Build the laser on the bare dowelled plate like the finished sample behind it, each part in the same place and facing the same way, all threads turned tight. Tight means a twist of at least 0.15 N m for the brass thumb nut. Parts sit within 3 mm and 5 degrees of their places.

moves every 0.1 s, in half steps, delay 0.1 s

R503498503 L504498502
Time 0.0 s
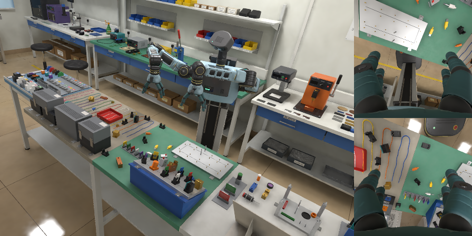C529 R482666629500600500595500468112t519434631i519566631m481566631r481434631e476615705 L544654574500600500405500532112t519566631i519434631m481434631r481566631e618612590

L510500493500492500500
L522500482503482500500
L542504460507458499500
L567506434513430499500
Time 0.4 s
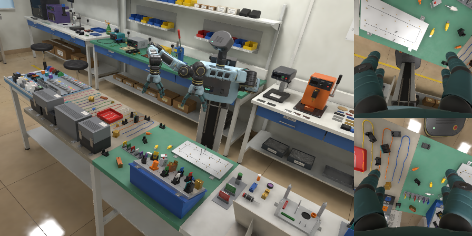C529 R482665629501600500595500468112t519434631i519566631m481566631r481434631e476615705 L547654571500600502403500523112t519566631i519434631m481434631r481566631e620612589

L586510413518402499500
L596510403521386502500
L597512402522378506500
L596510406522374509500
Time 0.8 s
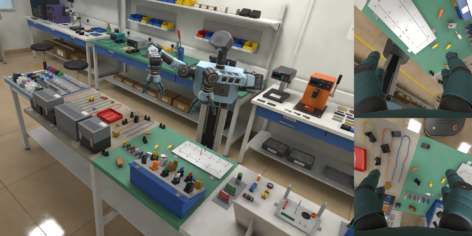C529 R482665629501600500595500468112t519434631i519566631m481566631r481434631e476615705 L560656557495599512406499466112t519566631i519434631m481434631r481566631e631615584

L596510409520374512500
L597510411517374515500e605508486
L597512411514374517500
L599510409509372521500
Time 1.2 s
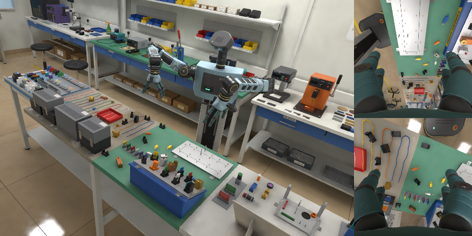C529 R482665629501600500595499468112t519434631i519566631m481566631r481434631e476615705 L575658542478597512451500413112t519566631i519434631m481434631r481566631e648617581

L601510409505376523500
L601510409502380523500
L588510422501398518500
R501500501 L568508438500424514500
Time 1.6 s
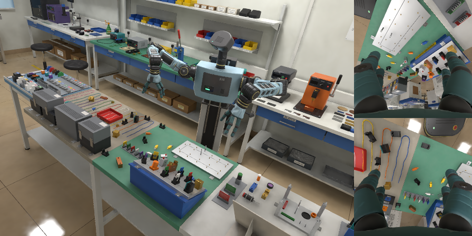C529 R483665629501600500595500468112t519434631i519566631m481566631r481434631e476615705 L591660527464593494516500401112t519566631i519434631m481434631r481566631e666618583

L543504462498452510500
L523502481
L510500493
hold
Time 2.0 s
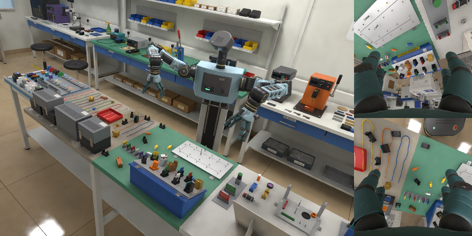C529 R482665629500600500595500468112t519434631i519566631m481566631r481434631e476615705 L596660522462591485536500407112t519566631i519434631m481434631r481566631e670619585

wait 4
L501498504
hold
hold
L503498503
hold
hold
hold
R500498503500498500500
R498498504500492500500
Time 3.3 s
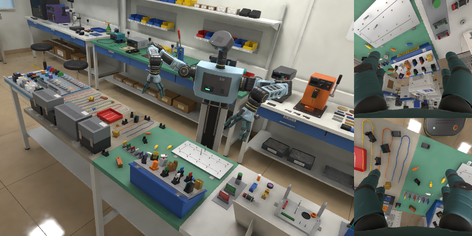C529 R482666629500600500595500468112t519434631i519566631m481566631r481434631e476615705 L596660522462591485536500407112t519566631i519434631m481434631r481566631e671619585

R496500504497484500500
R491502505497474500500
R487502507497464500500
R484504507497454500500
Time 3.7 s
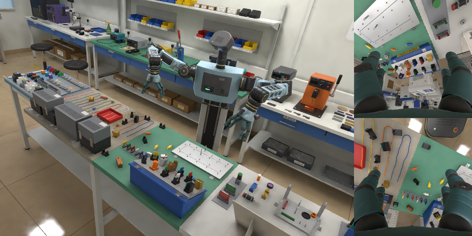C529 R481666629501600499597499477112t519434631i519566631m481566631r481434631e475617706 L596660522462591485536500407112t519566631i519434631m481434631r481566631e671619585

R483506508497444500500
R480508508496434498500e491532505
R479508507494422500500e490538507
R477510505494412500500e489540503
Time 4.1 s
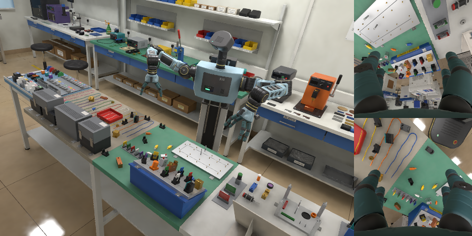C529 R478667630502600498600498509112t519434631i519566631m481566631r481434631e474622707 L596660522462591485536500407112t519566631i519434631m481434631r481566631e671619585

R479512504494404503500e487544501
R482516501494394503500e485550493
R483518497494386503500e483552488
R485518493496378504500e482552481
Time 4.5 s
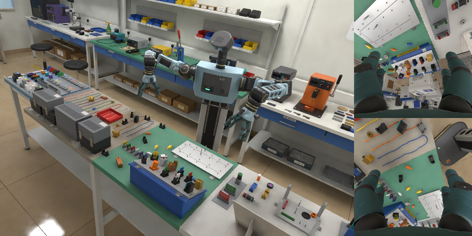C529 R474669630504600496580499559112t519434631i519566631m481566631r481434631e472629707 L596660522462591485536500407112t519566631i519434631m481434631r481566631e671619585

R488518487494370506500e482548475
R492518483494364508500e482546473
R493516479496358510500e484540466
R495514474497352511500e484536460
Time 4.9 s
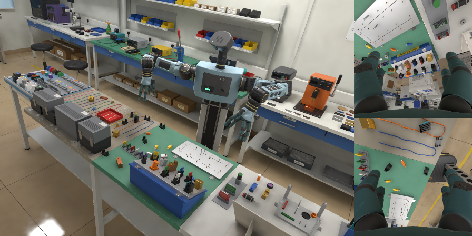C529 R472672627505600496521503598112t519434631i519566631m481566631r481434631e470636704 L596660522462591485536500407112t519566631i519434631m481434631r481566631e671619585

R498510472498350513500
R499506467501348513500
R501502466504348516500e487520449 Le499500501
R499498465507348516500e490512446
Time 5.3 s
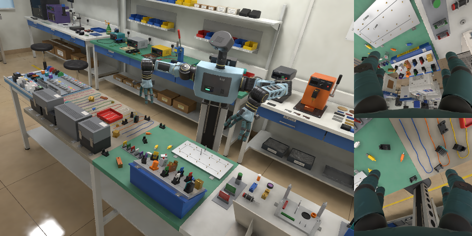C529 R471674622501600498441503581112t519434631i519566631m481566631r481434631e468641696 L596660522462591485536500407112t519566631i519434631m481434631r481566631e671619585

R499492465509350519500e491500447 Le497498500
R499486465514352520500e494496445
R498482466516358520500e496490446
R497478467519364520500e496484449 Le497496500
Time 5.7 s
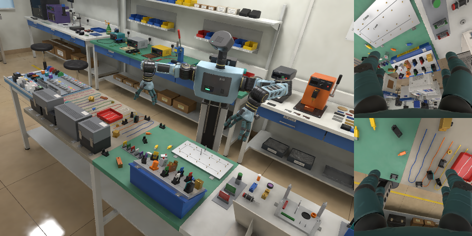C529 R471673617492600500401492510112t519434631i519566631m481566631r481434631e466641688 L596660522462591485536500407112t519566631i519434631m481434631r481566631e671618585

R495474472524372519500e500478453
R495472474525382520500e501474455
R495468477528392521500e501476460
R492468480528402521500e504472460
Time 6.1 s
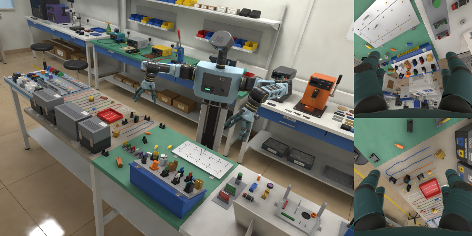C529 R470669612480598503420485442112t519434631i519566631m481566631r481434631e466637681 L596660522462591485536500407112t519566631i519434631m481434631r481566631e671618585

R492468483529412519500e504474466
R492470486528422518500e505472470
R493472490525434515500e505476476
R493474493524446513500e503480483
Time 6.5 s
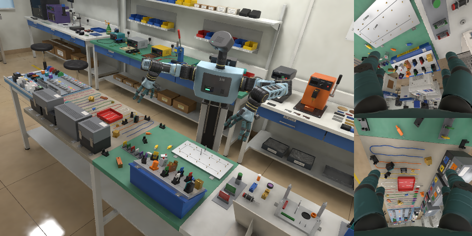C529 R468664609468594505458491410112t519434631i519566631m481566631r481434631e467633677 L596660522462591485536500407112t519566631i519434631m481434631r481566631e671618585

R496478496518456510500e505480485
R497482497515468507500
R499488499510478504500
hold
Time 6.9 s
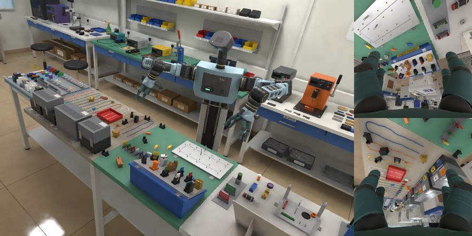C529 R467661607461592506482499402112t519434631i519566631m481566631r481434631e468630675 L596660522462591485536500407112t519566631i519434631m481434631r481566631e671618585

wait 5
R503498503
hold
hold
R503498503
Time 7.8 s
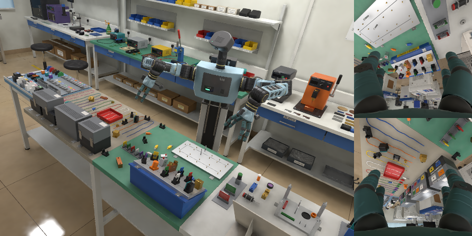C529 R467661607460592506485500401112t519434631i519566631m481566631r481434631e468630675 L596660522462591485536500407112t519566631i519434631m481434631r481566631e671618585

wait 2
R504514496500516500500t500509500i500491500m500491500r500509500
R509534489500536500500t500512500i500488500m500488500r500512500e506484472
R515564478499570499500t500511500i500489500m500489500r500511500e513474449
R518586469497600497500t500511499i500490499m500490499r500510499e519472430
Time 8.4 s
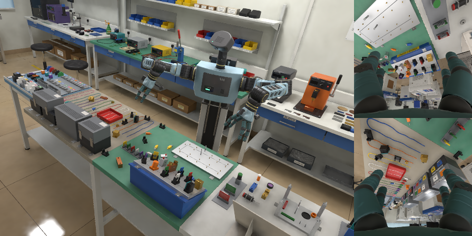C529 R467664606462592511474500403097t519444631i519557632m481557632r481443632e469629671 L596660522462591485536500407112t519566631i519434631m481434631r481566631e671618585

R519600465497622497500t500511500i500489500m500489500r500511500e522488416
R518604464496634498500t500511500i500489500m500489500r500511500
R518604467494640497500t500505500i500489500m500489500r500511500
R519602468493642498500t500505500i500496500m500496500r500504500
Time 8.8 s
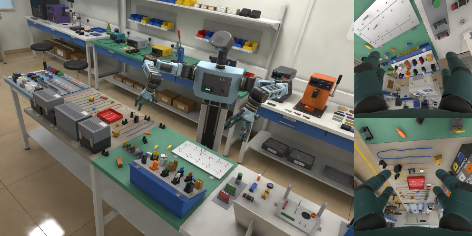C529 R471680601477592531420501440072t519457631i519545631m481545631r481455631e472628659 L596660522462591485536500407112t519566631i519434631m481434631r481566631e671618585

R518602469493644498500t500504500i500496500m500496500r500504500
R518602472493644501500t500504500i500495500m500495500r500505500
R518604472493642501500t500511499i500483498m500483498r500517498e503542480
R518606472494642503500t500504500i500495500m500495500r500505500e499548496
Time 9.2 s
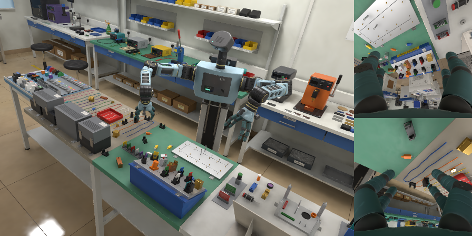C529 R474696596506593535401500516061t519462631i519539631m481539631r481461631e474636653 L596660522462591485536500407112t519566631i519434631m481434631r481566631e671618585

R519608471493640504500t500498500i500503500m500503500r500497500
R521608472494634503500
R519594476494610503500t500496500
R515572483496578501500
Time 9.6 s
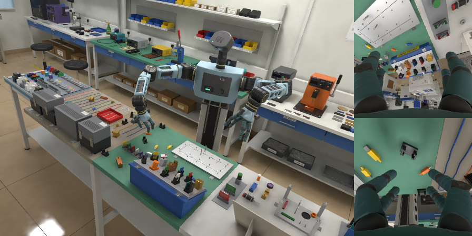C529 R477714591526594521440499580059t519462631i519537631m481537631r481463631e473643654 L596660522462591485536500407112t519566631i519434631m481434631r481566631e671618585

R510544490496546501500
hold
R503506500499508501500
hold
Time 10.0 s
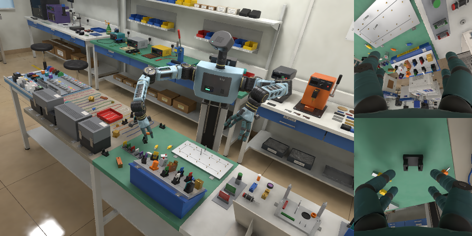C529 R479721589529595512463500593061t519461631i519538631m481539631r481461631e472645655 L596660522462591485536500407112t519566631i519434631m481434631r481566631e671618585

hold
hold
R503512503t500512500i500488500m500488500r500512500
R503526503
R501532504499500501500t500512500i500488500m500488500r500512500
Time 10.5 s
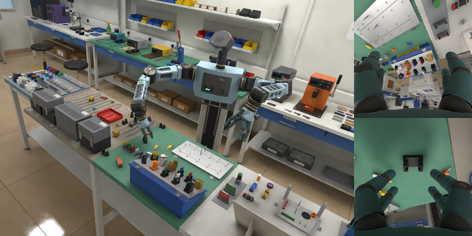C529 R479722589529595512463500593051t519467631i519534631m481534631r481466631e472646655 L596660522462591485536500407112t519566631i519434631m481434631r481566631e671618585

R501530504t500505500i500495500m500495500r500505500
R503520503t500506499i500491498m500491498r500509498
Rt500511497i500482495m500483495r500517495
Rt500517494i500474490m500475490r500525490
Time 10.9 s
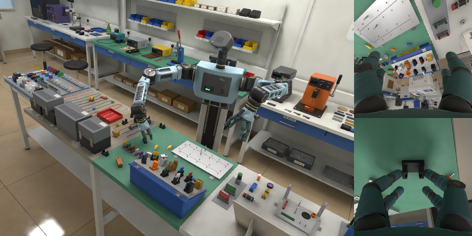C529 R479727589529595511463500593034t519475631i519526631m481523631r481477631e473648654 L596660522462591485536500407112t519566631i519434631m481434631r481566631e671618585

Rt500517494i500474490
Rt500519494i500472490m500486494r500514494
Rm500493498r500507498
R501492501
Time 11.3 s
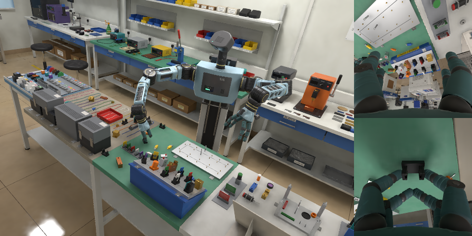C529 R479727589529595511463500593032t519477630i519525631m481506625r481494625e473648654 L596660522462591485536500407112t519566631i519434631m481434631r481566631e671618585

R503478503
R516454496500502500500t500517495i500473490m500494498r500506498
R537428487500506500500t500515495i500475491m500496498r500504498
R571422474500512500500t500514496i500476492m500498499r500502499
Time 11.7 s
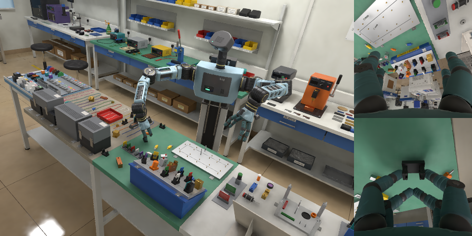C529 R481722588529595511464500593032t519477630i519525631m481506626r481494626e472645655 L596660522462591485536500407112t519566631i519434631m481434631r481566631e671618585

R607436459500516500500t500513497i500478493m500499500r500501500
R634458447500518500500t500512497i500479493m500500499r500500499e520480454
R649478442500518500500i500480494m500501500r500499500e533488436
R654490439499520499500t500511497i500481494e540490429
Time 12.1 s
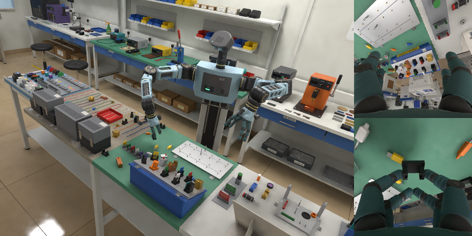C529 R500713581529595508473500596032t519477631i519525631m481507626r481493626e475642650 L596660522462591485536500407112t519566631i519434631m481434631r481566631e671618585

R657496439499520499500m500501501r500499501
R656500440499520499500t500512497m500499500r500501500
R651508442499518499500i500480494
R629520452499516499500
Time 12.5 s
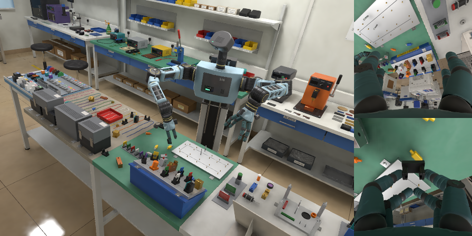C529 R525713571530595505484499599033t519477631i519525631m481508626r481492626e483641638 L596660522462591485536500407112t519566631i519434631m481434631r481566631e671618585

R589534468i500481494m500501500r500500499
R549534484499506499500t500511497r500499500
R520526495i500482495
R506512500
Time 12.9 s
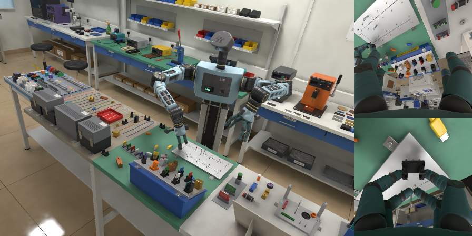C529 R536718567530595504488500599033t519477631i519525631m481508626r481492626e489644632 L597660522462591485536500407112t519566631i519434631m481434631r481566631e671618585

R501504501t500512497i500480494m500499500r500501500
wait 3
Rt500511497i500481494r500499500
R497498503i500482495m500501500
Rt500510497i500483495m500502501r500498501
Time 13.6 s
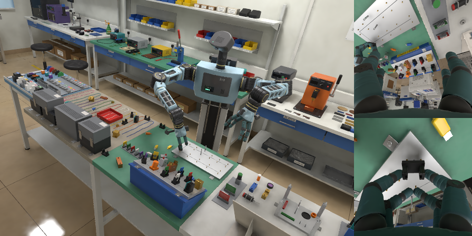C529 R537719567531595504488500599033t519477631i519525631m481508626r481492626e489644632 L597660522462591485536500407112t519566631i519434631m481434631r481566631e671618585

hold
Ri500482495m500501500
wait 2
R499500501t500511497i500481494m500499499r500501499
R497504503501502501500
R497508503
R497512503t500512497i500480494m500499500r500501500
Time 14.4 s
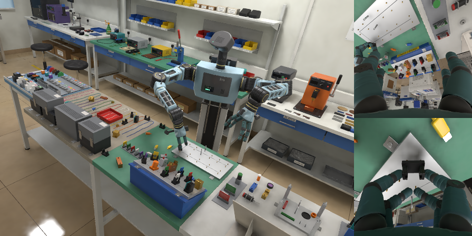C529 R536719567530595504489500599033t519477631i519525631m481509626r481492626e489645632 L597660522462591485536500407112t519566631i519434631m481434631r481566631e671618585

R499512501500500500500
R500512503m500499500
R500512503
R500512503
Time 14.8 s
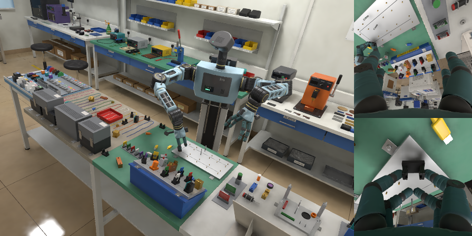C529 R536721567530595504489499599033t519477631i519525631m481508626r481492626e489646631 L597660522462591485536500407112t519566631i519434631m481434631r481566631e671618585

R500510503t500511497i500482495m500501501r500499501
R500506503t500510497i500483495m500502501
Rr500498500
Ri500484495r500498500
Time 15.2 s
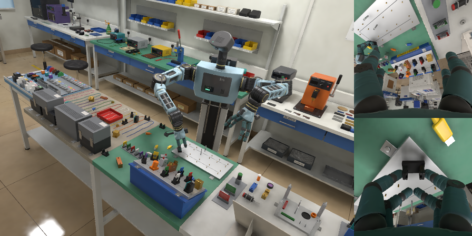C529 R536723567530595504489499599033t519477631i519525631m481509627r481491627e490646631 L597660522462591485536500407112t519566631i519434631m481434631r481566631e671618585

Rt500509497m500502500
Rt500510497i500482495m500501500r500501500
Rt500508498i500486496m500499500
Rt500503500i500495499m500499500r500501500
R500494503t500499500i500501500m500501500r500498500
R500484503t500497500i500503500m500503500r500496500
R498470507500498500500t500495500i500505500m500506501r500494501
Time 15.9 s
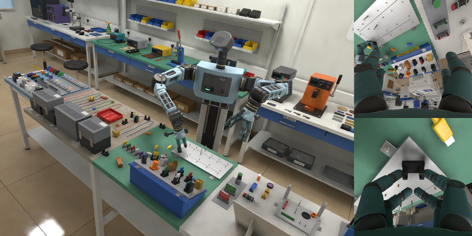C529 R536723567530595504489499599036t519475631i519527631m481510627r481490627e489646631 L597660522462591485536500407112t519566631i519434631m481434631r481566631e671618585

R488454534500490500500t500483499i500517499m500523503r500477503
R473448567500478500500t500487500i500513500m500524504r500476504
R455460604500466500500t500492500i500507500m500520503r500480503
R441476633500458500500m500512501r500488501e430478594
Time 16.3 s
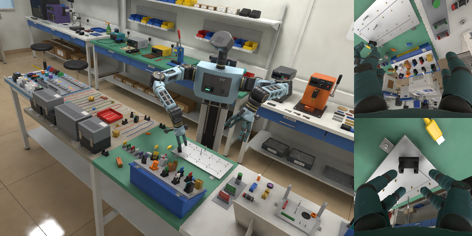C529 R533716572530595506483500598062t519461631i519540631m481530631r481470631e483642638 L597660522462591485536500407112t519566631i519434631m481434631r481566631e671618585

R434492651501452499500e431484607
R432496658501446499500
R434500662503444500500
R435500661503444500500m500501500
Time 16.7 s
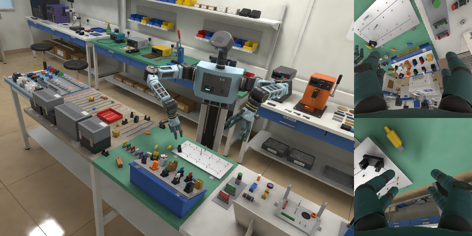C529 R523714595528595512458501591063t519461631i519540631m481538631r481462631e472640656 L596660522462591485536500407112t519566631i519434631m481434631r481566631e671618585

R435500661503444500500r500499500
R435502661503446500500
R435510658503448500500
R441520647503454500500
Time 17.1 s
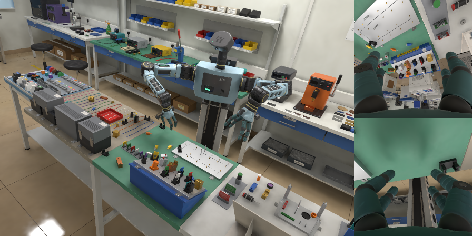C529 R511714621523595520433501574063t519461631i519539631m481538631r481461631e466642680 L596660522462591485536500407112t519566631i519434631m481434631r481566631e671618585

R458534609503464500500
R476542570503474500500
R488534534
R497520514
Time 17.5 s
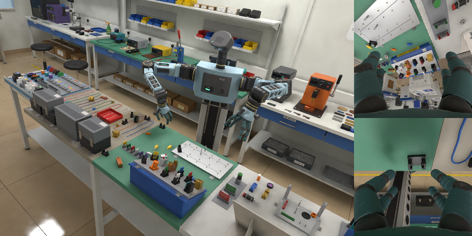C529 R504720637519595524420501559063t519461631i519539631m481538631r481461631e467644692 L596660522462591485536500407112t519566631i519434631m481434631r481566631e671618585

hold
hold
hold
hold
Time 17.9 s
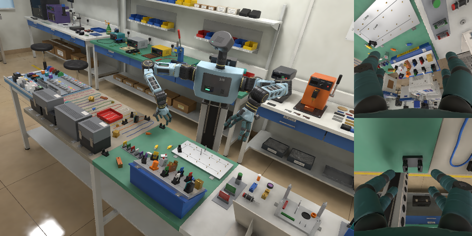C529 R504721638518595525419500558063t519461631i519539631m481538631r481461631e467645692 L596660522462591485536500407112t519566631i519434631m481434631r481566631e671618585

hold
hold
R503500500
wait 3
R501512501t500506500i500494500m500494500r500506500
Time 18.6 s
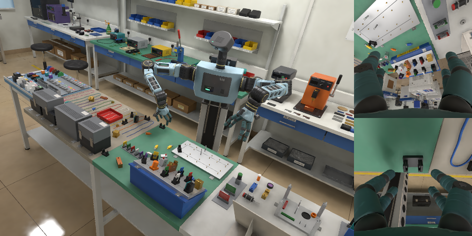C529 R504722638518595525419500558063t519461631i519539631m481538631r481461631e467645692 L596660522462591485536500407112t519566631i519434631m481434631r481566631e671618585

R501524501t500512500i500488500m500488500r500512500
R503532503500498500500t500512500i500488500m500488500r500512500
R503530503t500512500i500488500m500488500r500512500
Rt500502499i500496499m500497499r500503499
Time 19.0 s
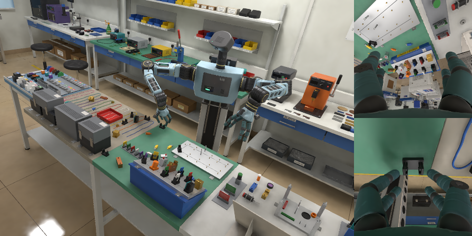C529 R504725638518595525418500558041t519472631i519529631m481528631r481472631e467645690 L596660522462591485536500407112t519566631i519434631m481434631r481566631e671618585

R500510503t500508498i500488497m500488497r500512497
Rt500513496i500479493m500480494r500520494
Rt500518495i500474491m500476491r500525491
R501500501i500475491m500483493r500517493
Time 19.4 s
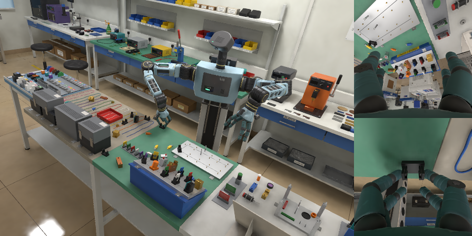C529 R504727638518595525418500557033t519476630i519525631m481513628r481487628e467645690 L596660522462591485536500407112t519566631i519434631m481434631r481566631e671618585

Rt500519494i500473490m500489496r500510496
R501492501t500518494m500493497
R501480501501498501500m500494498r500506498
R507458493501494501500t500516495i500474491m500495498r500505498
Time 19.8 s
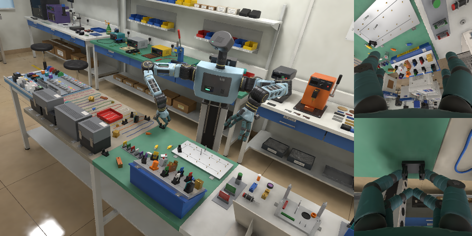C529 R504727638518595525418500557032t519477630i519525631m481506625r481494625e467645690 L596660522462591485536500407112t519566631i519434631m481434631r481566631e671618585

R520434478500484500500t500515496i500476492m500496499r500504499
R541426453500474500500i500477493m500497499r500503499e493476432
R563436424500466500500t500514496i500478493m500498499r500502499e499470385
R580456402500462500500t500512496i500479493m500499499r500501499e510468345
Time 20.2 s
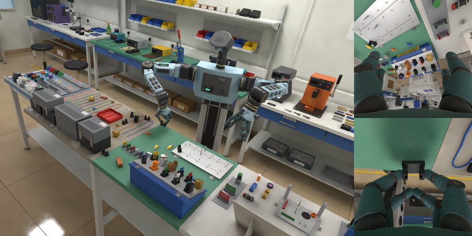C529 R508717634515595527413500549032t519477631i519525631m481506626r481493626e466642682 L596660522462591485536500407112t519566631i519434631m481434631r481566631e671618585

R589476388501458499500t500511497i500481494m500501500r500499500
R594488384500456500500t500510498i500482495m500502501r500498501
R596494384500454500500
R599498384499454499500t500511497
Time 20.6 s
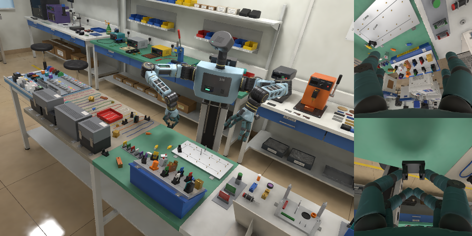C529 R521713616508595531404499528033t519477631i519525631m481508627r481492627e473639654 L596660522462591485536500407112t519566631i519434631m481434631r481566631e671618585

R599498384499454499500t500511497
R598504385497456497500t500510497i500484495m500501500r500499500
R593512386497460497500i500485496m500502501r500498501e610514384
R577522407497466497500t500509497
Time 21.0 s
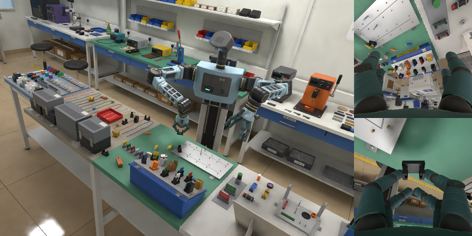C529 R537713598500595532400499503033t519477631i519525631m481509627r481491627e489641632 L597660522462591485536500407112t519566631i519434631m481434631r481566631e671618585

R554534438497476500500
R528536468497486500500
Rt500510497i500483495m500499499r500501499 L498498504
Rt500511497i500481494m500498498r500502498
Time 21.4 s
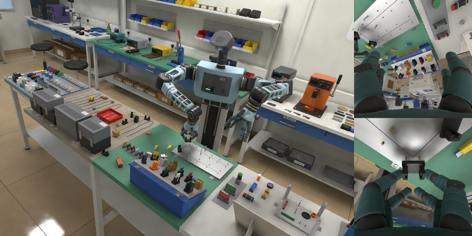C529 R545718587496595532401500490033t519477631i519526631m481510628r481490628e499643624 L597660522462591485536500407112t519566631i519434631m481434631r481566631e671618585

Rr500503498
Rt500512497i500480494m500498499
Rt500513496i500479493m500497499r500503499
Ri500478493m500497499r500503499
hold
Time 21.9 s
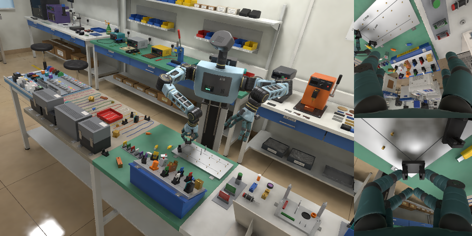C529 R545719587496595531401500489032t519477631i519525631m481507626r481493626e499644624 L597660522462591485536500407112t519566631i519434631m481434631r481566631e671618585

Ri500479493
R497500503m500499500r500501500
hold
Rt500512497i500480494
R498498504i500481494m500499500r500500499
Rt500511497m500501500r500499500
hold
Ri500482495
R501502504i500481494
R501506507497498500500t500512497i500480494m500499500r500501500
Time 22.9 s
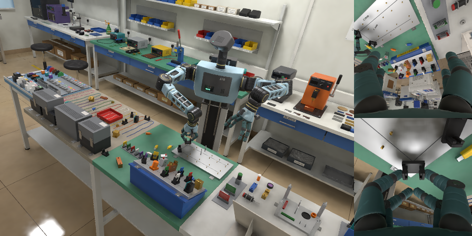C529 R545719587496595531401500489033t519477631i519525631m481508626r481492626e498644625 L597660522462591485536500407112t519566631i519434631m481434631r481566631e671618585

R501512507m500498500
R500512506r500502500
R498514504500500500500r500501500
R500514503t500511497i500481494m500501500r500499500
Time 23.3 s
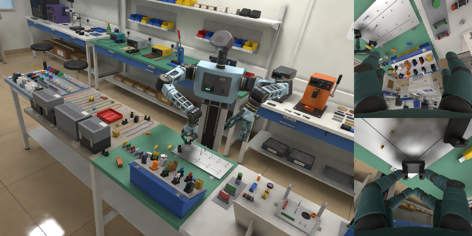C529 R545721588496595530401500488033t519477631i519525631m481507627r481493626e498644625 L597660522462591485536500407112t519566631i519434631m481434631r481566631e671618585

R500514503t500510497i500483495
R500512503i500484496m500502501r500498501
R500508503m500502501r500498501
Ri500483495m500501500r500499500
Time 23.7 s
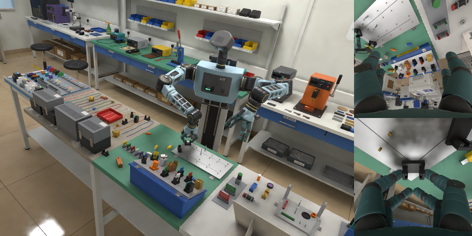C529 R545723588496595530401500489033t519477631i519526631m481508627r481491627e498646624 L597660522462591485536500407112t519566631i519434631m481434631r481566631e671618585

hold
hold
Rt500505499i500491498
R500498503t500499500i500500501
R498486504t500498500i500502500m500502501r500498501
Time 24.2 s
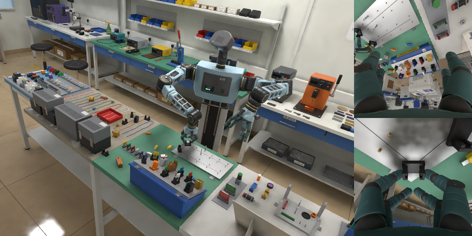C529 R545723588496595530401500489033t519477631i519526631m481509627r481491627e499646624 L597660522462591485536500407112t519566631i519434631m481434631r481566631e671618585

R496472501500506500500t500496500i500504500m500505501r500495501
R476456489500534500500t500490500i500510499m500518503r500483503
R453448476500570500500i500508499m500519503r500481503
R426458463500602500500t500495500i500503499m500517502r500484502
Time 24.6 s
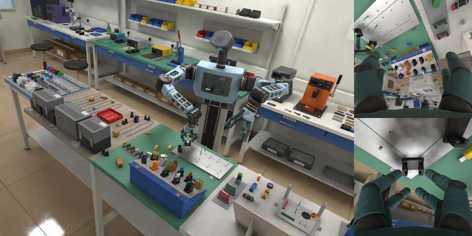C529 R544719587499595530400499498047t519469631i519533631m481518629r481482629e496643626 L597660522462591485536500407112t519566631i519434631m481434631r481566631e671618585

R408474452500624500500i500499500m500510501r500490501
R399490449500634500500m500506501r500494501
R399496449500638500500e454498544
R402498452500638500500
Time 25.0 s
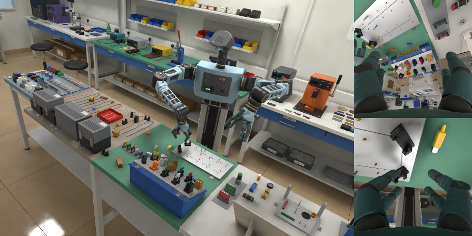C529 R530715579518595525421499561051t519466631i519534631m481531631r481469630e487643633 L597660522462591485536500407112t519566631i519434631m481434631r481566631e671618585

R405498452500638500500
R409498454497640500500m500501500
R411500455499640501500
R413498458499640501500
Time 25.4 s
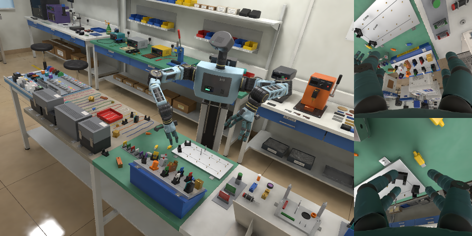C529 R515715570530595505486499599051t519466631i519533631m481532631r481468631e481643640 L597660522462591485536500407112t519566631i519434631m481434631r481566631e671618585

R415498457500640500500
R416498455497640500500e487482521
R418498454497640500500
R418498454497640500500
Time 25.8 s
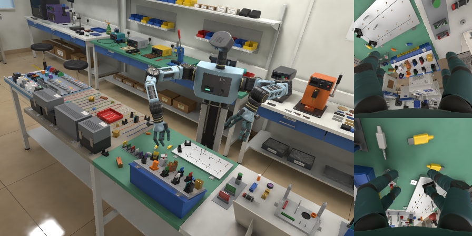C529 R501715562524595482560500580051t519466631i519533631m481533631r481468631e478640645 L596660522462591485536500407112t519566631i519434631m481434631r481566631e671618585

R416498453499640501500
R415498448499640501500
R412498445499638501500
R410500443499638501500
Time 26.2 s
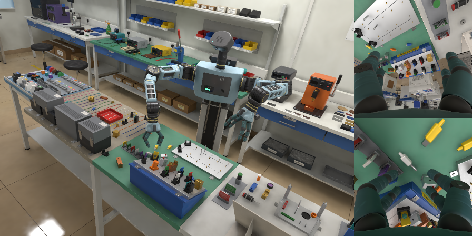C529 R487715553505595470599500514051t519466631i519533631m481533631r481468631e480638641 L596660522462591485536500407112t519566631i519434631m481434631r481566631e671618585

R410504443499630501500
R432514454499606501500
R455524471499576501500
R480522488499544501500
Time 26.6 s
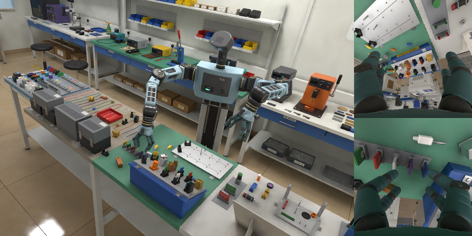C529 R473716544485595474586499449051t519466631i519533631m481533631r481468631e490642631 L597660522462591485536500407112t519566631i519434631m481434631r481566631e671618585

hold
hold
hold
hold
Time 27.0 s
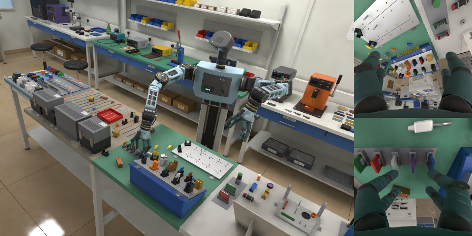C529 R472719543481595476578499438051t519466631i519533631m481533631r481468631e492643629 L597660522462591485536500407112t519566631i519434631m481434631r481566631e671618585

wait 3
R503498503
hold
hold
R501498504500502503500t500505500i500495500m500495500r500505500
hold
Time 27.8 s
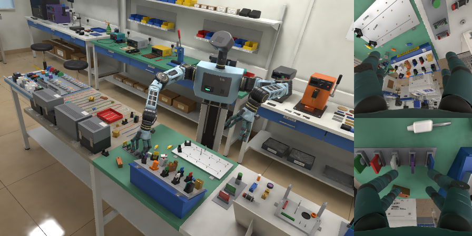C529 R472719543481595476578500438049t519467631i519533631m481532631r481468631e492643629 L597660522462591485536500407112t519566631i519434631m481434631r481566631e671618585

Rt500505500i500495500m500495500
Rt500505500i500495500m500495500r500505500
Rt500505500i500495500m500495500r500505500
R504498504t500505500i500495500m500495500r500505500
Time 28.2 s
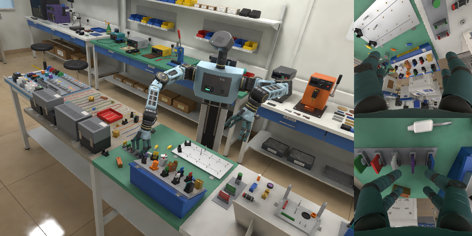C529 R472719543480595476578501437036t519474631i519526631m481526631r481474631e492643629 L597660522462591485536500407112t519566631i519434631m481434631r481566631e671618585

Rt500505500i500495500m500495500r500505500
R503500506t500505500i500495500m500495500r500505500
R501510504t500505500i500495500m500495500r500505500
R501522504t500505500i500495500m500495500r500505500
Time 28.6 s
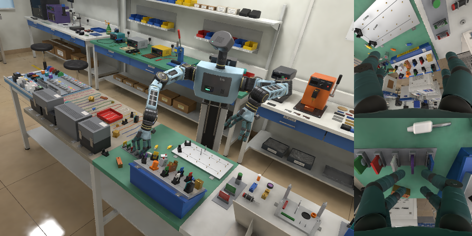C529 R472719543480595476578501437024t519480631i519521631m481520631r481480631e492643629 L597660522462591485536500407112t519566631i519434631m481434631r481566631e671618585

R501528504t500505500i500495500m500495500r500505500
R501526504t500505500i500495500m500495500r500504500
R500516503t500505500i500495500m500495500r500504500
Rt500505500i500495500m500495500r500504500
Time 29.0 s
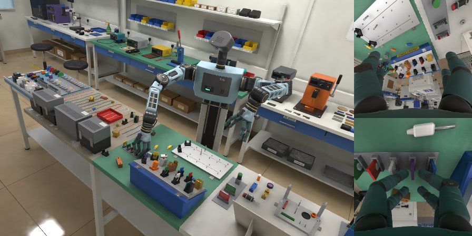C529 R472723543480595476578501437013t519487631i519515631m481515631r481485631e493646628 L597660522462591485536500407112t519566631i519434631m481434631r481566631e671618585

Rt500505500i500495500m500495500r500504500
Rt500505500i500495500m500495500r500504500
Rt500505500i500495500m500495500r500504500
Rt500503500i500495500m500495500r500504500
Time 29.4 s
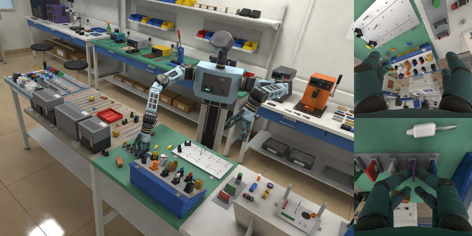C529 R472724543480595476578501437003t519492631i519511632m481509631r481489631e493646628 L597660522462591485536500407112t519566631i519434631m481434631r481566631e671618585

Rt500499500i500500499m500495500r500504500
R501498504500498500500i500500499r500505500
Rt500503499i500496498m500499499r500501499
Rt500508497i500488496m500492496r500508496
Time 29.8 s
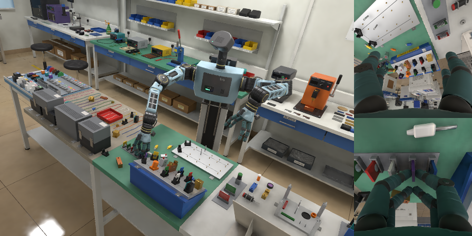C529 R472724543480595476578501438003t519491631i519511631m481506631r481492631e493646628 L597660522462591485536500407112t519566631i519434631m481434631r481566631e671618585

Rt500513494i500481491m500484491r500515491
Rt500515492i500477488m500480488r500519489
Rt500514493m500481489
hold
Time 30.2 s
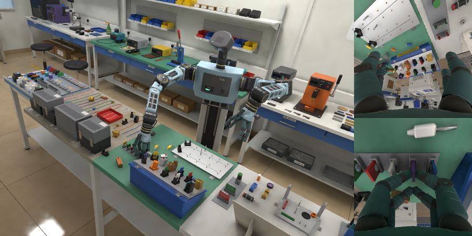C529 R472724543480595476579501438000t519493631i519509631m481504630r481494630e493646628 L597660522462591485536500407112t519566631i519434631m481434631r481566631e671618585

R500496503
R500484503
R504466504500498500500
R522436509500488500500
R546414517500476500500
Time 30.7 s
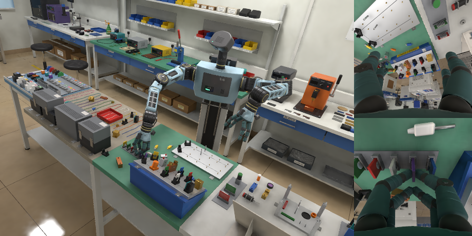C529 R473720543481595476580501439000t519493631i519509631m481504630r481494630e491643630 L596660522462591485536500407112t519566631i519434631m481434631r481566631e671618585

R586418529500462500500e465428539
R622436541500452500500e471428539
R649464549500444500500e478444535
R661482554501440499500
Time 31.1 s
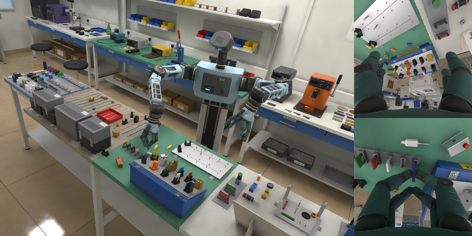C529 R489709548486595471591501459000t519493631i519509631m481504630r481494630e486631636 L597660522462591485536500407112t519566631i519434631m481434631r481566631e671618585

R666494555501440499500
R666498555501440499500
R664500557501442499500
R656500554501448499500
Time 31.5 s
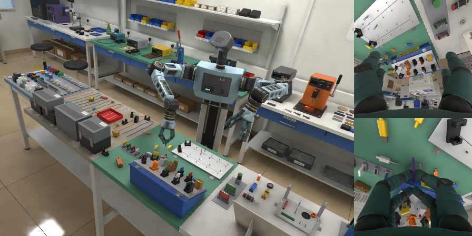C529 R515708557496595469600501491000t519493631i519509631m481504630r481494630e485627638 L597660522462591485536500407112t519566631i519434631m481434631r481566631e671618585

R622510544501460499500
R584520530501472499500
R546520517
hold
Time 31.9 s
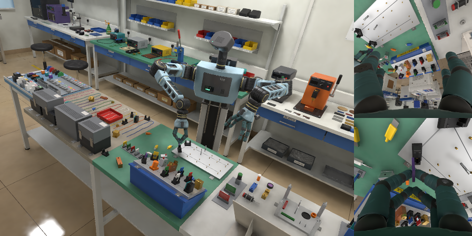C529 R532710563502595469600501509000t519493631i519509631m481504630r481494630e488627635 L597660522462591485536500407112t519566631i519434631m481434631r481566631e671618585

hold
hold
R501500504
hold
R500502503500498497500
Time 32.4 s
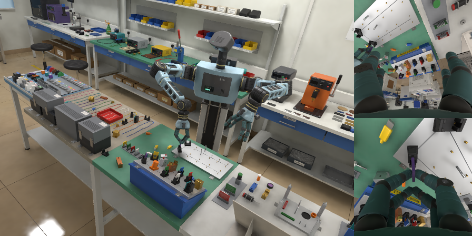C529 R533711563503595469599500510000t519493631i519509631m481504630r481494630e488627635 L597660522462591485536500407112t519566631i519434631m481434631r481566631e671618585

R497504503499496493500
R496508501
R497510503e497508500
R499512501e502506496
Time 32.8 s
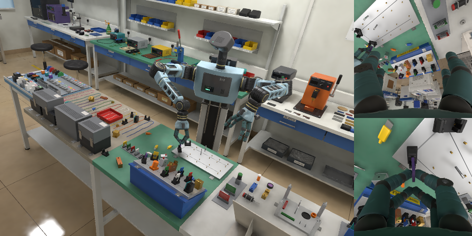C529 R532712563506595469599497512000t519493631i519509631m481504630r481494630e487629636 L597660522462591485536500407112t519566631i519434631m481434631r481566631e671618585

R500514503499500499500e504506493
R500514503e504508493
R500514503e504508493
R500514503
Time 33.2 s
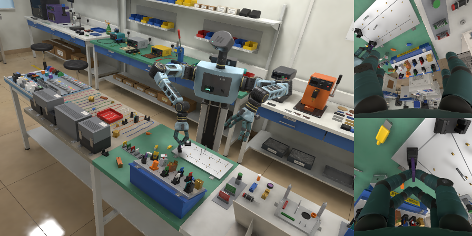C529 R532714563507595469599497512000t519493631i519509631m481504630r481494630e487629635 L597660522462591485536500407112t519566631i519434631m481434631r481566631e671618585

R500514503
R500514503
R500514503
R500514503
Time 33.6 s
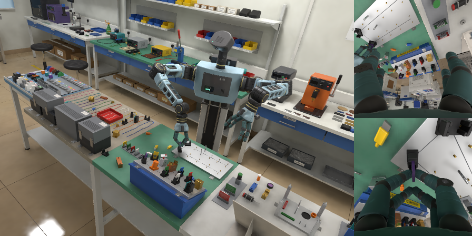C529 R532717563507595469599497512000t519493631i519509631m481504630r481494630e487630635 L597660522462591485536500407112t519566631i519434631m481434631r481566631e671618585

R500512503
R500510503
hold
hold
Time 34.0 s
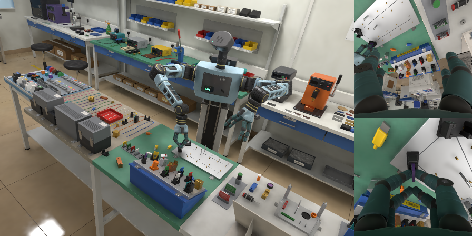C529 R532719563507595469599497512000t519493631i519509631m481504630r481494630e487631634 L597660522462591485536500407112t519566631i519434631m481434631r481566631e671618585

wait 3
Rt500506498i500488495m500490496r500509496
R500496503t501500500i500500501m500501500r500501500
R500484503t500498500i500502500m500502500r500498500
R494472506500498500500t500496500i500504500m500504500r500496500
R470460526500492500500t500490500i500510499m500511500r500490500
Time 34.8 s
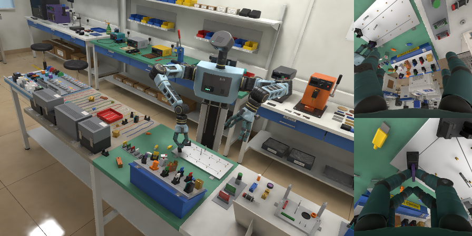C529 R532718563507595469599497512004t519491631i519511632m481507631r481492630e487630635 L597660522462591485536500407112t519566631i519434631m481434631r481566631e671618585

R439458549500484500500t500478500i500522499m500523500r500478501
R405468577500476500500t500473500i500526500m500529501r500472501
R383484595501472501500m500522500
R370494607501468501500m500513500e424532649
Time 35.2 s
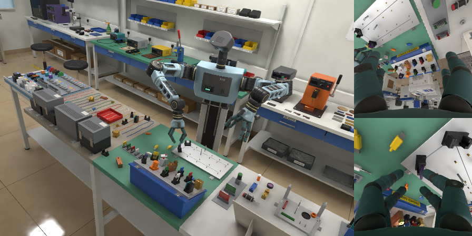C529 R522712571509595469598497521049t519467631i519532632m481530632r481470632e476629649 L597660522462591485536500407112t519566631i519434631m481434631r481566631e671618585

R366500611501466501500
R364500613501464501500
R364500613501462501500
R364500613503462503500
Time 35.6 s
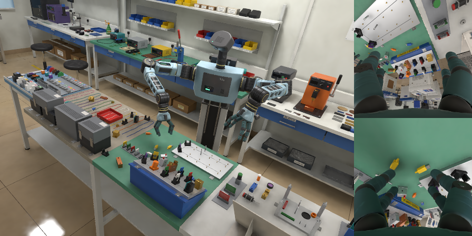C529 R500711587515595471592498539062t519461631i519539632m481538631r481462631e467636675 L596660522462591485536500407112t519566631i519434631m481434631r481566631e671618585

R364502613503460503500
R364502613501460504500
R364502613500460503500
R366500614501462501500
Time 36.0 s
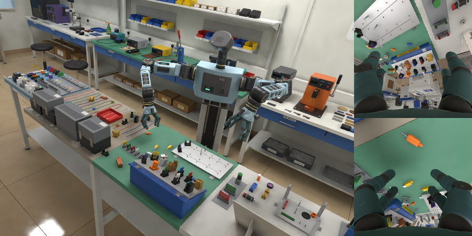C529 R478711604519595475581499558062t519461631i519539632m481538631r481462631e467643695 L596660522462591485536500407112t519566631i519434631m481434631r481566631e671618585

R366500614501462501500
R364500613501464501500
R366504611500464503500
R373518607500466503500
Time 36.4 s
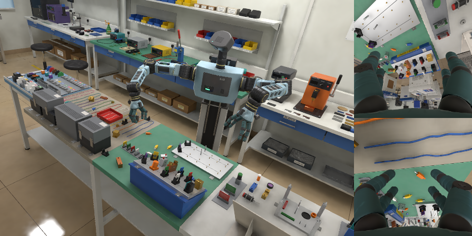C529 R456712622524595479568499574062t519461631i519539632m481538631r481462631e470646704 L596660522462591485536500407112t519566631i519434631m481434631r481566631e671618585

R386536598501470501500
R416548571501478501500
R451552544503484503500
R477538519
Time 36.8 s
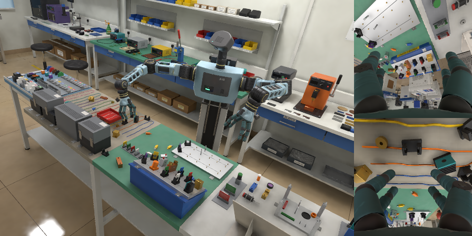C529 R439717635527595483555500583062t519461631i519539632m481538631r481462631e469645703 L596660522462591485536500407112t519566631i519434631m481434631r481566631e671618585

R493522510
hold
hold
hold
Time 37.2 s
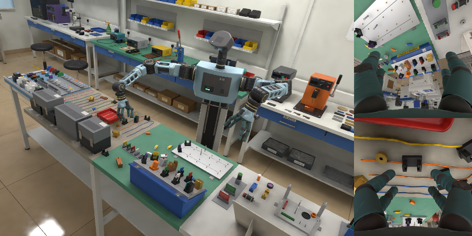C529 R437721637526595484553499585062t519461631i519539632m481538631r481462631e469645702 L596660522462591485536500407112t519566631i519434631m481434631r481566631e671618585

hold
hold
hold
R504496499
hold
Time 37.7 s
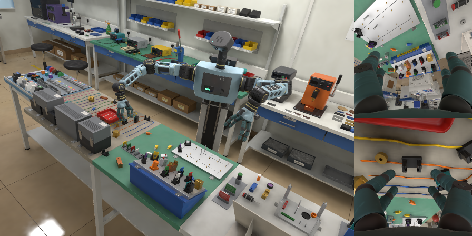C529 R437721637526595484553499585062t519461631i519539632m481538631r481462631e469645702 L596660522462591485536500407112t519566631i519434631m481434631r481566631e671618585

hold
R503498500
hold
hold
R503512500t500512500i500489500m500488500r500512500
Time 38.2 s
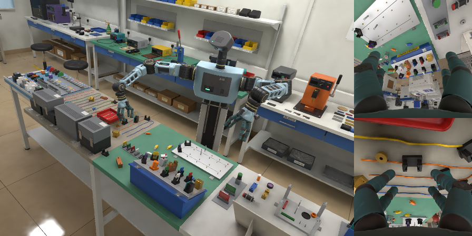C529 R437721637526595484553499585062t519461631i519539632m481538631r481462631e469645702 L596660522462591485536500407112t519566631i519434631m481434631r481566631e671618585

R501524499497500500500
R503530497t500512500i500488500m500488500r500512500
R501528499t500505500i500488500m500493500r500511500
R503518500t500505500i500494500m500494500r500506500
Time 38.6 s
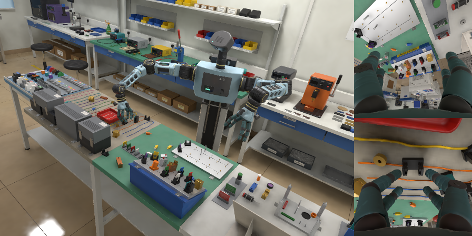C529 R437726636527595483553500585037t519474631i519527632m481526632r481475631e469645700 L596660522462591485536500407112t519566631i519434631m481434631r481566631e671618585

Ri500498499m500497499r500502499
Rt500508498i500490497m500490497r500509497
R503500503500502500500t500513495i500479492m500481493r500518493
Rt500517494i500471489m500476490r500524490
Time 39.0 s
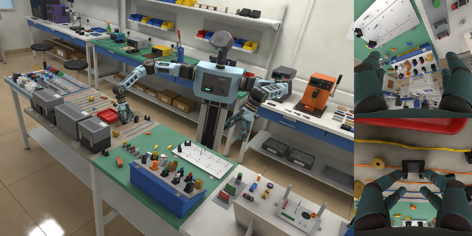C529 R437727636526595483553500585033t519476631i519525631m481516629r481485629e468645700 L596660522462591485536500407112t519566631i519434631m481434631r481566631e671618585

Ri500472489m500483492r500517492
Rt500518494i500471489m500490496r500510496
R503492500t500517495i500473490m500494498r500506498
R503478500t500516495i500474491m500495498r500505498
R503452500t500515496i500476492m500496499r500504499
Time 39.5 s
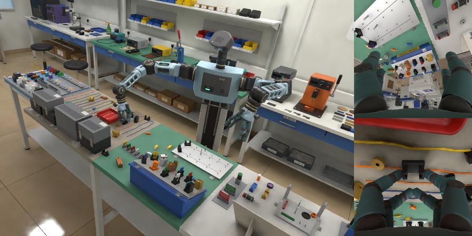C529 R437726636526595483554500584032t519477630i519525631m481506626r481494626e469645700 L596660522462591485536500407112t519566631i519434631m481434631r481566631e671618585

R501418501t500514496i500477492m500497499r500503499
R503388500t500513496i500478493m500498499r500502499
R503366503t500512497i500480494m500499500r500501500
R503356503t500511497i500481494m500501500r500499500
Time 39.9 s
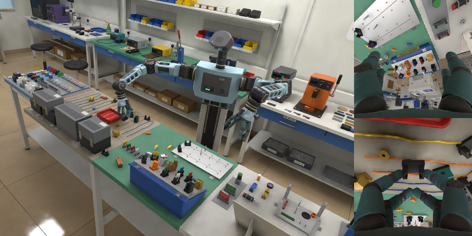C529 R437714636526595483554501584032t519477631i519525631m481507626r481494626e470645705 L596660522462591485536500407112t519566631i519434631m481434631r481566631e671618585

R503352503
R503368503t500510497i500482495m500501500r500499500
R504394502
R503428500t500511497i500481494m500499500r500501500
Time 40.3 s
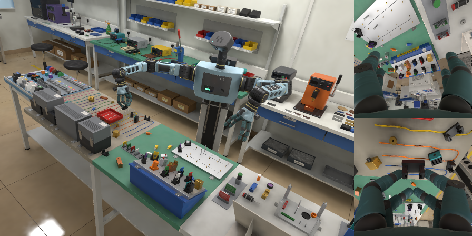C529 R437691636526595483554501584033t519476631i519525631m481508627r481492626e470644706 L596660522462591485536500407112t519566631i519434631m481434631r481566631e671618585

R503460500t500512497i500480494m500498500
Ri500479493m500498499r500502499
Ri500480494
Rt500511497i500481494r500501500
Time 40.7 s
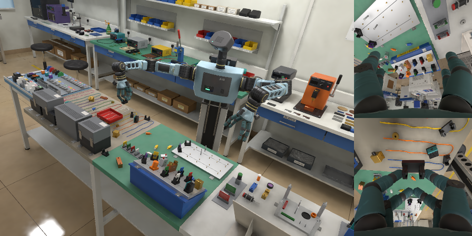C529 R437685636526595483554500584033t519477631i519525631m481507626r481493626e470643705 L596660522462591485536500407112t519566631i519434631m481434631r481566631e671618585

Rm500501500r500499500
Ri500482495
Rt500510497 B506499500
Rt500511497i500481494m500499500r500501500 B517498500
Rt500512497i500480494m500498500r500502500 B530497500
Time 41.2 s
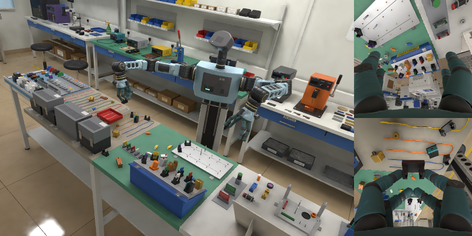C529 R436684635526595482554501584033t519476631i519525631m481508626r481492626e469643702 L596659521462591485536500407112t519566631i519434631m481434631r481566631e669618582

Ri500479493m500498499r500502499 B540497500
Ri500480494 B547496500
Rt500511497i500481494m500499500r500501500 B550495499
Rm500501500r500499500 B551495499
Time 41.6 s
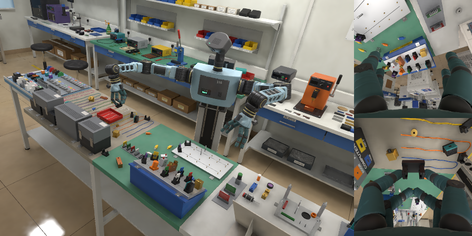C529 R428685615526595483554500584033t519477631i519525631m481507626r481493626e461643684 L587661501462591485536500407112t519566631i519434631m481434631r481566631e661618564

Ri500482495r500499501 B548496500
Rt500510497m500501500 B542497500
B533497500
B523498500
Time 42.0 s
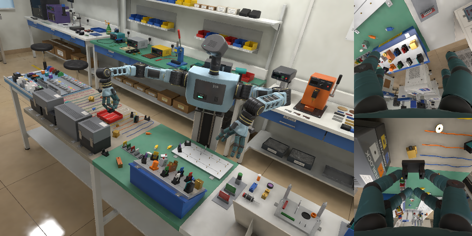C529 R420685599527595483554500584033t519477631i519525631m481508626r481492627e454643668 L579661484462591486536500407112t519566631i519434631m481434631r481566631e654618548

B511499500
hold
hold
hold
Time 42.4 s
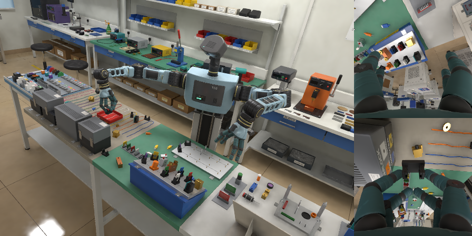C529 R419685597526595483554500584033t519476631i519525631m481508626r481492627e453643666 L579660483462591485536500407112t519566631i519434631m481434631r481566631e653618545

hold
hold
hold
hold
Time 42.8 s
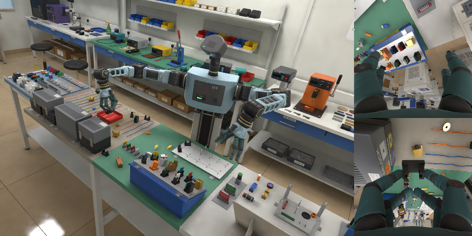C529 R419685596527595483554500584033t519476631i519525631m481508626r481492627e452643665 L578661482462591486536500407112t519566631i519434631m481434631r481566631e653618545

hold
hold
hold
hold
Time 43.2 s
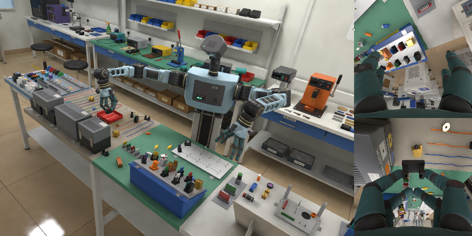C529 R419685597526595483554500584033t519476631i519525631m481508626r481492627e452643665 L578660482462591485536500407112t519566631i519434631m481434631r481566631e653618545

R521502493
R543504484
R580510468
R612516452500502500500
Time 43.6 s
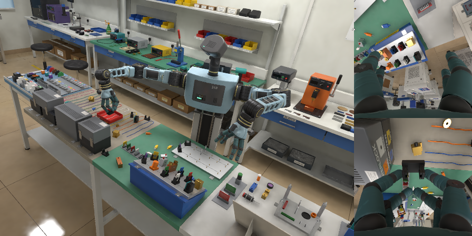C529 R425686594526595483554500584033t519476631i519525631m481508626r481492627e453644667 L578660482462591485536500407112t519566631i519434631m481434631r481566631e653618545

R639522440
R653524435500504500500
R660526433
R663526433499504499500
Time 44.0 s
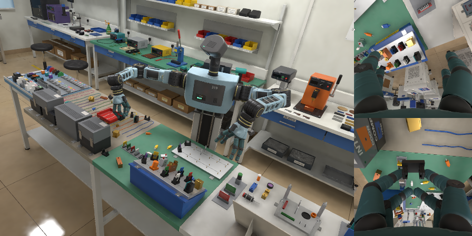C529 R447690585525595483555500583033t519476631i519525631m481508626r481492627e453644667 L578660482462591485536500407112t519566631i519434631m481434631r481566631e653618545

R663526433
R663526433
R662526432497502497500
R662526432497504497500
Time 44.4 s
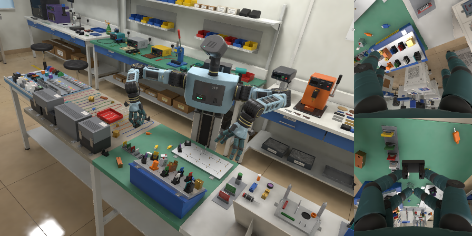C529 R473694574525595483556500583033t519476631i519525631m481508626r481492627e451642659 L578660482462591485536500407112t519566631i519434631m481434631r481566631e653618545

R662526432e483480389 Le499502499
R663526433499504499500e489476370
R660526433499504499500e501476353
R660526433e515476342
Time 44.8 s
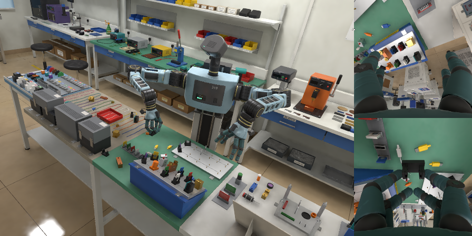C529 R498699563525595482558500581033t519476631i519525631m481508626r481492627e449639640 L579660482462591485536500407112t519566631i519434631m481434631r481566631e653618545

R663526433499504499500
R663526433
R663526433499504499500
R663526433
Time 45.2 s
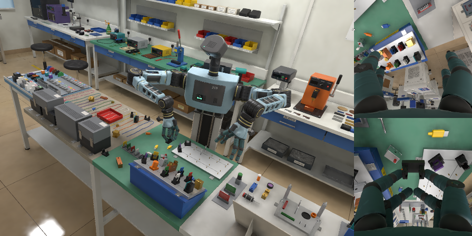C529 R524703552524595482560500580033t519476631i519525631m481508626r481492627e456637613 L579660482462591485536500407112t519566631i519434631m481434631r481566631e653618545

R663526433497504497500e597508353
R663524433e611512364
R663526433e623516377
R662526435499504499500e634520392
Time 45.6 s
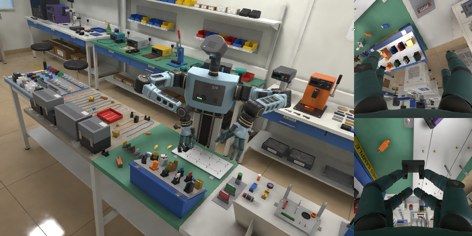C529 R549708542524595482561500579033t519476631i519525631m481508626r481492627e473638591 L579660482462591485536500407112t519566631i519434631m481434631r481566631e653618545

R657532436e641528407
R644538440e638534427
R607544456496502498500
R569546473
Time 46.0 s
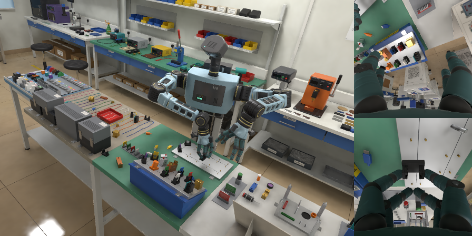C529 R573714532524596482562499578033t519476631i519525631m481508626r481492627e495643578 L579661482462591485536500407112t519566631i519434631m481434631r481566631e653619545

R533534488
hold
hold
hold
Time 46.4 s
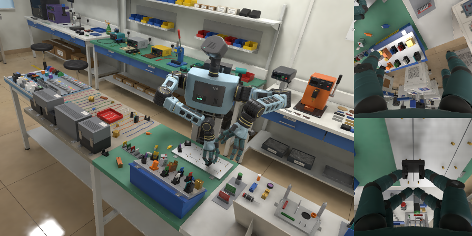C529 R577718531524595481562500578033t519476631i519525631m481508626r481492627e499645577 L579660482462591485536500407112t519566631i519434631m481434631r481566631e653619545

hold
hold
hold
R496500504
R494500506
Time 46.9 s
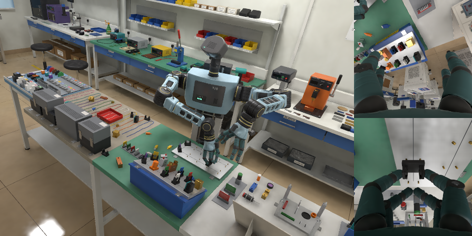C529 R577718531524595480562500578033t519476631i519525631m481508626r481492627e499646577 L579660482462591485536500407112t519566631i519434631m481434631r481566631e653619545

hold
hold
hold
hold
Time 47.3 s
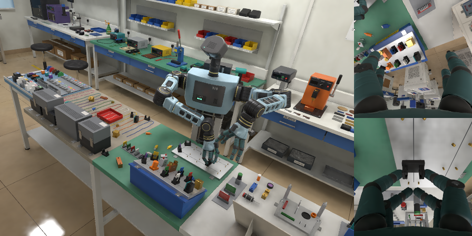C529 R576719531524595480562500578033t519476631i519525631m481508626r481492627e498646577 L579660482462591485536500407112t519566631i519434631m481434631r481566631e653619545

R499500501503500500500
R500504503
R500508503
R500512503501500501500
R500514503
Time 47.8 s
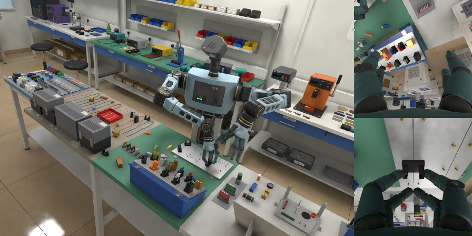C529 R577720531524595482562499578033t519476631i519525631m481508626r481492627e499646577 L579660482462591485536500407112t519566631i519434631m481434631r481566631e653619545

R499514501
R499514501
R499512501
R498510504
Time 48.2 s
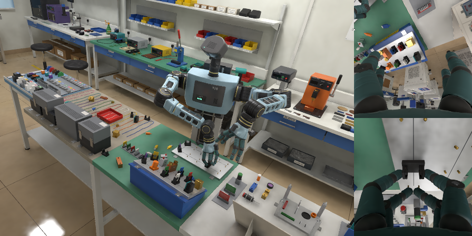C529 R576722531523596482562499578033t519477631i519525631m481508626r481492627e500648577 L579660482462591485536500407112t519566631i519434631m481434631r481566631e653619545

hold
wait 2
R499498501t500506499i500489497
R499496501t500501500i500498500
R499484501t500498500i500502500m500502500r500498500
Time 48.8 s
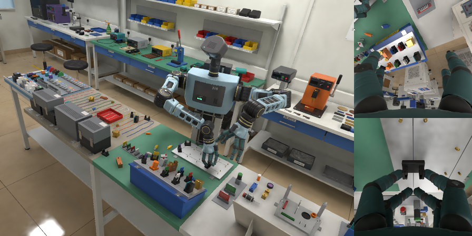C529 R576723531523596482562499578033t519476631i519525631m481508626r481492627e500648577 L579660482462591485536500407112t519566631i519434631m481434631r481566631e653619545

R496466504t500496500i500504500m500504501r500496501
R477440514499498499500t500492500i500507500m500513502r500487502
R450420526497496497500t500487500i500512500m500522504r500478503
R411428543497494497500t500492500i500507500m500521503r500479503
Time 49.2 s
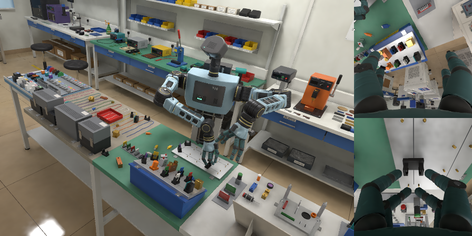C529 R575717532524595482562500578045t519470631i519531632m481516628r481485629e495644578 L579660482462591485536500407112t519566631i519434631m481434631r481566631e653619545

R377450559496492496500m500515502r500484502
R352474571497490494500m500509501
R344490577497490494500r500495500e360488611
R341498579499490496500
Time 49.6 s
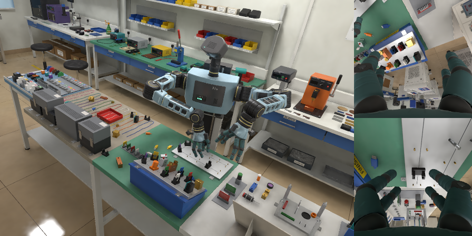C529 R556709540527594480559500581057t519464631i519536632m481534631r481466631e473640591 L579660482462591485536500407112t519566631i519434631m481434631r481566631e653619545

R341500579499490496500
R341502579497490494500
R341500579497490494500
R341502579497490494500
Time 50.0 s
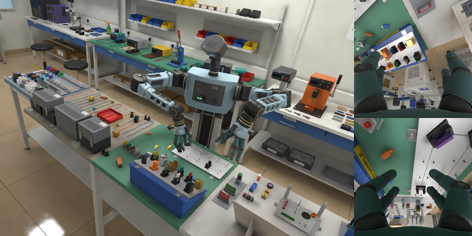C529 R530709551532593480554500584057t519464631i519536632m481535631r481464631e455641615 L579660482462591485536500407112t519566631i519434631m481434631r481566631e653618545

R339502581497490494500
R341502579497488494500
R341502579497488494500
R340502578497488494500
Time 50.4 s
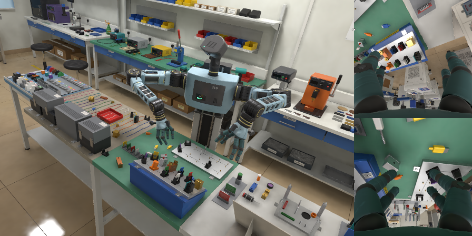C529 R504709563536591480549500587057t519464631i519536632m481535631r481464631e449643643 L579660482462591485536500407112t519566631i519434631m481434631r481566631e653618545

R340500578497490494500
R340500578497490494500
R341500579497490494500
R341500579497490494500
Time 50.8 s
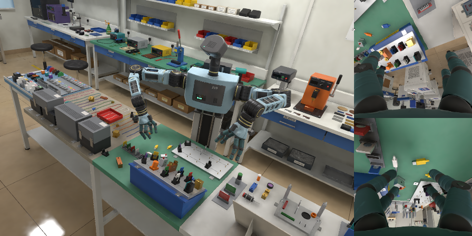C529 R479709574541589480544500590057t519464631i519536632m481535631r481464631e451644662 L579660482462591485536500407112t519566631i519434631m481434631r481566631e653619545

R341502579497490494500
R341500579499490496500e508506520 Le497498500
R342502578499490496500
R350518574499492496500
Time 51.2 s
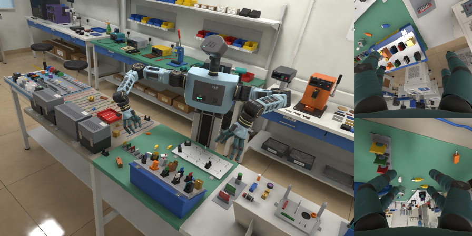C529 R453709586545587481539500592057t519464631i519536632m481535631r481464631e453644667 L578660482462591485536500407112t519566631i519434631m481434631r481566631e653618545

R365536567499492496500
R401550550
R441552531499496499500
R473540518
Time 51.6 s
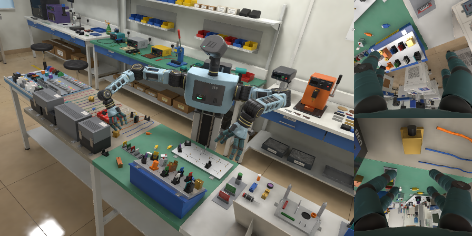C529 R432715595549585482536499593057t519464631i519536632m481535631r481464631e451645661 L578660482462591485536500407112t519566631i519434631m481434631r481566631e653618545

R490522507500498503500
R498508504
hold
hold
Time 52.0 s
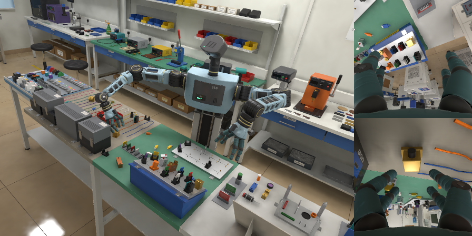C529 R430719597549586482534500594057t519464631i519536632m481535631r481464631e451645660 L578660482462591485536500407112t519566631i519434631m481434631r481566631e653618545

hold
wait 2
R506498500
R507498499
hold
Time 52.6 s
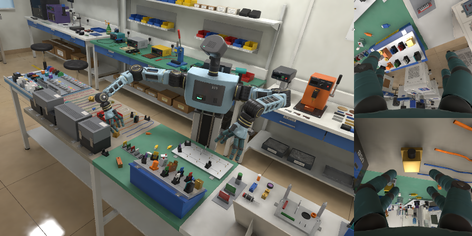C529 R430719596548586482535500594057t519464631i519536632m481535631r481464631e451645660 L578660482462591485536500407112t519566631i519434631m481434631r481566631e653618545

hold
hold
R500512500t500505500i500495499m500495500r500505500
R500524500499502499500t500512500i500488499m500488500r500512500
R500532500t500512500i500488500m500488500r500512500
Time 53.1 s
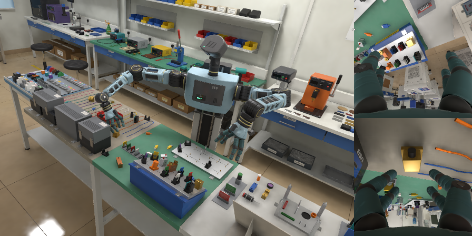C529 R430720596548586482534500594052t519466631i519534631m481533631r481466631e451645659 L578660482462591485536500407112t519566631i519434631m481434631r481566631e653618545

R500530500t500512500i500488500m500488500r500512500
R500520500t500502500i500498500m500498500r500502500
R501510501t500507498i500490497m500489497r500511497
Rt500515494i500478491m500478491r500522491
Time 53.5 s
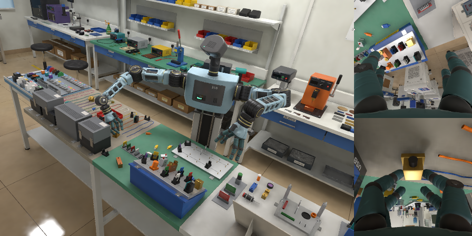C529 R430724596549585482535500594031t519477631i519524631m481522631r481477631e450646657 L578660482462591485536500407112t519566631i519434631m481434631r481566631e653618545

Rt500523490i500467484m500467484r500532484
Ri500467484m500475486r500525487
Rt500523491i500466484m500483491r500516492
R503490500i500466483m500484491
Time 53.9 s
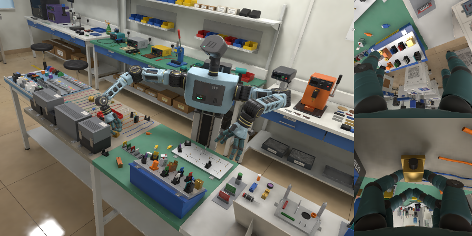C529 R430725596549585482535500594026t519480630i519521630m481505625r481494625e450646657 L578660482462591485536500407112t519566631i519434631m481434631r481566631e653618545

R504476502
R511450497499502501500
R527420494501504501500
R556402483500504500500t500521492i500467485m500485492r500515492
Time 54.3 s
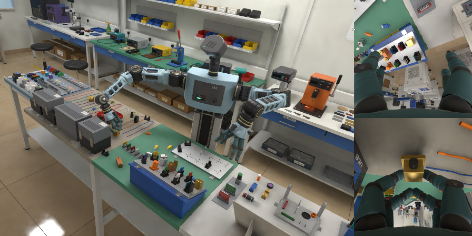C529 R431719595548585481536500593025t519480630i519522630m481505625r481494626e451645661 L578660482462591485536500407112t519566631i519434631m481434631r481566631e653618545

R588404471500506500500
R617422461500506500500e519502546
R637446453500506500500t500519492i500469485m500486492r500513492e516506532
R650468449500506500500t500519493i500470486m500487493r500512493
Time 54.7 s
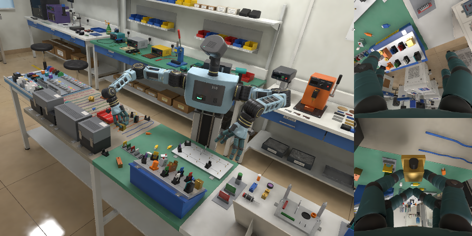C529 R447706590547586480539500592026t519480630i519522631m481505626r481495626e454645669 L578660482462591485536500407112t519566631i519434631m481434631r481566631e653618545

R656484446499506499500t500518493i500471487m500488493r500511494
R658494446499508499500
R660496445499508499500t499517494m500489494
R660496445500508497500i500472488r500510495
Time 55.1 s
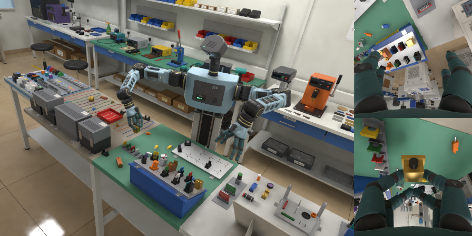C529 R472704581545586478543501590026t519480630i519522631m481505626r481494626e454644669 L578660482462591485536500407112t519566631i519434631m481434631r481566631e653618545

R660496445500508497500
R659498440497508497500t500517494
R655498433497508497500
R652498428497508497500m500490495r500510495e475492372
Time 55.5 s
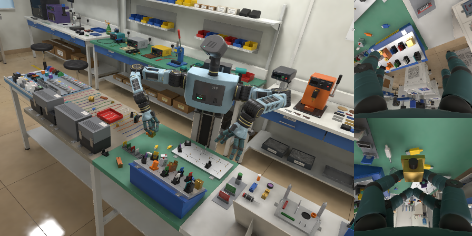C529 R496704572545586476547500588026t518480630i519522631m481505626r481494626e450644657 L578660482462591485536500407112t519566631i519434631m481434631r481566631e653618545

R650498426499508499500e484488350
R653498429499508499500e498484342
R657498439499508499500e513486339
R660498450499508499500e531484335
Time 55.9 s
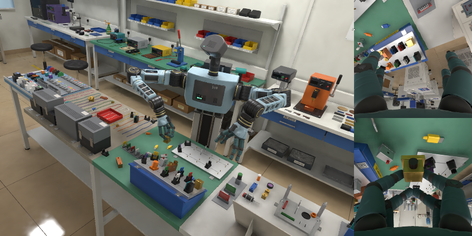C529 R520704560544586474551500586026t518480630i519522631m481506626r481494626e449642633 L578660482462591485536500407112t519566631i519434631m481434631r481566631e653618545

R664496463499508499500
R666496469497508497500
R668498470499508496500
R665498465500508497500e600506350
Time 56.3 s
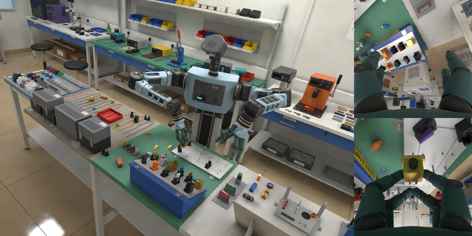C529 R546704554542586472555501584026t518480630i519522631m481506626r481494626e458640608 L579660482462591485536500407112t519566631i519434631m481434631r481566631e653618545

R664498458500508497500e613506360
R662498453499508499500e629508372
R663496450499508499500e636512387
R661500452499508499500e644512405
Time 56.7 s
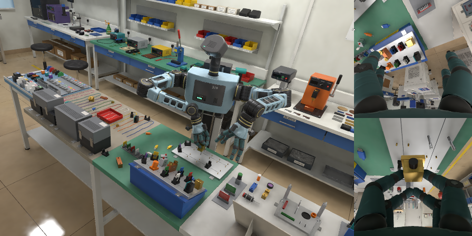C529 R572704547541586470558500581026t518480630i519522631m481506626r481494626e478641587 L579660482462591485536500407112t519566631i519434631m481434631r481566631e653618545

R660502450e648514423
R651520453499506499500
R637544458499506499500
R607562467499506499500
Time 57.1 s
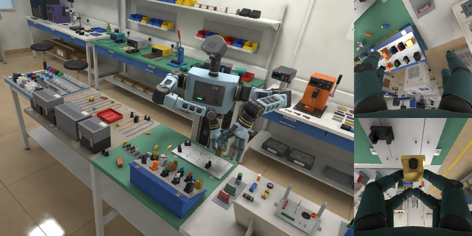C529 R596707539540586469561500579026t518480630i519522631m481506626r481494626e502645576 L579660482462591485536500407112t519566631i519434631m481434631r481566631e653618545

R568566482
R534552492
R513532499
hold
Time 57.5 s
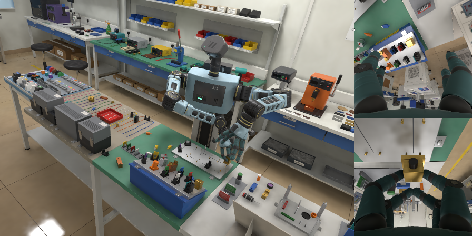C529 R605716536540586468562500578026t518480630i519522631m481506626r481494626e511650575 L579660482462591485536500407112t519566631i519434631m481434631r481566631e653618545

hold
R500500503
hold
Rt500516494i499473488m500491495r500509495
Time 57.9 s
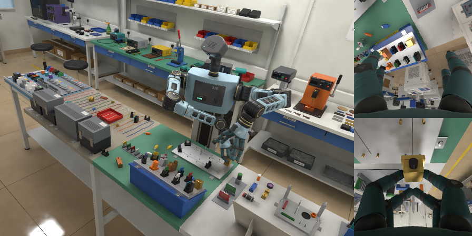C529 R605717536540586468562500578026t518480630i519522631m481506626r481494626e512651575 L579660482462591485536500407112t519566631i519434631m481434631r481566631e653618545

hold
R496498504
hold
R496498504
hold
Ri499472488m500490495
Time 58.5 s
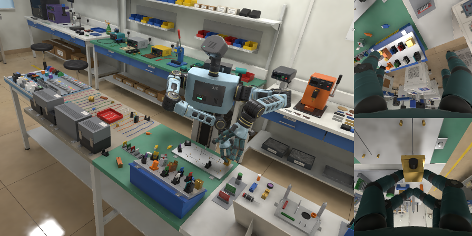C529 R605717536540586468562500578026t518480630i519522631m481506626r481494626e511651575 L579660482462591485536500407112t519566631i519434631m481434631r481566631e653618545

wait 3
R499502501503500497500
R499506501
R499510501503500497500
R499512501
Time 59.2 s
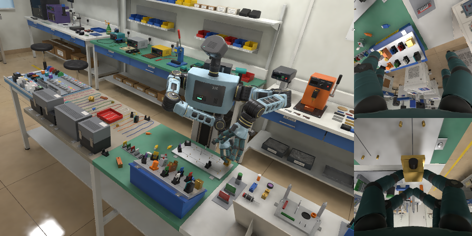C529 R605718536541586469562498578026t518480630i519522631m481506626r481494626e511652575 L579660482462591485536500407112t519566631i519434631m481434631r481566631e653618545

R497512503
R498512504t500516495i499472488
R498512504i499472488
R498510504i499472488
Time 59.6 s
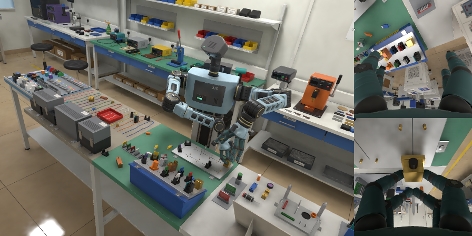C529 R604720536541586469562498578026t518479631i519521631m481506626r481494626e511653575 L579660482462591485536500407112t519566631i519434631m481434631r481566631e653618545

Ri499473488m500491495
R499502501i499474488
Ri498474489m500492496r500508496
Rt500516495i498475489
Rt500515495i498475489r500507496
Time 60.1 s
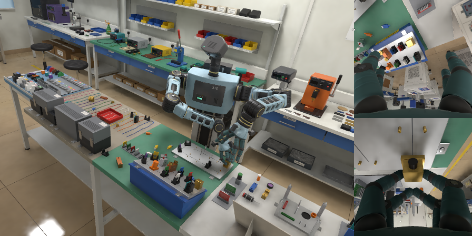C529 R605721536541586469562498578027t518479631i519522631m481506627r481494626e511654575 L579660482462591485536500407112t519566631i519434631m481434631r481566631e653618545

Rt500513496i499478492m500493497r500506497
Rt500505499i499491498m500497499r500503499
R498498504t500499500i500501500m500501500r500499500
R498488504t500497500i500503500m500503500r500497500
R497472503t500496500i500504500m500504500r500496500
R473454506500492500500t500490500i500509500m500516503r500484503e466472502
R440442510501480501500t500493500m500518504r500482504e435458507
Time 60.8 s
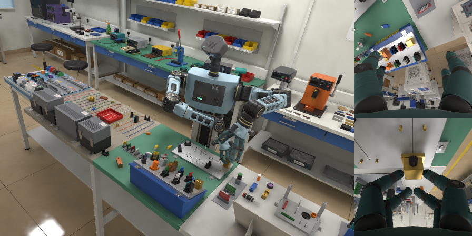C529 R604718536541586470562498579037t518474631i519527631m481512627r481488627e510652575 L579660482462591485536500407112t519566631i519434631m481434631r481566631e653618545

R396452516503466503500t500496500i500503500m500517503r500484503
R361470522503456506500r500490502
R338486524503450506500m500506501r500494501
R330494527504446507500
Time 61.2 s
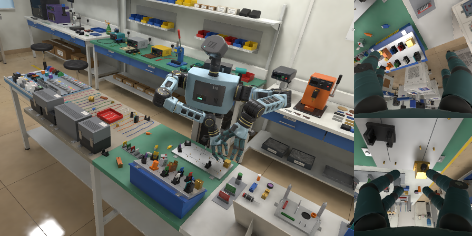C529 R584712539545587479544499590045t518470631i519530631m481528631r481472631e491647580 L579660482462591485536500407112t519566631i519434631m481434631r481566631e653618545

R327496527503444509500
R325498528503440509500
R325500528503438509500m500501500r500499500
R327500529501436510500
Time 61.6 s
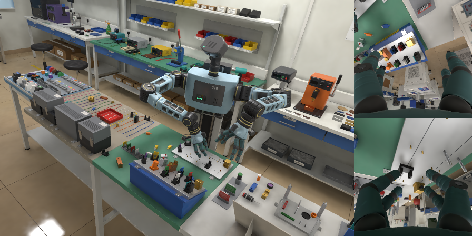C529 R557712542545589494514499599045t518470631i519530631m481529631r481471631e473647591 L579660482462591485536500407112t519566631i519434631m481434631r481566631e653618545

R327500529501436510500
R327500529501436510500
R325498528500436508500e455492560
R327498529498436510500e463486551
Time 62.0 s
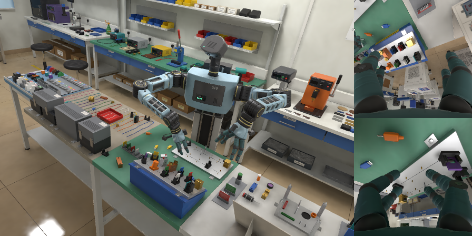C529 R529712546540591509480500598045t518470631i519530631m481530631r481470631e462647602 L579660482462591485536500407112t519566631i519434631m481434631r481566631e653618545

R327498529498438510500
R327500529498438510500
R327500529497440508500
R327500529497442508500
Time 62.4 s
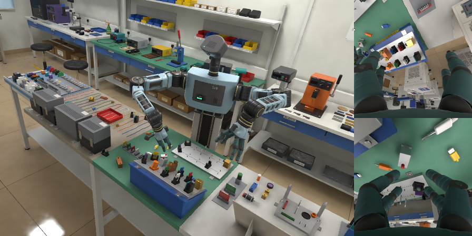C529 R501712550531593519448500586045t518470631i519530631m481530631r481470631e457646610 L579660482462591485536500407112t519566631i519434631m481434631r481566631e653618545

R329504530496446507500
R338512530496450507500
R372528525497460506500
R417540518498472504500
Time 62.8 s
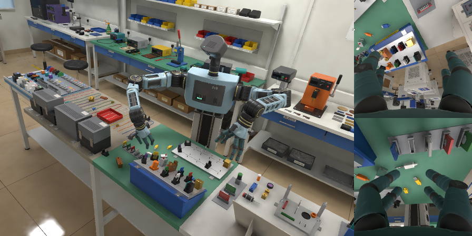C529 R475713554523595523427501568045t518470631i519530631m481530631r481470631e455646616 L579660482462591485536500407112t519566631i519434631m481434631r481566631e653618545

R457536510498484504500
R483524505500492503500
hold
hold
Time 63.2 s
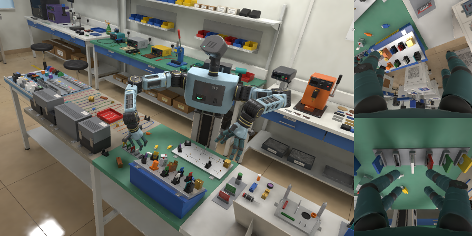C529 R470718555520595525422500563045t518470631i519530631m481530631r481470631e455647615 L579660482462591485536500407112t519566631i519434631m481434631r481566631e653618545

hold
hold
hold
R501498501
R504498502
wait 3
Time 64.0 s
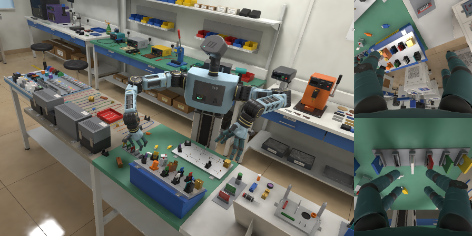C529 R470718555520595525422500563045t518470631i519530631m481530631r481470631e455648615 L579660482462591485536500407112t519566631i519434631m481434631r481566631e653618545

R501498501499498501500t500503500i500496500m500496500r500503500
Rt500505500i500495500m500495500r500505500
R503498503i500495500m500495500
Rt500505500i500495500m500495500r500505500
Rt500505500i500495500m500495500r500505500
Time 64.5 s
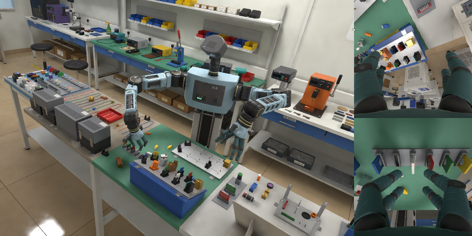C529 R470718555519595524422500562036t518474631i519526631m481525631r481474631e455647616 L579660482462591485536500407112t519566631i519434631m481434631r481566631e653618545

Rt500505500i500495500m500495500
R501510501t500505500i500495500m500495500r500504500
R501522501t500505500i500495500m500495500r500504500
R503530503t500505500i500495500m500495500r500504500
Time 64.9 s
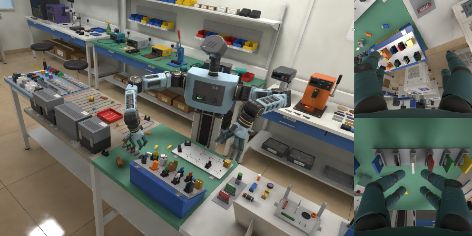C529 R470719555519595524422500562024t518480631i519520631m481520631r481479631e455648615 L579660482462591485536500407112t519566631i519434631m481434631r481566631e653618545

R503528503t500505500i500495500m500495500r500504500
R500518503t500505500i500495500m500495500r500504500
Rt500505500i500495500m500495500r500504500
Rt500505500i500495500m500495500r500504500
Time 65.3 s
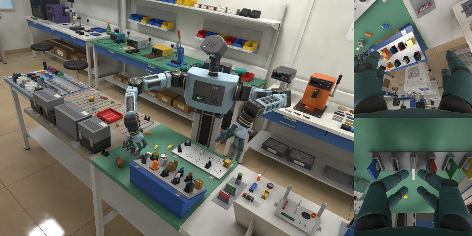C529 R470723555519595525422500562012t518487631i519514631m481514631r481484631e455649615 L579660482462591485536500407112t519566631i519434631m481434631r481566631e653618545

R501500501t500505500i500495500m500495500r500504500
Rt500505500i500495500m500495500r500504500
Rt500505500i500495500m500495500r500504500
Rt501500500i500499500m500495500r500499500
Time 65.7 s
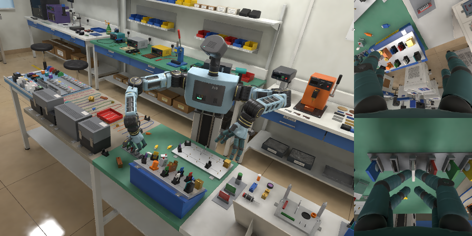C529 R470723555519595524422500562002t518492631i519510632m481508631r481488631e455649615 L579660482462591485536500407112t519566631i519434631m481434631r481566631e653618545

Rt500505498i500491496m500494497r500506498
R501500501500498500500t500510495i500483492m500487493r500513494
Rt500514492i500478488m500483489r500519490
Rr500517491
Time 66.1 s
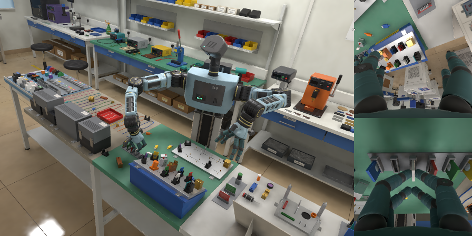C529 R470724555519595524421500562000t518493631i519509631m481503629r481492630e455649615 L579660482462591485536500407112t519566631i519434631m481434631r481566631e653618545

Rt500514493i500478488r500517491
Rm500485491
hold
R501496501
R501484501
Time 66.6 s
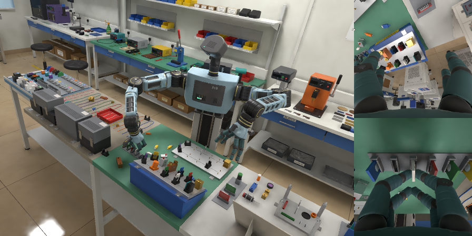C529 R470724555519595525421500561000t518493630i519508631m481503629r481492629e455649615 L579660482462591485536500407112t519566631i519434631m481434631r481566631e653618545

R504468502
R517440500e497472503
R537418495
R574418488
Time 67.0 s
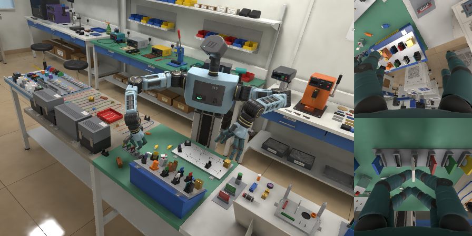C529 R472716554519595524421500561000t518493630i519508631m481503629r481492629e455646615 L578660482462591485536500407112t519566631i519434631m481434631r481566631e653618545

R609434482
R636460478500500500500
R651480476
R655492474
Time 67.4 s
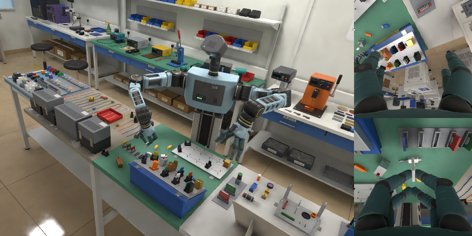C529 R491708551518595524421499561000t518493630i519508631m481503629r481492629e457644610 L579660482462591485536500407112t519566631i519434631m481434631r481566631e653618545

R656496473e549498423
R656498476
R658498474499502499500
R656498476
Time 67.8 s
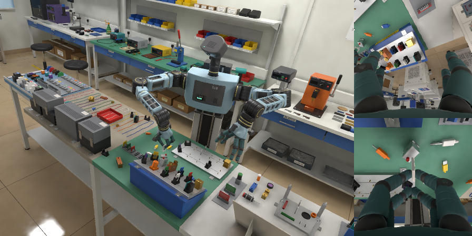C529 R516707547518595525421499561000t518493630i519508631m481503629r481492629e466643597 L579660482462591485536500407112t519566631i519434631m481434631r481566631e653618545

R656500473
R655500474
R656500473
R658500474
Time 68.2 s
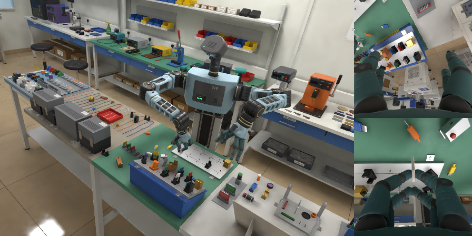C529 R542707543518595525421499562000t518493630i519508631m481503629r481492629e480645585 L579660482462591485536500407112t519566631i519434631m481434631r481566631e653618545

R658500474
R653500476
R643502477
R611512483
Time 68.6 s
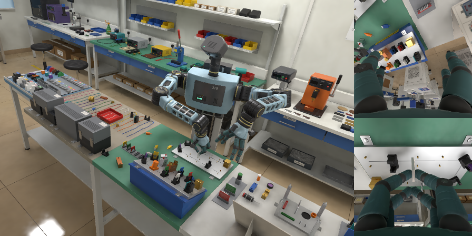C529 R567708539518595525421499562000t518493630i519508631m481503629r481492629e500646576 L579660482462591485536500407112t519566631i519434631m481434631r481566631e653618545

R572522489
R536522494
R513514499
hold
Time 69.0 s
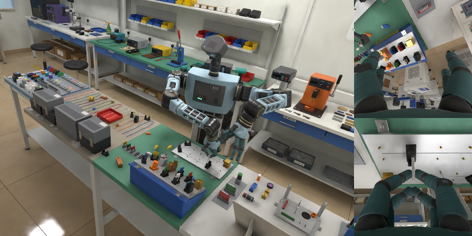C529 R576711537518595524421499562000t518493630i519508631m481503629r481492629e509648575 L579660482462591485536500407112t519566631i519434631m481434631r481566631e653618545

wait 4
R497498503
hold
R497498503
hold
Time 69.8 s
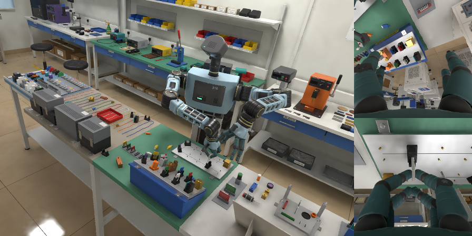C529 R576711537519595524421500562000t518493630i519508631m481503629r481492629e509648575 L579660482462591485536500407112t519566631i519434631m481434631r481566631e653618545

hold
R499502501501500501500
R500506500504500504500
R501508499506500506500
R501510501
R500512503
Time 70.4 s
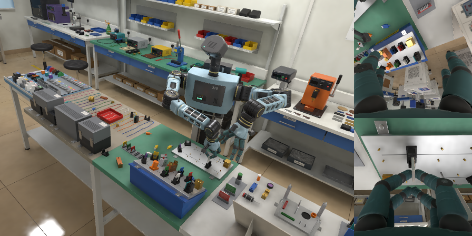C529 R576712536517595526421497562000t518493630i519508631m481503629r481492629e512649575 L579660482462591485536500407112t519566631i519434631m481434631r481566631e653618545

R497512503t500513494i501478487
R497512503
R500514503
R500514503i501478488
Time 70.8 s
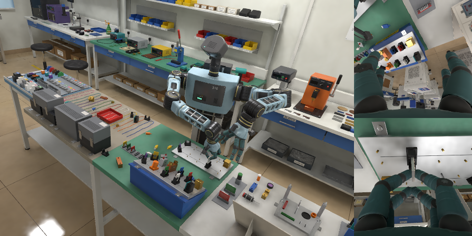C529 R576714537516595526421496562000t518493631i519508631m481503629r481492629e513650575 L579660482462591485536500407112t519566631i519434631m481434631r481566631e653618545

R500514503
R500512503
R498512504
R497512503
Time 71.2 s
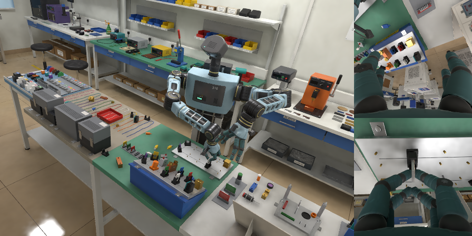C529 R576716537516595527421496562000t518493631i519508631m481503629r481492629e513651575 L579660482462591485536500407112t519566631i519434631m481434631r481566631e653618545

R497512503
R499510501
R500506503
hold
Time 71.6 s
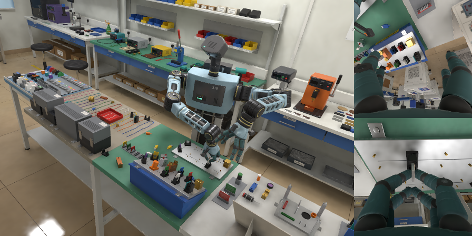C529 R576718536516595526421496562000t518493631i519508631m481503629r481492629e513652575 L579660482462591485536500407112t519566631i519434631m481434631r481566631e653618545

hold
Rt500507497i501489495m500492496r500509496
R500496503t500499500i500501500m500499500r500499500
R500486503t500498500i500502500m500502500r500498500
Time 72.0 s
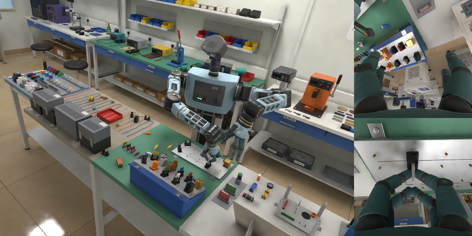C529 R576718536516595526421496562001t518492631i519509631m481504629r481491630e514652575 L579660482462591485536500407112t519566631i519434631m481434631r481566631e653618545

R497468503t500496500i500504500m500504500r500496500
R486436502500512500500t500489500i500510500m500512501r500490501
R472408502496526501500t500477500i500522499m500525501r500478501
R438396501494538503500i500519500m500523501r500482501
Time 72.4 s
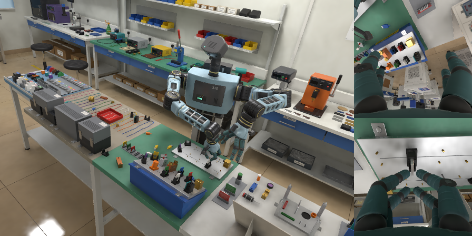C529 R575710536517595525425496566023t518480631i519519631m481515630r481481631e510648575 L579660482462591485536500407112t519566631i519434631m481434631r481566631e653618545

R407398500496546504500t500488500m500517501
R374418498494552506500r500495500
R356440496496558507500m500504500r500497500e378458549
R344464496496560507500e382464559
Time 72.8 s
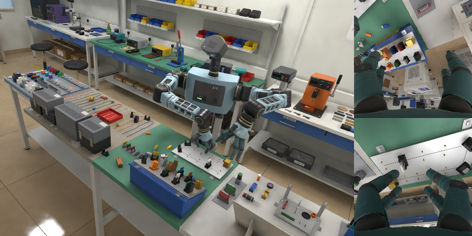C529 R558696535520597516446498584048t518468631i519532631m481531631r481469631e491639580 L579660482462591485536500407112t519566631i519434631m481434631r481566631e653618545

R340482497497562508500e394478562
R337492497498564510500e403488567
R336496496498566510500e412490573
R336500496498566510500e425492569
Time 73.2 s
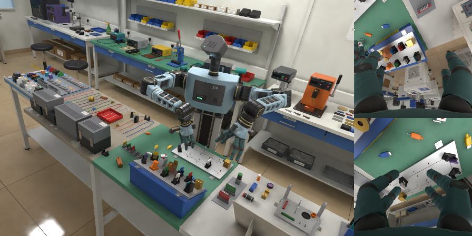C529 R532694533520598507478498598048t518468631i519532631m481532631r481468631e474636590 L579660482462591485536500407112t519566631i519434631m481434631r481566631e653618545

R337500497498568510500e435492568
R339498496500568511500
R339500496501568513500
R337500494501568513500
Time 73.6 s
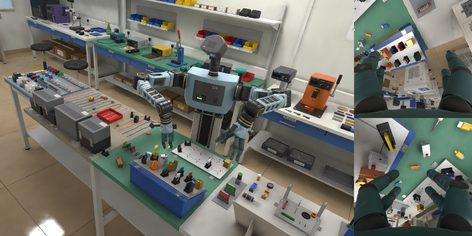C529 R506694531516599499516498599048t518468631i519532631m481532631r481468631e464635601 L579660482462591485536500407112t519566631i519434631m481434631r481566631e653618545

R337502494503568511500
R337506494503568511500
R340512494504566510500
R343524495505564511500
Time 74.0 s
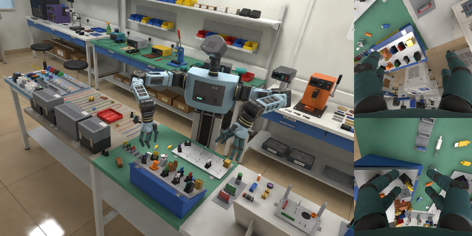C529 R480695530510599496552499586048t518468631i519532631m481532631r481468631e459635607 L579660482462591485536500407112t519566631i519434631m481434631r481566631e653618545

R347538493507562510500
R356558493507560510500
R369580495505558509500
R395604497505556509500
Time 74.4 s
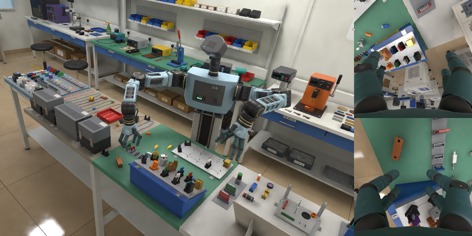C529 R456703528504600498577498563048t518468631i519532631m481532631r481468631e460639605 L579660482462591485536500407112t519566631i519434631m481434631r481566631e653618545

R424620498504550507500
R455610499504538507500
R477586499503526506500
R493552501501514504500
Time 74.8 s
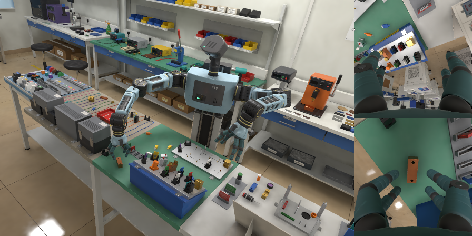C529 R445720527501600500590499543048t518468631i519532631m481532631r481468631e464648600 L578660482462591485536500407112t519566631i519434631m481434631r481566631e653618545

hold
hold
hold
hold
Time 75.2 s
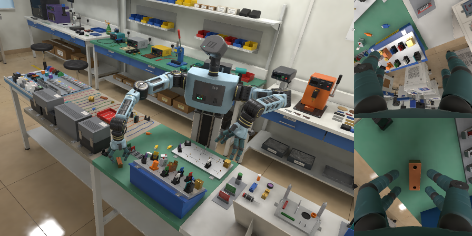C529 R445724527500600500591500540048t518468631i519532631m481532631r481468631e465649599 L579660482462591485536500407112t519566631i519434631m481434631r481566631e653618545

hold
hold
hold
R506498503
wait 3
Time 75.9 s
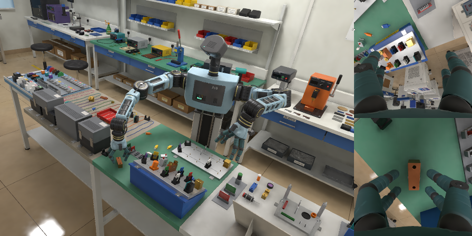C529 R445724527500600500591500541048t518468631i519532631m481532631r481468631e465649599 L579660482462591485536500407112t519566631i519434631m481434631r481566631e653618545

hold
R504512504500502500500t500512500i500488500m500488500r500512500
R504524507
R504530507t500512500i500488500m500488500r500512500
R503528506499502499500t500505500i500491500m500491500r500509500
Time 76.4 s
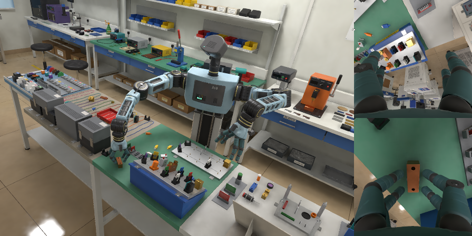C529 R446727528500600500592500540026t518480631i519521631m481521631r481479631e465651599 L579660482462591485536500407112t519566631i519434631m481434631r481566631e653618545

R501518504t500507498i500490497m500491497r500509497
R503510503t500514494i500480491m500480491r500520491
Rt500522490i500470484m500470484r500530484
Rt500522490i500469483m500469484r500531483
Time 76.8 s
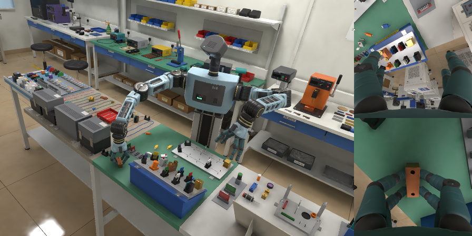C529 R446729528500600500592500539018t518483630i519517630m481517630r481483630e466652599 L579660482462591485536500407112t519566631i519434631m481434631r481566631e653618545

Rm500470484
hold
R503492503
R503476503500498500500
R510446504500488500500e488468511
R522408509500474500500e478450521
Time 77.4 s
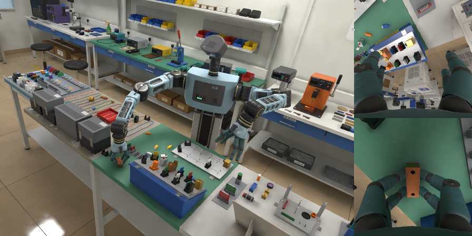C529 R446728528500600500592500540018t518483630i519517630m481517630r481483630e465650600 L578660482462591485536500407112t519566631i519434631m481434631r481566631e653618545

R553388518500458500500e468436536
R590382528500446500500
R624400537500438500500
R646426543500432500500
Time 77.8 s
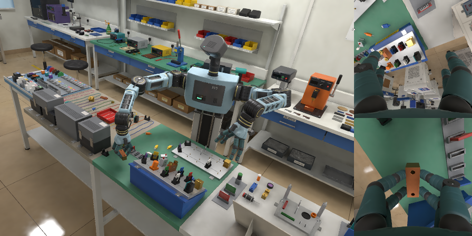C529 R455711530500600499580500559018t518483630i519517630m481517630r481483630e459640607 L579660482462591485536500407112t519566631i519434631m481434631r481566631e653618545

R659452548500428500500
R666472550501424499500
R670484551501422499500
R673492551501420499500
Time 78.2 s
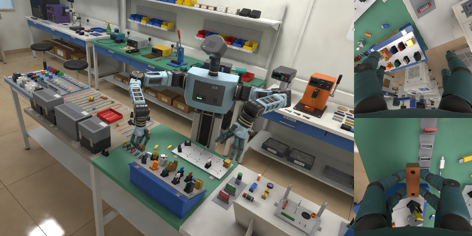C529 R480704538500600499551501586018t518483630i519517630m481517630r481483630e457637610 L579660482462591485536500407112t519566631i519434631m481434631r481566631e653618545

R673496551501418499500e522492462
R673498551501418499500e530490453
R673498551501418499500e540492440
R673498551501418499500e548496432
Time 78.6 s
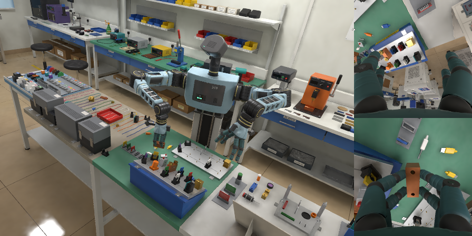C529 R507704546500600500509500600018t518483630i519517630m481517630r481483630e461635604 L579660482462591485536500407112t519566631i519434631m481434631r481566631e653618545

R673496551501420499500e563492424
R673496551500422497500
R673498551500424497500
R673498551500426497500
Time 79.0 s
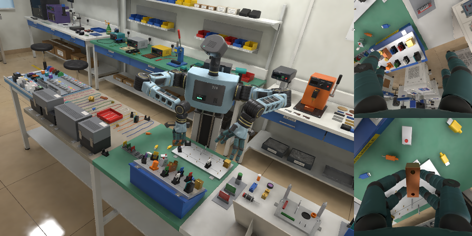C529 R534704554500600500466500594018t518483630i519517630m481517630r481483630e472634592 L579660482462591485536500407112t519566631i519434631m481434631r481566631e653618545

R668504552501430499500
R664514551501434499500
R635528543501444499500
R593542531500458497500
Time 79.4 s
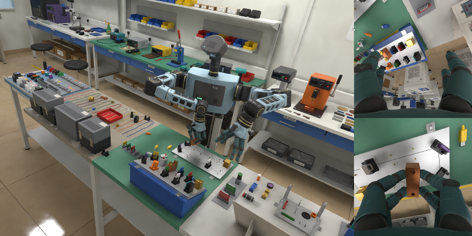C529 R560705562499600501433499574018t518483630i519517630m481517630r481483630e491636580 L579660482462591485536500407112t519566631i519434631m481434631r481566631e653618545

R550540518500474497500
hold
R507510504499494499500
hold
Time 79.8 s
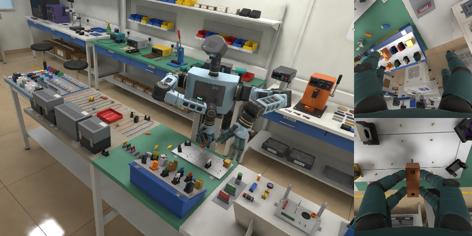C529 R569711565500600501423499564018t518483630i519517630m481517630r481483630e496639578 L579660482462591485536500407112t519566631i519434631m481434631r481566631e653618545

hold
hold
R500498503
hold
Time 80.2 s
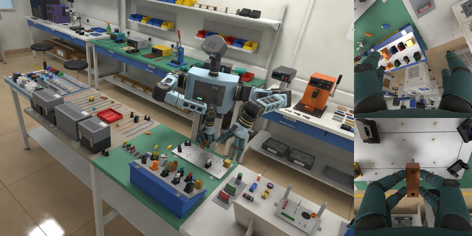C529 R569712565500600501422499563018t518483630i519517630m481517630r481483630e496639578 L579660482462591485536500407112t519566631i519434631m481434631r481566631e653618545

R497498503
R496498504
hold
R497498503
hold
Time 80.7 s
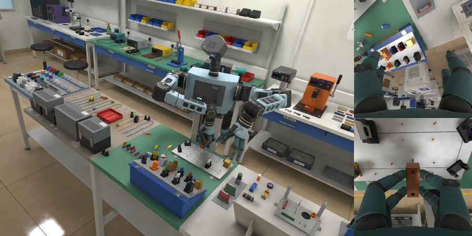C529 R569712565500600501422499563018t518483630i519517630m481517630r481483630e496639578 L579660482462591485536500407112t519566631i519434631m481434631r481566631e653618545

hold
R500500503
R498504504500498500500
R500508506
R498510504
R500510503
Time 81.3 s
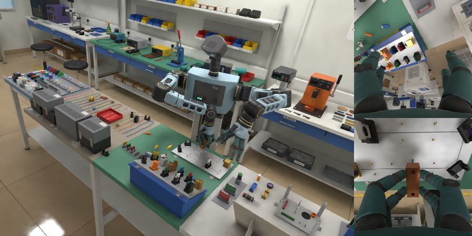C529 R569713565500600501422499562018t518483630i519517630m481517630r481483630e496640578 L579660482462591485536500407112t519566631i519434631m481434631r481566631e653618545

R500510503
R500510503
R500510503
R499512501
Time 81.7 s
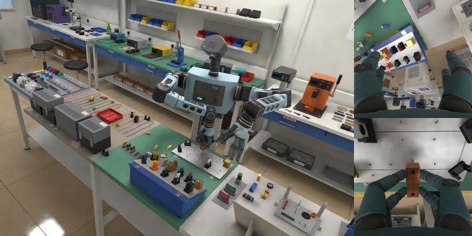C529 R569715565500600501422499562018t518483630i519517630m481517630r481483630e497641578 L579660482462591485536500407112t519566631i519434631m481434631r481566631e653618545

R499512501
R499512501
R498512504
R498512504
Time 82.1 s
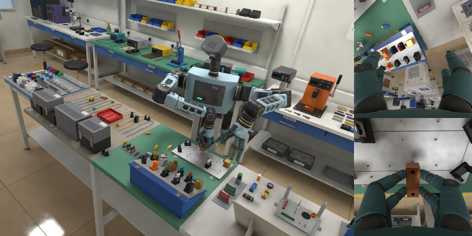C529 R569717565500600501422499562018t518483630i519517630m481517630r481483630e497642577 L579660482462591485536500407112t519566631i519434631m481434631r481566631e653618545

R498512504
R499510501
R499510501
R499510501
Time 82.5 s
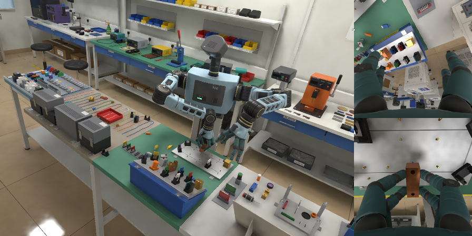C529 R569720565500600501422499562018t518483630i519517630m481517630r481483630e497643577 L579660482462591485536500407112t519566631i519434631m481434631r481566631e653618545

R500512503
R500512503
R500512503
R500512503
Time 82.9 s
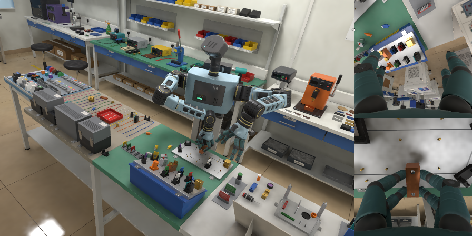C529 R569722565500600501422499562018t518483630i519517630m481517630r481483630e497644577 L579660482462591485536500407112t519566631i519434631m481434631r481566631e653618545

R498512504
R498510504
R499510501
R499508501
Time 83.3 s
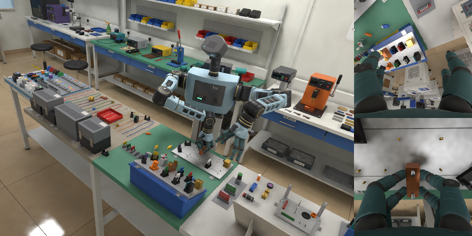C529 R569724565500600501422499562018t518483630i519517630m481517630r481483630e498646577 L579660482462591485536500407112t519566631i519434631m481434631r481566631e653618545

hold
R500502503
hold
hold
Rt500511496i500483493m500484493r500516493
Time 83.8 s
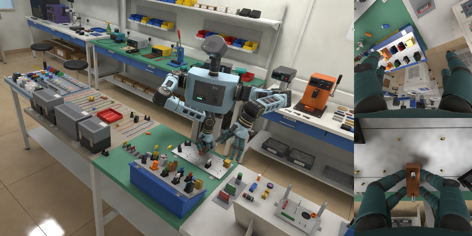C529 R569725565500600501422499562018t518483630i519517630m481517630r481482630e498646577 L579660482462591485536500407112t519566631i519434631m481434631r481566631e653618545

R497498503t500499500i500500501m500499500r500499500
R497488503t500498500i500502500m500502500r500498500
R496470501t500496500i500504500m500504500r500496500
R478442494503510497500t500490500i500511499m500511500r500490500
R454422486506524494500t500487500i500514499m500513500r500487500
R413430472509538489500t500491500i500510500r500490500
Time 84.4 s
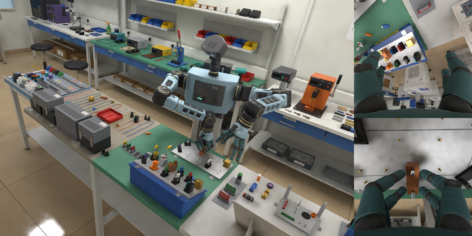C529 R567720564501600502423499564033t518475630i519524631m481524630r481475630e494643578 L579660482462591485536500407112t519566631i519434631m481434631r481566631e653618545

R378452459512546486500m500506501r500495501
R354476451513552482500t500499501
R343490448513556479500e385506585
R340498448512558480500
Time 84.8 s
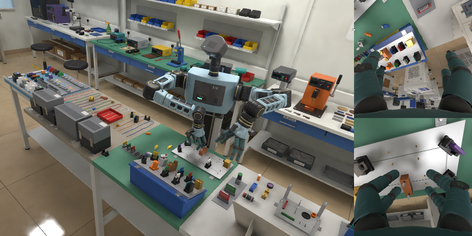C529 R549712557510599507442500582047t518468631i519531631m481532631r481468631e475641589 L579660482462591485536500407112t519566631i519434631m481434631r481566631e653618545

R340500448509558480500
R343504451508556482500
R354510454505550482500
R389524467503538486500
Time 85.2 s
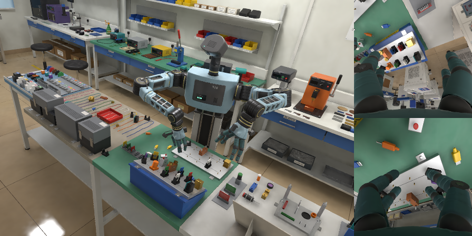C529 R524712548524597507471500596047t518468631i519531631m481532631r481468631e462644603 L579660482462591485536500407112t519566631i519434631m481434631r481566631e653618545

R428534480502526490500
R465528492
R486516497
hold
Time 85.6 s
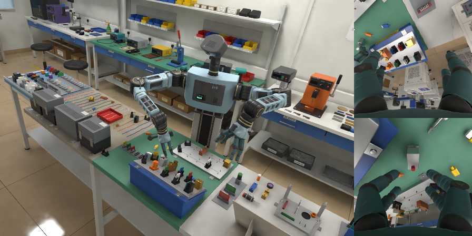C529 R512717544531595505485500599047t518468631i519531631m481532631r481468631e459646607 L579660482462591485536500407112t519566631i519434631m481434631r481566631e653618545

hold
hold
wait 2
R504498502
hold
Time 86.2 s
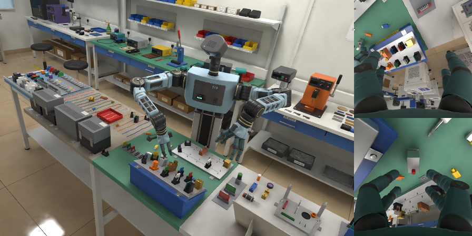C529 R512717544530595504485500599047t518468631i519531631m481532631r481468631e459646607 L579660482462591485536500407112t519566631i519434631m481434631r481566631e653618545

hold
R501498501
R501498501500502500500
hold
hold
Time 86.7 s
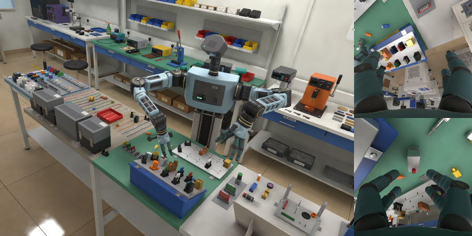C529 R513717544530595504486500599047t518468631i519531631m481532631r481468631e459646606 L579660482462591485536500407112t519566631i519434631m481434631r481566631e653618545

R498518504500498500500t500506500i500495501m500494500r500506500
R497536506t500512500i500489501m500487500r500512500
R496546504t500513500i500488501r500512500
R497542503500498500500t500513500i500487500m500487500r500513500
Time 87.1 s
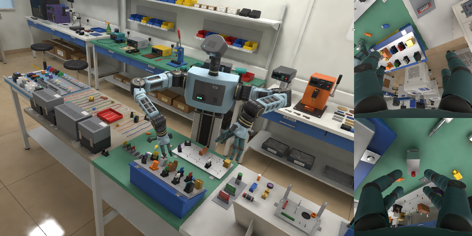C529 R512721544530595505485500599029t518478631i519523632m481523632r481477631e460648606 L579660482462591485536500407112t519566631i519434631m481434631r481566631e653618545

R498528504t500504499i500495499m500495499r500505499
R500514503t500508497i500488496m500487496r500512496
Rt500513494i500479490m500481491r500519491
Rt500516493i500475488m500478489r500522489
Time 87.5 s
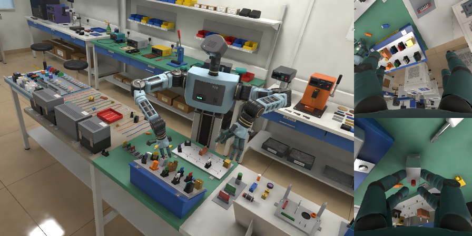C529 R512725544530595505485500599019t518483631i519518631m481509628r481490628e460650606 L579660482462591485536500407112t519566631i519434631m481434631r481566631e653618545

Rm500485492r500515492
Rt500517493i500474488m500488494r500513494
R500494503500496500500r500512494
R500482503500492500500
R503462506500472500500
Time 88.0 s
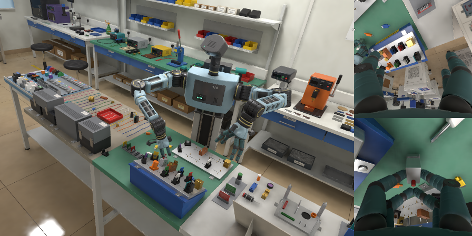C529 R512724544530595505483500599018t518484630i519518631m481506626r481495626e460649606 L579660482462591485536500407112t519566631i519434631m481434631r481566631e653618545

R507438513500440500500
R516424523500408500500
R527418532500386500500e524464461
R537424539500372500500
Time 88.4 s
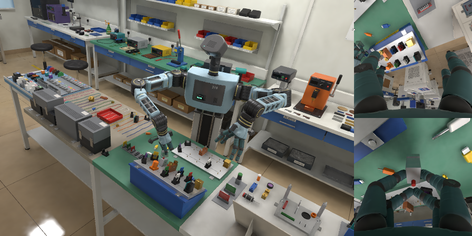C529 R514714547525595517445500583018t518484630i519518631m481506626r481495626e462646603 L579660482462591485536500407112t519566631i519434631m481434631r481566631e653618545

R546436545500366500500
R550450547503364500500
R554462548503362500500
R555474547503362500500
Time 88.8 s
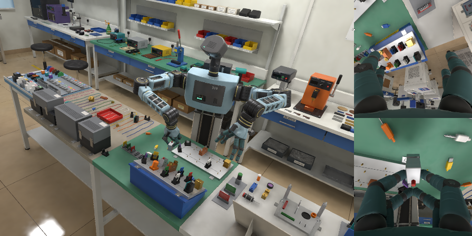C529 R521705554507595529403500523018t518484630i519518631m481506626r481495626e468641596 L579660482462591485536500407112t519566631i519434631m481434631r481566631e653618545

R555482544500364500500e549482453
R557488540500364500500
R557492537500364500500
R560496537501364501500
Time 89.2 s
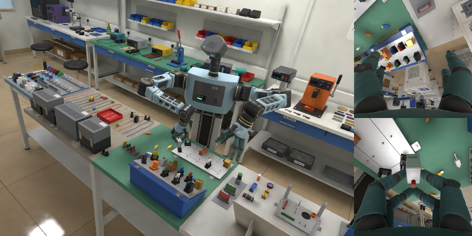C529 R529703561485595526414500449018t518484630i519518631m481506626r481495626e475639589 L579660482462591485536500407112t519566631i519434631m481434631r481566631e653618545

R561498536501366501500
R564502533503366500500
R567504533501366499500
R571512532501364499500
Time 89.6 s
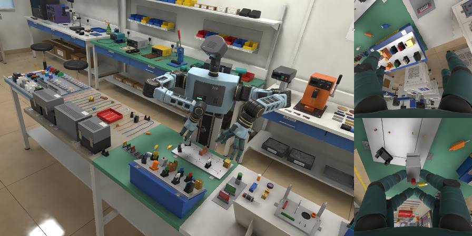C529 R539703566470595509473500404018t518484630i519518631m481506626r481495626e484638583 L579660482462591485536500407112t519566631i519434631m481434631r481566631e653618545

R574522532500364500500
R571538529500366500500
R564554524500368500500
R550562518501384499500
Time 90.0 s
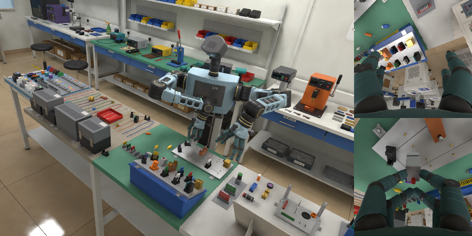C529 R551708570472595486546500411018t518484630i519518631m481506626r481495626e492638579 L579660482462591485536500407112t519566631i519434631m481434631r481566631e653618545

R534558512501412499500
R515544507501444499500
hold
hold
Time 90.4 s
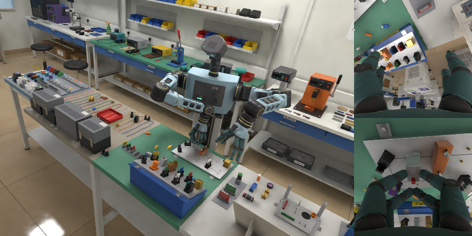C529 R555717571480595477577501436018t518484630i519518631m481506626r481495626e494640578 L579660482462591485536500407112t519566631i519434631m481434631r481566631e653618545

R500502503499496499500
hold
hold
hold
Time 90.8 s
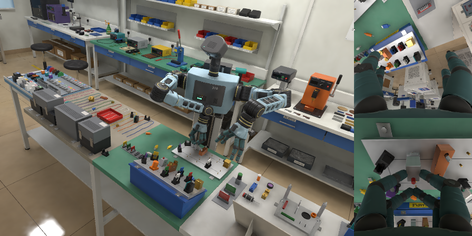C529 R555717571481595476578500438018t518484630i519518631m481506626r481495626e494640578 L579660482462591485536500407112t519566631i519434631m481434631r481566631e653618545

hold
hold
hold
R497500503
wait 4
R496502501501502501500
R493506501500504503500
R493508501
R496508501
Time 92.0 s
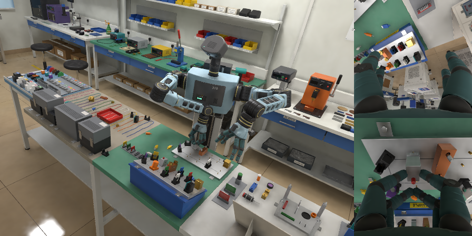C529 R554718571480595477577501437018t518484630i519518631m481506626r481495626e494640578 L579660482462591485536500407112t519566631i519434631m481434631r481566631e653618545

R496510501
R499498501
hold
R497492503
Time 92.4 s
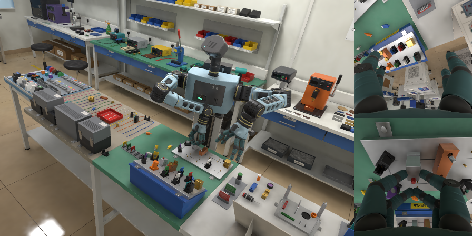C529 R554718571479595477577501436018t518484630i519518631m481506626r481495626e494641578 L579660482462591485536500407112t519566631i519434631m481434631r481566631e653618545

R498496504
hold
hold
R496496501
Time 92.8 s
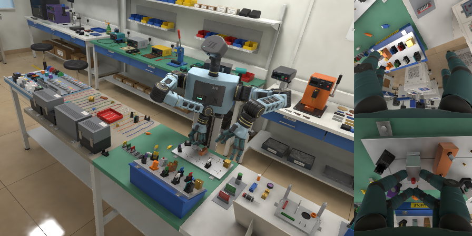C529 R554718571479595476577501436018t518484630i519518631m481506626r481495626e494640578 L579660482462591485536500407112t519566631i519434631m481434631r481566631e653618545

R494492503501500499500
hold
hold
hold
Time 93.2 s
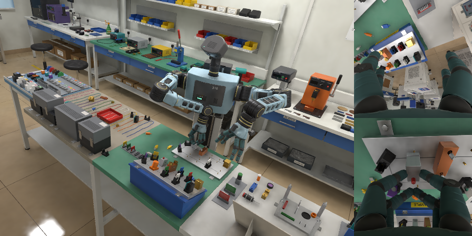C529 R554717571480595477577501436018t518484630i519518631m481506626r481495626e493640579 L579660482462591485536500407112t519566631i519434631m481434631r481566631e653618545

hold
hold
R501502501497500503500
R504506502494500506500
R504510502494500506500
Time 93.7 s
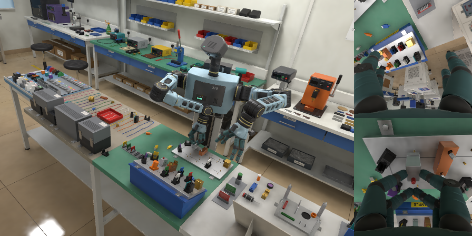C529 R554717571479595476577501436018t518484630i519518631m481506626r481495626e494640578 L579660482462591485536500407112t519566631i519434631m481434631r481566631e653618545

R503512503
R500498503500500500500
R499498501500500500500
hold
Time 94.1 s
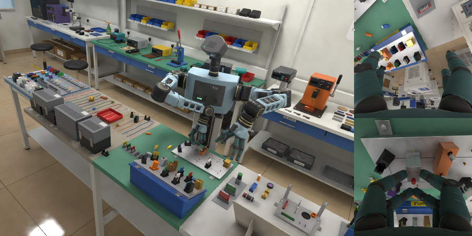C529 R554718571478594475577501436018t518484630i519518631m481506626r481495626e495640578 L579660482462591485536500407112t519566631i519434631m481434631r481566631e653618545

hold
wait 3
R500500503499500501500
R500502503
hold
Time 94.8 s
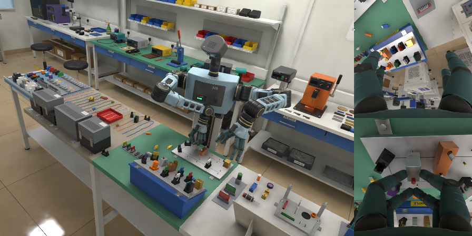C529 R554717570477594475577502436018t518484630i519518631m481506626r481495626e496640578 L579660482462591485536500407112t519566631i519434631m481434631r481566631e653618545

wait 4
R499498501
R497498503
R498496504
R500498506
R501500504
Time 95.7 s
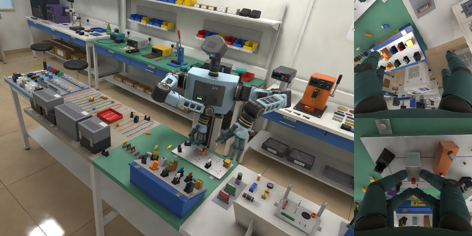C529 R554717571477594475577502436018t518484630i519518631m481506626r481495626e496640578 L579660482462591485536500407112t519566631i519434631m481434631r481566631e653618545

hold
R500502503
R500504503
hold
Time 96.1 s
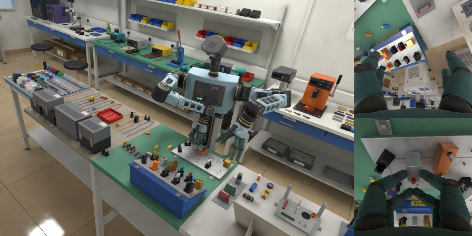C529 R554717571477594474577502436018t518484630i519518631m481506626r481495626e496640578 L579660482462591485536500407112t519566631i519434631m481434631r481566631e653618545

Rt500516494i499473487
R499502501
R500500500
R499498499
hold
R499496499
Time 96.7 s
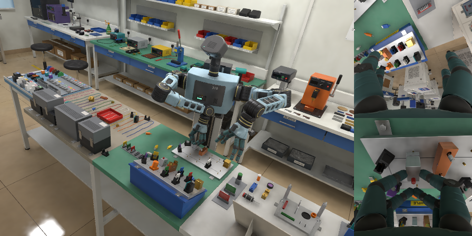C529 R555717570477594475577502436018t518484630i519518631m481506626r481495626e496640578 L579660482462591485536500407112t519566631i519434631m481434631r481566631e653618545

R499498499
R497500500
hold
R497502503
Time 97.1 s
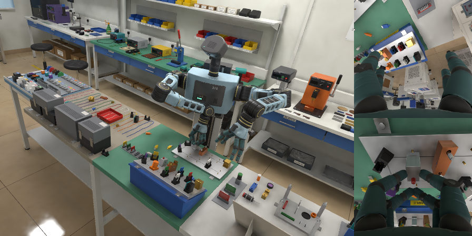C529 R554717570477594474577502436018t518484630i519518631m481506626r481495626e496640578 L579660482462591485536500407112t519566631i519434631m481434631r481566631e653618545

R500504503
R500504503
hold
R498502504
R497500506
R496498504
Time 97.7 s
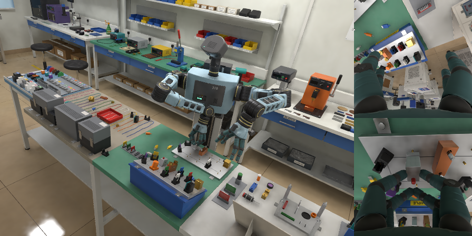C529 R554718570477594475577502436018t518484630i519518631m481506626r481495626e496640578 L579660482462591485536500407112t519566631i519434631m481434631r481566631e653618545

hold
R497496506
R498498507
hold
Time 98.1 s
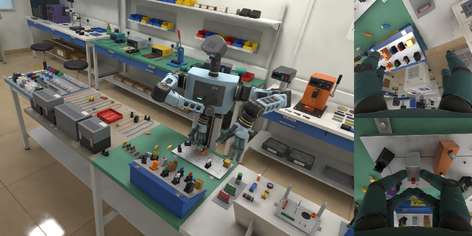C529 R554717570477594475577502436018t518484630i519518631m481506626r481495626e495640578 L579660482462591485536500407112t519566631i519434631m481434631r481566631e653618545

R498502504
R499504501
R499504501
R499504501
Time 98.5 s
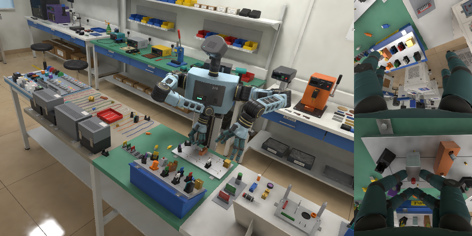C529 R554718571477594474577502436018t518484630i519518631m481506626r481495626e496640578 L579660482462591485536500407112t519566631i519434631m481434631r481566631e653618545

hold
R499502501
R500500503
hold
R503498503
R503496503
R503498503
R501496504
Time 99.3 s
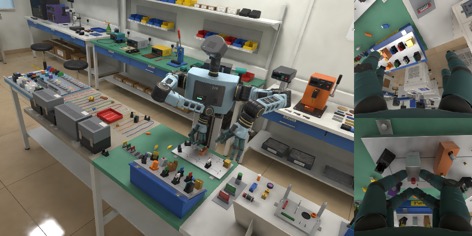C529 R554717571477594475577502436018t518484630i519518631m481506626r481495626e496640578 L579660482462591485536500407112t519566631i519434631m481434631r481566631e653618545

R503496503
R503498503
Ri499474487
R500504503i499474487
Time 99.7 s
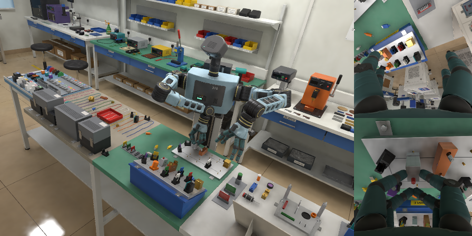C529 R555717571477594474577502436018t518484630i519518631m481506626r481495626e497640578 L579660482462591485536500407112t519566631i519434631m481434631r481566631e653618545

Ri499473487
R497504503i499473487
R497504503i499473487
R500504503i499474487
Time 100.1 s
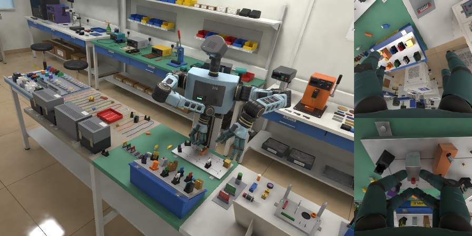C529 R555718571477594474577502436018t518484630i519518631m481506626r481495626e497640578 L579660482462591485536500407112t519566631i519434631m481434631r481566631e653618545

R500504503i499474487
R501504501i499473487
R500504503i499473487
R500504503i499474487
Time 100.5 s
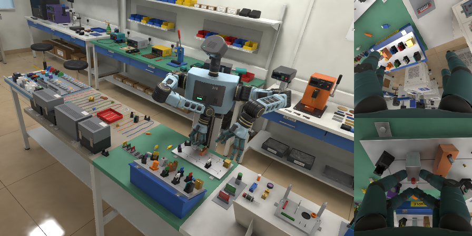C529 R555719571477594474577502436018t518484630i519518631m481506626r481495626e497640577 L579660482462591485536500407112t519566631i519434631m481434631r481566631e653618545

R500504503i499474487
R500504503i499474487
R500506503i499473487
Ri499473487
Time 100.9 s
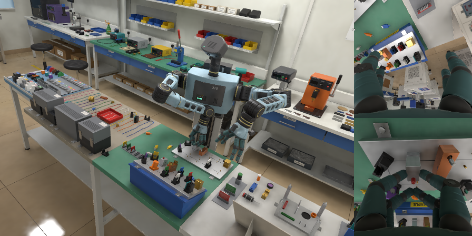C529 R555719571477594474577502436018t518484630i519518631m481506626r481495626e497641577 L579660482462591485536500407112t519566631i519434631m481434631r481566631e653618545

R499504501i499474488
R499506501499500501500i498474488
Ri498474488
R500506503i498474488
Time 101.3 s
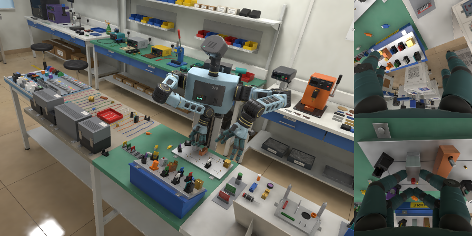C529 R555720571477594474577502436018t518484630i519518631m481506626r481495626e497641577 L579660482462591485536500407112t519566631i519434631m481434631r481566631e653618545

R499506501500500500500i498474488
R499504501501500499500t501516494i498474488
R499502501503498497500i498474488
R497502503504498496500i498474488
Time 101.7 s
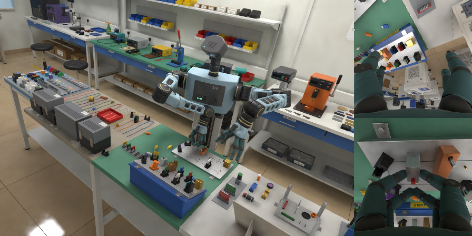C529 R555720571477594475577502437018t519484630i519517630m481506626r481495626e497641577 L579660482462591485536500407112t519566631i519434631m481434631r481566631e653618545

R500500503500500500500i498474488
Ri498474488
R500500503497502503500i498474488
Ri498474488
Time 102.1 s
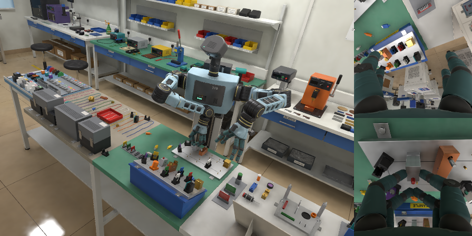C529 R555720571477594475577502437018t519483630i519517631m481506626r481495626e497641577 L579660482462591485536500407112t519566631i519434631m481434631r481566631e653618545

Ri499474488
Rt500512496i499481492m500491496r500509496
Rt500503499i500494498m500497499r500503499
R499496501t500499500i500501500m500501500r500499500
R499484501t500497500i500503500m500503500r500497500
R494468500t500495500i500505500m500507500r500493500
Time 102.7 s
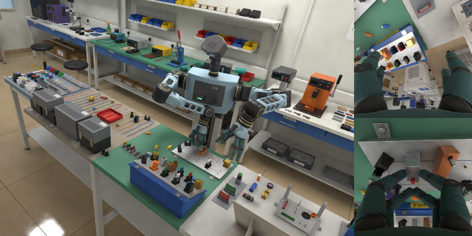C529 R555719571477594475577502436022t519482631i519519631m481507627r481493627e497641577 L579660482462591485536500407112t519566631i519434631m481434631r481566631e653618545

R476446498499508501500t500491500i500509500m500513502r500486502
R448436494497516503500t500494500i500505500m500514503r500486503
R407450486496526504500m500512503r500488503
R372472481496534504500m500508502
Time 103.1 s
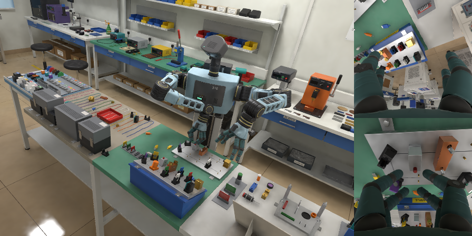C529 R550711570475594475574502433036t519474631i519526631m481519629r481480629e490635580 L579660482462591485536500407112t519566631i519434631m481434631r481566631e653618545

R349488475496542504500r500495501
R341496475494546506500r500497501
R338498475496548507500
R338500477496550507500
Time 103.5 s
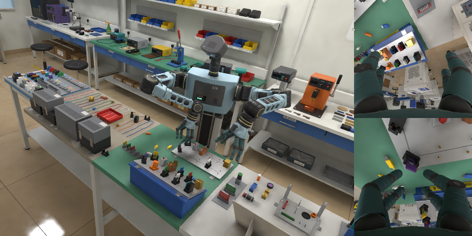C529 R527709565468593479557501418036t519474631i519526631m481525631r481475631e472633592 L579660482462591485536500407112t519566631i519434631m481434631r481566631e653618545

R338500477497552508500
R337500476496552510500
R337500473497552511500
R337500473497554511500
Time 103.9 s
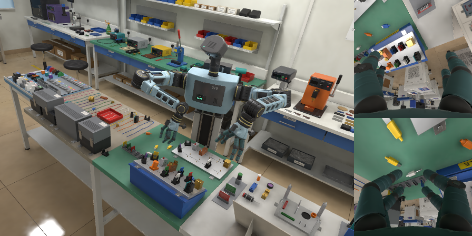C529 R501709561460591487532501405036t519474631i519526631m481525631r481474631e461633606 L579660482462591485536500407112t519566631i519434631m481434631r481566631e653618545

R337500473498554510500
R335500475498554510500
R335500475498554510500
R337500473500552511500
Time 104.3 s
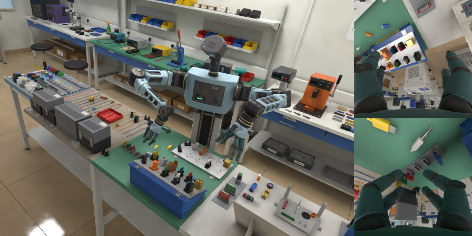C529 R475709556454589500502501400036t519474631i519526631m481525631r481474631e456634613 L579660482462591485536500407112t519566631i519434631m481434631r481566631e653618545

R337500473500550511500
R337500473500550511500
R337500473501548510500
R339506473501546510500
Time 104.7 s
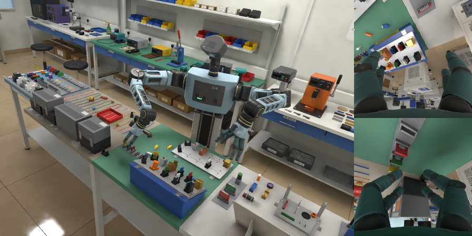C529 R449710551452587514474501403036t519474631i519526631m481525631r481474631e456636612 L579660482462591485536500407112t519566631i519434631m481434631r481566631e653618545

R351526476503542509500
R369546478501538507500
R410558486501528507500
R451556492498518507500
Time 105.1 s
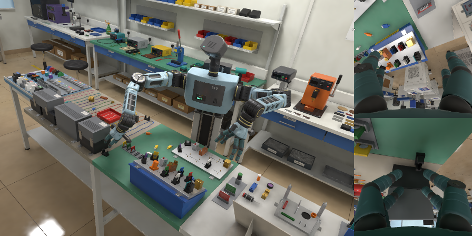C529 R425714547454585527451502413036t519474631i519526631m481525631r481474631e462643602 L579660482462591485536500407112t519566631i519434631m481434631r481566631e653618545

R482538498
R494520500498504504500
hold
hold
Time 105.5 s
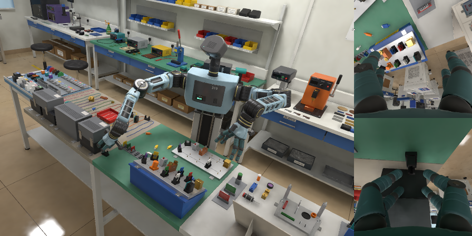C529 R421720546454584529446500416036t519474631i519526631m481525631r481474631e464647599 L579660482462591485536500407112t519566631i519434631m481434631r481566631e653618545

hold
R501500501t500501500r500501500
R504510504t500502500i500497500m500497500r500504500
R506522506499500499500t500507498i500489497m500489497r500512497
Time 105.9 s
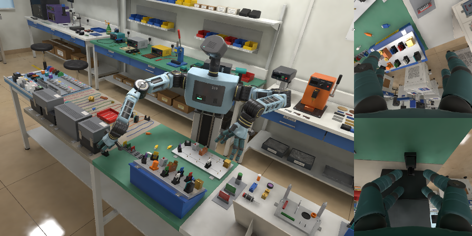C529 R421721546453583529446500416035t519474631i519526631m481525631r481474631e465647599 L579660482462591485536500407112t519566631i519434631m481434631r481566631e653618545

R507530504t500502500i500497500m500497500r500504500
R507528504t500508498i500488497m500488497r500512496
R504518504t500501500i500498500m500498500r500502500
Rt500499501i500503501m500504501r500496501
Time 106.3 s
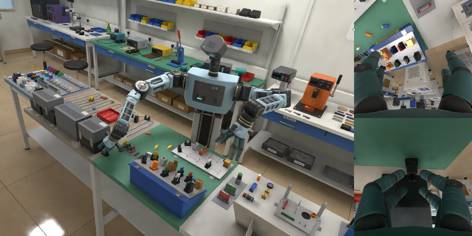C529 R422725546454584529446500416020t519481630i519517629m481516629r481484629e465650599 L579660482462591485536500407112t519566631i519434631m481434631r481566631e653618545

Rm500507502
R503500503
Ri500503501r500497501
hold
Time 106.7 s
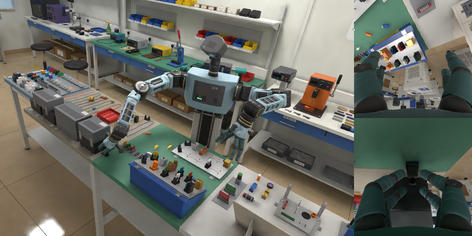C529 R422726546454584529446500416027t519478631i519521631m481522631r481479631e465650599 L579660482462591485536500407112t519566631i519434631m481434631r481566631e653618545

hold
hold
R503496503
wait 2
R503498503
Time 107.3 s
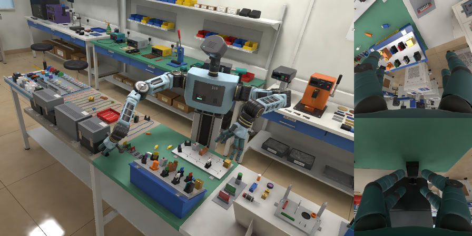C529 R422726546454584529446500416028t519478631i519522631m481522631r481478631e465650599 L579660482462591485536500407112t519566631i519434631m481434631r481566631e653618545

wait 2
Rt500505500i500495500m500496500r500505500
hold
R500498503t500505500i500495500m500496500r500505500
Rt500505500i500495500m500496500r500505500
Rt500505500i500495500m500496500r500505500
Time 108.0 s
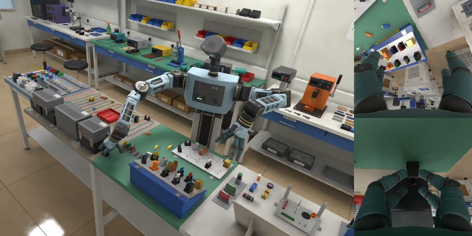C529 R422726546454584529446500416018t519484631i519518631m481518631r481483631e465650599 L579660482462591485536500407112t519566631i519434631m481434631r481566631e653618545

Rt500505500i500495500m500496500r500505500
Rt499500500i500500499m500496500r500505500
Rt500499500m500496501r500504500
Rm500496501
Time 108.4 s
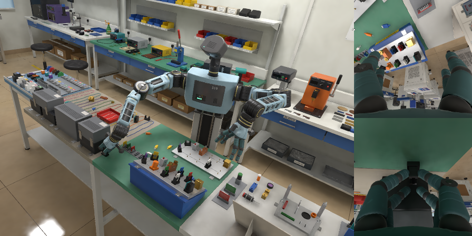C529 R422726546454584529446500416014t518486631i519516631m481513631r481488631e465650599 L579660482462591485536500407112t519566631i519434631m481434631r481566631e653618545

R501500504500498500500t500505498i500494498m500497498r500504498
Rt500512496i500484495m500488494r500513494
Rt500517492i500476489m500480488r500521488
Rt500517492i500474487m500481489r500520488
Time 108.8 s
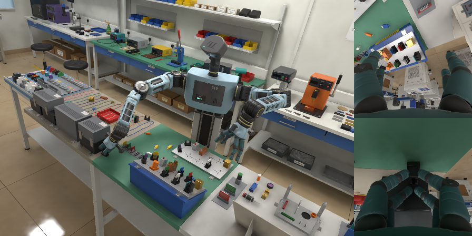C529 R422726546454584529447500415011t519488631i519515631m481507629r481495629e465650599 L579660482462591485536500407112t519566631i519434631m481434631r481566631e653618545

hold
Ri500474487r500518490
hold
R503496503
R503484503500498500500
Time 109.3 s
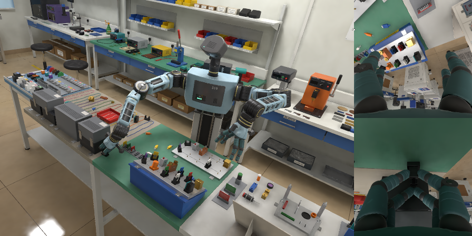C529 R422726546454584529447500415010t519488630i519514631m481507628r481496628e465650599 L579660482462591485536500407112t519566631i519434631m481434631r481566631e653618545

R507466502500496500500
R523436501500488500500
R547414500500478500500
R586414501500468500500e474434539
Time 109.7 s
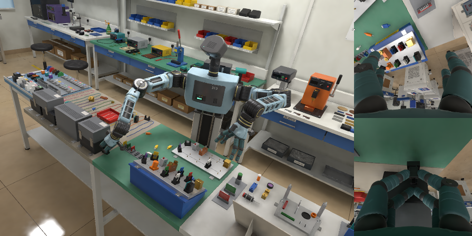C529 R425718546452584526452500412010t519488630i519514631m481507628r481496628e462644603 L578660482462591485536500407112t519566631i519434631m481434631r481566631e653618545

R623428502500462500500
R650454501500458500500
R661476501500456500500
R667490501501454499500 L501500501
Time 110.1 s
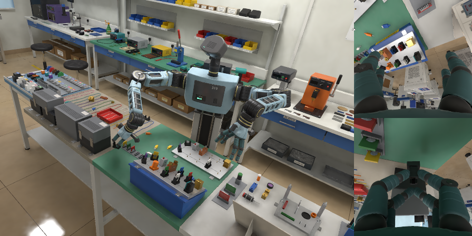C529 R446709546447584514473499404010t519488630i519514631m481507628r481496628e459636608 L579660482462591485536500407112t519566631i519434631m481434631r481566631e653618545

R668496500501452499500
R668498500501450499500
R670498499501448499500
R671500500501448499500
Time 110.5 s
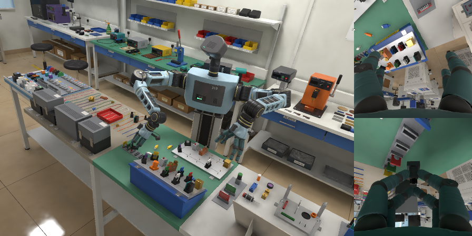C529 R472709546445584500500500400010t519488630i519514631m481507628r481496628e462634604 L579660482462591485536500407112t519566631i519434631m481434631r481566631e653618545

R671500500501448499500
R668500500500448500500
R668500500500448500500t500515493i500473486
R668500500501448499500
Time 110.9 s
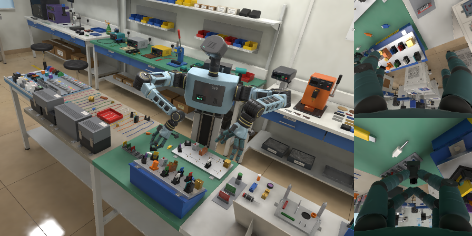C529 R499709545447583484529500404010t519488630i519514631m481507628r481496628e470633594 L579660482462591485536500407112t519566631i519434631m481434631r481566631e653618545

R670500502500448497500
R670502502500450497500
R670502502500450497500
R670500502501452499500
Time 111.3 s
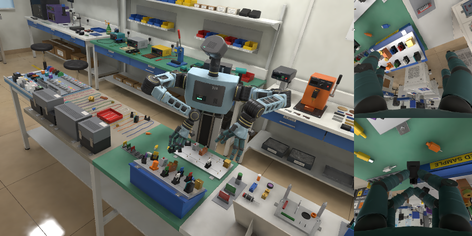C529 R526709545454584471554500416010t519488630i519514631m481507628r481496628e485634583 L579660482462591485536500407112t519566631i519434631m481434631r481566631e653618545

R667502501500454500500
R660516503499456499500
R646532502500460497500
R607546503500470497500
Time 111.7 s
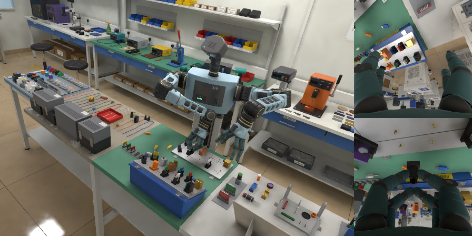C529 R552711545462584461573501431010t519488630i519514631m481507628r481496628e503636576 L579660482462591485536500407112t519566631i519434631m481434631r481566631e653618545

R566550503500478497500
R531538504
hold
hold
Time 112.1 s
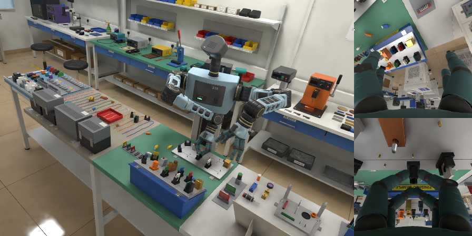C529 R560717545466584458579500438010t519488630i519514631m481507628r481496628e510640575 L579660482462591485536500407112t519566631i519434631m481434631r481566631e653618545

hold
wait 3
R497500503
R496500501
hold
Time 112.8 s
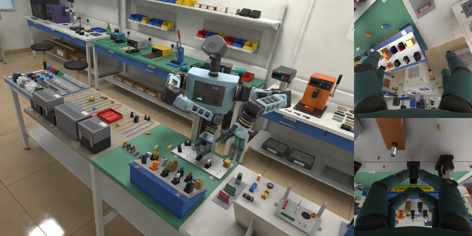C529 R560718545467584457579500438010t519488630i519514631m481507628r481496628e509640575 L579660482462591485536500407112t519566631i519434631m481434631r481566631e653618545

hold
hold
R498498504499500501500
R498502507493500501500
R498506507487498504500t500514494i500473485
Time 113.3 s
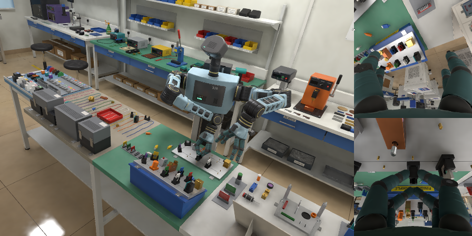C529 R560718545466584457579500439010t519488630i519514631m481507628r481496628e509640575 L579660482462591485536500407112t519566631i519434631m481434631r481566631e653618545

R498512507
R498512504
R498514504
R500514503
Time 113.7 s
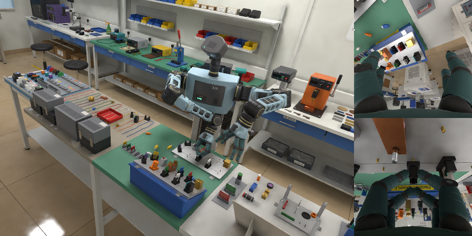C529 R560720546466581452579498439010t519488631i519514630m481507628r481496628e511641575 L579660482462591485536500407112t519566631i519434631m481434631r481566631e653618545

R500514503
R500512503
hold
hold
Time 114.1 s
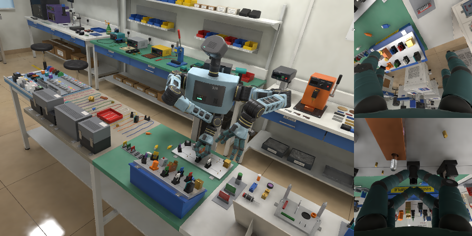C529 R560722546465581452579498439010t519488631i519514630m481507628r481496628e512642575 L579660482462591485536500407112t519566631i519434631m481434631r481566631e653618545

hold
hold
Rt500508497i500486494m500491496r500509495
R497496503t500499500i500499500m500501500r500501500
R497486503t500498500i500502500m500502500r500498500
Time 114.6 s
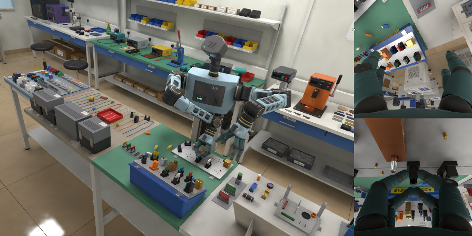C529 R560722546466581452579498439012t519487631i519514630m481508629r481495629e512642574 L579660482462591485536500407112t519566631i519434631m481434631r481566631e653618545

R494472503499504499500t500496500i500504500m500504500r500496500
R476450506501526499500t500492500i500508500m500509501r500488501
R447438511503554497500t500492500i500509500m500510502r500487502
R409448517506582494500t500496500i500504500m500509502r500488502
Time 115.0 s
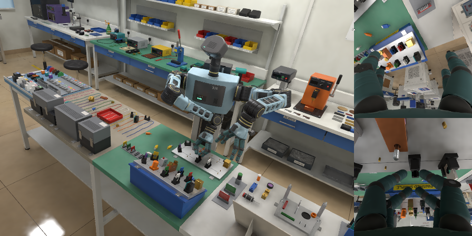C529 R557716546461582457572498431026t519479631i519522631m481515630r481486630e509639575 L579660482462591485536500407112t519566631i519434631m481434631r481566631e653618545

R378468522506604492500t500499500m500506501
R356486526504618490500e415494523
R347494527503628489500i500499500r500498500e406494532
R347496527503632489500m500501500r500498500
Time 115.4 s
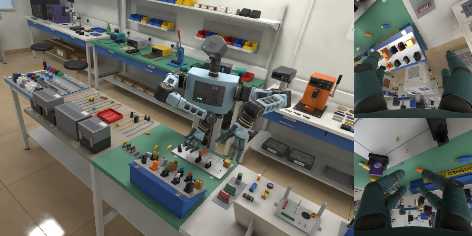C529 R536712550449585488520497402029t519478631i519523631m481521631r481479631e496638578 L579660482462591485536500407112t519566631i519434631m481434631r481566631e653619545

R348498529500634489500
R348498529497636489500m500501500
R348500531495636489500
R348498531493634490500
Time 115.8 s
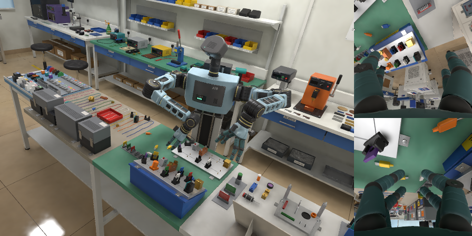C529 R512712554460589523447498415028t519478631i519522631m481522631r481478631e477639587 L579660482462591485536500407112t519566631i519434631m481434631r481566631e653619545

R348498531492632491500
R346498533490632493500
R343498536490632496500
R343498538487630498500
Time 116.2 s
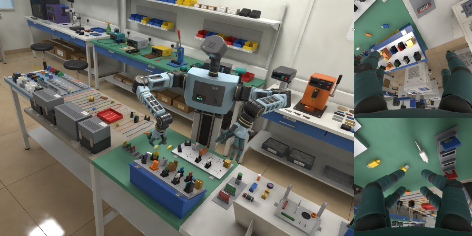C529 R488712559489592538403500474028t519478631i519522631m481522631r481478631e461641604 L579660482462591485536500407112t519566631i519434631m481434631r481566631e653619545

R343500538487626501500e445504610
R348508540489618503500
R360518536490608504500
R397532528493582504500
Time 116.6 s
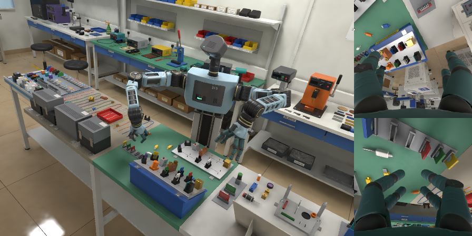C529 R463713564514594531409500541028t519478631i519522631m481522631r481478631e452642621 L579660482462591485536500407112t519566631i519434631m481434631r481566631e653618545

R437538518496556504500
R471532511498530504500
hold
hold
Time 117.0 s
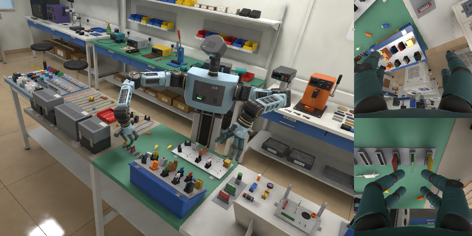C529 R455718566520595525422500562028t519478631i519522631m481522631r481478631e451644625 L578660482462591485536500407112t519566631i519434631m481434631r481566631e653618545

R501500501499502501500
hold
hold
hold
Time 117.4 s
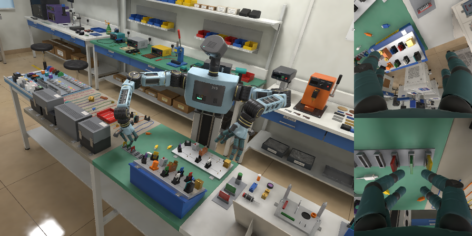C529 R455718566519595525422500563028t519478631i519522631m481522631r481478631e451644626 L579660482462591485536500407112t519566631i519434631m481434631r481566631e653618545

hold
hold
R504498502
hold
R504498502
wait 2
R504512502500498500500t500505500i500496500m500496500r500505500
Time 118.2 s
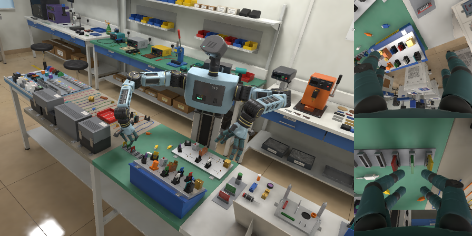C529 R456718566519595525422500563028t519478631i519522631m481522631r481478631e451644626 L579660482462591485536500407112t519566631i519434631m481434631r481566631e653618545

R506522503
R506530503499498499500t500505500i500496500m500496500
R504526502497498500500t500505500i500496500m500496500r500505500
R503518503t500505500i500496500m500496500r500504500
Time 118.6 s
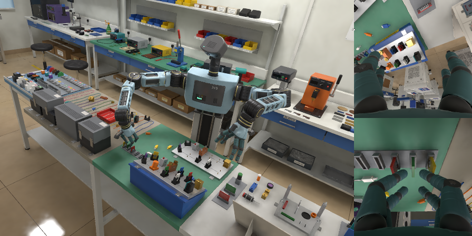C529 R456722566520595525421500562018t519484631i519518631m481518631r481483631e451646625 L579660482462591485536500407112t519566631i519434631m481434631r481566631e653618545

Rt500505500i500496500m500496500r500504500
Rt500505500i500496500m500496500r500504500
Rt500505500i500496500m500496500r500504500
Rt500505500i500496500m500496500r500504500
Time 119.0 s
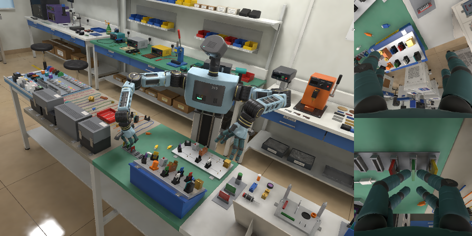C529 R456724566519595524421500562007t519491631i519513631m481513631r481488631e451646625 L579660482462591485536500407112t519566631i519434631m481434631r481566631e653618545

Rt500505500i500496500m500496500r500505500
Ri500496500m500496500
Rt500499500i500501500m500496500r500505500
R501498501500498500500m500496500r500504500
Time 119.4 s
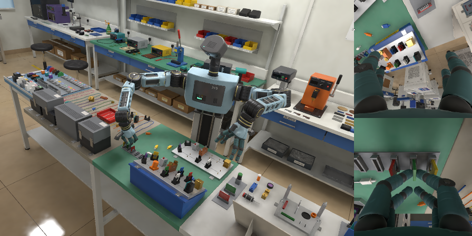C529 R456723566519595524421500562003t519493632i519512631m481508631r481493631e451646625 L579660482462591485536500407112t519566631i519434631m481434631r481566631e653618545

Rm500496500
Rt500506497i500492497m500495497r500505497
Rt500511495i500484494m500487493r500513493
Rt500515493i500478490m500481489r500520489
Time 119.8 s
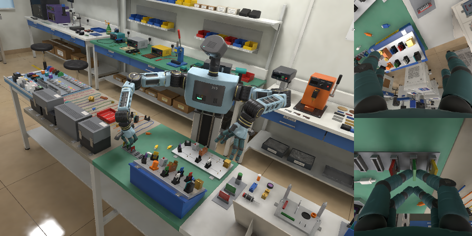C529 R456723566519595524421500561000t519494630i519511631m481506630r481495631e451646625 L579660482462591485536500407112t519566631i519434631m481434631r481566631e653618545

Rr500519489
hold
R501486501
R503470500
R516442499
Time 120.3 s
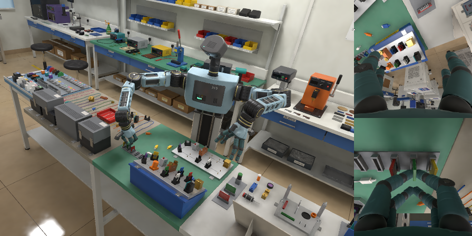C529 R456722566519595524421500561000t519495630i519510631m481506630r481496630e451646626 L578660482462591485536500407112t519566631i519434631m481434631r481566631e653618545

R535420497
R572418489
R607434482
R635458477
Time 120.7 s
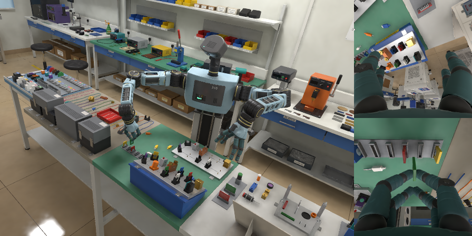C529 R465710565519595524421500561000t519495630i519510631m481506630r481496630e451642626 L578660482462591485536500407112t519566631i519434631m481434631r481566631e653618545

R648478473
R656492473e520494437 Le494502497
R658498472e526492429
R658498474
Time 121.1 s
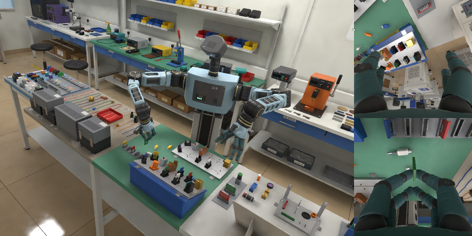C529 R489708560518595524421500561000t519495630i519510631m481506630r481496630e454641618 L579660482462591485536500407112t519566631i519434631m481434631r481566631e653618545

R658500474
R659500473
R659500473
R659500473
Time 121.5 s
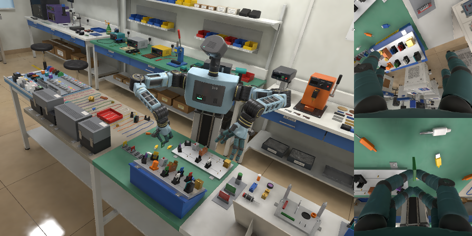C529 R515707556518595525421499561000t519495630i519510631m481506630r481496630e461641604 L579660482462591485536500407112t519566631i519434631m481434631r481566631e653618545

R659500473499502499500
R659500473e587504409
R659500473e598500415
R656500473
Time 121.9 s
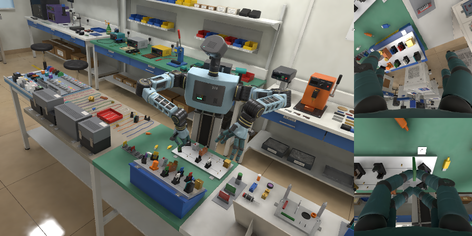C529 R540707552518595525421499561000t519495630i519510631m481506630r481496630e475642589 L579660482462591485536500407112t519566631i519434631m481434631r481566631e653618545

R649502474
R618510482
R581522489
R543522495
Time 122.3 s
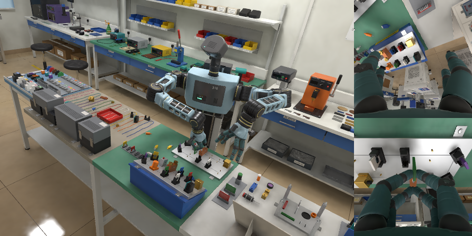C529 R560709548518595525421499561000t519495630i519510631m481506630r481496630e490643580 L579660482462591485536500407112t519566631i519434631m481434631r481566631e653618545

hold
hold
R501500501
R501500501499500499500
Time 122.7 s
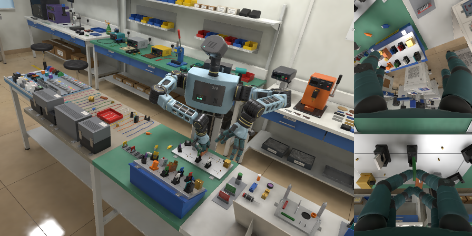C529 R562711548519595524421500561000t519495630i519510631m481506630r481496630e492644579 L579660482462591485536500407112t519566631i519434631m481434631r481566631e653618545

Rt500512494i500479489
R500500500500500500500
R501502499503498503500
R506506497504498504500
R506510497504498504500
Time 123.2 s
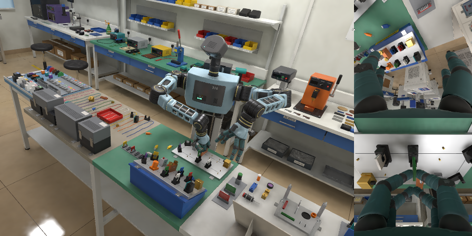C529 R563711548518595525421499561000t519495630i519510631m481506630r481496630e493645579 L579660482462591485536500407112t519566631i519434631m481434631r481566631e653618545

R503512500
R500512503
R497512503
R497512503
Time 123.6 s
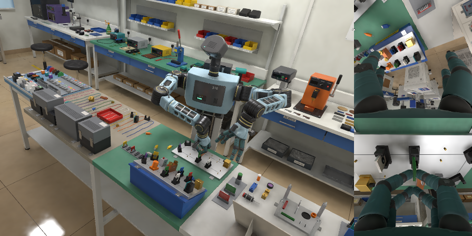C529 R564713547516595527420497561000t519495630i519510631m481506630r481496630e495645578 L579660482462591485536500407112t519566631i519434631m481434631r481566631e653618545

R499514501
R500498503
hold
hold
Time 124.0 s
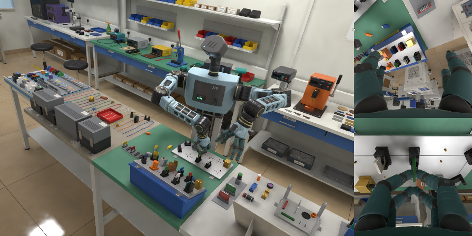C529 R563713547516595526421497561000t519495630i519510630m481506630r481496630e495645578 L579660482462591485536500407112t519566631i519434631m481434631r481566631e653618545

hold
hold
hold
R497494503
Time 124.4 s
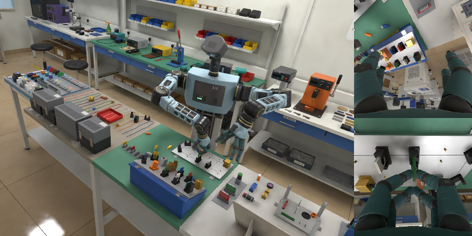C529 R563713547516595527421497561000t519495630i519510630m481506630r481496630e495645578 L579660482462591485536500407112t519566631i519434631m481434631r481566631e653618545

R496488504500498500500
hold
hold
hold
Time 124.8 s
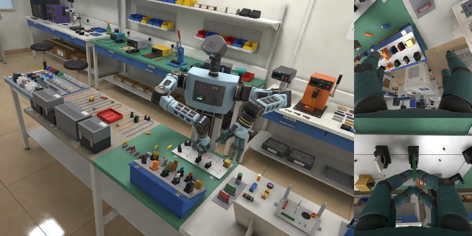C529 R563712547516595527420497560000t519495630i519510630m481506630r481496630e494645578 L579660482462591485536500407112t519566631i519434631m481434631r481566631e653618545

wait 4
R497498503
R496498504
hold
hold
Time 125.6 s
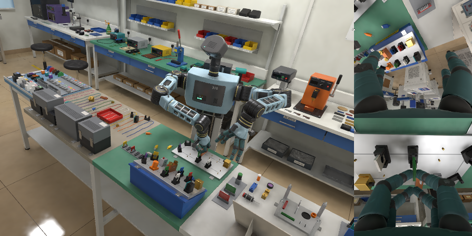C529 R563712547516595527420497560000t519495630i519510630m481506630r481496630e494645578 L579660482462591485536500407112t519566631i519434631m481434631r481566631e653618545

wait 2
R500502503499502501500
R503506503
R504508504497502503500
R503512503
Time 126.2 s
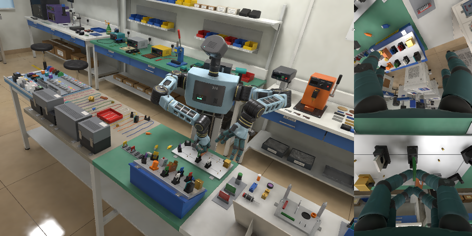C529 R563712547516595526420496561000t519495630i519510630m481506630r481496630e494645578 L579660482462591485536500407112t519566631i519434631m481434631r481566631e653618545

R501512504
R498514504
R497514503
R500498503
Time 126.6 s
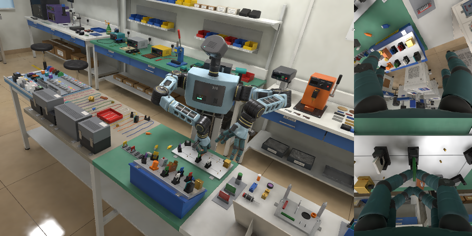C529 R563714548515596525421496561000t519495630i519510630m481506630r481496630e495646578 L579660482462591485536500407112t519566631i519434631m481434631r481566631e653618545

hold
R500490503
hold
hold
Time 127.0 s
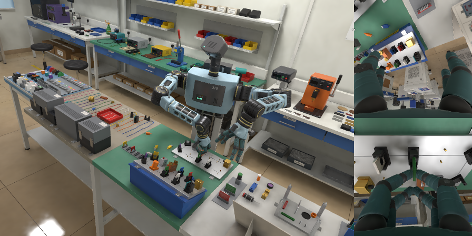C529 R564714548515596525421496561000t519495630i519510630m481506630r481496630e495645578 L579660482462591485536500407112t519566631i519434631m481434631r481566631e653618545

hold
R497498503
R497490503
R497484503501500499500
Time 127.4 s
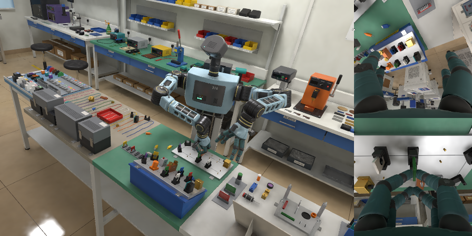C529 R563713548515596525421496561000t519495630i519510630m481506630r481496630e495645578 L579660482462591485536500407112t519566631i519434631m481434631r481566631e653618545

hold
R499490501
hold
hold
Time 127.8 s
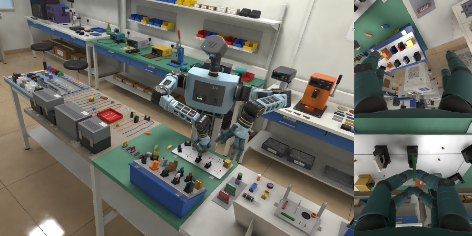C529 R563712548515595526421496561000t519495630i519510630m481506630r481496630e494645578 L579660482462591485536500407112t519566631i519434631m481434631r481566631e653618545

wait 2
R499502501
R497508500
R497512500
R499512501
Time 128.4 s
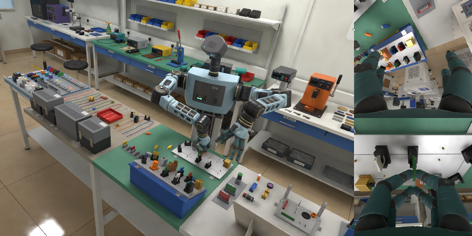C529 R563712547516595526421496561000t519495630i519510630m481506630r481496630e495645578 L579660482462591485536500407112t519566631i519434631m481434631r481566631e653618545

R500512503
R500514503497500500500
R497514503
R497514503
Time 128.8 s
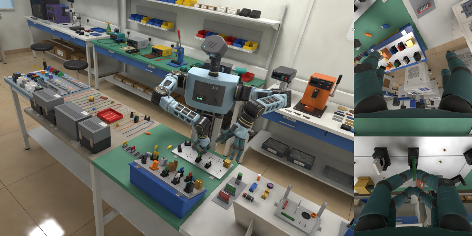C529 R563715547516595526421497561000t519495630i519510630m481506630r481496630e495646578 L579660482462591485536500407112t519566631i519434631m481434631r481566631e653618545

R497514503500500500500
R500514503
R500512503
R500512503
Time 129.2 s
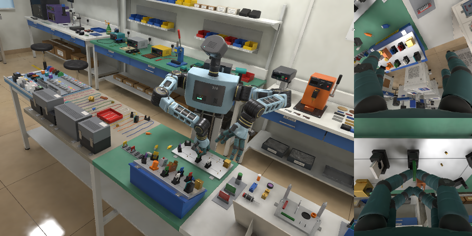C529 R563717547515595526421497561000t519495630i519510630m481506630r481496630e495647578 L579660482462591485536500407112t519566631i519434631m481434631r481566631e653618545

hold
hold
hold
hold
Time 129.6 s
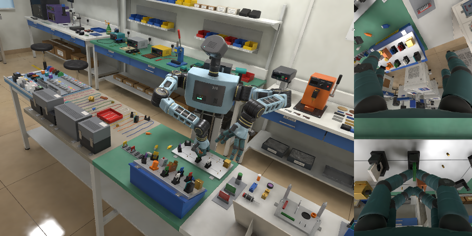C529 R563718547515595526421497561000t519495630i519510630m481506630r481495630e495648578 L579660482462591485536500407112t519566631i519434631m481434631r481566631e653618545

Rt500509496i500483492m500486493r500514493
R499496501t500503499i500494498m500495498r500505498
R499484501t500499500i500501500m500501500r500499500
R493470504t500497500i500503500m500503500r500497500
R466452510499500501500t500495500i500505500m500505500r500495500
R433444517496500501500t500485500i500514500m500512500r500487500
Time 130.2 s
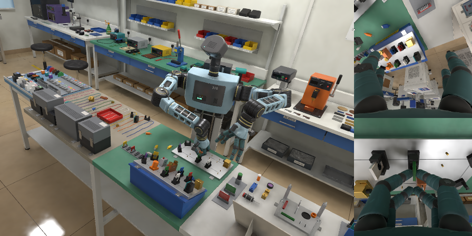C529 R563716547515595526421497561005t519492631i519513631m481509630r481493631e493646579 L579660482462591485536500407112t519566631i519434631m481434631r481566631e653618545

R392454528496500501500t500487500i500510500r500487500
R362474535494500503500t500492500i500504500
R343488541496500504500m500504500r500495500
R336496542496500504500
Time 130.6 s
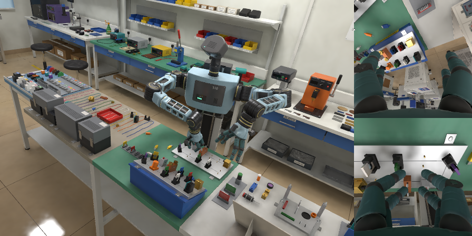C529 R546709551515596522421498561027t519479631i519522631m481519631r481481631e477642588 L579660482462591485536500407112t519566631i519434631m481434631r481566631e653618545

R333500542496500504500
R333500542494500506500e410486608
R332500544494500506500
R332500544494500506500
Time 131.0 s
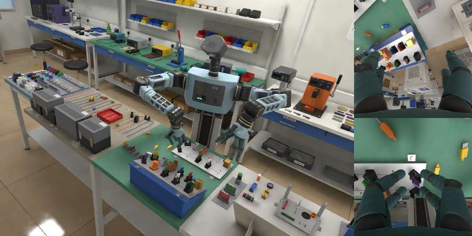C529 R519709556513597519421499561026t519479631i519521631m481520631r481479631e460640605 L579660482462591485536500407112t519566631i519434631m481434631r481566631e653618545

R332500544494500506500
R332500544494500506500
R335500544494500506500
R335500544496500507500
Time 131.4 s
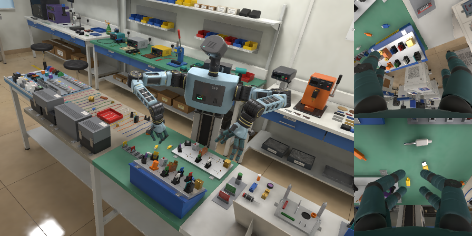C529 R492709562512598515421500562026t519479631i519521631m481520631r481479631e452640624 L579660482462591485536500407112t519566631i519434631m481434631r481566631e653618545

R333500542494502506500
R333504542
R342520543496500504500e496506562
R358540539497500506500e496508542
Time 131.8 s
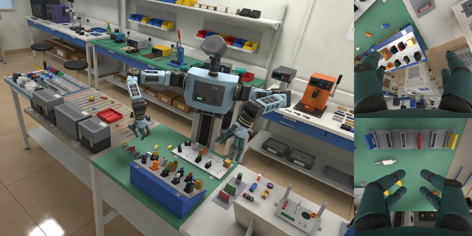C529 R466709568510599511422501562026t519479631i519521631m481520631r481479631e449642638 L579660482462591485536500407112t519566631i519434631m481434631r481566631e653618545

R397554528497500506500e498508521
R439556517e500508506
R473540509
hold
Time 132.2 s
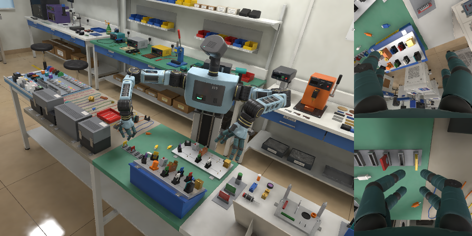C529 R450717572509599510422501562026t519479631i519521631m481520631r481479631e449643640 L578660482462591485536500407112t519566631i519434631m481434631r481566631e653618545

hold
R500502503499500501500
hold
hold
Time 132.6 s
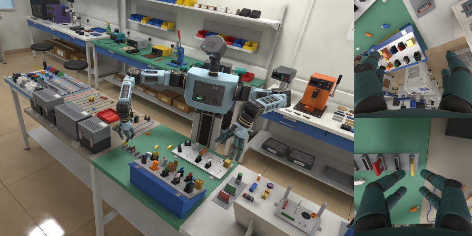C529 R449719572508599510422500562026t519479631i519521631m481520631r481479631e449643640 L579660482462591485536500407112t519566631i519434631m481434631r481566631e653618545

R501498501
hold
hold
R506496500
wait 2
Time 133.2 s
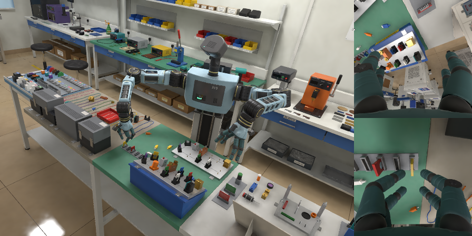C529 R449719572508599509422500562026t519479631i519521631m481520631r481479631e449643640 L578660482462591485536500407112t519566631i519434631m481434631r481566631e653618545

hold
hold
R501512501t500505500i500495500m500496500r500504500
R503524503
R503530503t500505500i500495500m500496500r500504500
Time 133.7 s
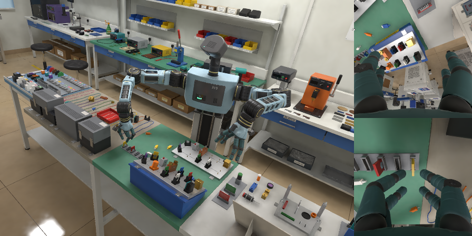C529 R449721572508599509422500562019t519483631i519518631m481518631r481482631e449643640 L579660482462591485536500407112t519566631i519434631m481434631r481566631e653618545

R503526503500498500500t500505500i500495500m500496500r500504500
R501518501t500505500i500495500m500496500r500504500
Rt500505500i500495500m500496500r500504500
Rt500505500i500495500m500496500r500504500
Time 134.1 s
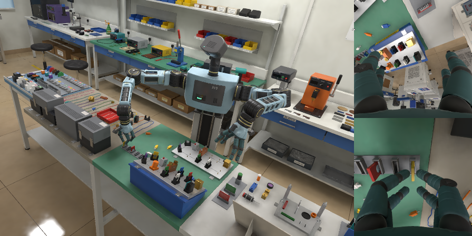C529 R449724572508599510421500562008t519489631i519512631m481514631r481486631e449644639 L578660482462591485536500407112t519566631i519434631m481434631r481566631e653618545

Rt500505500i500495500m500496500r500504500
Rt500505500i500495500m500496500r500504500
Rt500499500i500500499m500496500r500504500
Ri500500499m500496500r500504500
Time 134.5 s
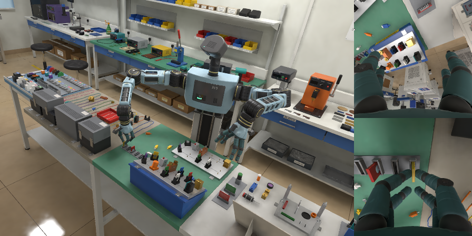C529 R449724572508599510421500562002t519492632i519510632m481509631r481491631e449644639 L579660482462591485536500407112t519566631i519434631m481434631r481566631e653618545

Rt500499499m500496500r500504500
Rm500496501r500504501
Rt500506498i500492497m500494497r500506497
Rt500511495i500484493m500487492r500514492
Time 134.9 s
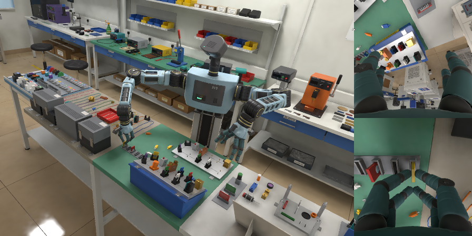C529 R449724572508599510421500562003t519491631i519510631m481506631r481493632e449644639 L578660482462591485536500407112t519566631i519434631m481434631r481566631e653618545

Rt500514493i500479489m500481488r500519488
Rt500513494
Rm500483490
R503496500r500517490
R501484501
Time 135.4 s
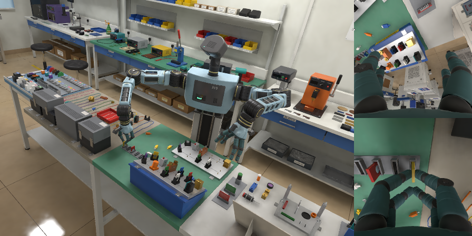C529 R449724572508599510421500562000t519493630i519508630m481505630r481495630e449644639 L578660482462591485536500407112t519566631i519434631m481434631r481566631e653618545

R504466502
R514434503499506501500
R532410505500512500500
R566402509500520500500
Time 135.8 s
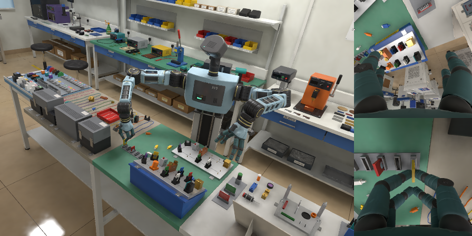C529 R451716572508599509423500564000t519493630i519508630m481505630r481495630e449643642 L578660482462591485536500407112t519566631i519434631m481434631r481566631e653618545

R603412513500526500500
R634436516500530500500
R651458517500532500500
R659478520501534499500
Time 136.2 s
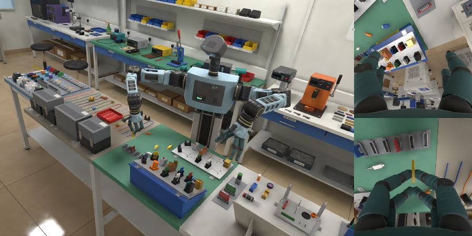C529 R469704574508599507433500575000t519493630i519508630m481505630r481495630e449641645 L579660482462591485536500407112t519566631i519434631m481434631r481566631e653618545

R664490518501534499500e501490463
R665498511501536499500e503484436
R666500500500538497500
R663500483500538497500
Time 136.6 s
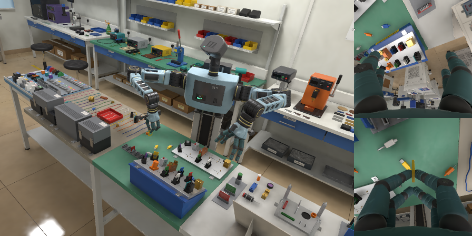C529 R495703576509599506449500586000t519493630i519508630m481505630r481495630e449639637 L579660482462591485536500407112t519566631i519434631m481434631r481566631e653618545

R662500473500536497500
R663500472500534497500
R665500482500534497500e555486360
R667500501499532496500e563488369
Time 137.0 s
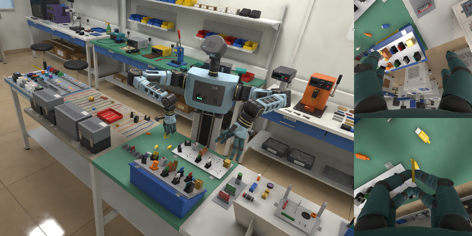C529 R521703572510599504467499594000t519493630i519508630m481505630r481495630e455637615 L579660482462591485536500407112t519566631i519434631m481434631r481566631e653618545

R662502523499530496500e571486380
R647514553499526496500e569500399
R623530574500524497500e564510417
R583542567500520497500
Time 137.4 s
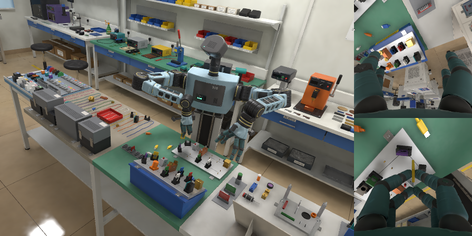C529 R544705578511599502482500598000t519493630i519508630m481505630r481495630e466636597 L579660482462591485536500407112t519566631i519434631m481434631r481566631e653618545

R547546549500514497500
R521534527
R507520513
hold
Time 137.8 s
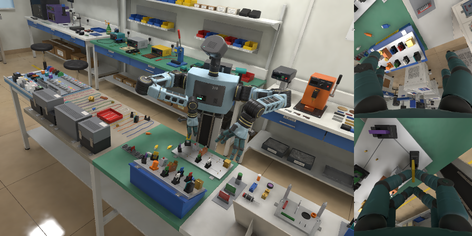C529 R550711584512599501488500599000t519493630i519508630m481505630r481495630e470639593 L579660482462591485536500407112t519566631i519434631m481434631r481566631e653618545

hold
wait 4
R498500504
hold
hold
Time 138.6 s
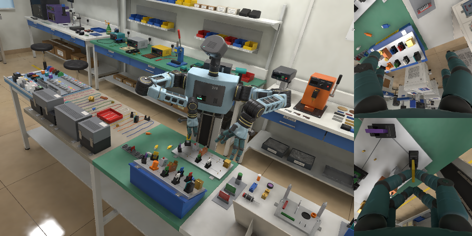C529 R550711584512599501488500599000t519493630i519508630m481505630r481495630e470639593 L579660482462591485536500407112t519566631i519434631m481434631r481566631e653618545

R499500501
hold
hold
hold
R500502503501500499500
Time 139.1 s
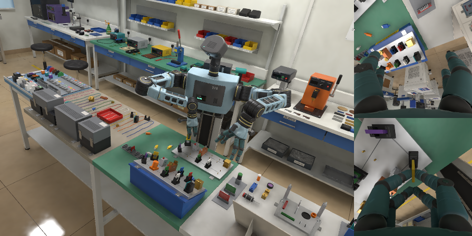C529 R550712584512599502488500599000t519493630i519508630m481505630r481495630e470639593 L579660482462591485536500407112t519566631i519434631m481434631r481566631e653618545

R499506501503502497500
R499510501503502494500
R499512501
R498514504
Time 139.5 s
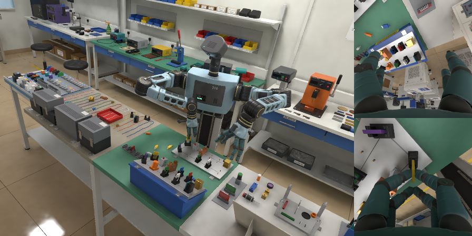C529 R550713584514599503489499599000t519493630i519508630m481505630r481495630e469640594 L579660482462591485536500407112t519566631i519434631m481434631r481566631e653618545

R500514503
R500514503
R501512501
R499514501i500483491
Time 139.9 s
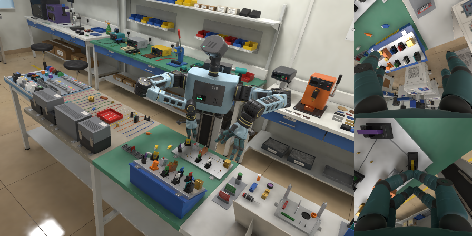C529 R550715584514599503489499599000t519495629i519506629m481505630r481495630e469642594 L579660482462591485536500407112t519566631i519434631m481434631r481566631e653618545

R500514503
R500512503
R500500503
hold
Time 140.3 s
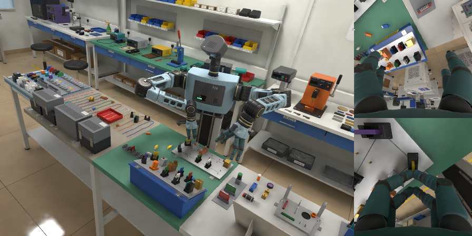C529 R550716584514599503489499599000t519495629i519505629m481505630r481495630e469642594 L579660482462591485536500407112t519566631i519434631m481434631r481566631e653618545

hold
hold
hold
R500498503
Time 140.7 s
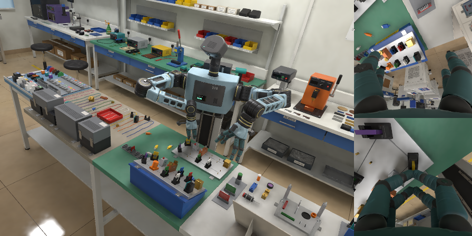C529 R550716584514599503489499599000t519495629i519505629m481505630r481495630e469642594 L579660482462591485536500407112t519566631i519434631m481434631r481566631e653618545

R499496501t500507496i500487493m500486492r500514492
R499486501t500499499i500498498m500498497r500502497
R500476497t500491501i500508501m500508500r500492500
R511460476t500490502i500511502m500511502r500489502
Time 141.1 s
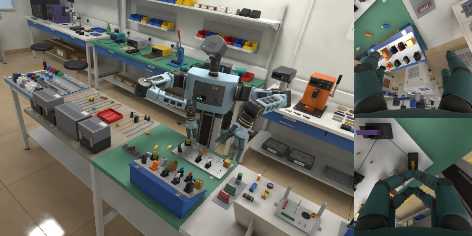C529 R550714584514599503489499599000t519492629i519507629m481507629r481493629e469642594 L579660482462591485536500407112t519566631i519434631m481434631r481566631e653618545

R520448457m500509502r500491502
R515444469t500496501
R503448497
R491468525
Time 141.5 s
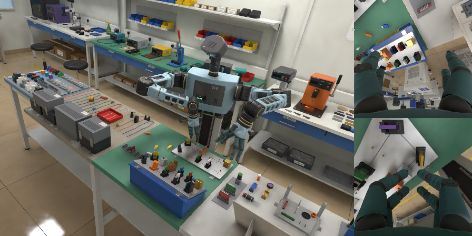C529 R552706579514599503489499599016t519484631i519516631m481516631r481484631e471638593 L579661482462591485536500407112t519566631i519434631m481434631r481566631e653618545

R485488539
R488502534
hold
hold
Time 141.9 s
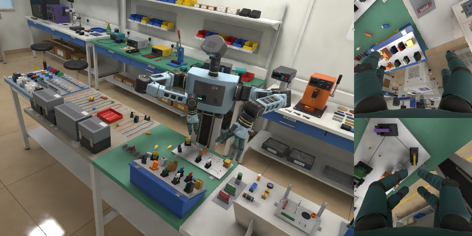C529 R550705584515599503489499599016t519484631i519516631m481516631r481484631e468637595 L579660482462591485536500407112t519566631i519434631m481434631r481566631e653618545

hold
hold
hold
B497498498
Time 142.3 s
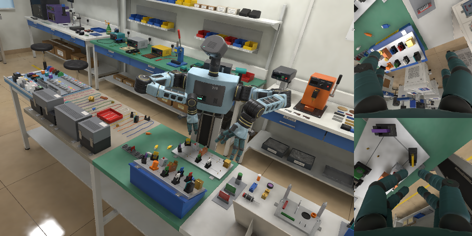C529 R550705584514599503489499599016t519484631i519516631m481516631r481484631e468637595 L579660482462591485536500407112t519566631i519434631m481434631r481566631e653618545

B489493494
R498498504 B477486487
B465480481
B456475475
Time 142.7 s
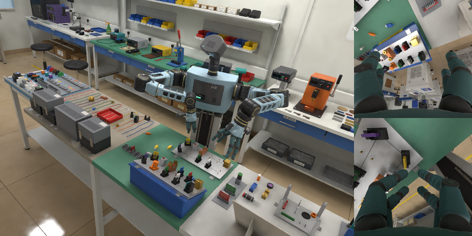C529 R546705594514599503492498600016t519484631i519516631m481516631r481484631e464637610 L571661491461591487533501406112t519566631i519434631m481434631r481566631e648618553

B450471472
B447469471
B448470471
B452473473
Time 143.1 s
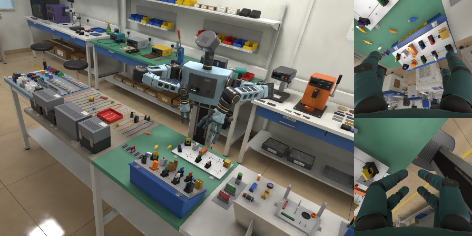C529 R537705624515599501501499600016t519484631i519516631m481516631r481484631e458637645 L554660519461591490525500403112t519566631i519434631m481434631r481566631e635618572

B460477477
B469482483
B481489489
B493494494
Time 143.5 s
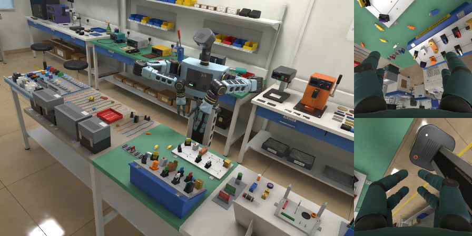C529 R533705642515599500506499600016t519484631i519516631m481516631r481484631e455637667 L544660537460591492519500402112t519566631i519434631m481434631r481566631e628618585

B501490493
B504477485
B505462475
B506450467
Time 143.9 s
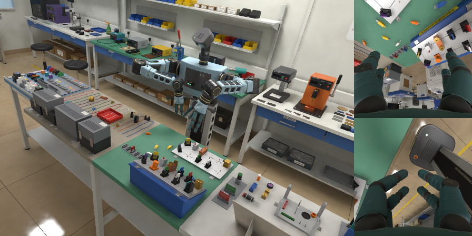C529 R524705645514599500510498599016t519484631i519516631m481516631r481484631e445637676 L531661539459591495515501401112t519566631i519434631m481434631r481566631e615618586

B507444464
B507444464
B506451468
B505462475
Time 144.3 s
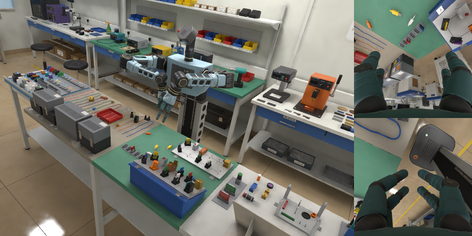C529 R496705662515599498521499598016t519484631i519516631m481516631r481484631e423637698 L490660556460592498505500400112t519566631i519434631m481434631r481566631e582618592

B503477484
hold
hold
hold
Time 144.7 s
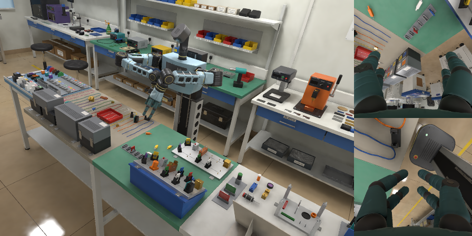C529 R490705666515599498524499597016t519484631i519516631m481516631r481484631e418637704 L482660560459591499502500400112t519566631i519434631m481434631r481566631e574618594

hold
hold
hold
hold
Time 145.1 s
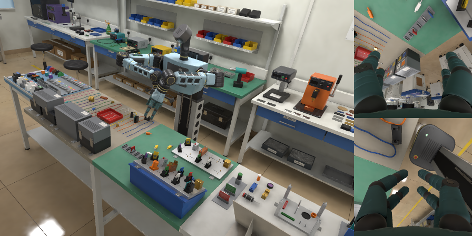C529 R490705665515599498524499597016t519484631i519516631m481516631r481484631e418637704 L482660560459591499502500400112t519566631i519434631m481434631r481566631e574618593

hold
hold
hold
hold
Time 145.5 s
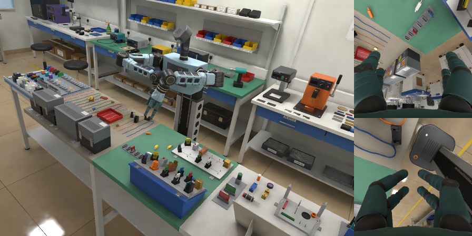C529 R491705665515599498524499597016t519484631i519516631m481516631r481484631e418637704 L483660560459591499502500400112t519566631i519434631m481434631r481566631e574618593

R482502504500504500500t500498500i500502500m500502500r500498500 L495506515500516500500t500498500i500502500m500502500r500497500
R460504499500506500500t500486500i500514500m500514500r500486500 L491516528500536500500t500488500i500512500m500512500r500488500
R425508485500512503500t500484500i500515500m500516500r500484500 L483532549499568499500t500488500i500512500m500512500r500488500
R393510472500516503500 L474546569499598499500t500489500i500511500m500511500r500489500
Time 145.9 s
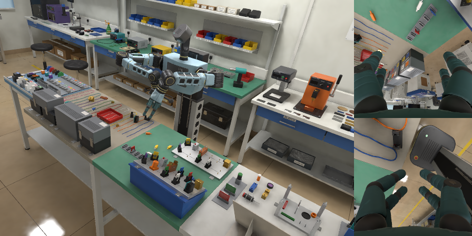C529 R485705664514599497526499596037t519473631i519526631m481526631r481475631e416638709 L481663563460591506485500401097t519556631i519443632m481443632r481557631e572620593

R366512478501520504500 L470554581499620499500t500489500i500511500m500511500r500489500
R350512496501524504500i500503500 L465558585499632499500t500489500i500511500m500511500r500489500
R344512524501524504500 L467556587499636499500t500489500i500511500m500511500r500489500
R346512547501524504500 L468554585499638499500t500489500i500511500m500511500r500489500
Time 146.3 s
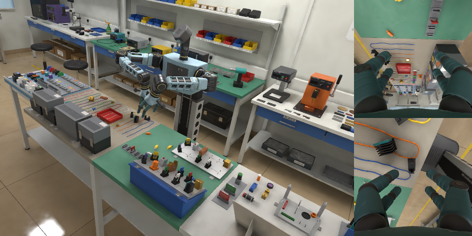C529 R463708662513599496538499593048t519468631i519532631m481532631r481468631e412639725 L476672576474592529425500433072t519543631i519455631m481455631r481545631e560626592

R354512567501524504500e506508635 L468552585499640499500t500495500i500511500m500511500r500489500
R362512584503526506500e518506635 L468552583497640500500t500496500i500504500m500504500r500496500
R372512597503526506500 L468552583499640501500t500496500i500505500m500505500r500495500
R381512610503528506500 L470550581499638501500t500496499i500505499m500505499r500495499
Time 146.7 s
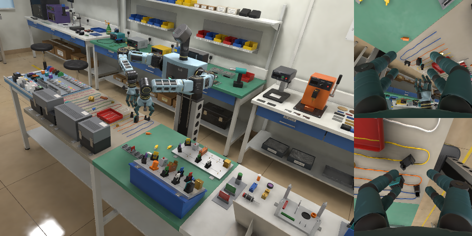C529 R439710673510599495550499586048t519468631i519532631m481532631r481468631e414641748 L471681589502593537400500505057t519536631i519463632m481463632r481537632e541632597

R392512622503528506500 L472550581499638501500t500488498i500518497m500518497r500482497
R403512630504532507500 L474548583497638503500t500496499i500506499m500506499r500494499e413516566
R416514638504534507500 L475548581497640503500t500502500i500497500m500497500r500503500e425508566
R424516641506536506500 L475548581498640504500t500506501i500492501m500492501r500508501e440508559
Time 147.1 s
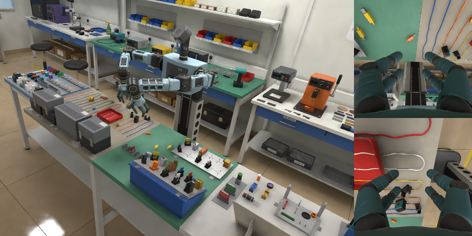C529 R422712692507600495564500577048t519468631i519532631m481532631r481468631e424644770 L466689602527593524432500573042t519530630i519472630m481472630r481528630e526635607

R419518635506538506500 L477550580498640504500t500504501
R406518625507540504500 L478550581500638503500
R388516609508538506500 L477550583500638503500
R374514597507536504500e518504516 L478550584501638504500
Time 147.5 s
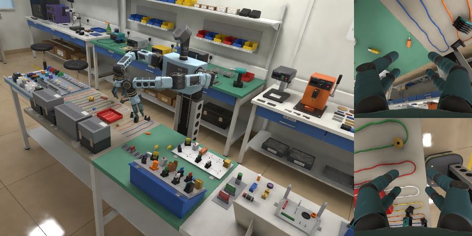C529 R407715712504600496579500561048t519468631i519532631m481532631r481468631e435646783 L462697615535594499503500600052t519534631i519466631m481466631r481533631e519636615

R368514590506534506500e499504499 L478552584503640503500
R365516584506532506500e486506485 L481552587503640503500
R372528580506530506500 L479554589503638503500
R384540572506526506500 L479556591503638503500
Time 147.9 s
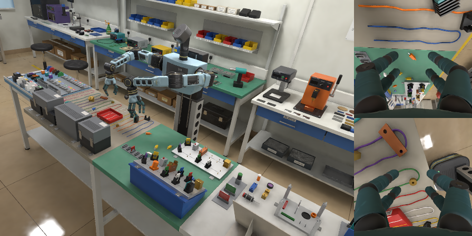C529 R385718726502600498589499546048t519467631i519532631m481532631r481468631e434647782 L457706628523594476573500568052t519534631i519466631m481466631r481533631e516636618

R415548553504522504500 L479558591504636502500
R450548531 L481558590504628502500
R477534514503508503500 L485550575503604500500
L490538556503574500500
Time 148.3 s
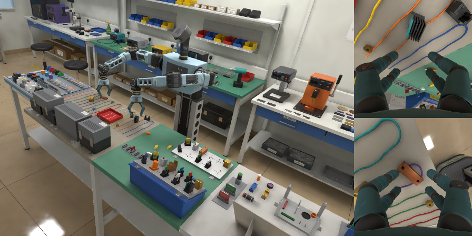C529 R373726733501600499593499537049t519467631i519532631m481532631r481468631e430646778 L453715642501595468600500504052t519534631i519466631m481466631r481533631e514638621

R500506500 L495524532503542500500
hold
hold
L504500502500502500500
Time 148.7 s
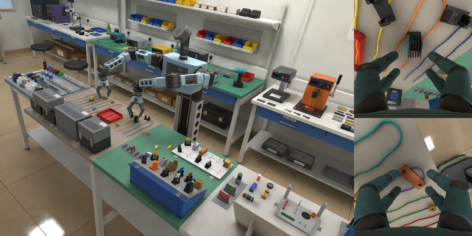C529 R373727733500600500593500537049t519467631i519532631m481532631r481468631e429646778 L452718646496595470599500485052t519534631i519466631m481466631r481533631e514640622

hold
L503498500
hold
hold
R504496499
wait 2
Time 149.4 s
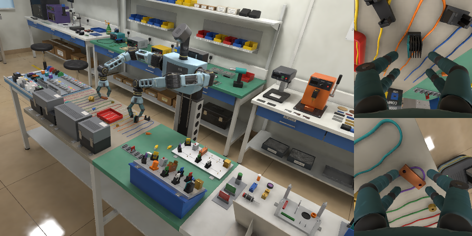C529 R373727732500600500593500537049t519467631i519532631m481532631r481468631e429646778 L452718646496595469599499485052t519534631i519466631m481466631r481533631e514640622

R504498499
hold
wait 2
L506514497t500488500i500512500m500512500r500488500
L507528493
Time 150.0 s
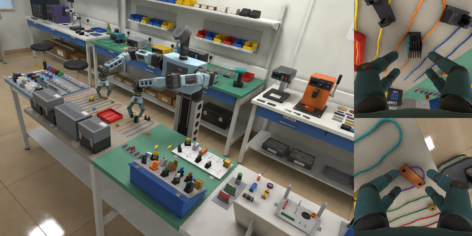C529 R373727732500600500593500537049t519467631i519532631m481532631r481468631e429646778 L452719646496595469599499485047t519532631i519468631m481468631r481532631e514640622

L507536493t500488500i500512500m500512500r500488500
L506534494500500503500i500506500m500506500r500494500
L504522499t500494498i500508498m500508498r500492498
Lt500488496i500517494m500517494r500484494
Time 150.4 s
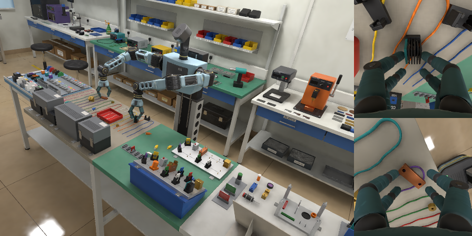C529 R373727732500600500593500537049t519467631i519532631m481532631r481468631e429646778 L452724645495595469599500485025t519520631i519479631m481480631r481520631e514642622

Lt500483493i500525489m500524489r500476489
Li500525489r500480491
Lt500483494i500526489m500512495
Lr500490496
L503492500500498500500
L504476499500494500500
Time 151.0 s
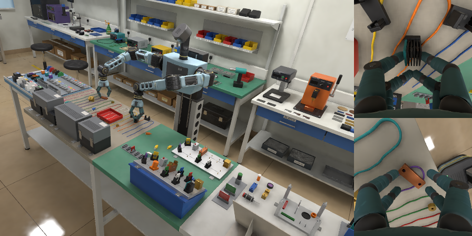C529 R373727732500600500593500537049t519467631i519532631m481532631r481468631e429646778 L452725645495595469599501485022t519518630i519480630m481494626r481506626e514642622

L513448493500476500500
L527416482499450501500
L552400462499424501500
L579400438500402500500
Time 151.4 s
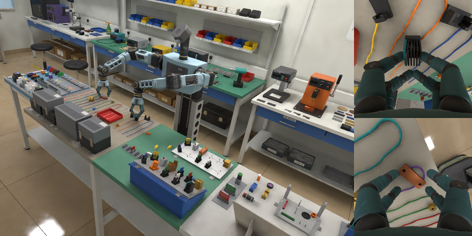C529 R373727732500600500593500537049t519467631i519532631m481532631r481468631e429646778 L455716643499595469600501501022t519518630i519480631m481494626r481506626e516637619

L604418415500386500500
L621442401500376500500
L631464394500368497500
L636480393500360497500e608486416
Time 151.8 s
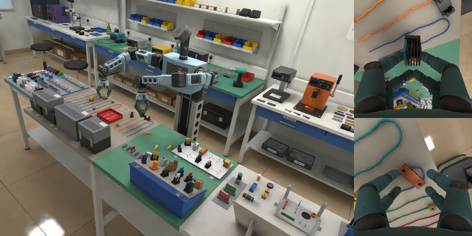C529 R373727732500600500593500537049t519467631i519532631m481532631r481468631e429646778 L471704631516595475581502559022t519518630i519480631m481494626r481506626e529631606

L636490393500354497500e624490421
L634496395500352497500e632496430
L629498397500352497500
L626498400500350497500
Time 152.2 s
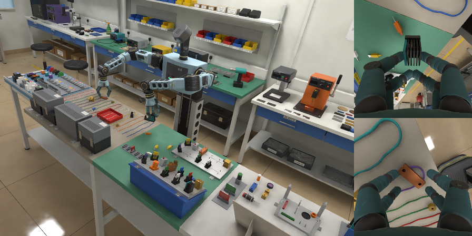C529 R373727732500600500593500537049t519467631i519532631m481532631r481468631e429646778 L493702614530595495515501599022t519518630i519480631m481494626r481506626e550630594

L621500401500350497500
L616500401500350497500
L612500400500352497500e653512495
L607500398501352499500e650514510
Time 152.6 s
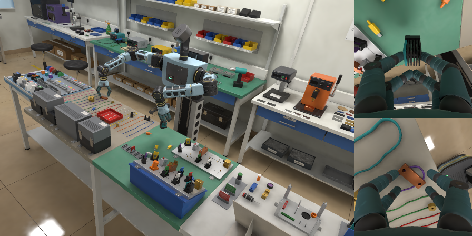C529 R373727732500600500593500537049t519467631i519532631m481532631r481468631e429646778 L511702599524595519437501577022t519518630i519480631m481494626r481506626e576632590

L604500398500352500500e641518521
L603498394500352500500e635522532
L605500390499352499500e622526539
L603500385500354497500t500484494i500527488e608524544
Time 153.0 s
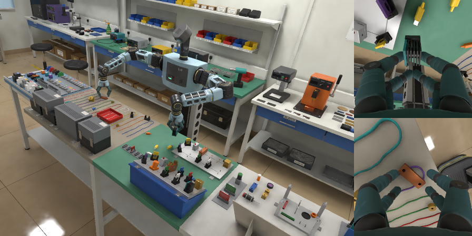C529 R373727732500600500593500537049t519467631i519532631m481532631r481468631e429646778 L528702583502595531400500505022t519518630i519480631m481494626r481506626e599635595

L605500381500354497500
L606500377500354500500
L611500373499354499500
L615500371499358499500
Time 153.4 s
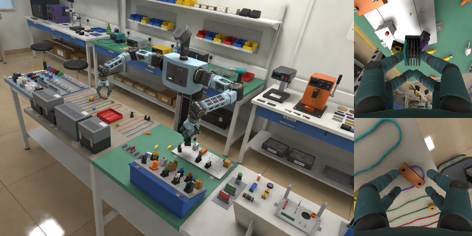C529 R373727732500600500593500537049t519467631i519532631m481532631r481468631e429646778 L544702564479595524428501431022t519518630i519480631m481494626r481506626e613640603

L615498371499362499500
L618498371499366499500
L616502373499370499500
L618508374499376499500
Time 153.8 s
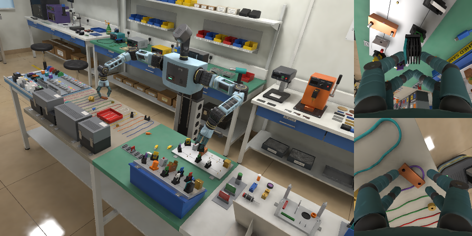C529 R373727732500600500593500537049t519467631i519532631m481532631r481468631e429646778 L562702543468595503497502400022t519518630i519480631m481494626r481506626e619642607

L613526381499382499500
L606552394497388497500
L584568417497404497500
L555570448497428497500
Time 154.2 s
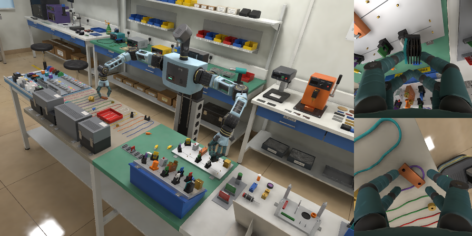C529 R373727732500600500593500537049t519467631i519532631m481532631r481468631e429646778 L581708524473595484559503419022t519518630i519480631m481494626r481506626e616643605

L528554471496454498500
L512532489
L503514497
hold
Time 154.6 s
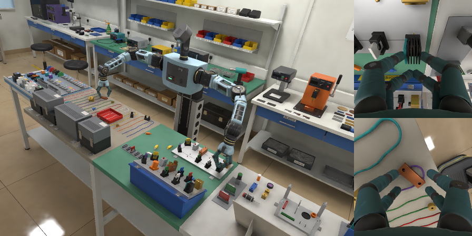C529 R373727732500600500593500537049t519467631i519532631m481532631r481468631e429646778 L586716519479595476578501437022t519518630i519480631m481494626r481506626e615643604

hold
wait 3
L499498501
hold
L499498501
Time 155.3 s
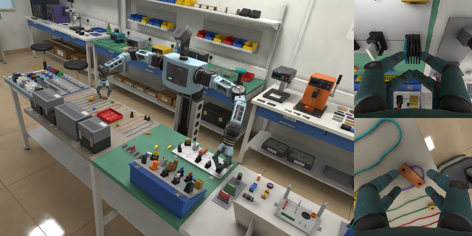C529 R373727732500600500593500537049t519467631i519532631m481532631r481468631e429646778 L586716519480595476578501437022t519518630i519480631m481494626r481506626e615643604

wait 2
L501500501
L504504502
L504506502
L503508503
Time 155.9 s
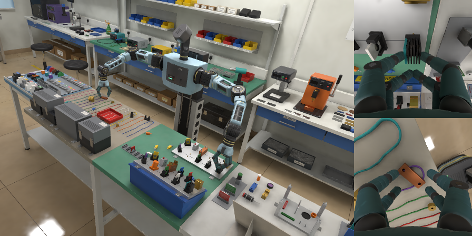C529 R373727732500600500593500537049t519467631i519532631m481532631r481468631e429646778 L586717519480595476578501437022t519518630i519480631m481494626r481506626e615644603

L501508501
L501508501
L501508501
L500508503
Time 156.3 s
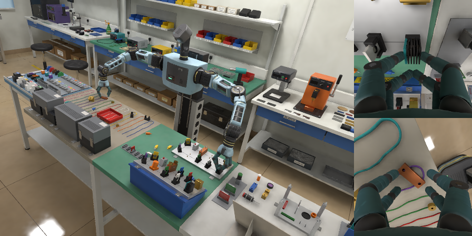C529 R373727732500600500593500537049t519467631i519532631m481532631r481468631e429646778 L586719519480595476578501437022t519518630i519480631m481494626r481506626e614644603

L500508503
hold
hold
L501500501
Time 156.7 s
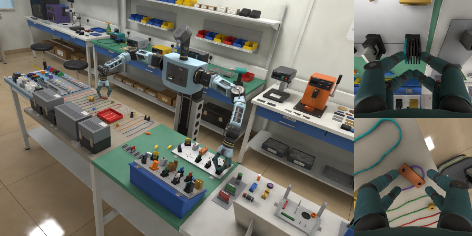C529 R373727732500600500593500537049t519467631i519532631m481532631r481468631e429646778 L586720519480595476578501437022t519518630i519480631m481494626r481506626e614644603

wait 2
R501496501500488500500 Lt500488496i500521491m500508496r500492496
R501490501500472500500 L501496501t500496499i500507498m500503499r500497499
R501484501500446500500 L501488501499500501500t500501500i500499500m500499500r500501500
R500482500500422500500 L501476501t500503500i500497500m500497500r500503500
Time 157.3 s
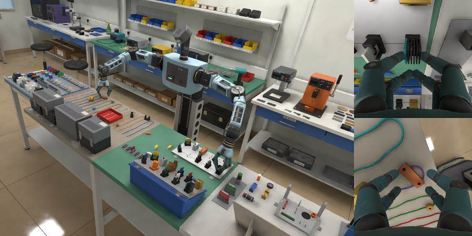C529 R373726732500600500588500548049t519467631i519532631m481532631r481468631e429646778 L586719519480595476578501437024t519519631i519479631m481493627r481507627e614644603

R499490501500406500500 L501452501t500505500i500495500m500495500r500505500
R497502503500402500500 L501434501t500509500i500491500m500485503r500515503
R497510500500420500500 L501438501t500506500i500495500m500484503r500516503
R497514500499442501500 L500454503i500498500m500486503r500514503
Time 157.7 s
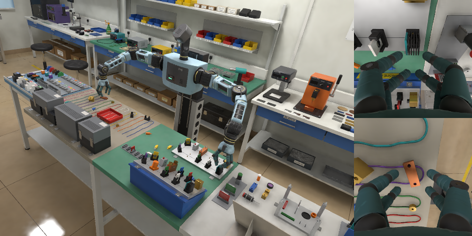C529 R373725732500600500553500585049t519467631i519532631m481532631r481468631e429646778 L586711519479595475578501437039t519527631i519472631m481482629r481518629e616643605

R500512500500468500500 L501474501m500491502r500509502
R501506501500484500500
Lm500497501r500503501
hold
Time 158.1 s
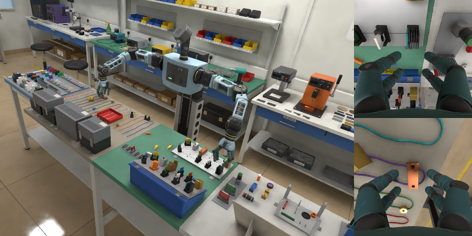C529 R373727732500600500540500592049t519467631i519532631m481532631r481468631e429645777 L586708519479595475578501437040t519527631i519472631m481473631r481527631e617643605

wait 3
R500500503
hold
R498500504
R500500503
hold
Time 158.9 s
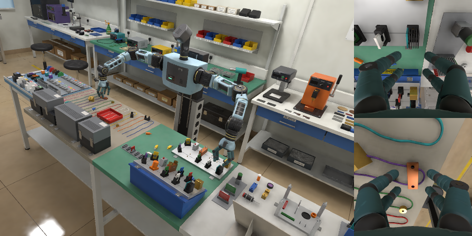C529 R373727732500600500540500592049t519467631i519532631m481532631r481468631e429645777 L586708519479595475578501437039t519527631i519472631m481473631r481527631e617643605

hold
R501512501t500506500i500494500m500494500r500506500
R503522500t500512500i500488500m500488500r500512500
R503530500t500512500i500488500m500488500r500512500
R501528499499500501500t500513500i500487500m500488500r500513500
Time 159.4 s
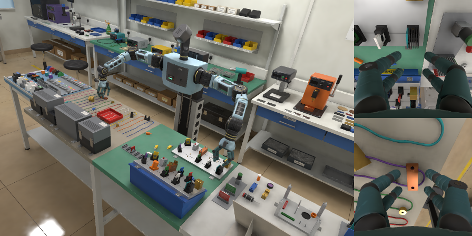C529 R373729732500600500540500592034t519476631i519525631m481525631r481475631e428645776 L586708519479595475578501437039t519527631i519472631m481473631r481527631e617643605

Rt500503499i500496499m500497499r500504499
Rt500508497i500488496m500488496r500512496
R501504501t500513495i500480492m500480492r500519492
Rt500517493i500475488m500475489r500525489
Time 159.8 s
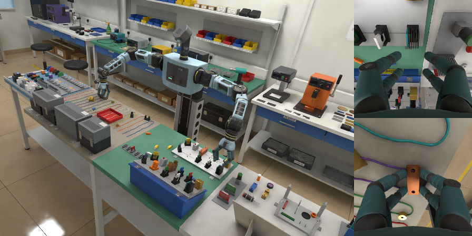C529 R373732732500600500540501592019t519483630i519518631m481518630r481483631e428646776 L586708519479595475578501437039t519527631i519472631m481473631r481527631e617643605

Rr500524489
hold
R500496503t500512496i500480492m500480492r500519492 L499488501
R501486501t500506498i500486495m500486495r500513495 L499468501
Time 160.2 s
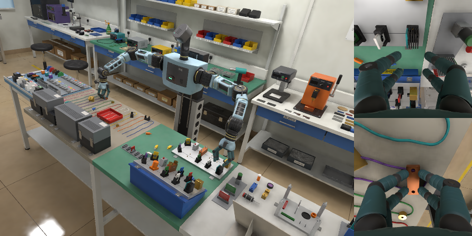C529 R373731732499600499540501592007t519488628i519512628m481512629r481489629e428645776 L586708518479595476578501437039t519527631i519472631m481473631r481527631e617643605

R500466503i500492497m500493497r500507497 L497434503
R501436501t500504499i500491497m500492497r500509497 L500398503
R501408501t500505498i500490496m500491496r500510496e522504520 L503384503
R503392503t500506498i500489495m500490495r500511495 L506396503
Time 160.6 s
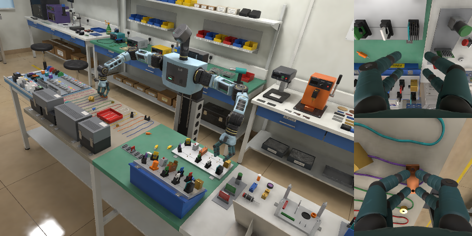C529 R373723732499600499540501592007t519488629i519511629m481511629r481488629e430645778 L586694519479595475578501437039t519527631i519472631m481473631r481527631e618641606

R501396501t500507497i500488494m500488495r500513494 L503428503
R501414501500500500500t500508497i500487494m500487494r500514493 L501460501
R500442500i500486493m500486493r500515492
R501468501t500509496i500484493m500485493r500516492
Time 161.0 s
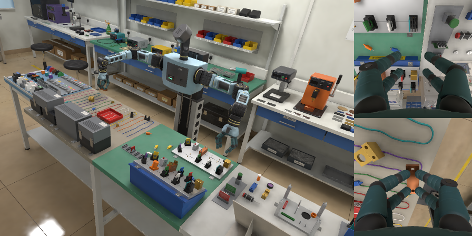C529 R373709732499600499540501592007t519488629i519511629m481511629r481488629e432646781 L586685519479595475578501437039t519527631i519472631m481473631r481527631e617640606

Rt500510495i500483491m500484492r500517491
Rt500511495i500482491m500483491r500518490
Rr500518491
hold
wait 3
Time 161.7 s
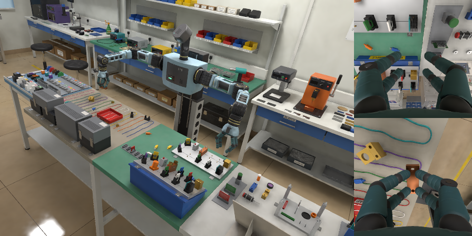C529 R373707732499600499540501592007t519488629i519511629m481511629r481488629e432646781 L586685519479595475578501437039t519527631i519472631m481473631r481527631e617640606

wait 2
B500503500
B500510500
B500522500
B500533501
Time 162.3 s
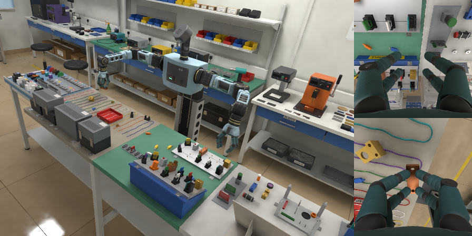C529 R375708730500600499540501592007t519488629i519511629m481511629r481488629e436646778 L588684517480595475578500437039t519527631i519472631m481473631r481527631e621640603

B500543501
B500552501
B501558501
B501562502
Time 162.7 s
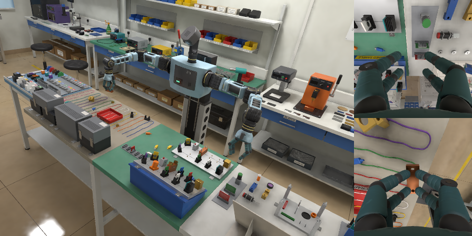C529 R393707715499600499540501592007t519488629i519511629m481511629r481488629e452646764 L607685503479595475578501437039t519527631i519472631m481473631r481527631e638640590

B500564502
B500564501
B500561501
B500557501
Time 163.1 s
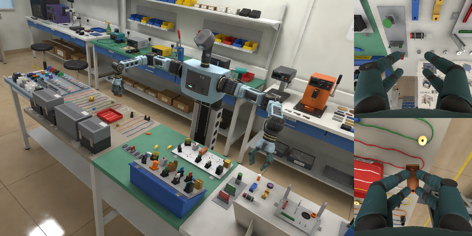C529 R414707697499600499539501592007t519488629i519511629m481511629r481488629e473646746 L629685485479595475578501438039t519527631i519472631m481473631r481527631e659640573

B500550501
B501542501
B500532501
B500521500
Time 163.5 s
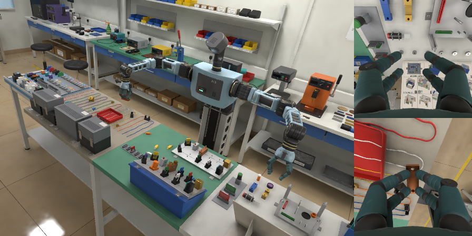C529 R429707684499600500539501592007t519488629i519511629m481511629r481488629e487646734 L644686473479595476578501438039t519527631i519472631m481473631r481527631e674640562

B500510500
hold
hold
hold
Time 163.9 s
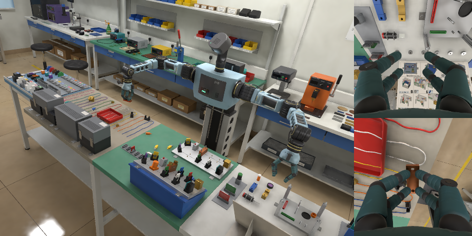C529 R430707684499600499539501592007t519488629i519511629m481511629r481488629e489646733 L646685473480595475578501438039t519527631i519472631m481473631r481527631e676640560

hold
hold
R505498482500496500500
R498500460500490500500
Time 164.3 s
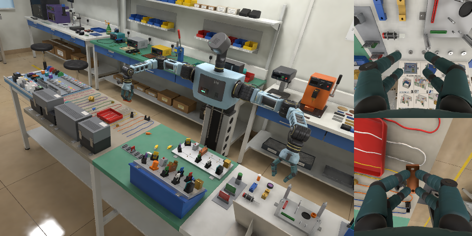C529 R431707683499600499539501592007t519488629i519511629m481511629r481488629e489646733 L646685472479595475578501438039t519527631i519472631m481473631r481527631e676640560

R472502427500484500500
R447502398500480500500
R442502373500476500500
R456502355500474500500
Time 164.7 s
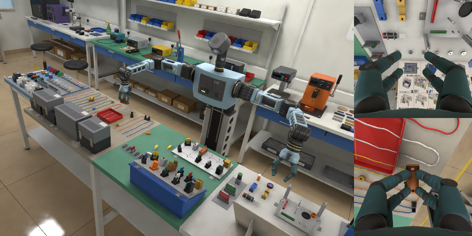C529 R424707669500600500529500596007t519488629i519511629m481511629r481488629e480643721 L646685472480595475579501438039t519527631i519472631m481473631r481527631e676640560

R481500341499472501500
R506500335499472501500
R530500334499472501500e466488386
R547500334499474501500e475490389
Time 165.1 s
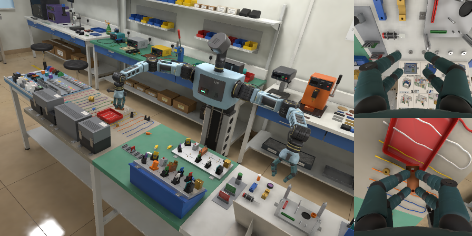C529 R423708643500600500514500599007t519488629i519511629m481511629r481488629e471642701 L646685472480595475578501438039t519527631i519472631m481473631r481527631e676640560

R562500339499474501500e483492395
R573500345499476501500e490492396
R586500352499476501500
R594500358499476501500
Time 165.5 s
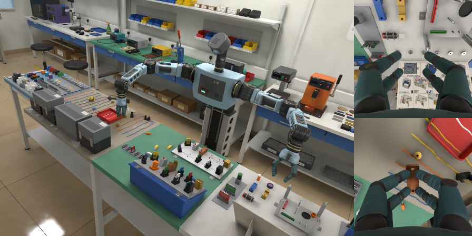C529 R434708617500600500500500600007t519488629i519511629m481511629r481488629e469640684 L646685472480595475578501438039t519527631i519472631m481473631r481527631e676640560

R604500365499476499500
R611500370499478499500
R618500377499478499500
R625500384497478500500
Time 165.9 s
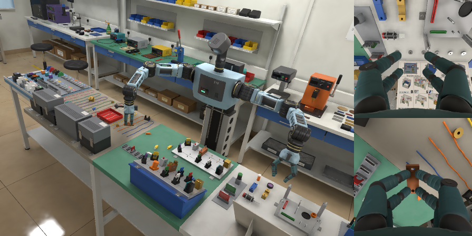C529 R452709595500600500487500599007t519488629i519511629m481511629r481488629e471640669 L646685472480595475578501438039t519527631i519472631m481473631r481527631e677640560

R632500392497478500500
R637500400497478500500
R642500409500476500500e539498413
R648500418500476500500e545498411
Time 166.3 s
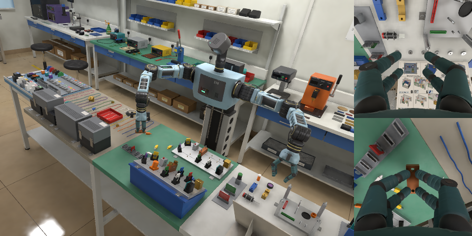C529 R474709578499600499475500597007t519488629i519511629m481511629r481488629e476641655 L646685472479595475578501438039t519527631i519472631m481473631r481527631e677640560

R653500426500476500500e549500415
R659502435499476499500e553500419
R661500446499474499500
R664500455499474499500
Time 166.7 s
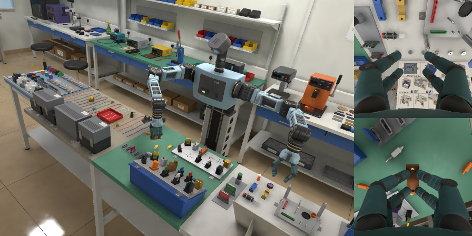C529 R499709567499600500462500592007t519488629i519511629m481511629r481488629e485640641 L646686472479595475578501438039t519527631i519472631m481473631r481527631e677640560

R666500466499472499500
R669502475499472499500
R670502487499468499500
R671502497499468499500
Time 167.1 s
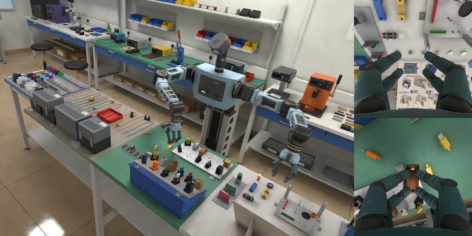C529 R526710562500600500447500585007t519488629i519511629m481511629r481488629e495641631 L646685472479595475578501438039t519527631i519472631m481473631r481527631e677640560

R670502507499464499500
R668502514499464499500
R662502520500462500500
R649504521500464500500
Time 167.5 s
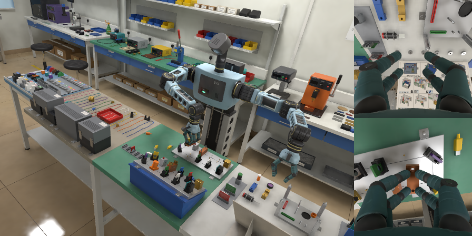C529 R554711564500600499431500573007t519488629i519511629m481511629r481488629e507641623 L646685472479595475578501438039t519527631i519472631m481473631r481527631e677640560

R614512513500470500500
R575520501499480499500
R540518495
hold
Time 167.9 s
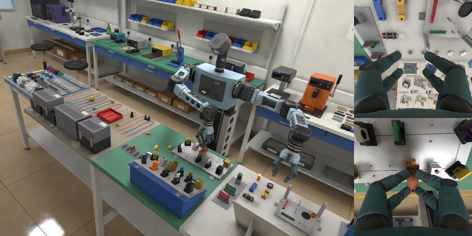C529 R569713565500600499422500563007t519488629i519511629m481511629r481488629e517643619 L646685472479595475578501438039t519527631i519472631m481473631r481527631e677640560

R506502500499498499500
hold
R500498503
hold
R497500503
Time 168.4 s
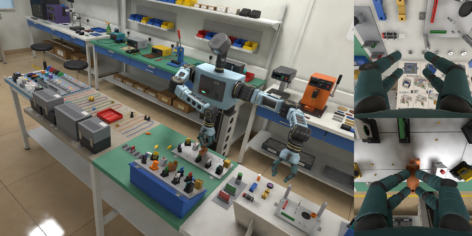C529 R570714564500600499422501562007t519488629i519511629m481511629r481488629e517644619 L646685472479595475578501438039t519527631i519472631m481473631r481527631e677640560

R494502506
R493506507499500501500
R494508506
R497510506
R498510504
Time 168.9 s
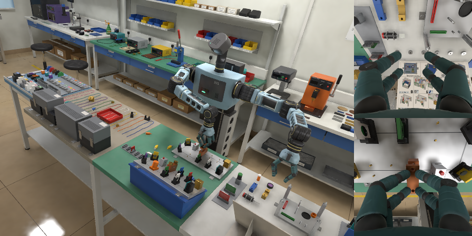C529 R569715565500600499422501562007t519488629i519511629m481511629r481488629e517644619 L646685472479595475578501438039t519527631i519472631m481473631r481527631e677640560

R500510503
R500510503
R500512503
R500512503
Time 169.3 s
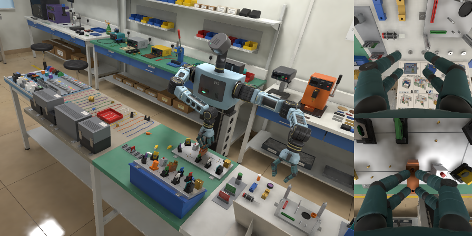C529 R569717565500600498422501562007t519488629i519511629m481511629r481488629e517645619 L646685472479595475578501438039t519527631i519472631m481473631r481527631e677640560

R500510503
R500510503
R500508503
R500506503
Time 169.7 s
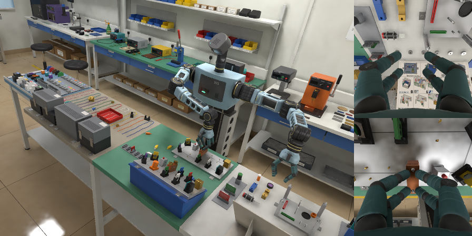C529 R569719565499600499422501562007t519488629i519511629m481511629r481488629e517646619 L646685472479595475578501438039t519527631i519472631m481473631r481527631e677640560

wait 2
R500498503
R500496503t500506497i500487494m500488494r500513494
R498484504500502500500t500495500i500502499m500502499r500499499
R494470508500504500500t500484502i500516502m500516502r500484502
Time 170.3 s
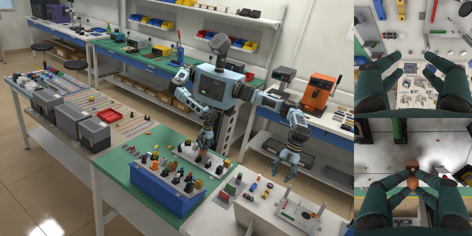C529 R569720565500600499422501562007t519488629i519511629m481512629r481488629e517646619 L646685472479595475578501438039t519527631i519472631m481473631r481527631e677640560

R471456528501518499500t500481503i500520503m500520503r500480502
R442450552503534497500t500486502i500518502
R407462580504550496500r500491501
R384478599504560496500i500504500
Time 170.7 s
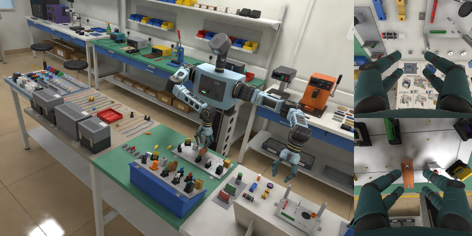C529 R564713569500600499429501571043t519470631i519529631m481529631r481471631e507641623 L646686472479595475578501438039t519527631i519472631m481473631r481527631e677640560

R371492611506568494500r500499500
R368496617504572493500
R367498618504576493500
R365500620504578493500e396486649
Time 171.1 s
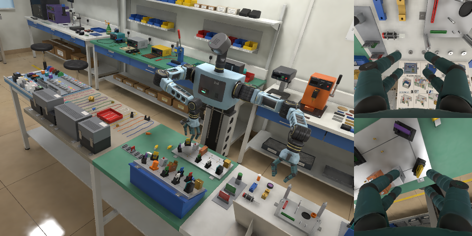C529 R543711585504600500460502592046t519469631i519531631m481531631r481469631e485639641 L646685472479595475578501438039t519527631i519472631m481473631r481527631e676640560

R365500620506580492500e410490663
R367500621504582490500e428496676
R367500621502584490500e447500688
R367502621500584492500
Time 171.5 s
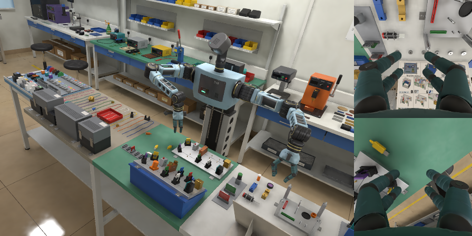C529 R521711604509600498503501600046t519469631i519531631m481531631r481469631e471638669 L646685472479595475578501438039t519527631i519472631m481473631r481527631e676640560

R367502621500586492500
R368502623500588492500
R368500623497588491500
R368500623496590493500
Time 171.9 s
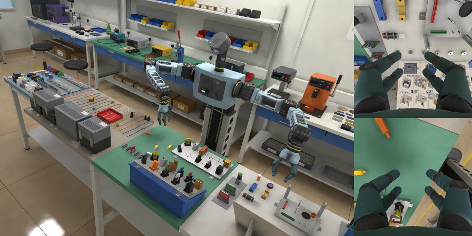C529 R500711622512599492549501587046t519469631i519531631m481531631r481469631e471641701 L646685472479595475578501438039t519527631i519472631m481473631r481527631e676640560

R368502623494590494500
R368502623494590494500
R369502624494590494500e589528620
R369502624494590497500e585528598
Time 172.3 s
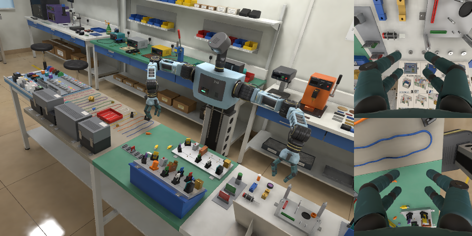C529 R479711640511598483584500554046t519469631i519531631m481531631r481469631e484644726 L646685472479595475578501438039t519527631i519472631m481473631r481527631e676640560

R369502624493590498500e579528577
R369502624493590498500
R369502624492590500500
R370502621491590503500
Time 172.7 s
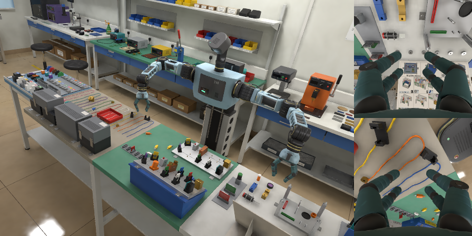C529 R457711658502597475600499507046t519469631i519531631m481531631r481469631e495648738 L646685472479595475578501438039t519527631i519472631m481473631r481527631e676640560

R370500621493588504500e532510522
R370500621493588504500e521512513
R370500621493586504500e506510503
R370500621494584506500e497506497
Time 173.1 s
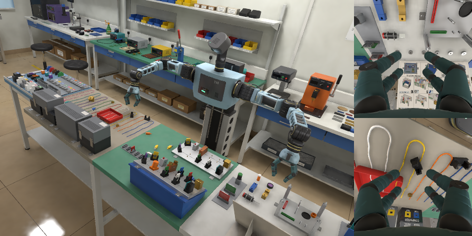C529 R435711676489596473591499460046t519469631i519531631m481531631r481469631e499650741 L646685472479595475578501438039t519527631i519472631m481473631r481527631e676640560

R370500621496582507500
R370500618494580508500
R370504618497578508500
R373512616497576508500
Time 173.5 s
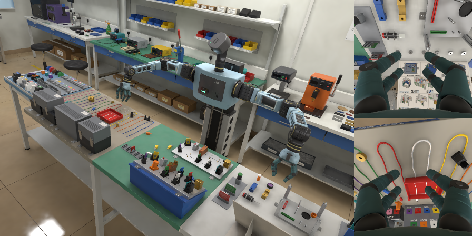C529 R414711694475594477565499424046t519469631i519531631m481531631r481469631e495649738 L646685472479595475578501438039t519527631i519472631m481473631r481527631e676640560

R383538606498572510500
R397562592500566508500
R427570569500552508500
R455562543501536507500
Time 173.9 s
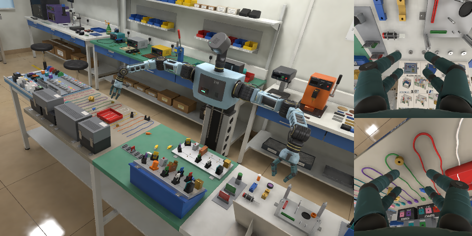C529 R395718710466593487532498405046t519469631i519531631m481531631r481469631e485646729 L646685472479595475578501438039t519527631i519472631m481473631r481527631e676640560

R480542522503522506500
hold
hold
hold
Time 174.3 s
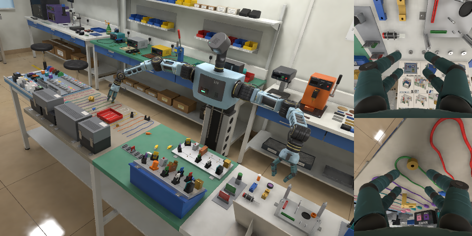C529 R391725714462592492520499402046t519469631i519531631m481531631r481469631e483646725 L646685472480595475578501438039t519527631i519472631m481473631r481527631e676640560

hold
R503512503t500506500i500494500m500494500r500506500
R504524502t500512500i500488500m500488500r500512500
R504530502t500512500i500488500m500488500r500512500
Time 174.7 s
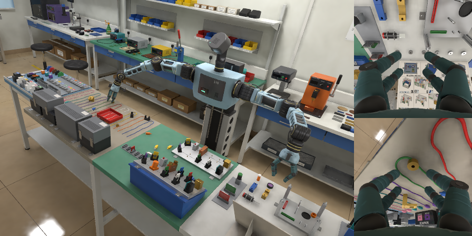C529 R391726714462592492519500402041t519472631i519529631m481529631r481471631e482646725 L646685472479595475578501438039t519527631i519472631m481473631r481527631e676640560

R504526502t500513500i500488500m500487500r500512500
R503518503t500503499i500496499m500495499r500504499
Rt500509496i500487495m500486495r500513495
Rt500514493i500477490m500478490r500522490
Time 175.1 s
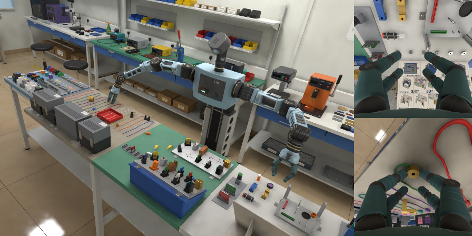C529 R391730714462592492519500402019t519483631i519518631m481516631r481483631e481647723 L646685472479595475578501438039t519527631i519472631m481473631r481527631e676640560

Rt500518492i500472487m500475487r500526487
Ri500473487m500483491r500517491
Rt500517493i500473487r500515492
R501494501
R501484501
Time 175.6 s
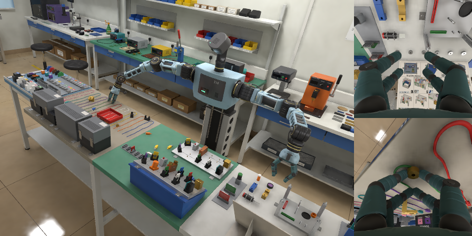C529 R391730714462592492519500402015t519485630i519516630m481505627r481494626e481647723 L646685472479595475578501438039t519527631i519472631m481473631r481527631e676640560

R500462500
R500434500
R501408501
R503392503
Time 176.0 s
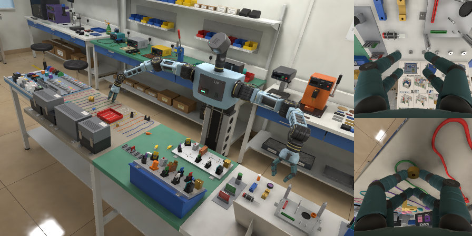C529 R391724714462592492519500402015t519485630i519517630m481505627r481494626e484646727 L646685472480595475578501438039t519527631i519472631m481473631r481527631e676640560

R503396503501500501500
R501414501
R500442503
hold
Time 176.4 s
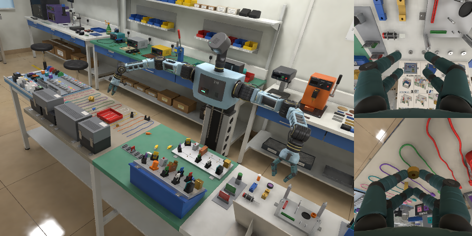C529 R392708714462592493520500402015t519485630i519517630m481505627r481494626e487646731 L646685472479595475578501438039t519527631i519472631m481473631r481527631e676640560

R501486501
hold
hold
hold
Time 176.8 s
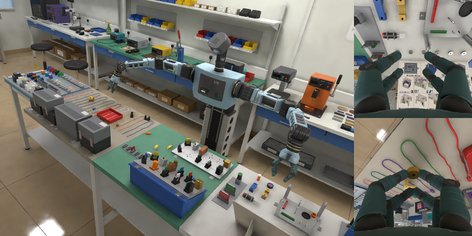C529 R391706714462592493520500402015t519485630i519517630m481505627r481494626e487645731 L646685472480595475578501438039t519527631i519472631m481473631r481527631e676640560

hold
B500509500
B501524499
R506494497 B501539499
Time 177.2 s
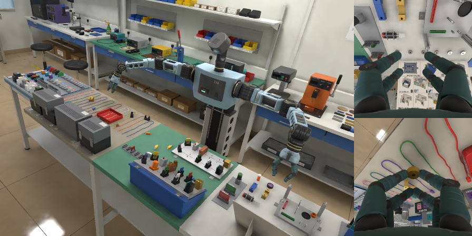C529 R393707713462592492519500402015t519485630i519517630m481505627r481494626e491645728 L648684471480595475578500438039t519527631i519472631m481473631r481527631e679640557

B501549499
B502552499
B502548499
B501536500
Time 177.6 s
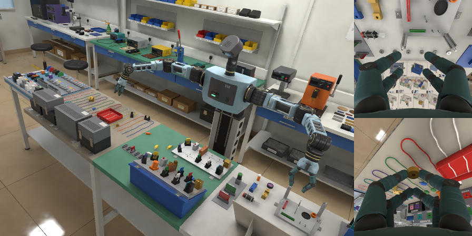C529 R412705698461592493519501402015t519485630i519517630m481505627r481494626e507645715 L666686455479595476578501438039t519527631i519472631m481473631r481527631e695640543

Ri500472486 B500520500
hold
hold
hold
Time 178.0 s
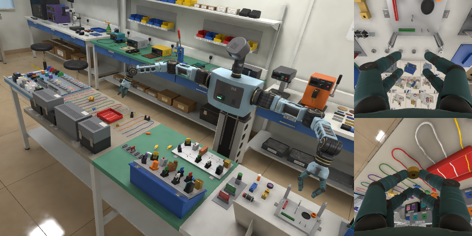C529 R415706695462592493519500402015t519485630i519516630m481505627r481494626e511645711 L668685453479595475578501438039t519527631i519472631m481473631r481527631e699640540

hold
hold
hold
hold
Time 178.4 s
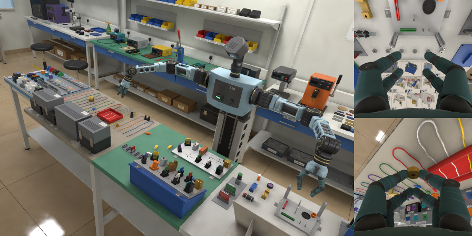C529 R415706695461592493519501402015t519485630i519516630m481505627r481494626e511645712 L669685453479595475578501438039t519527631i519472631m481473631r481527631e699640540

hold
hold
hold
hold
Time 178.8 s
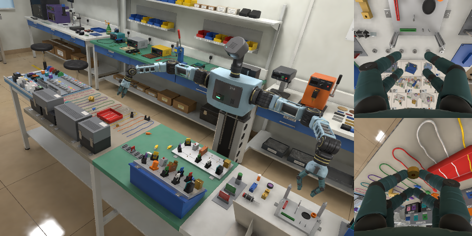C529 R415706695462592493519500402015t519485630i519516630m481505627r481494626e511645712 L668685453479595475578501438039t519527631i519472631m481473631r481527631e699640540

R516498488500486500500
R532498470500468500500
R560500441500438500500
R583500416500408500500
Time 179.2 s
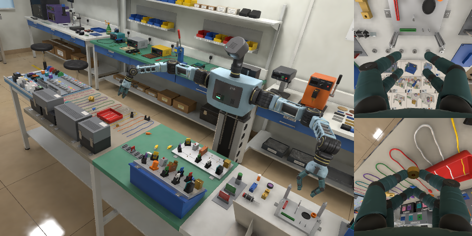C529 R419706691463592488533501406015t519485630i519516630m481505627r481494626e513646714 L668685453479595475578501438039t519527631i519472631m481473631r481527631e699640540

R596500398500382500500e532512528
R598502391499364499500e518510513
R593502389499356499500e496508496
R589502391499352499500e475502480
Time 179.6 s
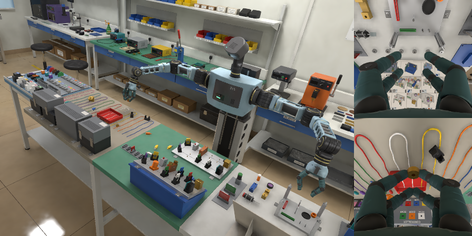C529 R434706674479592468585501448015t519485630i519516630m481505627r481494627e517647718 L669685453479595475578501438039t519527631i519472631m481473631r481527631e699640540

R588502395499350499500e465494469
R588500398497350497500e453490456
R586500399497350497500
R583500399499350499500
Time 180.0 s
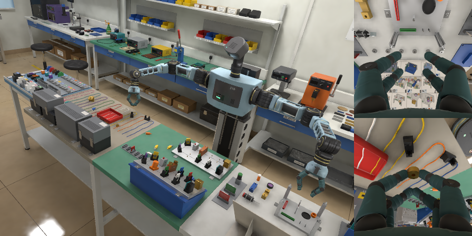C529 R449707657510592463596501527015t519485630i519516630m481505627r481494627e511646712 L668685453479595475578501438039t519527631i519472631m481473631r481527631e699640540

R580500399499350499500
R578500396500352497500t500516494i500472485
R574500392500352497500
R572502387500354497500e439476384 Le499500499
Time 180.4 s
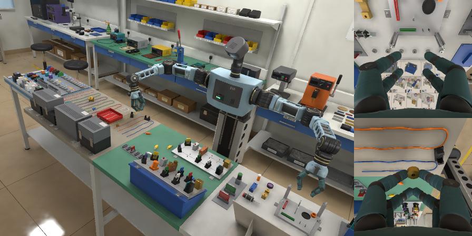C529 R462707641534592483545500589015t519485630i519516630m481505627r481494627e501643699 L668685453479595475578501438039t519527631i519472631m481473631r481527631e699640540

R570502382499354499500e447472371
R570500376500354500500e455476363
R571498369500354500500e466482351
R576500362500354500500e479488344
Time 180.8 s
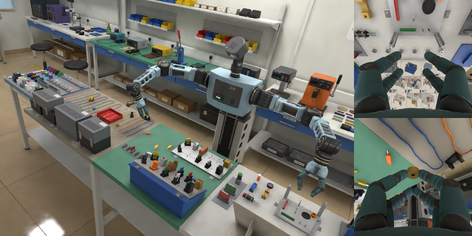C529 R474707622536592514465500594015t519485630i519516630m481505627r481494627e494639677 L668685453479595475578501438039t519527631i519472631m481473631r481527631e699640540

R583502358499356499500e493488341
R590502354499358499500e508488340
R597502355499360499500
R601500357500364500500
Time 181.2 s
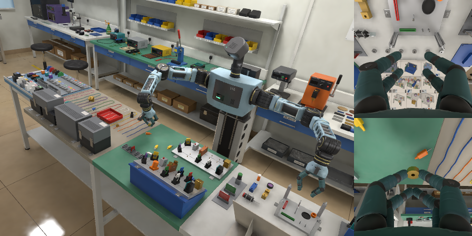C529 R487708599515592536408500539015t519485630i519516630m481505627r481494627e494637652 L669685452479595475578501438039t519527631i519472631m481473631r481527631e699640540

R608500361500368500500
R614500367499372499500
R619502373499374499500
R625502379499376499500
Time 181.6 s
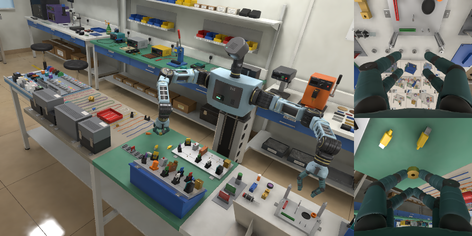C529 R504708577487592538405500468015t519485630i519516630m481505627r481494627e503637630 L669686452479595475578501438039t519527631i519472631m481473631r481527631e699640540

R632502389499374499500
R638500396499372499500e573490417
R647500410497366500500e571486427
R649500427497362500500e562482444
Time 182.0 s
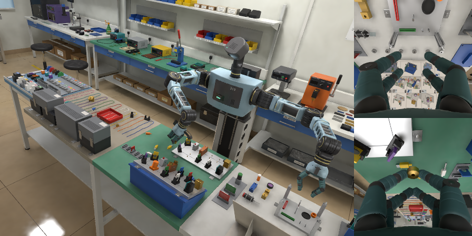C529 R526709559466592521450501413015t519485630i519516630m481505627r481494627e515636615 L669685452479595475578501438039t519527631i519472631m481473631r481527631e699640540

R651502459499358499500
R645502490499356499500
R637502516499356499500
R622504533499364499500
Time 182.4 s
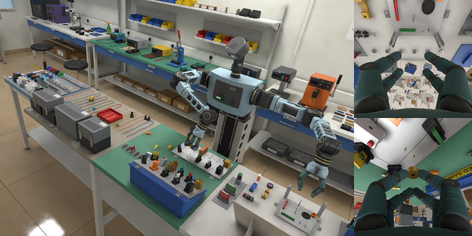C529 R550709554462592490527501404015t519485630i519516630m481505627r481494627e520632611 L669686452479595475578501438039t519527631i519472631m481473631r481527631e699640540

R593514531499390499500
R562524519500422497500
R531522509500454497500
R513514505
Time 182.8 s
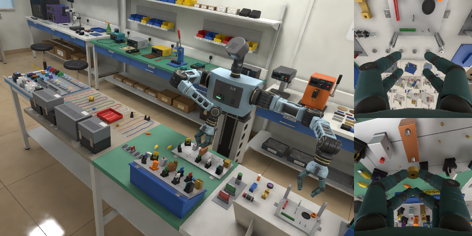C529 R563712557472592472571500430015t519485630i519516630m481505627r481494627e520631612 L669685453479595475578501438039t519527631i519472631m481473631r481527631e699640540

hold
hold
hold
hold
hold
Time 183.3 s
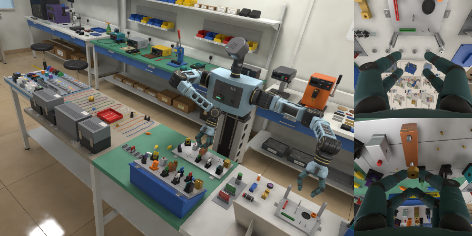C529 R563713557474592471574500433015t519485630i519516630m481505627r481494627e519631612 L669685452479595475578501438039t519527631i519472631m481473631r481527631e699640540

hold
R497498503
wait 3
R500500503
R500504506500500503500
R498506507
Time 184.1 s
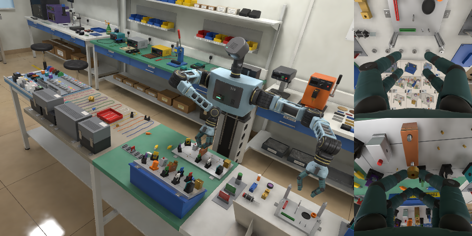C529 R563713557474592471574500432015t519485630i519516630m481505627r481494627e519631612 L669685452479595475578501438039t519527631i519472631m481473631r481527631e699640540

R500508506
R500510506
R500510503
R500510503
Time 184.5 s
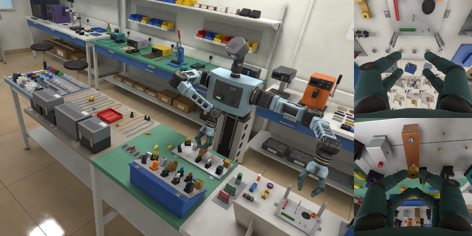C529 R563715558473592471574501432015t519485630i519516630m481505627r481494627e520632612 L669685452479595475578501438039t519527631i519472631m481473631r481527631e699640540

R500510503
R500510503
hold
hold
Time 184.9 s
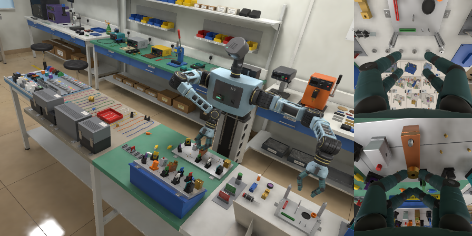C529 R563716558473592471574501433015t519485630i519516630m481505627r481494627e520633612 L669685452479595475578501438039t519527631i519472631m481473631r481527631e699640540

R500498503
hold
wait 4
R497500506500524500500t500518492i500471485m500483490r500516491
R497500508500552500500t500519492i500470484r500517490
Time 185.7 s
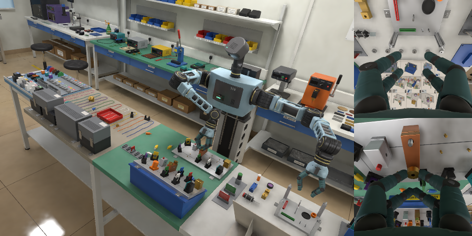C529 R562716558472592472572501431015t519485630i519516630m481505627r481494627e520633611 L669685452479595475578501438039t519527631i519472631m481473631r481527631e699640540

R494500511500592500500
R494500514500622500500
R497500517500644500500
R499500520499654501500
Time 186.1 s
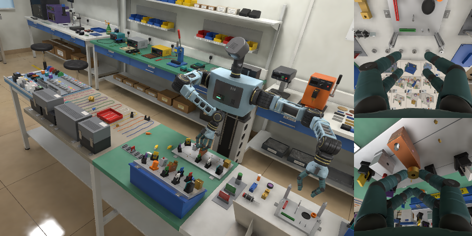C529 R561716560461592493521501402015t518485630i519516630m481505627r481495626e526637607 L669685452479595475578501438039t519527631i519472631m481473631r481527631e699640540

R502500520499658501500
R505500520499658501500
R508500517500658500500
R509500516500658500500
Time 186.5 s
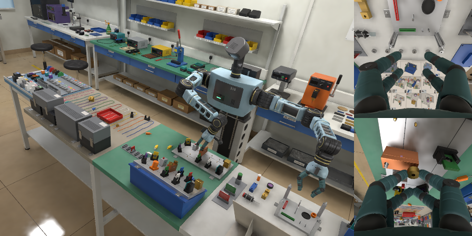C529 R562716563470592525438501422015t518485630i519516630m481505627r481495626e530643604 L669686452479595475578501438039t519527631i519472631m481473631r481527631e699640540

R512500513500658500500
R512500510500658500500t500517493i500471485r500516491
R514500506500658500500
R514500503500658500500
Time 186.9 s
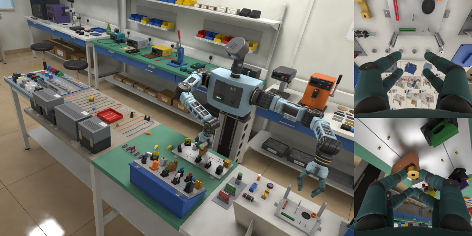C529 R565716564500592540400501499015t519485630i519516630m481505627r481494627e526648607 L669686452479595475578501438039t519527631i519472631m481473631r481527631e700640540

R514502500500658500500
R511500497500658500500e431506558
R509500495500658500500i500472485m500484491e429500565
R506500492500660497500e432492568
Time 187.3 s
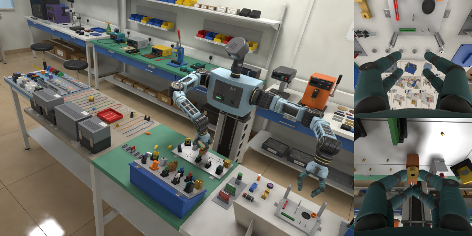C529 R568716563530592525435500576015t518484631i519515630m481505627r481494627e515650615 L669685452479595475578501438039t519527631i519472631m481473631r481527631e700640540

R504500490500660497500
R502500490499660499500i499474486m500485491r500515491
R497500489499660499500
R496500490497660497500
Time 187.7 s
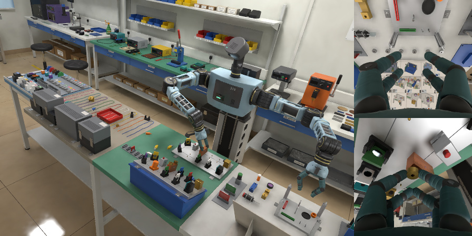C529 R569716559537592492519501598015t518484631i519515630m481505627r481494626e506646625 L669685453479595475578501438039t519527631i519472631m481473631r481527631e699640540

R492500491497658497500
R489500494496658496500
R487500495497658497500i499474487r500515492
R487498498496654498500i499473486
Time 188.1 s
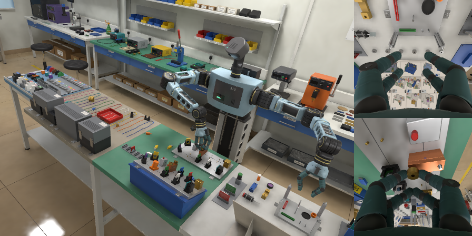C529 R567716557518592466588501548015t518485631i519516630m481505627r481494627e505641626 L669686452479595475578501438039t519527631i519472631m481473631r481527631e699640540

R487498501496634498500i499474487
R489498503494610500500t501517493i499473487m500485492
R494498503494590500500e525590479
R496498504496578501500i499474487m500486492r500514492e528664504
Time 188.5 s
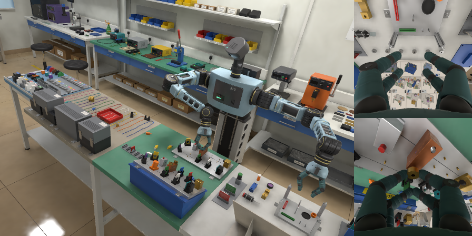C529 R564716557492592462598501482015t519485631i519516630m481505627r481494627e509645621 L669685452479595475578501438039t519527631i519472631m481473631r481527631e699640540

R494500506497556500500e528662515
R494500506497534500500t500516493i499476488m500487493r500513493e522606515
hold
Ri499476488r500512494
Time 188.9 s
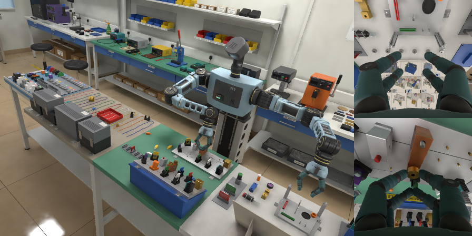C529 R564716557483592465591501458015t519485631i519516630m481505627r481494627e512665623 L669685452479595475578501438039t519527631i519472631m481473631r481527631e699640540

Ri499475487r500513493
Rt500516493i499475487
R500500503500496500500t500509497i499485494m500492496r500507496
R500500503500490500500t500501500i500498500m500499500r500501500
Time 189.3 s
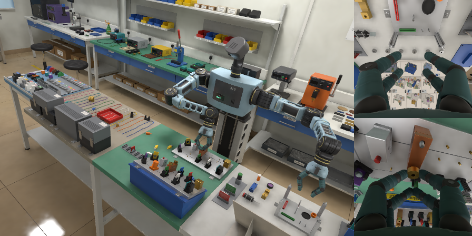C529 R564716557483592464591501459015t518485630i519516630m481505627r481494627e512666623 L669685452479595475578501438039t519527631i519472631m481473631r481527631e699640540

R501498501500464500500t500498500i500502500m500502500r500498500
R506498500500422500500t500496500i500503500m500504500r500496500
R508496500500384500500t500494500i500505500m500509501r500492501
R511490503500362500500t500494500i500506500m500511502r500490502
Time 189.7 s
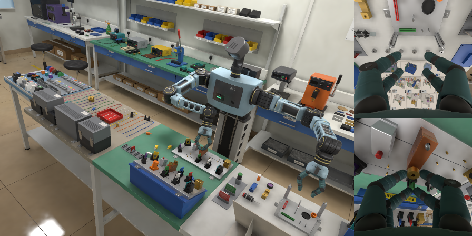C529 R565716557496592461600501491024t518480631i519520631m481510628r481490627e508664627 L669685452479595475578501438039t519527631i519472631m481473631r481527631e699640540

R511486506499352501500t500497500m500511503r500490503
R513488507497350500500i500501500m500508502r500492502
R511492509499350499500i500499500m500505502r500495502
R510496510499350499500m500503501r500497501
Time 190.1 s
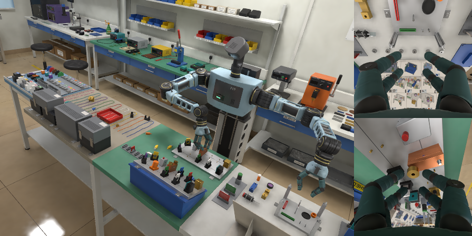C529 R567715558525592471574501567030t518477631i519524631m481520630r481480630e504659632 L669685453479595475578501438039t519527631i519472631m481473631r481527631e699640540

R507496513500348497500r500498501
R505496514499348496500
R504496518499346496500
R501496518500346497500r500499500
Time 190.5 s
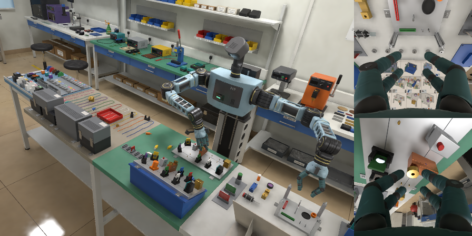C529 R568715560539592500500500600029t518477631i519523631m481522631r481478631e508659626 L669685452479595475578501438039t519527631i519472631m481473631r481527631e699640540

R498498518499346499500
R495498515500348500500
R493498515500348500500
R490498512500350500500
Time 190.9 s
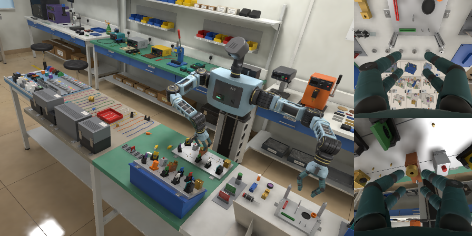C529 R567715563526592529425501566029t518477631i519523631m481522631r481478631e517657615 L669685452479595475578501438039t519527631i519472631m481473631r481527631e699640540

R487498510500350500500
R486498505500348500500
R486498502500348500500e551454457
R486498500501348501500
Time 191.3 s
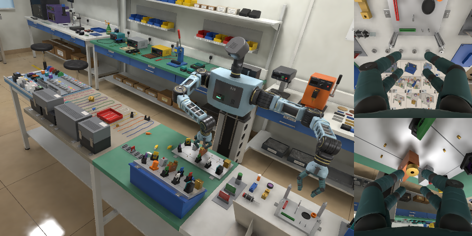C529 R565715564496592539401501488029t518477631i519523631m481522631r481478631e527653607 L669685452479595475578501438039t519527631i519472631m481473631r481527631e699640540

R486498497501350501500
R487498493501350501500
R490498490501350501500
R493498490501348501500
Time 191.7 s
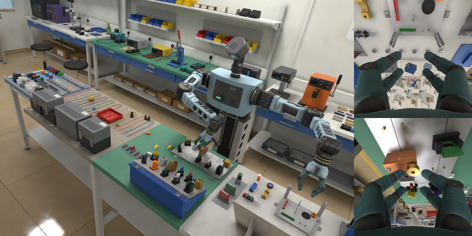C529 R562715562467592523443500418029t518477631i519523631m481522631r481478631e529646605 L669685452479595475578501438039t519527631i519472631m481473631r481527631e699640540

R496498490500348500500
R499498490500350500500
R503500489500350500500
R504504490501350501500
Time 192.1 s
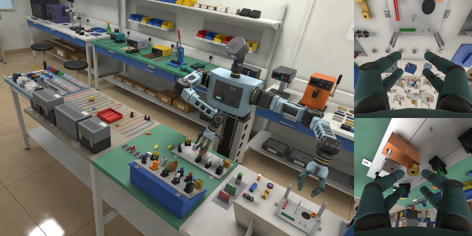C529 R561715559461592491524500403029t518477631i519523631m481522631r481478631e524640608 L669685452479595475578501438039t519527631i519472631m481473631r481527631e699640540

R507508493501370501500
R506506497501414501500
R503502500
hold
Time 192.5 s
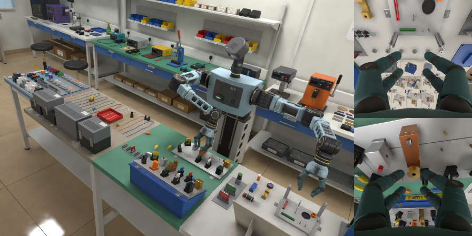C529 R562716558472592472573501431029t518477631i519523631m481522631r481478631e519636612 L669685453479595475578501438039t519527631i519472631m481473631r481527631e699640540

hold
hold
R500498503499506499500t500504500i500496500m500496500r500505500
R500498503499514499500m500495500
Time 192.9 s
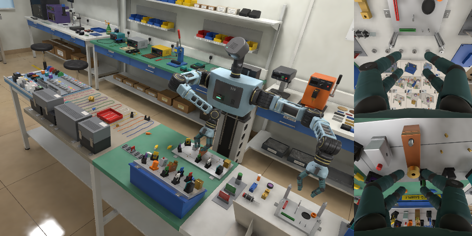C529 R562716558472592471573501432028t518478631i519522631m481521631r481478631e518636612 L669685452479595475578501438039t519527631i519472631m481473631r481527631e699640540

R500498503500530500500t500504500i500495500r500505500
R498500507500550500500t500504500i500496500m500495500r500505500
R497500508500586500500t500504500i500501500m500496500r500505500
R495500513500618500500t500503499i500495498m500495498r500505498
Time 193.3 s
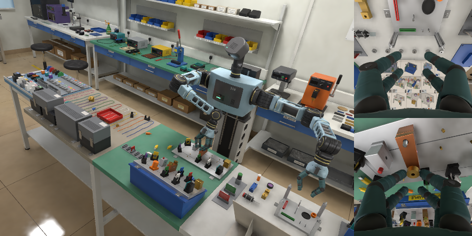C529 R562716558466592479554501416020t518483631i519519631m481515631r481485631e521638610 L669685452479595475578501438039t519527631i519472631m481473631r481527631e699640540

R497500517500642500500t500510496i500482493m500484493r500516493
R501498518500652500500t500518492i500471486m500474486r500526486
R504498518499656501500t500520490i500470484m500475485r500525485
R507498519499658501500t500521490i500469483m500479487r500521487
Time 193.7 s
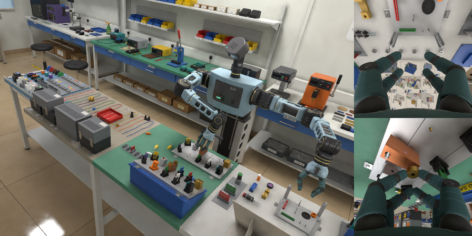C529 R561716561462592511476501403015t518484630i519515630m481505627r481495627e528644605 L669686452479595475578501438039t519527631i519472631m481473631r481527631e699640540

R509498516499658501500
R511498514500658500500
R514498512500658500500
R514498509500658500500
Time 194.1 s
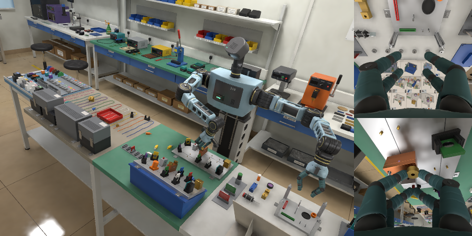C529 R563716564484592536410501457015t518485630i519516630m481505627r481495627e529650605 L669685452479595475578501438039t519527631i519472631m481473631r481527631e699640540

R515498505500658500500
R516498502500658500500
R514498498500658500500
R511498495500658500500
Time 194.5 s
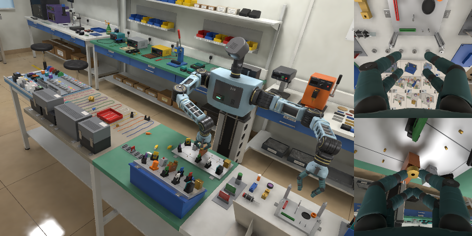C529 R567716564517592535409501542015t518485630i519516630m481505627r481495627e521653611 L669685452479595475578501438039t519527631i519472631m481473631r481527631e699640540

R509498492500658500500
R507498490500658500500
R503498489499658499500
R500498489499660499500
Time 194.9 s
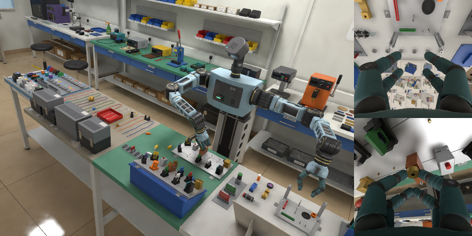C529 R569716561538592509475500597015t518485630i519516630m481505627r481495627e510655622 L669685452479595475578501438039t519527631i519472631m481473631r481527631e699640540

R497498489499660499500
R493498490497658497500
R490498490497658497500
R489498494497658497500
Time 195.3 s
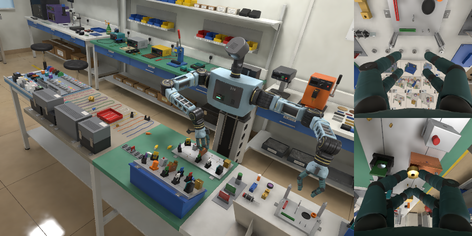C529 R568716558531592476559501581015t518485630i519516630m481505627r481495627e504653630 L669685452479595475578501438039t519527631i519472631m481473631r481527631e699640540

R487498495497658497500
R486498500497654500500
R487496501497638500500
R489496503496618501500
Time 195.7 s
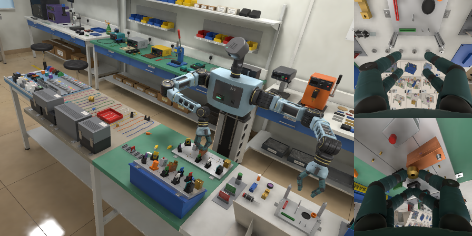C529 R566716556503592461600500509015t518485630i519516630m481505627r481495627e506655627 L669686452479595475578501438039t519527631i519472631m481473631r481527631e699640540

R491496505496602501500e539542463
R491498505499580501500e539564477
R494498506499550501500e531560489
hold
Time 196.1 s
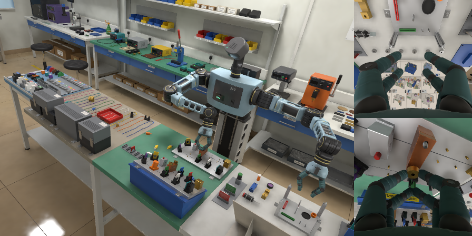C529 R564716557485592464592500462015t518485630i519516630m481505627r481495627e511663623 L669685452479595475578501438039t519527631i519472631m481473631r481527631e699640540

hold
hold
hold
R501498504500492500500t500515493i499475488m500484491r500516491
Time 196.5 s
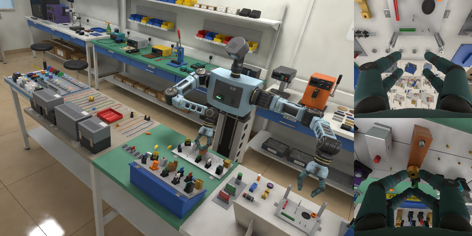C529 R564716557483592464591500459015t518485630i519516630m481505627r481495627e512666623 L669685452479595475578501438039t519527631i519472631m481473631r481527631e699640540

R503498503500478500500t500505498i500491497m500494497r500506497
R506496503500440500500t500499500i500501500m500501500r500499500
R508496503501400501500t500497500i500503500m500503500r500497500
R513492505501370501500t500496500i500505500m500504500r500496500
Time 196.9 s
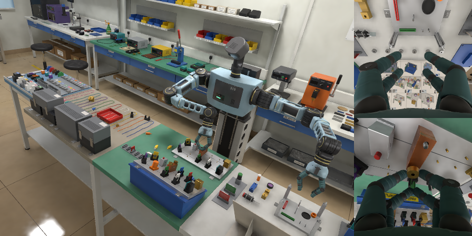C529 R565716557493592461599501484020t518482630i519518631m481507627r481493627e509664626 L669685452479595475578501438039t519527631i519472631m481473631r481527631e699640540

R513488505500356500500
R514488506499350499500t500499500
R511490509499348499500t500499500m500508502r500492502
R510494510499348499500t500499501m500510503r500490503
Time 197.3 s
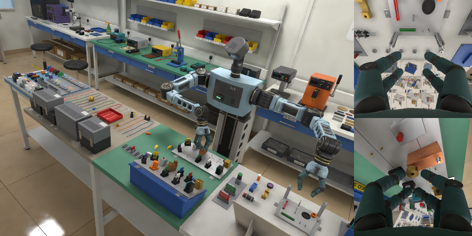C529 R568715558523592469580500561026t518480630i519522631m481511628r481489628e504660632 L669685453479595475578501438039t519527631i519472631m481473631r481527631e699640540

R507496513499348499500t500498501m500510503r500490503
R508496514497348497500r500493502
R504496516500348497500m500504501
R502498517500348497500
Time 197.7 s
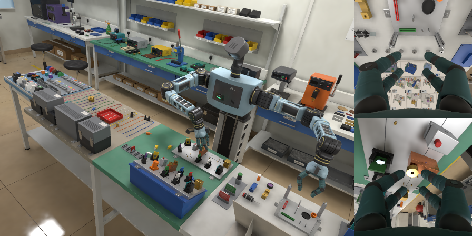C529 R569715560539592497508500600028t518478631i519522631m481521630r481479631e507659627 L669685452479595475578501438039t519527631i519472631m481473631r481527631e699640540

R498498518500348497500
R497498517500348497500r500499500
R493498515499348499500
R490498512500348500500
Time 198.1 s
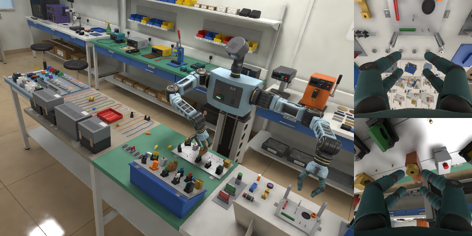C529 R568715563529592527431501572028t518478631i519522631m481522631r481478631e516657616 L669685452479595475578501438039t519527631i519472631m481473631r481527631e699640540

R487496510500348500500
R487498507501348501500
R486496502500348500500e553460458
R487498501500350500500e543452464
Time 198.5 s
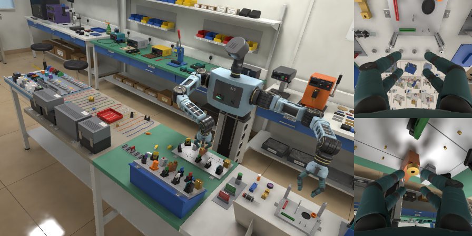C529 R565715564499592540400501496028t518478631i519522631m481522631r481478631e526653607 L669685452479595475578501438039t519527631i519472631m481473631r481527631e699640540

R484498498500350500500
R486498497501350501500
R487498493501350501500
R492498491501348501500
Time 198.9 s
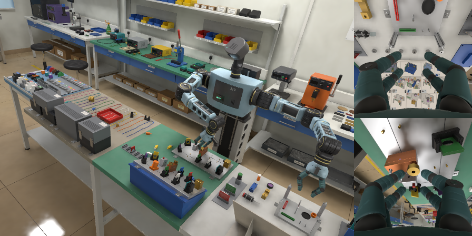C529 R562715563470592526436501423028t518478631i519522631m481522631r481478631e529646605 L669685452479595475578501438039t519527631i519472631m481473631r481527631e699641540

R495498489500348500500
R497498489500350500500
R500500489500350500500
R504504490501350501500
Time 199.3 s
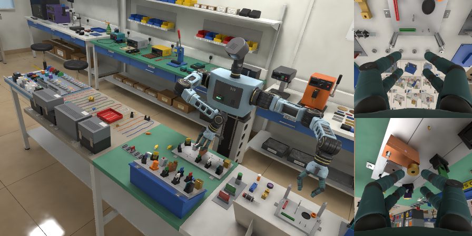C529 R561715560461592494515500401028t518478631i519522631m481522631r481478631e525640607 L669685452479595475578501438039t519527631i519472631m481473631r481527631e699641540

R507508490501358501500
R507506496501396501500
R504502499500442500500
hold
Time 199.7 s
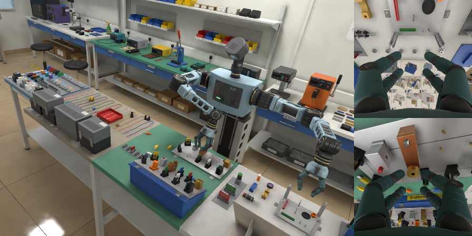C529 R563716558471592472571501430028t518478631i519522631m481522631r481478631e519637612 L669685453479595475578501438039t519527631i519472631m481473631r481527631e699641540

hold
R500500503500498500500
hold
hold
R499500501500506500500t500505500i500496500m500496500r500504500
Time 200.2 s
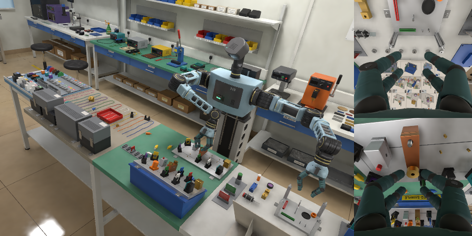C529 R563716558472592471574501432028t518478631i519522631m481522631r481478631e518636612 L669685452479595475578501438039t519527631i519472631m481473631r481527631e699641540

R497500503500514500500
R497500503500530500500t500505500m500496500r500504500
R496500507499550499500t500505500i500496500m500496500r500504500
R496500510499586499500t501500500i500501501m500496501r500504501
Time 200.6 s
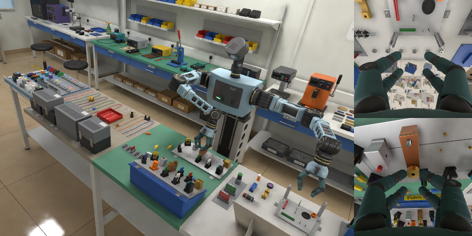C529 R562716558470592474566501425021t518482631i519519631m481518631r481482631e520637611 L669685452479595475578501438039t519527631i519472631m481473631r481527631e699641540

R495500513500618500500i500501500m500496500r500504500
R498500516500642500500t500506498i500493498m500495498r500506498
R501500518500652500500t500515494i500479492m500483492r500517492
R504498518499656501500t500523490i500469485m500473485r500526485
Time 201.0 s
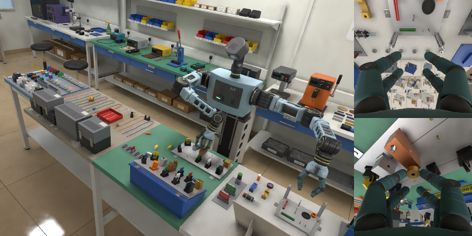C529 R561716560461592498508501400019t519483631i519518631m481513630r481487630e527642606 L669685452479595475578501438039t519527631i519472631m481473631r481527631e699641540

R507498519499658501500t500523489i500469483m500476486r500523486
R509498516500658500500t500521490i500471485m500483490r500517490
R511498514500658500500t500519491i500473486m500485491r500515491
R512498510500658500500t500518492i500474487m500487492r500514492
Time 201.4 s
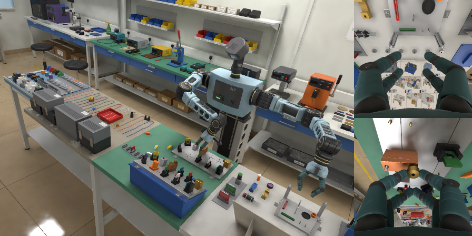C529 R563716563473592529428501430016t519485631i519517631m481505627r481494627e529648605 L669685452479595475578501438039t519527631i519472631m481473631r481527631e699641540

R513498507500658500500t500517493i500475488m500487493r500513493
R513498505500658500500m500488494r500512494
R513498502500658500500t500516493i500476489
R511498497500658500500m500489494
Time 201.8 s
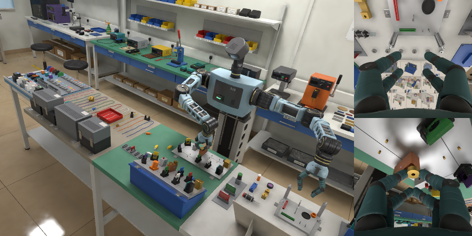C529 R566716564505592539401501511016t519485631i519517631m481505627r481494627e523653609 L669685452479595475578501438039t519527631i519472631m481473631r481527631e699641540

R511500495500658500500
R509500492500658500500i500478489r500511494
R506498492500658500500i500478490
R502498490499660499500t500516494
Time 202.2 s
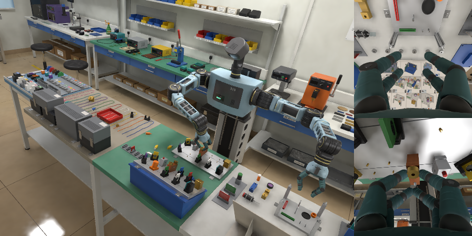C529 R569716562533592521445501583016t519485631i519517631m481505627r481494627e512655619 L669685452479595475578501438039t519527631i519472631m481473631r481527631e699641540

R499498490499660499500m500490494
R496498490499660499500
R493498490497658497500
R490498493497658497500t500515493m500490495r500510495e482492528
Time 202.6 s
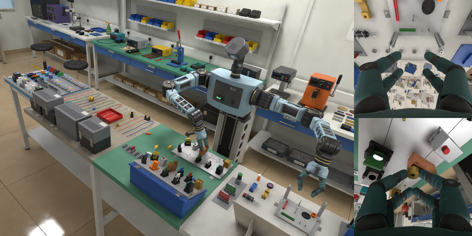C529 R569716559536592488530501595016t518485631i519517631m481505627r481494627e504654628 L669685452479595475578501438039t519527631i519472631m481473631r481527631e699641540

R489498494497658497500
R487498495497658497500t501515494i499479491m500491496r500509496
R487498498496654498500i499478490m500490495r500510495
R487496501494638500500t501516493i499477489m500489494r500511494
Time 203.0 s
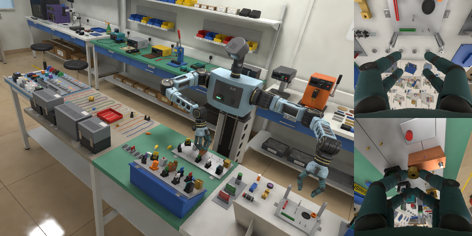C529 R566717557514592464593500538016t518485631i519517631m481506627r481494627e505655629 L669685452479595475578501438039t519527631i519472631m481473631r481527631e699640540

R490496504496618501500
R491496505496602501500e539540463
R494498506499578501500e539562477
R497498506499550501500e530556488
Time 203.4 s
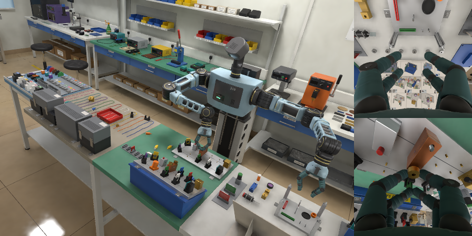C529 R564717557489592462596500473016t519485630i519517631m481506627r481494627e510661623 L669685452479595475578501438039t519527631i519472631m481473631r481527631e699640540

hold
hold
hold
hold
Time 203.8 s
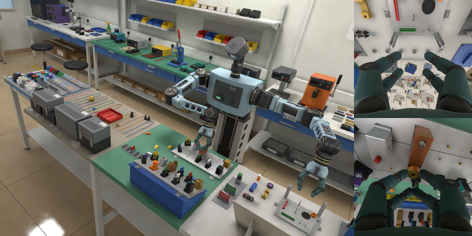C529 R563717557483592464591501458016t519485630i519517631m481506627r481494627e512666623 L669685452479595475578501438039t519527631i519472631m481473631r481527631e699640540

R501498504500492500500t500511496i500481493m500491496r500509496
R503498503500476500500t500504499i500493498m500497499r500503499
R507496502500438500500t500499500i500501500m500501500r500499500
R513496502500398500500t500497500i500503500m500503500r500497500
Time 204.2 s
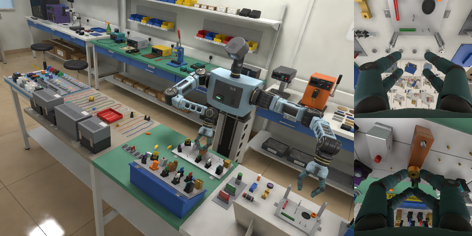C529 R564717557485592463593501465017t519484631i519518631m481506628r481494627e511665625 L669685452479595475578501438039t519527631i519472631m481473631r481527631e699640540

R514492503500370500500t500496500i500505500m500505500r500495500
R514488503500356500500t500494500i500506500m500510502r500490502
R514490506499350499500t499495500i500502500m500511503r500489503
R511492509499348499500t499497500m500510503r500490503
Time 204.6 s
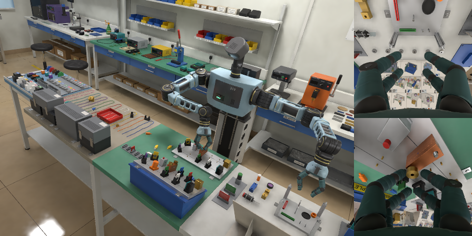C529 R567716557512592464594501533028t519479631i519523631m481513628r481487628e505660631 L669685453479595475578501438039t519527631i519472631m481473631r481527631e699640540

R510494510499348499500t499500500m500507502
R507496513499348499500t500501500r500496501
R507496516499348499500
R505498517500348497500
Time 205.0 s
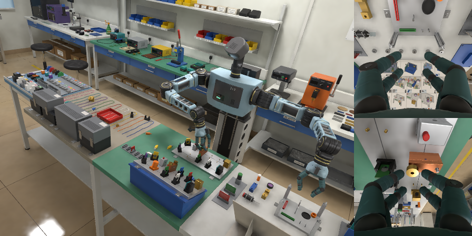C529 R568715559535592485538500592029t518478631i519522631m481521631r481479631e506659629 L669685453479595475578501438039t519527631i519472631m481473631r481527631e699640540

R502496517500348497500m500501500
R498498518500348497500r500499500
R495498515500348497500
R493498515500348497500
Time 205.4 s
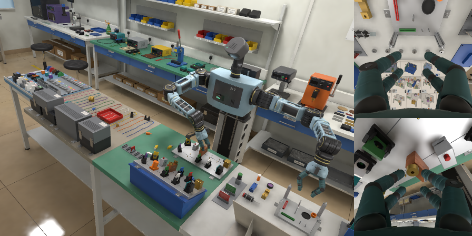C529 R569715562536592517457500590028t519478631i519522631m481522631r481478631e514658618 L669685452479595475578501438039t519527631i519472631m481473631r481527631e699640540

R490496512500348500500
R488498511500348500500
R486498508500348500500
R484498504500348500500e553460458
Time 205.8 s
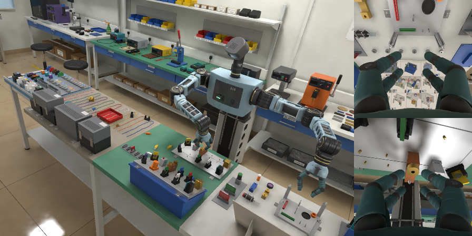C529 R566715564512592538404501527028t519478631i519522631m481522631r481478631e524655609 L669685452479595475578501438039t519527631i519472631m481473631r481527631e699640540

R486498500500348500500e545452466
R486498497500348500500
R487498495501348501500
R490498493501350501500
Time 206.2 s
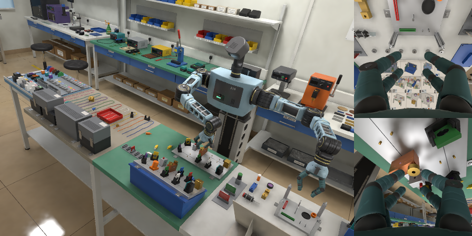C529 R563715563479592534416501446028t519478631i519522631m481522631r481478631e530648605 L669685452479595475578501438039t519527631i519472631m481473631r481527631e700640540

R492498491499350501500
R495498489500350500500
R497498489500350500500
R500498489501350501500
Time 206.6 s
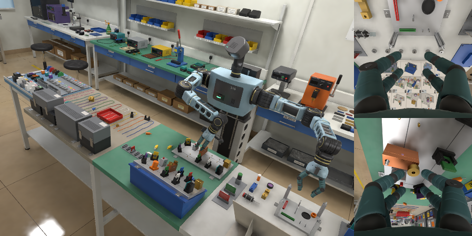C529 R562715561461592507484500401028t519478631i519522631m481522631r481478631e527642606 L669685452479595475578501438039t519527631i519472631m481473631r481527631e699640540

R503504489501350501500
R507506490501356501500
R507506496500396500500
R504504502500440500500
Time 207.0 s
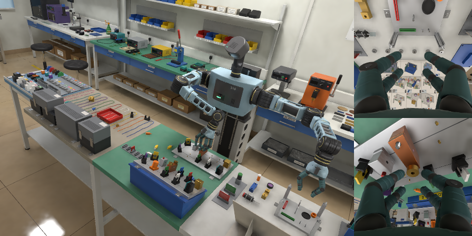C529 R562716558468592476561501421028t519478631i519522631m481522631r481478631e520637611 L669685452479595475578501438039t519527631i519472631m481473631r481527631e699640540

R501500501
hold
hold
hold
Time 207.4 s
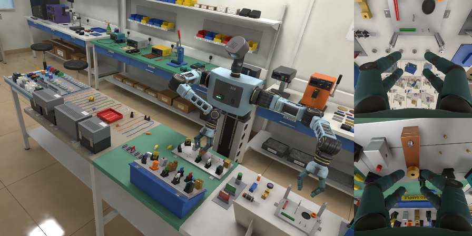C529 R563716558473592471574501433028t519478631i519522631m481522631r481478631e518636612 L669685452479595475578501438039t519527631i519472631m481473631r481527631e699640540

R497500503500508500500t500505500i500495500m500495500r500505500
R497500503500516500500
R497500503500530500500t500505500i500495500m500495500
R497500506500550500500i500495500m500495500r500505500
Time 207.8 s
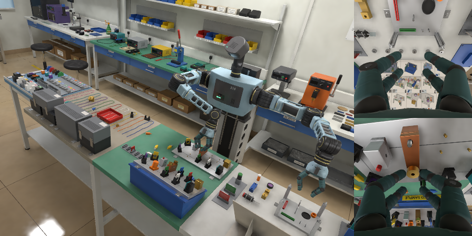C529 R562716558471592472571501429021t519482631i519519631m481519631r481481631e519637611 L669685453479595475578501438039t519527631i519472631m481473631r481527631e699640540

R496500510500584500500t500499500i500499500m500496500r500505500
R495500513500618500500t500508497i500488496m500489496r500511496
R497500517499642501500t500516493i500477489m500479490r500521490
R498500518499652501500t500522489i500468482m500472483r500527483
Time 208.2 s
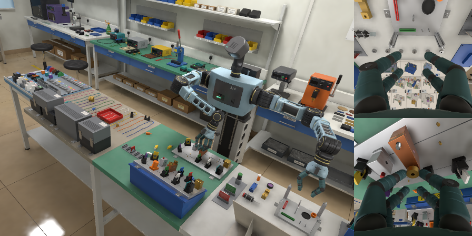C529 R561716559462592489530501405017t518483631i519516631m481511629r481489629e525641607 L669685452479595475578501438039t519527631i519472631m481473631r481527631e699640540

R502498520499656501500t500521490i500470483m500480487r500520487
R507498519500658500500t500521491i500469483m500481489r500519489
R509498516500658500500t500521490m500481488
R511498514500658500500i500468482
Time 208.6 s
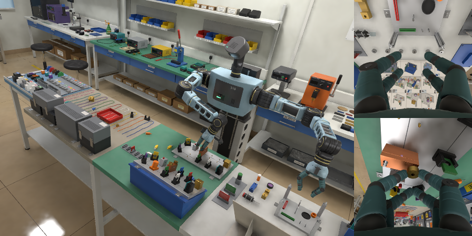C529 R562717562467592522446501416015t518484630i519515631m481505627r481495627e530647604 L669685452479595475578501438039t519527631i519472631m481473631r481527631e699640540

R514498512499658501500
R514498509500658500500
R515500505500658500500
R514500500500658500500
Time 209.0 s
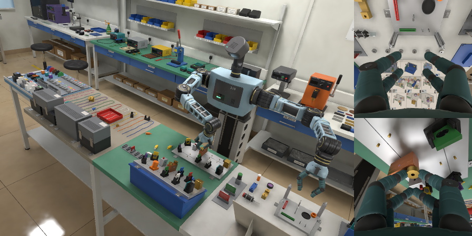C529 R565717564496592540401501488015t518485630i519516631m481505627r481495627e526652607 L669685452479595475578501438039t519527631i519472631m481473631r481527631e700640540

R513498499500658500500t500520491i500469483m500481489
R511498495500658500500
R509498492500658500500
R507498490501658499500
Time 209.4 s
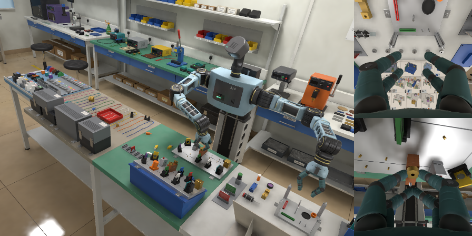C529 R568717563528592528428501569015t518485630i519516631m481505627r481495627e515655616 L669685452479595475578501438039t519527631i519472631m481473631r481527631e700640540

R503498489500658497500
R500498489499658499500
R497498489499658499500
R495498489499658499500
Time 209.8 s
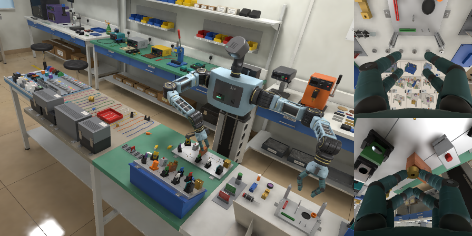C529 R569717560539592497507500600015t518485630i519515631m481505627r481495627e506655627 L669685453479595475578501438039t519527631i519472631m481473631r481527631e699640540

R490498490497658497500
R487498493496658498500i500470483m500482489r500518489
R487498495496658498500
R486498497497658500500e522518468
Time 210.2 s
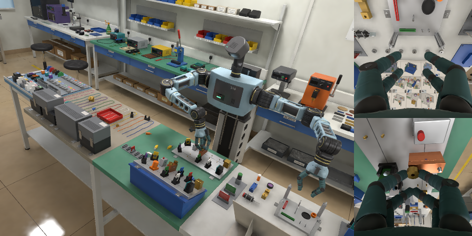C529 R567717557522592468582500558015t518485630i519516631m481505627r481495627e504654630 L669685452479595475578501438039t519527631i519472631m481473631r481527631e699640540

R486498500497648500500e534522454
R486498502496638501500e544536450
R489496505496612501500e546562464
R493498504497572503500e536560480
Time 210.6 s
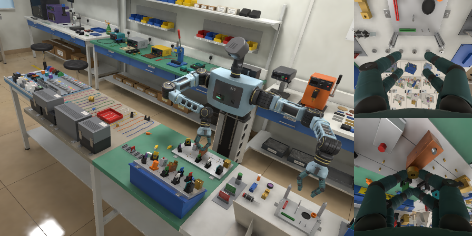C529 R564717557492592462598500481015t518485630i519516631m481505627r481495627e509660624 L669685452479595475578501438039t519527631i519472631m481473631r481527631e699640540

R496498504499536501500
hold
hold
Rt500519492r500517490
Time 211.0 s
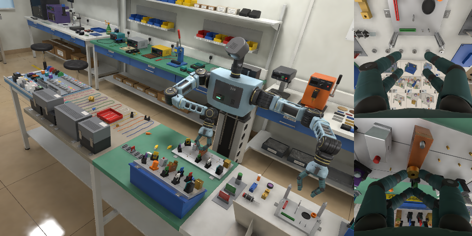C529 R564717557483592464591501459015t518485630i519516631m481505627r481495627e512665623 L669685452479595475578501438039t519527631i519472631m481473631r481527631e699640540

Rt500515494i500475488m500486492r500514492
R500498503500494500500t500506498i500490496m500494497r500506497
R501498501500480500500t500499500i500501500m500501500r500499500
R504498502500442500500t500497500i500503500m500503500r500497500
R510496502500398500500t500496500i500504500m500504500r500496500
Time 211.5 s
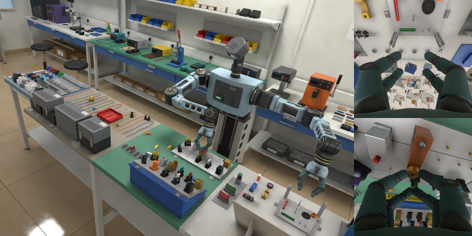C529 R564717557485592463593501464018t518483630i519517631m481507627r481493627e511664624 L669685452479595475578501438039t519527631i519472631m481473631r481527631e699640540

R511492503500366500500t500496500i500504500m500504500r500496500
R514488506500350500500t500498500
R513488507499344499500m500507502r500494502e472466529
R512492510499342499500m500509503r500492503
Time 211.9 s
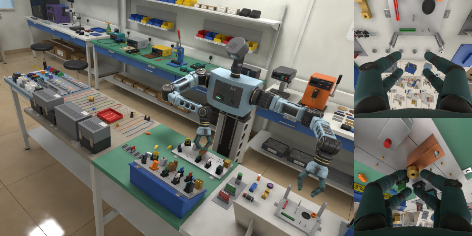C529 R566716557512592464594501534026t518479630i519521631m481511628r481489627e504660631 L669685453479595475578501438039t519527631i519472631m481473631r481527631e699640540

R511494512499340499500t500499501m500509503r500491503
R508496514497340497500m500507502r500493502
R505496514499340496500r500495501
R504496516499340496500
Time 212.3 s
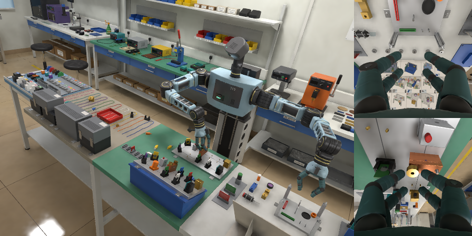C529 R568715559536592487533500594028t518478631i519522631m481520631r481480630e506658628 L669685452479595475578501438039t519527631i519472631m481473631r481527631e699640540

R501498518500340497500m500502500
R498498518500340497500
R494498517499342499500
R491496514500342500500
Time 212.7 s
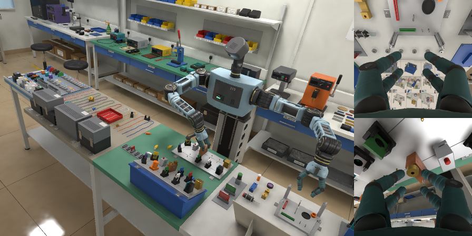C529 R568715562534592520448500585028t518478631i519522631m481522631r481478631e515657617 L669685452479595475578501438039t519527631i519472631m481473631r481527631e699640540

R488498511500342500500
R486498508500342500500
R486498505500342500500
R486498502500342500500e549456462
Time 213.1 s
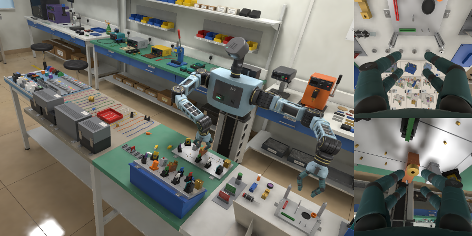C529 R566715564507592539401501515028t518478631i519522631m481522631r481478631e525654608 L669685452479595475578501438039t519527631i519472631m481473631r481527631e699640540

R486502500501340501500e537452473
R487506495500346503500
R490506496501386501500
R494504497501434501500
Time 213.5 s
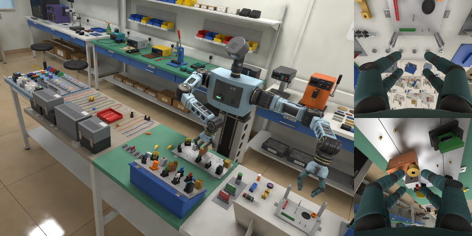C529 R563716563474592530425501434028t518478631i519522631m481522631r481478631e530647604 L669685452479595475578501438039t519527631i519472631m481473631r481527631e699640540

hold
hold
hold
hold
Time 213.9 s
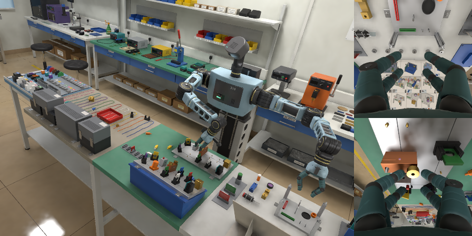C529 R562716562468591525439501421028t518478631i519522631m481522631r481478631e530647604 L669685452479595475578501438039t519527631i519472631m481473631r481527631e699640540

R501498504499506499500t500505500i500495500m500496500r500504500
R501500504499514499500
R500500506499530499500t500506500i500495500m500496500r500504500
R503500506500550500500t500505500i500499500m500496500r500504500
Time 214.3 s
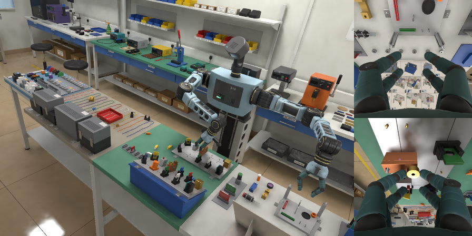C529 R562716563471592527434501425021t518482631i519519631m481519631r481482631e530647604 L669685452479595475578501438039t519527631i519472631m481473631r481527631e699640540

R505500509500582500500t500501500i500501500m500496501r500504501
R508500509500610500500t500500499m500496500r500504500
R510500507500632500500t500506498i500492498m500495499r500505499
R511500506500642500500t500514495i500480493m500484493r500515493
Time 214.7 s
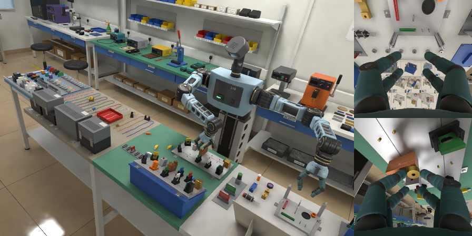C529 R564717564488592538405501469019t518483631i519519631m481515631r481486631e529650605 L669685452479595475578501438039t519527631i519472631m481473631r481527631e699640540

R513500505500646500500t500521490i500471485m500475486r500525486
R511500500500646500500i500471485
R511498497500646500500t500518492i500474487m500487492r500513492
R509498495500646500500t500517493i500476489m500489494r500512494
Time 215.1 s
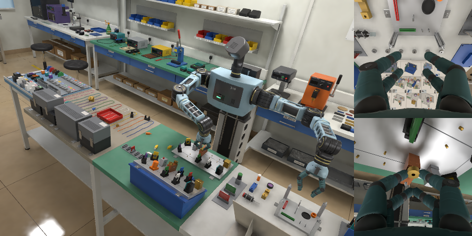C529 R567717563519592534412501548015t518485630i519517631m481505627r481495627e521654611 L669685452479595475578501438039t519527631i519472631m481473631r481527631e700640540

R507498493500646500500t500516493r500511494
R506498492499648499500i500477489
R503498492499648499500m500490494e439498569
R500498492500648497500i500477490m500490495r500510495e446490565
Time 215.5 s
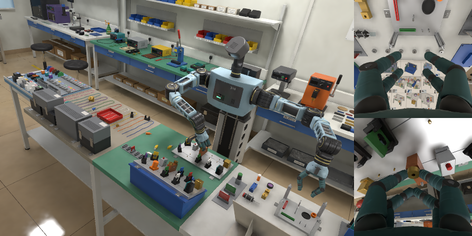C529 R569717561538592509475501597015t518485631i519517631m481506627r481495627e510655622 L669685452479595475578501438039t519527631i519472631m481473631r481527631e700640540

R497498491500646497500
R496498490499646499500
R493498493499646499500
R492498494496646498500
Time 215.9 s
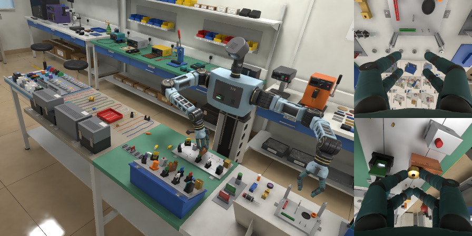C529 R568717558532592479553500585015t518485631i519517631m481506627r481495627e504652629 L669685453479595475578501438039t519527631i519472631m481473631r481527631e699640540

R490498496496646498500
R489498497496646498500
R489498500496648498500e528518463
R487498501496640498500e538522453
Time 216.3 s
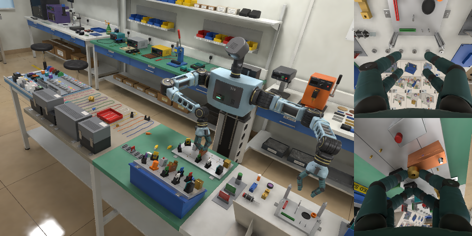C529 R566717557507592462598500519015t518485631i519517631m481506627r481495627e505653627 L669685452479595475578501438039t519527631i519472631m481473631r481527631e699640540

R491498503496602501500t501515494i499478490e532514458
R496498504496558501500
R500496503
hold
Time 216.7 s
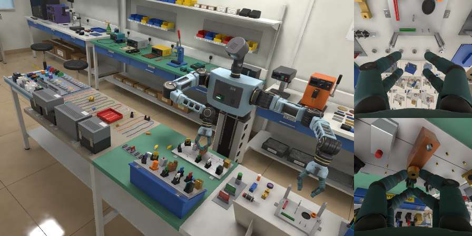C529 R564717557490592461597500475016t518485631i519517631m481506627r481495627e509655623 L669686452479595475578501438039t519527631i519472631m481473631r481527631e699640540

Ri499478490m500490495
Ri499478490
R501498501500496500500t500508497i500489496m500495498r500505498
R501498501500490500500t500501500i500501500m500499500r500499500
R504498502500464500500t500498500i500502500m500502500r500498500
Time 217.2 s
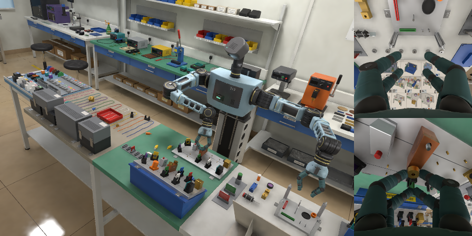C529 R564717557490592461597501476016t518484631i519517631m481506627r481494627e509655623 L669685452479595475578501438039t519527631i519472631m481473631r481527631e699640540

R510498502501424501500t500496500i500504500m500504500r500496500
R513496502501390501500t500494500i500506500m500509501r500491501
R513492505500370500500t500494500i500504500m500511503r500489503e474470533
R511490506499364499500t500497500i500502500m500510503r500490503e478476529
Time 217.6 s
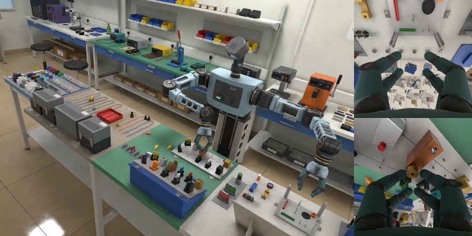C529 R566717557506592461598501517027t518479631i519522631m481512628r481488628e505652627 L669685452479595475578501438039t519527631i519472631m481473631r481527631e699640540

R508490509499362499500m500507502r500493502
R508492512499360499500t500501500m500505501r500495501
R508494512499360499500
R507498513499358499500
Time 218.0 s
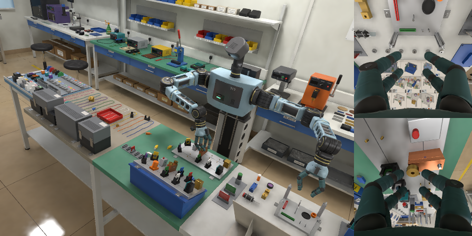C529 R568715558531592477559501581029t518477631i519523631m481521630r481479630e504651629 L669685453479595475578501438039t519527631i519472631m481473631r481527631e699640540

R505498514500358497500
R502500517500358497500
R500504517500358497500
R498506516499382499500
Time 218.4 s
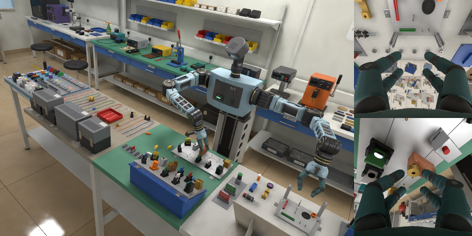C529 R569716560539592506485500599029t518478631i519523631m481522631r481478631e510653621 L669685452479595475578501438039t519527631i519472631m481473631r481527631e699640540

R500506511499424499500
hold
hold
hold
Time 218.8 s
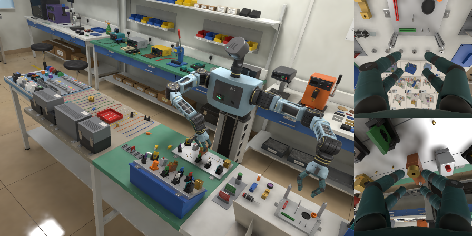C529 R569717562534591521445501584029t518478631i519523631m481522631r481478631e514654617 L669686452479595475578501438039t519527631i519472631m481473631r481527631e699640540

hold
R499498501t500506500i500494500m500495501r500505501
R497498500500502500500t500505499i500495499m500496499r500504499
Rt500514495i500480493m500480493r500519493
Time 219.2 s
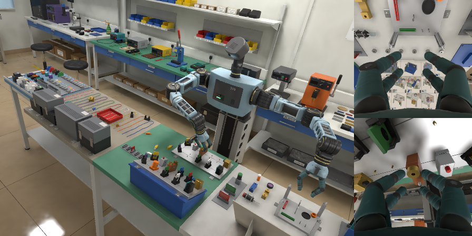C529 R568717562534592521445501584022t518482631i519519631m481519631r481481631e514654617 L669685452479595475578501438039t519527631i519472631m481473631r481527631e699640540

R497500503500504500500t500505500i500495500m500495500r500505500
Rt500498501i500502501
R500500503500504500500m500502503r500498503
R500500503t500504499i500494498m500498500r500502500
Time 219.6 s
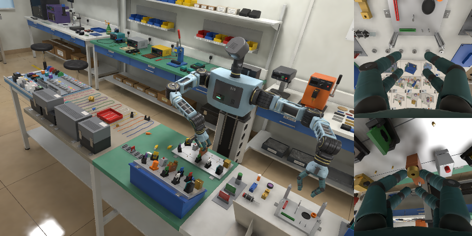C529 R568717562534592521447501585021t518482631i519519631m481513630r481487630e514654617 L669685452479595475578501438039t519527631i519472631m481473631r481527631e699640540

Rt500517493i500475489m500479489r500521489
Rt500528485i500461475m500465475r500535475
Rt500531481i500457468m500465471r500535471
Rm500468473r500532473
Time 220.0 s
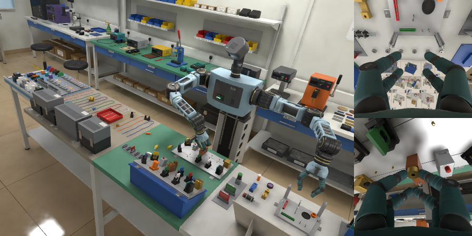C529 R568717562535591521447501585014t518485630i519516630m481505627r481495627e514654617 L669685452479595475578501438039t519527631i519472631m481473631r481527631e699640540

Ri500457468m500468473
R500498503499508501500r500532474
R501498501499522501500
R500498500500536500500
R500498500500544500500
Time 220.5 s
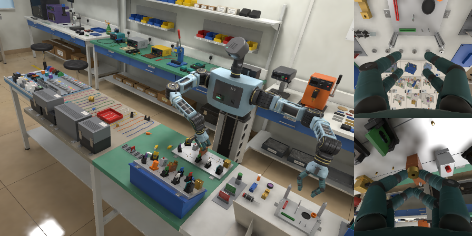C529 R568717562535592519453501588014t518485630i519516630m481505627r481495627e512654619 L669685452479595475578501438039t519527631i519472631m481473631r481527631e699640540

R501498499500548500500
R501496499500550500500
R500496497499550499500
R499496499499550499500
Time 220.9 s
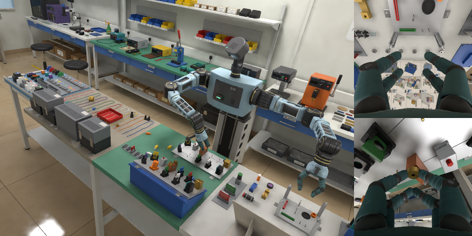C529 R569717561539592509477500597014t518486630i519516630m481505627r481495627e509654622 L669685452479595475578501438039t519527631i519472631m481473631r481527631e699640540

R499498499499548499500
R499498499500548500500
R499498499499548501500
R499498499499550501500
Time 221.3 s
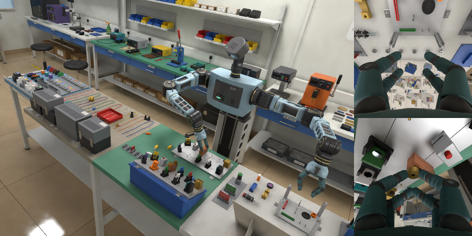C529 R569717560540592498504500600014t518485630i519516630m481505627r481495627e506654626 L669685452479595475578501438039t519527631i519472631m481473631r481527631e699640540

R500496497500550500500
R500496497500550500500
R499496499499544499500
R499496499499534499500
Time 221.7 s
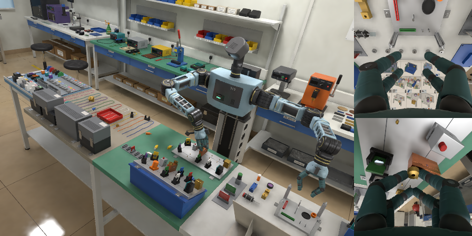C529 R569717559538592488530500595015t517485630i519516630m481505627r481495627e505653628 L669685452479595475578501438039t519527631i519472631m481473631r481527631e699640540

R500496500499526499500
R500498500499522501500
R500498500499520501500e499486499
R500496500499518501500
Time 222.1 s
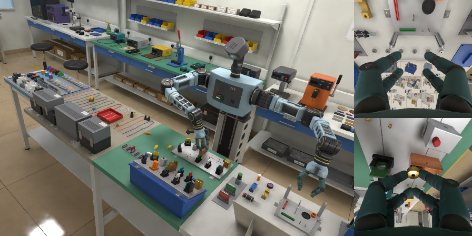C529 R568717559536592482543500590015t517485630i519516630m481505627r481495627e504652629 L669685453479595475578501438039t519527631i519472631m481473631r481527631e699640540

R500498503500496500500e501504499
hold
hold
hold
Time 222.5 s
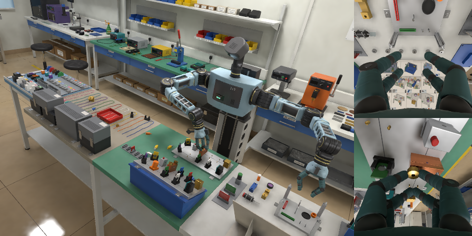C529 R568717558536592483543500590015t517485630i519516630m481505627r481495627e504652629 L669685452479595475578501438039t519527631i519472631m481473631r481527631e699640540

Rt502530483i499457468
Rt501519491i499471484m500478486r500521486
Rt500503499i500495498m500496498r500504498
R500492503t500498500i500502500m500502500r500498500
R500480503t500497500i500504500m500504500r500497500
R488466508500506500500t500493500i500507500m500511501r500489501
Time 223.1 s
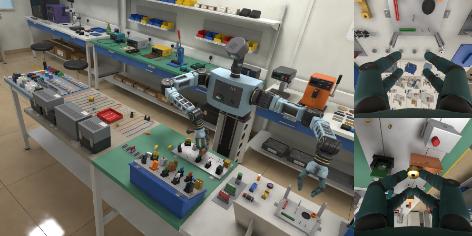C529 R568716559536592483543500590020t517483630i519518631m481507628r481493628e504652629 L669685452479595475578501438039t519527631i519472631m481473631r481527631e699640540

R461456523500516500500t500485500i500516500m500520503r500480503
R425456541500526500500t501488500i500511500m500519503r500481503
R391468557500536500500t501493500m500515502r500486502
R370484566500544500500r500492501
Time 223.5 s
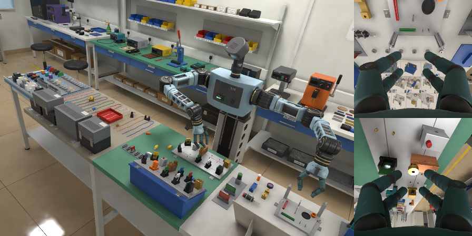C529 R561710562534592479551501586045t518470631i519531631m481525630r481475630e498648638 L669686452479595475578501438039t519527631i519472631m481473631r481527631e699640540

R358494571500548500500
R354500573500550500500r500497500
R352500574500552500500m500502500r500498500e487486634
R352500574501554501500
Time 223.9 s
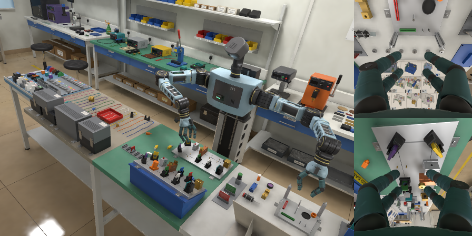C529 R539709572528591470572501570046t518469631i519531631m481530631r481470631e493647661 L669685453479595475578501438039t519527631i519472631m481473631r481527631e699640540

R351500575501556501500
R354500575503558500500
R352502577503560500500
R352502574501560501500
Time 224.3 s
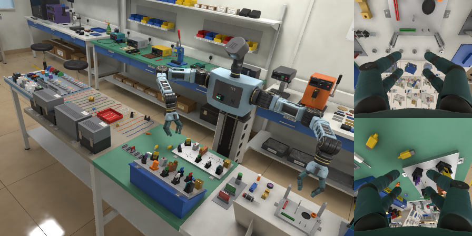C529 R515708583518591464590500544046t518469631i519531631m481531631r481469631e494646679 L669685453479595475578501438039t519527631i519472631m481473631r481527631e699640540

R352500574501560501500
R352500574501562501500
R352500574500562500500
R352500574500562500500
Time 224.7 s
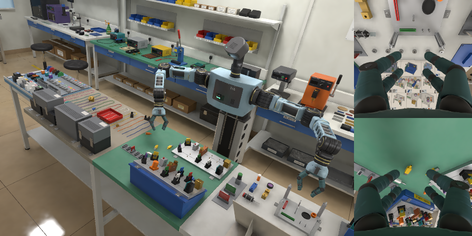C529 R490709593505592460599500512046t518469631i519531631m481531631r481469631e498645691 L669685453479595475578501438039t519527631i519472631m481473631r481527631e699640540

R354500573501560501500
R354500573501560501500
R354500573501558501500
R354500570501558501500
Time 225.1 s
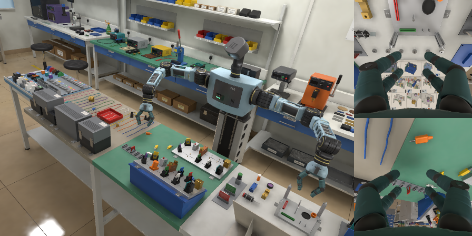C529 R466709604492592461598500479046t518469631i519531631m481531631r481469631e500645695 L669685453479595475578501438039t519527631i519472631m481473631r481527631e699640540

R354500570501556501500
R354504570501556501500e488498476
R355512568501554501500e483500464
R364530566500550503500e479502454
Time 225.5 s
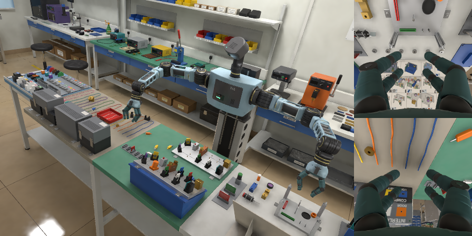C529 R442709615481592466586500450046t518469631i519531631m481531631r481469631e498645692 L669685453479595475578501438039t519527631i519472631m481473631r481527631e699640540

R378558558500548503500e479516443
R403576546500542503500
R438578528501532501500
R470564515501522501500
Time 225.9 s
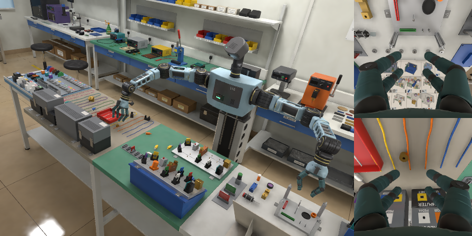C529 R422718624473592472571499430046t518469631i519531631m481531631r481469631e495648684 L668685453479595475578501438039t519527631i519472631m481473631r481527631e699640540

R490540507
hold
hold
hold
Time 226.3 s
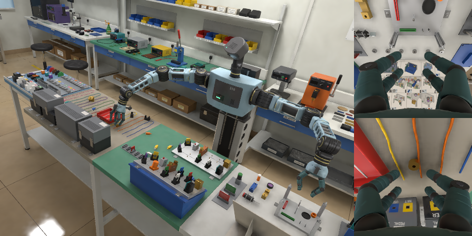C529 R420725625471592475566500425046t518469631i519531631m481531631r481469631e495649681 L669685453479595475578501438039t519527631i519472631m481473631r481527631e699640540

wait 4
R503498500
hold
R503500500
hold
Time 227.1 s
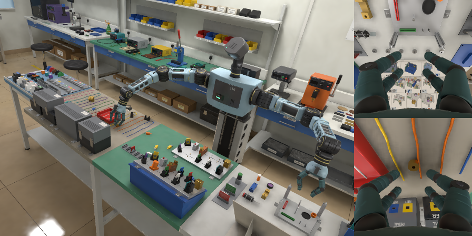C529 R420725625470592475566500425046t518469631i519531631m481531631r481469631e495649681 L669685453479595475578501438039t519527631i519472631m481473631r481527631e699640540

hold
R503510500t500509500i500491500m500491500r500509500
R501522499t500511500i500489500m500489500r500512500
R501528499t500511500i500489500m500488500r500512500
R500526500499498501500t500511500i500489500m500489500r500512500
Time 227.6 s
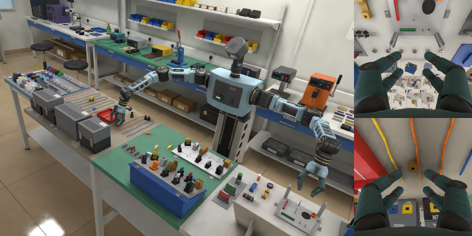C529 R420727624471592475566500425030t518478631i519524631m481524631r481477631e495650680 L669685453479595475578501438039t519527631i519472631m481473631r481527631e699640540

R500518503t500501500i500498500m500498500r500502500
Rt500506498i500489497m500490497r500510497
Rt500512494i500480491m500481491r500519491
Rt500517492i500474487m500475487r500525487
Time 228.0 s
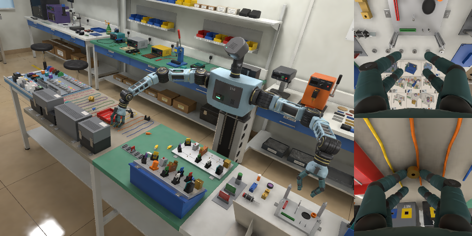C529 R420730624470592474566500425018t518483630i519517630m481514630r481487630e495651680 L669685453479595475578501438039t519527631i519472631m481473631r481527631e699640540

R501500501i500476488m500482490r500518490
Rt500517493i500474487m500485492r500515492
R501492501500498500500t500516494m500486493
R503478500500492500500
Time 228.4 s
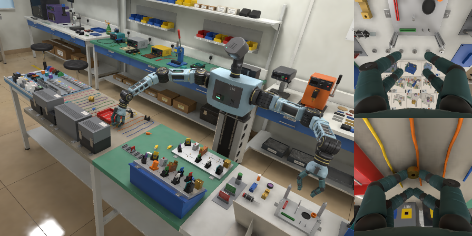C529 R420730624470592474566500425015t518485629i519516630m481506626r481495626e495651680 L669685453479595475578501438039t519527631i519472631m481473631r481527631e699640540

R513452496500470500500
R530422488500438500500
R557406479500404500500
R589408465500380500500
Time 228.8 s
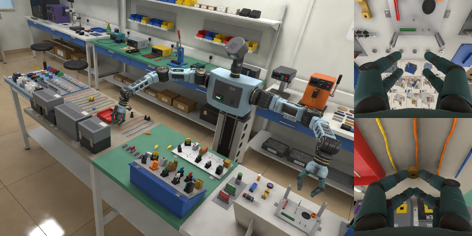C529 R423722623476592469580500440015t518485630i519516630m481506626r481495626e496649684 L668685453479595475578501438039t519527631i519472631m481473631r481527631e699640540

R616426456499364499500
R630448451499356499500
R637466453499354499500
R637482455499354499500e491494476
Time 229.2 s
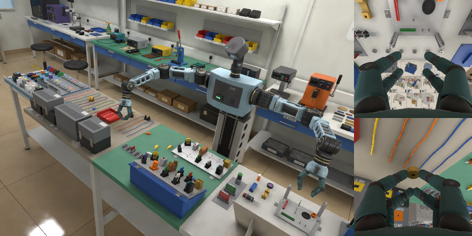C529 R441711616503592461600501509015t518485630i519516630m481506626r481495626e496647687 L669685453479595475578501438039t519527631i519472631m481473631r481527631e699640540

R635490460500354497500
R633496462500354497500
R627498465500354497500
R624500468500354497500
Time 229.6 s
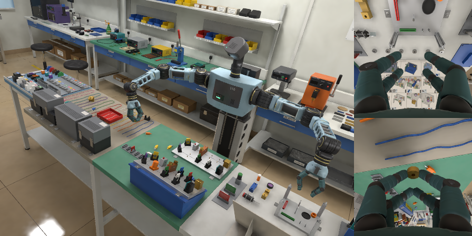C529 R463710610530592475563501578015t518485630i519516630m481506626r481495626e495646681 L669685453479595475578501438039t519527631i519472631m481473631r481527631e699640540

R618498471501354499500
R615498470501354499500
R611498472501354499500
R607500470501356499500e495500422
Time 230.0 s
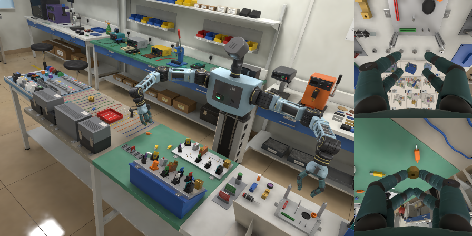C529 R482709606538592505487500599015t518485630i519516630m481506626r481495626e493647671 L669685453479595475578501438039t519527631i519472631m481473631r481527631e699640540

R604500470501356499500e498496419
R600498469501356499500
R597498466501356499500
R596498464501358499500
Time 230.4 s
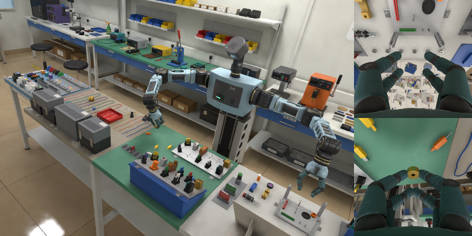C529 R499710602522592532419499559015t518485630i519516630m481506626r481495626e493647658 L669685452479595475578501438039t519527631i519472631m481473631r481527631e699640540

R596498461501358499500
R596498459499358499500e518492417
R599500456499358499500e522470413
R600500454499358499500e528466413
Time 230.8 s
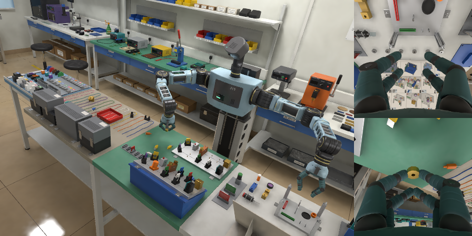C529 R514709595493592539402500483015t518485630i519516630m481506626r481495626e496646645 L669685452479595475578501438039t519527631i519472631m481473631r481527631e699640540

R603500452500358500500
R605498448501358499500
R610498445501358499500
R616498442500358500500
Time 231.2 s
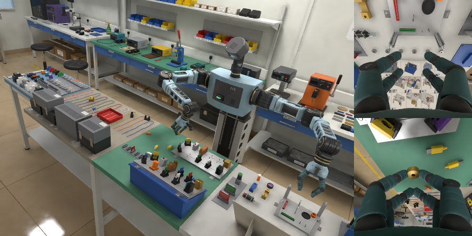C529 R530710587467592522444500417015t518485630i519516630m481506626r481495626e502641631 L669685452479595475578501438039t519527631i519472631m481473631r481527631e699640540

R622498439499358499500
R629498438499356499500
R633500437499358499500
R637502438500362500500
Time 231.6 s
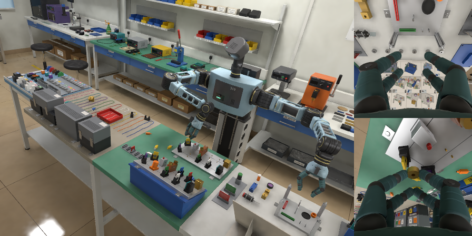C529 R550709576462592492520500402015t518485630i519516630m481506626r481495626e510639620 L669685452479595475578501438039t519527631i519472631m481473631r481527631e699640540

R622508448500382500500
R590518461499410499500
R554522479499442499500
R524518491
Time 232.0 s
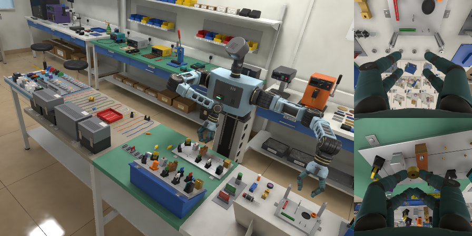C529 R568711567473592471574501433015t518485630i519516630m481506626r481495626e517639613 L669686452479595475578501438039t519527631i519472631m481473631r481527631e699640540

R509508497500488497500
hold
R501500501
hold
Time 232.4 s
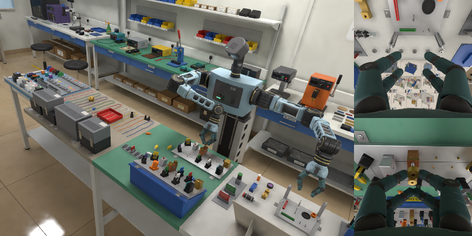C529 R571713566477592469580500440015t518485630i519516630m481506626r481495626e517639613 L669685452479595475578501438039t519527631i519472631m481473631r481527631e699640540

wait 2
R497498503
R496498504
hold
R498500504
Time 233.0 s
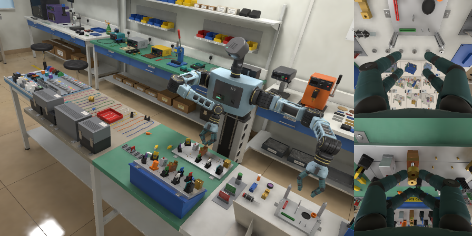C529 R570713567477592469580500440015t518485630i519516630m481506626r481495626e516639613 L669685452479595475578501438039t519527631i519472631m481473631r481527631e699640540

hold
hold
R499500501499500501500
R497504500
R497508500497500503500
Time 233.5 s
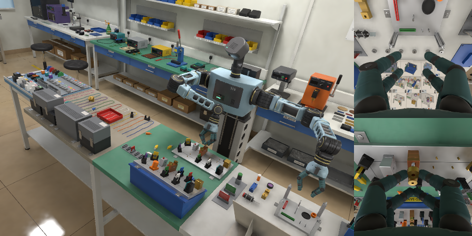C529 R570713567477592469580500440015t518485630i519516630m481506626r481495626e517639613 L669685452479595475578501438039t519527631i519472631m481473631r481527631e699640540

R499512501
R499514501
R499514501
R500512503
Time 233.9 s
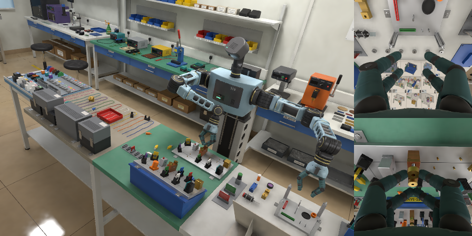C529 R570715566476592468580500440015t518485630i519516630m481506626r481495626e517640613 L669685452479595475578501438039t519527631i519472631m481473631r481527631e699640540

R500498503
hold
hold
hold
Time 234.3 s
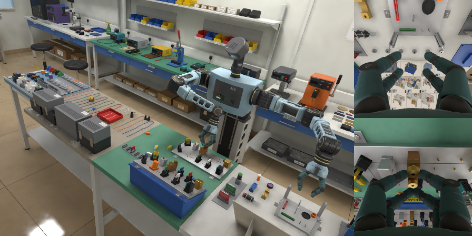C529 R570715566476592468580500440015t518485630i519516630m481506626r481495626e517640613 L669686452479595475578501438039t519527631i519472631m481473631r481527631e699640540

hold
hold
R498492504
R498488504
R498488504500500497500
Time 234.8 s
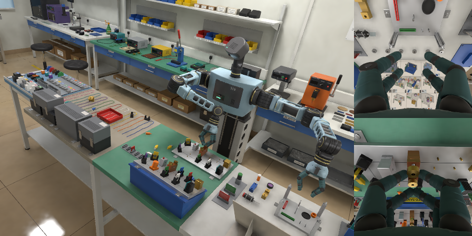C529 R570715566476592468580500440015t518485630i519516630m481506626r481495626e517639613 L669685452479595475578501438039t519527631i519472631m481473631r481527631e699640540

hold
hold
hold
R500500503499500501500
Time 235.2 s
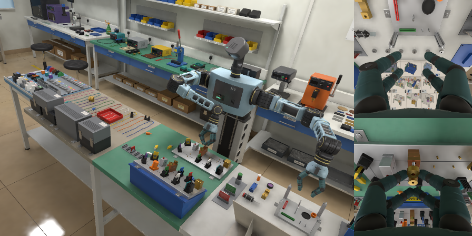C529 R570714566477592468580499440015t518485630i519516630m481506626r481495626e516639614 L669685452479595475578501438039t519527631i519472631m481473631r481527631e699640540

R499504501496500504500
R500506500491498505500
R500508500
R499508501
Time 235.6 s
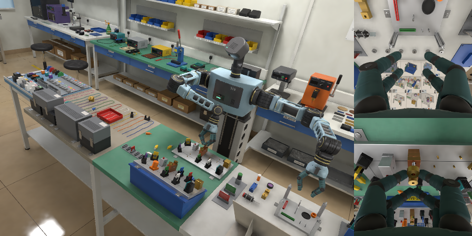C529 R569714566475591466580499440015t518485630i519516630m481506626r481495626e517639613 L669685452479595475578501438039t519527631i519472631m481473631r481527631e699640540

R499510501
R500508503
R500498503
hold
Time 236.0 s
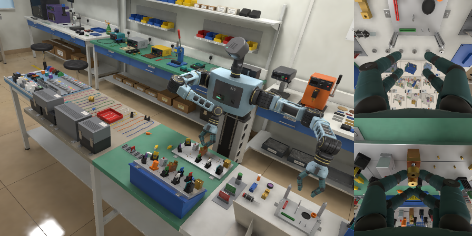C529 R569716566475590464580499440015t518485630i519516630m481506626r481495626e517640613 L669685452479595475578501438039t519527631i519472631m481473631r481527631e699640540

hold
R499498501
hold
hold
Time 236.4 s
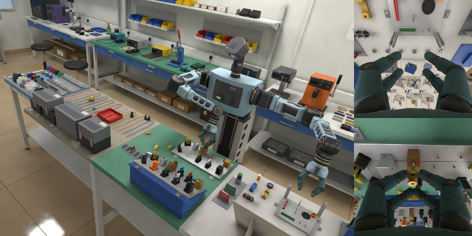C529 R569715566475590465580499441015t518485630i519516630m481506626r481495626e517639613 L669685452479595475578501438039t519527631i519472631m481473631r481527631e699640540

R500498503
R500494503499502501500
R498488504
hold
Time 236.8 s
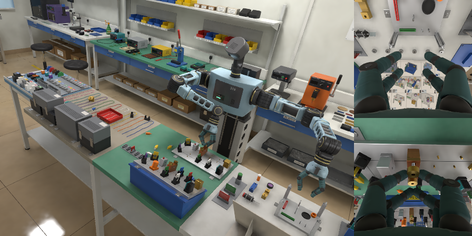C529 R569715566474590464580499440015t518485630i519516630m481506626r481495626e517639613 L669685452479595475578501438039t519527631i519472631m481473631r481527631e699640540

R500492503499502499500
hold
hold
hold
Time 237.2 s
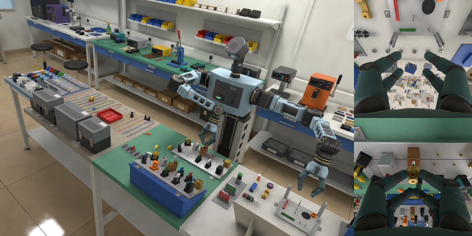C529 R569714566474590464579498439015t518485630i519516630m481506626r481495626e517639613 L669685452479595475578501438039t519527631i519472631m481473631r481527631e699640540

R501500504
R503504506
R503508506
R503510503
R501510504
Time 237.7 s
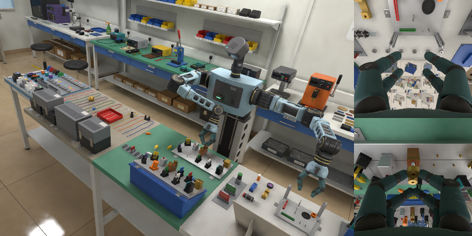C529 R570714566475590464579498439015t518485630i519516630m481506626r481495626e517639613 L669685452479595475578501438039t519527631i519472631m481473631r481527631e699640540

R500510503
R500508503
hold
hold
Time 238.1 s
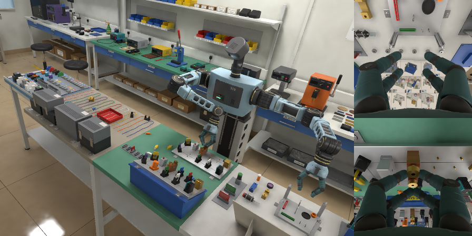C529 R570716566475590464579498439015t518485630i519516630m481506626r481495626e517640613 L669685453479595475578501438039t519527631i519472631m481473631r481527631e699640540

hold
R498500504499522499500t500518492i500470484m500482490r500517490
R496500507499550499500t500519492i500470483m500482489r500518489
R493502510499590499500
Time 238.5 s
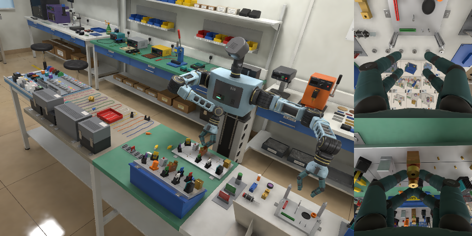C529 R570716567472590467573498432015t518485630i519516630m481506626r481495626e518641612 L669685453479595475578501438039t519527631i519472631m481473631r481527631e699640540

R494502514501622499500m500482489
R495502518500642500500
R497500520500652500500e550534469
R501500521499654501500e540538478
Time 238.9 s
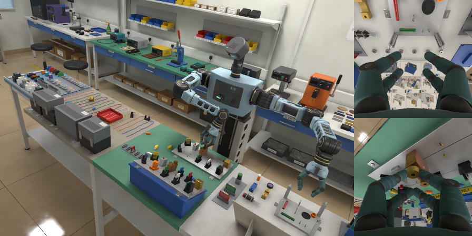C529 R568716569457590494510498401015t518485630i519516630m481506626r481495626e526647607 L669685452479595475578501438039t519527631i519472631m481473631r481527631e699640540

R505500520499656501500e530546488
R508502520499656501500e518548496
R511502517500656500500
R514502515500656500500
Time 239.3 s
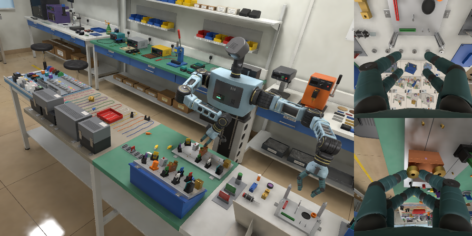C529 R570716573468590528431498428015t518485630i519516630m481506626r481495626e529654605 L669685452479595475578501438039t519527631i519472631m481473631r481527631e699640540

R517502512500656500500
R517502509500656500500
R517502503501658499500
R517502500501658499500
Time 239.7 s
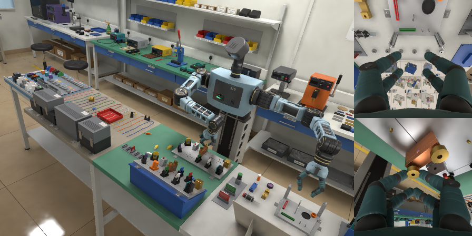C529 R573716574501590543400498506015t518485630i519516630m481506626r481495626e525659610 L669685452479595475578501438039t519527631i519472631m481473631r481527631e699640540

R516502496501658499500
R513502493501656499500
R510502490501656499500
R507502487501658499500
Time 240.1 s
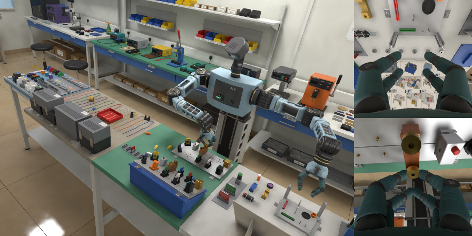C529 R576716572533590527440498580015t518485630i519516630m481506626r481495626e514664620 L669685453479595475578501438039t519527631i519472631m481473631r481527631e699640540

R503502486500658497500
R500502486500658497500
R495500486499656496500
R493502487499656496500
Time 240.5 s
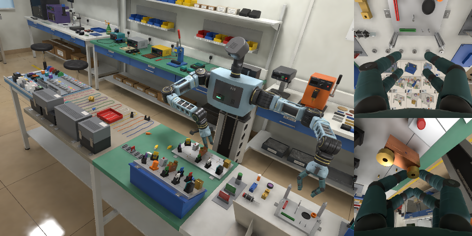C529 R577716569541591492522498597015t518485630i519516630m481506626r481495626e506666632 L669685453479595475578501438039t519527631i519472631m481473631r481527631e699640540

R489502488499656496500
R486500491497658497500
R485500493497658497500
R483500497496658498500
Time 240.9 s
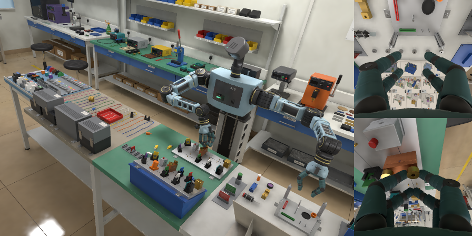C529 R575716566521591464589498547015t518485630i519516630m481506626r481495626e506670636 L669685453479595475578501438039t519527631i519472631m481473631r481527631e699640540

R483500500494650497500
R486500502494610497500
R491500503496564498500
hold
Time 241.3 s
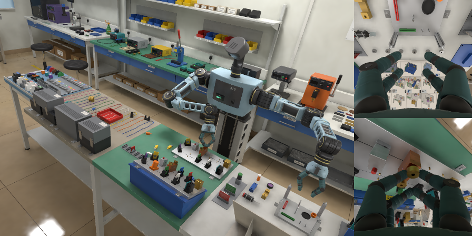C529 R572716566495590457598497482015t518485630i519516630m481506626r481495626e512677632 L669685453479595475578501438039t519527631i519472631m481473631r481527631e699640540

hold
hold
hold
R499500501499492501500t500510496i499484493m500490495r500509495
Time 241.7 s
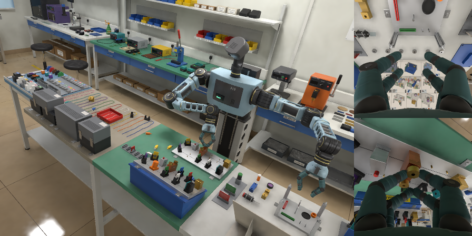C529 R572716566493590457598498478015t518485630i519516630m481506626r481495626e513677631 L669685453479595475578501438039t519527631i519472631m481473631r481527631e699640540

R501500501499478501500t500501500i500501500m500499500r500499500
R504500504500440500500t500498500i500502500m500502500r500498500
R508496506500400500500t500496500i500503500m500504500r500497500
R513492507500370500500t500496500i500503500m500504500r500497500
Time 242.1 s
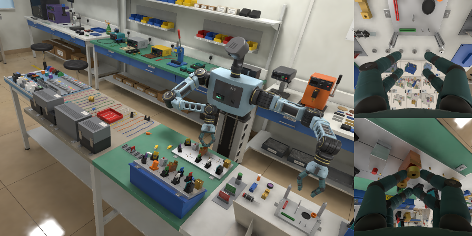C529 R573717566504590457600498504021t518483630i519519630m481508627r481492627e509675634 L669685452479595475578501438039t519527631i519472631m481473631r481527631e699640540

R512488510500358500500
R511488509499352499500t500499500
R510490510499352499500t500499500i500499500m500506502r500493502
R508492512499350496500t500499501i500500501m500508503r500491503
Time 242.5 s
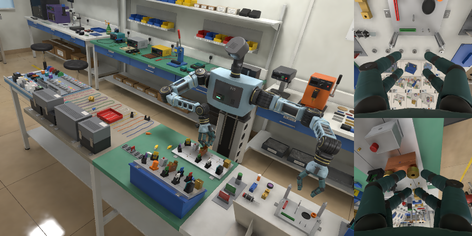C529 R575715567533591474566498575025t518480630i519521630m481511627r481489627e504668637 L669685453479595475578501438039t519527631i519472631m481473631r481527631e699640540

R507494513499352496500t500498501m500509503r500490503
R505496514500350497500i500501501m500507503
R502496514499350499500r500495501
R501496516500350497500i500501500m500503501r500497501
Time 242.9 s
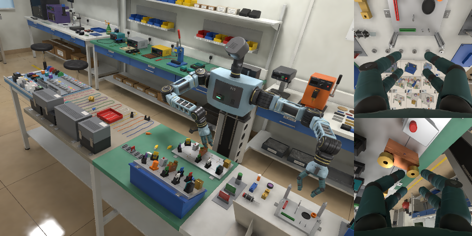C529 R576715570542590507490497599027t518478631i519522631m481520631r481480630e508665628 L669685452479595475578501438039t519527631i519472631m481473631r481527631e699640540

R497496514500352497500
R494498514501352499500
R491498514500352500500m500501500
R490498512500350500500e567452425
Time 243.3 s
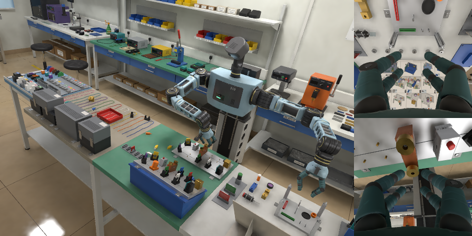C529 R575715572525590536420498560028t518478631i519522631m481522631r481478631e518662616 L669685452479595475578501438039t519527631i519472631m481473631r481527631e699640540

R488496508500350500500e564430431
R487498504500352500500e560420441
R486498502500352500500e554428455
R486498500500352500500e543442467
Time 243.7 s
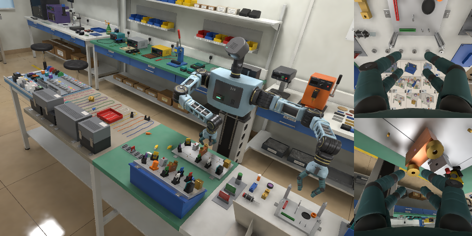C529 R572715573490590542402498482028t518478631i519522631m481522631r481478631e527651606 L669685452479595475578501438039t519527631i519472631m481473631r481527631e699640540

R486498497500352500500
R489498494501352501500
R490498493501352501500
R493498493501352501500
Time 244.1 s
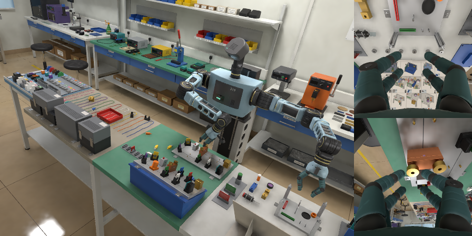C529 R569715571462590521447498415028t518478631i519522631m481522631r481478631e531644604 L669685452479595475578501438039t519527631i519472631m481473631r481527631e699641540

R496498490500352500500
R499498490500352500500
R503500489500352500500
R504504490500354503500
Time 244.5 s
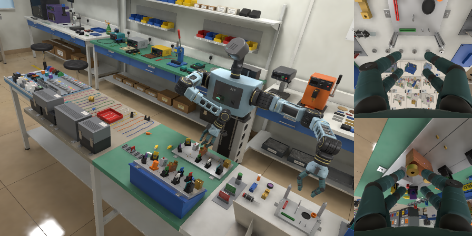C529 R569715569459590486527498404028t518478631i519522631m481522631r481478631e527637606 L669685452479595475578501438039t519527631i519472631m481473631r481527631e699641540

R507508493500360503500
R506506497500398500500
R504502502500442500500
hold
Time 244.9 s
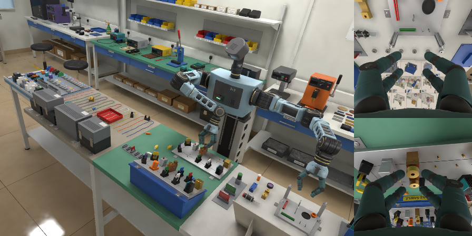C529 R570716567475590464578498438028t518478631i519522631m481522631r481478631e521632611 L669685453479595475578501438039t519527631i519472631m481473631r481527631e699641540

hold
hold
hold
R500500503500506500500t500505500i500495500m500495500r500504500
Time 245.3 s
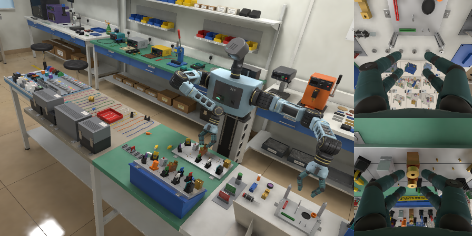C529 R570716567475590464580498440028t518478631i519522631m481522631r481478631e520632612 L669685452479595475578501438039t519527631i519472631m481473631r481527631e699641540

R498500504500514500500
R498500504500530500500t500505500i500495500m500495500r500504500
R497498506500550500500t501500500i500495500m500495500r500504500
R497498508500584500500i500500499m500495500r500504500
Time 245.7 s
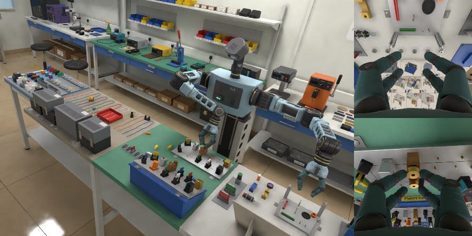C529 R570716567471590468571498430020t518482631i519518631m481517631r481482631e522633610 L669685453479595475578501438039t519527631i519472631m481473631r481527631e699641540

R495500513499618499500t500502500i500498500m500499500r500501500
R497500514499640499500t500510497i500486495m500488495r500512496
R500500517500650500500t500518493i500474488m500477488r500523489
R502498517500654500500t500523489i500468482m500471483r500529484
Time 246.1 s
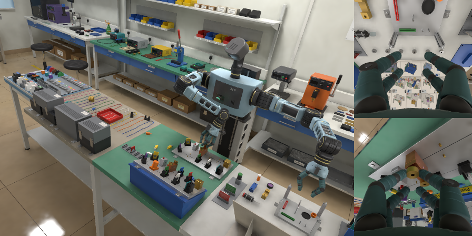C529 R569716569457590494509498400016t519484631i519516631m481506627r481493628e529639605 L669685452479595475578501438039t519527631i519472631m481473631r481527631e699641540

R505498517500654500500t500521490i500470484m500481489r500519489
R507498516500654500500t500520491i500471485m500483490
R510498513500654500500t500519492i500472486m500484491r500516491
R511498512500654500500t500518492m500485491
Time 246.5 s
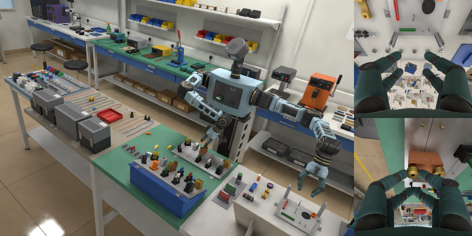C529 R570716572468590529430498429015t519485630i519516631m481505627r481494627e531646604 L669685452479595475578501438039t519527631i519472631m481473631r481527631e699641540

R511498509500654500500i500473487m500485492r500515492
R514500506500654500500t500517493m500486492
R513500502500656500500i500474487r500514492
R513500499500656500500t500516493
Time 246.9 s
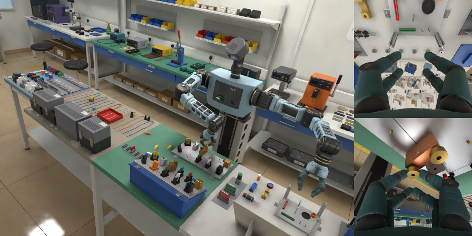C529 R573716573501590543400498507015t519485630i519516631m481505627r481494627e525651608 L669685452479595475578501438039t519527631i519472631m481473631r481527631e699641540

R511498497500656500500i500474488m500487493r500513493
R509498495500656500500
R506498492501656499500
R504500490501656499500
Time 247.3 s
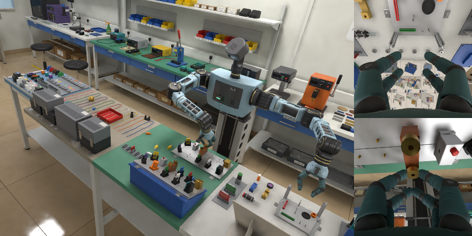C529 R576716572533590527441498581015t519484630i519516631m481505627r481494627e513653618 L669685452479595475578501438039t519527631i519472631m481473631r481527631e699641540

R502500490501656499500e440484573
R499500490499656499500e450474567
R496498490499654499500e460472557
R493498493497654497500e473476542
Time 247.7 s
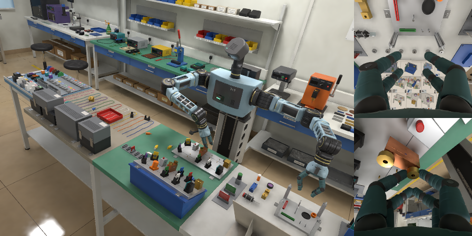C529 R576716569541591492524498597015t518485630i519516631m481505627r481494627e503650629 L669685453479595475578501438039t519527631i519472631m481473631r481527631e699641540

R490498493497654497500e487482521
R490498496497654497500
R489498497497656497500
R487498498496656498500
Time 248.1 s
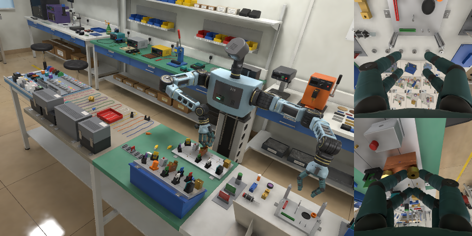C529 R574716566521591464589497546015t518485630i519516631m481505627r481494627e502649631 L669686452479595475578501438039t519527631i519472631m481473631r481527631e699641540

R487498501494648500500e545590457
R490496504494610500500e540588470
Re529564484
hold
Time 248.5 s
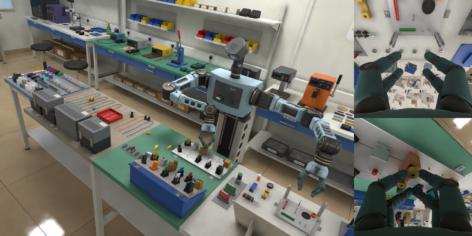C529 R572716566495590457598497481016t518485630i519516631m481505627r481494627e508661626 L669685452479595475578501438039t519527631i519472631m481473631r481527631e699641540

Rt500515494
hold
hold
R500498503501492501500t500508497i500487495m500494497r500506497e500506503
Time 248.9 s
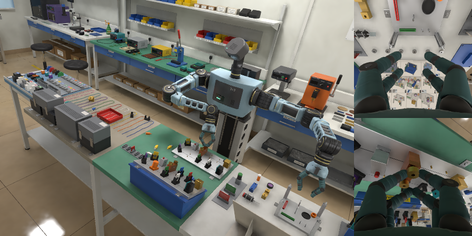C529 R572716566493590457597497478016t518485630i519516631m481505627r481494627e508662626 L669685452479595475578501438039t519527631i519472631m481473631r481527631e699641540

R501498501501478501500t500501500i500501500m500499500r500499500e495512513
R504498502501440501500t500498500i500502500m500502500r500498500
R508496503500402500500t500496500i500504500m500504500r500496500
R511492503500372500500t500494500i500505500m500510501r500492501
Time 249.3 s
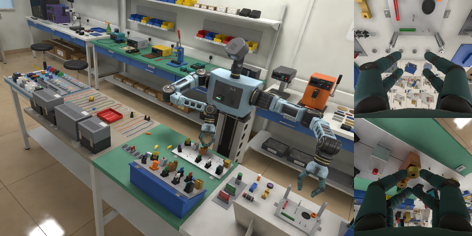C529 R573716566504591458600498504021t519482631i519519631m481507627r481491628e506662630 L669685453479595475578501438039t519527631i519472631m481473631r481527631e699641540

R511488506499358499500t500494500m500512502r500490502
R510488507499352499500t500498501i500502500m500511503r500490503
R511492509499352499500m500508502r500493502
R510494510497352497500t500501500r500495501
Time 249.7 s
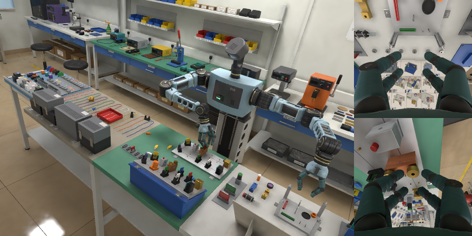C529 R575715568533591474567498574029t519478631i519523631m481519630r481481630e502657634 L669685453479595475578501438039t519527631i519472631m481473631r481527631e699641540

R507496513499352496500m500503501
R505496514500350497500
R502496517500350497500
R501496516500350497500
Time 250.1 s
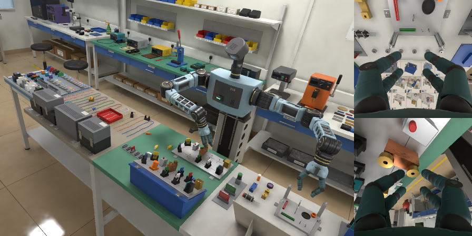C529 R576715570542590507491497600028t519478631i519523631m481522631r481478631e506657627 L669685452479595475578501438039t519527631i519472631m481473631r481527631e699641540

R498496516500350497500
R495498515499350499500e571480416
R493498513500350500500
R488498511500350500500
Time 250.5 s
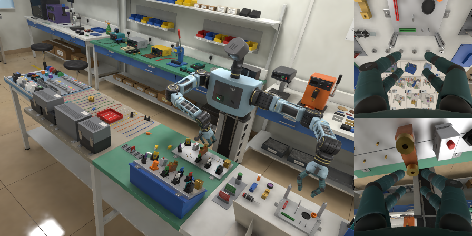C529 R575715572525590536420498560028t519478631i519523631m481522631r481478631e517655614 L669685452479595475578501438039t519527631i519472631m481473631r481527631e699641540

R488498508500352500500
R487498507500352500500e565468449
R489498503500352500500e558456459
R489498500501352501500e549444467
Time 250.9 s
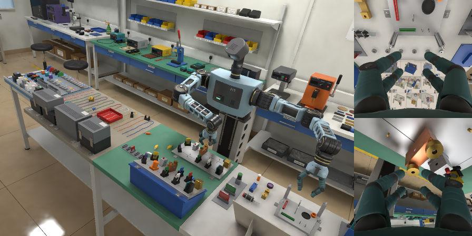C529 R572715573491590542402498482028t519478631i519523631m481522631r481478631e527650606 L669685452479595475578501438039t519527631i519472631m481473631r481527631e699641540

R489498497501352501500e537444475
R489498494501352501500
R490498493500352500500
R492498491500352500500
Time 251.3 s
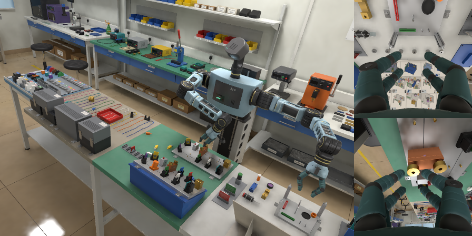C529 R570715571462590521447498415028t519478631i519523631m481522631r481478631e532642603 L669685452479595475578501438039t519527631i519472631m481473631r481527631e699641540

R495498491500352500500
R499498490501352501500
R502500490500352503500
R504504490500352503500
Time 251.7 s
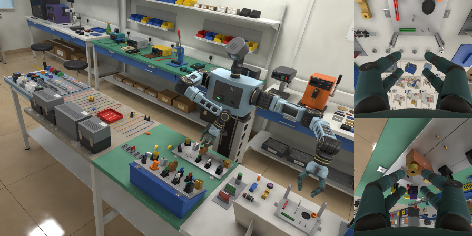C529 R569715569459590486527498404028t519478631i519523631m481522631r481478631e528635606 L669685452479595475578501438039t519527631i519472631m481473631r481527631e699641540

R507508493500360500500
R506506497500398500500
R504502502500442500500
hold
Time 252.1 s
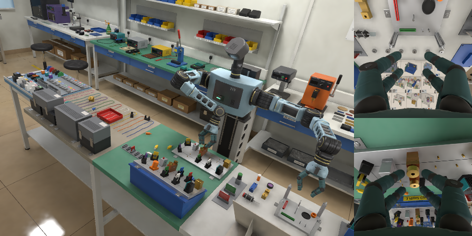C529 R570716567474590464578498438028t519478631i519523631m481522631r481478631e521631611 L669685453479595475578501438039t519527631i519472631m481473631r481527631e699641540

hold
hold
hold
R500500503500506500500t500505500i500494499m500495500r500504500
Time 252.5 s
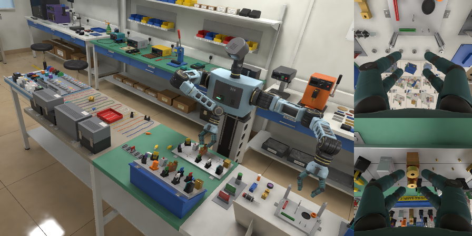C529 R570716567476590464580498440028t519478631i519523631m481522631r481478631e521631611 L669686452479595475578501438039t519527631i519472631m481473631r481527631e699641540

R498500504500514500500
R498500504500530500500t500505500i500494500m500495500
R497500506500550500500t500505500i500495500m500495500r500504500
R496500507500584500500t500499500i500501500
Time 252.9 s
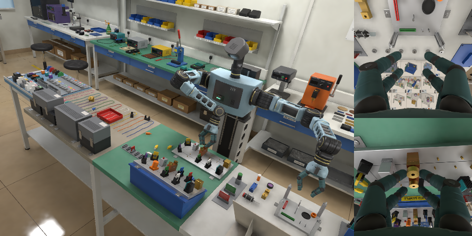C529 R570716567471590468571498430019t519483631i519518631m481516631r481482631e523632610 L669685452479595475578501438039t519527631i519472631m481473631r481527631e699641540

R494500511500618500500t500499500r500504501
R497500514500640500500t500505498i500493498m500495498r500504499
R500500517500650500500t500514495i500480493m500484493r500515494
R502500517500654500500t500522490i500470485m500474485r500525486
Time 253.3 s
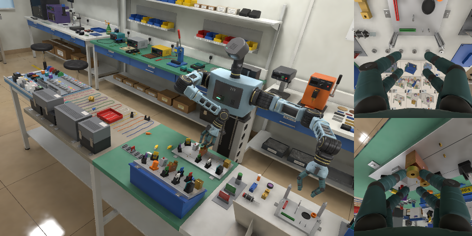C529 R569716569457590495509498400018t518483631i519517631m481509629r481488630e529638605 L669685452479595475578501438039t519527631i519472631m481473631r481527631e699641540

R505498517499654501500t500524489i500468482m500475485r500525485
R509498516499654501500t500522490i500470484m500482489r500518489
R512498513499654501500t501520491i500471485m500484491r500516491
R514498509499656499500t501519492i500472486m500485492r500515492
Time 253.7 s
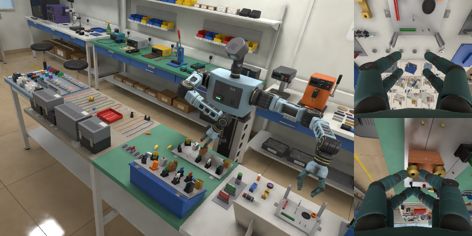C529 R570716573467590529430498428015t518485631i519516631m481504626r481493627e532645603 L669685453479595475578501438039t519527631i519472631m481473631r481527631e699641540

R514498506499656499500t501518492i500473486m500486492r500514492
R516500502499656499500t500517493i500474487m500487493r500513493
R513500499500656500500i500475488m500488493
R513500496500656500500t500516494m500488494r500512494
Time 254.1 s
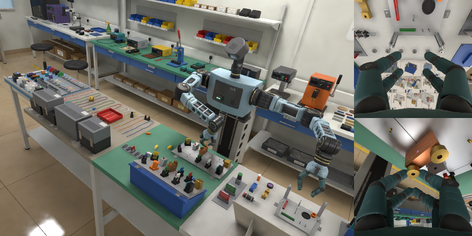C529 R573716574501590544400498507016t518485631i519516631m481504627r481493627e525650607 L669685453479595475578501438039t519527631i519472631m481473631r481527631e699641540

R510498493499656499500i500476489m500489494
R507498490499656499500r500511494
R504500490499656499500t501515493i500477489m500490494
R502500487499656499500t501515494i500478490m500490495r500510495
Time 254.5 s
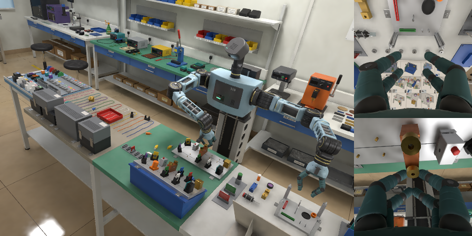C529 R576716572533590528440497580016t518484631i519516631m481504627r481493627e513652617 L669685453479595475578501438039t519527631i519472631m481473631r481527631e699641540

R499500487499656499500m500491495
R495498489499658499500t500515494m500490495e447470569
R492498488499658499500
R489498491497656497500
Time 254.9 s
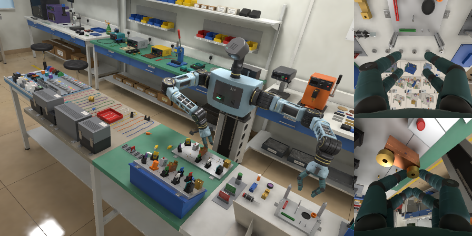C529 R576716568541591492523498597016t518484631i519516631m481504627r481493627e504648628 L669686453479595475578501438039t519527631i519472631m481473631r481527631e699641540

R489498494497656497500
R487498495497654497500
R490498496494652497500
R490496498494636497500
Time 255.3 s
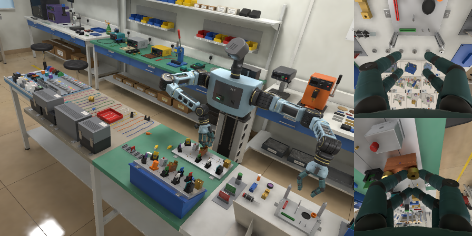C529 R574717567521591464589498546016t518485631i519516631m481504627r481493627e503646629 L669685452479595475578501438039t519527631i519472631m481473631r481527631e699641540

R492496500493616498500e523544467
R493496501494600500500e530578471
R493496501497578500500e530598485
R496498501497550500500
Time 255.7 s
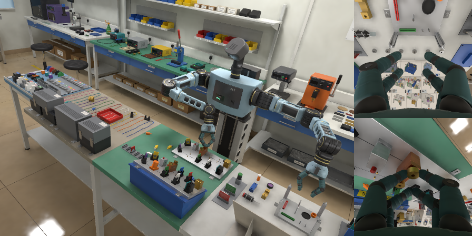C529 R572717566497590457599498488016t518485631i519516631m481504627r481493627e507656625 L669685452479595475578501438039t519527631i519472631m481473631r481527631e699641540

hold
R499498501
hold
hold
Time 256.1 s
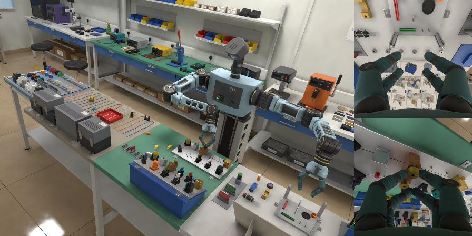C529 R572717566492590457597498478016t518485631i519516631m481504627r481493627e509662625 L669685453479595475578501438039t519527631i519472631m481473631r481527631e699641540

R500498500500492500500t500510496i499483493m500493496r500507496e500510506
R501498501500478500500t500503499i500494498m500498499r500502499e492516518
R506496500500440500500t500499500i500501500m500501500r500499500
R508496500500400500500t500497500i500503500m500503500r500497500
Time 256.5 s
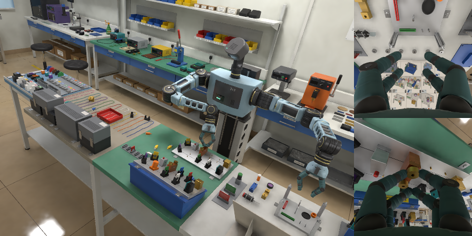C529 R572716566497590457599498489018t519483631i519517631m481505627r481492628e507663628 L669685452479595475578501438039t519527631i519472631m481473631r481527631e699641540

R510492502500370500500t500496500i500505500m500505500r500495500
R511488506499356499500t500494500i500506500m500512502r500491502
R510488507499352499500t500496500m500513503r500490503
R510490510497352497500t500498500i500501500m500511503r500491503
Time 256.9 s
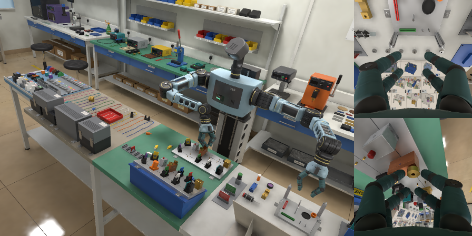C529 R575716567526591468580498560030t519477631i519523631m481515629r481484629e502658634 L669685453479595475578501438039t519527631i519472631m481473631r481527631e699641540

R508494512497352497500m500507502
R507496513497352497500t500501500
R505496514500350497500r500498500
R504498516500350497500
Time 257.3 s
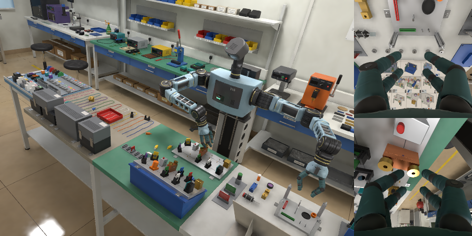C529 R576715569542590497512498599029t519478631i519523631m481521631r481479631e504657629 L669685452479595475578501438039t519527631i519472631m481473631r481527631e699641540

R501496516500350497500r500499500
R498496516500350497500
R495496515500350500500e570482420
R493498513500350500500e573476425
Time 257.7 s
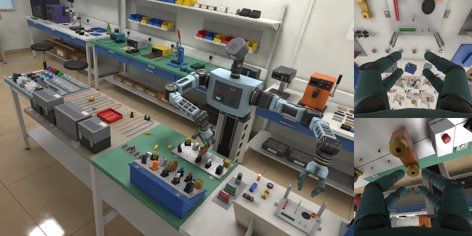C529 R575715572531590530434498575029t519478631i519523631m481522631r481478631e514657617 L669685452479595475578501438039t519527631i519472631m481473631r481527631e699641540

R490498510500350500500e574476433
R488498508500352500500e571476441
R487498507500352500500e564468451
R486498502500352500500e553462460
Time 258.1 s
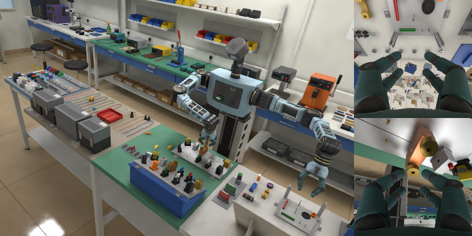C529 R573715573499590543400498502029t519478631i519523631m481522631r481478631e525652608 L669685452479595475578501438039t519527631i519472631m481473631r481527631e699641540

R489498500501352501500e549446467 Le497500497
R489498497500352503500e537444475
R489498494500352503500e523448486
R490500493501352501500e511454495
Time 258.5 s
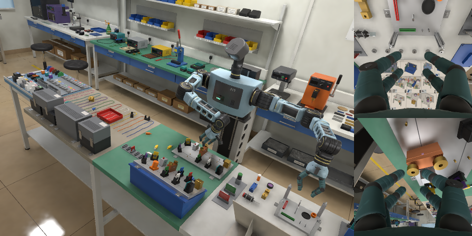C529 R570715572467590528431497428029t519478631i519523631m481522631r481478631e531644603 L669685452479595475578501438039t519527631i519472631m481473631r481527631e699641540

R493498493501352501500e496456504
R496500490501352501500
R499498490500352500500
R502500490500352500500
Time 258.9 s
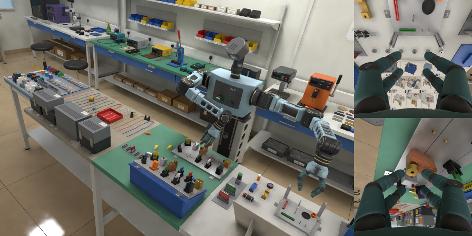C529 R569715569457590495506497400029t519478631i519523631m481522631r481478631e530637605 L669685452479595475578501438039t519527631i519472631m481473631r481527631e699641540

R506502492501352501500
R507506493501360501500
R506506497501398501500
R503504500500442500500
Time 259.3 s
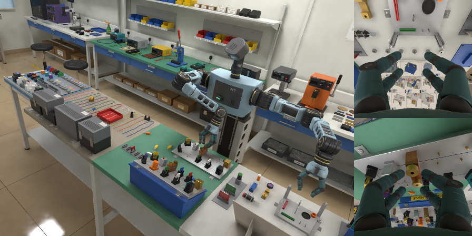C529 R570716567472590467574498433029t519478631i519523631m481522631r481478631e522631610 L669685453479595475578501438039t519527631i519472631m481473631r481527631e699641540

hold
hold
hold
R500498503
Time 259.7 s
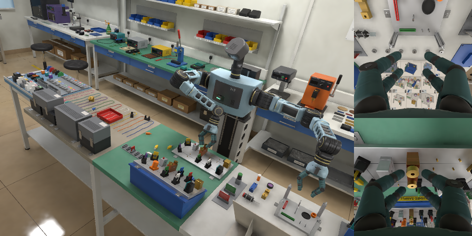C529 R570716567476590464580498441029t519478631i519523631m481522631r481478631e521631611 L669685452479595475578501438039t519527631i519472631m481473631r481527631e699641540

R500498503500504500500t500505500i500495500m500496500r500505500
R500500506500510500500
R500500506500522500500t500505500i500495500m500496500
R498500507500538500500t500499500i500495500m500496500r500505500
R497500506500566500500t500499500i500499500m500496500
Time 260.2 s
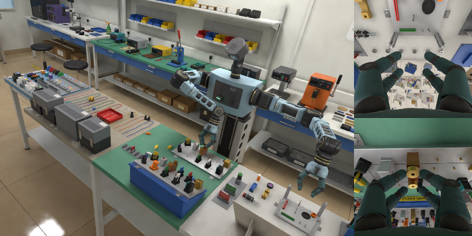C529 R570716567473590466576498435021t519482631i519519631m481518631r481482631e522631610 L669685453479595475578501438039t519527631i519472631m481473631r481527631e699641540

R496500510500600500500t500502499i500498499m500499500r500501500
R495500513500630500500t500511496i500486494m500489495r500511495
R497500517500646500500t500519493i500474488m500477489r500523489
R501498518499652501500t500522490i500468482m500472484r500529483
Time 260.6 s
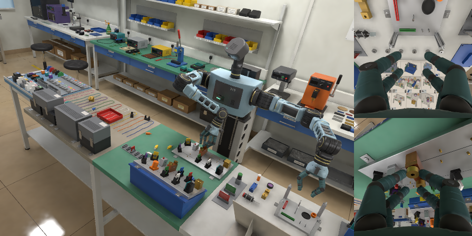C529 R569716568459590486530498405017t519483630i519516630m481511629r481490629e529637605 L669685452479595475578501438039t519527631i519472631m481473631r481527631e699641540

R504498518499654501500i500469483m500480488r500520488
R507498516499654501500t500521490r500519488
R508498514500654500500
R511498512500654500500t500520491m500482489
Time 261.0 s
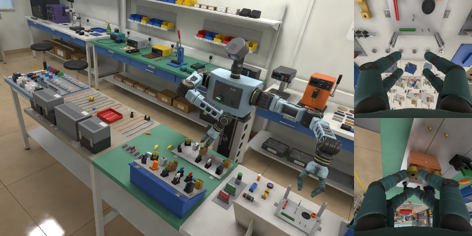C529 R570716572462590522447498415015t518485630i519516630m481506627r481495627e532644603 L669685452479595475578501438039t519527631i519472631m481473631r481527631e699641540

R512498510500654500500
R513498507499654501500
R513500505499654501500r500518489
R513500502500656500500
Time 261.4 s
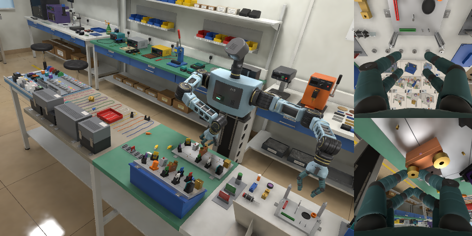C529 R572716573492590543401498485015t518485630i519516630m481506627r481495627e526649606 L669685452479595475578501438039t519527631i519472631m481473631r481527631e699641540

R513498499500656500500t500519491i500470484m500482490
R510498496500656500500
R507500493500656500500
R506500492499656499500
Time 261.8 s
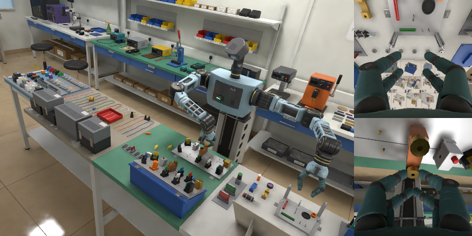C529 R575716572527590534425498566015t518485630i519516630m481505627r481495627e514651616 L669685452479595475578501438039t519527631i519472631m481473631r481527631e699641540

R503498492499656499500
R500498489500656497500
R497498489500656497500
R495498491499654499500
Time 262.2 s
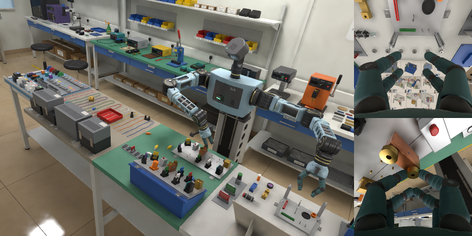C529 R576717569543591501502498600015t518485630i519516630m481505627r481495627e504649627 L669685453479595475578501438039t519527631i519472631m481473631r481527631e699641540

R493498493499654499500
R492498494497654497500
R489498497497654497500e507516490
R487498498496644498500e521520469
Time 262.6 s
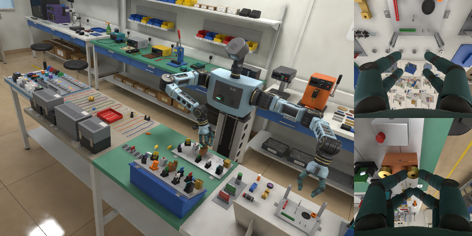C529 R575717567528591469577498564015t518485630i519516630m481505627r481495627e502646630 L669686452479595475578501438039t519527631i519472631m481473631r481527631e699641540

R489496500496626498500
R491496503494608500500e532548461
R494496503496592501500e532590475
R494498503497564500500e529594489
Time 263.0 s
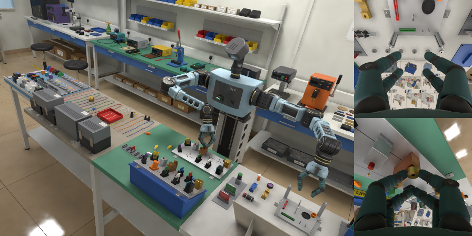C529 R573717566502590457600497500015t518485630i519516630m481505627r481495627e506654626 L669686452479595475578501438039t519527631i519472631m481473631r481527631e699641540

hold
R498498504499514501500
hold
R500498503
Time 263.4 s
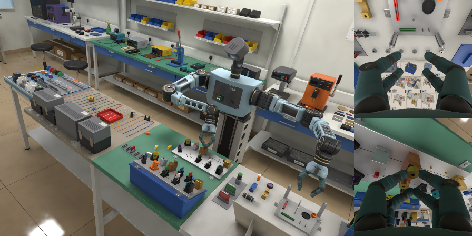C529 R572717566493590457598497478015t518485630i519516631m481505627r481495627e508662626 L669685452479595475578501438039t519527631i519472631m481473631r481527631e699641540

Rt500519492i499470484m500483490r500517490
R500498503500496500500t500510496i500484493m500491495r500509495
R500498503500488500500t500500499i500501500m500499500r500501500e497508508
R503498503500460500500t500498500i500502500m500502500r500498500e487512527
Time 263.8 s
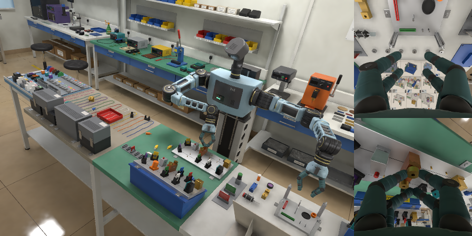C529 R572717566494590457598498480017t518484630i519517631m481506627r481494627e508662626 L669685452479595475578501438039t519527631i519472631m481473631r481527631e699641540

R507498502500416500500t500496500i500504500m500504500r500496500
R511496503500378500500t500496500i500504500m500504500r500496500
R511492506500354500500
R511488509499346499500m500507502r500492502
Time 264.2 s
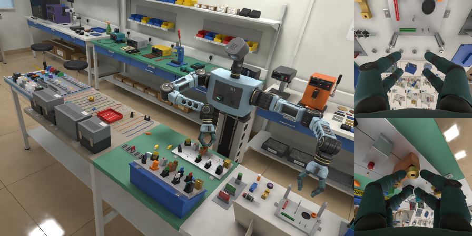C529 R574716567517591462593498535026t518479630i519521631m481510627r481490628e503660633 L669685453479595475578501438039t519527631i519472631m481473631r481527631e699641540

R511490509499342499500t500499501m500509503r500491503
R510492510497342497500t500499501m500509503r500491503
R508494512497342497500m500507502r500493502
R505494514499340496500
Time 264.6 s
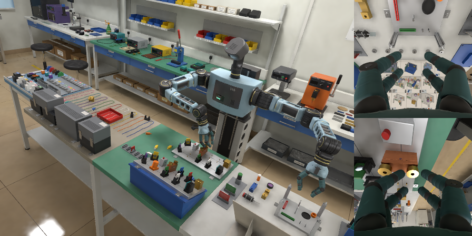C529 R576716568540591488533498594028t518478631i519522631m481519630r481481631e503657632 L669685452479595475578501438039t519527631i519472631m481473631r481527631e699641540

R502496517500340497500
R501496518500340497500m500502500r500498500
R497496517500340497500
R494496514501340499500e577476413
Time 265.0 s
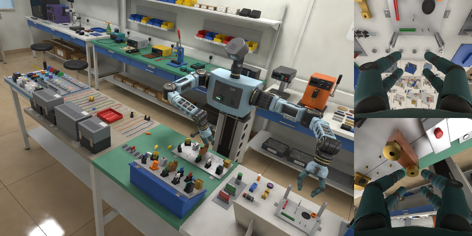C529 R576715571536590524448498585028t518478631i519522631m481522631r481478631e512657620 L669685452479595475578501438039t519527631i519472631m481473631r481527631e699641540

R491498514500340500500
R488498511500340500500
R487498507500342500500
R486498502500342500500e565468452
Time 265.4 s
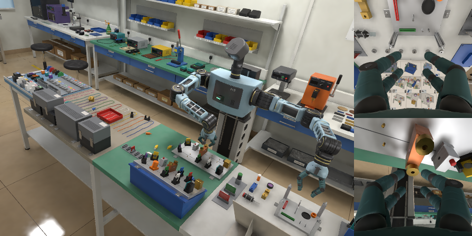C529 R573715573504590543401498513028t518478631i519522631m481522631r481478631e524653609 L669685452479595475578501438039t519527631i519472631m481473631r481527631e699641540

R486498500501342501500e553460463
R487498498501342501500
R489498494501342501500
R490500493500342500500
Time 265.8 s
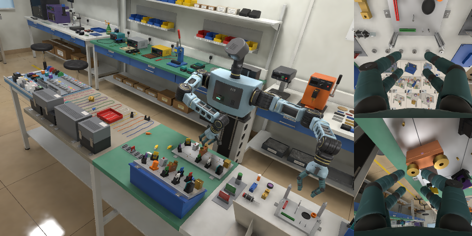C529 R570715572469590531427498432028t518478631i519522631m481522631r481478631e531647604 L669686452479595475578501438039t519527631i519472631m481473631r481527631e699642540

R493506490500342500500
R496508493501368501500
R499504496501416501500
hold
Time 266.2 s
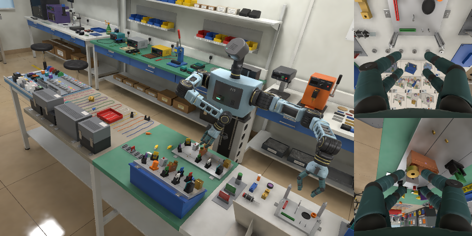C529 R569716570456590501493498400028t518478631i519522631m481522631r481478631e530642604 L669685453479595475578501438039t519527631i519472631m481473631r481527631e699642540

R500500503500486500500
hold
hold
hold
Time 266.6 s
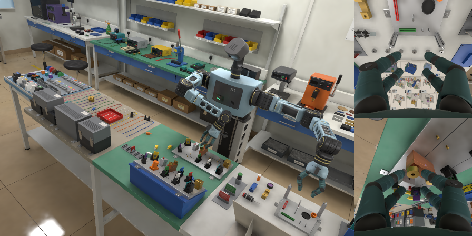C529 R569716570456590498500498400028t518478631i519522631m481522631r481478631e529641605 L669685452479595475578501438039t519527631i519472631m481473631r481527631e699642540

R500500503500506500500t500505500i500495500m500496500r500504500
R500500503500514500500
R501500504500530500500t500505500m500496500r500504500
R500500506499550499500t500505500i500495500m500496500r500504500
R501500510499582499500t501500500i500501500m500496500r500504500
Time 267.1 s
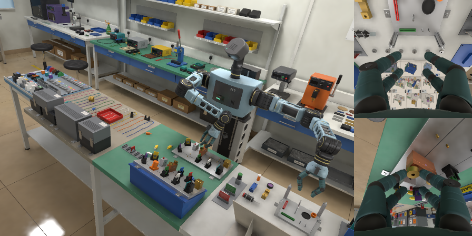C529 R569716570456590503490498401019t518483631i519518631m481518631r481482631e530643604 L669685452479595475578501438039t519527631i519472631m481473631r481527631e699642540

R503500511499612499500t500499500m500496501r500504501
R507500513500634500500t500506498i500493498m500495499r500505499
R508500512500642500500t500515495i500479492m500484493r500516493
R510500510500646500500t500522490i500469484m500474485r500526485
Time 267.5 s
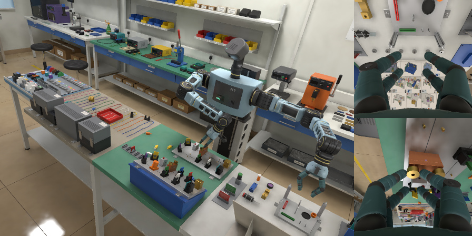C529 R570717572466590527434498425019t518483631i519518631m481513631r481487631e531648604 L669685452479595475578501438039t519527631i519472631m481473631r481527631e699642540

R511500509500646500500t500521490i500469483m500477486r500523486
R511500506500646500500t500519491i500472486m500486492r500514492
R511498503500646500500t500517492i500474487m500488493r500512493
R511498500500648500500t500516493i500475488m500489494r500511494
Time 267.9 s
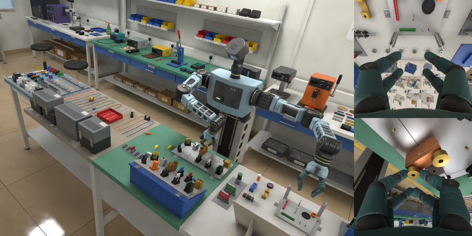C529 R573717573497590543400498496015t518485631i519516631m481505627r481495627e525652608 L669685452479595475578501438039t519527631i519472631m481473631r481527631e699642540

R510498499500648500500i500476489
R507498496501648499500m500490494
R506500494501648499500
R504498493501648499500
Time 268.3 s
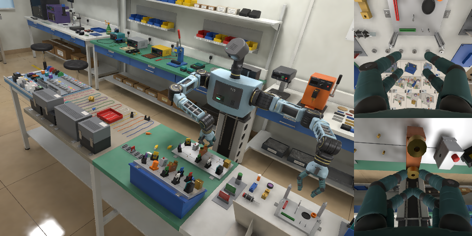C529 R575717572529590532429498570016t518485631i519516631m481506627r481495627e513655617 L669685452479595475578501438039t519527631i519472631m481473631r481527631e699642540

R503500492500648500500
R500498492499648499500
R497498491499648499500e457476560
R495498491499648499500m500488494e466472549
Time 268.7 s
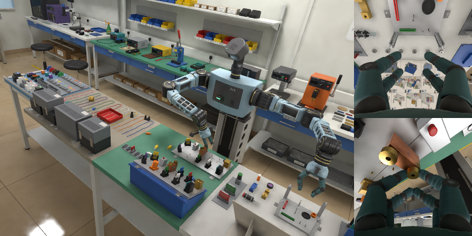C529 R577717569543590501504498600016t517484631i519516631m481506627r481495627e504654629 L669685453479595475578501438039t519527631i519472631m481473631r481527631e699642540

R490498493499642499500
R489496497497618497500
R492498500497588497500t502516493i499476488m500489494
R493498501499566499500i499476488
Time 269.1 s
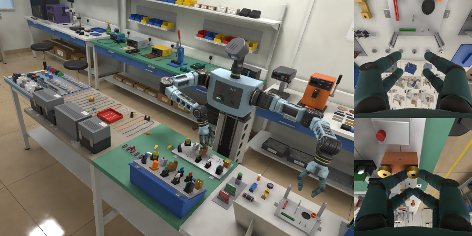C529 R575717567532590471570497571015t517485631i519516631m481506627r481495627e501652633 L669686452479595475578501438039t519527631i519472631m481473631r481527631e699641540

R494498503499554501500i498476488
R496498504499550501500i498475488
R496498504499552501500i498475488
R493498504500578500500i498475488e518520475
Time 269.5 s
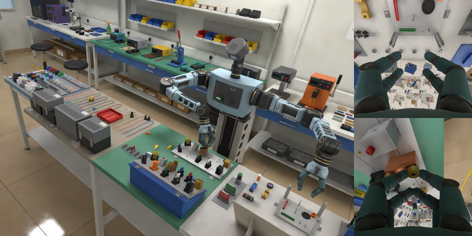C529 R574717566522590462589498546015t518485630i519516631m481506627r481495627e502653632 L669686452479595475578501438039t519527631i519472631m481473631r481527631e699641540

R491498505500600500500i498475488e526522461
R491498505497586500500i498474488
R496498507497554500500i498474488
Ri498474488m500488494
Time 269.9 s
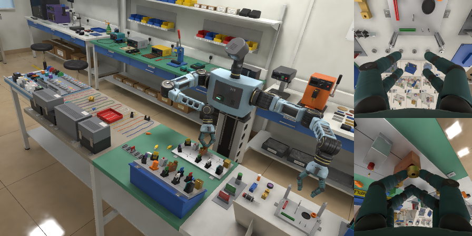C529 R572717566503590457600498501015t518485630i519517631m481506627r481495627e506657627 L669686452479595475578501438039t519527631i519472631m481473631r481527631e699641540

Ri498474487
Ri498474487
Ri498474487
Ri498474487m500489494
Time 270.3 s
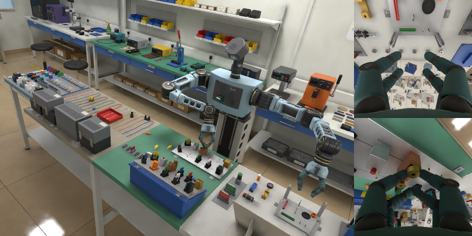C529 R572717566500590456600497494015t518485630i519517631m481506627r481495627e506657627 L669686452479595475578501438039t519527631i519472631m481473631r481527631e699641540

R503498506500494500500t500510496i498483493m500493496r500507496
R503498506501488501500t500502499i500496499m500498499r500502499
R503498506501470501500t500499500i500502500m500501500r500498500
R507498507501434501500t500497500i500504500m500503500r500497500
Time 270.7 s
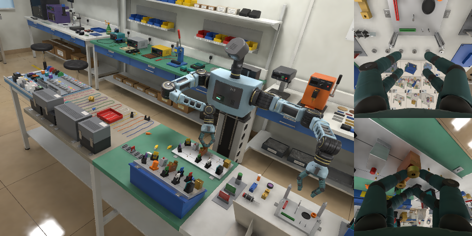C529 R572717566501590457600497497017t518484631i519517631m481506627r481494627e506657627 L669685452479595475578501438039t519527631i519472631m481473631r481527631e699641540

R510496507500398503500t500495500i500506500m500508501r500492501e474468533
R511492506499374501500t500494500m500511502r500490502e474460533
R510490507499364499500t500496500i500502500m500511503r500489503e484464521
R510490507499360499500m500508503r500492503
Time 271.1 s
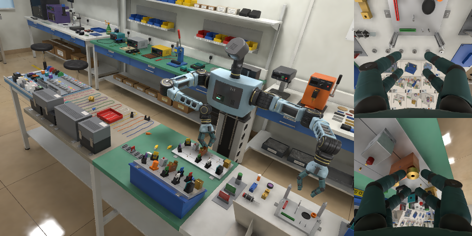C529 R574717567522591464587498549029t518478631i519523631m481515628r481486628e502651632 L669685453479595475578501438039t519527631i519472631m481473631r481527631e699641540

R508492509499360499500m500505502r500494502
R508494512499360499500m500503501
R507494513500358497500m500502501
R505496517500358497500
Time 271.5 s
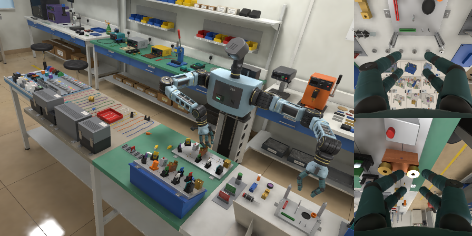C529 R576716568541591490529498596030t518477631i519523631m481521631r481479631e504651629 L669685452479595475578501438039t519527631i519472631m481473631r481527631e699641540

R502498517500358497500
R500504517500358497500
R497506514500372497500
R498506510501412499500
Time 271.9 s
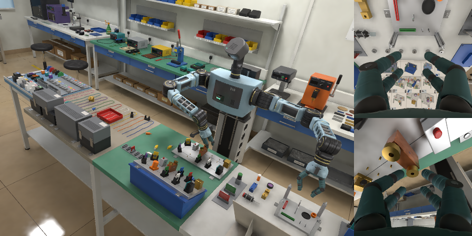C529 R576716571537590522452498588030t518477631i519523631m481522631r481478631e512654619 L669685452479595475578501438039t519527631i519472631m481473631r481527631e699641540

R498502507500452500500
R498500504500482500500
hold
hold
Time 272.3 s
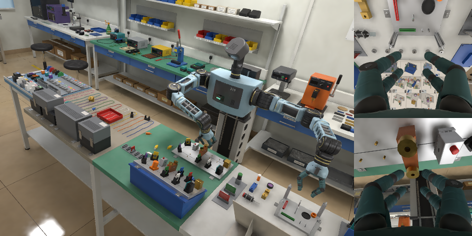C529 R575717572529590533429498570030t518477631i519523631m481522631r481478631e515654616 L669685452479595475578501438039t519527631i519472631m481473631r481527631e699641540

Rt500501501i500497500m500497500r500502501
R501500501500502500500t500511501i500488500m500489500r500511501
Rr500511500
R500500503500504500500t500506500i500494500m500494500r500506500
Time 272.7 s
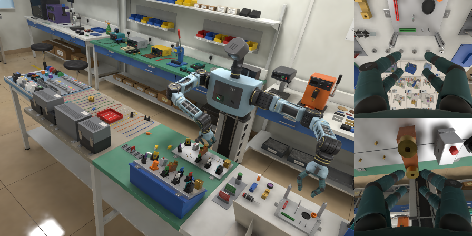C529 R575717572529590533429498571019t518482632i519517632m481516632r481483632e515654616 L669685452479595475578501438039t519527631i519472631m481473631r481527631e699641540

Rt500506497i500491496m500493497r500507497
R500500503t500515492i500477488m500482490r500519490
R500500503500502500500t500523488i500467481m500472483r500528483
Rt500523488i500467480r500524484
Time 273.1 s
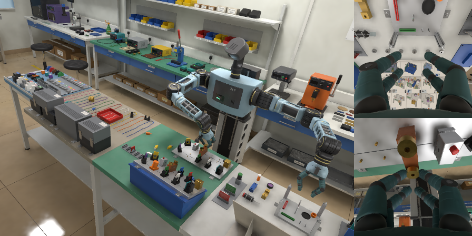C529 R575717572530590532430497572016t518484631i519516631m481506628r481495628e515654616 L669685452479595475578501438039t519527631i519472631m481473631r481527631e699641540

Rt500526486i500462475m500474481r500527481
Rt500527485i500461473m500472479r500528479
Rt500528485i500460472r500529478
Rm500471479
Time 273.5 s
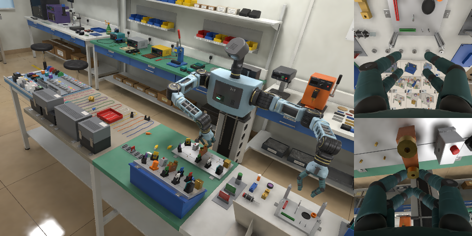C529 R575717572530590532431497572014t518485630i519515631m481505627r481495628e515654616 L669685452479595475578501438039t519527631i519472631m481473631r481527631e699641540

R500498503499504501500i500459472
R500498503499518501500
R500498500497532500500
R500498500499544499500
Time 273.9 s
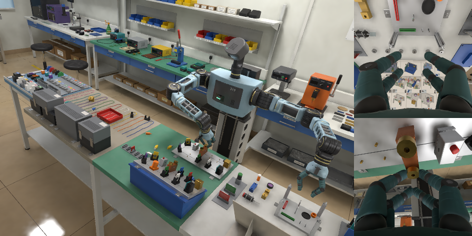C529 R576717572531590531434497575014t518485630i519515631m481505627r481495628e514654617 L669685452479595475578501438039t519527631i519472631m481473631r481527631e699641540

R501498499499548499500
R501498499500548500500
R501498499500548500500
R500498500500548500500
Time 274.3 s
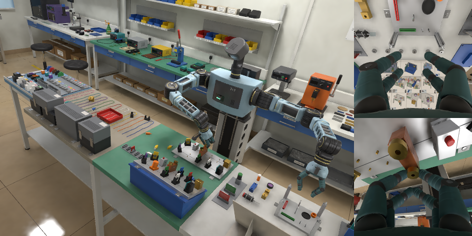C529 R576717571538590521456498590014t518485630i519515631m481505627r481495628e510654621 L669685452479595475578501438039t519527631i519472631m481473631r481527631e699641540

R500498497500550500500
R499498499500550500500
R499498499499548499500
R499496499499548499500
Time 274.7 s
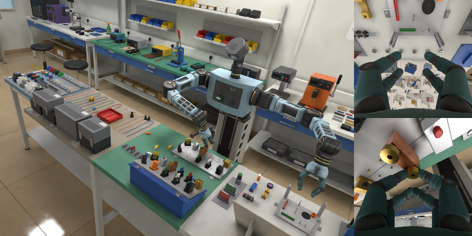C529 R576717570542590510482497598014t518485631i519515631m481505627r481495628e507654625 L669685452479595475578501438039t519527631i519472631m481473631r481527631e699641540

R499498499500548500500
R499496499500550500500
R497496497499550501500t502527485i500461473m500472480r500528479e485486519
R497496497499550501500
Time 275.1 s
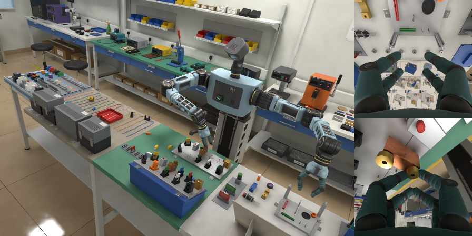C529 R577717569544590499508497600014t516484631i519515631m481505627r481495628e504653629 L669685452479595475578501438039t519527631i519472631m481473631r481527631e699641540

R494496497499548501500
R498500504500492500500
hold
hold
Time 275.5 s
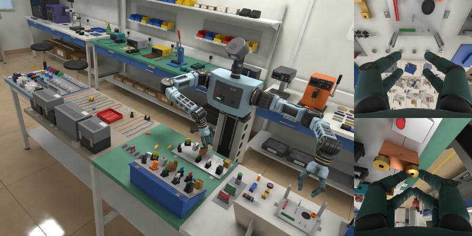C529 R578717569544590493521498598013t518485630i519514631m481505627r481495628e504653629 L669686452479595475578501438039t519527631i519472631m481473631r481527631e699641540

hold
hold
R493498504t500519492i499471484m500479487r500521487
Rt500506498i500491497m500494497r500506497
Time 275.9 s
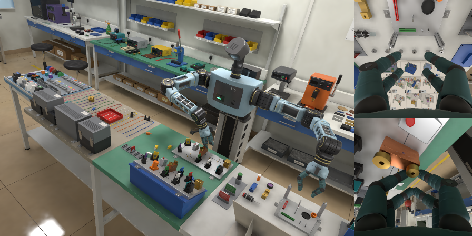C529 R578717569544589496515498599013t518485630i519514631m481505627r481495628e504653629 L669686452479595475578501438039t519527631i519472631m481473631r481527631e699641540

R493496504t500499500i500501500m500501500r500499500
Rt500497500i500503500m500503500r500497500
R496496504t500495499i500504499m500506500r500494500
R497494503t501493500i500506500m500511502r500488502
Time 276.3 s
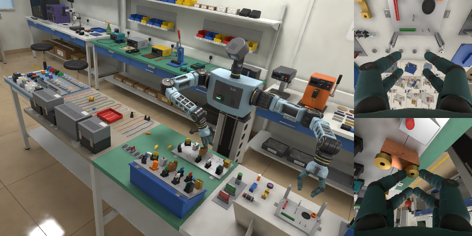C529 R577717569544590496515498599022t518481631i519518631m481509628r481492628e504652629 L669685452479595475578501438039t519527631i519472631m481473631r481527631e699641540

R500490503t501493500i500506499m500512502r500488502
R499486501500496500500t501498500i500503500m500510502r500490502
R493478496500476500500t500501500r500494501
R480470488500452500500m500504501r500496501
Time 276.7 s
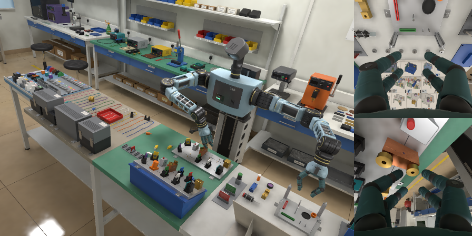C529 R576715569544590497511497599031t519476631i519523631m481520630r481480630e504652629 L669685452479595475578501438039t519527631i519472631m481473631r481527631e699641540

R467474477500424500500
R457486469500406500500
R457504469500404500500
R464518474500416500500
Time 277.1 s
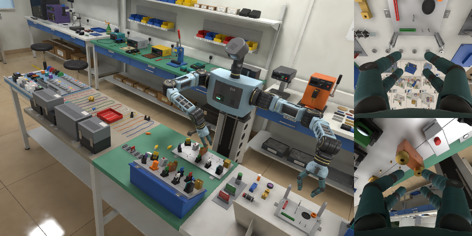C529 R570712564541590517466497594030t518477631i519523631m481522631r481478631e510652621 L669685452479595475578501438039t519527631i519472631m481473631r481527631e699641540

R476526487500442500500
R487526495
R496518501
hold
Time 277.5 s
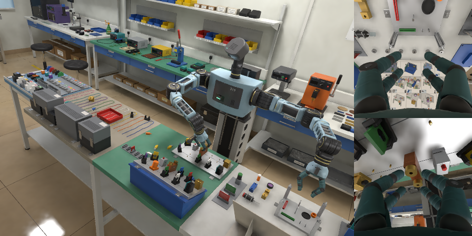C529 R567716562535590527444497583030t518477631i519523631m481522631r481478631e515654616 L669685452479595475578501438039t519527631i519472631m481473631r481527631e699641540

hold
hold
hold
R503500500t500505500i500495500m500495500r500505500
R506500500500502500500t500511500i500488500m500489500r500511500
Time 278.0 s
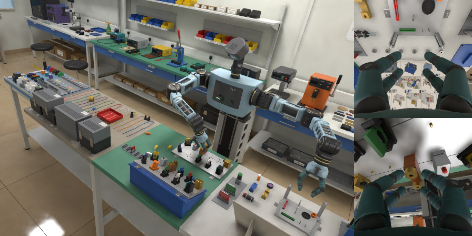C529 R567717562535590527444497583028t518478631i519522631m481521631r481478631e515654616 L669685452479595475578501438039t519527631i519472631m481473631r481527631e699641540

R506500500t500511500r500511500
R504500502500504500500t500505498i500491497m500492497r500509497
Rt500515492i500475486m500478488r500522487
Rt500525485i500461472m500467476r500533475
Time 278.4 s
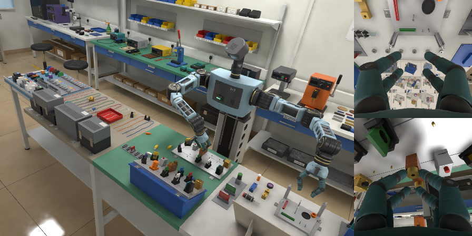C529 R568717562535590526445497584017t519483630i519516631m481508628r481493628e515654616 L669685452479595475578501438039t519527631i519472631m481473631r481527631e699641540

R501498504499502499500t500527484i500460471m500470477r500529477
Rt500530483i500458469m500469476r500530477
Rr500530477
hold
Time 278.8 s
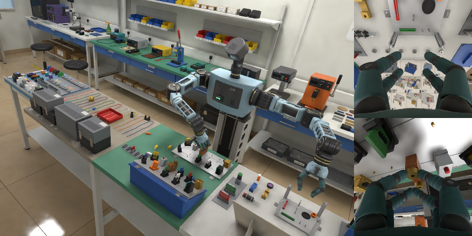C529 R568717562536590526446498584015t519484629i519515630m481505626r481495626e515654616 L669686452479595475578501438039t519527631i519472631m481473631r481527631e699641540

Ri500458468
hold
R503498503500508500500
R504498502500524500500
R504498502500538500500
R506498500500546500500
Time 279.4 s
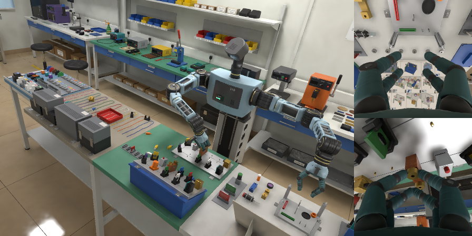C529 R568717561537590523452498588014t519485629i519515630m481505626r481495626e513654617 L669685452479595475578501438039t519527631i519472631m481473631r481527631e699641540

R506498500500550500500
R506498500499552499500
R508498500499552499500
R507498499500552497500
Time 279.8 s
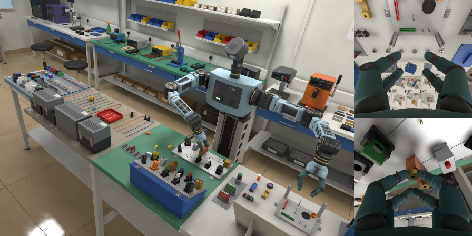C529 R568717561542590512477498597013t518486629i519514630m481505626r481495626e509654622 L668685452479595475578501438039t519527631i519472631m481473631r481527631e699641540

R507496499500552497500
R507496499500552497500
R509496497499552499500
R509496497499552499500
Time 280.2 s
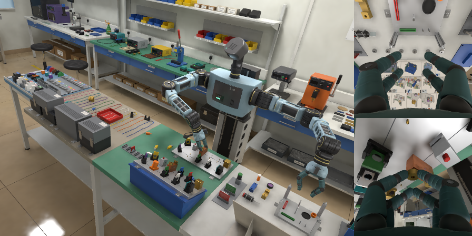C529 R567717560544590500505497600013t518486629i519514630m481505626r481495626e506654626 L668685453479595475578501438039t519527631i519472631m481473631r481527631e699641540

R507496496499552499500
R501498501500496500500
R503498503
R504498502500476500500
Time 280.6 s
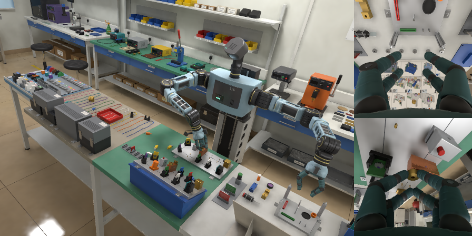C529 R567717560543590493520498598012t518486629i519514630m481505626r481495626e505653627 L668685453479595475578501438039t519527631i519472631m481473631r481527631e699641540

R504498502t500527485
hold
hold
R500498503500500500500
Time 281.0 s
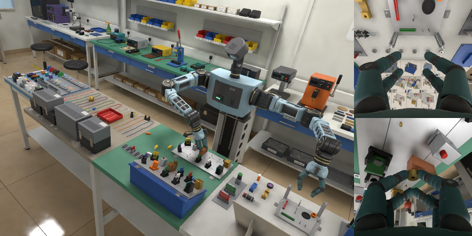C529 R567717560543590497513498599011t518486629i519514630m481505626r481495626e506653627 L668685453479595475578501438039t519527631i519472631m481473631r481527631e699641540

hold
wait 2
R500498503500500500500
hold
Rm500470476r500529477
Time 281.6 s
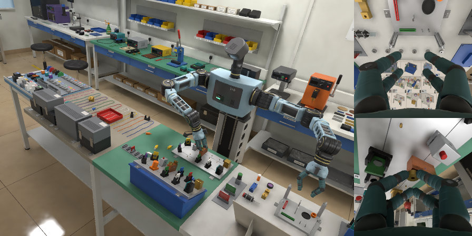C529 R567717560543590497512497599010t518486629i519512629m481505626r481495626e505653627 L669685452479595475578501438039t519527631i519472631m481473631r481527631e699641540

Rm500471476r500529476
Rm500472476r500528476
R504498502t501514494i500477488m500486490r500514490
R508498500499498499500t500499500i500501500m500503500r500496500
R516496499499496499500t499494501i500505501m500506500r500494500
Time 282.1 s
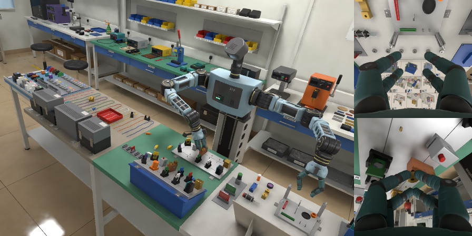C529 R566717560543590497512497599006t519489628i519511629m481506626r481494626e505653627 L668685453479595475578501438039t519527631i519472631m481473631r481527631e699641540

R520496498499492499500t499493501i500506501m500508501r500492501
R521496499499488499500t499494501i500504500m500506501
R514496500499486499500i500502500m500503501r500497501
R506496506499460499500m500500501r500500501
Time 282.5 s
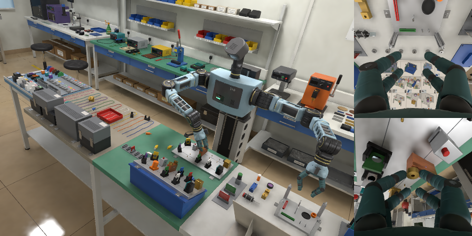C529 R569717560543590499507498600021t518481629i519518630m481513627r481487627e507654625 L669686452479595475578501438039t519527631i519472631m481473631r481527631e699641540

R498498510500418500500m500499500r500501500
R497498511500406500500t500502500r500502500
R500498508501428499500i500498499m500499499
Rm500499500
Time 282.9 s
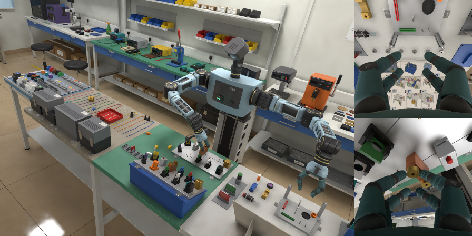C529 R569717561540590517466498594020t518482629i519519630m481512627r481489627e512654619 L669685452479595475578501438039t519527631i519472631m481473631r481527631e699641540

Rm500499500
Ri500497499m500499500r500501500
Ri500497499m500498500
Rt501496502i500503501m500504504r500496504
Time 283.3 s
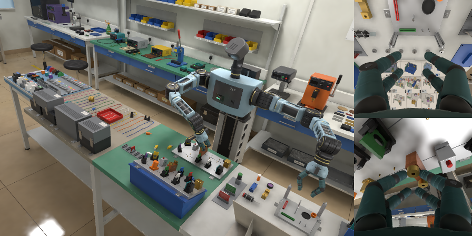C529 R569716561539590520460497592020t518483629i519518629m481511627r481490627e513655618 L669685453479595475578501438039t519527631i519472631m481473631r481527631e699641540

R499500501499502501500r500496504
R497500503m500502503r500498503
Ri500502501m500499502r500502502
R497500503500504500500m500497501r500503501
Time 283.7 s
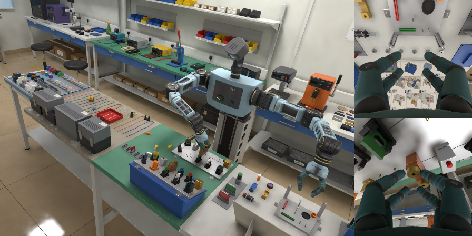C529 R569717561539590519461498592026t519479631i519521630m481514631r481487631e512655618 L669685452479595475578501438039t519527631i519472631m481473631r481527631e699641540

Rt500506498i500492498m500493497r500507497
Rt500519493i500472488m500475486r500525486
R500498503500502500500t500509500i500491500m500499500r500500501
R500498503t500506498i500489496m500491496r500509496
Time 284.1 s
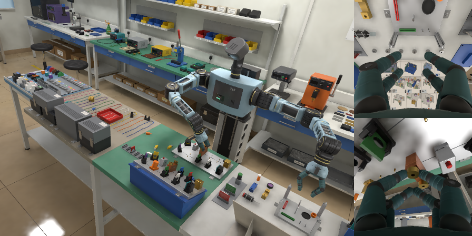C529 R569717561539590519462497593016t519484630i519517630m481506628r481494628e512655619 L669685452479595475578501438039t519527631i519472631m481473631r481527631e699641540

Rt500517492i500472485m500476485r500525485
Rt500527483i500459470m500464470r500537469
hold
Rt500528484i500458470m500463470r500537469
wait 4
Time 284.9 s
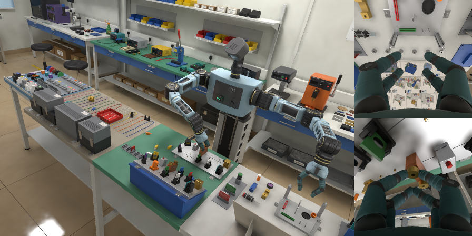C529 R569717561539590519462497593014t519485629i519516630m481505628r481495629e512655619 L669685452479595475578501438039t519527631i519472631m481473631r481527631e699641540

R500496503500510500500
R501496501500524500500
R500496500499538499500
R500498500499546499500
R500498500497550500500
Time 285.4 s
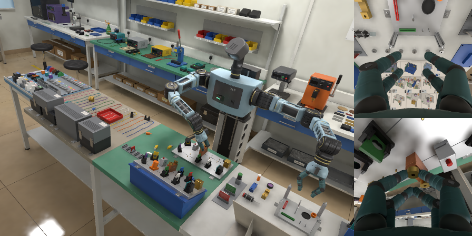C529 R569717561542590513475497597015t518485629i519515630m481505628r481495629e510655621 L669686452479595475578501438039t519527631i519472631m481473631r481527631e699641540

R501498499499552501500
R501498499500546500500
R500498500500536500500
R500498500500528500500
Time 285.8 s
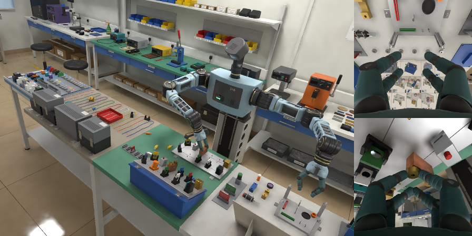C529 R569717560543590502500498600015t517484630i519515630m481505628r481495629e507654625 L669685452479595475578501438039t519527631i519472631m481473631r481527631e699641540

R500498500500522500500
R500498503500500500500
hold
hold
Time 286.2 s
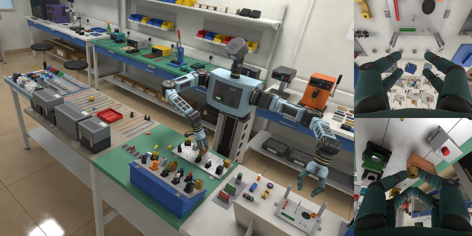C529 R569717560543590499507498600015t517484630i519515630m481505628r481495629e507654625 L669685453479595475578501438039t519527631i519472631m481473631r481527631e699641540

hold
hold
Rt501526486i499462474m500466473r500534472
R500496503t501513495i500481491m500483490r500518490
Rt500499500i500501500m500501500r500499500
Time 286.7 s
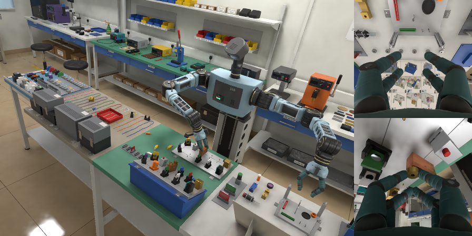C529 R569717560543590500505497600015t517484630i519515630m481505628r481495629e507654625 L669685452479595475578501438039t519527631i519472631m481473631r481527631e699641540

R500494503t500498500i500503500m500503500r500497500
Rt500496500i500504500m500504500r500496500
R500494503t500493500i500507500m500512501r500487500
R500492503t501493500i500507500m500513501r500487501
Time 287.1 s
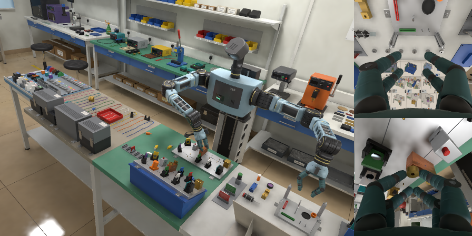C529 R569716560543590500505498600023t517480630i519519630m481509629r481491629e507654625 L669685452479595475578501438039t519527631i519472631m481473631r481527631e699641540

R501488504500498500500t501498501i500503501m500511502r500489502
R507478513500486500500i500500501m500507501r500493501
R516472526500474500500
R527476540500456500500
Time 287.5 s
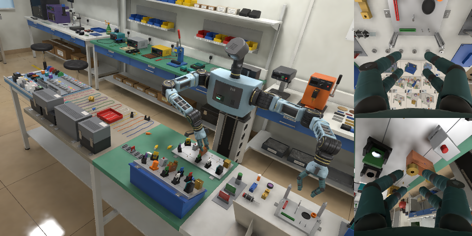C529 R569714561543590501502498600031t518476631i519523631m481521631r481479631e506653625 L669685452479595475578501438039t519527631i519472631m481473631r481527631e699641540

R536488549500446500500
R536506549500446500500
R530520543500452500500
R520526530500468500500
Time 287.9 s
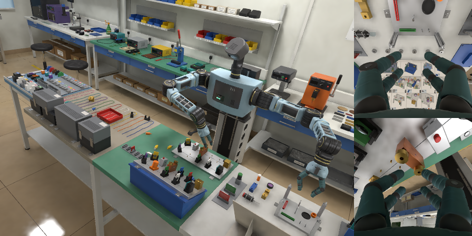C529 R574713568541590513475498597030t518477631i519523631m481522631r481477631e508653623 L669685452479595475578501438039t519527631i519472631m481473631r481527631e699641540

R511526517500482500500
hold
hold
R500502503
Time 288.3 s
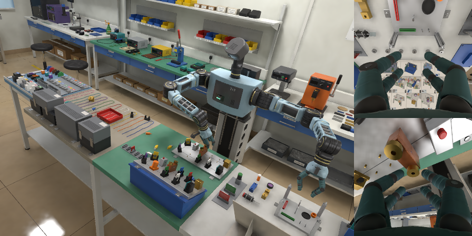C529 R576716571539590517464498593030t518477631i519523631m481522631r481477631e509655622 L669685452479595475578501438039t519527631i519472631m481473631r481527631e699641540

hold
hold
R499500501500502500500t500512500i500488500m500489500r500511500
Rr500512500
R497502503t500504499i500495499m500496499r500505499
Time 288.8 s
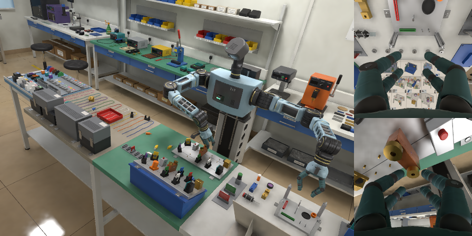C529 R576717571539590517464498593020t518482632i519518631m481518631r481482631e509655622 L669685452479595475578501438039t519527631i519472631m481473631r481527631e699641540

R498500504500504500500t500512494i500480491m500483492r500517492
Rt500523487i500465478m500470481r500530481
R500500503t500529482i500458469m500464473r500535473
Rt500529482i500458469m500471477r500529477
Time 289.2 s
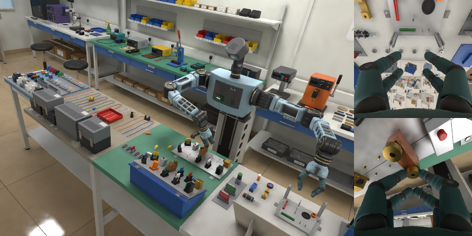C529 R576717571540590517466497594015t518484630i519516631m481505626r481495626e509655622 L669686452479595475578501438039t519527631i519472631m481473631r481527631e699641540

Rt500531482i500457468m500469476r500531476
hold
hold
R499498501499510499500
R499498501499524499500
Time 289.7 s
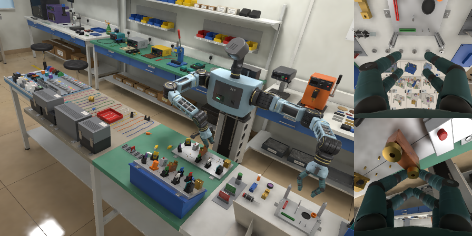C529 R576717571540590516467497594014t518485630i519516630m481505626r481495626e509655622 L669685452479595475578501438039t519527631i519472631m481473631r481527631e699641540

R499498499500538500500
R499498499500546500500
R499498499500550500500
R499498499499552501500
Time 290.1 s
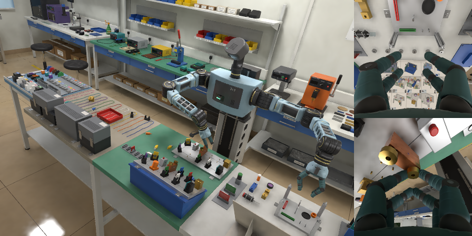C529 R576717570543590507489497599014t518485630i519515630m481505626r481495626e506655626 L669685452479595475578501438039t519527631i519472631m481473631r481527631e699641540

R499498499500552500500
R497498497500552500500
R497498497499550499500
R497498497499550499500
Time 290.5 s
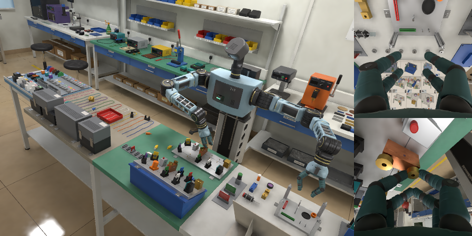C529 R576717569543590495518497598014t517485630i519515630m481505626r481495626e504654629 L669685452479595475578501438039t519527631i519472631m481473631r481527631e699641540

R497498497499550499500t501530483i500456467
R497498497500552500500e491486511
R496498498499552501500
R496498498499552501500
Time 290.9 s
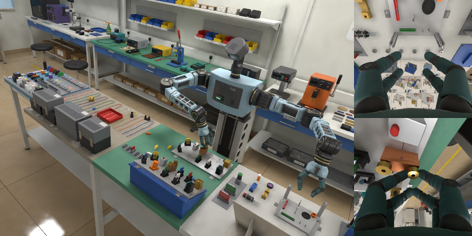C529 R576717568540590483544498590014t518485630i519515630m481505626r481495626e502652632 L669685453479595475578501438039t519527631i519472631m481473631r481527631e699641540

R496498498500552500500
R496498498500552500500
R496498498499542499500
R497498500499528499500
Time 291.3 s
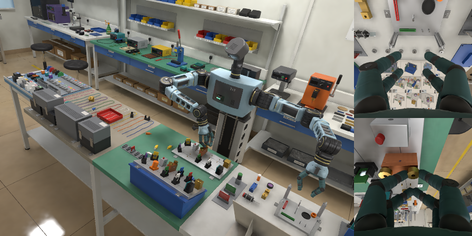C529 R575717567533590473567498574014t517485630i519515630m481505626r481495626e501652633 L669685453479595475578501438039t519527631i519472631m481473631r481527631e699641540

hold
R500498500
hold
hold
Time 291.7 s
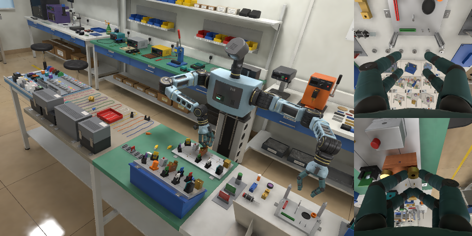C529 R575717567532590471571497570014t518485630i519516630m481505626r481495626e501652633 L669685453479595475578501438039t519527631i519472631m481473631r481527631e699641540

R500498500499502501500
R499498501499516501500
R497498500500532500500t501529484i499456467
R496498498500544500500i499456467
R496498498500550500500i499456467
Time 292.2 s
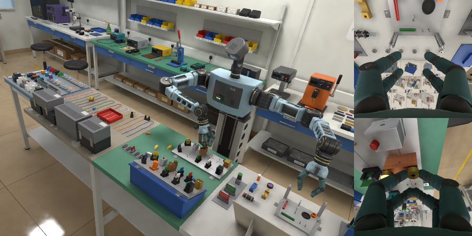C529 R575717567529590468578498563014t518485630i519515630m481505626r481495626e501653633 L669685453479595475578501438039t519527631i519472631m481473631r481527631e699641540

R496498498500552500500i499456466e507504487
R496498498500554500500i499456466
R494498500500554500500t502530483i499456467
R500500503500488500500i499457467
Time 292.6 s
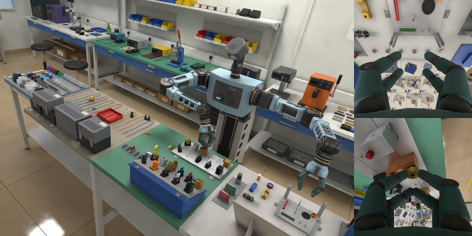C529 R574717566519590461592497539015t517485630i519515630m481505626r481495626e503654631 L669685453479595475578501438039t519527631i519472631m481473631r481527631e699641540

Ri499457467
Ri498457467
Rt501530483i498457467
Ri498457467
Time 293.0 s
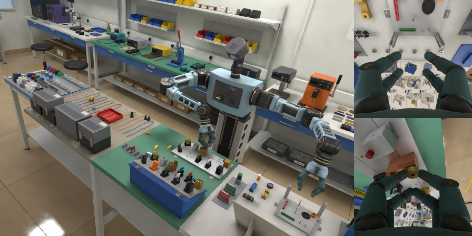C529 R574717566522590463588498547014t519485630i519515630m481505626r481495626e502653632 L669685452479595475578501438039t519527631i519472631m481473631r481527631e699641540

R500500503500504500500i498457467
R499500501500514500500i498457467
R497500503499520499500i499457467
Ri499457467
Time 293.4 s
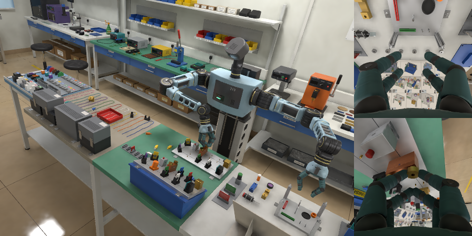C529 R574717566521590462590498544014t518485630i519515630m481505626r481495626e502653632 L669685452479595475578501438039t519527631i519472631m481473631r481527631e699641540

Ri499457467
Ri499457467
Ri498457467
Ri498457467
Rt501526486i498461473m500473480r500527480
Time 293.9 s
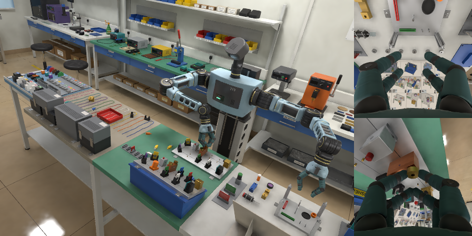C529 R574717566519590461592498540015t518484630i519515630m481505626r481495626e502654632 L669685452479595475578501438039t519527631i519472631m481473631r481527631e699641540

R499498501t500512496i499481492m500488493r500512493
Rt500499500i500501500m500501500r500499500
R499496501t500497500i500503500m500503500r500497500
R500496503500502500500t501495500i500504500m500504500r500496500
R500496503t501494500i500505500m500510502r500490502
R500496503t501496500i500505500m500512503r500488503
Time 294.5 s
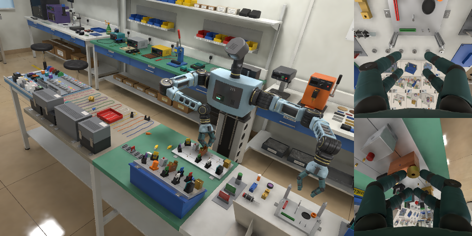C529 R574716566519590461592497539025t518479631i519520631m481510627r481490627e502654632 L669685452479595475578501438039t519527631i519472631m481473631r481527631e699641540

R500492503i500503500m500511503r500489503
R500486503500498500500i500501500m500508502r500493502
R499478499500474500500m500505502r500495502
R495472491500440500500r500497501
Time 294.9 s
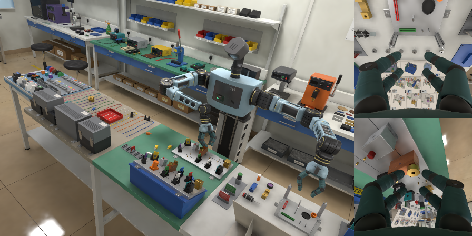C529 R574715566520590462591498542030t519477631i519523631m481521630r481479630e502653632 L669685453479595475578501438039t519527631i519472631m481473631r481527631e699641540

R489476486501406501500t500500501
R484484480500384500500
R479492478500372500500
R479496478500366497500
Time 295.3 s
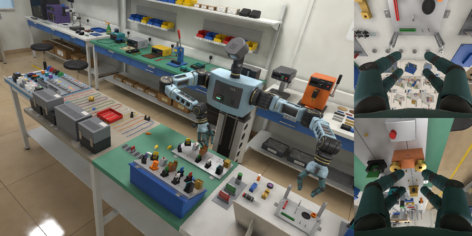C529 R572712564536591480554497584030t519477631i519523631m481523631r481478631e502650632 L669685453479595475578501438039t519527631i519472631m481473631r481527631e699641540

R479504481499372496500
R483514485499382496500
R487522493497414497500
R493526498499448499500
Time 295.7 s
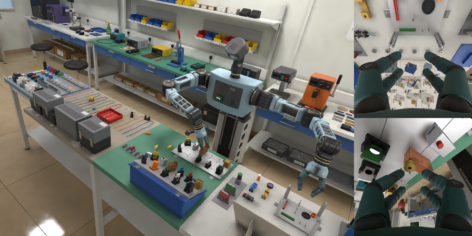C529 R569714561543590507491497600030t519477631i519523631m481523631r481477631e508654624 L669686452479595475578501438039t519527631i519472631m481473631r481527631e699641540

R497520503
R498512504
hold
hold
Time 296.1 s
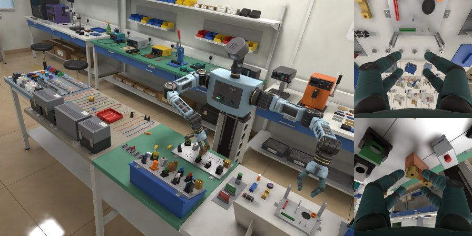C529 R569717561542590511481497598030t519477631i519523631m481523631r481477631e510655622 L669685453479595475578501438039t519527631i519472631m481473631r481527631e699641540

hold
R500500500t500505500i500497500m500496500r500503500
R500500500500502500500t500512500i500489500m500488500r500511500
R500500500500504500500t500506500i500489500r500511500
R501498501t500501499i500493500m500495500r500505500
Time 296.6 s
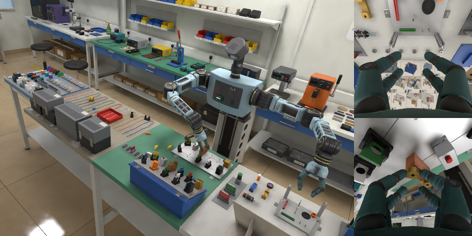C529 R569717560542590510482497598018t519484632i519518632m481514631r481485631e510655622 L669685452479595475578501438039t519527631i519472631m481473631r481527631e699641540

R500498503499504501500t500500499i500501500m500496500r500504500
Rt500514495i500484493m500486493r500513494
R501500501t500524490i500470484m500472484r500527485
Rt500531483i500459472m500465473r500535474
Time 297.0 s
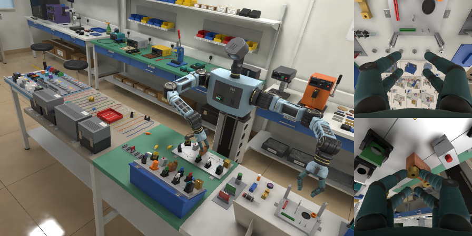C529 R569717560542590509484497599015t519485631i519517631m481505628r481494628e509655622 L669685452479595475578501438039t519527631i519472631m481473631r481527631e699641540

Rt500528485i500460474m500471479r500529479
Rt500526486i500462476m500474481r500527481
Rt500525487i500463477m500475482r500525482
Ri500464478m500476483r500525483
R500498503500510500500t500524488m500476484r500524484
R499498501500524500500i500465479
R500498500499538499500
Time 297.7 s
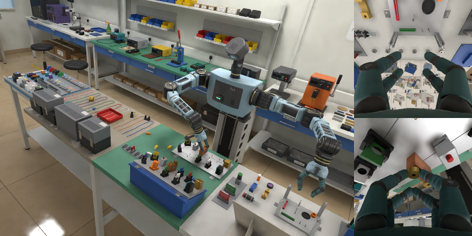C529 R569717560542590508486497599015t519486631i519517631m481504628r481494628e509655623 L669685452479595475578501438039t519527631i519472631m481473631r481527631e699641540

R500498500499546499500
R499498499499550499500
R500498497500552500500t501524488m500477485r500523485
R500498497500548500500i500466480
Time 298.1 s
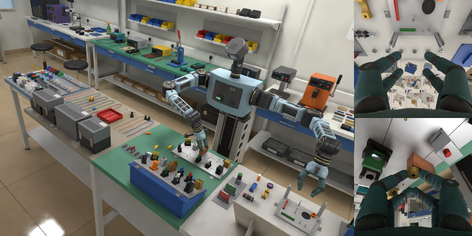C529 R569717560543590498510498599015t517485631i519516631m481504628r481494628e506655626 L669685453479595475578501438039t519527631i519472631m481473631r481527631e699641540

R501498499500538500500
R500498500500528500500t502524488i500466481m500478486r500522486
R496498501500522500500
R491498503500518500500
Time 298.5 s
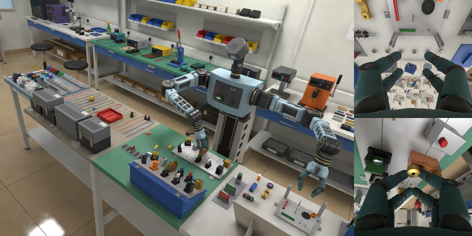C529 R570717558542590489530497595014t518486631i519516631m481504628r481494628e505654628 L669686452479595475578501438039t519527631i519472631m481473631r481527631e699641540

R491498503500518500500t501522489i499468482m500479486r500521487
R491498503500522500500
R491498503500534500500
R490498501500542500500
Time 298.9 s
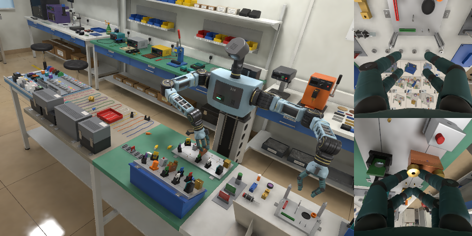C529 R569717558541590485540497592014t518486631i519516631m481504628r481494628e504654629 L669686452479595475578501438039t519527631i519472631m481473631r481527631e699641540

R489498503501548501500
R497498506500488500500t501521490i499469483m500479487
hold
Rt502522489i499469483
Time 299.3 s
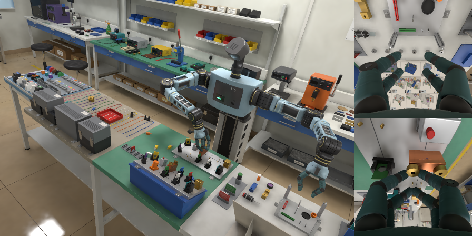C529 R569717558539590480550497586013t517486631i519515631m481504628r481494628e504654630 L669686452479595475578501438039t519527631i519472631m481473631r481527631e699641540

Ri499469483
Ri499469483
R496500504i498469483
R500498503500500500500t501521490i498469483m500480487r500520487
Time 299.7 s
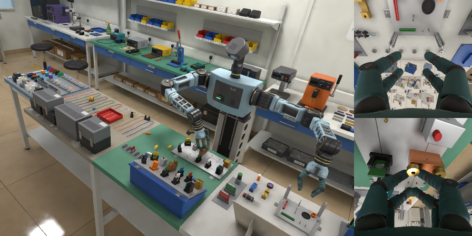C529 R570717558541590483543497590013t518486631i519515631m481504628r481494628e504654629 L669686452479595475578501438039t519527631i519472631m481473631r481527631e699641540

Ri498469483
R498498504i498469483
Ri498470483
R500498503i498470483
Ri498470483
hold
Rm500481487r500519487
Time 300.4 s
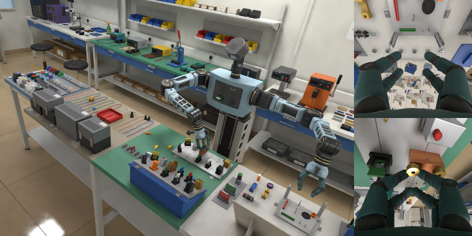C529 R570717558541590483543497590013t518486631i519515631m481504628r481494628e504654629 L669685452479595475578501438039t519527631i519472631m481473631r481527631e699641540

Rt500515493i500478489m500487491r500513491
R497498503500498500500t500504499i500493498m500498498r500502498
R494498506499496501500t500499500i500501500m500504500r500496500
R491500508500492503500t500497500i500503500m500506501r500494501
R487500510501490501500t500495499i500505499m500509501r500491501
R490500510500486500500t500493499i500508499m500513502r500488502
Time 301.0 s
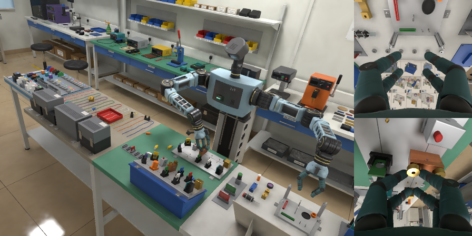C529 R569717558541590484541498591020t518483631i519518631m481509628r481490628e504654629 L669685452479595475578501438039t519527631i519472631m481473631r481527631e699641540

R494498508500474500500t501493500i500507500m500512503r500489503
R498498510500436500500t500497500i500502500m500509502
R501498510500406500500i500499500
R503498509500416500500t500501500
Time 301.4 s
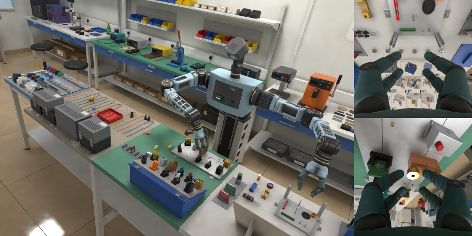C529 R568717559543590493520497598032t518477631i519524631m481521630r481478631e506655627 L669685453479595475578501438039t519527631i519472631m481473631r481527631e699641540

hold
hold
hold
R498500504500498500500
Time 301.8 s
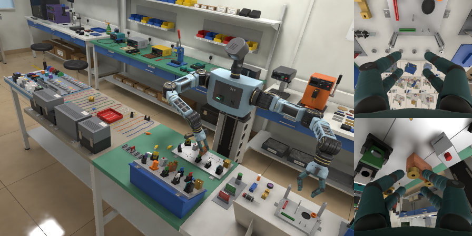C529 R568717560543590506491497600030t519477631i519523631m481523630r481478631e508656624 L669686452479595475578501438039t519527631i519472631m481473631r481527631e699641540

R500500503
hold
hold
hold
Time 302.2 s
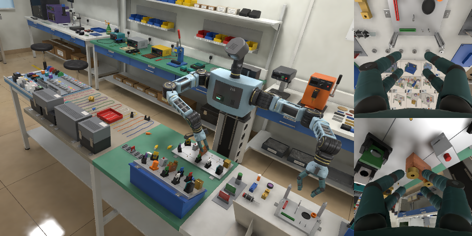C529 R568717560543590507490497599030t519477631i519523631m481523630r481478631e508656623 L669685452479595475578501438039t519527631i519472631m481473631r481527631e699641540

Rt500507500i500494500m500494500r500507500
R503498503500502500500t500512500i500489500m500489500r500512500
Ri500489501m500489501
R503498503500504500500t500499500i500496501m500496501r500505500
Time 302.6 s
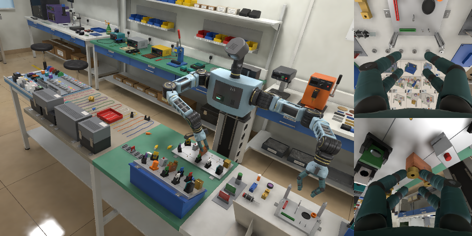C529 R569717560543590507491497600018t519484632i519517631m481514631r481487631e508656623 L669685452479595475578501438039t519527631i519472631m481473631r481527631e699641540

Rt500501499i500498499m500499500
R501500504t500515494i500481492m500485493r500515493
R500500503500502500500t500526488i500468482m500471483r500529482
Rt500530483i500461474m500466476r500534475
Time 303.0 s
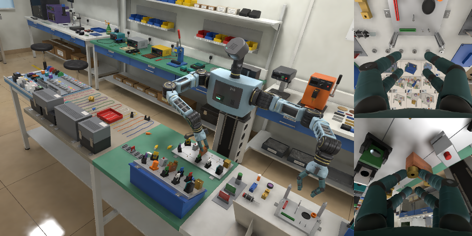C529 R569717560544590506492497600015t519484631i519516631m481506628r481495628e508656624 L669685452479595475578501438039t519527631i519472631m481473631r481527631e699641540

Rt500528485i500462476m500473481r500527480
Rt500526486i500463477m500474482r500526482
Rt500526487i500464477m500475482
Rr500525482
R500498503500510500500
R500498503500524500500t500525487m500475483r500525483
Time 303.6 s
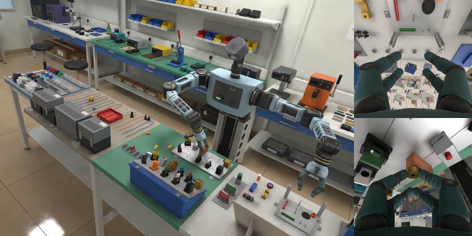C529 R569717560544590506493497600015t518485631i519516631m481505628r481496628e508656624 L669685452479595475578501438039t519527631i519472631m481473631r481527631e699641540

R500498500499538499500
R500498500499546499500
R499498499499552499500t501526487
R499498499500552500500
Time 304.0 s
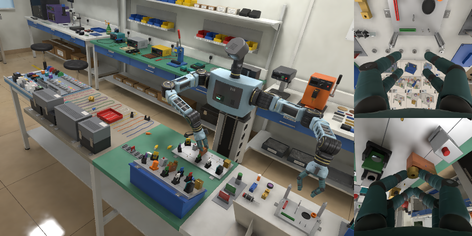C529 R569717560544590496515497599015t517484631i519515631m481505628r481496628e506655627 L669685453479595475578501438039t519527631i519472631m481473631r481527631e699641540

R499498499500554500500
R500498497500552500500
R503500503500494500500
Rt500524488i499465479m500476484
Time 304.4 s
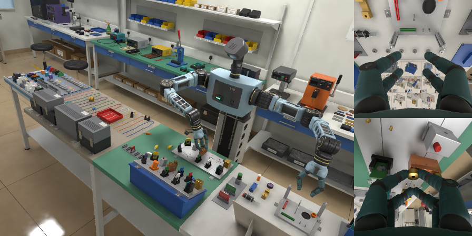C529 R567717559541590486538497593013t519486631i519515630m481505628r481496628e504654630 L668685453479595475578501438039t519527631i519472631m481473631r481527631e699641540

hold
hold
hold
hold
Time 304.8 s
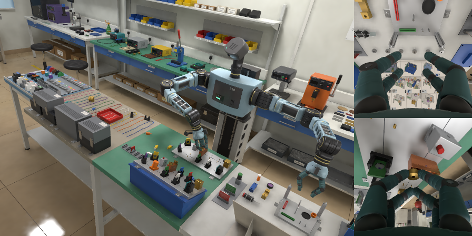C529 R567717559542590491528497596012t519487631i519515631m481506628r481496628e504654629 L668685453479595475578501438039t519527631i519472631m481473631r481527631e699641540

R504498502t500519491i500471484m500480487r500520487
R504494502t500507497i500488495m500492496r500508496
R504482502t500499500i500501500m500501500r500499500
R498470507t500497500i500503500m500503500r500497500
R475456529499498501500t500496500i500504500m500504500r500496500
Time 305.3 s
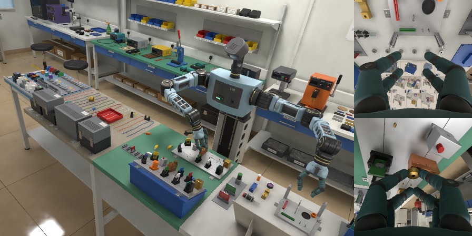C529 R568715559543590491527497596017t519484631i519518631m481508628r481493628e504654629 L669686452479595475578501438039t519527631i519472631m481473631r481527631e699641540

R443454557501494504500t499485500i500514500m500518502r500481502
R412466584501492507500t499478500i500522500m500528503r500471503
R388482603501490507500i500517500m500525502r500474502
R378492616503488509500t500490500m500517501r500483501
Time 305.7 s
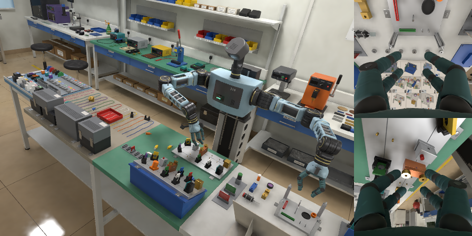C529 R556709570540591492525498597054t518465631i519535631m481530631r481470631e497650641 L669685452479595475578501438039t519527631i519472631m481473631r481527631e699641540

R374498620503488509500i500504500r500491500
R372498624504486510500
R372500624504486510500
R372500624504486510500m500501500
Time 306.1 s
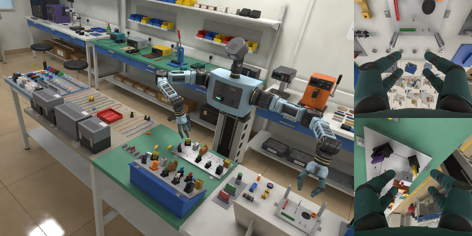C529 R535709588536593494518499598061t519461631i519538631m481538631r481462631e493648664 L669685453479595475578501438039t519527631i519472631m481473631r481527631e699641540

R372500624503486511500
R371500623503484511500
R371500623503484511500
R372500624503484511500
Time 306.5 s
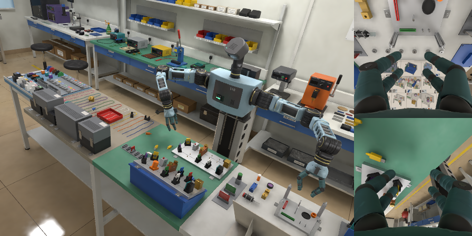C529 R514709607531595497511499599061t519461631i519539631m481538631r481461631e496647684 L669685453479595475578501438039t519527631i519472631m481473631r481527631e699641540

R371500625503486511500
R371500625503486511500
R371500625503486511500
R372500624503486511500
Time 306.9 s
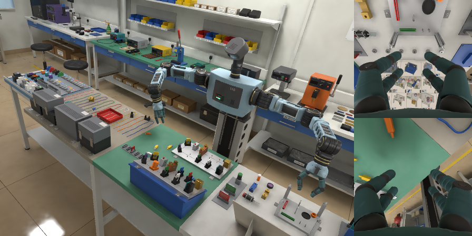C529 R493709626526597499504500600061t519461631i519539631m481538631r481461631e501645699 L669685453479595475578501438039t519527631i519472631m481473631r481527631e699641540

R372500624501486513500
R372498624501486513500
R372500624500486511500
R374502625501486510500
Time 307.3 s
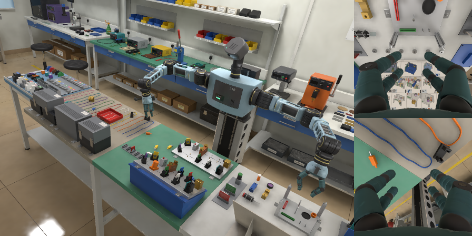C529 R472709644520598500496500600061t519461631i519539631m481538631r481461631e506644705 L669685453479595475578501438039t519527631i519472631m481473631r481527631e699641540

R375510624501488510500
R382532614501488510500
R397556601501490510500
R429568573500490508500
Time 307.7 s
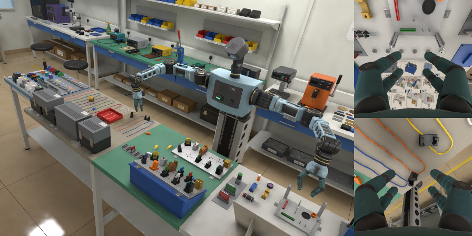C529 R453713662516599501490501600061t519461631i519539631m481538631r481461631e505644705 L669685453479595475578501438039t519527631i519472631m481473631r481527631e699641540

R459566544
R482546522
R493524510501498504500
hold
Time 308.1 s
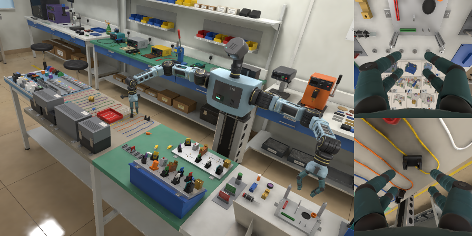C529 R447721667513599501488501599061t519461631i519539631m481538631r481461631e504646703 L668685453479595475578501438039t519527631i519472631m481473631r481527631e699641540

hold
R501500501
hold
R500508500t500512500i500488500m500488500r500512500
R500520497
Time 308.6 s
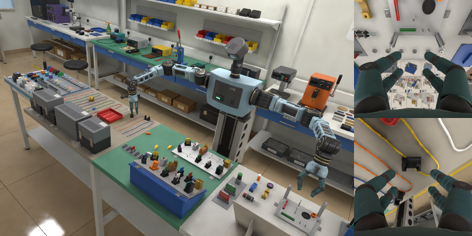C529 R447721667513599502487500599061t519462631i519538631m481538631r481462631e504646703 L668685453479595475578501438039t519527631i519472631m481473631r481527631e699641540

R499530496t500512500i500488500m500488500r500512500
R500534497t500505500i500495500m500495500r500505500
R500526500t500506499i500491498m500491498r500508499
R500516500t500511497i500483495m500483495r500517496
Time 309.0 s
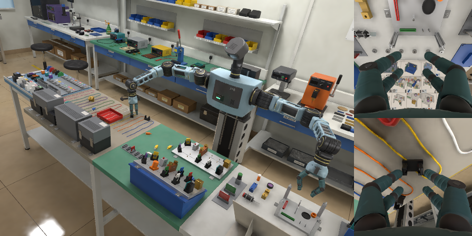C529 R447726667513599502487500599036t519474631i519527631m481526631r481474631e503647701 L668685453479595475578501438039t519527631i519472631m481473631r481527631e699641540

Rt500517494i500474490m500475490r500525491
Rt500517494i500474490
Rt500519494i500472490m500486494r500514494
R501502501m500493498r500507497
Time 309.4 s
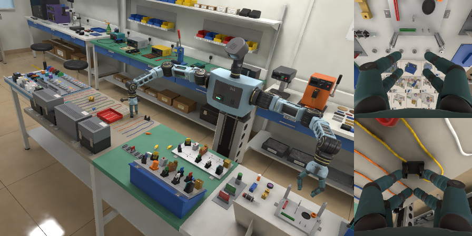C529 R447727667512599502487500599032t519477630i519525631m481506624r481494625e503647701 L669685453479595475578501438039t519527631i519472631m481473631r481527631e699641540

R501500501t500518494m500494498
R501486501500498500500t500517495r500506498
R504466499500494500500i500474491m500495498r500505498
R516432491500486500500t500516495m500496498r500504498
R533404480500474500500t500515495i500476491m500497499r500503498
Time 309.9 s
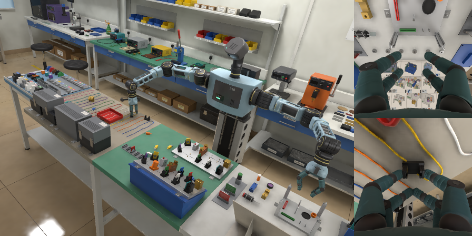C529 R447724666512599502486500599032t519477630i519525631m481506625r481493626e504646702 L668685453479595475578501438039t519527631i519472631m481473631r481527631e699641540

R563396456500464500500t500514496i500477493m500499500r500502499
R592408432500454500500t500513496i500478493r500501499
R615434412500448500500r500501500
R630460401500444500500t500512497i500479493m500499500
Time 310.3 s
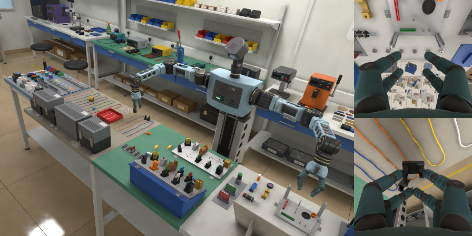C529 R457709659511599504466500594032t519477630i519525631m481506626r481493626e507643708 L669685453479595475578501438039t519527631i519472631m481473631r481527631e699641540

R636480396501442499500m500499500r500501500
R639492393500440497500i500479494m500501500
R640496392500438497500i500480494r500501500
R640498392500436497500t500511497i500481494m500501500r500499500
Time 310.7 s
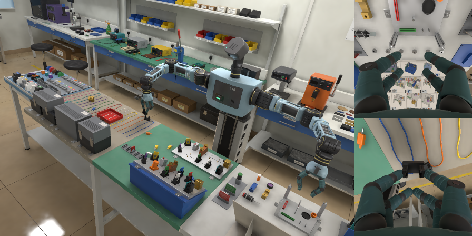C529 R478706642508599508438499578032t519477631i519525631m481507626r481492626e506643706 L669685453479595475578501438039t519527631i519472631m481473631r481527631e699641540

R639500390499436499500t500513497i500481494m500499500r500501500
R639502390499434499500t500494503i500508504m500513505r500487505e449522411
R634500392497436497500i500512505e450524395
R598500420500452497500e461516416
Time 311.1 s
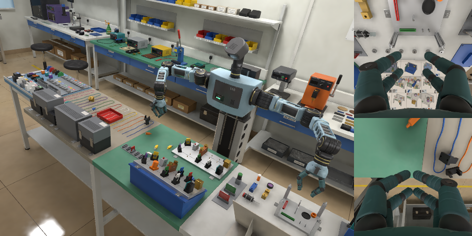C529 R501706625505599511414499552011t519485630i519512628m481512629r481487629e499647693 L669685453479595475578501438039t519527631i519472631m481473631r481527631e699641540

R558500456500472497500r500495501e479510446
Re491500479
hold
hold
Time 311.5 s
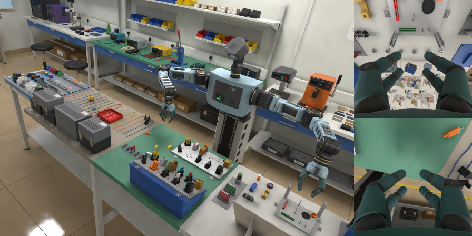C529 R510706617504599512407499537024t519480631i519520631m481520631r481480631e496648686 L669686452479595475578501438039t519527631i519472631m481473631r481527631e699641540

hold
hold
R487502512499514501500t500498500i500502500m500502500r500498500
R470506526497534503500t500493500i500507500m500507500r500494500
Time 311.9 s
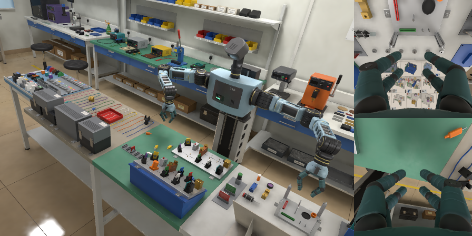C529 R510706617504599512407500538025t519480631i519520631m481520631r481479631e496647687 L669685452479595475578501438039t519527631i519472631m481473631r481527631e699641540

R446514545494566503500r500494500
R426518562493594504500
R413522571491616508500
R409520573493628510500
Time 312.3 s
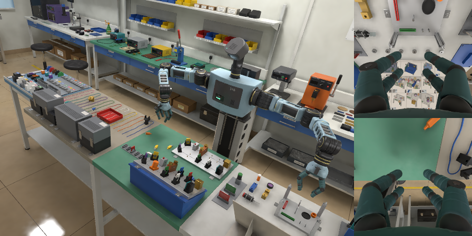C529 R500708625506600506433500574037t519473631i519527631m481527631r481474631e501646698 L669685453479595475578501438039t519527631i519472631m481473631r481527631e699641540

R412522573495632513500
R413520571497634514500
R415522570500634514500
R412520570500634514500
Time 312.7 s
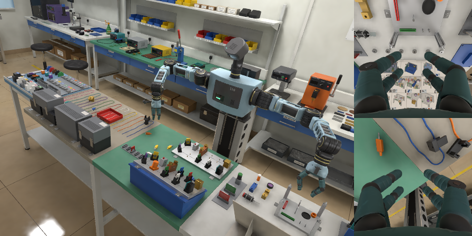C529 R485712636502600500501500600038t519473631i519527631m481527631r481473631e507643707 L669685453479595475578501438039t519527631i519472631m481473631r481527631e699641540

R410522571504632513500
R412524570505624511500
R429530556505600509500
R452532537504572507500
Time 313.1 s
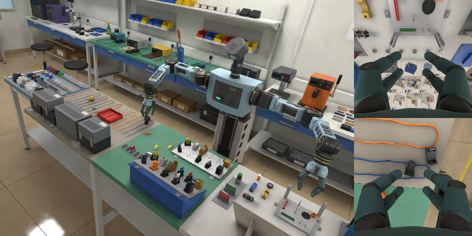C529 R471716646497600503565500576038t519473631i519527631m481527631r481473631e509643709 L669685453479595475578501438039t519527631i519472631m481473631r481527631e699641540

R475526521503540506500
hold
R497506506501506501500
hold
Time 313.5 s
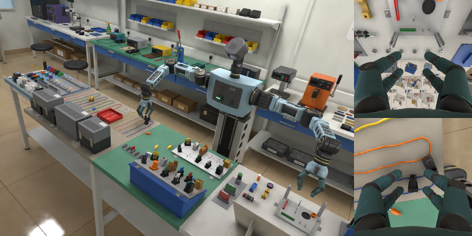C529 R468719649495600505577500563038t519473631i519527631m481527631r481473631e508643709 L669685453479595475578501438039t519527631i519472631m481473631r481527631e699641540

hold
R501500501
hold
hold
R503500500
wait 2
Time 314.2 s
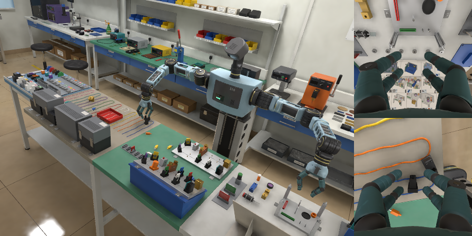C529 R468719649496600506578500563038t519473631i519527631m481527631r481473631e508643708 L669685453479595475578501438039t519527631i519472631m481473631r481527631e699641540

hold
R498512504t500506500i500495500m500495500r500505500e496490496 Le500488500
R496522507500502500500
R496528507t500506500i500495500m500495500r500505500
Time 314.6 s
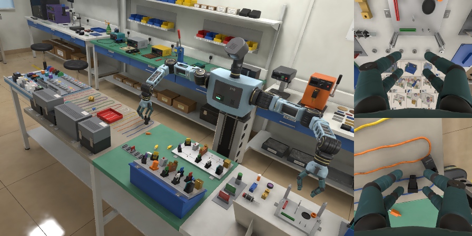C529 R468721649496600506578500563031t519477631i519524631m481524631r481476631e507642708 L669685453479595475578501438039t519527631i519472631m481473631r481527631e699640540

R497526506499502501500t500506500i500495500m500495500r500505500
R498518504t500506500i500495500m500495500r500505500
Rt500506500i500495500m500495500r500505500
Rt500506500i500495500m500495500r500505500
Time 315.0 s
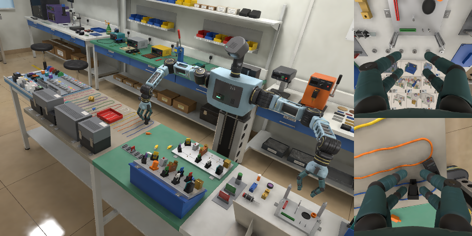C529 R467725649496600505578500562018t519484631i519518631m481519631r481482631e507642707 L669685453479595475578501438039t519527631i519472631m481473631r481527631e699640540

Rt500506500i500495500m500495500r500505500
Ri500495500m500495500r500505500
Ri500495500m500495500r500505500
Rt500501499i500499499m500499499r500502499
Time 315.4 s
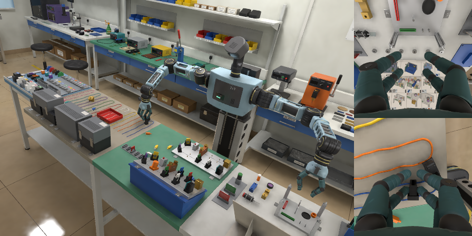C529 R467725649495600505578500562007t519490631i519513631m481515632r481485632e507642707 L669685453479595475578501438039t519527631i519472631m481473631r481527631e699640540

Rt500505498i500494498m500493497r500508497
R501500501500498500500t500509496i500489495m500486494r500514494
Rt500512494i500483491m500479490r500521490
Rt500511494i500483491m500477489r500523488
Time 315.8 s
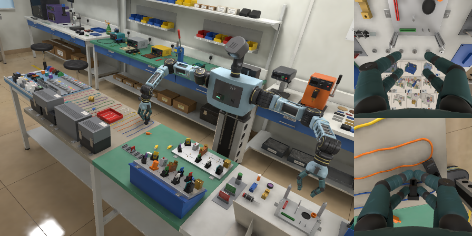C529 R467725649495600505578500563000t519495629i519507629m481514631r481487631e507642707 L669685453479595475578501438039t519527631i519472631m481473631r481527631e699640540

Rt500504498i500493497m500486494r500514494
Rt500497501i500503501m500496498r500504498
Ri500504501
R500498500500502500500m500495499
R501488501501506501500t500502499i500497499m500491497r500509497
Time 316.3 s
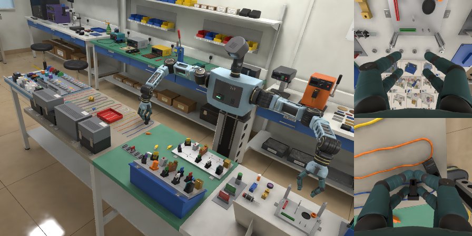C529 R467725649495600505578500563000t519493629i519510629m481515631r481486631e507642707 L669685453479595475578501438039t519527631i519472631m481473631r481527631e699640540

R503478503503516503500t500509496i500485493m500480491r500520491
R508464503511542506500t500516491i500476485m500470483r500530483
R514456500521574510500t500512493i500481488m500473485r500527485
R523450495531602509500t500505497i500491495m500482492r500518492
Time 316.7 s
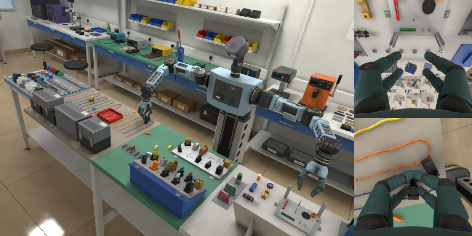C529 R468721650494599509586500552000t519496628i519506628m481513631r481487631e507642707 L669685453479595475578501438039t519527631i519472631m481473631r481527631e699640540

R527450491538618508500t500498501i500501500m500492497r500508497
R532452484542626501500t500496502i500505502m500496499r500504499
R535456478543630495500
R536462471543632487500t500501499i500498499m500490496r500510496
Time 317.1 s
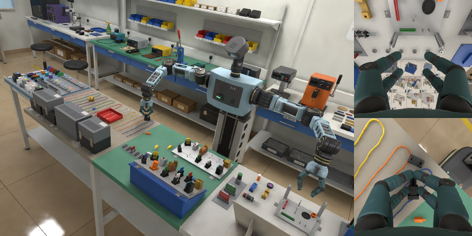C529 R472713648504595530599499490000t519493629i519509629m481515631r481486631e501646698 L669685453479595475578501438039t519527631i519472631m481473631r481527631e699640540

R536466468540632478500t500510495i500485492m500479490r500521490
R536474466536632471500t500516490i500475485m500469482r500531482
R535480467529632467500t500512493i500482489m500473485r500527485e483514456
R532486467522630462500t500505498i500492496m500482492r500518492e493506481
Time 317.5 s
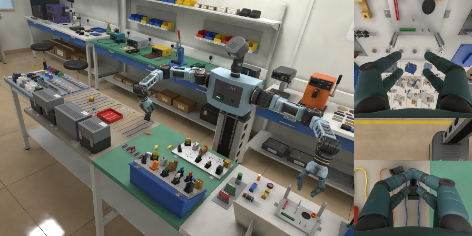C529 R479708643540585534566499425000t519496628i519506627m481513631r481487631e497649688 L669685453479595475578501438039t519527631i519472631m481473631r481527631e699640540

R529488470515630458500t500498501i500502501m500492497r500508497
R526492472505632456500t500495502i500506502m500496499r500504499
R523496475500632456500
R525500479490632457500t500501499i500498499m500490496r500510496
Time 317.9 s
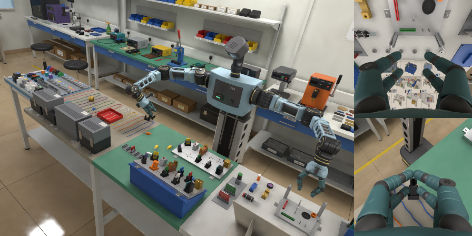C529 R484706637571570499500499400001t519492629i519510629m481515631r481486631e498649692 L669685453479595475578501438039t519527631i519472631m481473631r481527631e699640540

R525502482483634459500t500510495i500485493m500478490r500521490
R524504485474634464500t500517491i500475485m500469482r500531482
R526508487470634468500i500479487
R529514489462634475500t500508496i500488493m500478489r500523488e591432596
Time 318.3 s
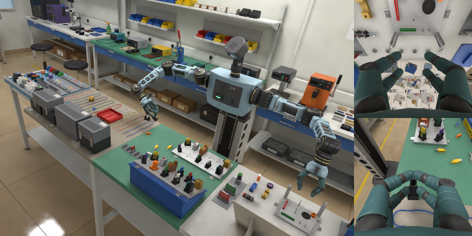C529 R489706632564551442433499426000t519496627i519506627m481513631r481487631e508641708 L668685453479595475578501438039t519527631i519472631m481473631r481527631e699640540

R528520492459636481500t500501500i500497499m500487495r500513494e595454586
R528528498459636489500t500495502i500507502m500496498r500504498e597492579
R530536502462632495500t500495502m500496498e600538573 Le500498497
R532540502466616499500e583566556 Le500496500
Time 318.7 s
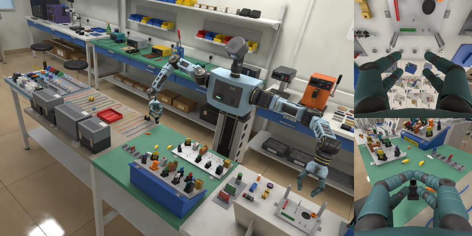C529 R491708629508527404400497491000t519493629i519509628m481514631r481486631e522638722 L669685453479595475578501438039t519527631i519472631m481473631r481527631e699640540

R534538495470596501500t500505498i500492497m500486494r500515494e506556506
R530536491476584504500t500514493i500480490m500475487r500526487e412538437
R518540496481586507500t500517491i500475486m500469483r500531482e341546362
R510552502484596512500t500511494i500483490m500473486r500527485e334594305
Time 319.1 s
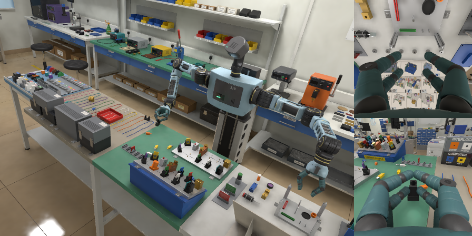C529 R496712627457507410410501543000t519495628i519506627m481514630r481487631e515645716 L669685453479595475578501438039t519527631i519472631m481473631r481527631e699640540

R513558505488598517500t500504498i500493496m500482492r500518492e378638293
R520554503490586515500t500497501i500502501m500492497r500508497e442650332
R523542503491568511500t500495502i500507502m500496499r500504498e489626387
R518524505493544507500i500506502r500504498e507582438
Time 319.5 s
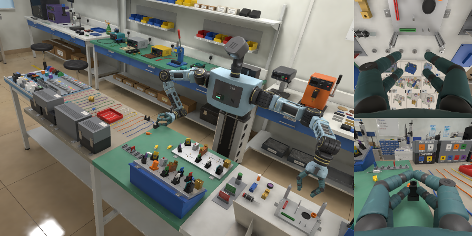C529 R495720628420496440440499580000t519494628i519508627m481514631r481487631e501665688 L668686452480595475578501438039t519527631i519472631m481473631r481527631e699640540

R511512503t500501500i500499500m500490497r500510496
Rt500510495i500485493m500479490r500521490
Rt500517490i500475485m500469482r500531482
Rt500514492i500479487
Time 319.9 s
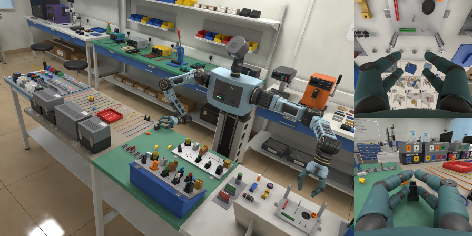C529 R497722628413493452452500588000t519495628i519506627m481513631r481487631e502671685 L669685453479595475578501438039t519527631i519472631m481473631r481527631e699640540

Rt500507497i500488494m500478489r500522489
Rt500501500i500498499m500487495r500513495
Rt500495503i500507503m500496499r500504499
Rt500495502
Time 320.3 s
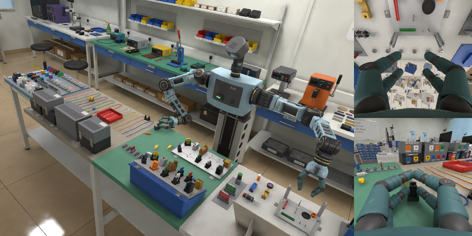C529 R497722628413493452452500588000t519494628i519507627m481514631r481487631e502671685 L669685453479595475578501438039t519527631i519472631m481473631r481527631e699640540

hold
R501502501493500513500t500504498i500494497m500487494r500514494e517526509
R506508503484502529500t500514493i500481490m500476487r500525487e539556521
R508512506476502542500t500518491i500475485m500469482r500531482e560578531
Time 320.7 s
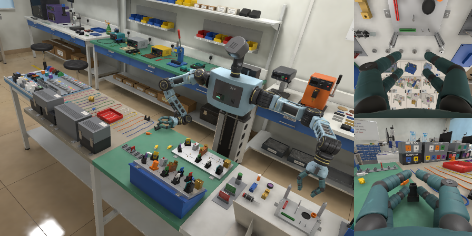C529 R497722628413489452452500588000t519493628i519509628m481514631r481487631e504674686 L669685453479595475578501438039t519527631i519472631m481473631r481527631e699640540

R507514510481504535500t500512494i500482490m500473485r500528485e557566528
R505514511490502521500t500505498i500492496m500482492r500519491e542542521
R499500501501500499500t500498501i500501501m500491497r500509496e497498497
Rt500494502i500507503m500496499r500504499
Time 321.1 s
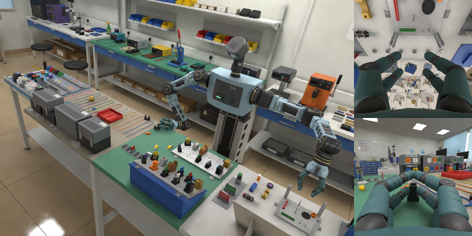C529 R498722629415472456453502588000t519495628i519507627m481513631r481487631e510681690 L669685453479595475578501438039t519527631i519472631m481473631r481527631e699640540

hold
Rt500498501i500504501
Ri500501500
Rt500501500i500499500
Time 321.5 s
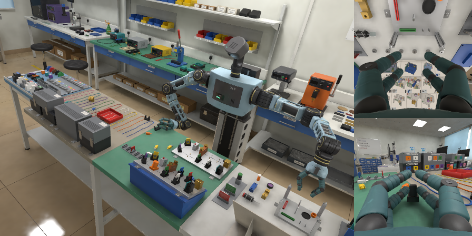C529 R498723628415475454453501588006t519490630i519512629m481514631r481486631e509680688 L669685453479595475578501438039t519527631i519472631m481473631r481527631e699640540

Rt500503499i500496499m500493497r500508497
Rt500501500i500498500m500495498r500506498
Rt500494501i500504501m500501499r500500499
Rt500486502i500511502m500507500r500494500
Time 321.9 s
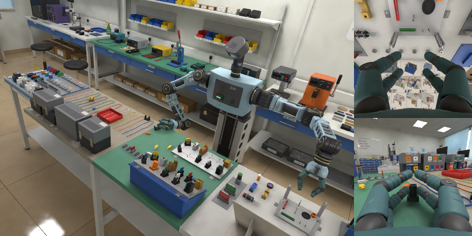C529 R498723628415475454453501588002t519492629i519510629m481514631r481486631e509680688 L669685453479595475578501438039t519527631i519472631m481473631r481527631e699640540

Rt500486501i500512502m500508500r500492500
Rt500492501r500493500
Rt500497500
hold
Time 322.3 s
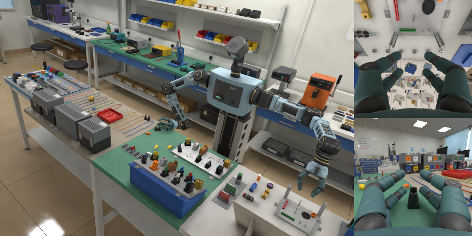C529 R498723628415474454453501588027t519478631i519521631m481522631r481479631e509680688 L669685453479595475578501438039t519527631i519472631m481473631r481527631e699640540

hold
hold
R500486503t500493500i500507500m500507500r500493500
R500472503500494500500t500483500i500517500m500516500r500484500
R497464506507468490500m500515500r500485500
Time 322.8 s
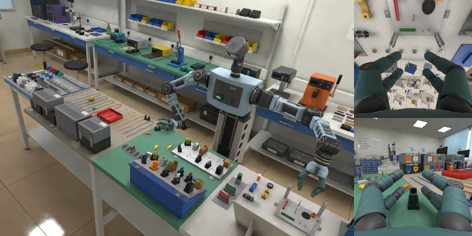C529 R498721628415475454452501588042t519471631i519528631m481528631r481472631e508678689 L669685453479595475578501438039t519527631i519472631m481473631r481527631e699640540

R494464508515434481500
R491464508526404472500
R491466511535384470500
R493468510545374474500
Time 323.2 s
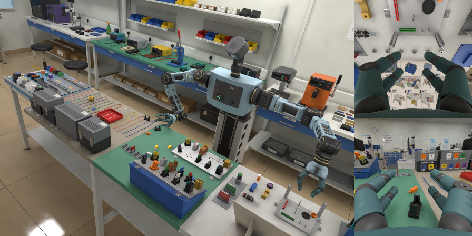C529 R497715627441490420419501559062t519461631i519539631m481538631r481462631e506656703 L669685453479595475578501438039t519527631i519472631m481473631r481527631e699640540

R491474511554370482500
R487480510560370493500
R480484508564372503500
R474488502563374514500
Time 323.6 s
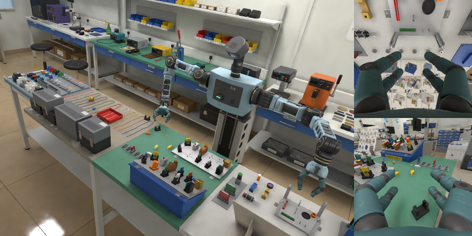C529 R498710626510516402401501490062t519461631i519539631m481539631r481461631e511635712 L669685453479595475578501438039t519527631i519472631m481473631r481527631e699640540

R472490494562374524500
R472494488554374534500
R474498484550374541500
R475504482541376549500
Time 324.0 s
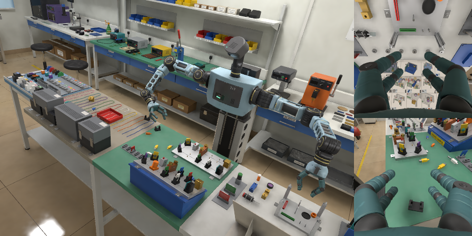C529 R497709624565546439432498426062t519461631i519539631m481539631r481461631e505643705 L668685453479595475578501438039t519527631i519472631m481473631r481527631e699640540

R479508481534378553500
R486510480521378557500
R493510479511376558500
R499510482501372559500
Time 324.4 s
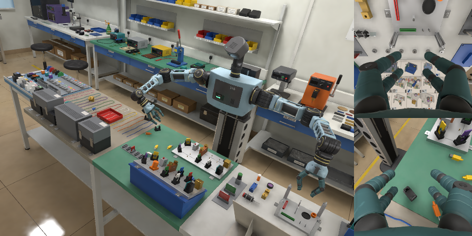C529 R495711623570572495495498400062t519461631i519539631m481539631r481461631e499659688 L668685453479595475578501438039t519527631i519472631m481473631r481527631e699640540

R502510484491370558500
R503512489482370553500
R506514492472370549500
R506516497464372540500
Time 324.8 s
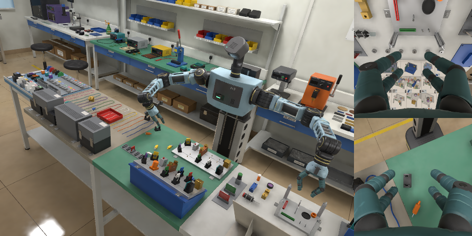C529 R494714621535590527563499422062t519461631i519539631m481539631r481461631e497661680 L669685452479595475578501438039t519527631i519472631m481473631r481527631e699640540

R506516500457372533500
R506518503453372523500
R506518506449372516500
R504522507448374506500
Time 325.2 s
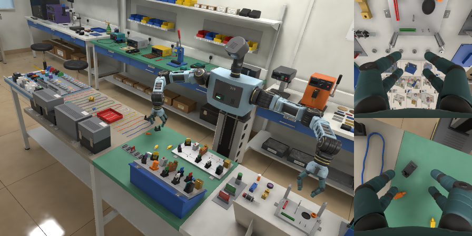C529 R495717621504599515599499483062t519461631i519539631m481539631r481461631e498657689 L669685453479595475578501438039t519527631i519472631m481473631r481527631e699640540

R501522507451380497500
R498520507461402493500
R497516506472430494500
R498512504482460495500
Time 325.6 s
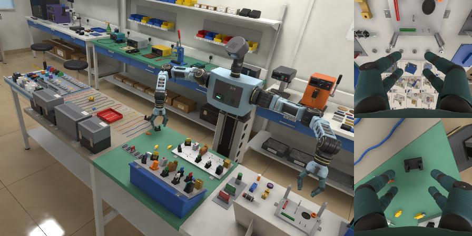C529 R495721621504600493591499541062t519461631i519539631m481539631r481461631e502649699 L669685453479595475578501438039t519527631i519472631m481473631r481527631e699640540

R500506503
hold
hold
hold
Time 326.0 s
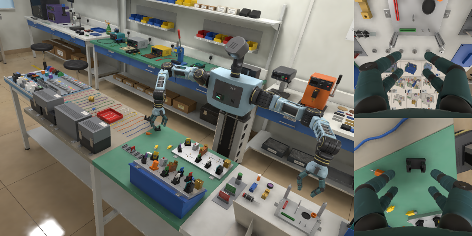C529 R495722621506599490588500548062t519461631i519539631m481539631r481461631e502648700 L669685453479595475578501438039t519527631i519472631m481473631r481527631e699640540

hold
R504514504t500512500i500488500m500488500r500512500
R508526506500502500500
R508534506t500512500i500488500m500488500r500512500
R507530504500504500500t500508500i500492500m500492500r500508500
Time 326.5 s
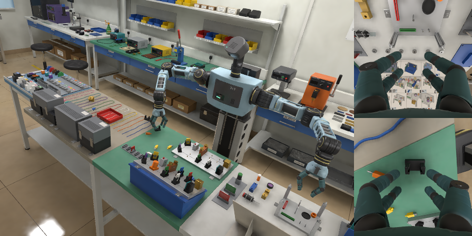C529 R496725622506599490588500548040t519472631i519529631m481528631r481472631e502648700 L669685453479595475578501438039t519527631i519472631m481473631r481527631e699640540

R503520503t500505499i500493499m500492499r500508498
Rt500510497i500484495m500484495r500516495
Rt500516494i500475491m500477491r500524491
Rt500516495i500474491m500480492
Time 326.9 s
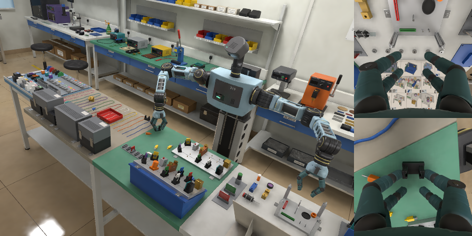C529 R496727622505599490589500546033t519476630i519525630m481513627r481488627e502649700 L669685453479595475578501438039t519527631i519472631m481473631r481527631e699640540

Rt500518494i500472490m500486494r500514494
Rm500493497r500507497
R501494501500498500500
R501480501500494500500i500473490
R510452499500480500500
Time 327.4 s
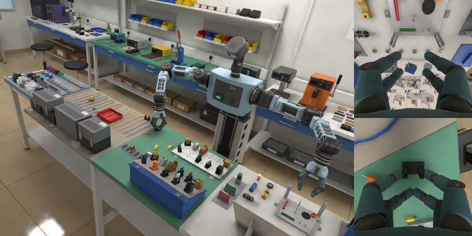C529 R496727622506599490588500547032t519477630i519525631m481506625r481494625e502649700 L669685453479595475578501438039t519527631i519472631m481473631r481527631e699640540

R524420491500458500500
R549402473500434500500
R579404453500412500500t500517495i500474490m500494498r500506498
R604422435500396500500
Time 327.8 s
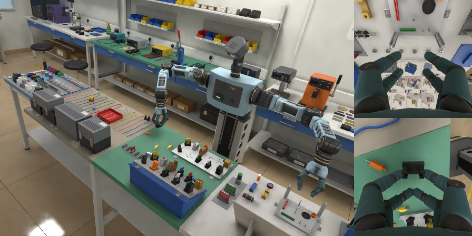C529 R501715619508599491574500567032t519477630i519525631m481506625r481494625e502648698 L669685453479595475578501438039t519527631i519472631m481473631r481527631e699640540

R621444421500384500500e465570393
R631466414500376500500t500516495i500475491m500495498r500505498
R635482410500370500500t500515496i500476492m500497498r500503498
R635492410500366500500t500514496i500478493m500498499r500502499
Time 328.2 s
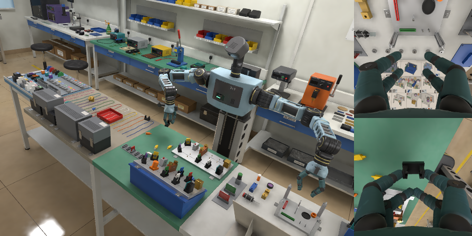C529 R520706607511599498520500598032t519477630i519525631m481506626r481494626e497660679 L669685453479595475578501438039t519527631i519472631m481473631r481527631e699640540

R634496409500362500500t500513496r500501499e502542319
R630498410500360500500i500479494m500499500e512508318
R625498408500360500500t500512497r500501500e523480321
R621498407499360499500e539456323
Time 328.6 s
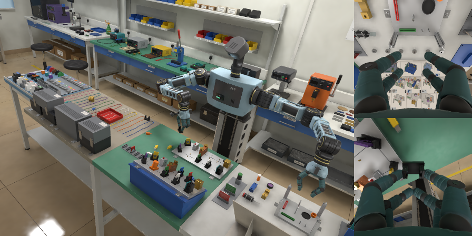C529 R542706592509599507446499584032t519477630i519525631m481507626r481493626e498665649 L669685452479595475578501438039t519527631i519472631m481473631r481527631e699640540

R618498404499360499500i500480494m500499500r500501500e555458334
R617498400499362499500e578458338
R619498396499362499500t500512497i500482494m500501500r500499500e593450348
R619502390499366499500t500511497e611456361
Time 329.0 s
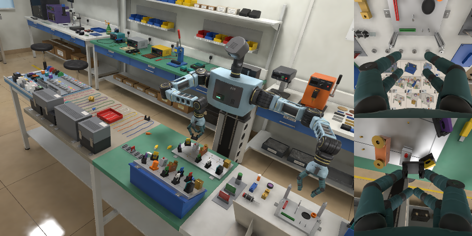C529 R561706577502599512402499521032t519476631i519525631m481507626r481493626e510658623 L669685452479595475578501438039t519527631i519472631m481473631r481527631e699640540

R619506387497372497500i500483495m500502500r500498500e623460377
R612524391497380497500t500510497e630478399
R600552402497390497500t500511497i500482494m500499500r500501500e628500423
R574568424496408498500t500513496i500480493m500497499r500503499
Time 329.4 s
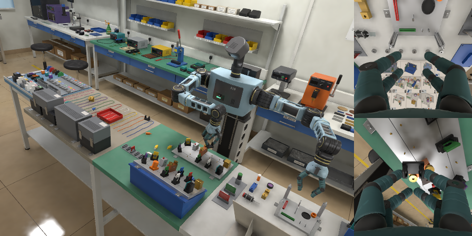C529 R579708559494599512412500452033t519476631i519525631m481509627r481491626e531653605 L669686452479595475578501438039t519527631i519472631m481473631r481527631e700640540

R545570452496434498500i500479493m500496499r500504499
R520556475496458498500
Ri500480493m500499499r500501499
hold
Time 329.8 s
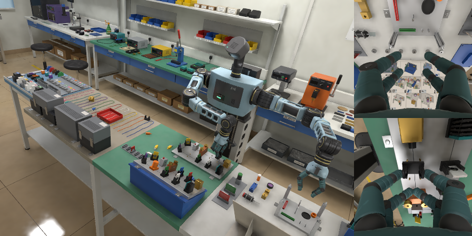C529 R587718551490599508436500423032t519477631i519525631m481507626r481493626e540656601 L669685452479595475578501438039t519527631i519472631m481473631r481527631e700640540

Rt500511497i500482494m500501500r500499500
hold
Rt500512497i500481494m500499500r500501500
Ri500479493
R500500503499500499500m500498499r500502499
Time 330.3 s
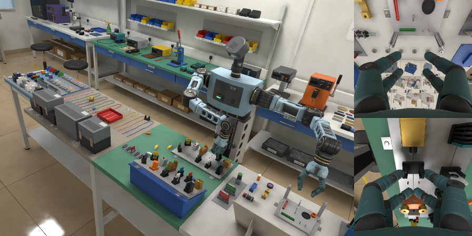C529 R587720550491599507437500422033t519476631i519525631m481508626r481493626e540656602 L669685452479595475578501438039t519527631i519472631m481473631r481527631e699640540

R498502504i500480493
R498504504497500497500i500481494m500499500r500501500
R497508503497498497500
R497510503
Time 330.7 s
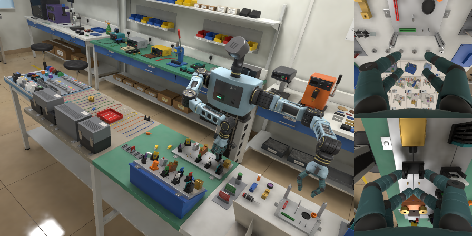C529 R587720551492599506438500422033t519476631i519525631m481507626r481493626e539657602 L669685452479595475578501438039t519527631i519472631m481473631r481527631e699640540

R497512503t500511497m500501500r500499500
R500512503i500482494
R500512503
R500512503
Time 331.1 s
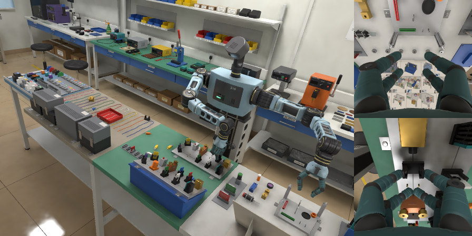C529 R587723551492600506438500421033t519476631i519525631m481508626r481492626e539658602 L669685452479595475578501438039t519527631i519472631m481473631r481527631e699640540

R500510503
Rt500512496i500480493m500498499r500502499
Rt500513496
R498502504i500479493
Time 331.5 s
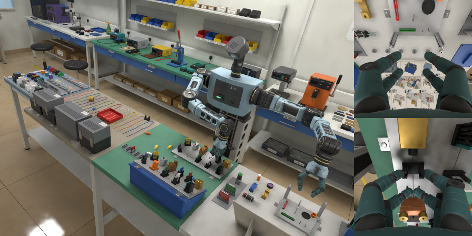C529 R587724550492600506438500421032t519477631i519525631m481507626r481493626e539658602 L669685452479595475578501438039t519527631i519472631m481473631r481527631e699640540

Ri500478492m500497499r500503499
Rt500513496
Rt500510497i500483495m500498499r500502499
R500500503t500503499i500494499m500499500r500501500
R500496503t500499500i500501500m500502500r500498500
R500484503499500499500t500497500i500503500m500504500r500496500
R497466506499502499500t500495500i500505500m500506500r500494500
R483438519501508501500t500483500i500517500m500524504r500476504
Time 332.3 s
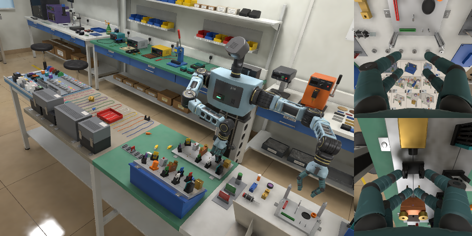C529 R587722551493600505438500421039t519473631i519528631m481510626r481490626e538657602 L669685452479595475578501438039t519527631i519472631m481473631r481527631e699640540

R462418539504518504500t500487501i500513500m500525505r500474505
R433424569506526506500t500492500i500507500m500522504r500478504
R407446597507532507500t500499500m500513502r500487502
R388470615510534507500
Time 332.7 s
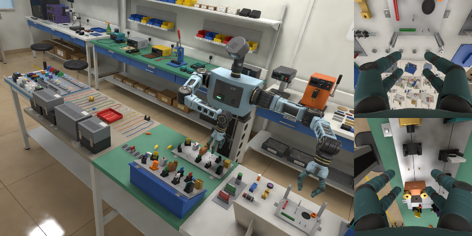C529 R578710559491599508429499429063t519461631i519539631m481535631r481465631e527652607 L669686452479595475578501438039t519527631i519472631m481473631r481527631e699640540

R378486624511538509500r500496500
R378494627514540509500m500502500e397504601
R376498628514542509500
R376500628515542507500
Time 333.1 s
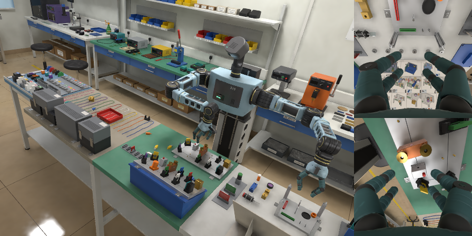C529 R559709578490598515416500446062t519461631i519539631m481538631r481461631e509652622 L669685453479595476578501438039t519527631i519472631m481473631r481527631e699640540

R376500628515544507500
R375500630517544506500
R375500630517546506500
R375502630518546505500
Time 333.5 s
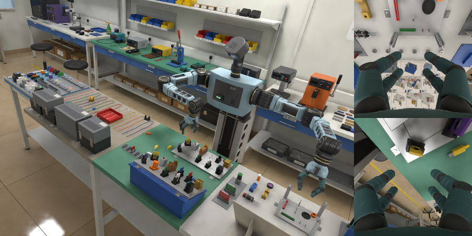C529 R538709598491596525405500468062t519461631i519539631m481539631r481461631e496651645 L669685453479595475578501438039t519527631i519472631m481473631r481527631e699640540

R378502630517546503500
R375500630517544503500
R375500630517544503500
R375500630518544502500
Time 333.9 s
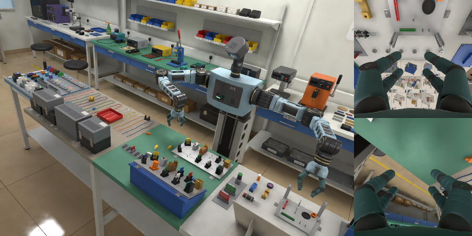C529 R518709618498594534400500492062t519461631i519539631m481539631r481461631e493649670 L669685453479595475578501438039t519527631i519472631m481473631r481527631e699640540

R375500630517544500500
R375500630516542499500
R375500630516542499500
R376502631516540499500
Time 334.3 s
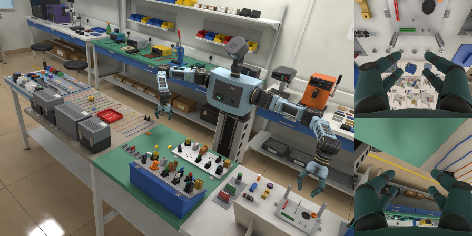C529 R498709637507591541401501516062t519461631i519539631m481539631r481461631e497646690 L669685453479595475578501438039t519527631i519472631m481473631r481527631e699640540

R376506631514538498500
R382526623513536499500
R395546610511532497500
R424560580510524499500
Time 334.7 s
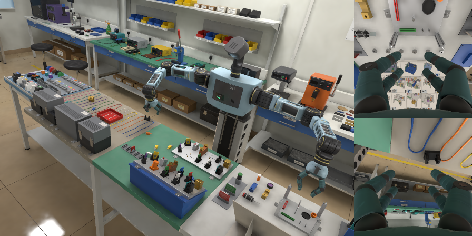C529 R479712656518587545407501536062t519461631i519539631m481539631r481461631e501645698 L669685453479595475578501438039t519527631i519472631m481473631r481527631e699640540

R455560551507516499500
R480542525
R493524513501504501500
R498508504
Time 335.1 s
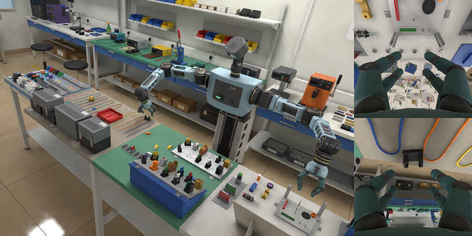C529 R473720662522586546410501543062t519461631i519539631m481539631r481461631e501647697 L668685453479595475578501438039t519527631i519472631m481473631r481527631e699640540

hold
hold
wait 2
R501514501500496500500t500512500i500488500m500488500r500512500
R503526503500490500500
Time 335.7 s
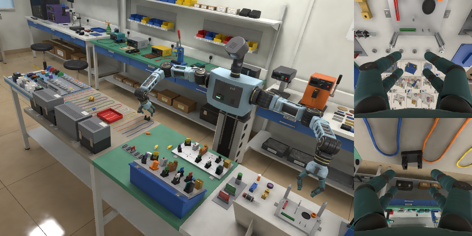C529 R473720662522586546410500543058t519463631i519537631m481537631r481463631e501647697 L669685453479595475578501438039t519527631i519472631m481473631r481527631e699640540

R503532503500486500500t500512500i500488500m500488500r500512500
R501530501500486500500t500508500i500492500m500492500r500508500
R501520501t500505499i500492498m500492498r500508498
Rt500511497i500483495m500483495r500517495
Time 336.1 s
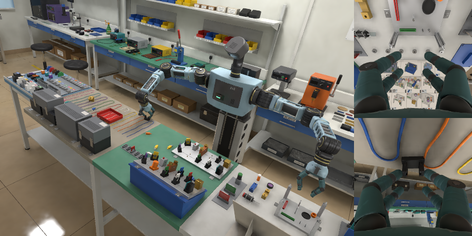C529 R473725662519586548407500536035t519475631i519526631m481524631r481476631e500648696 L669685453479595475578501438039t519527631i519472631m481473631r481527631e699640540

Rt500517494i500474490m500476490r500524491
Ri500474490m500479491r500521492
Rt500518494i500472489m500486494r500514494
Ri500472490m500493498r500507498
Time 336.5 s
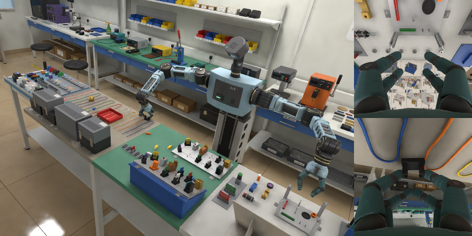C529 R473726662518586548407500536032t519477630i519525631m481506625r481494625e500648696 L669685453479595475578501438039t519527631i519472631m481473631r481527631e699640540

R501496501i500473490m500494498
R501484501t500517495r500506498
R500462503t500516495i500474491m500495498r500505498
R500432503t500515496i500476492m500496499r500503498
R501410501t500514496i500477493m500498499r500502499
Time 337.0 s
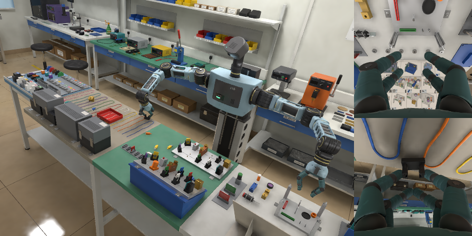C529 R473721662518586548407500536032t519477630i519525631m481506626r481494626e501647697 L668685453479595475578501438039t519527631i519472631m481473631r481527631e699640540

R501392501t500513496i500478493r500501499
R501398501t500513497i500479494m500499500
R500416503t500512497i500480494m500501500r500500499
R500444503r500500499
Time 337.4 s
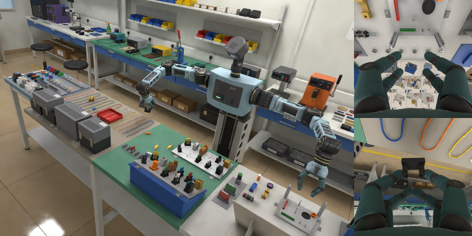C529 R473705662518586547407500536033t519477631i519525631m481507626r481493626e502644700 L669685453479595475578501438039t519527631i519472631m481473631r481527631e699640540

R500468503t500511497i500481494r500499500
R501486501r500499501
Rr500500501
Rt500512497i500480494m500499500r500501500
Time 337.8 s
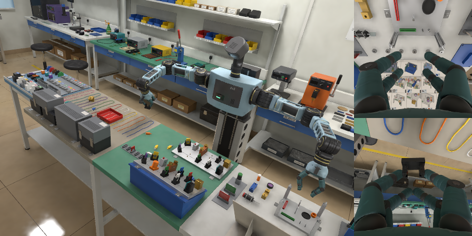C529 R473701662518586548407500536033t519477631i519525631m481507626r481492627e503644701 L669685453479595475578501438039t519527631i519472631m481473631r481527631e699640540

hold
B500499501
B504494509
Rt500511497i500482494m500501500r500499500 B510484525
B518472542
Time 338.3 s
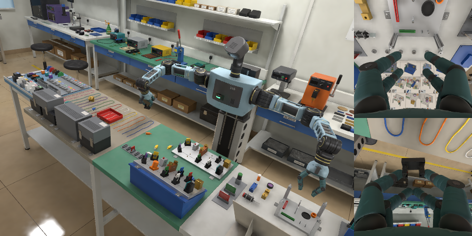C529 R470700658516586548406500533033t519477631i519525631m481507626r481492626e497644697 L672686455480595475580501440039t519527631i519472631m481473631r481527631e699640543

R491506503500500500500 B524462555
B528457563
B530456567
Rt500512497i500481494m500499500r500501500 B529457565
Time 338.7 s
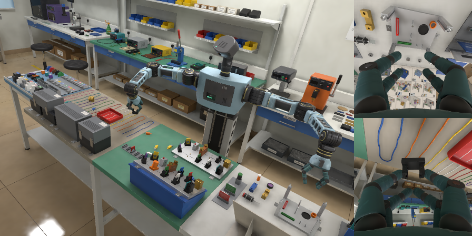C529 R447702632508586551401500515033t519477631i519525631m481508626r481491626e469644676 L683685469485595471590501456039t519527631i519472631m481473631r481527631e695640560

B525462557
B520470545
B513481530
B505492513
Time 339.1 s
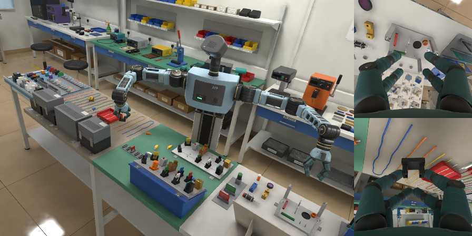C529 R434702609501586551400500501033t519477631i519525631m481507626r481492627e449644655 L690685480490595470595500469039t519527631i519472631m481473631r481527631e689640573

Rt500511497i500482495m500501500r500499500
hold
Rt500510498i500483496m500502501r500498501
Rt500510497i500483495
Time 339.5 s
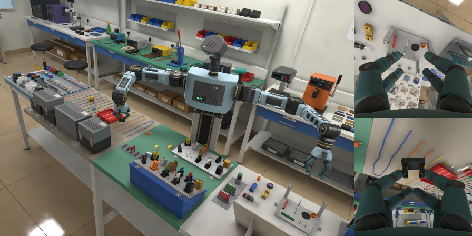C529 R436701609500586551400499501033t519477631i519525631m481508626r481491627e449644655 L692685481489595470595501469039t519527631i519472631m481473631r481527631e690640573

Rm500501500r500500501
hold
hold
hold
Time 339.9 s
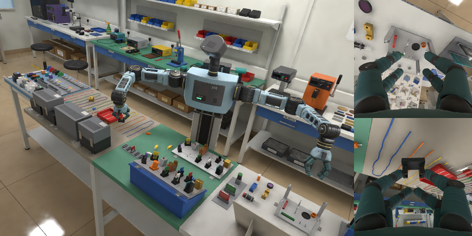C529 R435701609500586551400500501033t519477631i519525631m481509627r481491628e449644655 L691685481489595470595501469039t519527631i519472631m481473631r481527631e689640573

R518500496500506500500
R538500488500512500500
R574502474500524500500
R606502463500536500500
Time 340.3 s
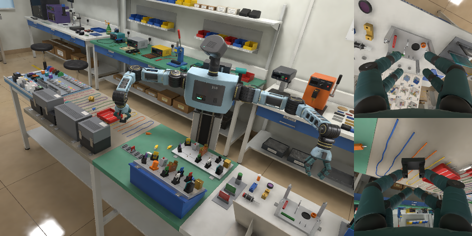C529 R440701607503586551400499506033t519477631i519525631m481509627r481491628e449644654 L691685481489595470595501469039t519527631i519472631m481473631r481527631e689640573

R631502455500548500500
R644502451499556499500
R651502450499560499500i500484496m500501501r500499500
R653502449499562499500
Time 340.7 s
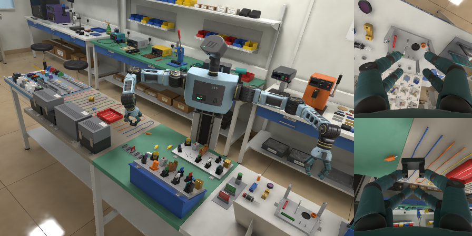C529 R462702599516586548406499534033t519477631i519525631m481509627r481491628e448645649 L691685481489595470595501469039t519527631i519472631m481473631r481527631e689640573

R653500449500564497500
R653502449500566497500
R651502447500570497500i500482495m500499500e500510459
R653502446500570497500e500504456
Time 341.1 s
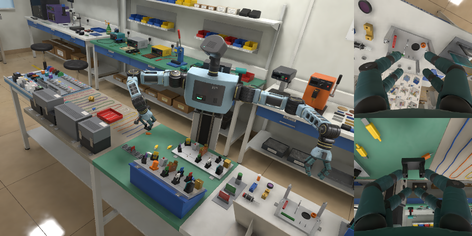C529 R487702591531586540423499564033t519477631i519526632m481510627r481490628e448648642 L691685481489595470595501469039t519527631i519472631m481473631r481527631e689640573

R651500444497572497500e503506453
R651500444497572497500
R651500444497572497500
R651500444499574496500
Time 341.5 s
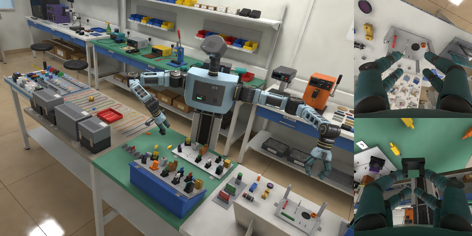C529 R512703581544587524453499588033t519477631i519526632m481509627r481490628e449649634 L691685481489595470595501469039t519527631i519472631m481473631r481527631e689640573

R651500444499574496500
R651500444497574497500
R653500443497572497500t500509498i500483495m500501500
R653500443497570497500
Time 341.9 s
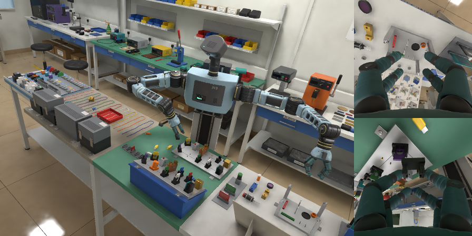C529 R536703572549587505491499600033t519477631i519526632m481509627r481490628e452653620 L691685481489595470595501469039t519527631i519472631m481473631r481527631e689640573

R654500445497570497500
R653500443496568496500e577514372
R653504443496568496500
R651512444496564496500
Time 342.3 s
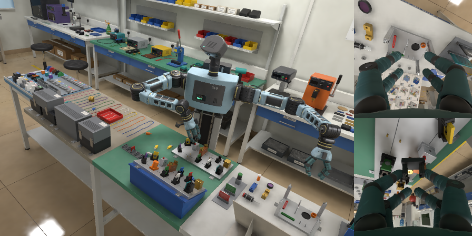C529 R561704563548587486528499596033t519476631i519525631m481510627r481490628e464656600 L691685480489595470595501469039t519527631i519472631m481473631r481527631e689640573

R638538451497562497500
R620560458497556497500
R581570472497544497500
R546564484497530497500
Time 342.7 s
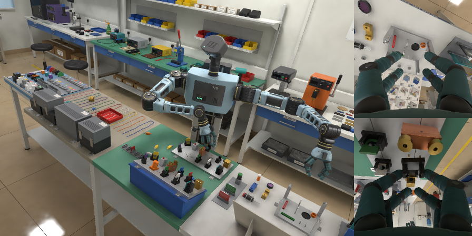C529 R581712555542587473556499583033t519476631i519525631m481510627r481490628e483663586 L692686480489595470595501469039t519527631i519472631m481473631r481527631e690640574

R517544495496518498500
R504524499
hold
hold
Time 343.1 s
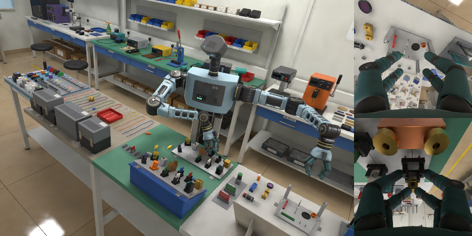C529 R583718554540586468562500578033t519476631i519525631m481510627r481490628e486667586 L691685481489595470595501469039t519527631i519472631m481473631r481527631e689640574

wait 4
R497498503
hold
R497498503
R497498503
hold
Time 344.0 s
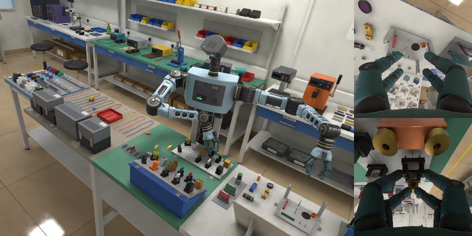C529 R583718554540586468562500578033t519476631i519525631m481510627r481490628e486667586 L691685480489595470595501469039t519527631i519472631m481473631r481527631e689640573

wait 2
R499502501503502500500
R497506500
R497510500503502500500
R499512501
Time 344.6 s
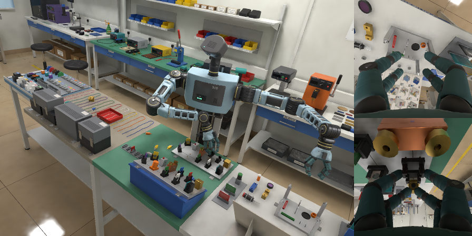C529 R583719554540586469563499578033t519476631i519525631m481510627r481490628e486667586 L691685480489595470595501469039t519527631i519472631m481473631r481527631e689640573

R499512501
R499512501
R499512501
R499512501e503498497
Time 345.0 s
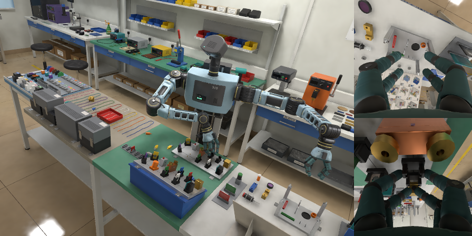C529 R583721554539586469563499577033t519476631i519525631m481510627r481490628e486668587 L691685480489595470595501469039t519527631i519472631m481473631r481527631e689640573

R500508503
R500504503500500500500
hold
hold
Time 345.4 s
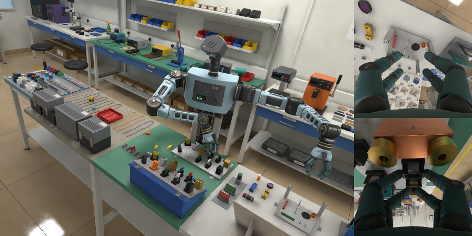C529 R583722554539587469563499577033t518476631i519525631m481510627r481490628e486668586 L691685481489595470595501469039t519527631i519472631m481473631r481527631e689640573

Rt500507498i500487497
R499496501t500503499i500496499
R497486503t500499500i500501500m500501500r500499500
R496470501500498500500t500497500i500503500m500503500r500497500
R484438501501488501500t500495500i500505500m500506501r500494501
R469412499503474503500t500489500i500510500m500518503r500482503
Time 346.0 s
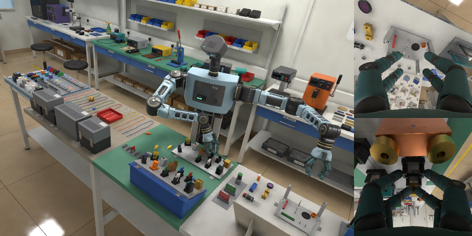C529 R582719554540587469563499578038t518474631i519528631m481512627r481488628e485666586 L691685480489595470595501469039t519527631i519472631m481473631r481527631e689640573

R435404495503460506500t500493500i500506500m500518503r500482503
R398414492503450506500t500497500i500502499m500515502r500485502
R369438490504442507500i500499500m500509501r500491501
R350460488504438507500i500499500
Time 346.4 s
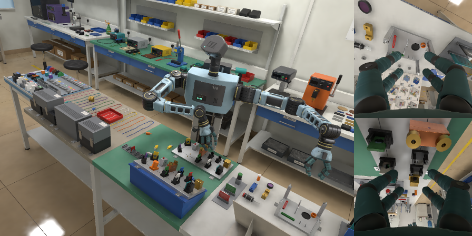C529 R572705552542588479545499589051t518466631i519534631m481529630r481471631e474656590 L692686480489595470595501469039t519527631i519472631m481473631r481527631e689640573

R343478486503434509500
R341490486503432509500
R341494486501430510500
R339498487501430510500
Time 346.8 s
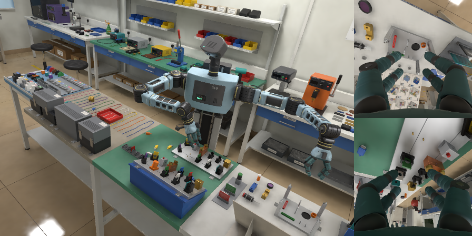C529 R547702550543590496511499599050t518467631i519533631m481532631r481468631e463653601 L691685481489595470595501469039t519527631i519472631m481473631r481527631e689640573

R339498487500430508500m500501500
R339500487500430508500
R339500487497430508500
R340502489497430508500
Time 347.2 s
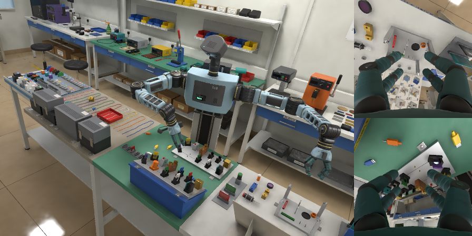C529 R522702547537592511472500596050t518467631i519533631m481533631r481468631e459652606 L691685481489595470595501469039t519527631i519472631m481473631r481527631e689640573

R342512490496432510500
R346526492497436508500
R362554494497440508500
R384578494496446507500
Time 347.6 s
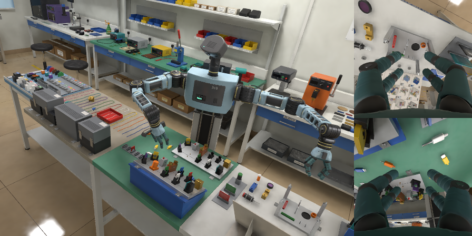C529 R497704544528594520440501580050t518467631i519533631m481533631r481468631e459651606 L691685481489595470595501469039t519527631i519472631m481473631r481527631e690640573

R421584498496458507500
R456574500497470506500
R480548502
hold
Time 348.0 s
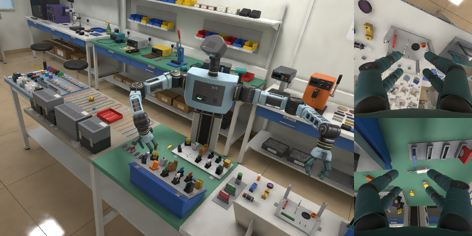C529 R484716543521595524423500564050t518467631i519533631m481533631r481468631e460655605 L691685480489595470595501469039t519527631i519472631m481473631r481527631e690640573

hold
hold
hold
hold
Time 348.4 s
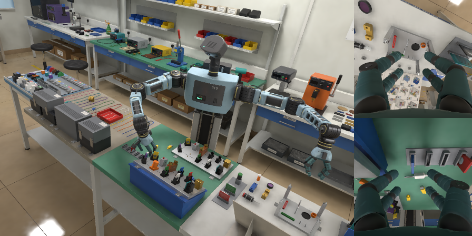C529 R484718543519595524422500563050t518467631i519533631m481533631r481468631e460655605 L691685481489595470595501469039t519527631i519472631m481473631r481527631e690640574

Rt500505500i500495500m500495500r500505500
R500498503497498500500
Rt500505500i500495500r500505500
R500500503t500505500i500494500m500495500r500505500
Rt500505500i500494500m500495500r500505500
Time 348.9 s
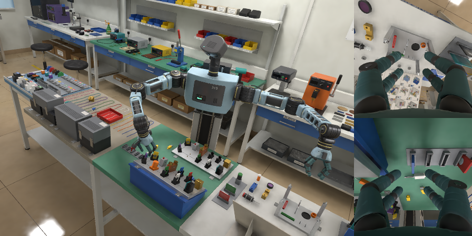C529 R484718543519595524422500562039t518473631i519528631m481528631r481473631e460655605 L691685481489595470595501469039t519527631i519472631m481473631r481527631e690640573

R500500503t500505500i500494500m500495500r500505500
Rt500505500i500494500m500495500r500505500
R500502503t500505500i500494500m500496500r500505500
R498512504t500505500i500494500m500496500r500505500
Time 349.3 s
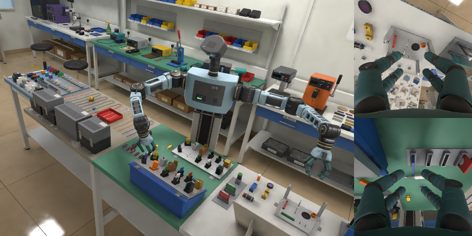C529 R484718543519595524421500562025t518479631i519521631m481522631r481479631e460655605 L691685481489595470595501469039t519527631i519472631m481473631r481527631e689640573

R498524504t500505500i500494500m500496500r500505500
R498530504t500505500i500494500m500496500r500505500e504502493
R499528501t500505500i500494500m500496500r500505500e506504492
R499518501t500505500i500494500m500496500r500505500
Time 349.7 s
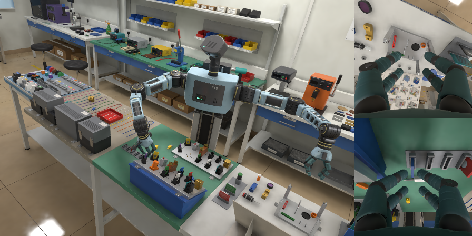C529 R484722543519595524421500562012t518485631i519514631m481518631r481484631e461656605 L691685481489595470595501469039t519527631i519472631m481473631r481527631e690640573

Rt500505500i500494500m500496500r500505500
Rt500505500i500494500m500496500r500505500
Rt500505500i500494500m500496501r500505500
Rt500501500i500499500m500496501r500505500
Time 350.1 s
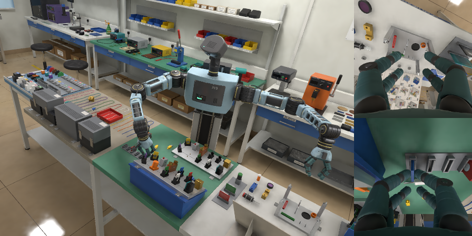C529 R484723544519595524421500562002t518490632i519509632m481513631r481490631e461656605 L691685481489595470595501469039t519527631i519472631m481473631r481527631e690640573

Rm500495500r500505500
Rm500494500r500505500
Ri500499499m500494500
Rt500502499i500496498m500498499r500502499
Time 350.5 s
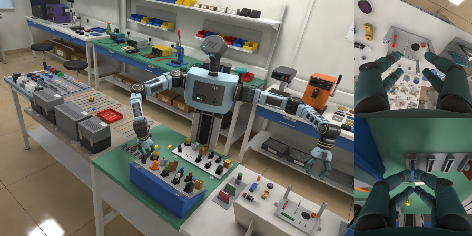C529 R484723543519595524421500562003t518490632i519509632m481508632r481494632e461656605 L691685481489595470595501469039t519527631i519472631m481473631r481527631e690640573

Rt500507497i500488495m500491495r500509495
Rt500512495i500481491m500484491r500516491
Rt500515493i500478488m500480489r500520488
hold
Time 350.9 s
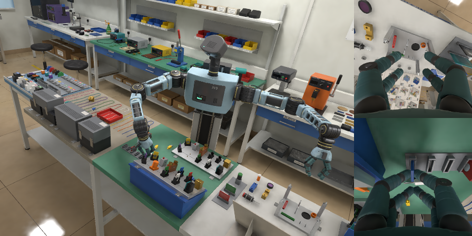C529 R484723543519595524421500562000t518491631i519507631m481507630r481496630e461656605 L691685481489595470595501469039t519527631i519472631m481473631r481527631e690640573

hold
R500484503
R503464503
R514430503
R534404507
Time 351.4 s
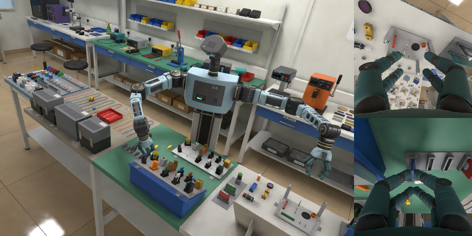C529 R484720543519595523421500562000t518492631i519507631m481507630r481496630e460654605 L691685480489595470595501469039t519527631i519472631m481473631r481527631e690640573

R572400512
R610412520
R642440525
R659464525
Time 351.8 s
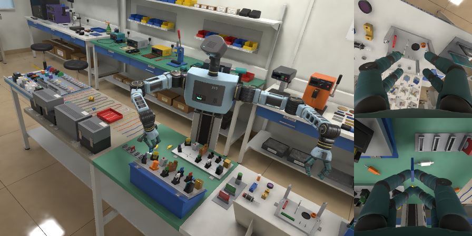C529 R496705545518596523421500562000t518492631i519507631m481507630r481496630e460650604 L691685481489595470595501469039t519527631i519472631m481473631r481527631e690640573

R669482527
R672492527
R673498529
R673500529e571508430
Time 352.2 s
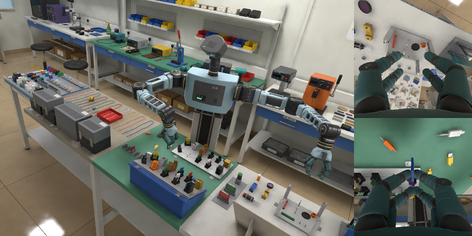C529 R523702549518596523421500562000t518492631i519507631m481507630r481496630e467651595 L691685480489595470595501469039t519527631i519472631m481473631r481527631e689640573

R675500527e583506427
R675500527e594506427
R676500529e601504432
R673504529
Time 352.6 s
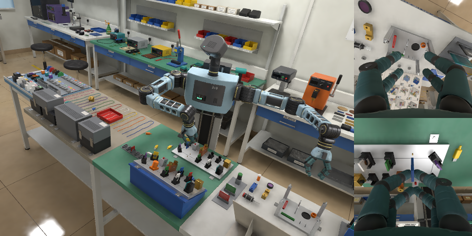C529 R551702554518595524421499562000t518492631i519507631m481507630r481496630e481652584 L691685480489595470595501469039t519527631i519472631m481473631r481527631e690640574

R668516528
R652530527
R611546521
R568550513
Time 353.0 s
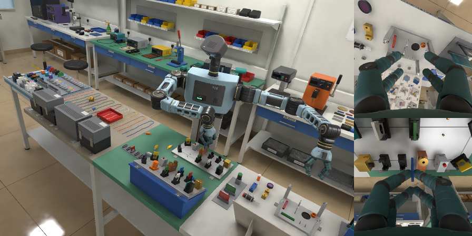C529 R577705558518595524421499562000t518492631i519507631m481507630r481496630e499654577 L692685480489595470595501469039t519527631i519472631m481473631r481527631e690640574

R531540506
hold
hold
R501502504
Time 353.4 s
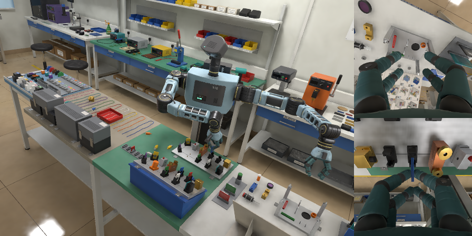C529 R583711559518595524421500562000t518492631i519507631m481507630r481496630e502656577 L691685480489595470595501469039t519527631i519472631m481473631r481527631e690640574

hold
hold
hold
hold
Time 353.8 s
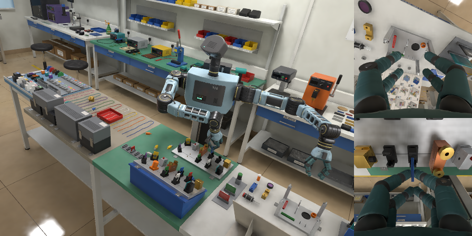C529 R583711559519595524421500562000t518492631i519507631m481507630r481496630e502656577 L691685480489595470595501469039t519527631i519472631m481473631r481527631e690640574

R497502503
R497506503501500501500
R497510503
R497512503
R497512503
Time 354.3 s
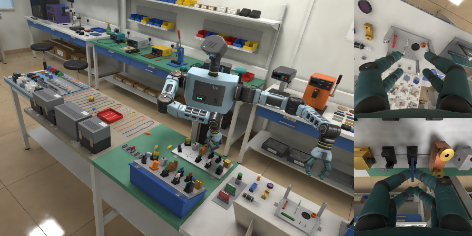C529 R583713559518595525421499562000t518492631i519507631m481507630r481496630e503657577 L691685480489595470595501469039t519527631i519472631m481473631r481527631e690640574

R499512501
R500512503
R500514503
R500514503
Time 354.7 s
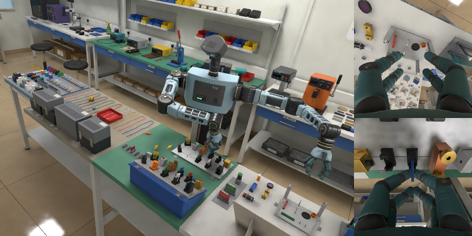C529 R583715559518595525421499562000t518492631i519507631m481507630r481496630e503658577 L691685480489595470595501469039t519527631i519472631m481473631r481527631e690640574

R497514503
R497512503
R497512503
R500512503
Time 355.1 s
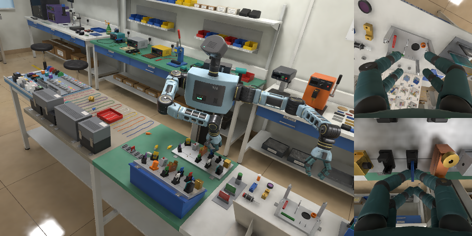C529 R582717559518595525421499562000t518492631i519507631m481507630r481496630e503659577 L691685480489595470595501469039t519527631i519472631m481473631r481527631e690640574

R500512503
R500508503
hold
hold
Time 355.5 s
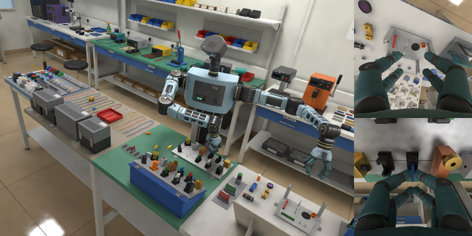C529 R583718559518595524421499562000t518492631i519507631m481507630r481496630e503659577 L691685481489595470595501469039t519527631i519472631m481473631r481527631e690640574

R499500501t500507497i500489495m500490495r500510495
R499496501t500500501i500501500m500499500r500499500
R499484501t500498500i500502500m500502500r500498500
R491468503t500496500i500504500m500504500r500496500
R465450503t500490499i500510499m500510500r500489500
R429442504t500488499i500512499m500511500r500486500
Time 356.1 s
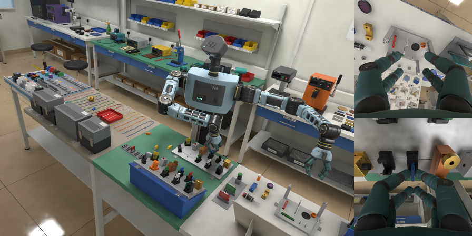C529 R582716559518595524421499562006t518488631i519511631m481510631r481493631e501657577 L691686480489595470595501469039t519527631i519472631m481473631r481527631e690640574

R387454506t500492500i500509500m500509500
R354472506m500506500
R334490508m500503500
R326496508
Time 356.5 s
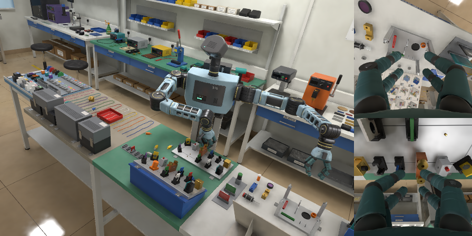C529 R564709559519595524422500562026t518479631i519521631m481520631r481480631e484654583 L691685480489595470595501469039t519527631i519472631m481473631r481527631e690640574

R326500508
R323500508
R323500508
R323500508500500500500
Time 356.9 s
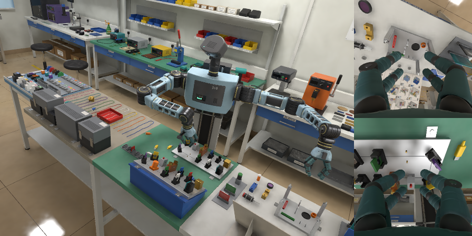C529 R537709559519595524422500562026t518478631i519521631m481521631r481479631e466653597 L691685481489595470595501469039t519527631i519472631m481473631r481527631e690640573

R323500508
R323500508
R323500511
R323500511
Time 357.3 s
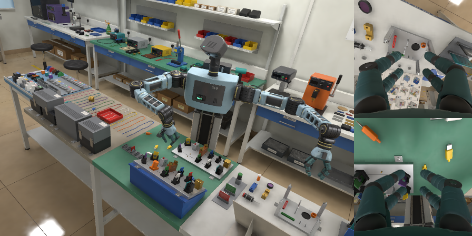C529 R509709559520595523422501562026t518478631i519521631m481521631r481479631e455651612 L691685481489595470595501469039t519527631i519472631m481473631r481527631e689640573

R322500510
R323504508
R330518510501500501500
R346534509e494496520
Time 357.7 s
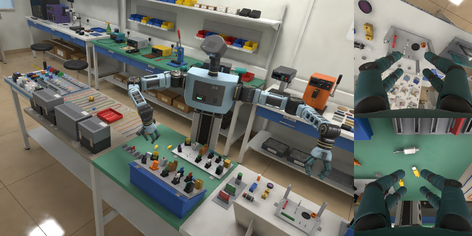C529 R481709560520595524422501562026t518478631i519521631m481521631r481479631e452650621 L691685481489595470595501469039t519527631i519472631m481473631r481527631e689640573

R387548508
R431552505
R466540505
hold
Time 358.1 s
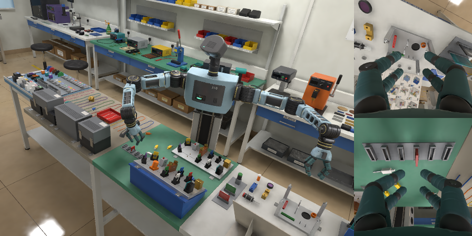C529 R464716560520595524422501562026t518479631i519521631m481521631r481479631e451651622 L691685481489595470595501469039t519527631i519472631m481473631r481527631e689640573

hold
hold
hold
hold
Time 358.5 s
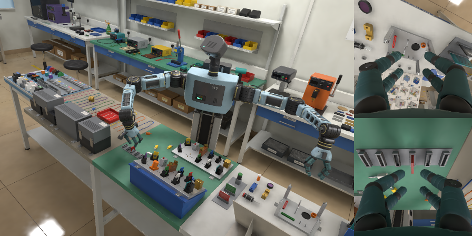C529 R463718560519595524422500562026t518478631i519521631m481521631r481479631e451651622 L691685481489595470595501469039t519527631i519472631m481473631r481527631e689640573

hold
hold
R501500501
hold
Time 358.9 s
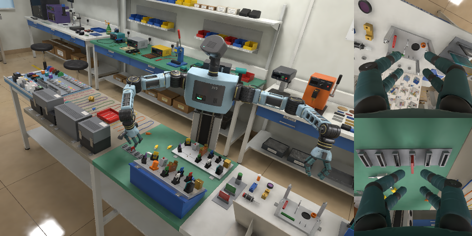C529 R463718560519595524422500562026t518478631i519521631m481521631r481479631e451651622 L691685481489595470595501469039t519527631i519472631m481473631r481527631e689640573

hold
R503512503t500505500i500495500m500495500r500504500
R504524504
R504532504t500505500i500495500m500495500r500504500
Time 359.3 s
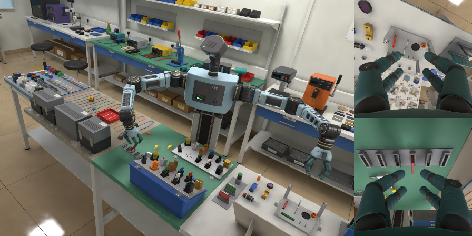C529 R463719560519595524422500562022t518481631i519519631m481519631r481481631e452651622 L691685481489595470595501469039t519527631i519472631m481473631r481527631e689640573

R503528503t500505500i500495500m500495500r500504500
R500520503t500505500i500495500m500495500r500504500
R500510503499498499500t500505500i500495500m500495500r500504500
Rt500505500i500495500m500495500r500504500
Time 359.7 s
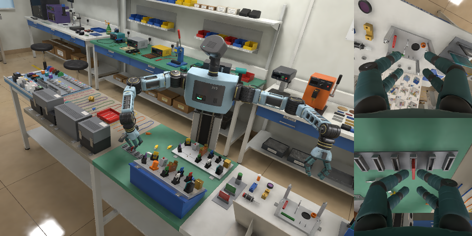C529 R463723560519595524422500562010t518487631i519513631m481513631r481486631e452653622 L691685481489595470595501469039t519527631i519472631m481473631r481527631e689640573

Rt500505500i500495500m500495500r500504500
R499500501500500500500t500505500i500495500m500495500r500504500
Rt501500500i500499500m500495500r500504500
Rt500499499m500496500r500504500
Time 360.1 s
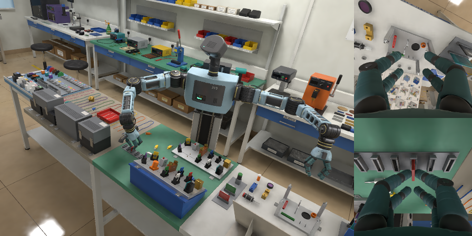C529 R463723560520595524421501562002t518492632i519510632m481508631r481490631e452653622 L691685481489595470595501469039t519527631i519472631m481473631r481527631e689640573

R500500503r500504500
Rr500504500
Rt500505498i500491496m500493496r500506497
Rt500511496i500484492m500485492r500513493
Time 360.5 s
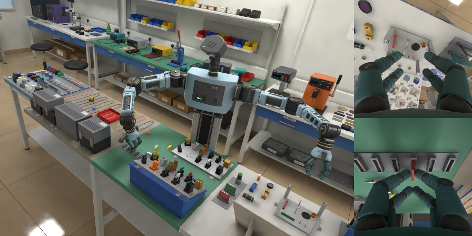C529 R463724560519595524421500562002t519490631i519509631m481506631r481493631e452653622 L691685481489595470595501469039t519527631i519472631m481473631r481527631e689640573

Rt500514494i500478489m500479488r500519489
hold
hold
R500484500
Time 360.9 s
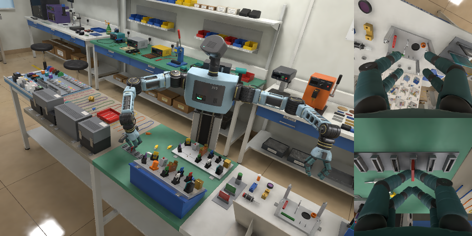C529 R463724560519595524421500562000t519492630i519508631m481504630r481494630e452653622 L691685481489595470595501469039t519527631i519472631m481473631r481527631e689640573

R501466501
R511434500
R528410501
R564402497
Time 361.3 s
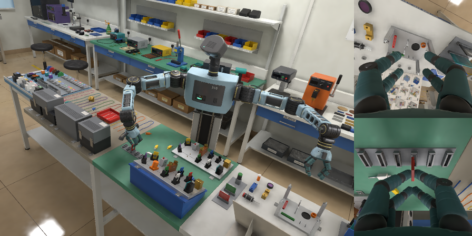C529 R465715560519595524421501562000t519492630i519508631m481504630r481494630e451650623 L691685481489595470595501469039t519527631i519472631m481473631r481527631e689640573

R599410494
R629434491
R646458488
R657480488
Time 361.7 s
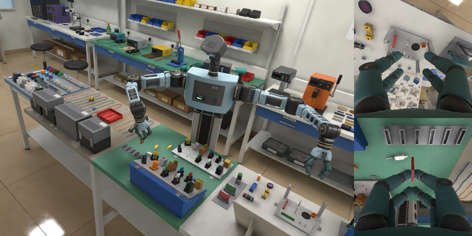C529 R483703559519595524421500562000t519492630i519508631m481504630r481494630e452648619 L691685481489595470595501469039t519527631i519472631m481473631r481527631e689640573

R660492489e529502431
R663498489
R663500489
R663500489
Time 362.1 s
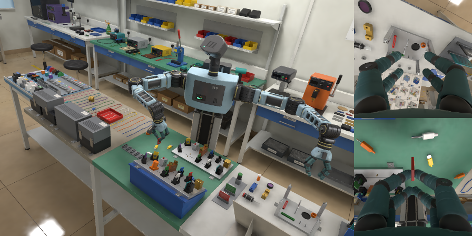C529 R509702557519595524421500562000t519492630i519508631m481504630r481494630e457649608 L691685481489595470595501469039t519527631i519472631m481473631r481527631e689640573

R663500489
R663500489
R663500489
R663500489
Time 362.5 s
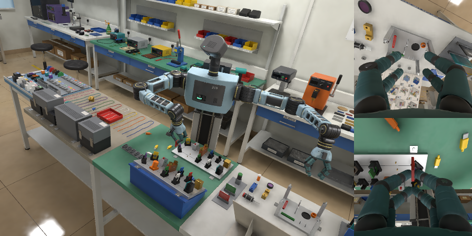C529 R535702555519595525421499562000t519492630i519508631m481504630r481494630e469650594 L691685480489595470595501469039t519527631i519472631m481473631r481527631e690640573

R663500489
R663500489
R664500490
R663500489
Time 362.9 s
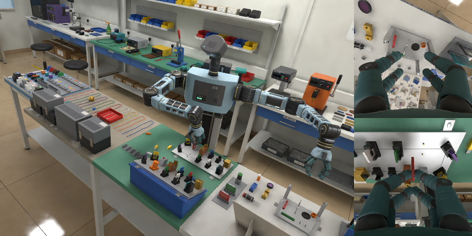C529 R561702553519595525421499562000t519492630i519508631m481504630r481494630e486651581 L691685480489595470595501469039t519527631i519472631m481473631r481527631e690640574

R662502490
R654516491
R642532492
R603546496
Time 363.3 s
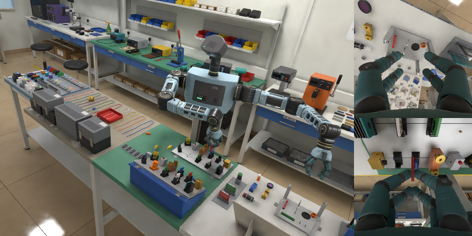C529 R585704551518595525421499561000t519492630i519508631m481504630r481494630e508652575 L692685480489595470595501469039t519527631i519472631m481473631r481527631e690640574

R562550499
R527538499
R508522500
hold
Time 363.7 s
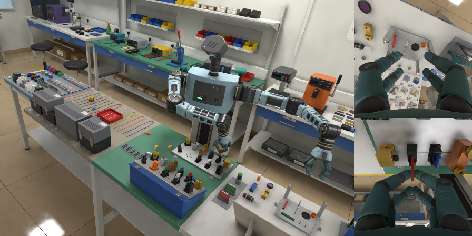C529 R593711551519595525421500562000t519492630i519508631m481504630r481494630e516655575 L691685480489595470595501469039t519527631i519472631m481473631r481527631e690640574

hold
hold
hold
Ri499479489
R499504501503498500500
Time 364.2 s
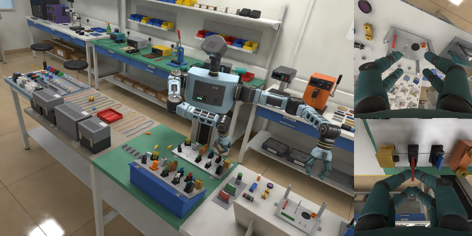C529 R594711551519595524421500562000t519492630i519508631m481504630r481494630e516655575 L691685480489595470595501469039t519527631i519472631m481473631r481527631e690640574

R500508503
R500512503i499479489
R500512503i499479489
R499512501i499479489
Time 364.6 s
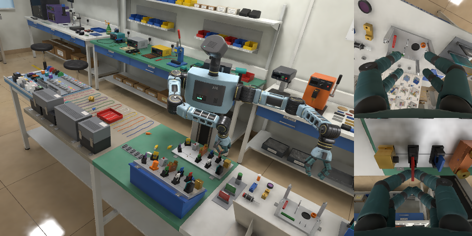C529 R594713551519595526421499561000t519492630i519508631m481504630r481494630e517656575 L691685480489595470595501469039t519527631i519472631m481473631r481527631e690640574

R499512501i499479489
R497514503i499479489
R499498501i499479489
Ri499480489
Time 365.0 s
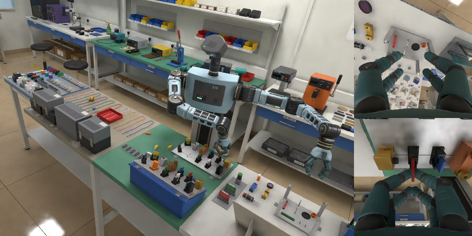C529 R594713551519595525421499561000t518492630i519507631m481504630r481494630e517656575 L691685481489595470595501469039t519527631i519472631m481473631r481527631e690640573

Ri499480489
Ri499479489
Ri498479489
R498500504i498479489
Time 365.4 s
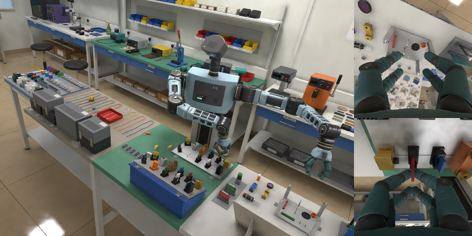C529 R594713551519595526421499561000t518492630i519508631m481504630r481494630e517656575 L691685480489595470595501469039t519527631i519472631m481473631r481527631e690640574

R498498504i498479489
R498494504501500501500i498479489
R498490504i498479489
R498490504i498479489
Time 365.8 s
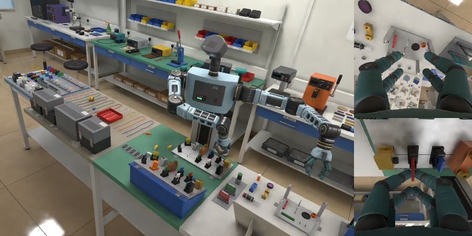C529 R594713551518595526421498561000t518492630i519508631m481504630r481494630e517656575 L691685480489595470595501469039t519527631i519472631m481473631r481527631e690640574

Ri498479489
Ri498479489
Ri498479489
Ri498479489
Ri498479489
R500500503499500501500i498479488
R501504504496500504500i498479488
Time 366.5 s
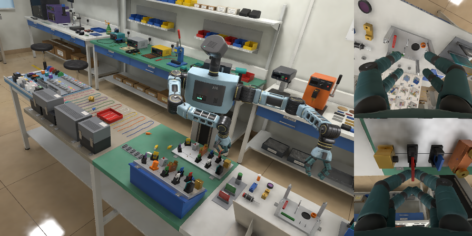C529 R594712551518595526421498561000t518492630i519508631m481504630r481494630e517655575 L691685480489595470595501469039t519527631i519472631m481473631r481527631e690640574

R501508504i498479488
R500510506i498479489
R498512504i498479489
R498512504i498479489
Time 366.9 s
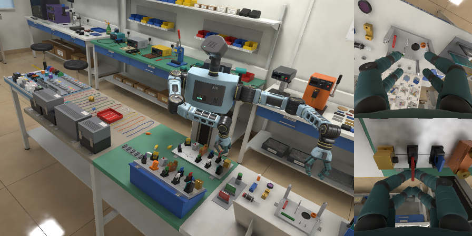C529 R594713551517595525421498561000t518492630i519508631m481504630r481494630e518655575 L691685480489595470595501469039t519527631i519472631m481473631r481527631e690640574

R499514501i498479488
R500498503i498479488
R500492503i498479488
Ri498479489
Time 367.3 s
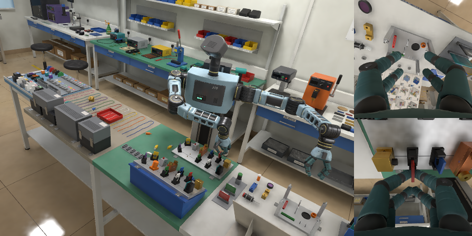C529 R594714551516596525421498561000t519492630i519507631m481504630r481494630e518655575 L691685480489595470595501469039t519527631i519472631m481473631r481527631e689640574

Ri498479489
Ri498479489
Ri498479488
R497496503i498479488
R498492504i498479488
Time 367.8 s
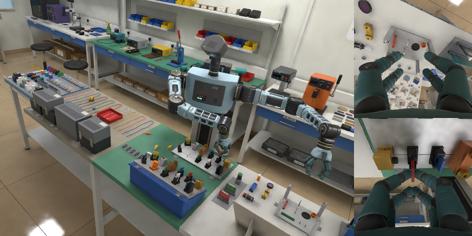C529 R594713551516595525421498561000t519492630i519508631m481504630r481494630e518655575 L691685480489595470595501469039t519527631i519472631m481473631r481527631e690640574

R498488504i498479488
Ri498479489
Ri498479489
Ri498479488
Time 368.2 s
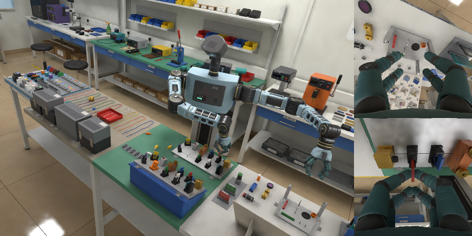C529 R594712551516595525421498561000t519492630i519508631m481504630r481494630e518655575 L691685480489595470595501469039t519527631i519472631m481473631r481527631e690640574

Ri497479488
Ri497479488
R499498501497500503500i497479488
R500500503488502508500i497479488
R501502504478502518500i497479488
R503502506474500522500i497479488
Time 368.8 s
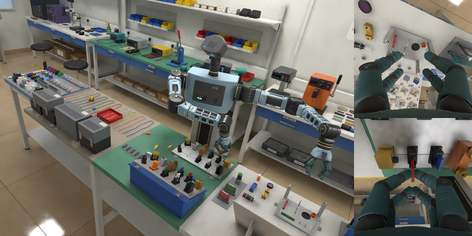C529 R594712551513597520421498562000t519492630i519507631m481504630r481494630e518653575 L691685480489595470595501469039t519527631i519472631m481473631r481527631e690640574

R501502504474500522500i497479488
R501500504480500516500i497479488
Ri497479488
Ri497479488
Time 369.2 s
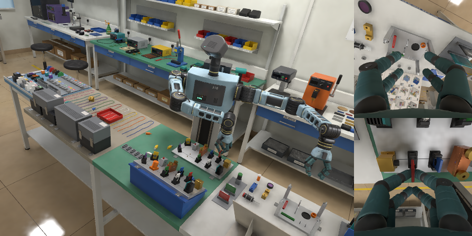C529 R594713551503600508422497562000t519492630i519507631m481504630r481494630e521650574 L692685481489595470595501469039t519527631i519472631m481473631r481527631e690640574

R497500503i497479488
Ri497479488
Ri497479488
Ri497479488
Ri497479488
R497502503503500497500i497479488
R496506501503500494500t501512495i497479488
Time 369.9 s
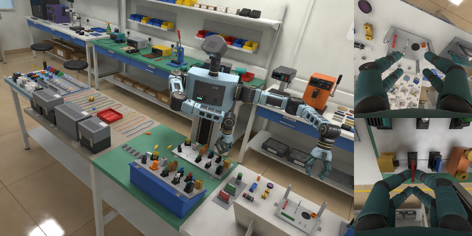C529 R594713551503600507422497562000t519492630i519507631m481504630r481494630e521650574 L691685480489595470595501469039t519527631i519472631m481473631r481527631e690640574

R496510501i497479488
R499512501i497479488
R500512503t500512494i497479488
R500512503i497479488
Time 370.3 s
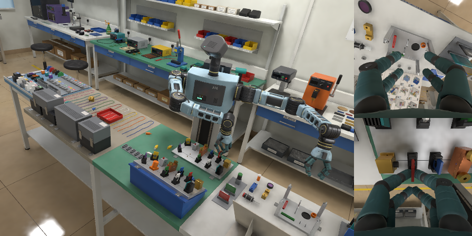C529 R594715551505599509422498562000t519492630i519507631m481504630r481494630e520651574 L691685480489595470595501469039t519527631i519472631m481473631r481527631e690640574

R500512503i497479488
R497512503i497479488
R497512503i497479488
R497512503i497479488
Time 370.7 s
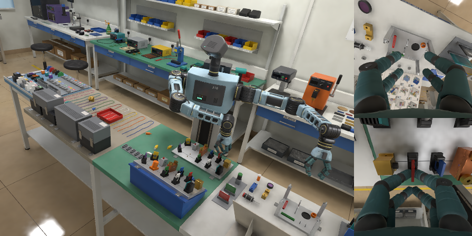C529 R594717551505599509422498562000t519492630i519507631m481504630r481494630e520652574 L691685480489595470595501469039t519527631i519472631m481473631r481527631e690640574

R499512501i497479488
R500514503i497479488
R500514503i497479488
R498512504i497479488
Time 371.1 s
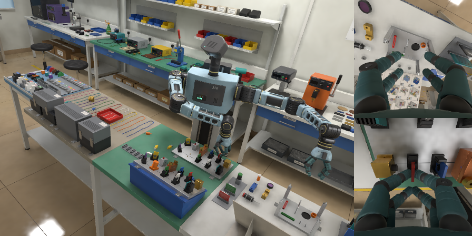C529 R594719551505599509422498562000t519492630i519507631m481504630r481494630e521653575 L691685480489595470595501469039t519527631i519472631m481473631r481527631e690640574

R497508503i497479488
Ri497479488
Ri497479488
Ri497479489
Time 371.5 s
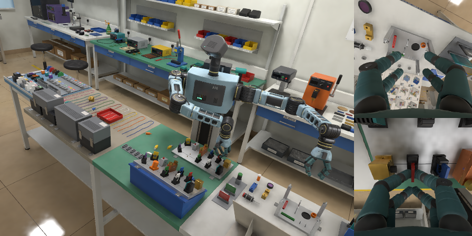C529 R594720551505600509422498562000t519492630i519507631m481504630r481494630e521654575 L691685481489595470595501469039t519527631i519472631m481473631r481527631e690640574

Ri497479489
Ri497479489
Rt500507497i498488494m500489494r500510495
R499498501t500501500i500499500m500499500r500501500
R499490501t500498500i500502500m500502500r500498500
R497478503t500496500i500504500m500504500r500496500
R486460508501508499500t500491500i500509500m500511500r500491500
R460438519503522497500t500480500i500520499m500521500r500481500
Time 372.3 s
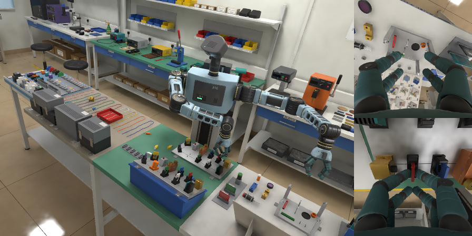C529 R594718551505600509422498562006t519489630i519511631m481507631r481490631e520652574 L691686480489595470595501469039t519527631i519472631m481473631r481527631e690640574

R426434532506540497500t500485500i500516499
R387450547507554496500t500491500i500511500m500513500
R358472557510562496500i500504500
R343488564511568495500
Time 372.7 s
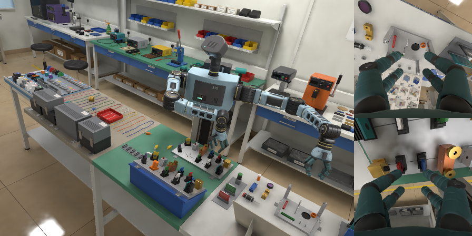C529 R582709556509599509437498578039t519472631i519527631m481526631r481473631e501649576 L691685480489595470595501469039t519527631i519472631m481473631r481527631e690640574

R337496567511572495500r500499500
R337500569512574492500
R334500566512576492500
R334500561510580490500
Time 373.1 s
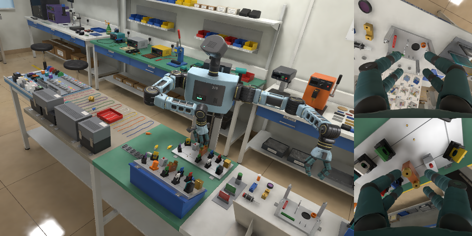C529 R556709565517598509472496596040t519472631i519528631m481528631r481472631e472650591 L691685480489595470595501469039t519527631i519472631m481473631r481527631e690640573

R330500551510582490500
R328502539509582489500
R327502532506580489500
R325502528505578487500
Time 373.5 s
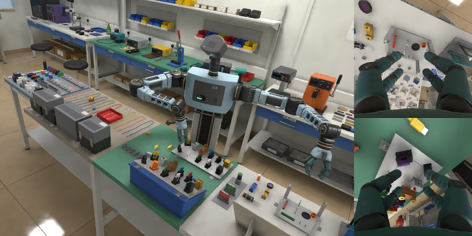C529 R529708572527596504516492598040t519472631i519528631m481528631r481472631e452649620 L691685481489595470595501469039t519527631i519472631m481473631r481527631e689640573

R327502532503576489500
R328500542502574490500
R332502558499572490500
R337500572499572490500
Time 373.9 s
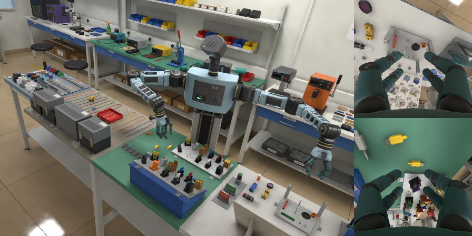C529 R502709576533594493554488583040t519472631i519528631m481528631r481472631e448645651 L691685481489595470595501469039t519527631i519472631m481473631r481527631e689640573

R346502588496576490500e555466674
R353500601496580490500e576468670
R361500610493586490500e595472661
R367502615492592488500e605476640
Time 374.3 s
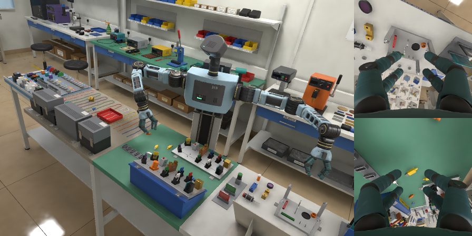C529 R477709589533591476583484554040t519472631i519528631m481528631r481472631e459640679 L691685481489595470595501469039t519527631i519472631m481473631r481527631e689640573

R366502611489598488500e609480620
R363502603488600490500e598484592
R356500592487600493500e580492564
R351500584487596495500e561498547
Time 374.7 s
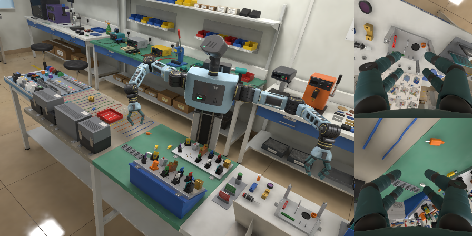C529 R455709605520587456598480505040t519472631i519528631m481528631r481472631e474637696 L691685481489595470595501469039t519527631i519472631m481473631r481527631e689640573

R347500577486594497500e542502529 Le500498500
R345500572486592500500e524500516
R345504570486590502500e511502506
R344500568487588504500e499496499
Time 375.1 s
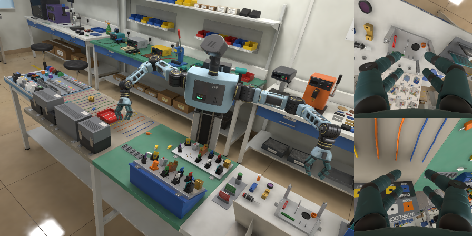C529 R429709616496583445587476457040t519472631i519528631m481528631r481472631e480637700 L691685481489595470595501469039t519527631i519472631m481473631r481527631e689640573

R345500567487586504500e485494490
R346500564487584507500e474486481
R346502564488584508500e461478471
R344502562490582510500e450474459
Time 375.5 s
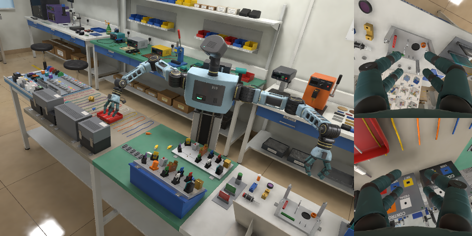C529 R404709627468579448558473423040t519472631i519528631m481528631r481472631e476636698 L691685481489595470595501469039t519527631i519472631m481473631r481527631e689640573

R343500561490580510500
R343500558491578511500
R343500558493576513500e423484419
R343500555494574514500e426502413
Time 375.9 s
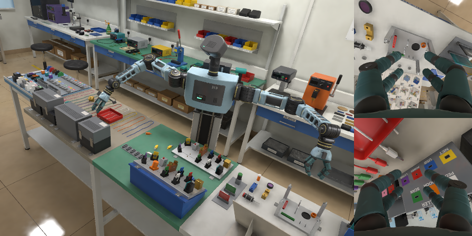C529 R377709637445575464521470407040t519472631i519528631m481528631r481472631e466633688 L691685481489595470595501469039t519527631i519472631m481473631r481527631e689640573

R346506555494572514500e425530406
R350520554495568513500
R372534545497560511500
R412544529498546510500
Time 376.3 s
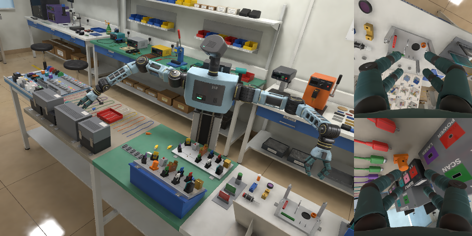C529 R352711647431570486486467407040t519472631i519528631m481528631r481472631e455639672 L691685481489595470595501469039t519527631i519472631m481473631r481527631e689640573

R450544514501530507500
R479530504501516504500
hold
hold
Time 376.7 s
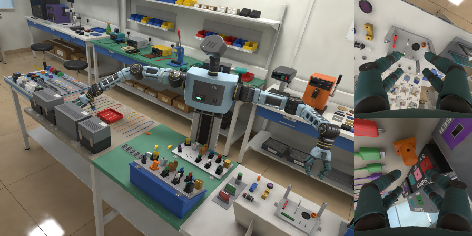C529 R344716650427568497472466410040t519472631i519528631m481528631r481472631e451645663 L691685481489595470595501469039t519527631i519472631m481473631r481527631e689640573

hold
hold
hold
hold
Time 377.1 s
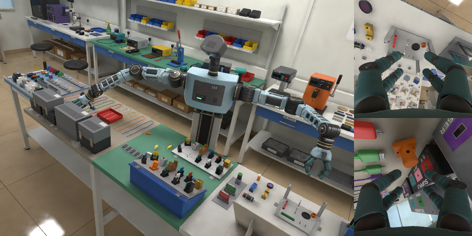C529 R343717649427568498471466410040t519472631i519528631m481528631r481472631e451645663 L691685481489595470595501469039t519527631i519472631m481473631r481527631e689640573

R501500499
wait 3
R504514499499502501500
R506528497499504501500
R506536497499506501500
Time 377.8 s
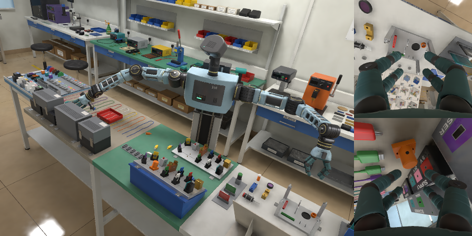C529 R344718649426568498471466411040t519472631i519528631m481528631r481472631e451646662 L691685481489595470595501469039t519527631i519472631m481473631r481527631e689640573

R504534499
R503524500500504500500
hold
hold
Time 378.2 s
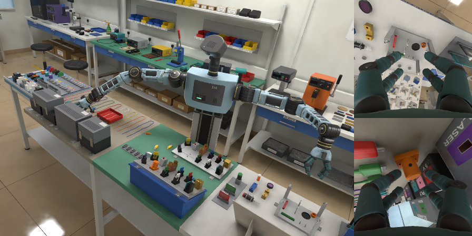C529 R344723648426567500469466411040t519472631i519528631m481528631r481472631e450648659 L691685481489595470595501469039t519527631i519472631m481473631r481527631e689640573

R501500501
hold
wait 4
R503496503
hold
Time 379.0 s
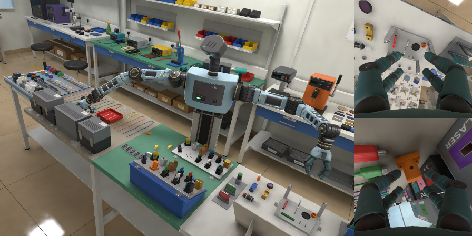C529 R344724648426568500468466412040t519472631i519528631m481528631r481472631e450648659 L691685481489595470595501469039t519527631i519472631m481473631r481527631e689640573

hold
hold
hold
R500500500t500511500i500488500m500488500r500512500
R501502499500498500500
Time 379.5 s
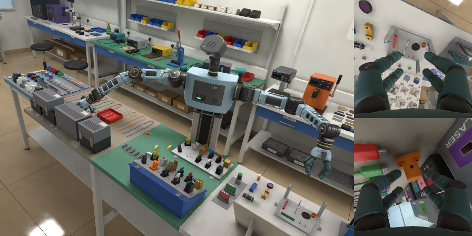C529 R344723648426568500468466412036t519474631i519526631m481526631r481474631e450648659 L691685481489595470595501469039t519527631i519472631m481473631r481527631e689640573

Rt500508500i500492500m500492500r500508500
Rt500503499i500493498m500494498r500505498
R501500501t500509496i500482493m500487494r500513494
Rt500515493i500473487m500479489r500521489
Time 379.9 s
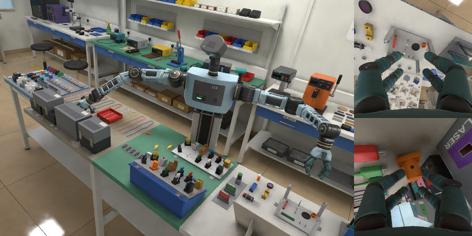C529 R344724648426568500469466411026t519480631i519521631m481514629r481486629e450648659 L691685481489595470595501469039t519527631i519472631m481473631r481527631e689640573

Ri500475489r500517492
Rt500517494i500473489m500488495r500512495
R501492501
R501478501499498501500
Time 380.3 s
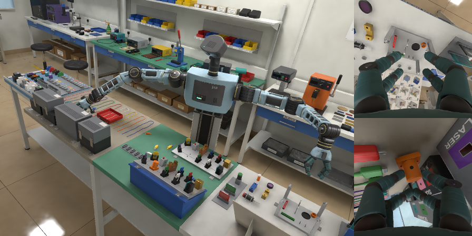C529 R344723648426568500469466411024t519480630i519520631m481506626r481494626e450648659 L691685481489595470595501469039t519527631i519472631m481473631r481527631e689640573

R509452497499492501500
R524420491500480500500
R552404476500468500500
R586404460500458500500
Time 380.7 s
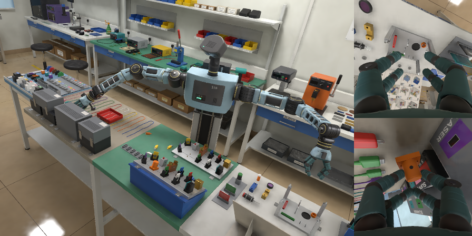C529 R347714647427568494476466409024t519480630i519520631m481506626r481494626e453641668 L691685481489595470595501469039t519527631i519472631m481473631r481527631e689640573

R615422446499452501500
R635446436499448501500e575454602
R645470429499446501500e577484595
R649488425500444500500e573488580
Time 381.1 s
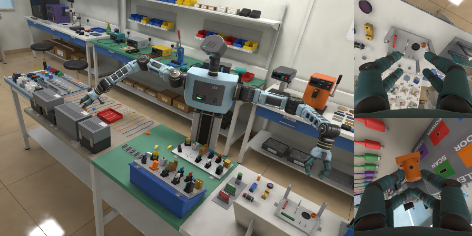C529 R367704637430567475501466406024t519480630i519520631m481506626r481494626e464632685 L691685481489595470595501469039t519527631i519472631m481473631r481527631e689640573

R650498426499442499500e562476557
R650500426499440499500
R650502426499438499500
R649502425499438499500e515400475
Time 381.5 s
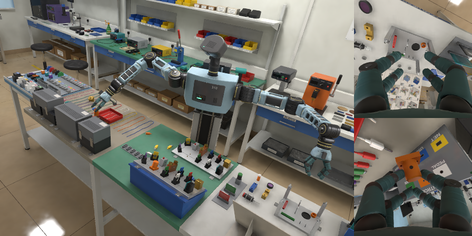C529 R391703626442567454531466411024t519480630i519520631m481506626r481494626e473628693 L691685481489595470595501469039t519527631i519472631m481473631r481527631e689640573

R649502425499438499500
R651504423500438497500
R655506422500436497500
R653506423499436496500
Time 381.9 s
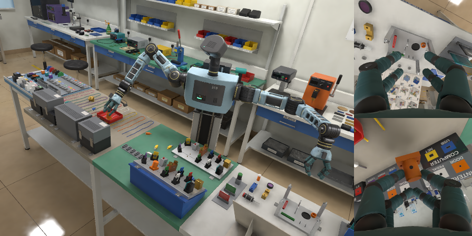C529 R414703614460567438558467426024t519480630i519519631m481506626r481494626e473610685 L691685481489595470595501469039t519527631i519472631m481473631r481527631e689640573

R651506423499434496500e486452444
R646504422499430499500
R639502414499426499500
R634502406499424499500
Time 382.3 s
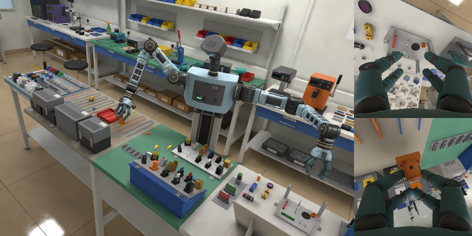C529 R438703601485568428581467452024t519480630i519519631m481506626r481494626e471603676 L691685481489595470595501469039t519527631i519472631m481473631r481527631e689640573

R630502399500422497500e458490418
R626502394500424497500e456496410
R624500393500430497500e457500403
R624500396499434499500e462500393
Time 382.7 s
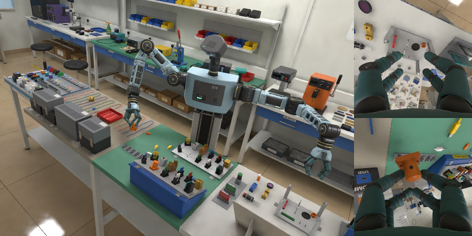C529 R459703584516568429594466489024t519480630i519519631m481506626r481494626e465602662 L691685481489595470595501469039t519527631i519472631m481473631r481527631e689640573

R630500399497440497500e467506396
R635500404497444497500e474508395
R639498412499448499500e483510395
R645498420499452499500e488510398
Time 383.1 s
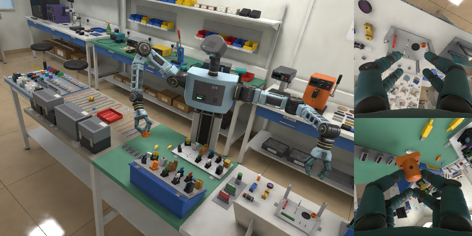C529 R481704568538568437592466519024t519480630i519519631m481506626r481494626e461603645 L691685481489595470595501469039t519527631i519472631m481473631r481527631e689640573

R649498430499454499500e493516399
R654498442499456499500e498520402
R657498453499456499500e504520402
R661498466497456497500
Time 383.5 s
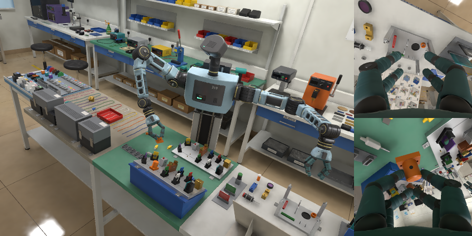C529 R506704558552569449585466541024t519480630i519519631m481506626r481494626e460605629 L691685481489595470595501469039t519527631i519472631m481473631r481527631e689640573

R663498477499456496500
R666502486499456496500
R653514487499458499500e534534391
R632534485499460499500e528556396
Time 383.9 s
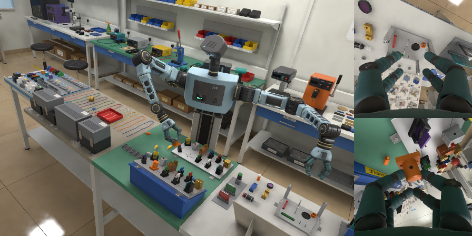C529 R532705555563568463572466560024t519480630i519519631m481506626r481494626e465608613 L691685481489595470595501469039t519527631i519472631m481473631r481527631e689640573

R607550482497464497500e514584410
R573558486499472496500e502590435
R540556493497482497500
R516540499497490497500
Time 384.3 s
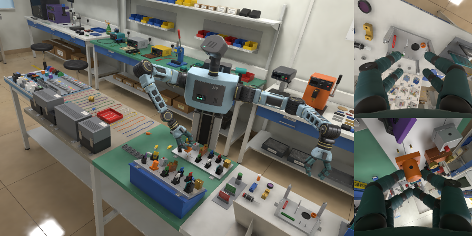C529 R546713554569568475560466572024t519480630i519519631m481506626r481494626e467620601 L691686480489595470595501469039t519527631i519472631m481473631r481527631e689640573

R504522502
hold
hold
hold
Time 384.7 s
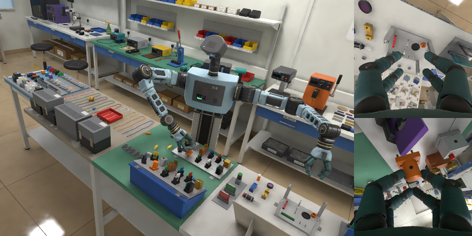C529 R547716553570567476558466574024t519480630i519519631m481506626r481494626e466624599 L691685481489595470595501469039t519527631i519472631m481473631r481527631e689640573

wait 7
R497500503
R496500504
hold
hold
hold
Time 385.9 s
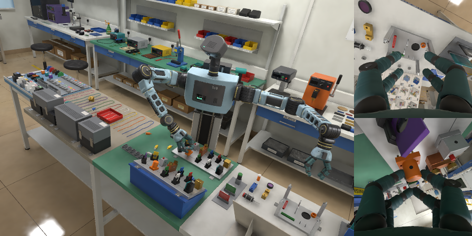C529 R547716554570567476558466574024t519480630i519519631m481506626r481494626e466624600 L691685481489595470595501469039t519527631i519472631m481473631r481527631e689640573

hold
R503500500497502506500
R506502500494504511500
R507500502494504511500
R504500502496504507500
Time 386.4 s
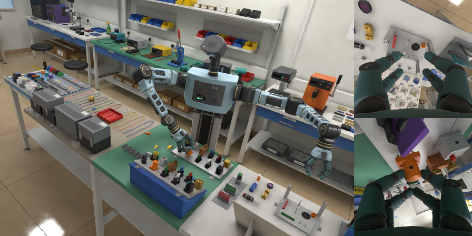C529 R547717553568569474560469574024t519480630i519519631m481506626r481494626e467624599 L691685480489595470595501469039t519527631i519472631m481473631r481527631e689640573

hold
hold
hold
hold
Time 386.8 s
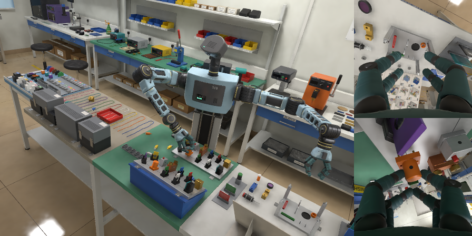C529 R548717553566570472562471573024t519480630i519519631m481506626r481494626e466624599 L691685481489595470595501469039t519527631i519472631m481473631r481527631e689640573

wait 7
R500498503499500501500
hold
hold
hold
hold
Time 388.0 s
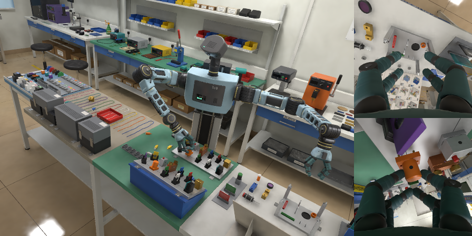C529 R548717553566570471562472573024t519480630i519519631m481506626r481494626e466624599 L691685481489595470595501469039t519527631i519472631m481473631r481527631e689640573

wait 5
R497500503
R496500504501500499500
hold
R497500503
hold
hold
hold
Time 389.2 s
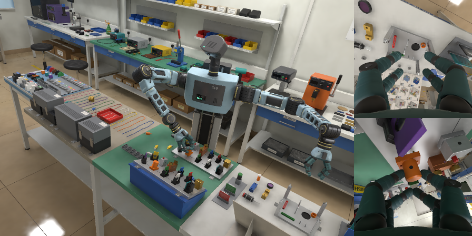C529 R547717554566570472562471573024t519480630i519519631m481506626r481494626e466624599 L691685481489595470595501469039t519527631i519472631m481473631r481527631e689640573

hold
R498500504
hold
hold
hold
R497500503
hold
hold
hold
hold
R500500503
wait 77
Ri501474488
hold
hold
hold
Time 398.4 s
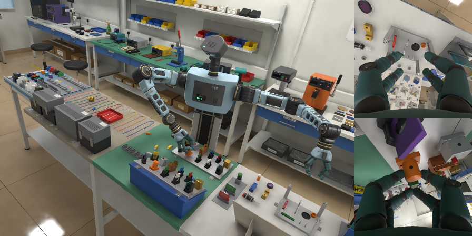C529 R547717554566570472562471573024t519480630i519519631m481506626r481494626e466624599 L691685481489595470595501469039t519527631i519472631m481473631r481527631e689640573

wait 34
R500498500497500500500
R501496499
hold
hold
hold
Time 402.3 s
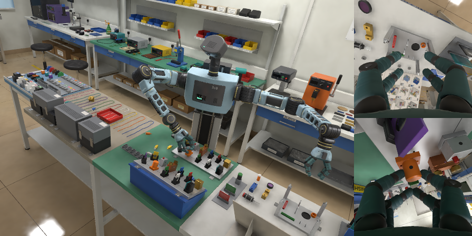C529 R548717553566569471562472573024t519480630i519519631m481506626r481494626e466624600 L691685481489595470595501469039t519527631i519472631m481473631r481527631e689640573

hold
hold
hold
hold
hold
hold
hold
R498500504
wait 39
Ri501474488
Ri501474488
Ri501474488
Ri501474488
Ri501474488
Ri501474488
Ri501474488
Ri501474488
Ri501474488
Ri501474488
Ri501474488
Ri501474488
Ri501474488
Ri501474488
Ri501474488
Ri501474488
Ri501474488
Ri501474488
Ri501474488
Ri501474488
Ri501474488
Ri501474488
Ri501474488
Ri501474488
Ri501474488
Ri501474488
Ri501474488
Ri501474488
Ri501474488
Ri501474488
Ri501474488
Ri501474488
Ri501474488
Ri501474488
Ri501474488
Ri501474488
Ri501474488
Ri501474488
Ri501474488
Ri501474488
Ri501474488
Ri501474488
Ri502474488
Ri502474488
Ri502474488
Ri502474488
Ri502474488
Ri502474488
Ri502474488
Ri502474488
Ri502474488
Ri502474488
Ri502474488
Ri502474488
Ri502474488
Ri502474488
Ri502474488
Ri502474488
Ri502474488
Ri502474488
Ri502474488
Ri502474488
Ri502474488
Ri502474488
Ri502474488
Ri502474488
Ri502474488
Ri502474488
Ri502474488
Ri502474488
Ri502474488
Ri502474488
Ri502474488
Ri502474488
Ri502474488
Ri502474488
Ri502474488
Ri502474488
Ri502474488
Ri502474488
Ri502474488
Ri502474488
Ri502474488
Ri502474488
Ri502474488
Ri502474488
Ri502474488
R500498503501500501500i502474488
Ri502474488
Ri502474488
Ri502474488
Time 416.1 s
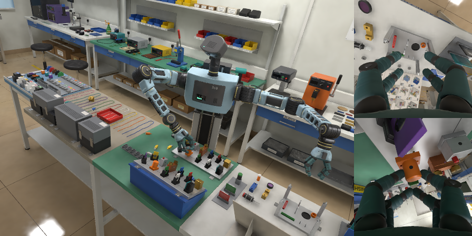C529 R548717553566570472562472573024t519480630i519519631m481506626r481494626e466624599 L691685481489595470595501469039t519527631i519472631m481473631r481527631e689640573

Ri502474488
Ri502474488
Rt499518494i502474488
Ri502474488
Ri502474489
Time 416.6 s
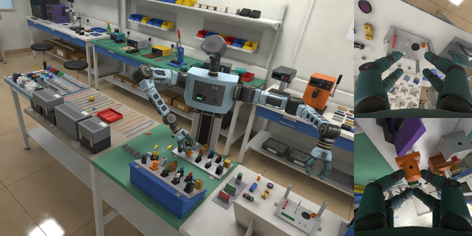C529 R548717553565570472562472573024t519480631i519519631m481506626r481494626e467624599 L691685481489595470595501469039t519527631i519472631m481473631r481527631e689640573

Ri502474488
Ri502474488
Ri502474488
Ri501474488
Ri501474488
Ri501474488
Ri501474488
hold
hold
R499500501
R497500503
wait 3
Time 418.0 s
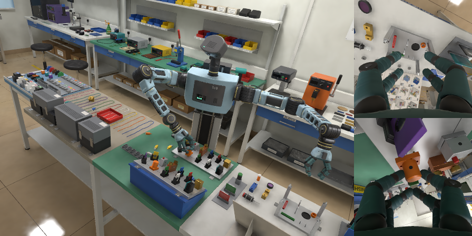C529 R547717554565570472562472573024t518480631i519519631m481506626r481494626e466624599 L691685481489595470595501469039t519527631i519472631m481473631r481527631e689640573

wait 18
Rt501518493i499475489
hold
hold
hold
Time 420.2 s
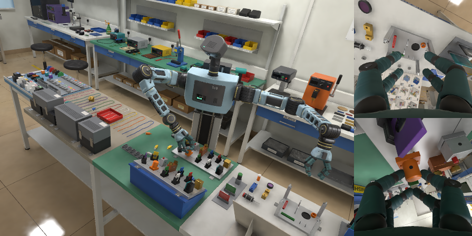C529 R547717554565570472562472573024t519480631i519519631m481506626r481494626e466624599 L691685481489595470595501469039t519527631i519472631m481473631r481527631e689640573

hold
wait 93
Rt499518493i501475490
R500498503499502499500i501475490
Ri501475490
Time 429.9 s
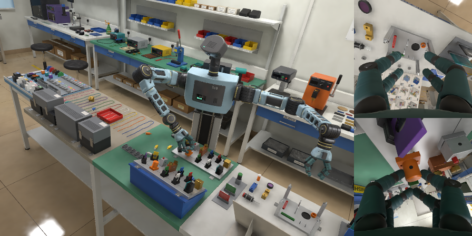C529 R547717553565570471562472573024t519480631i519520631m481506626r481494626e466624599 L691685480489595470595501469039t519527631i519472631m481473631r481527631e689640573

Ri501475489
hold
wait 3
R500500500
hold
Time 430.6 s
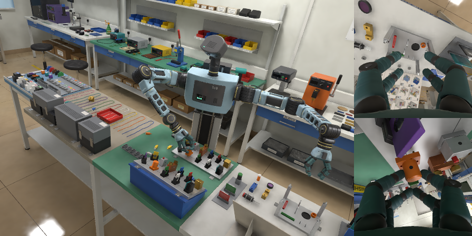C529 R548717553566570471562472573024t518480631i519520631m481506626r481494626e466625600 L691685481489595470595501469039t519527631i519472631m481473631r481527631e689640573

Re506498497 Le497506497
R500498503
Re504498502 Le499512496
Re506498503 Le497512494
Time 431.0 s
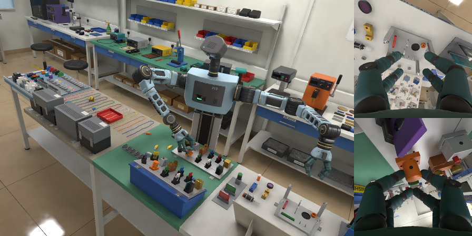C529 R548717553566570471562472573024t518480631i519520631m481506626r481494626e466625600 L691685480489595470595501469039t519527631i519472631m481473631r481527631e689641573

hold
R498500504e504500504 Le497514494
Re504502504
hold
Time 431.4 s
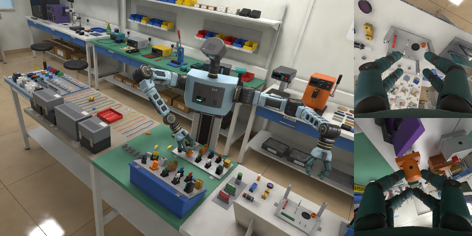C529 R548717554566570471562472573024t518480631i519520631m481506626r481494626e467625601 L691686481489595470595501469039t519527631i519472631m481473631r481527631e689643573

Re504500504 Le497514494
hold
hold
Re503500503 Le497506497
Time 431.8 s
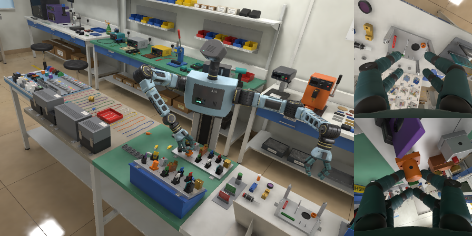C529 R548717554566570471562472573024t518480631i519520631m481506626r481494626e467625601 L691685481489595470595501469039t519527631i519472631m481473631r481527631e689645573

hold
hold
hold
hold
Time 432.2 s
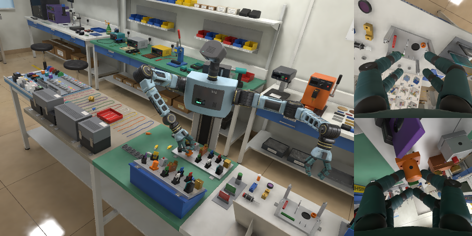C529 R548717554566569471562472573024t518480631i519520631m481506626r481494626e467625602 L691685481489595470595501469039t519527631i519472631m481473631r481527631e689646573

hold
R497504503500502500500
R496508504
R496510504503502500500
R497510503
R499510501
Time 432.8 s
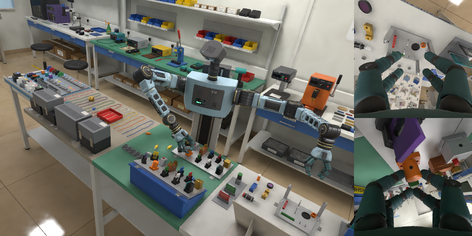C529 R547718554565570471563471572024t518480631i519520631m481506626r481494626e467626601 L691685481489595470595501469039t519527631i519472631m481473631r481527631e689646573

R500510503
R500510503
R499508501
R499506501
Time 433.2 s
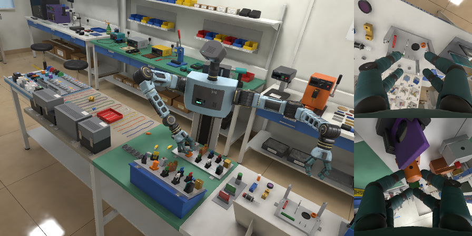C529 R547720554565570471563471572024t518480631i519520631m481506626r481494626e467627601 L691685480489595470595501469039t519527631i519472631m481473631r481527631e689646573

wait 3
Rt500511497i499484495m500494497r500506497
Rt500502499i500497499m500499499r500501499
Rt500498500i500502500m500502500r500498500
Rt500496500i500504500m500504500r500496500
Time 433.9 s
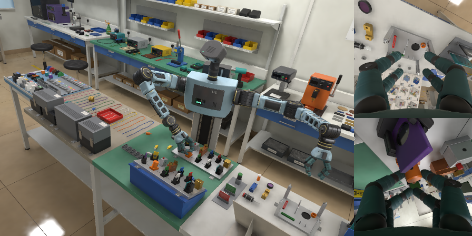C529 R547721554565570471563471572027t518479631i519521631m481507627r481493626e467628600 L691685481489595470595501469039t519527631i519472631m481473631r481527631e689646573

Rt500492500i500507500m500512502r500488502
Rt500491500i500508500m500516503r500484503
Rt500496500i500504499m500515503r500485503
Ri500502500m500511503r500489503
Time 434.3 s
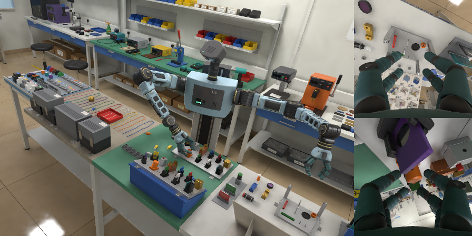C529 R547721554565570471563471572042t518470631i519528631m481521629r481479629e467628600 L691685481489595470595501469039t519527631i519472631m481473631r481527631e689646573

Rm500507502r500493502
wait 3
Rm500501500r500499500
hold
hold
R499498501 L500496503
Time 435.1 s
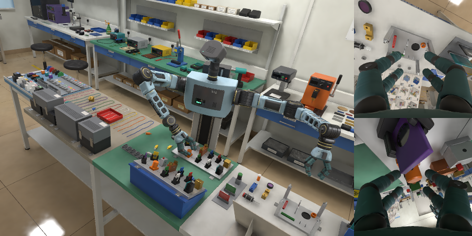C529 R547721554565570471563471572042t518471631i519529631m481528631r481472631e467628600 L691685481489595470595501469039t519527631i519472631m481473631r481527631e689646573

R499490501e499494499 L500488503e499490499
R499478501e499480499 L497474503e499478499
R500462503e499464499 L497460503e499462499
R500446503e501450499 L498446504e497450497
R500432503e504434502 L498432504e497440497
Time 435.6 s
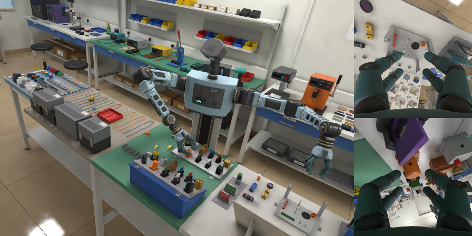C529 R547717553565570471563471572042t518471631i519529631m481528631r481472631e467623600 L691681480489595470595501469039t519527631i519472631m481473631r481527631e689641573

R500430503e504432502 L500430503e496440496
R500436503e503436500 L499434501e497440497
R499438501e503440500 L499436501e497440497
R499444501e501444499 L497440503e499444499
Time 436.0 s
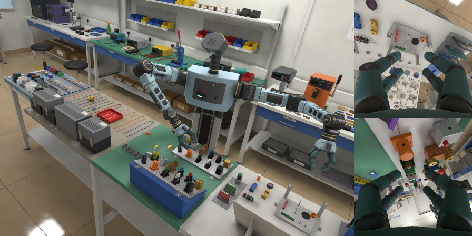C529 R548706554565570471563471572042t518471631i519529631m481528631r481472631e467612601 L692671481489595470595501469039t519527631i519472631m481473631r481527631e689631572

R499444501e500446500 L498442504e499444499
R500444503e500446500 L498444504e499446499
R500446503e499450499 L498446504e499446499
R500446503e499448499 L499444501e497444497
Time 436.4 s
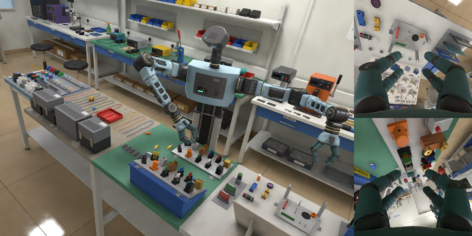C529 R547697553565570471563471572042t518471631i519529631m481528631r481472631e467603601 L691662481489595470595501469039t519527631i519472631m481473631r481527631e689623572

R497444503e500446497 L500444503e497442497
R497440503e501442499 L499438501e497440497
R497440503e501440499 L498438504e499440499
R500444503e500446497 L498442504e499442499
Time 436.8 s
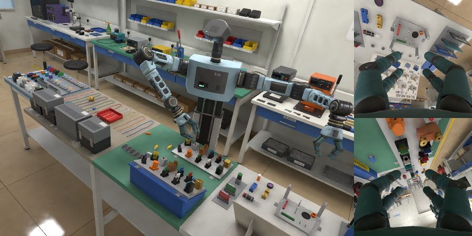C529 R547688553565570471563471572042t518471631i519529631m481528631r481472631e467594601 L692652480489595470595501469039t519527631i519472631m481473631r481527631e689613572

R500456503e497458494 L498454504e500444500
R500470503 L497470503e499460499
L497484503
hold
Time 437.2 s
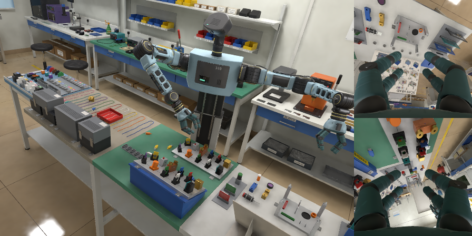C529 R548681553565570471563471572042t518471631i519529631m481528631r481472631e467588600 L691646480489595470595501469039t519527631i519472631m481473631r481527631e689606573

hold
hold
hold
R475498523497500514500t501488500i500512500m500513500r500487500
R451498544495498527500
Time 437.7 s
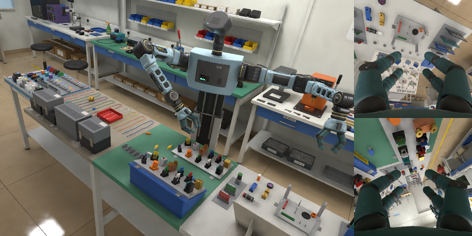C529 R547681554565570471563471572042t518471631i519529631m481528631r481472631e467587601 L691646480489595470595501469039t519527631i519472631m481473631r481527631e689606573

R431496560492498538500
R423496567492496541500t500497500e504434545
R422496569492496544500e502442551
R426498567493496542500e497454549
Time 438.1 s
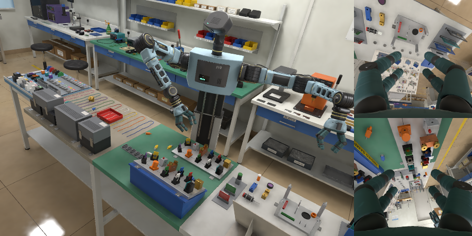C529 R537681562551580468566487574064t519460631i519540631m481540631r481460631e466577608 L691645481489595470595501469039t519527631i519472631m481473631r481527631e689606573

R448500550496496531500e501468535
R470500529e502482517
R487500512
R496500507501500504500
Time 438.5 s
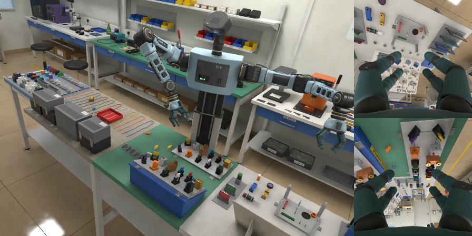C529 R528681569539586466566500575065t519460631i519540631m481541631r481459631e466574613 L691645481489595470595501469039t519527631i519472631m481473631r481527631e689606572

R498498504 L500498503
hold
hold
hold
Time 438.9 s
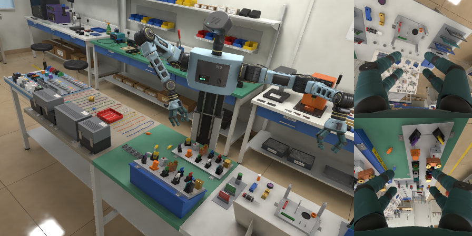C529 R528681569537587467566500575065t519460631i519540631m481541631r481459631e466573613 L692645480489595470595501469039t519527631i519472631m481473631r481527631e689606573

hold
hold
R497502503
hold
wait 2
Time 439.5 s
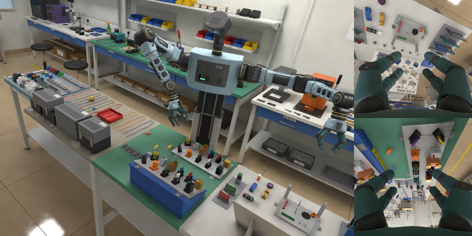C529 R528681569537587467566500575065t519460631i519540631m481541631r481459631e466574613 L692645480489595470595501469039t519527631i519472631m481473631r481527631e689606573

hold
hold
hold
R498498504
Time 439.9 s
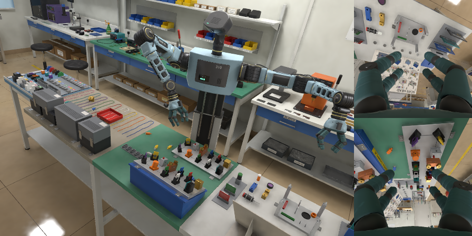C529 R528681569537587467566500575065t519460631i519540631m481541631r481459631e466574613 L692645480489595470595501469039t519527631i519472631m481473631r481527631e689606573

hold
hold
hold
hold
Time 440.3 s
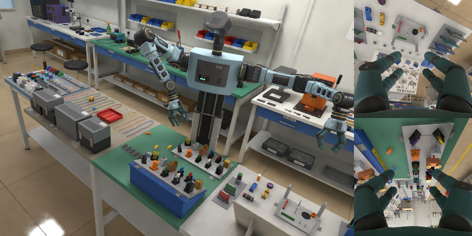C529 R528681569537587467566500575065t519460631i519540631m481541631r481459631e466573613 L691645480489595470595501469039t519527631i519472631m481473631r481527631e689606573

done
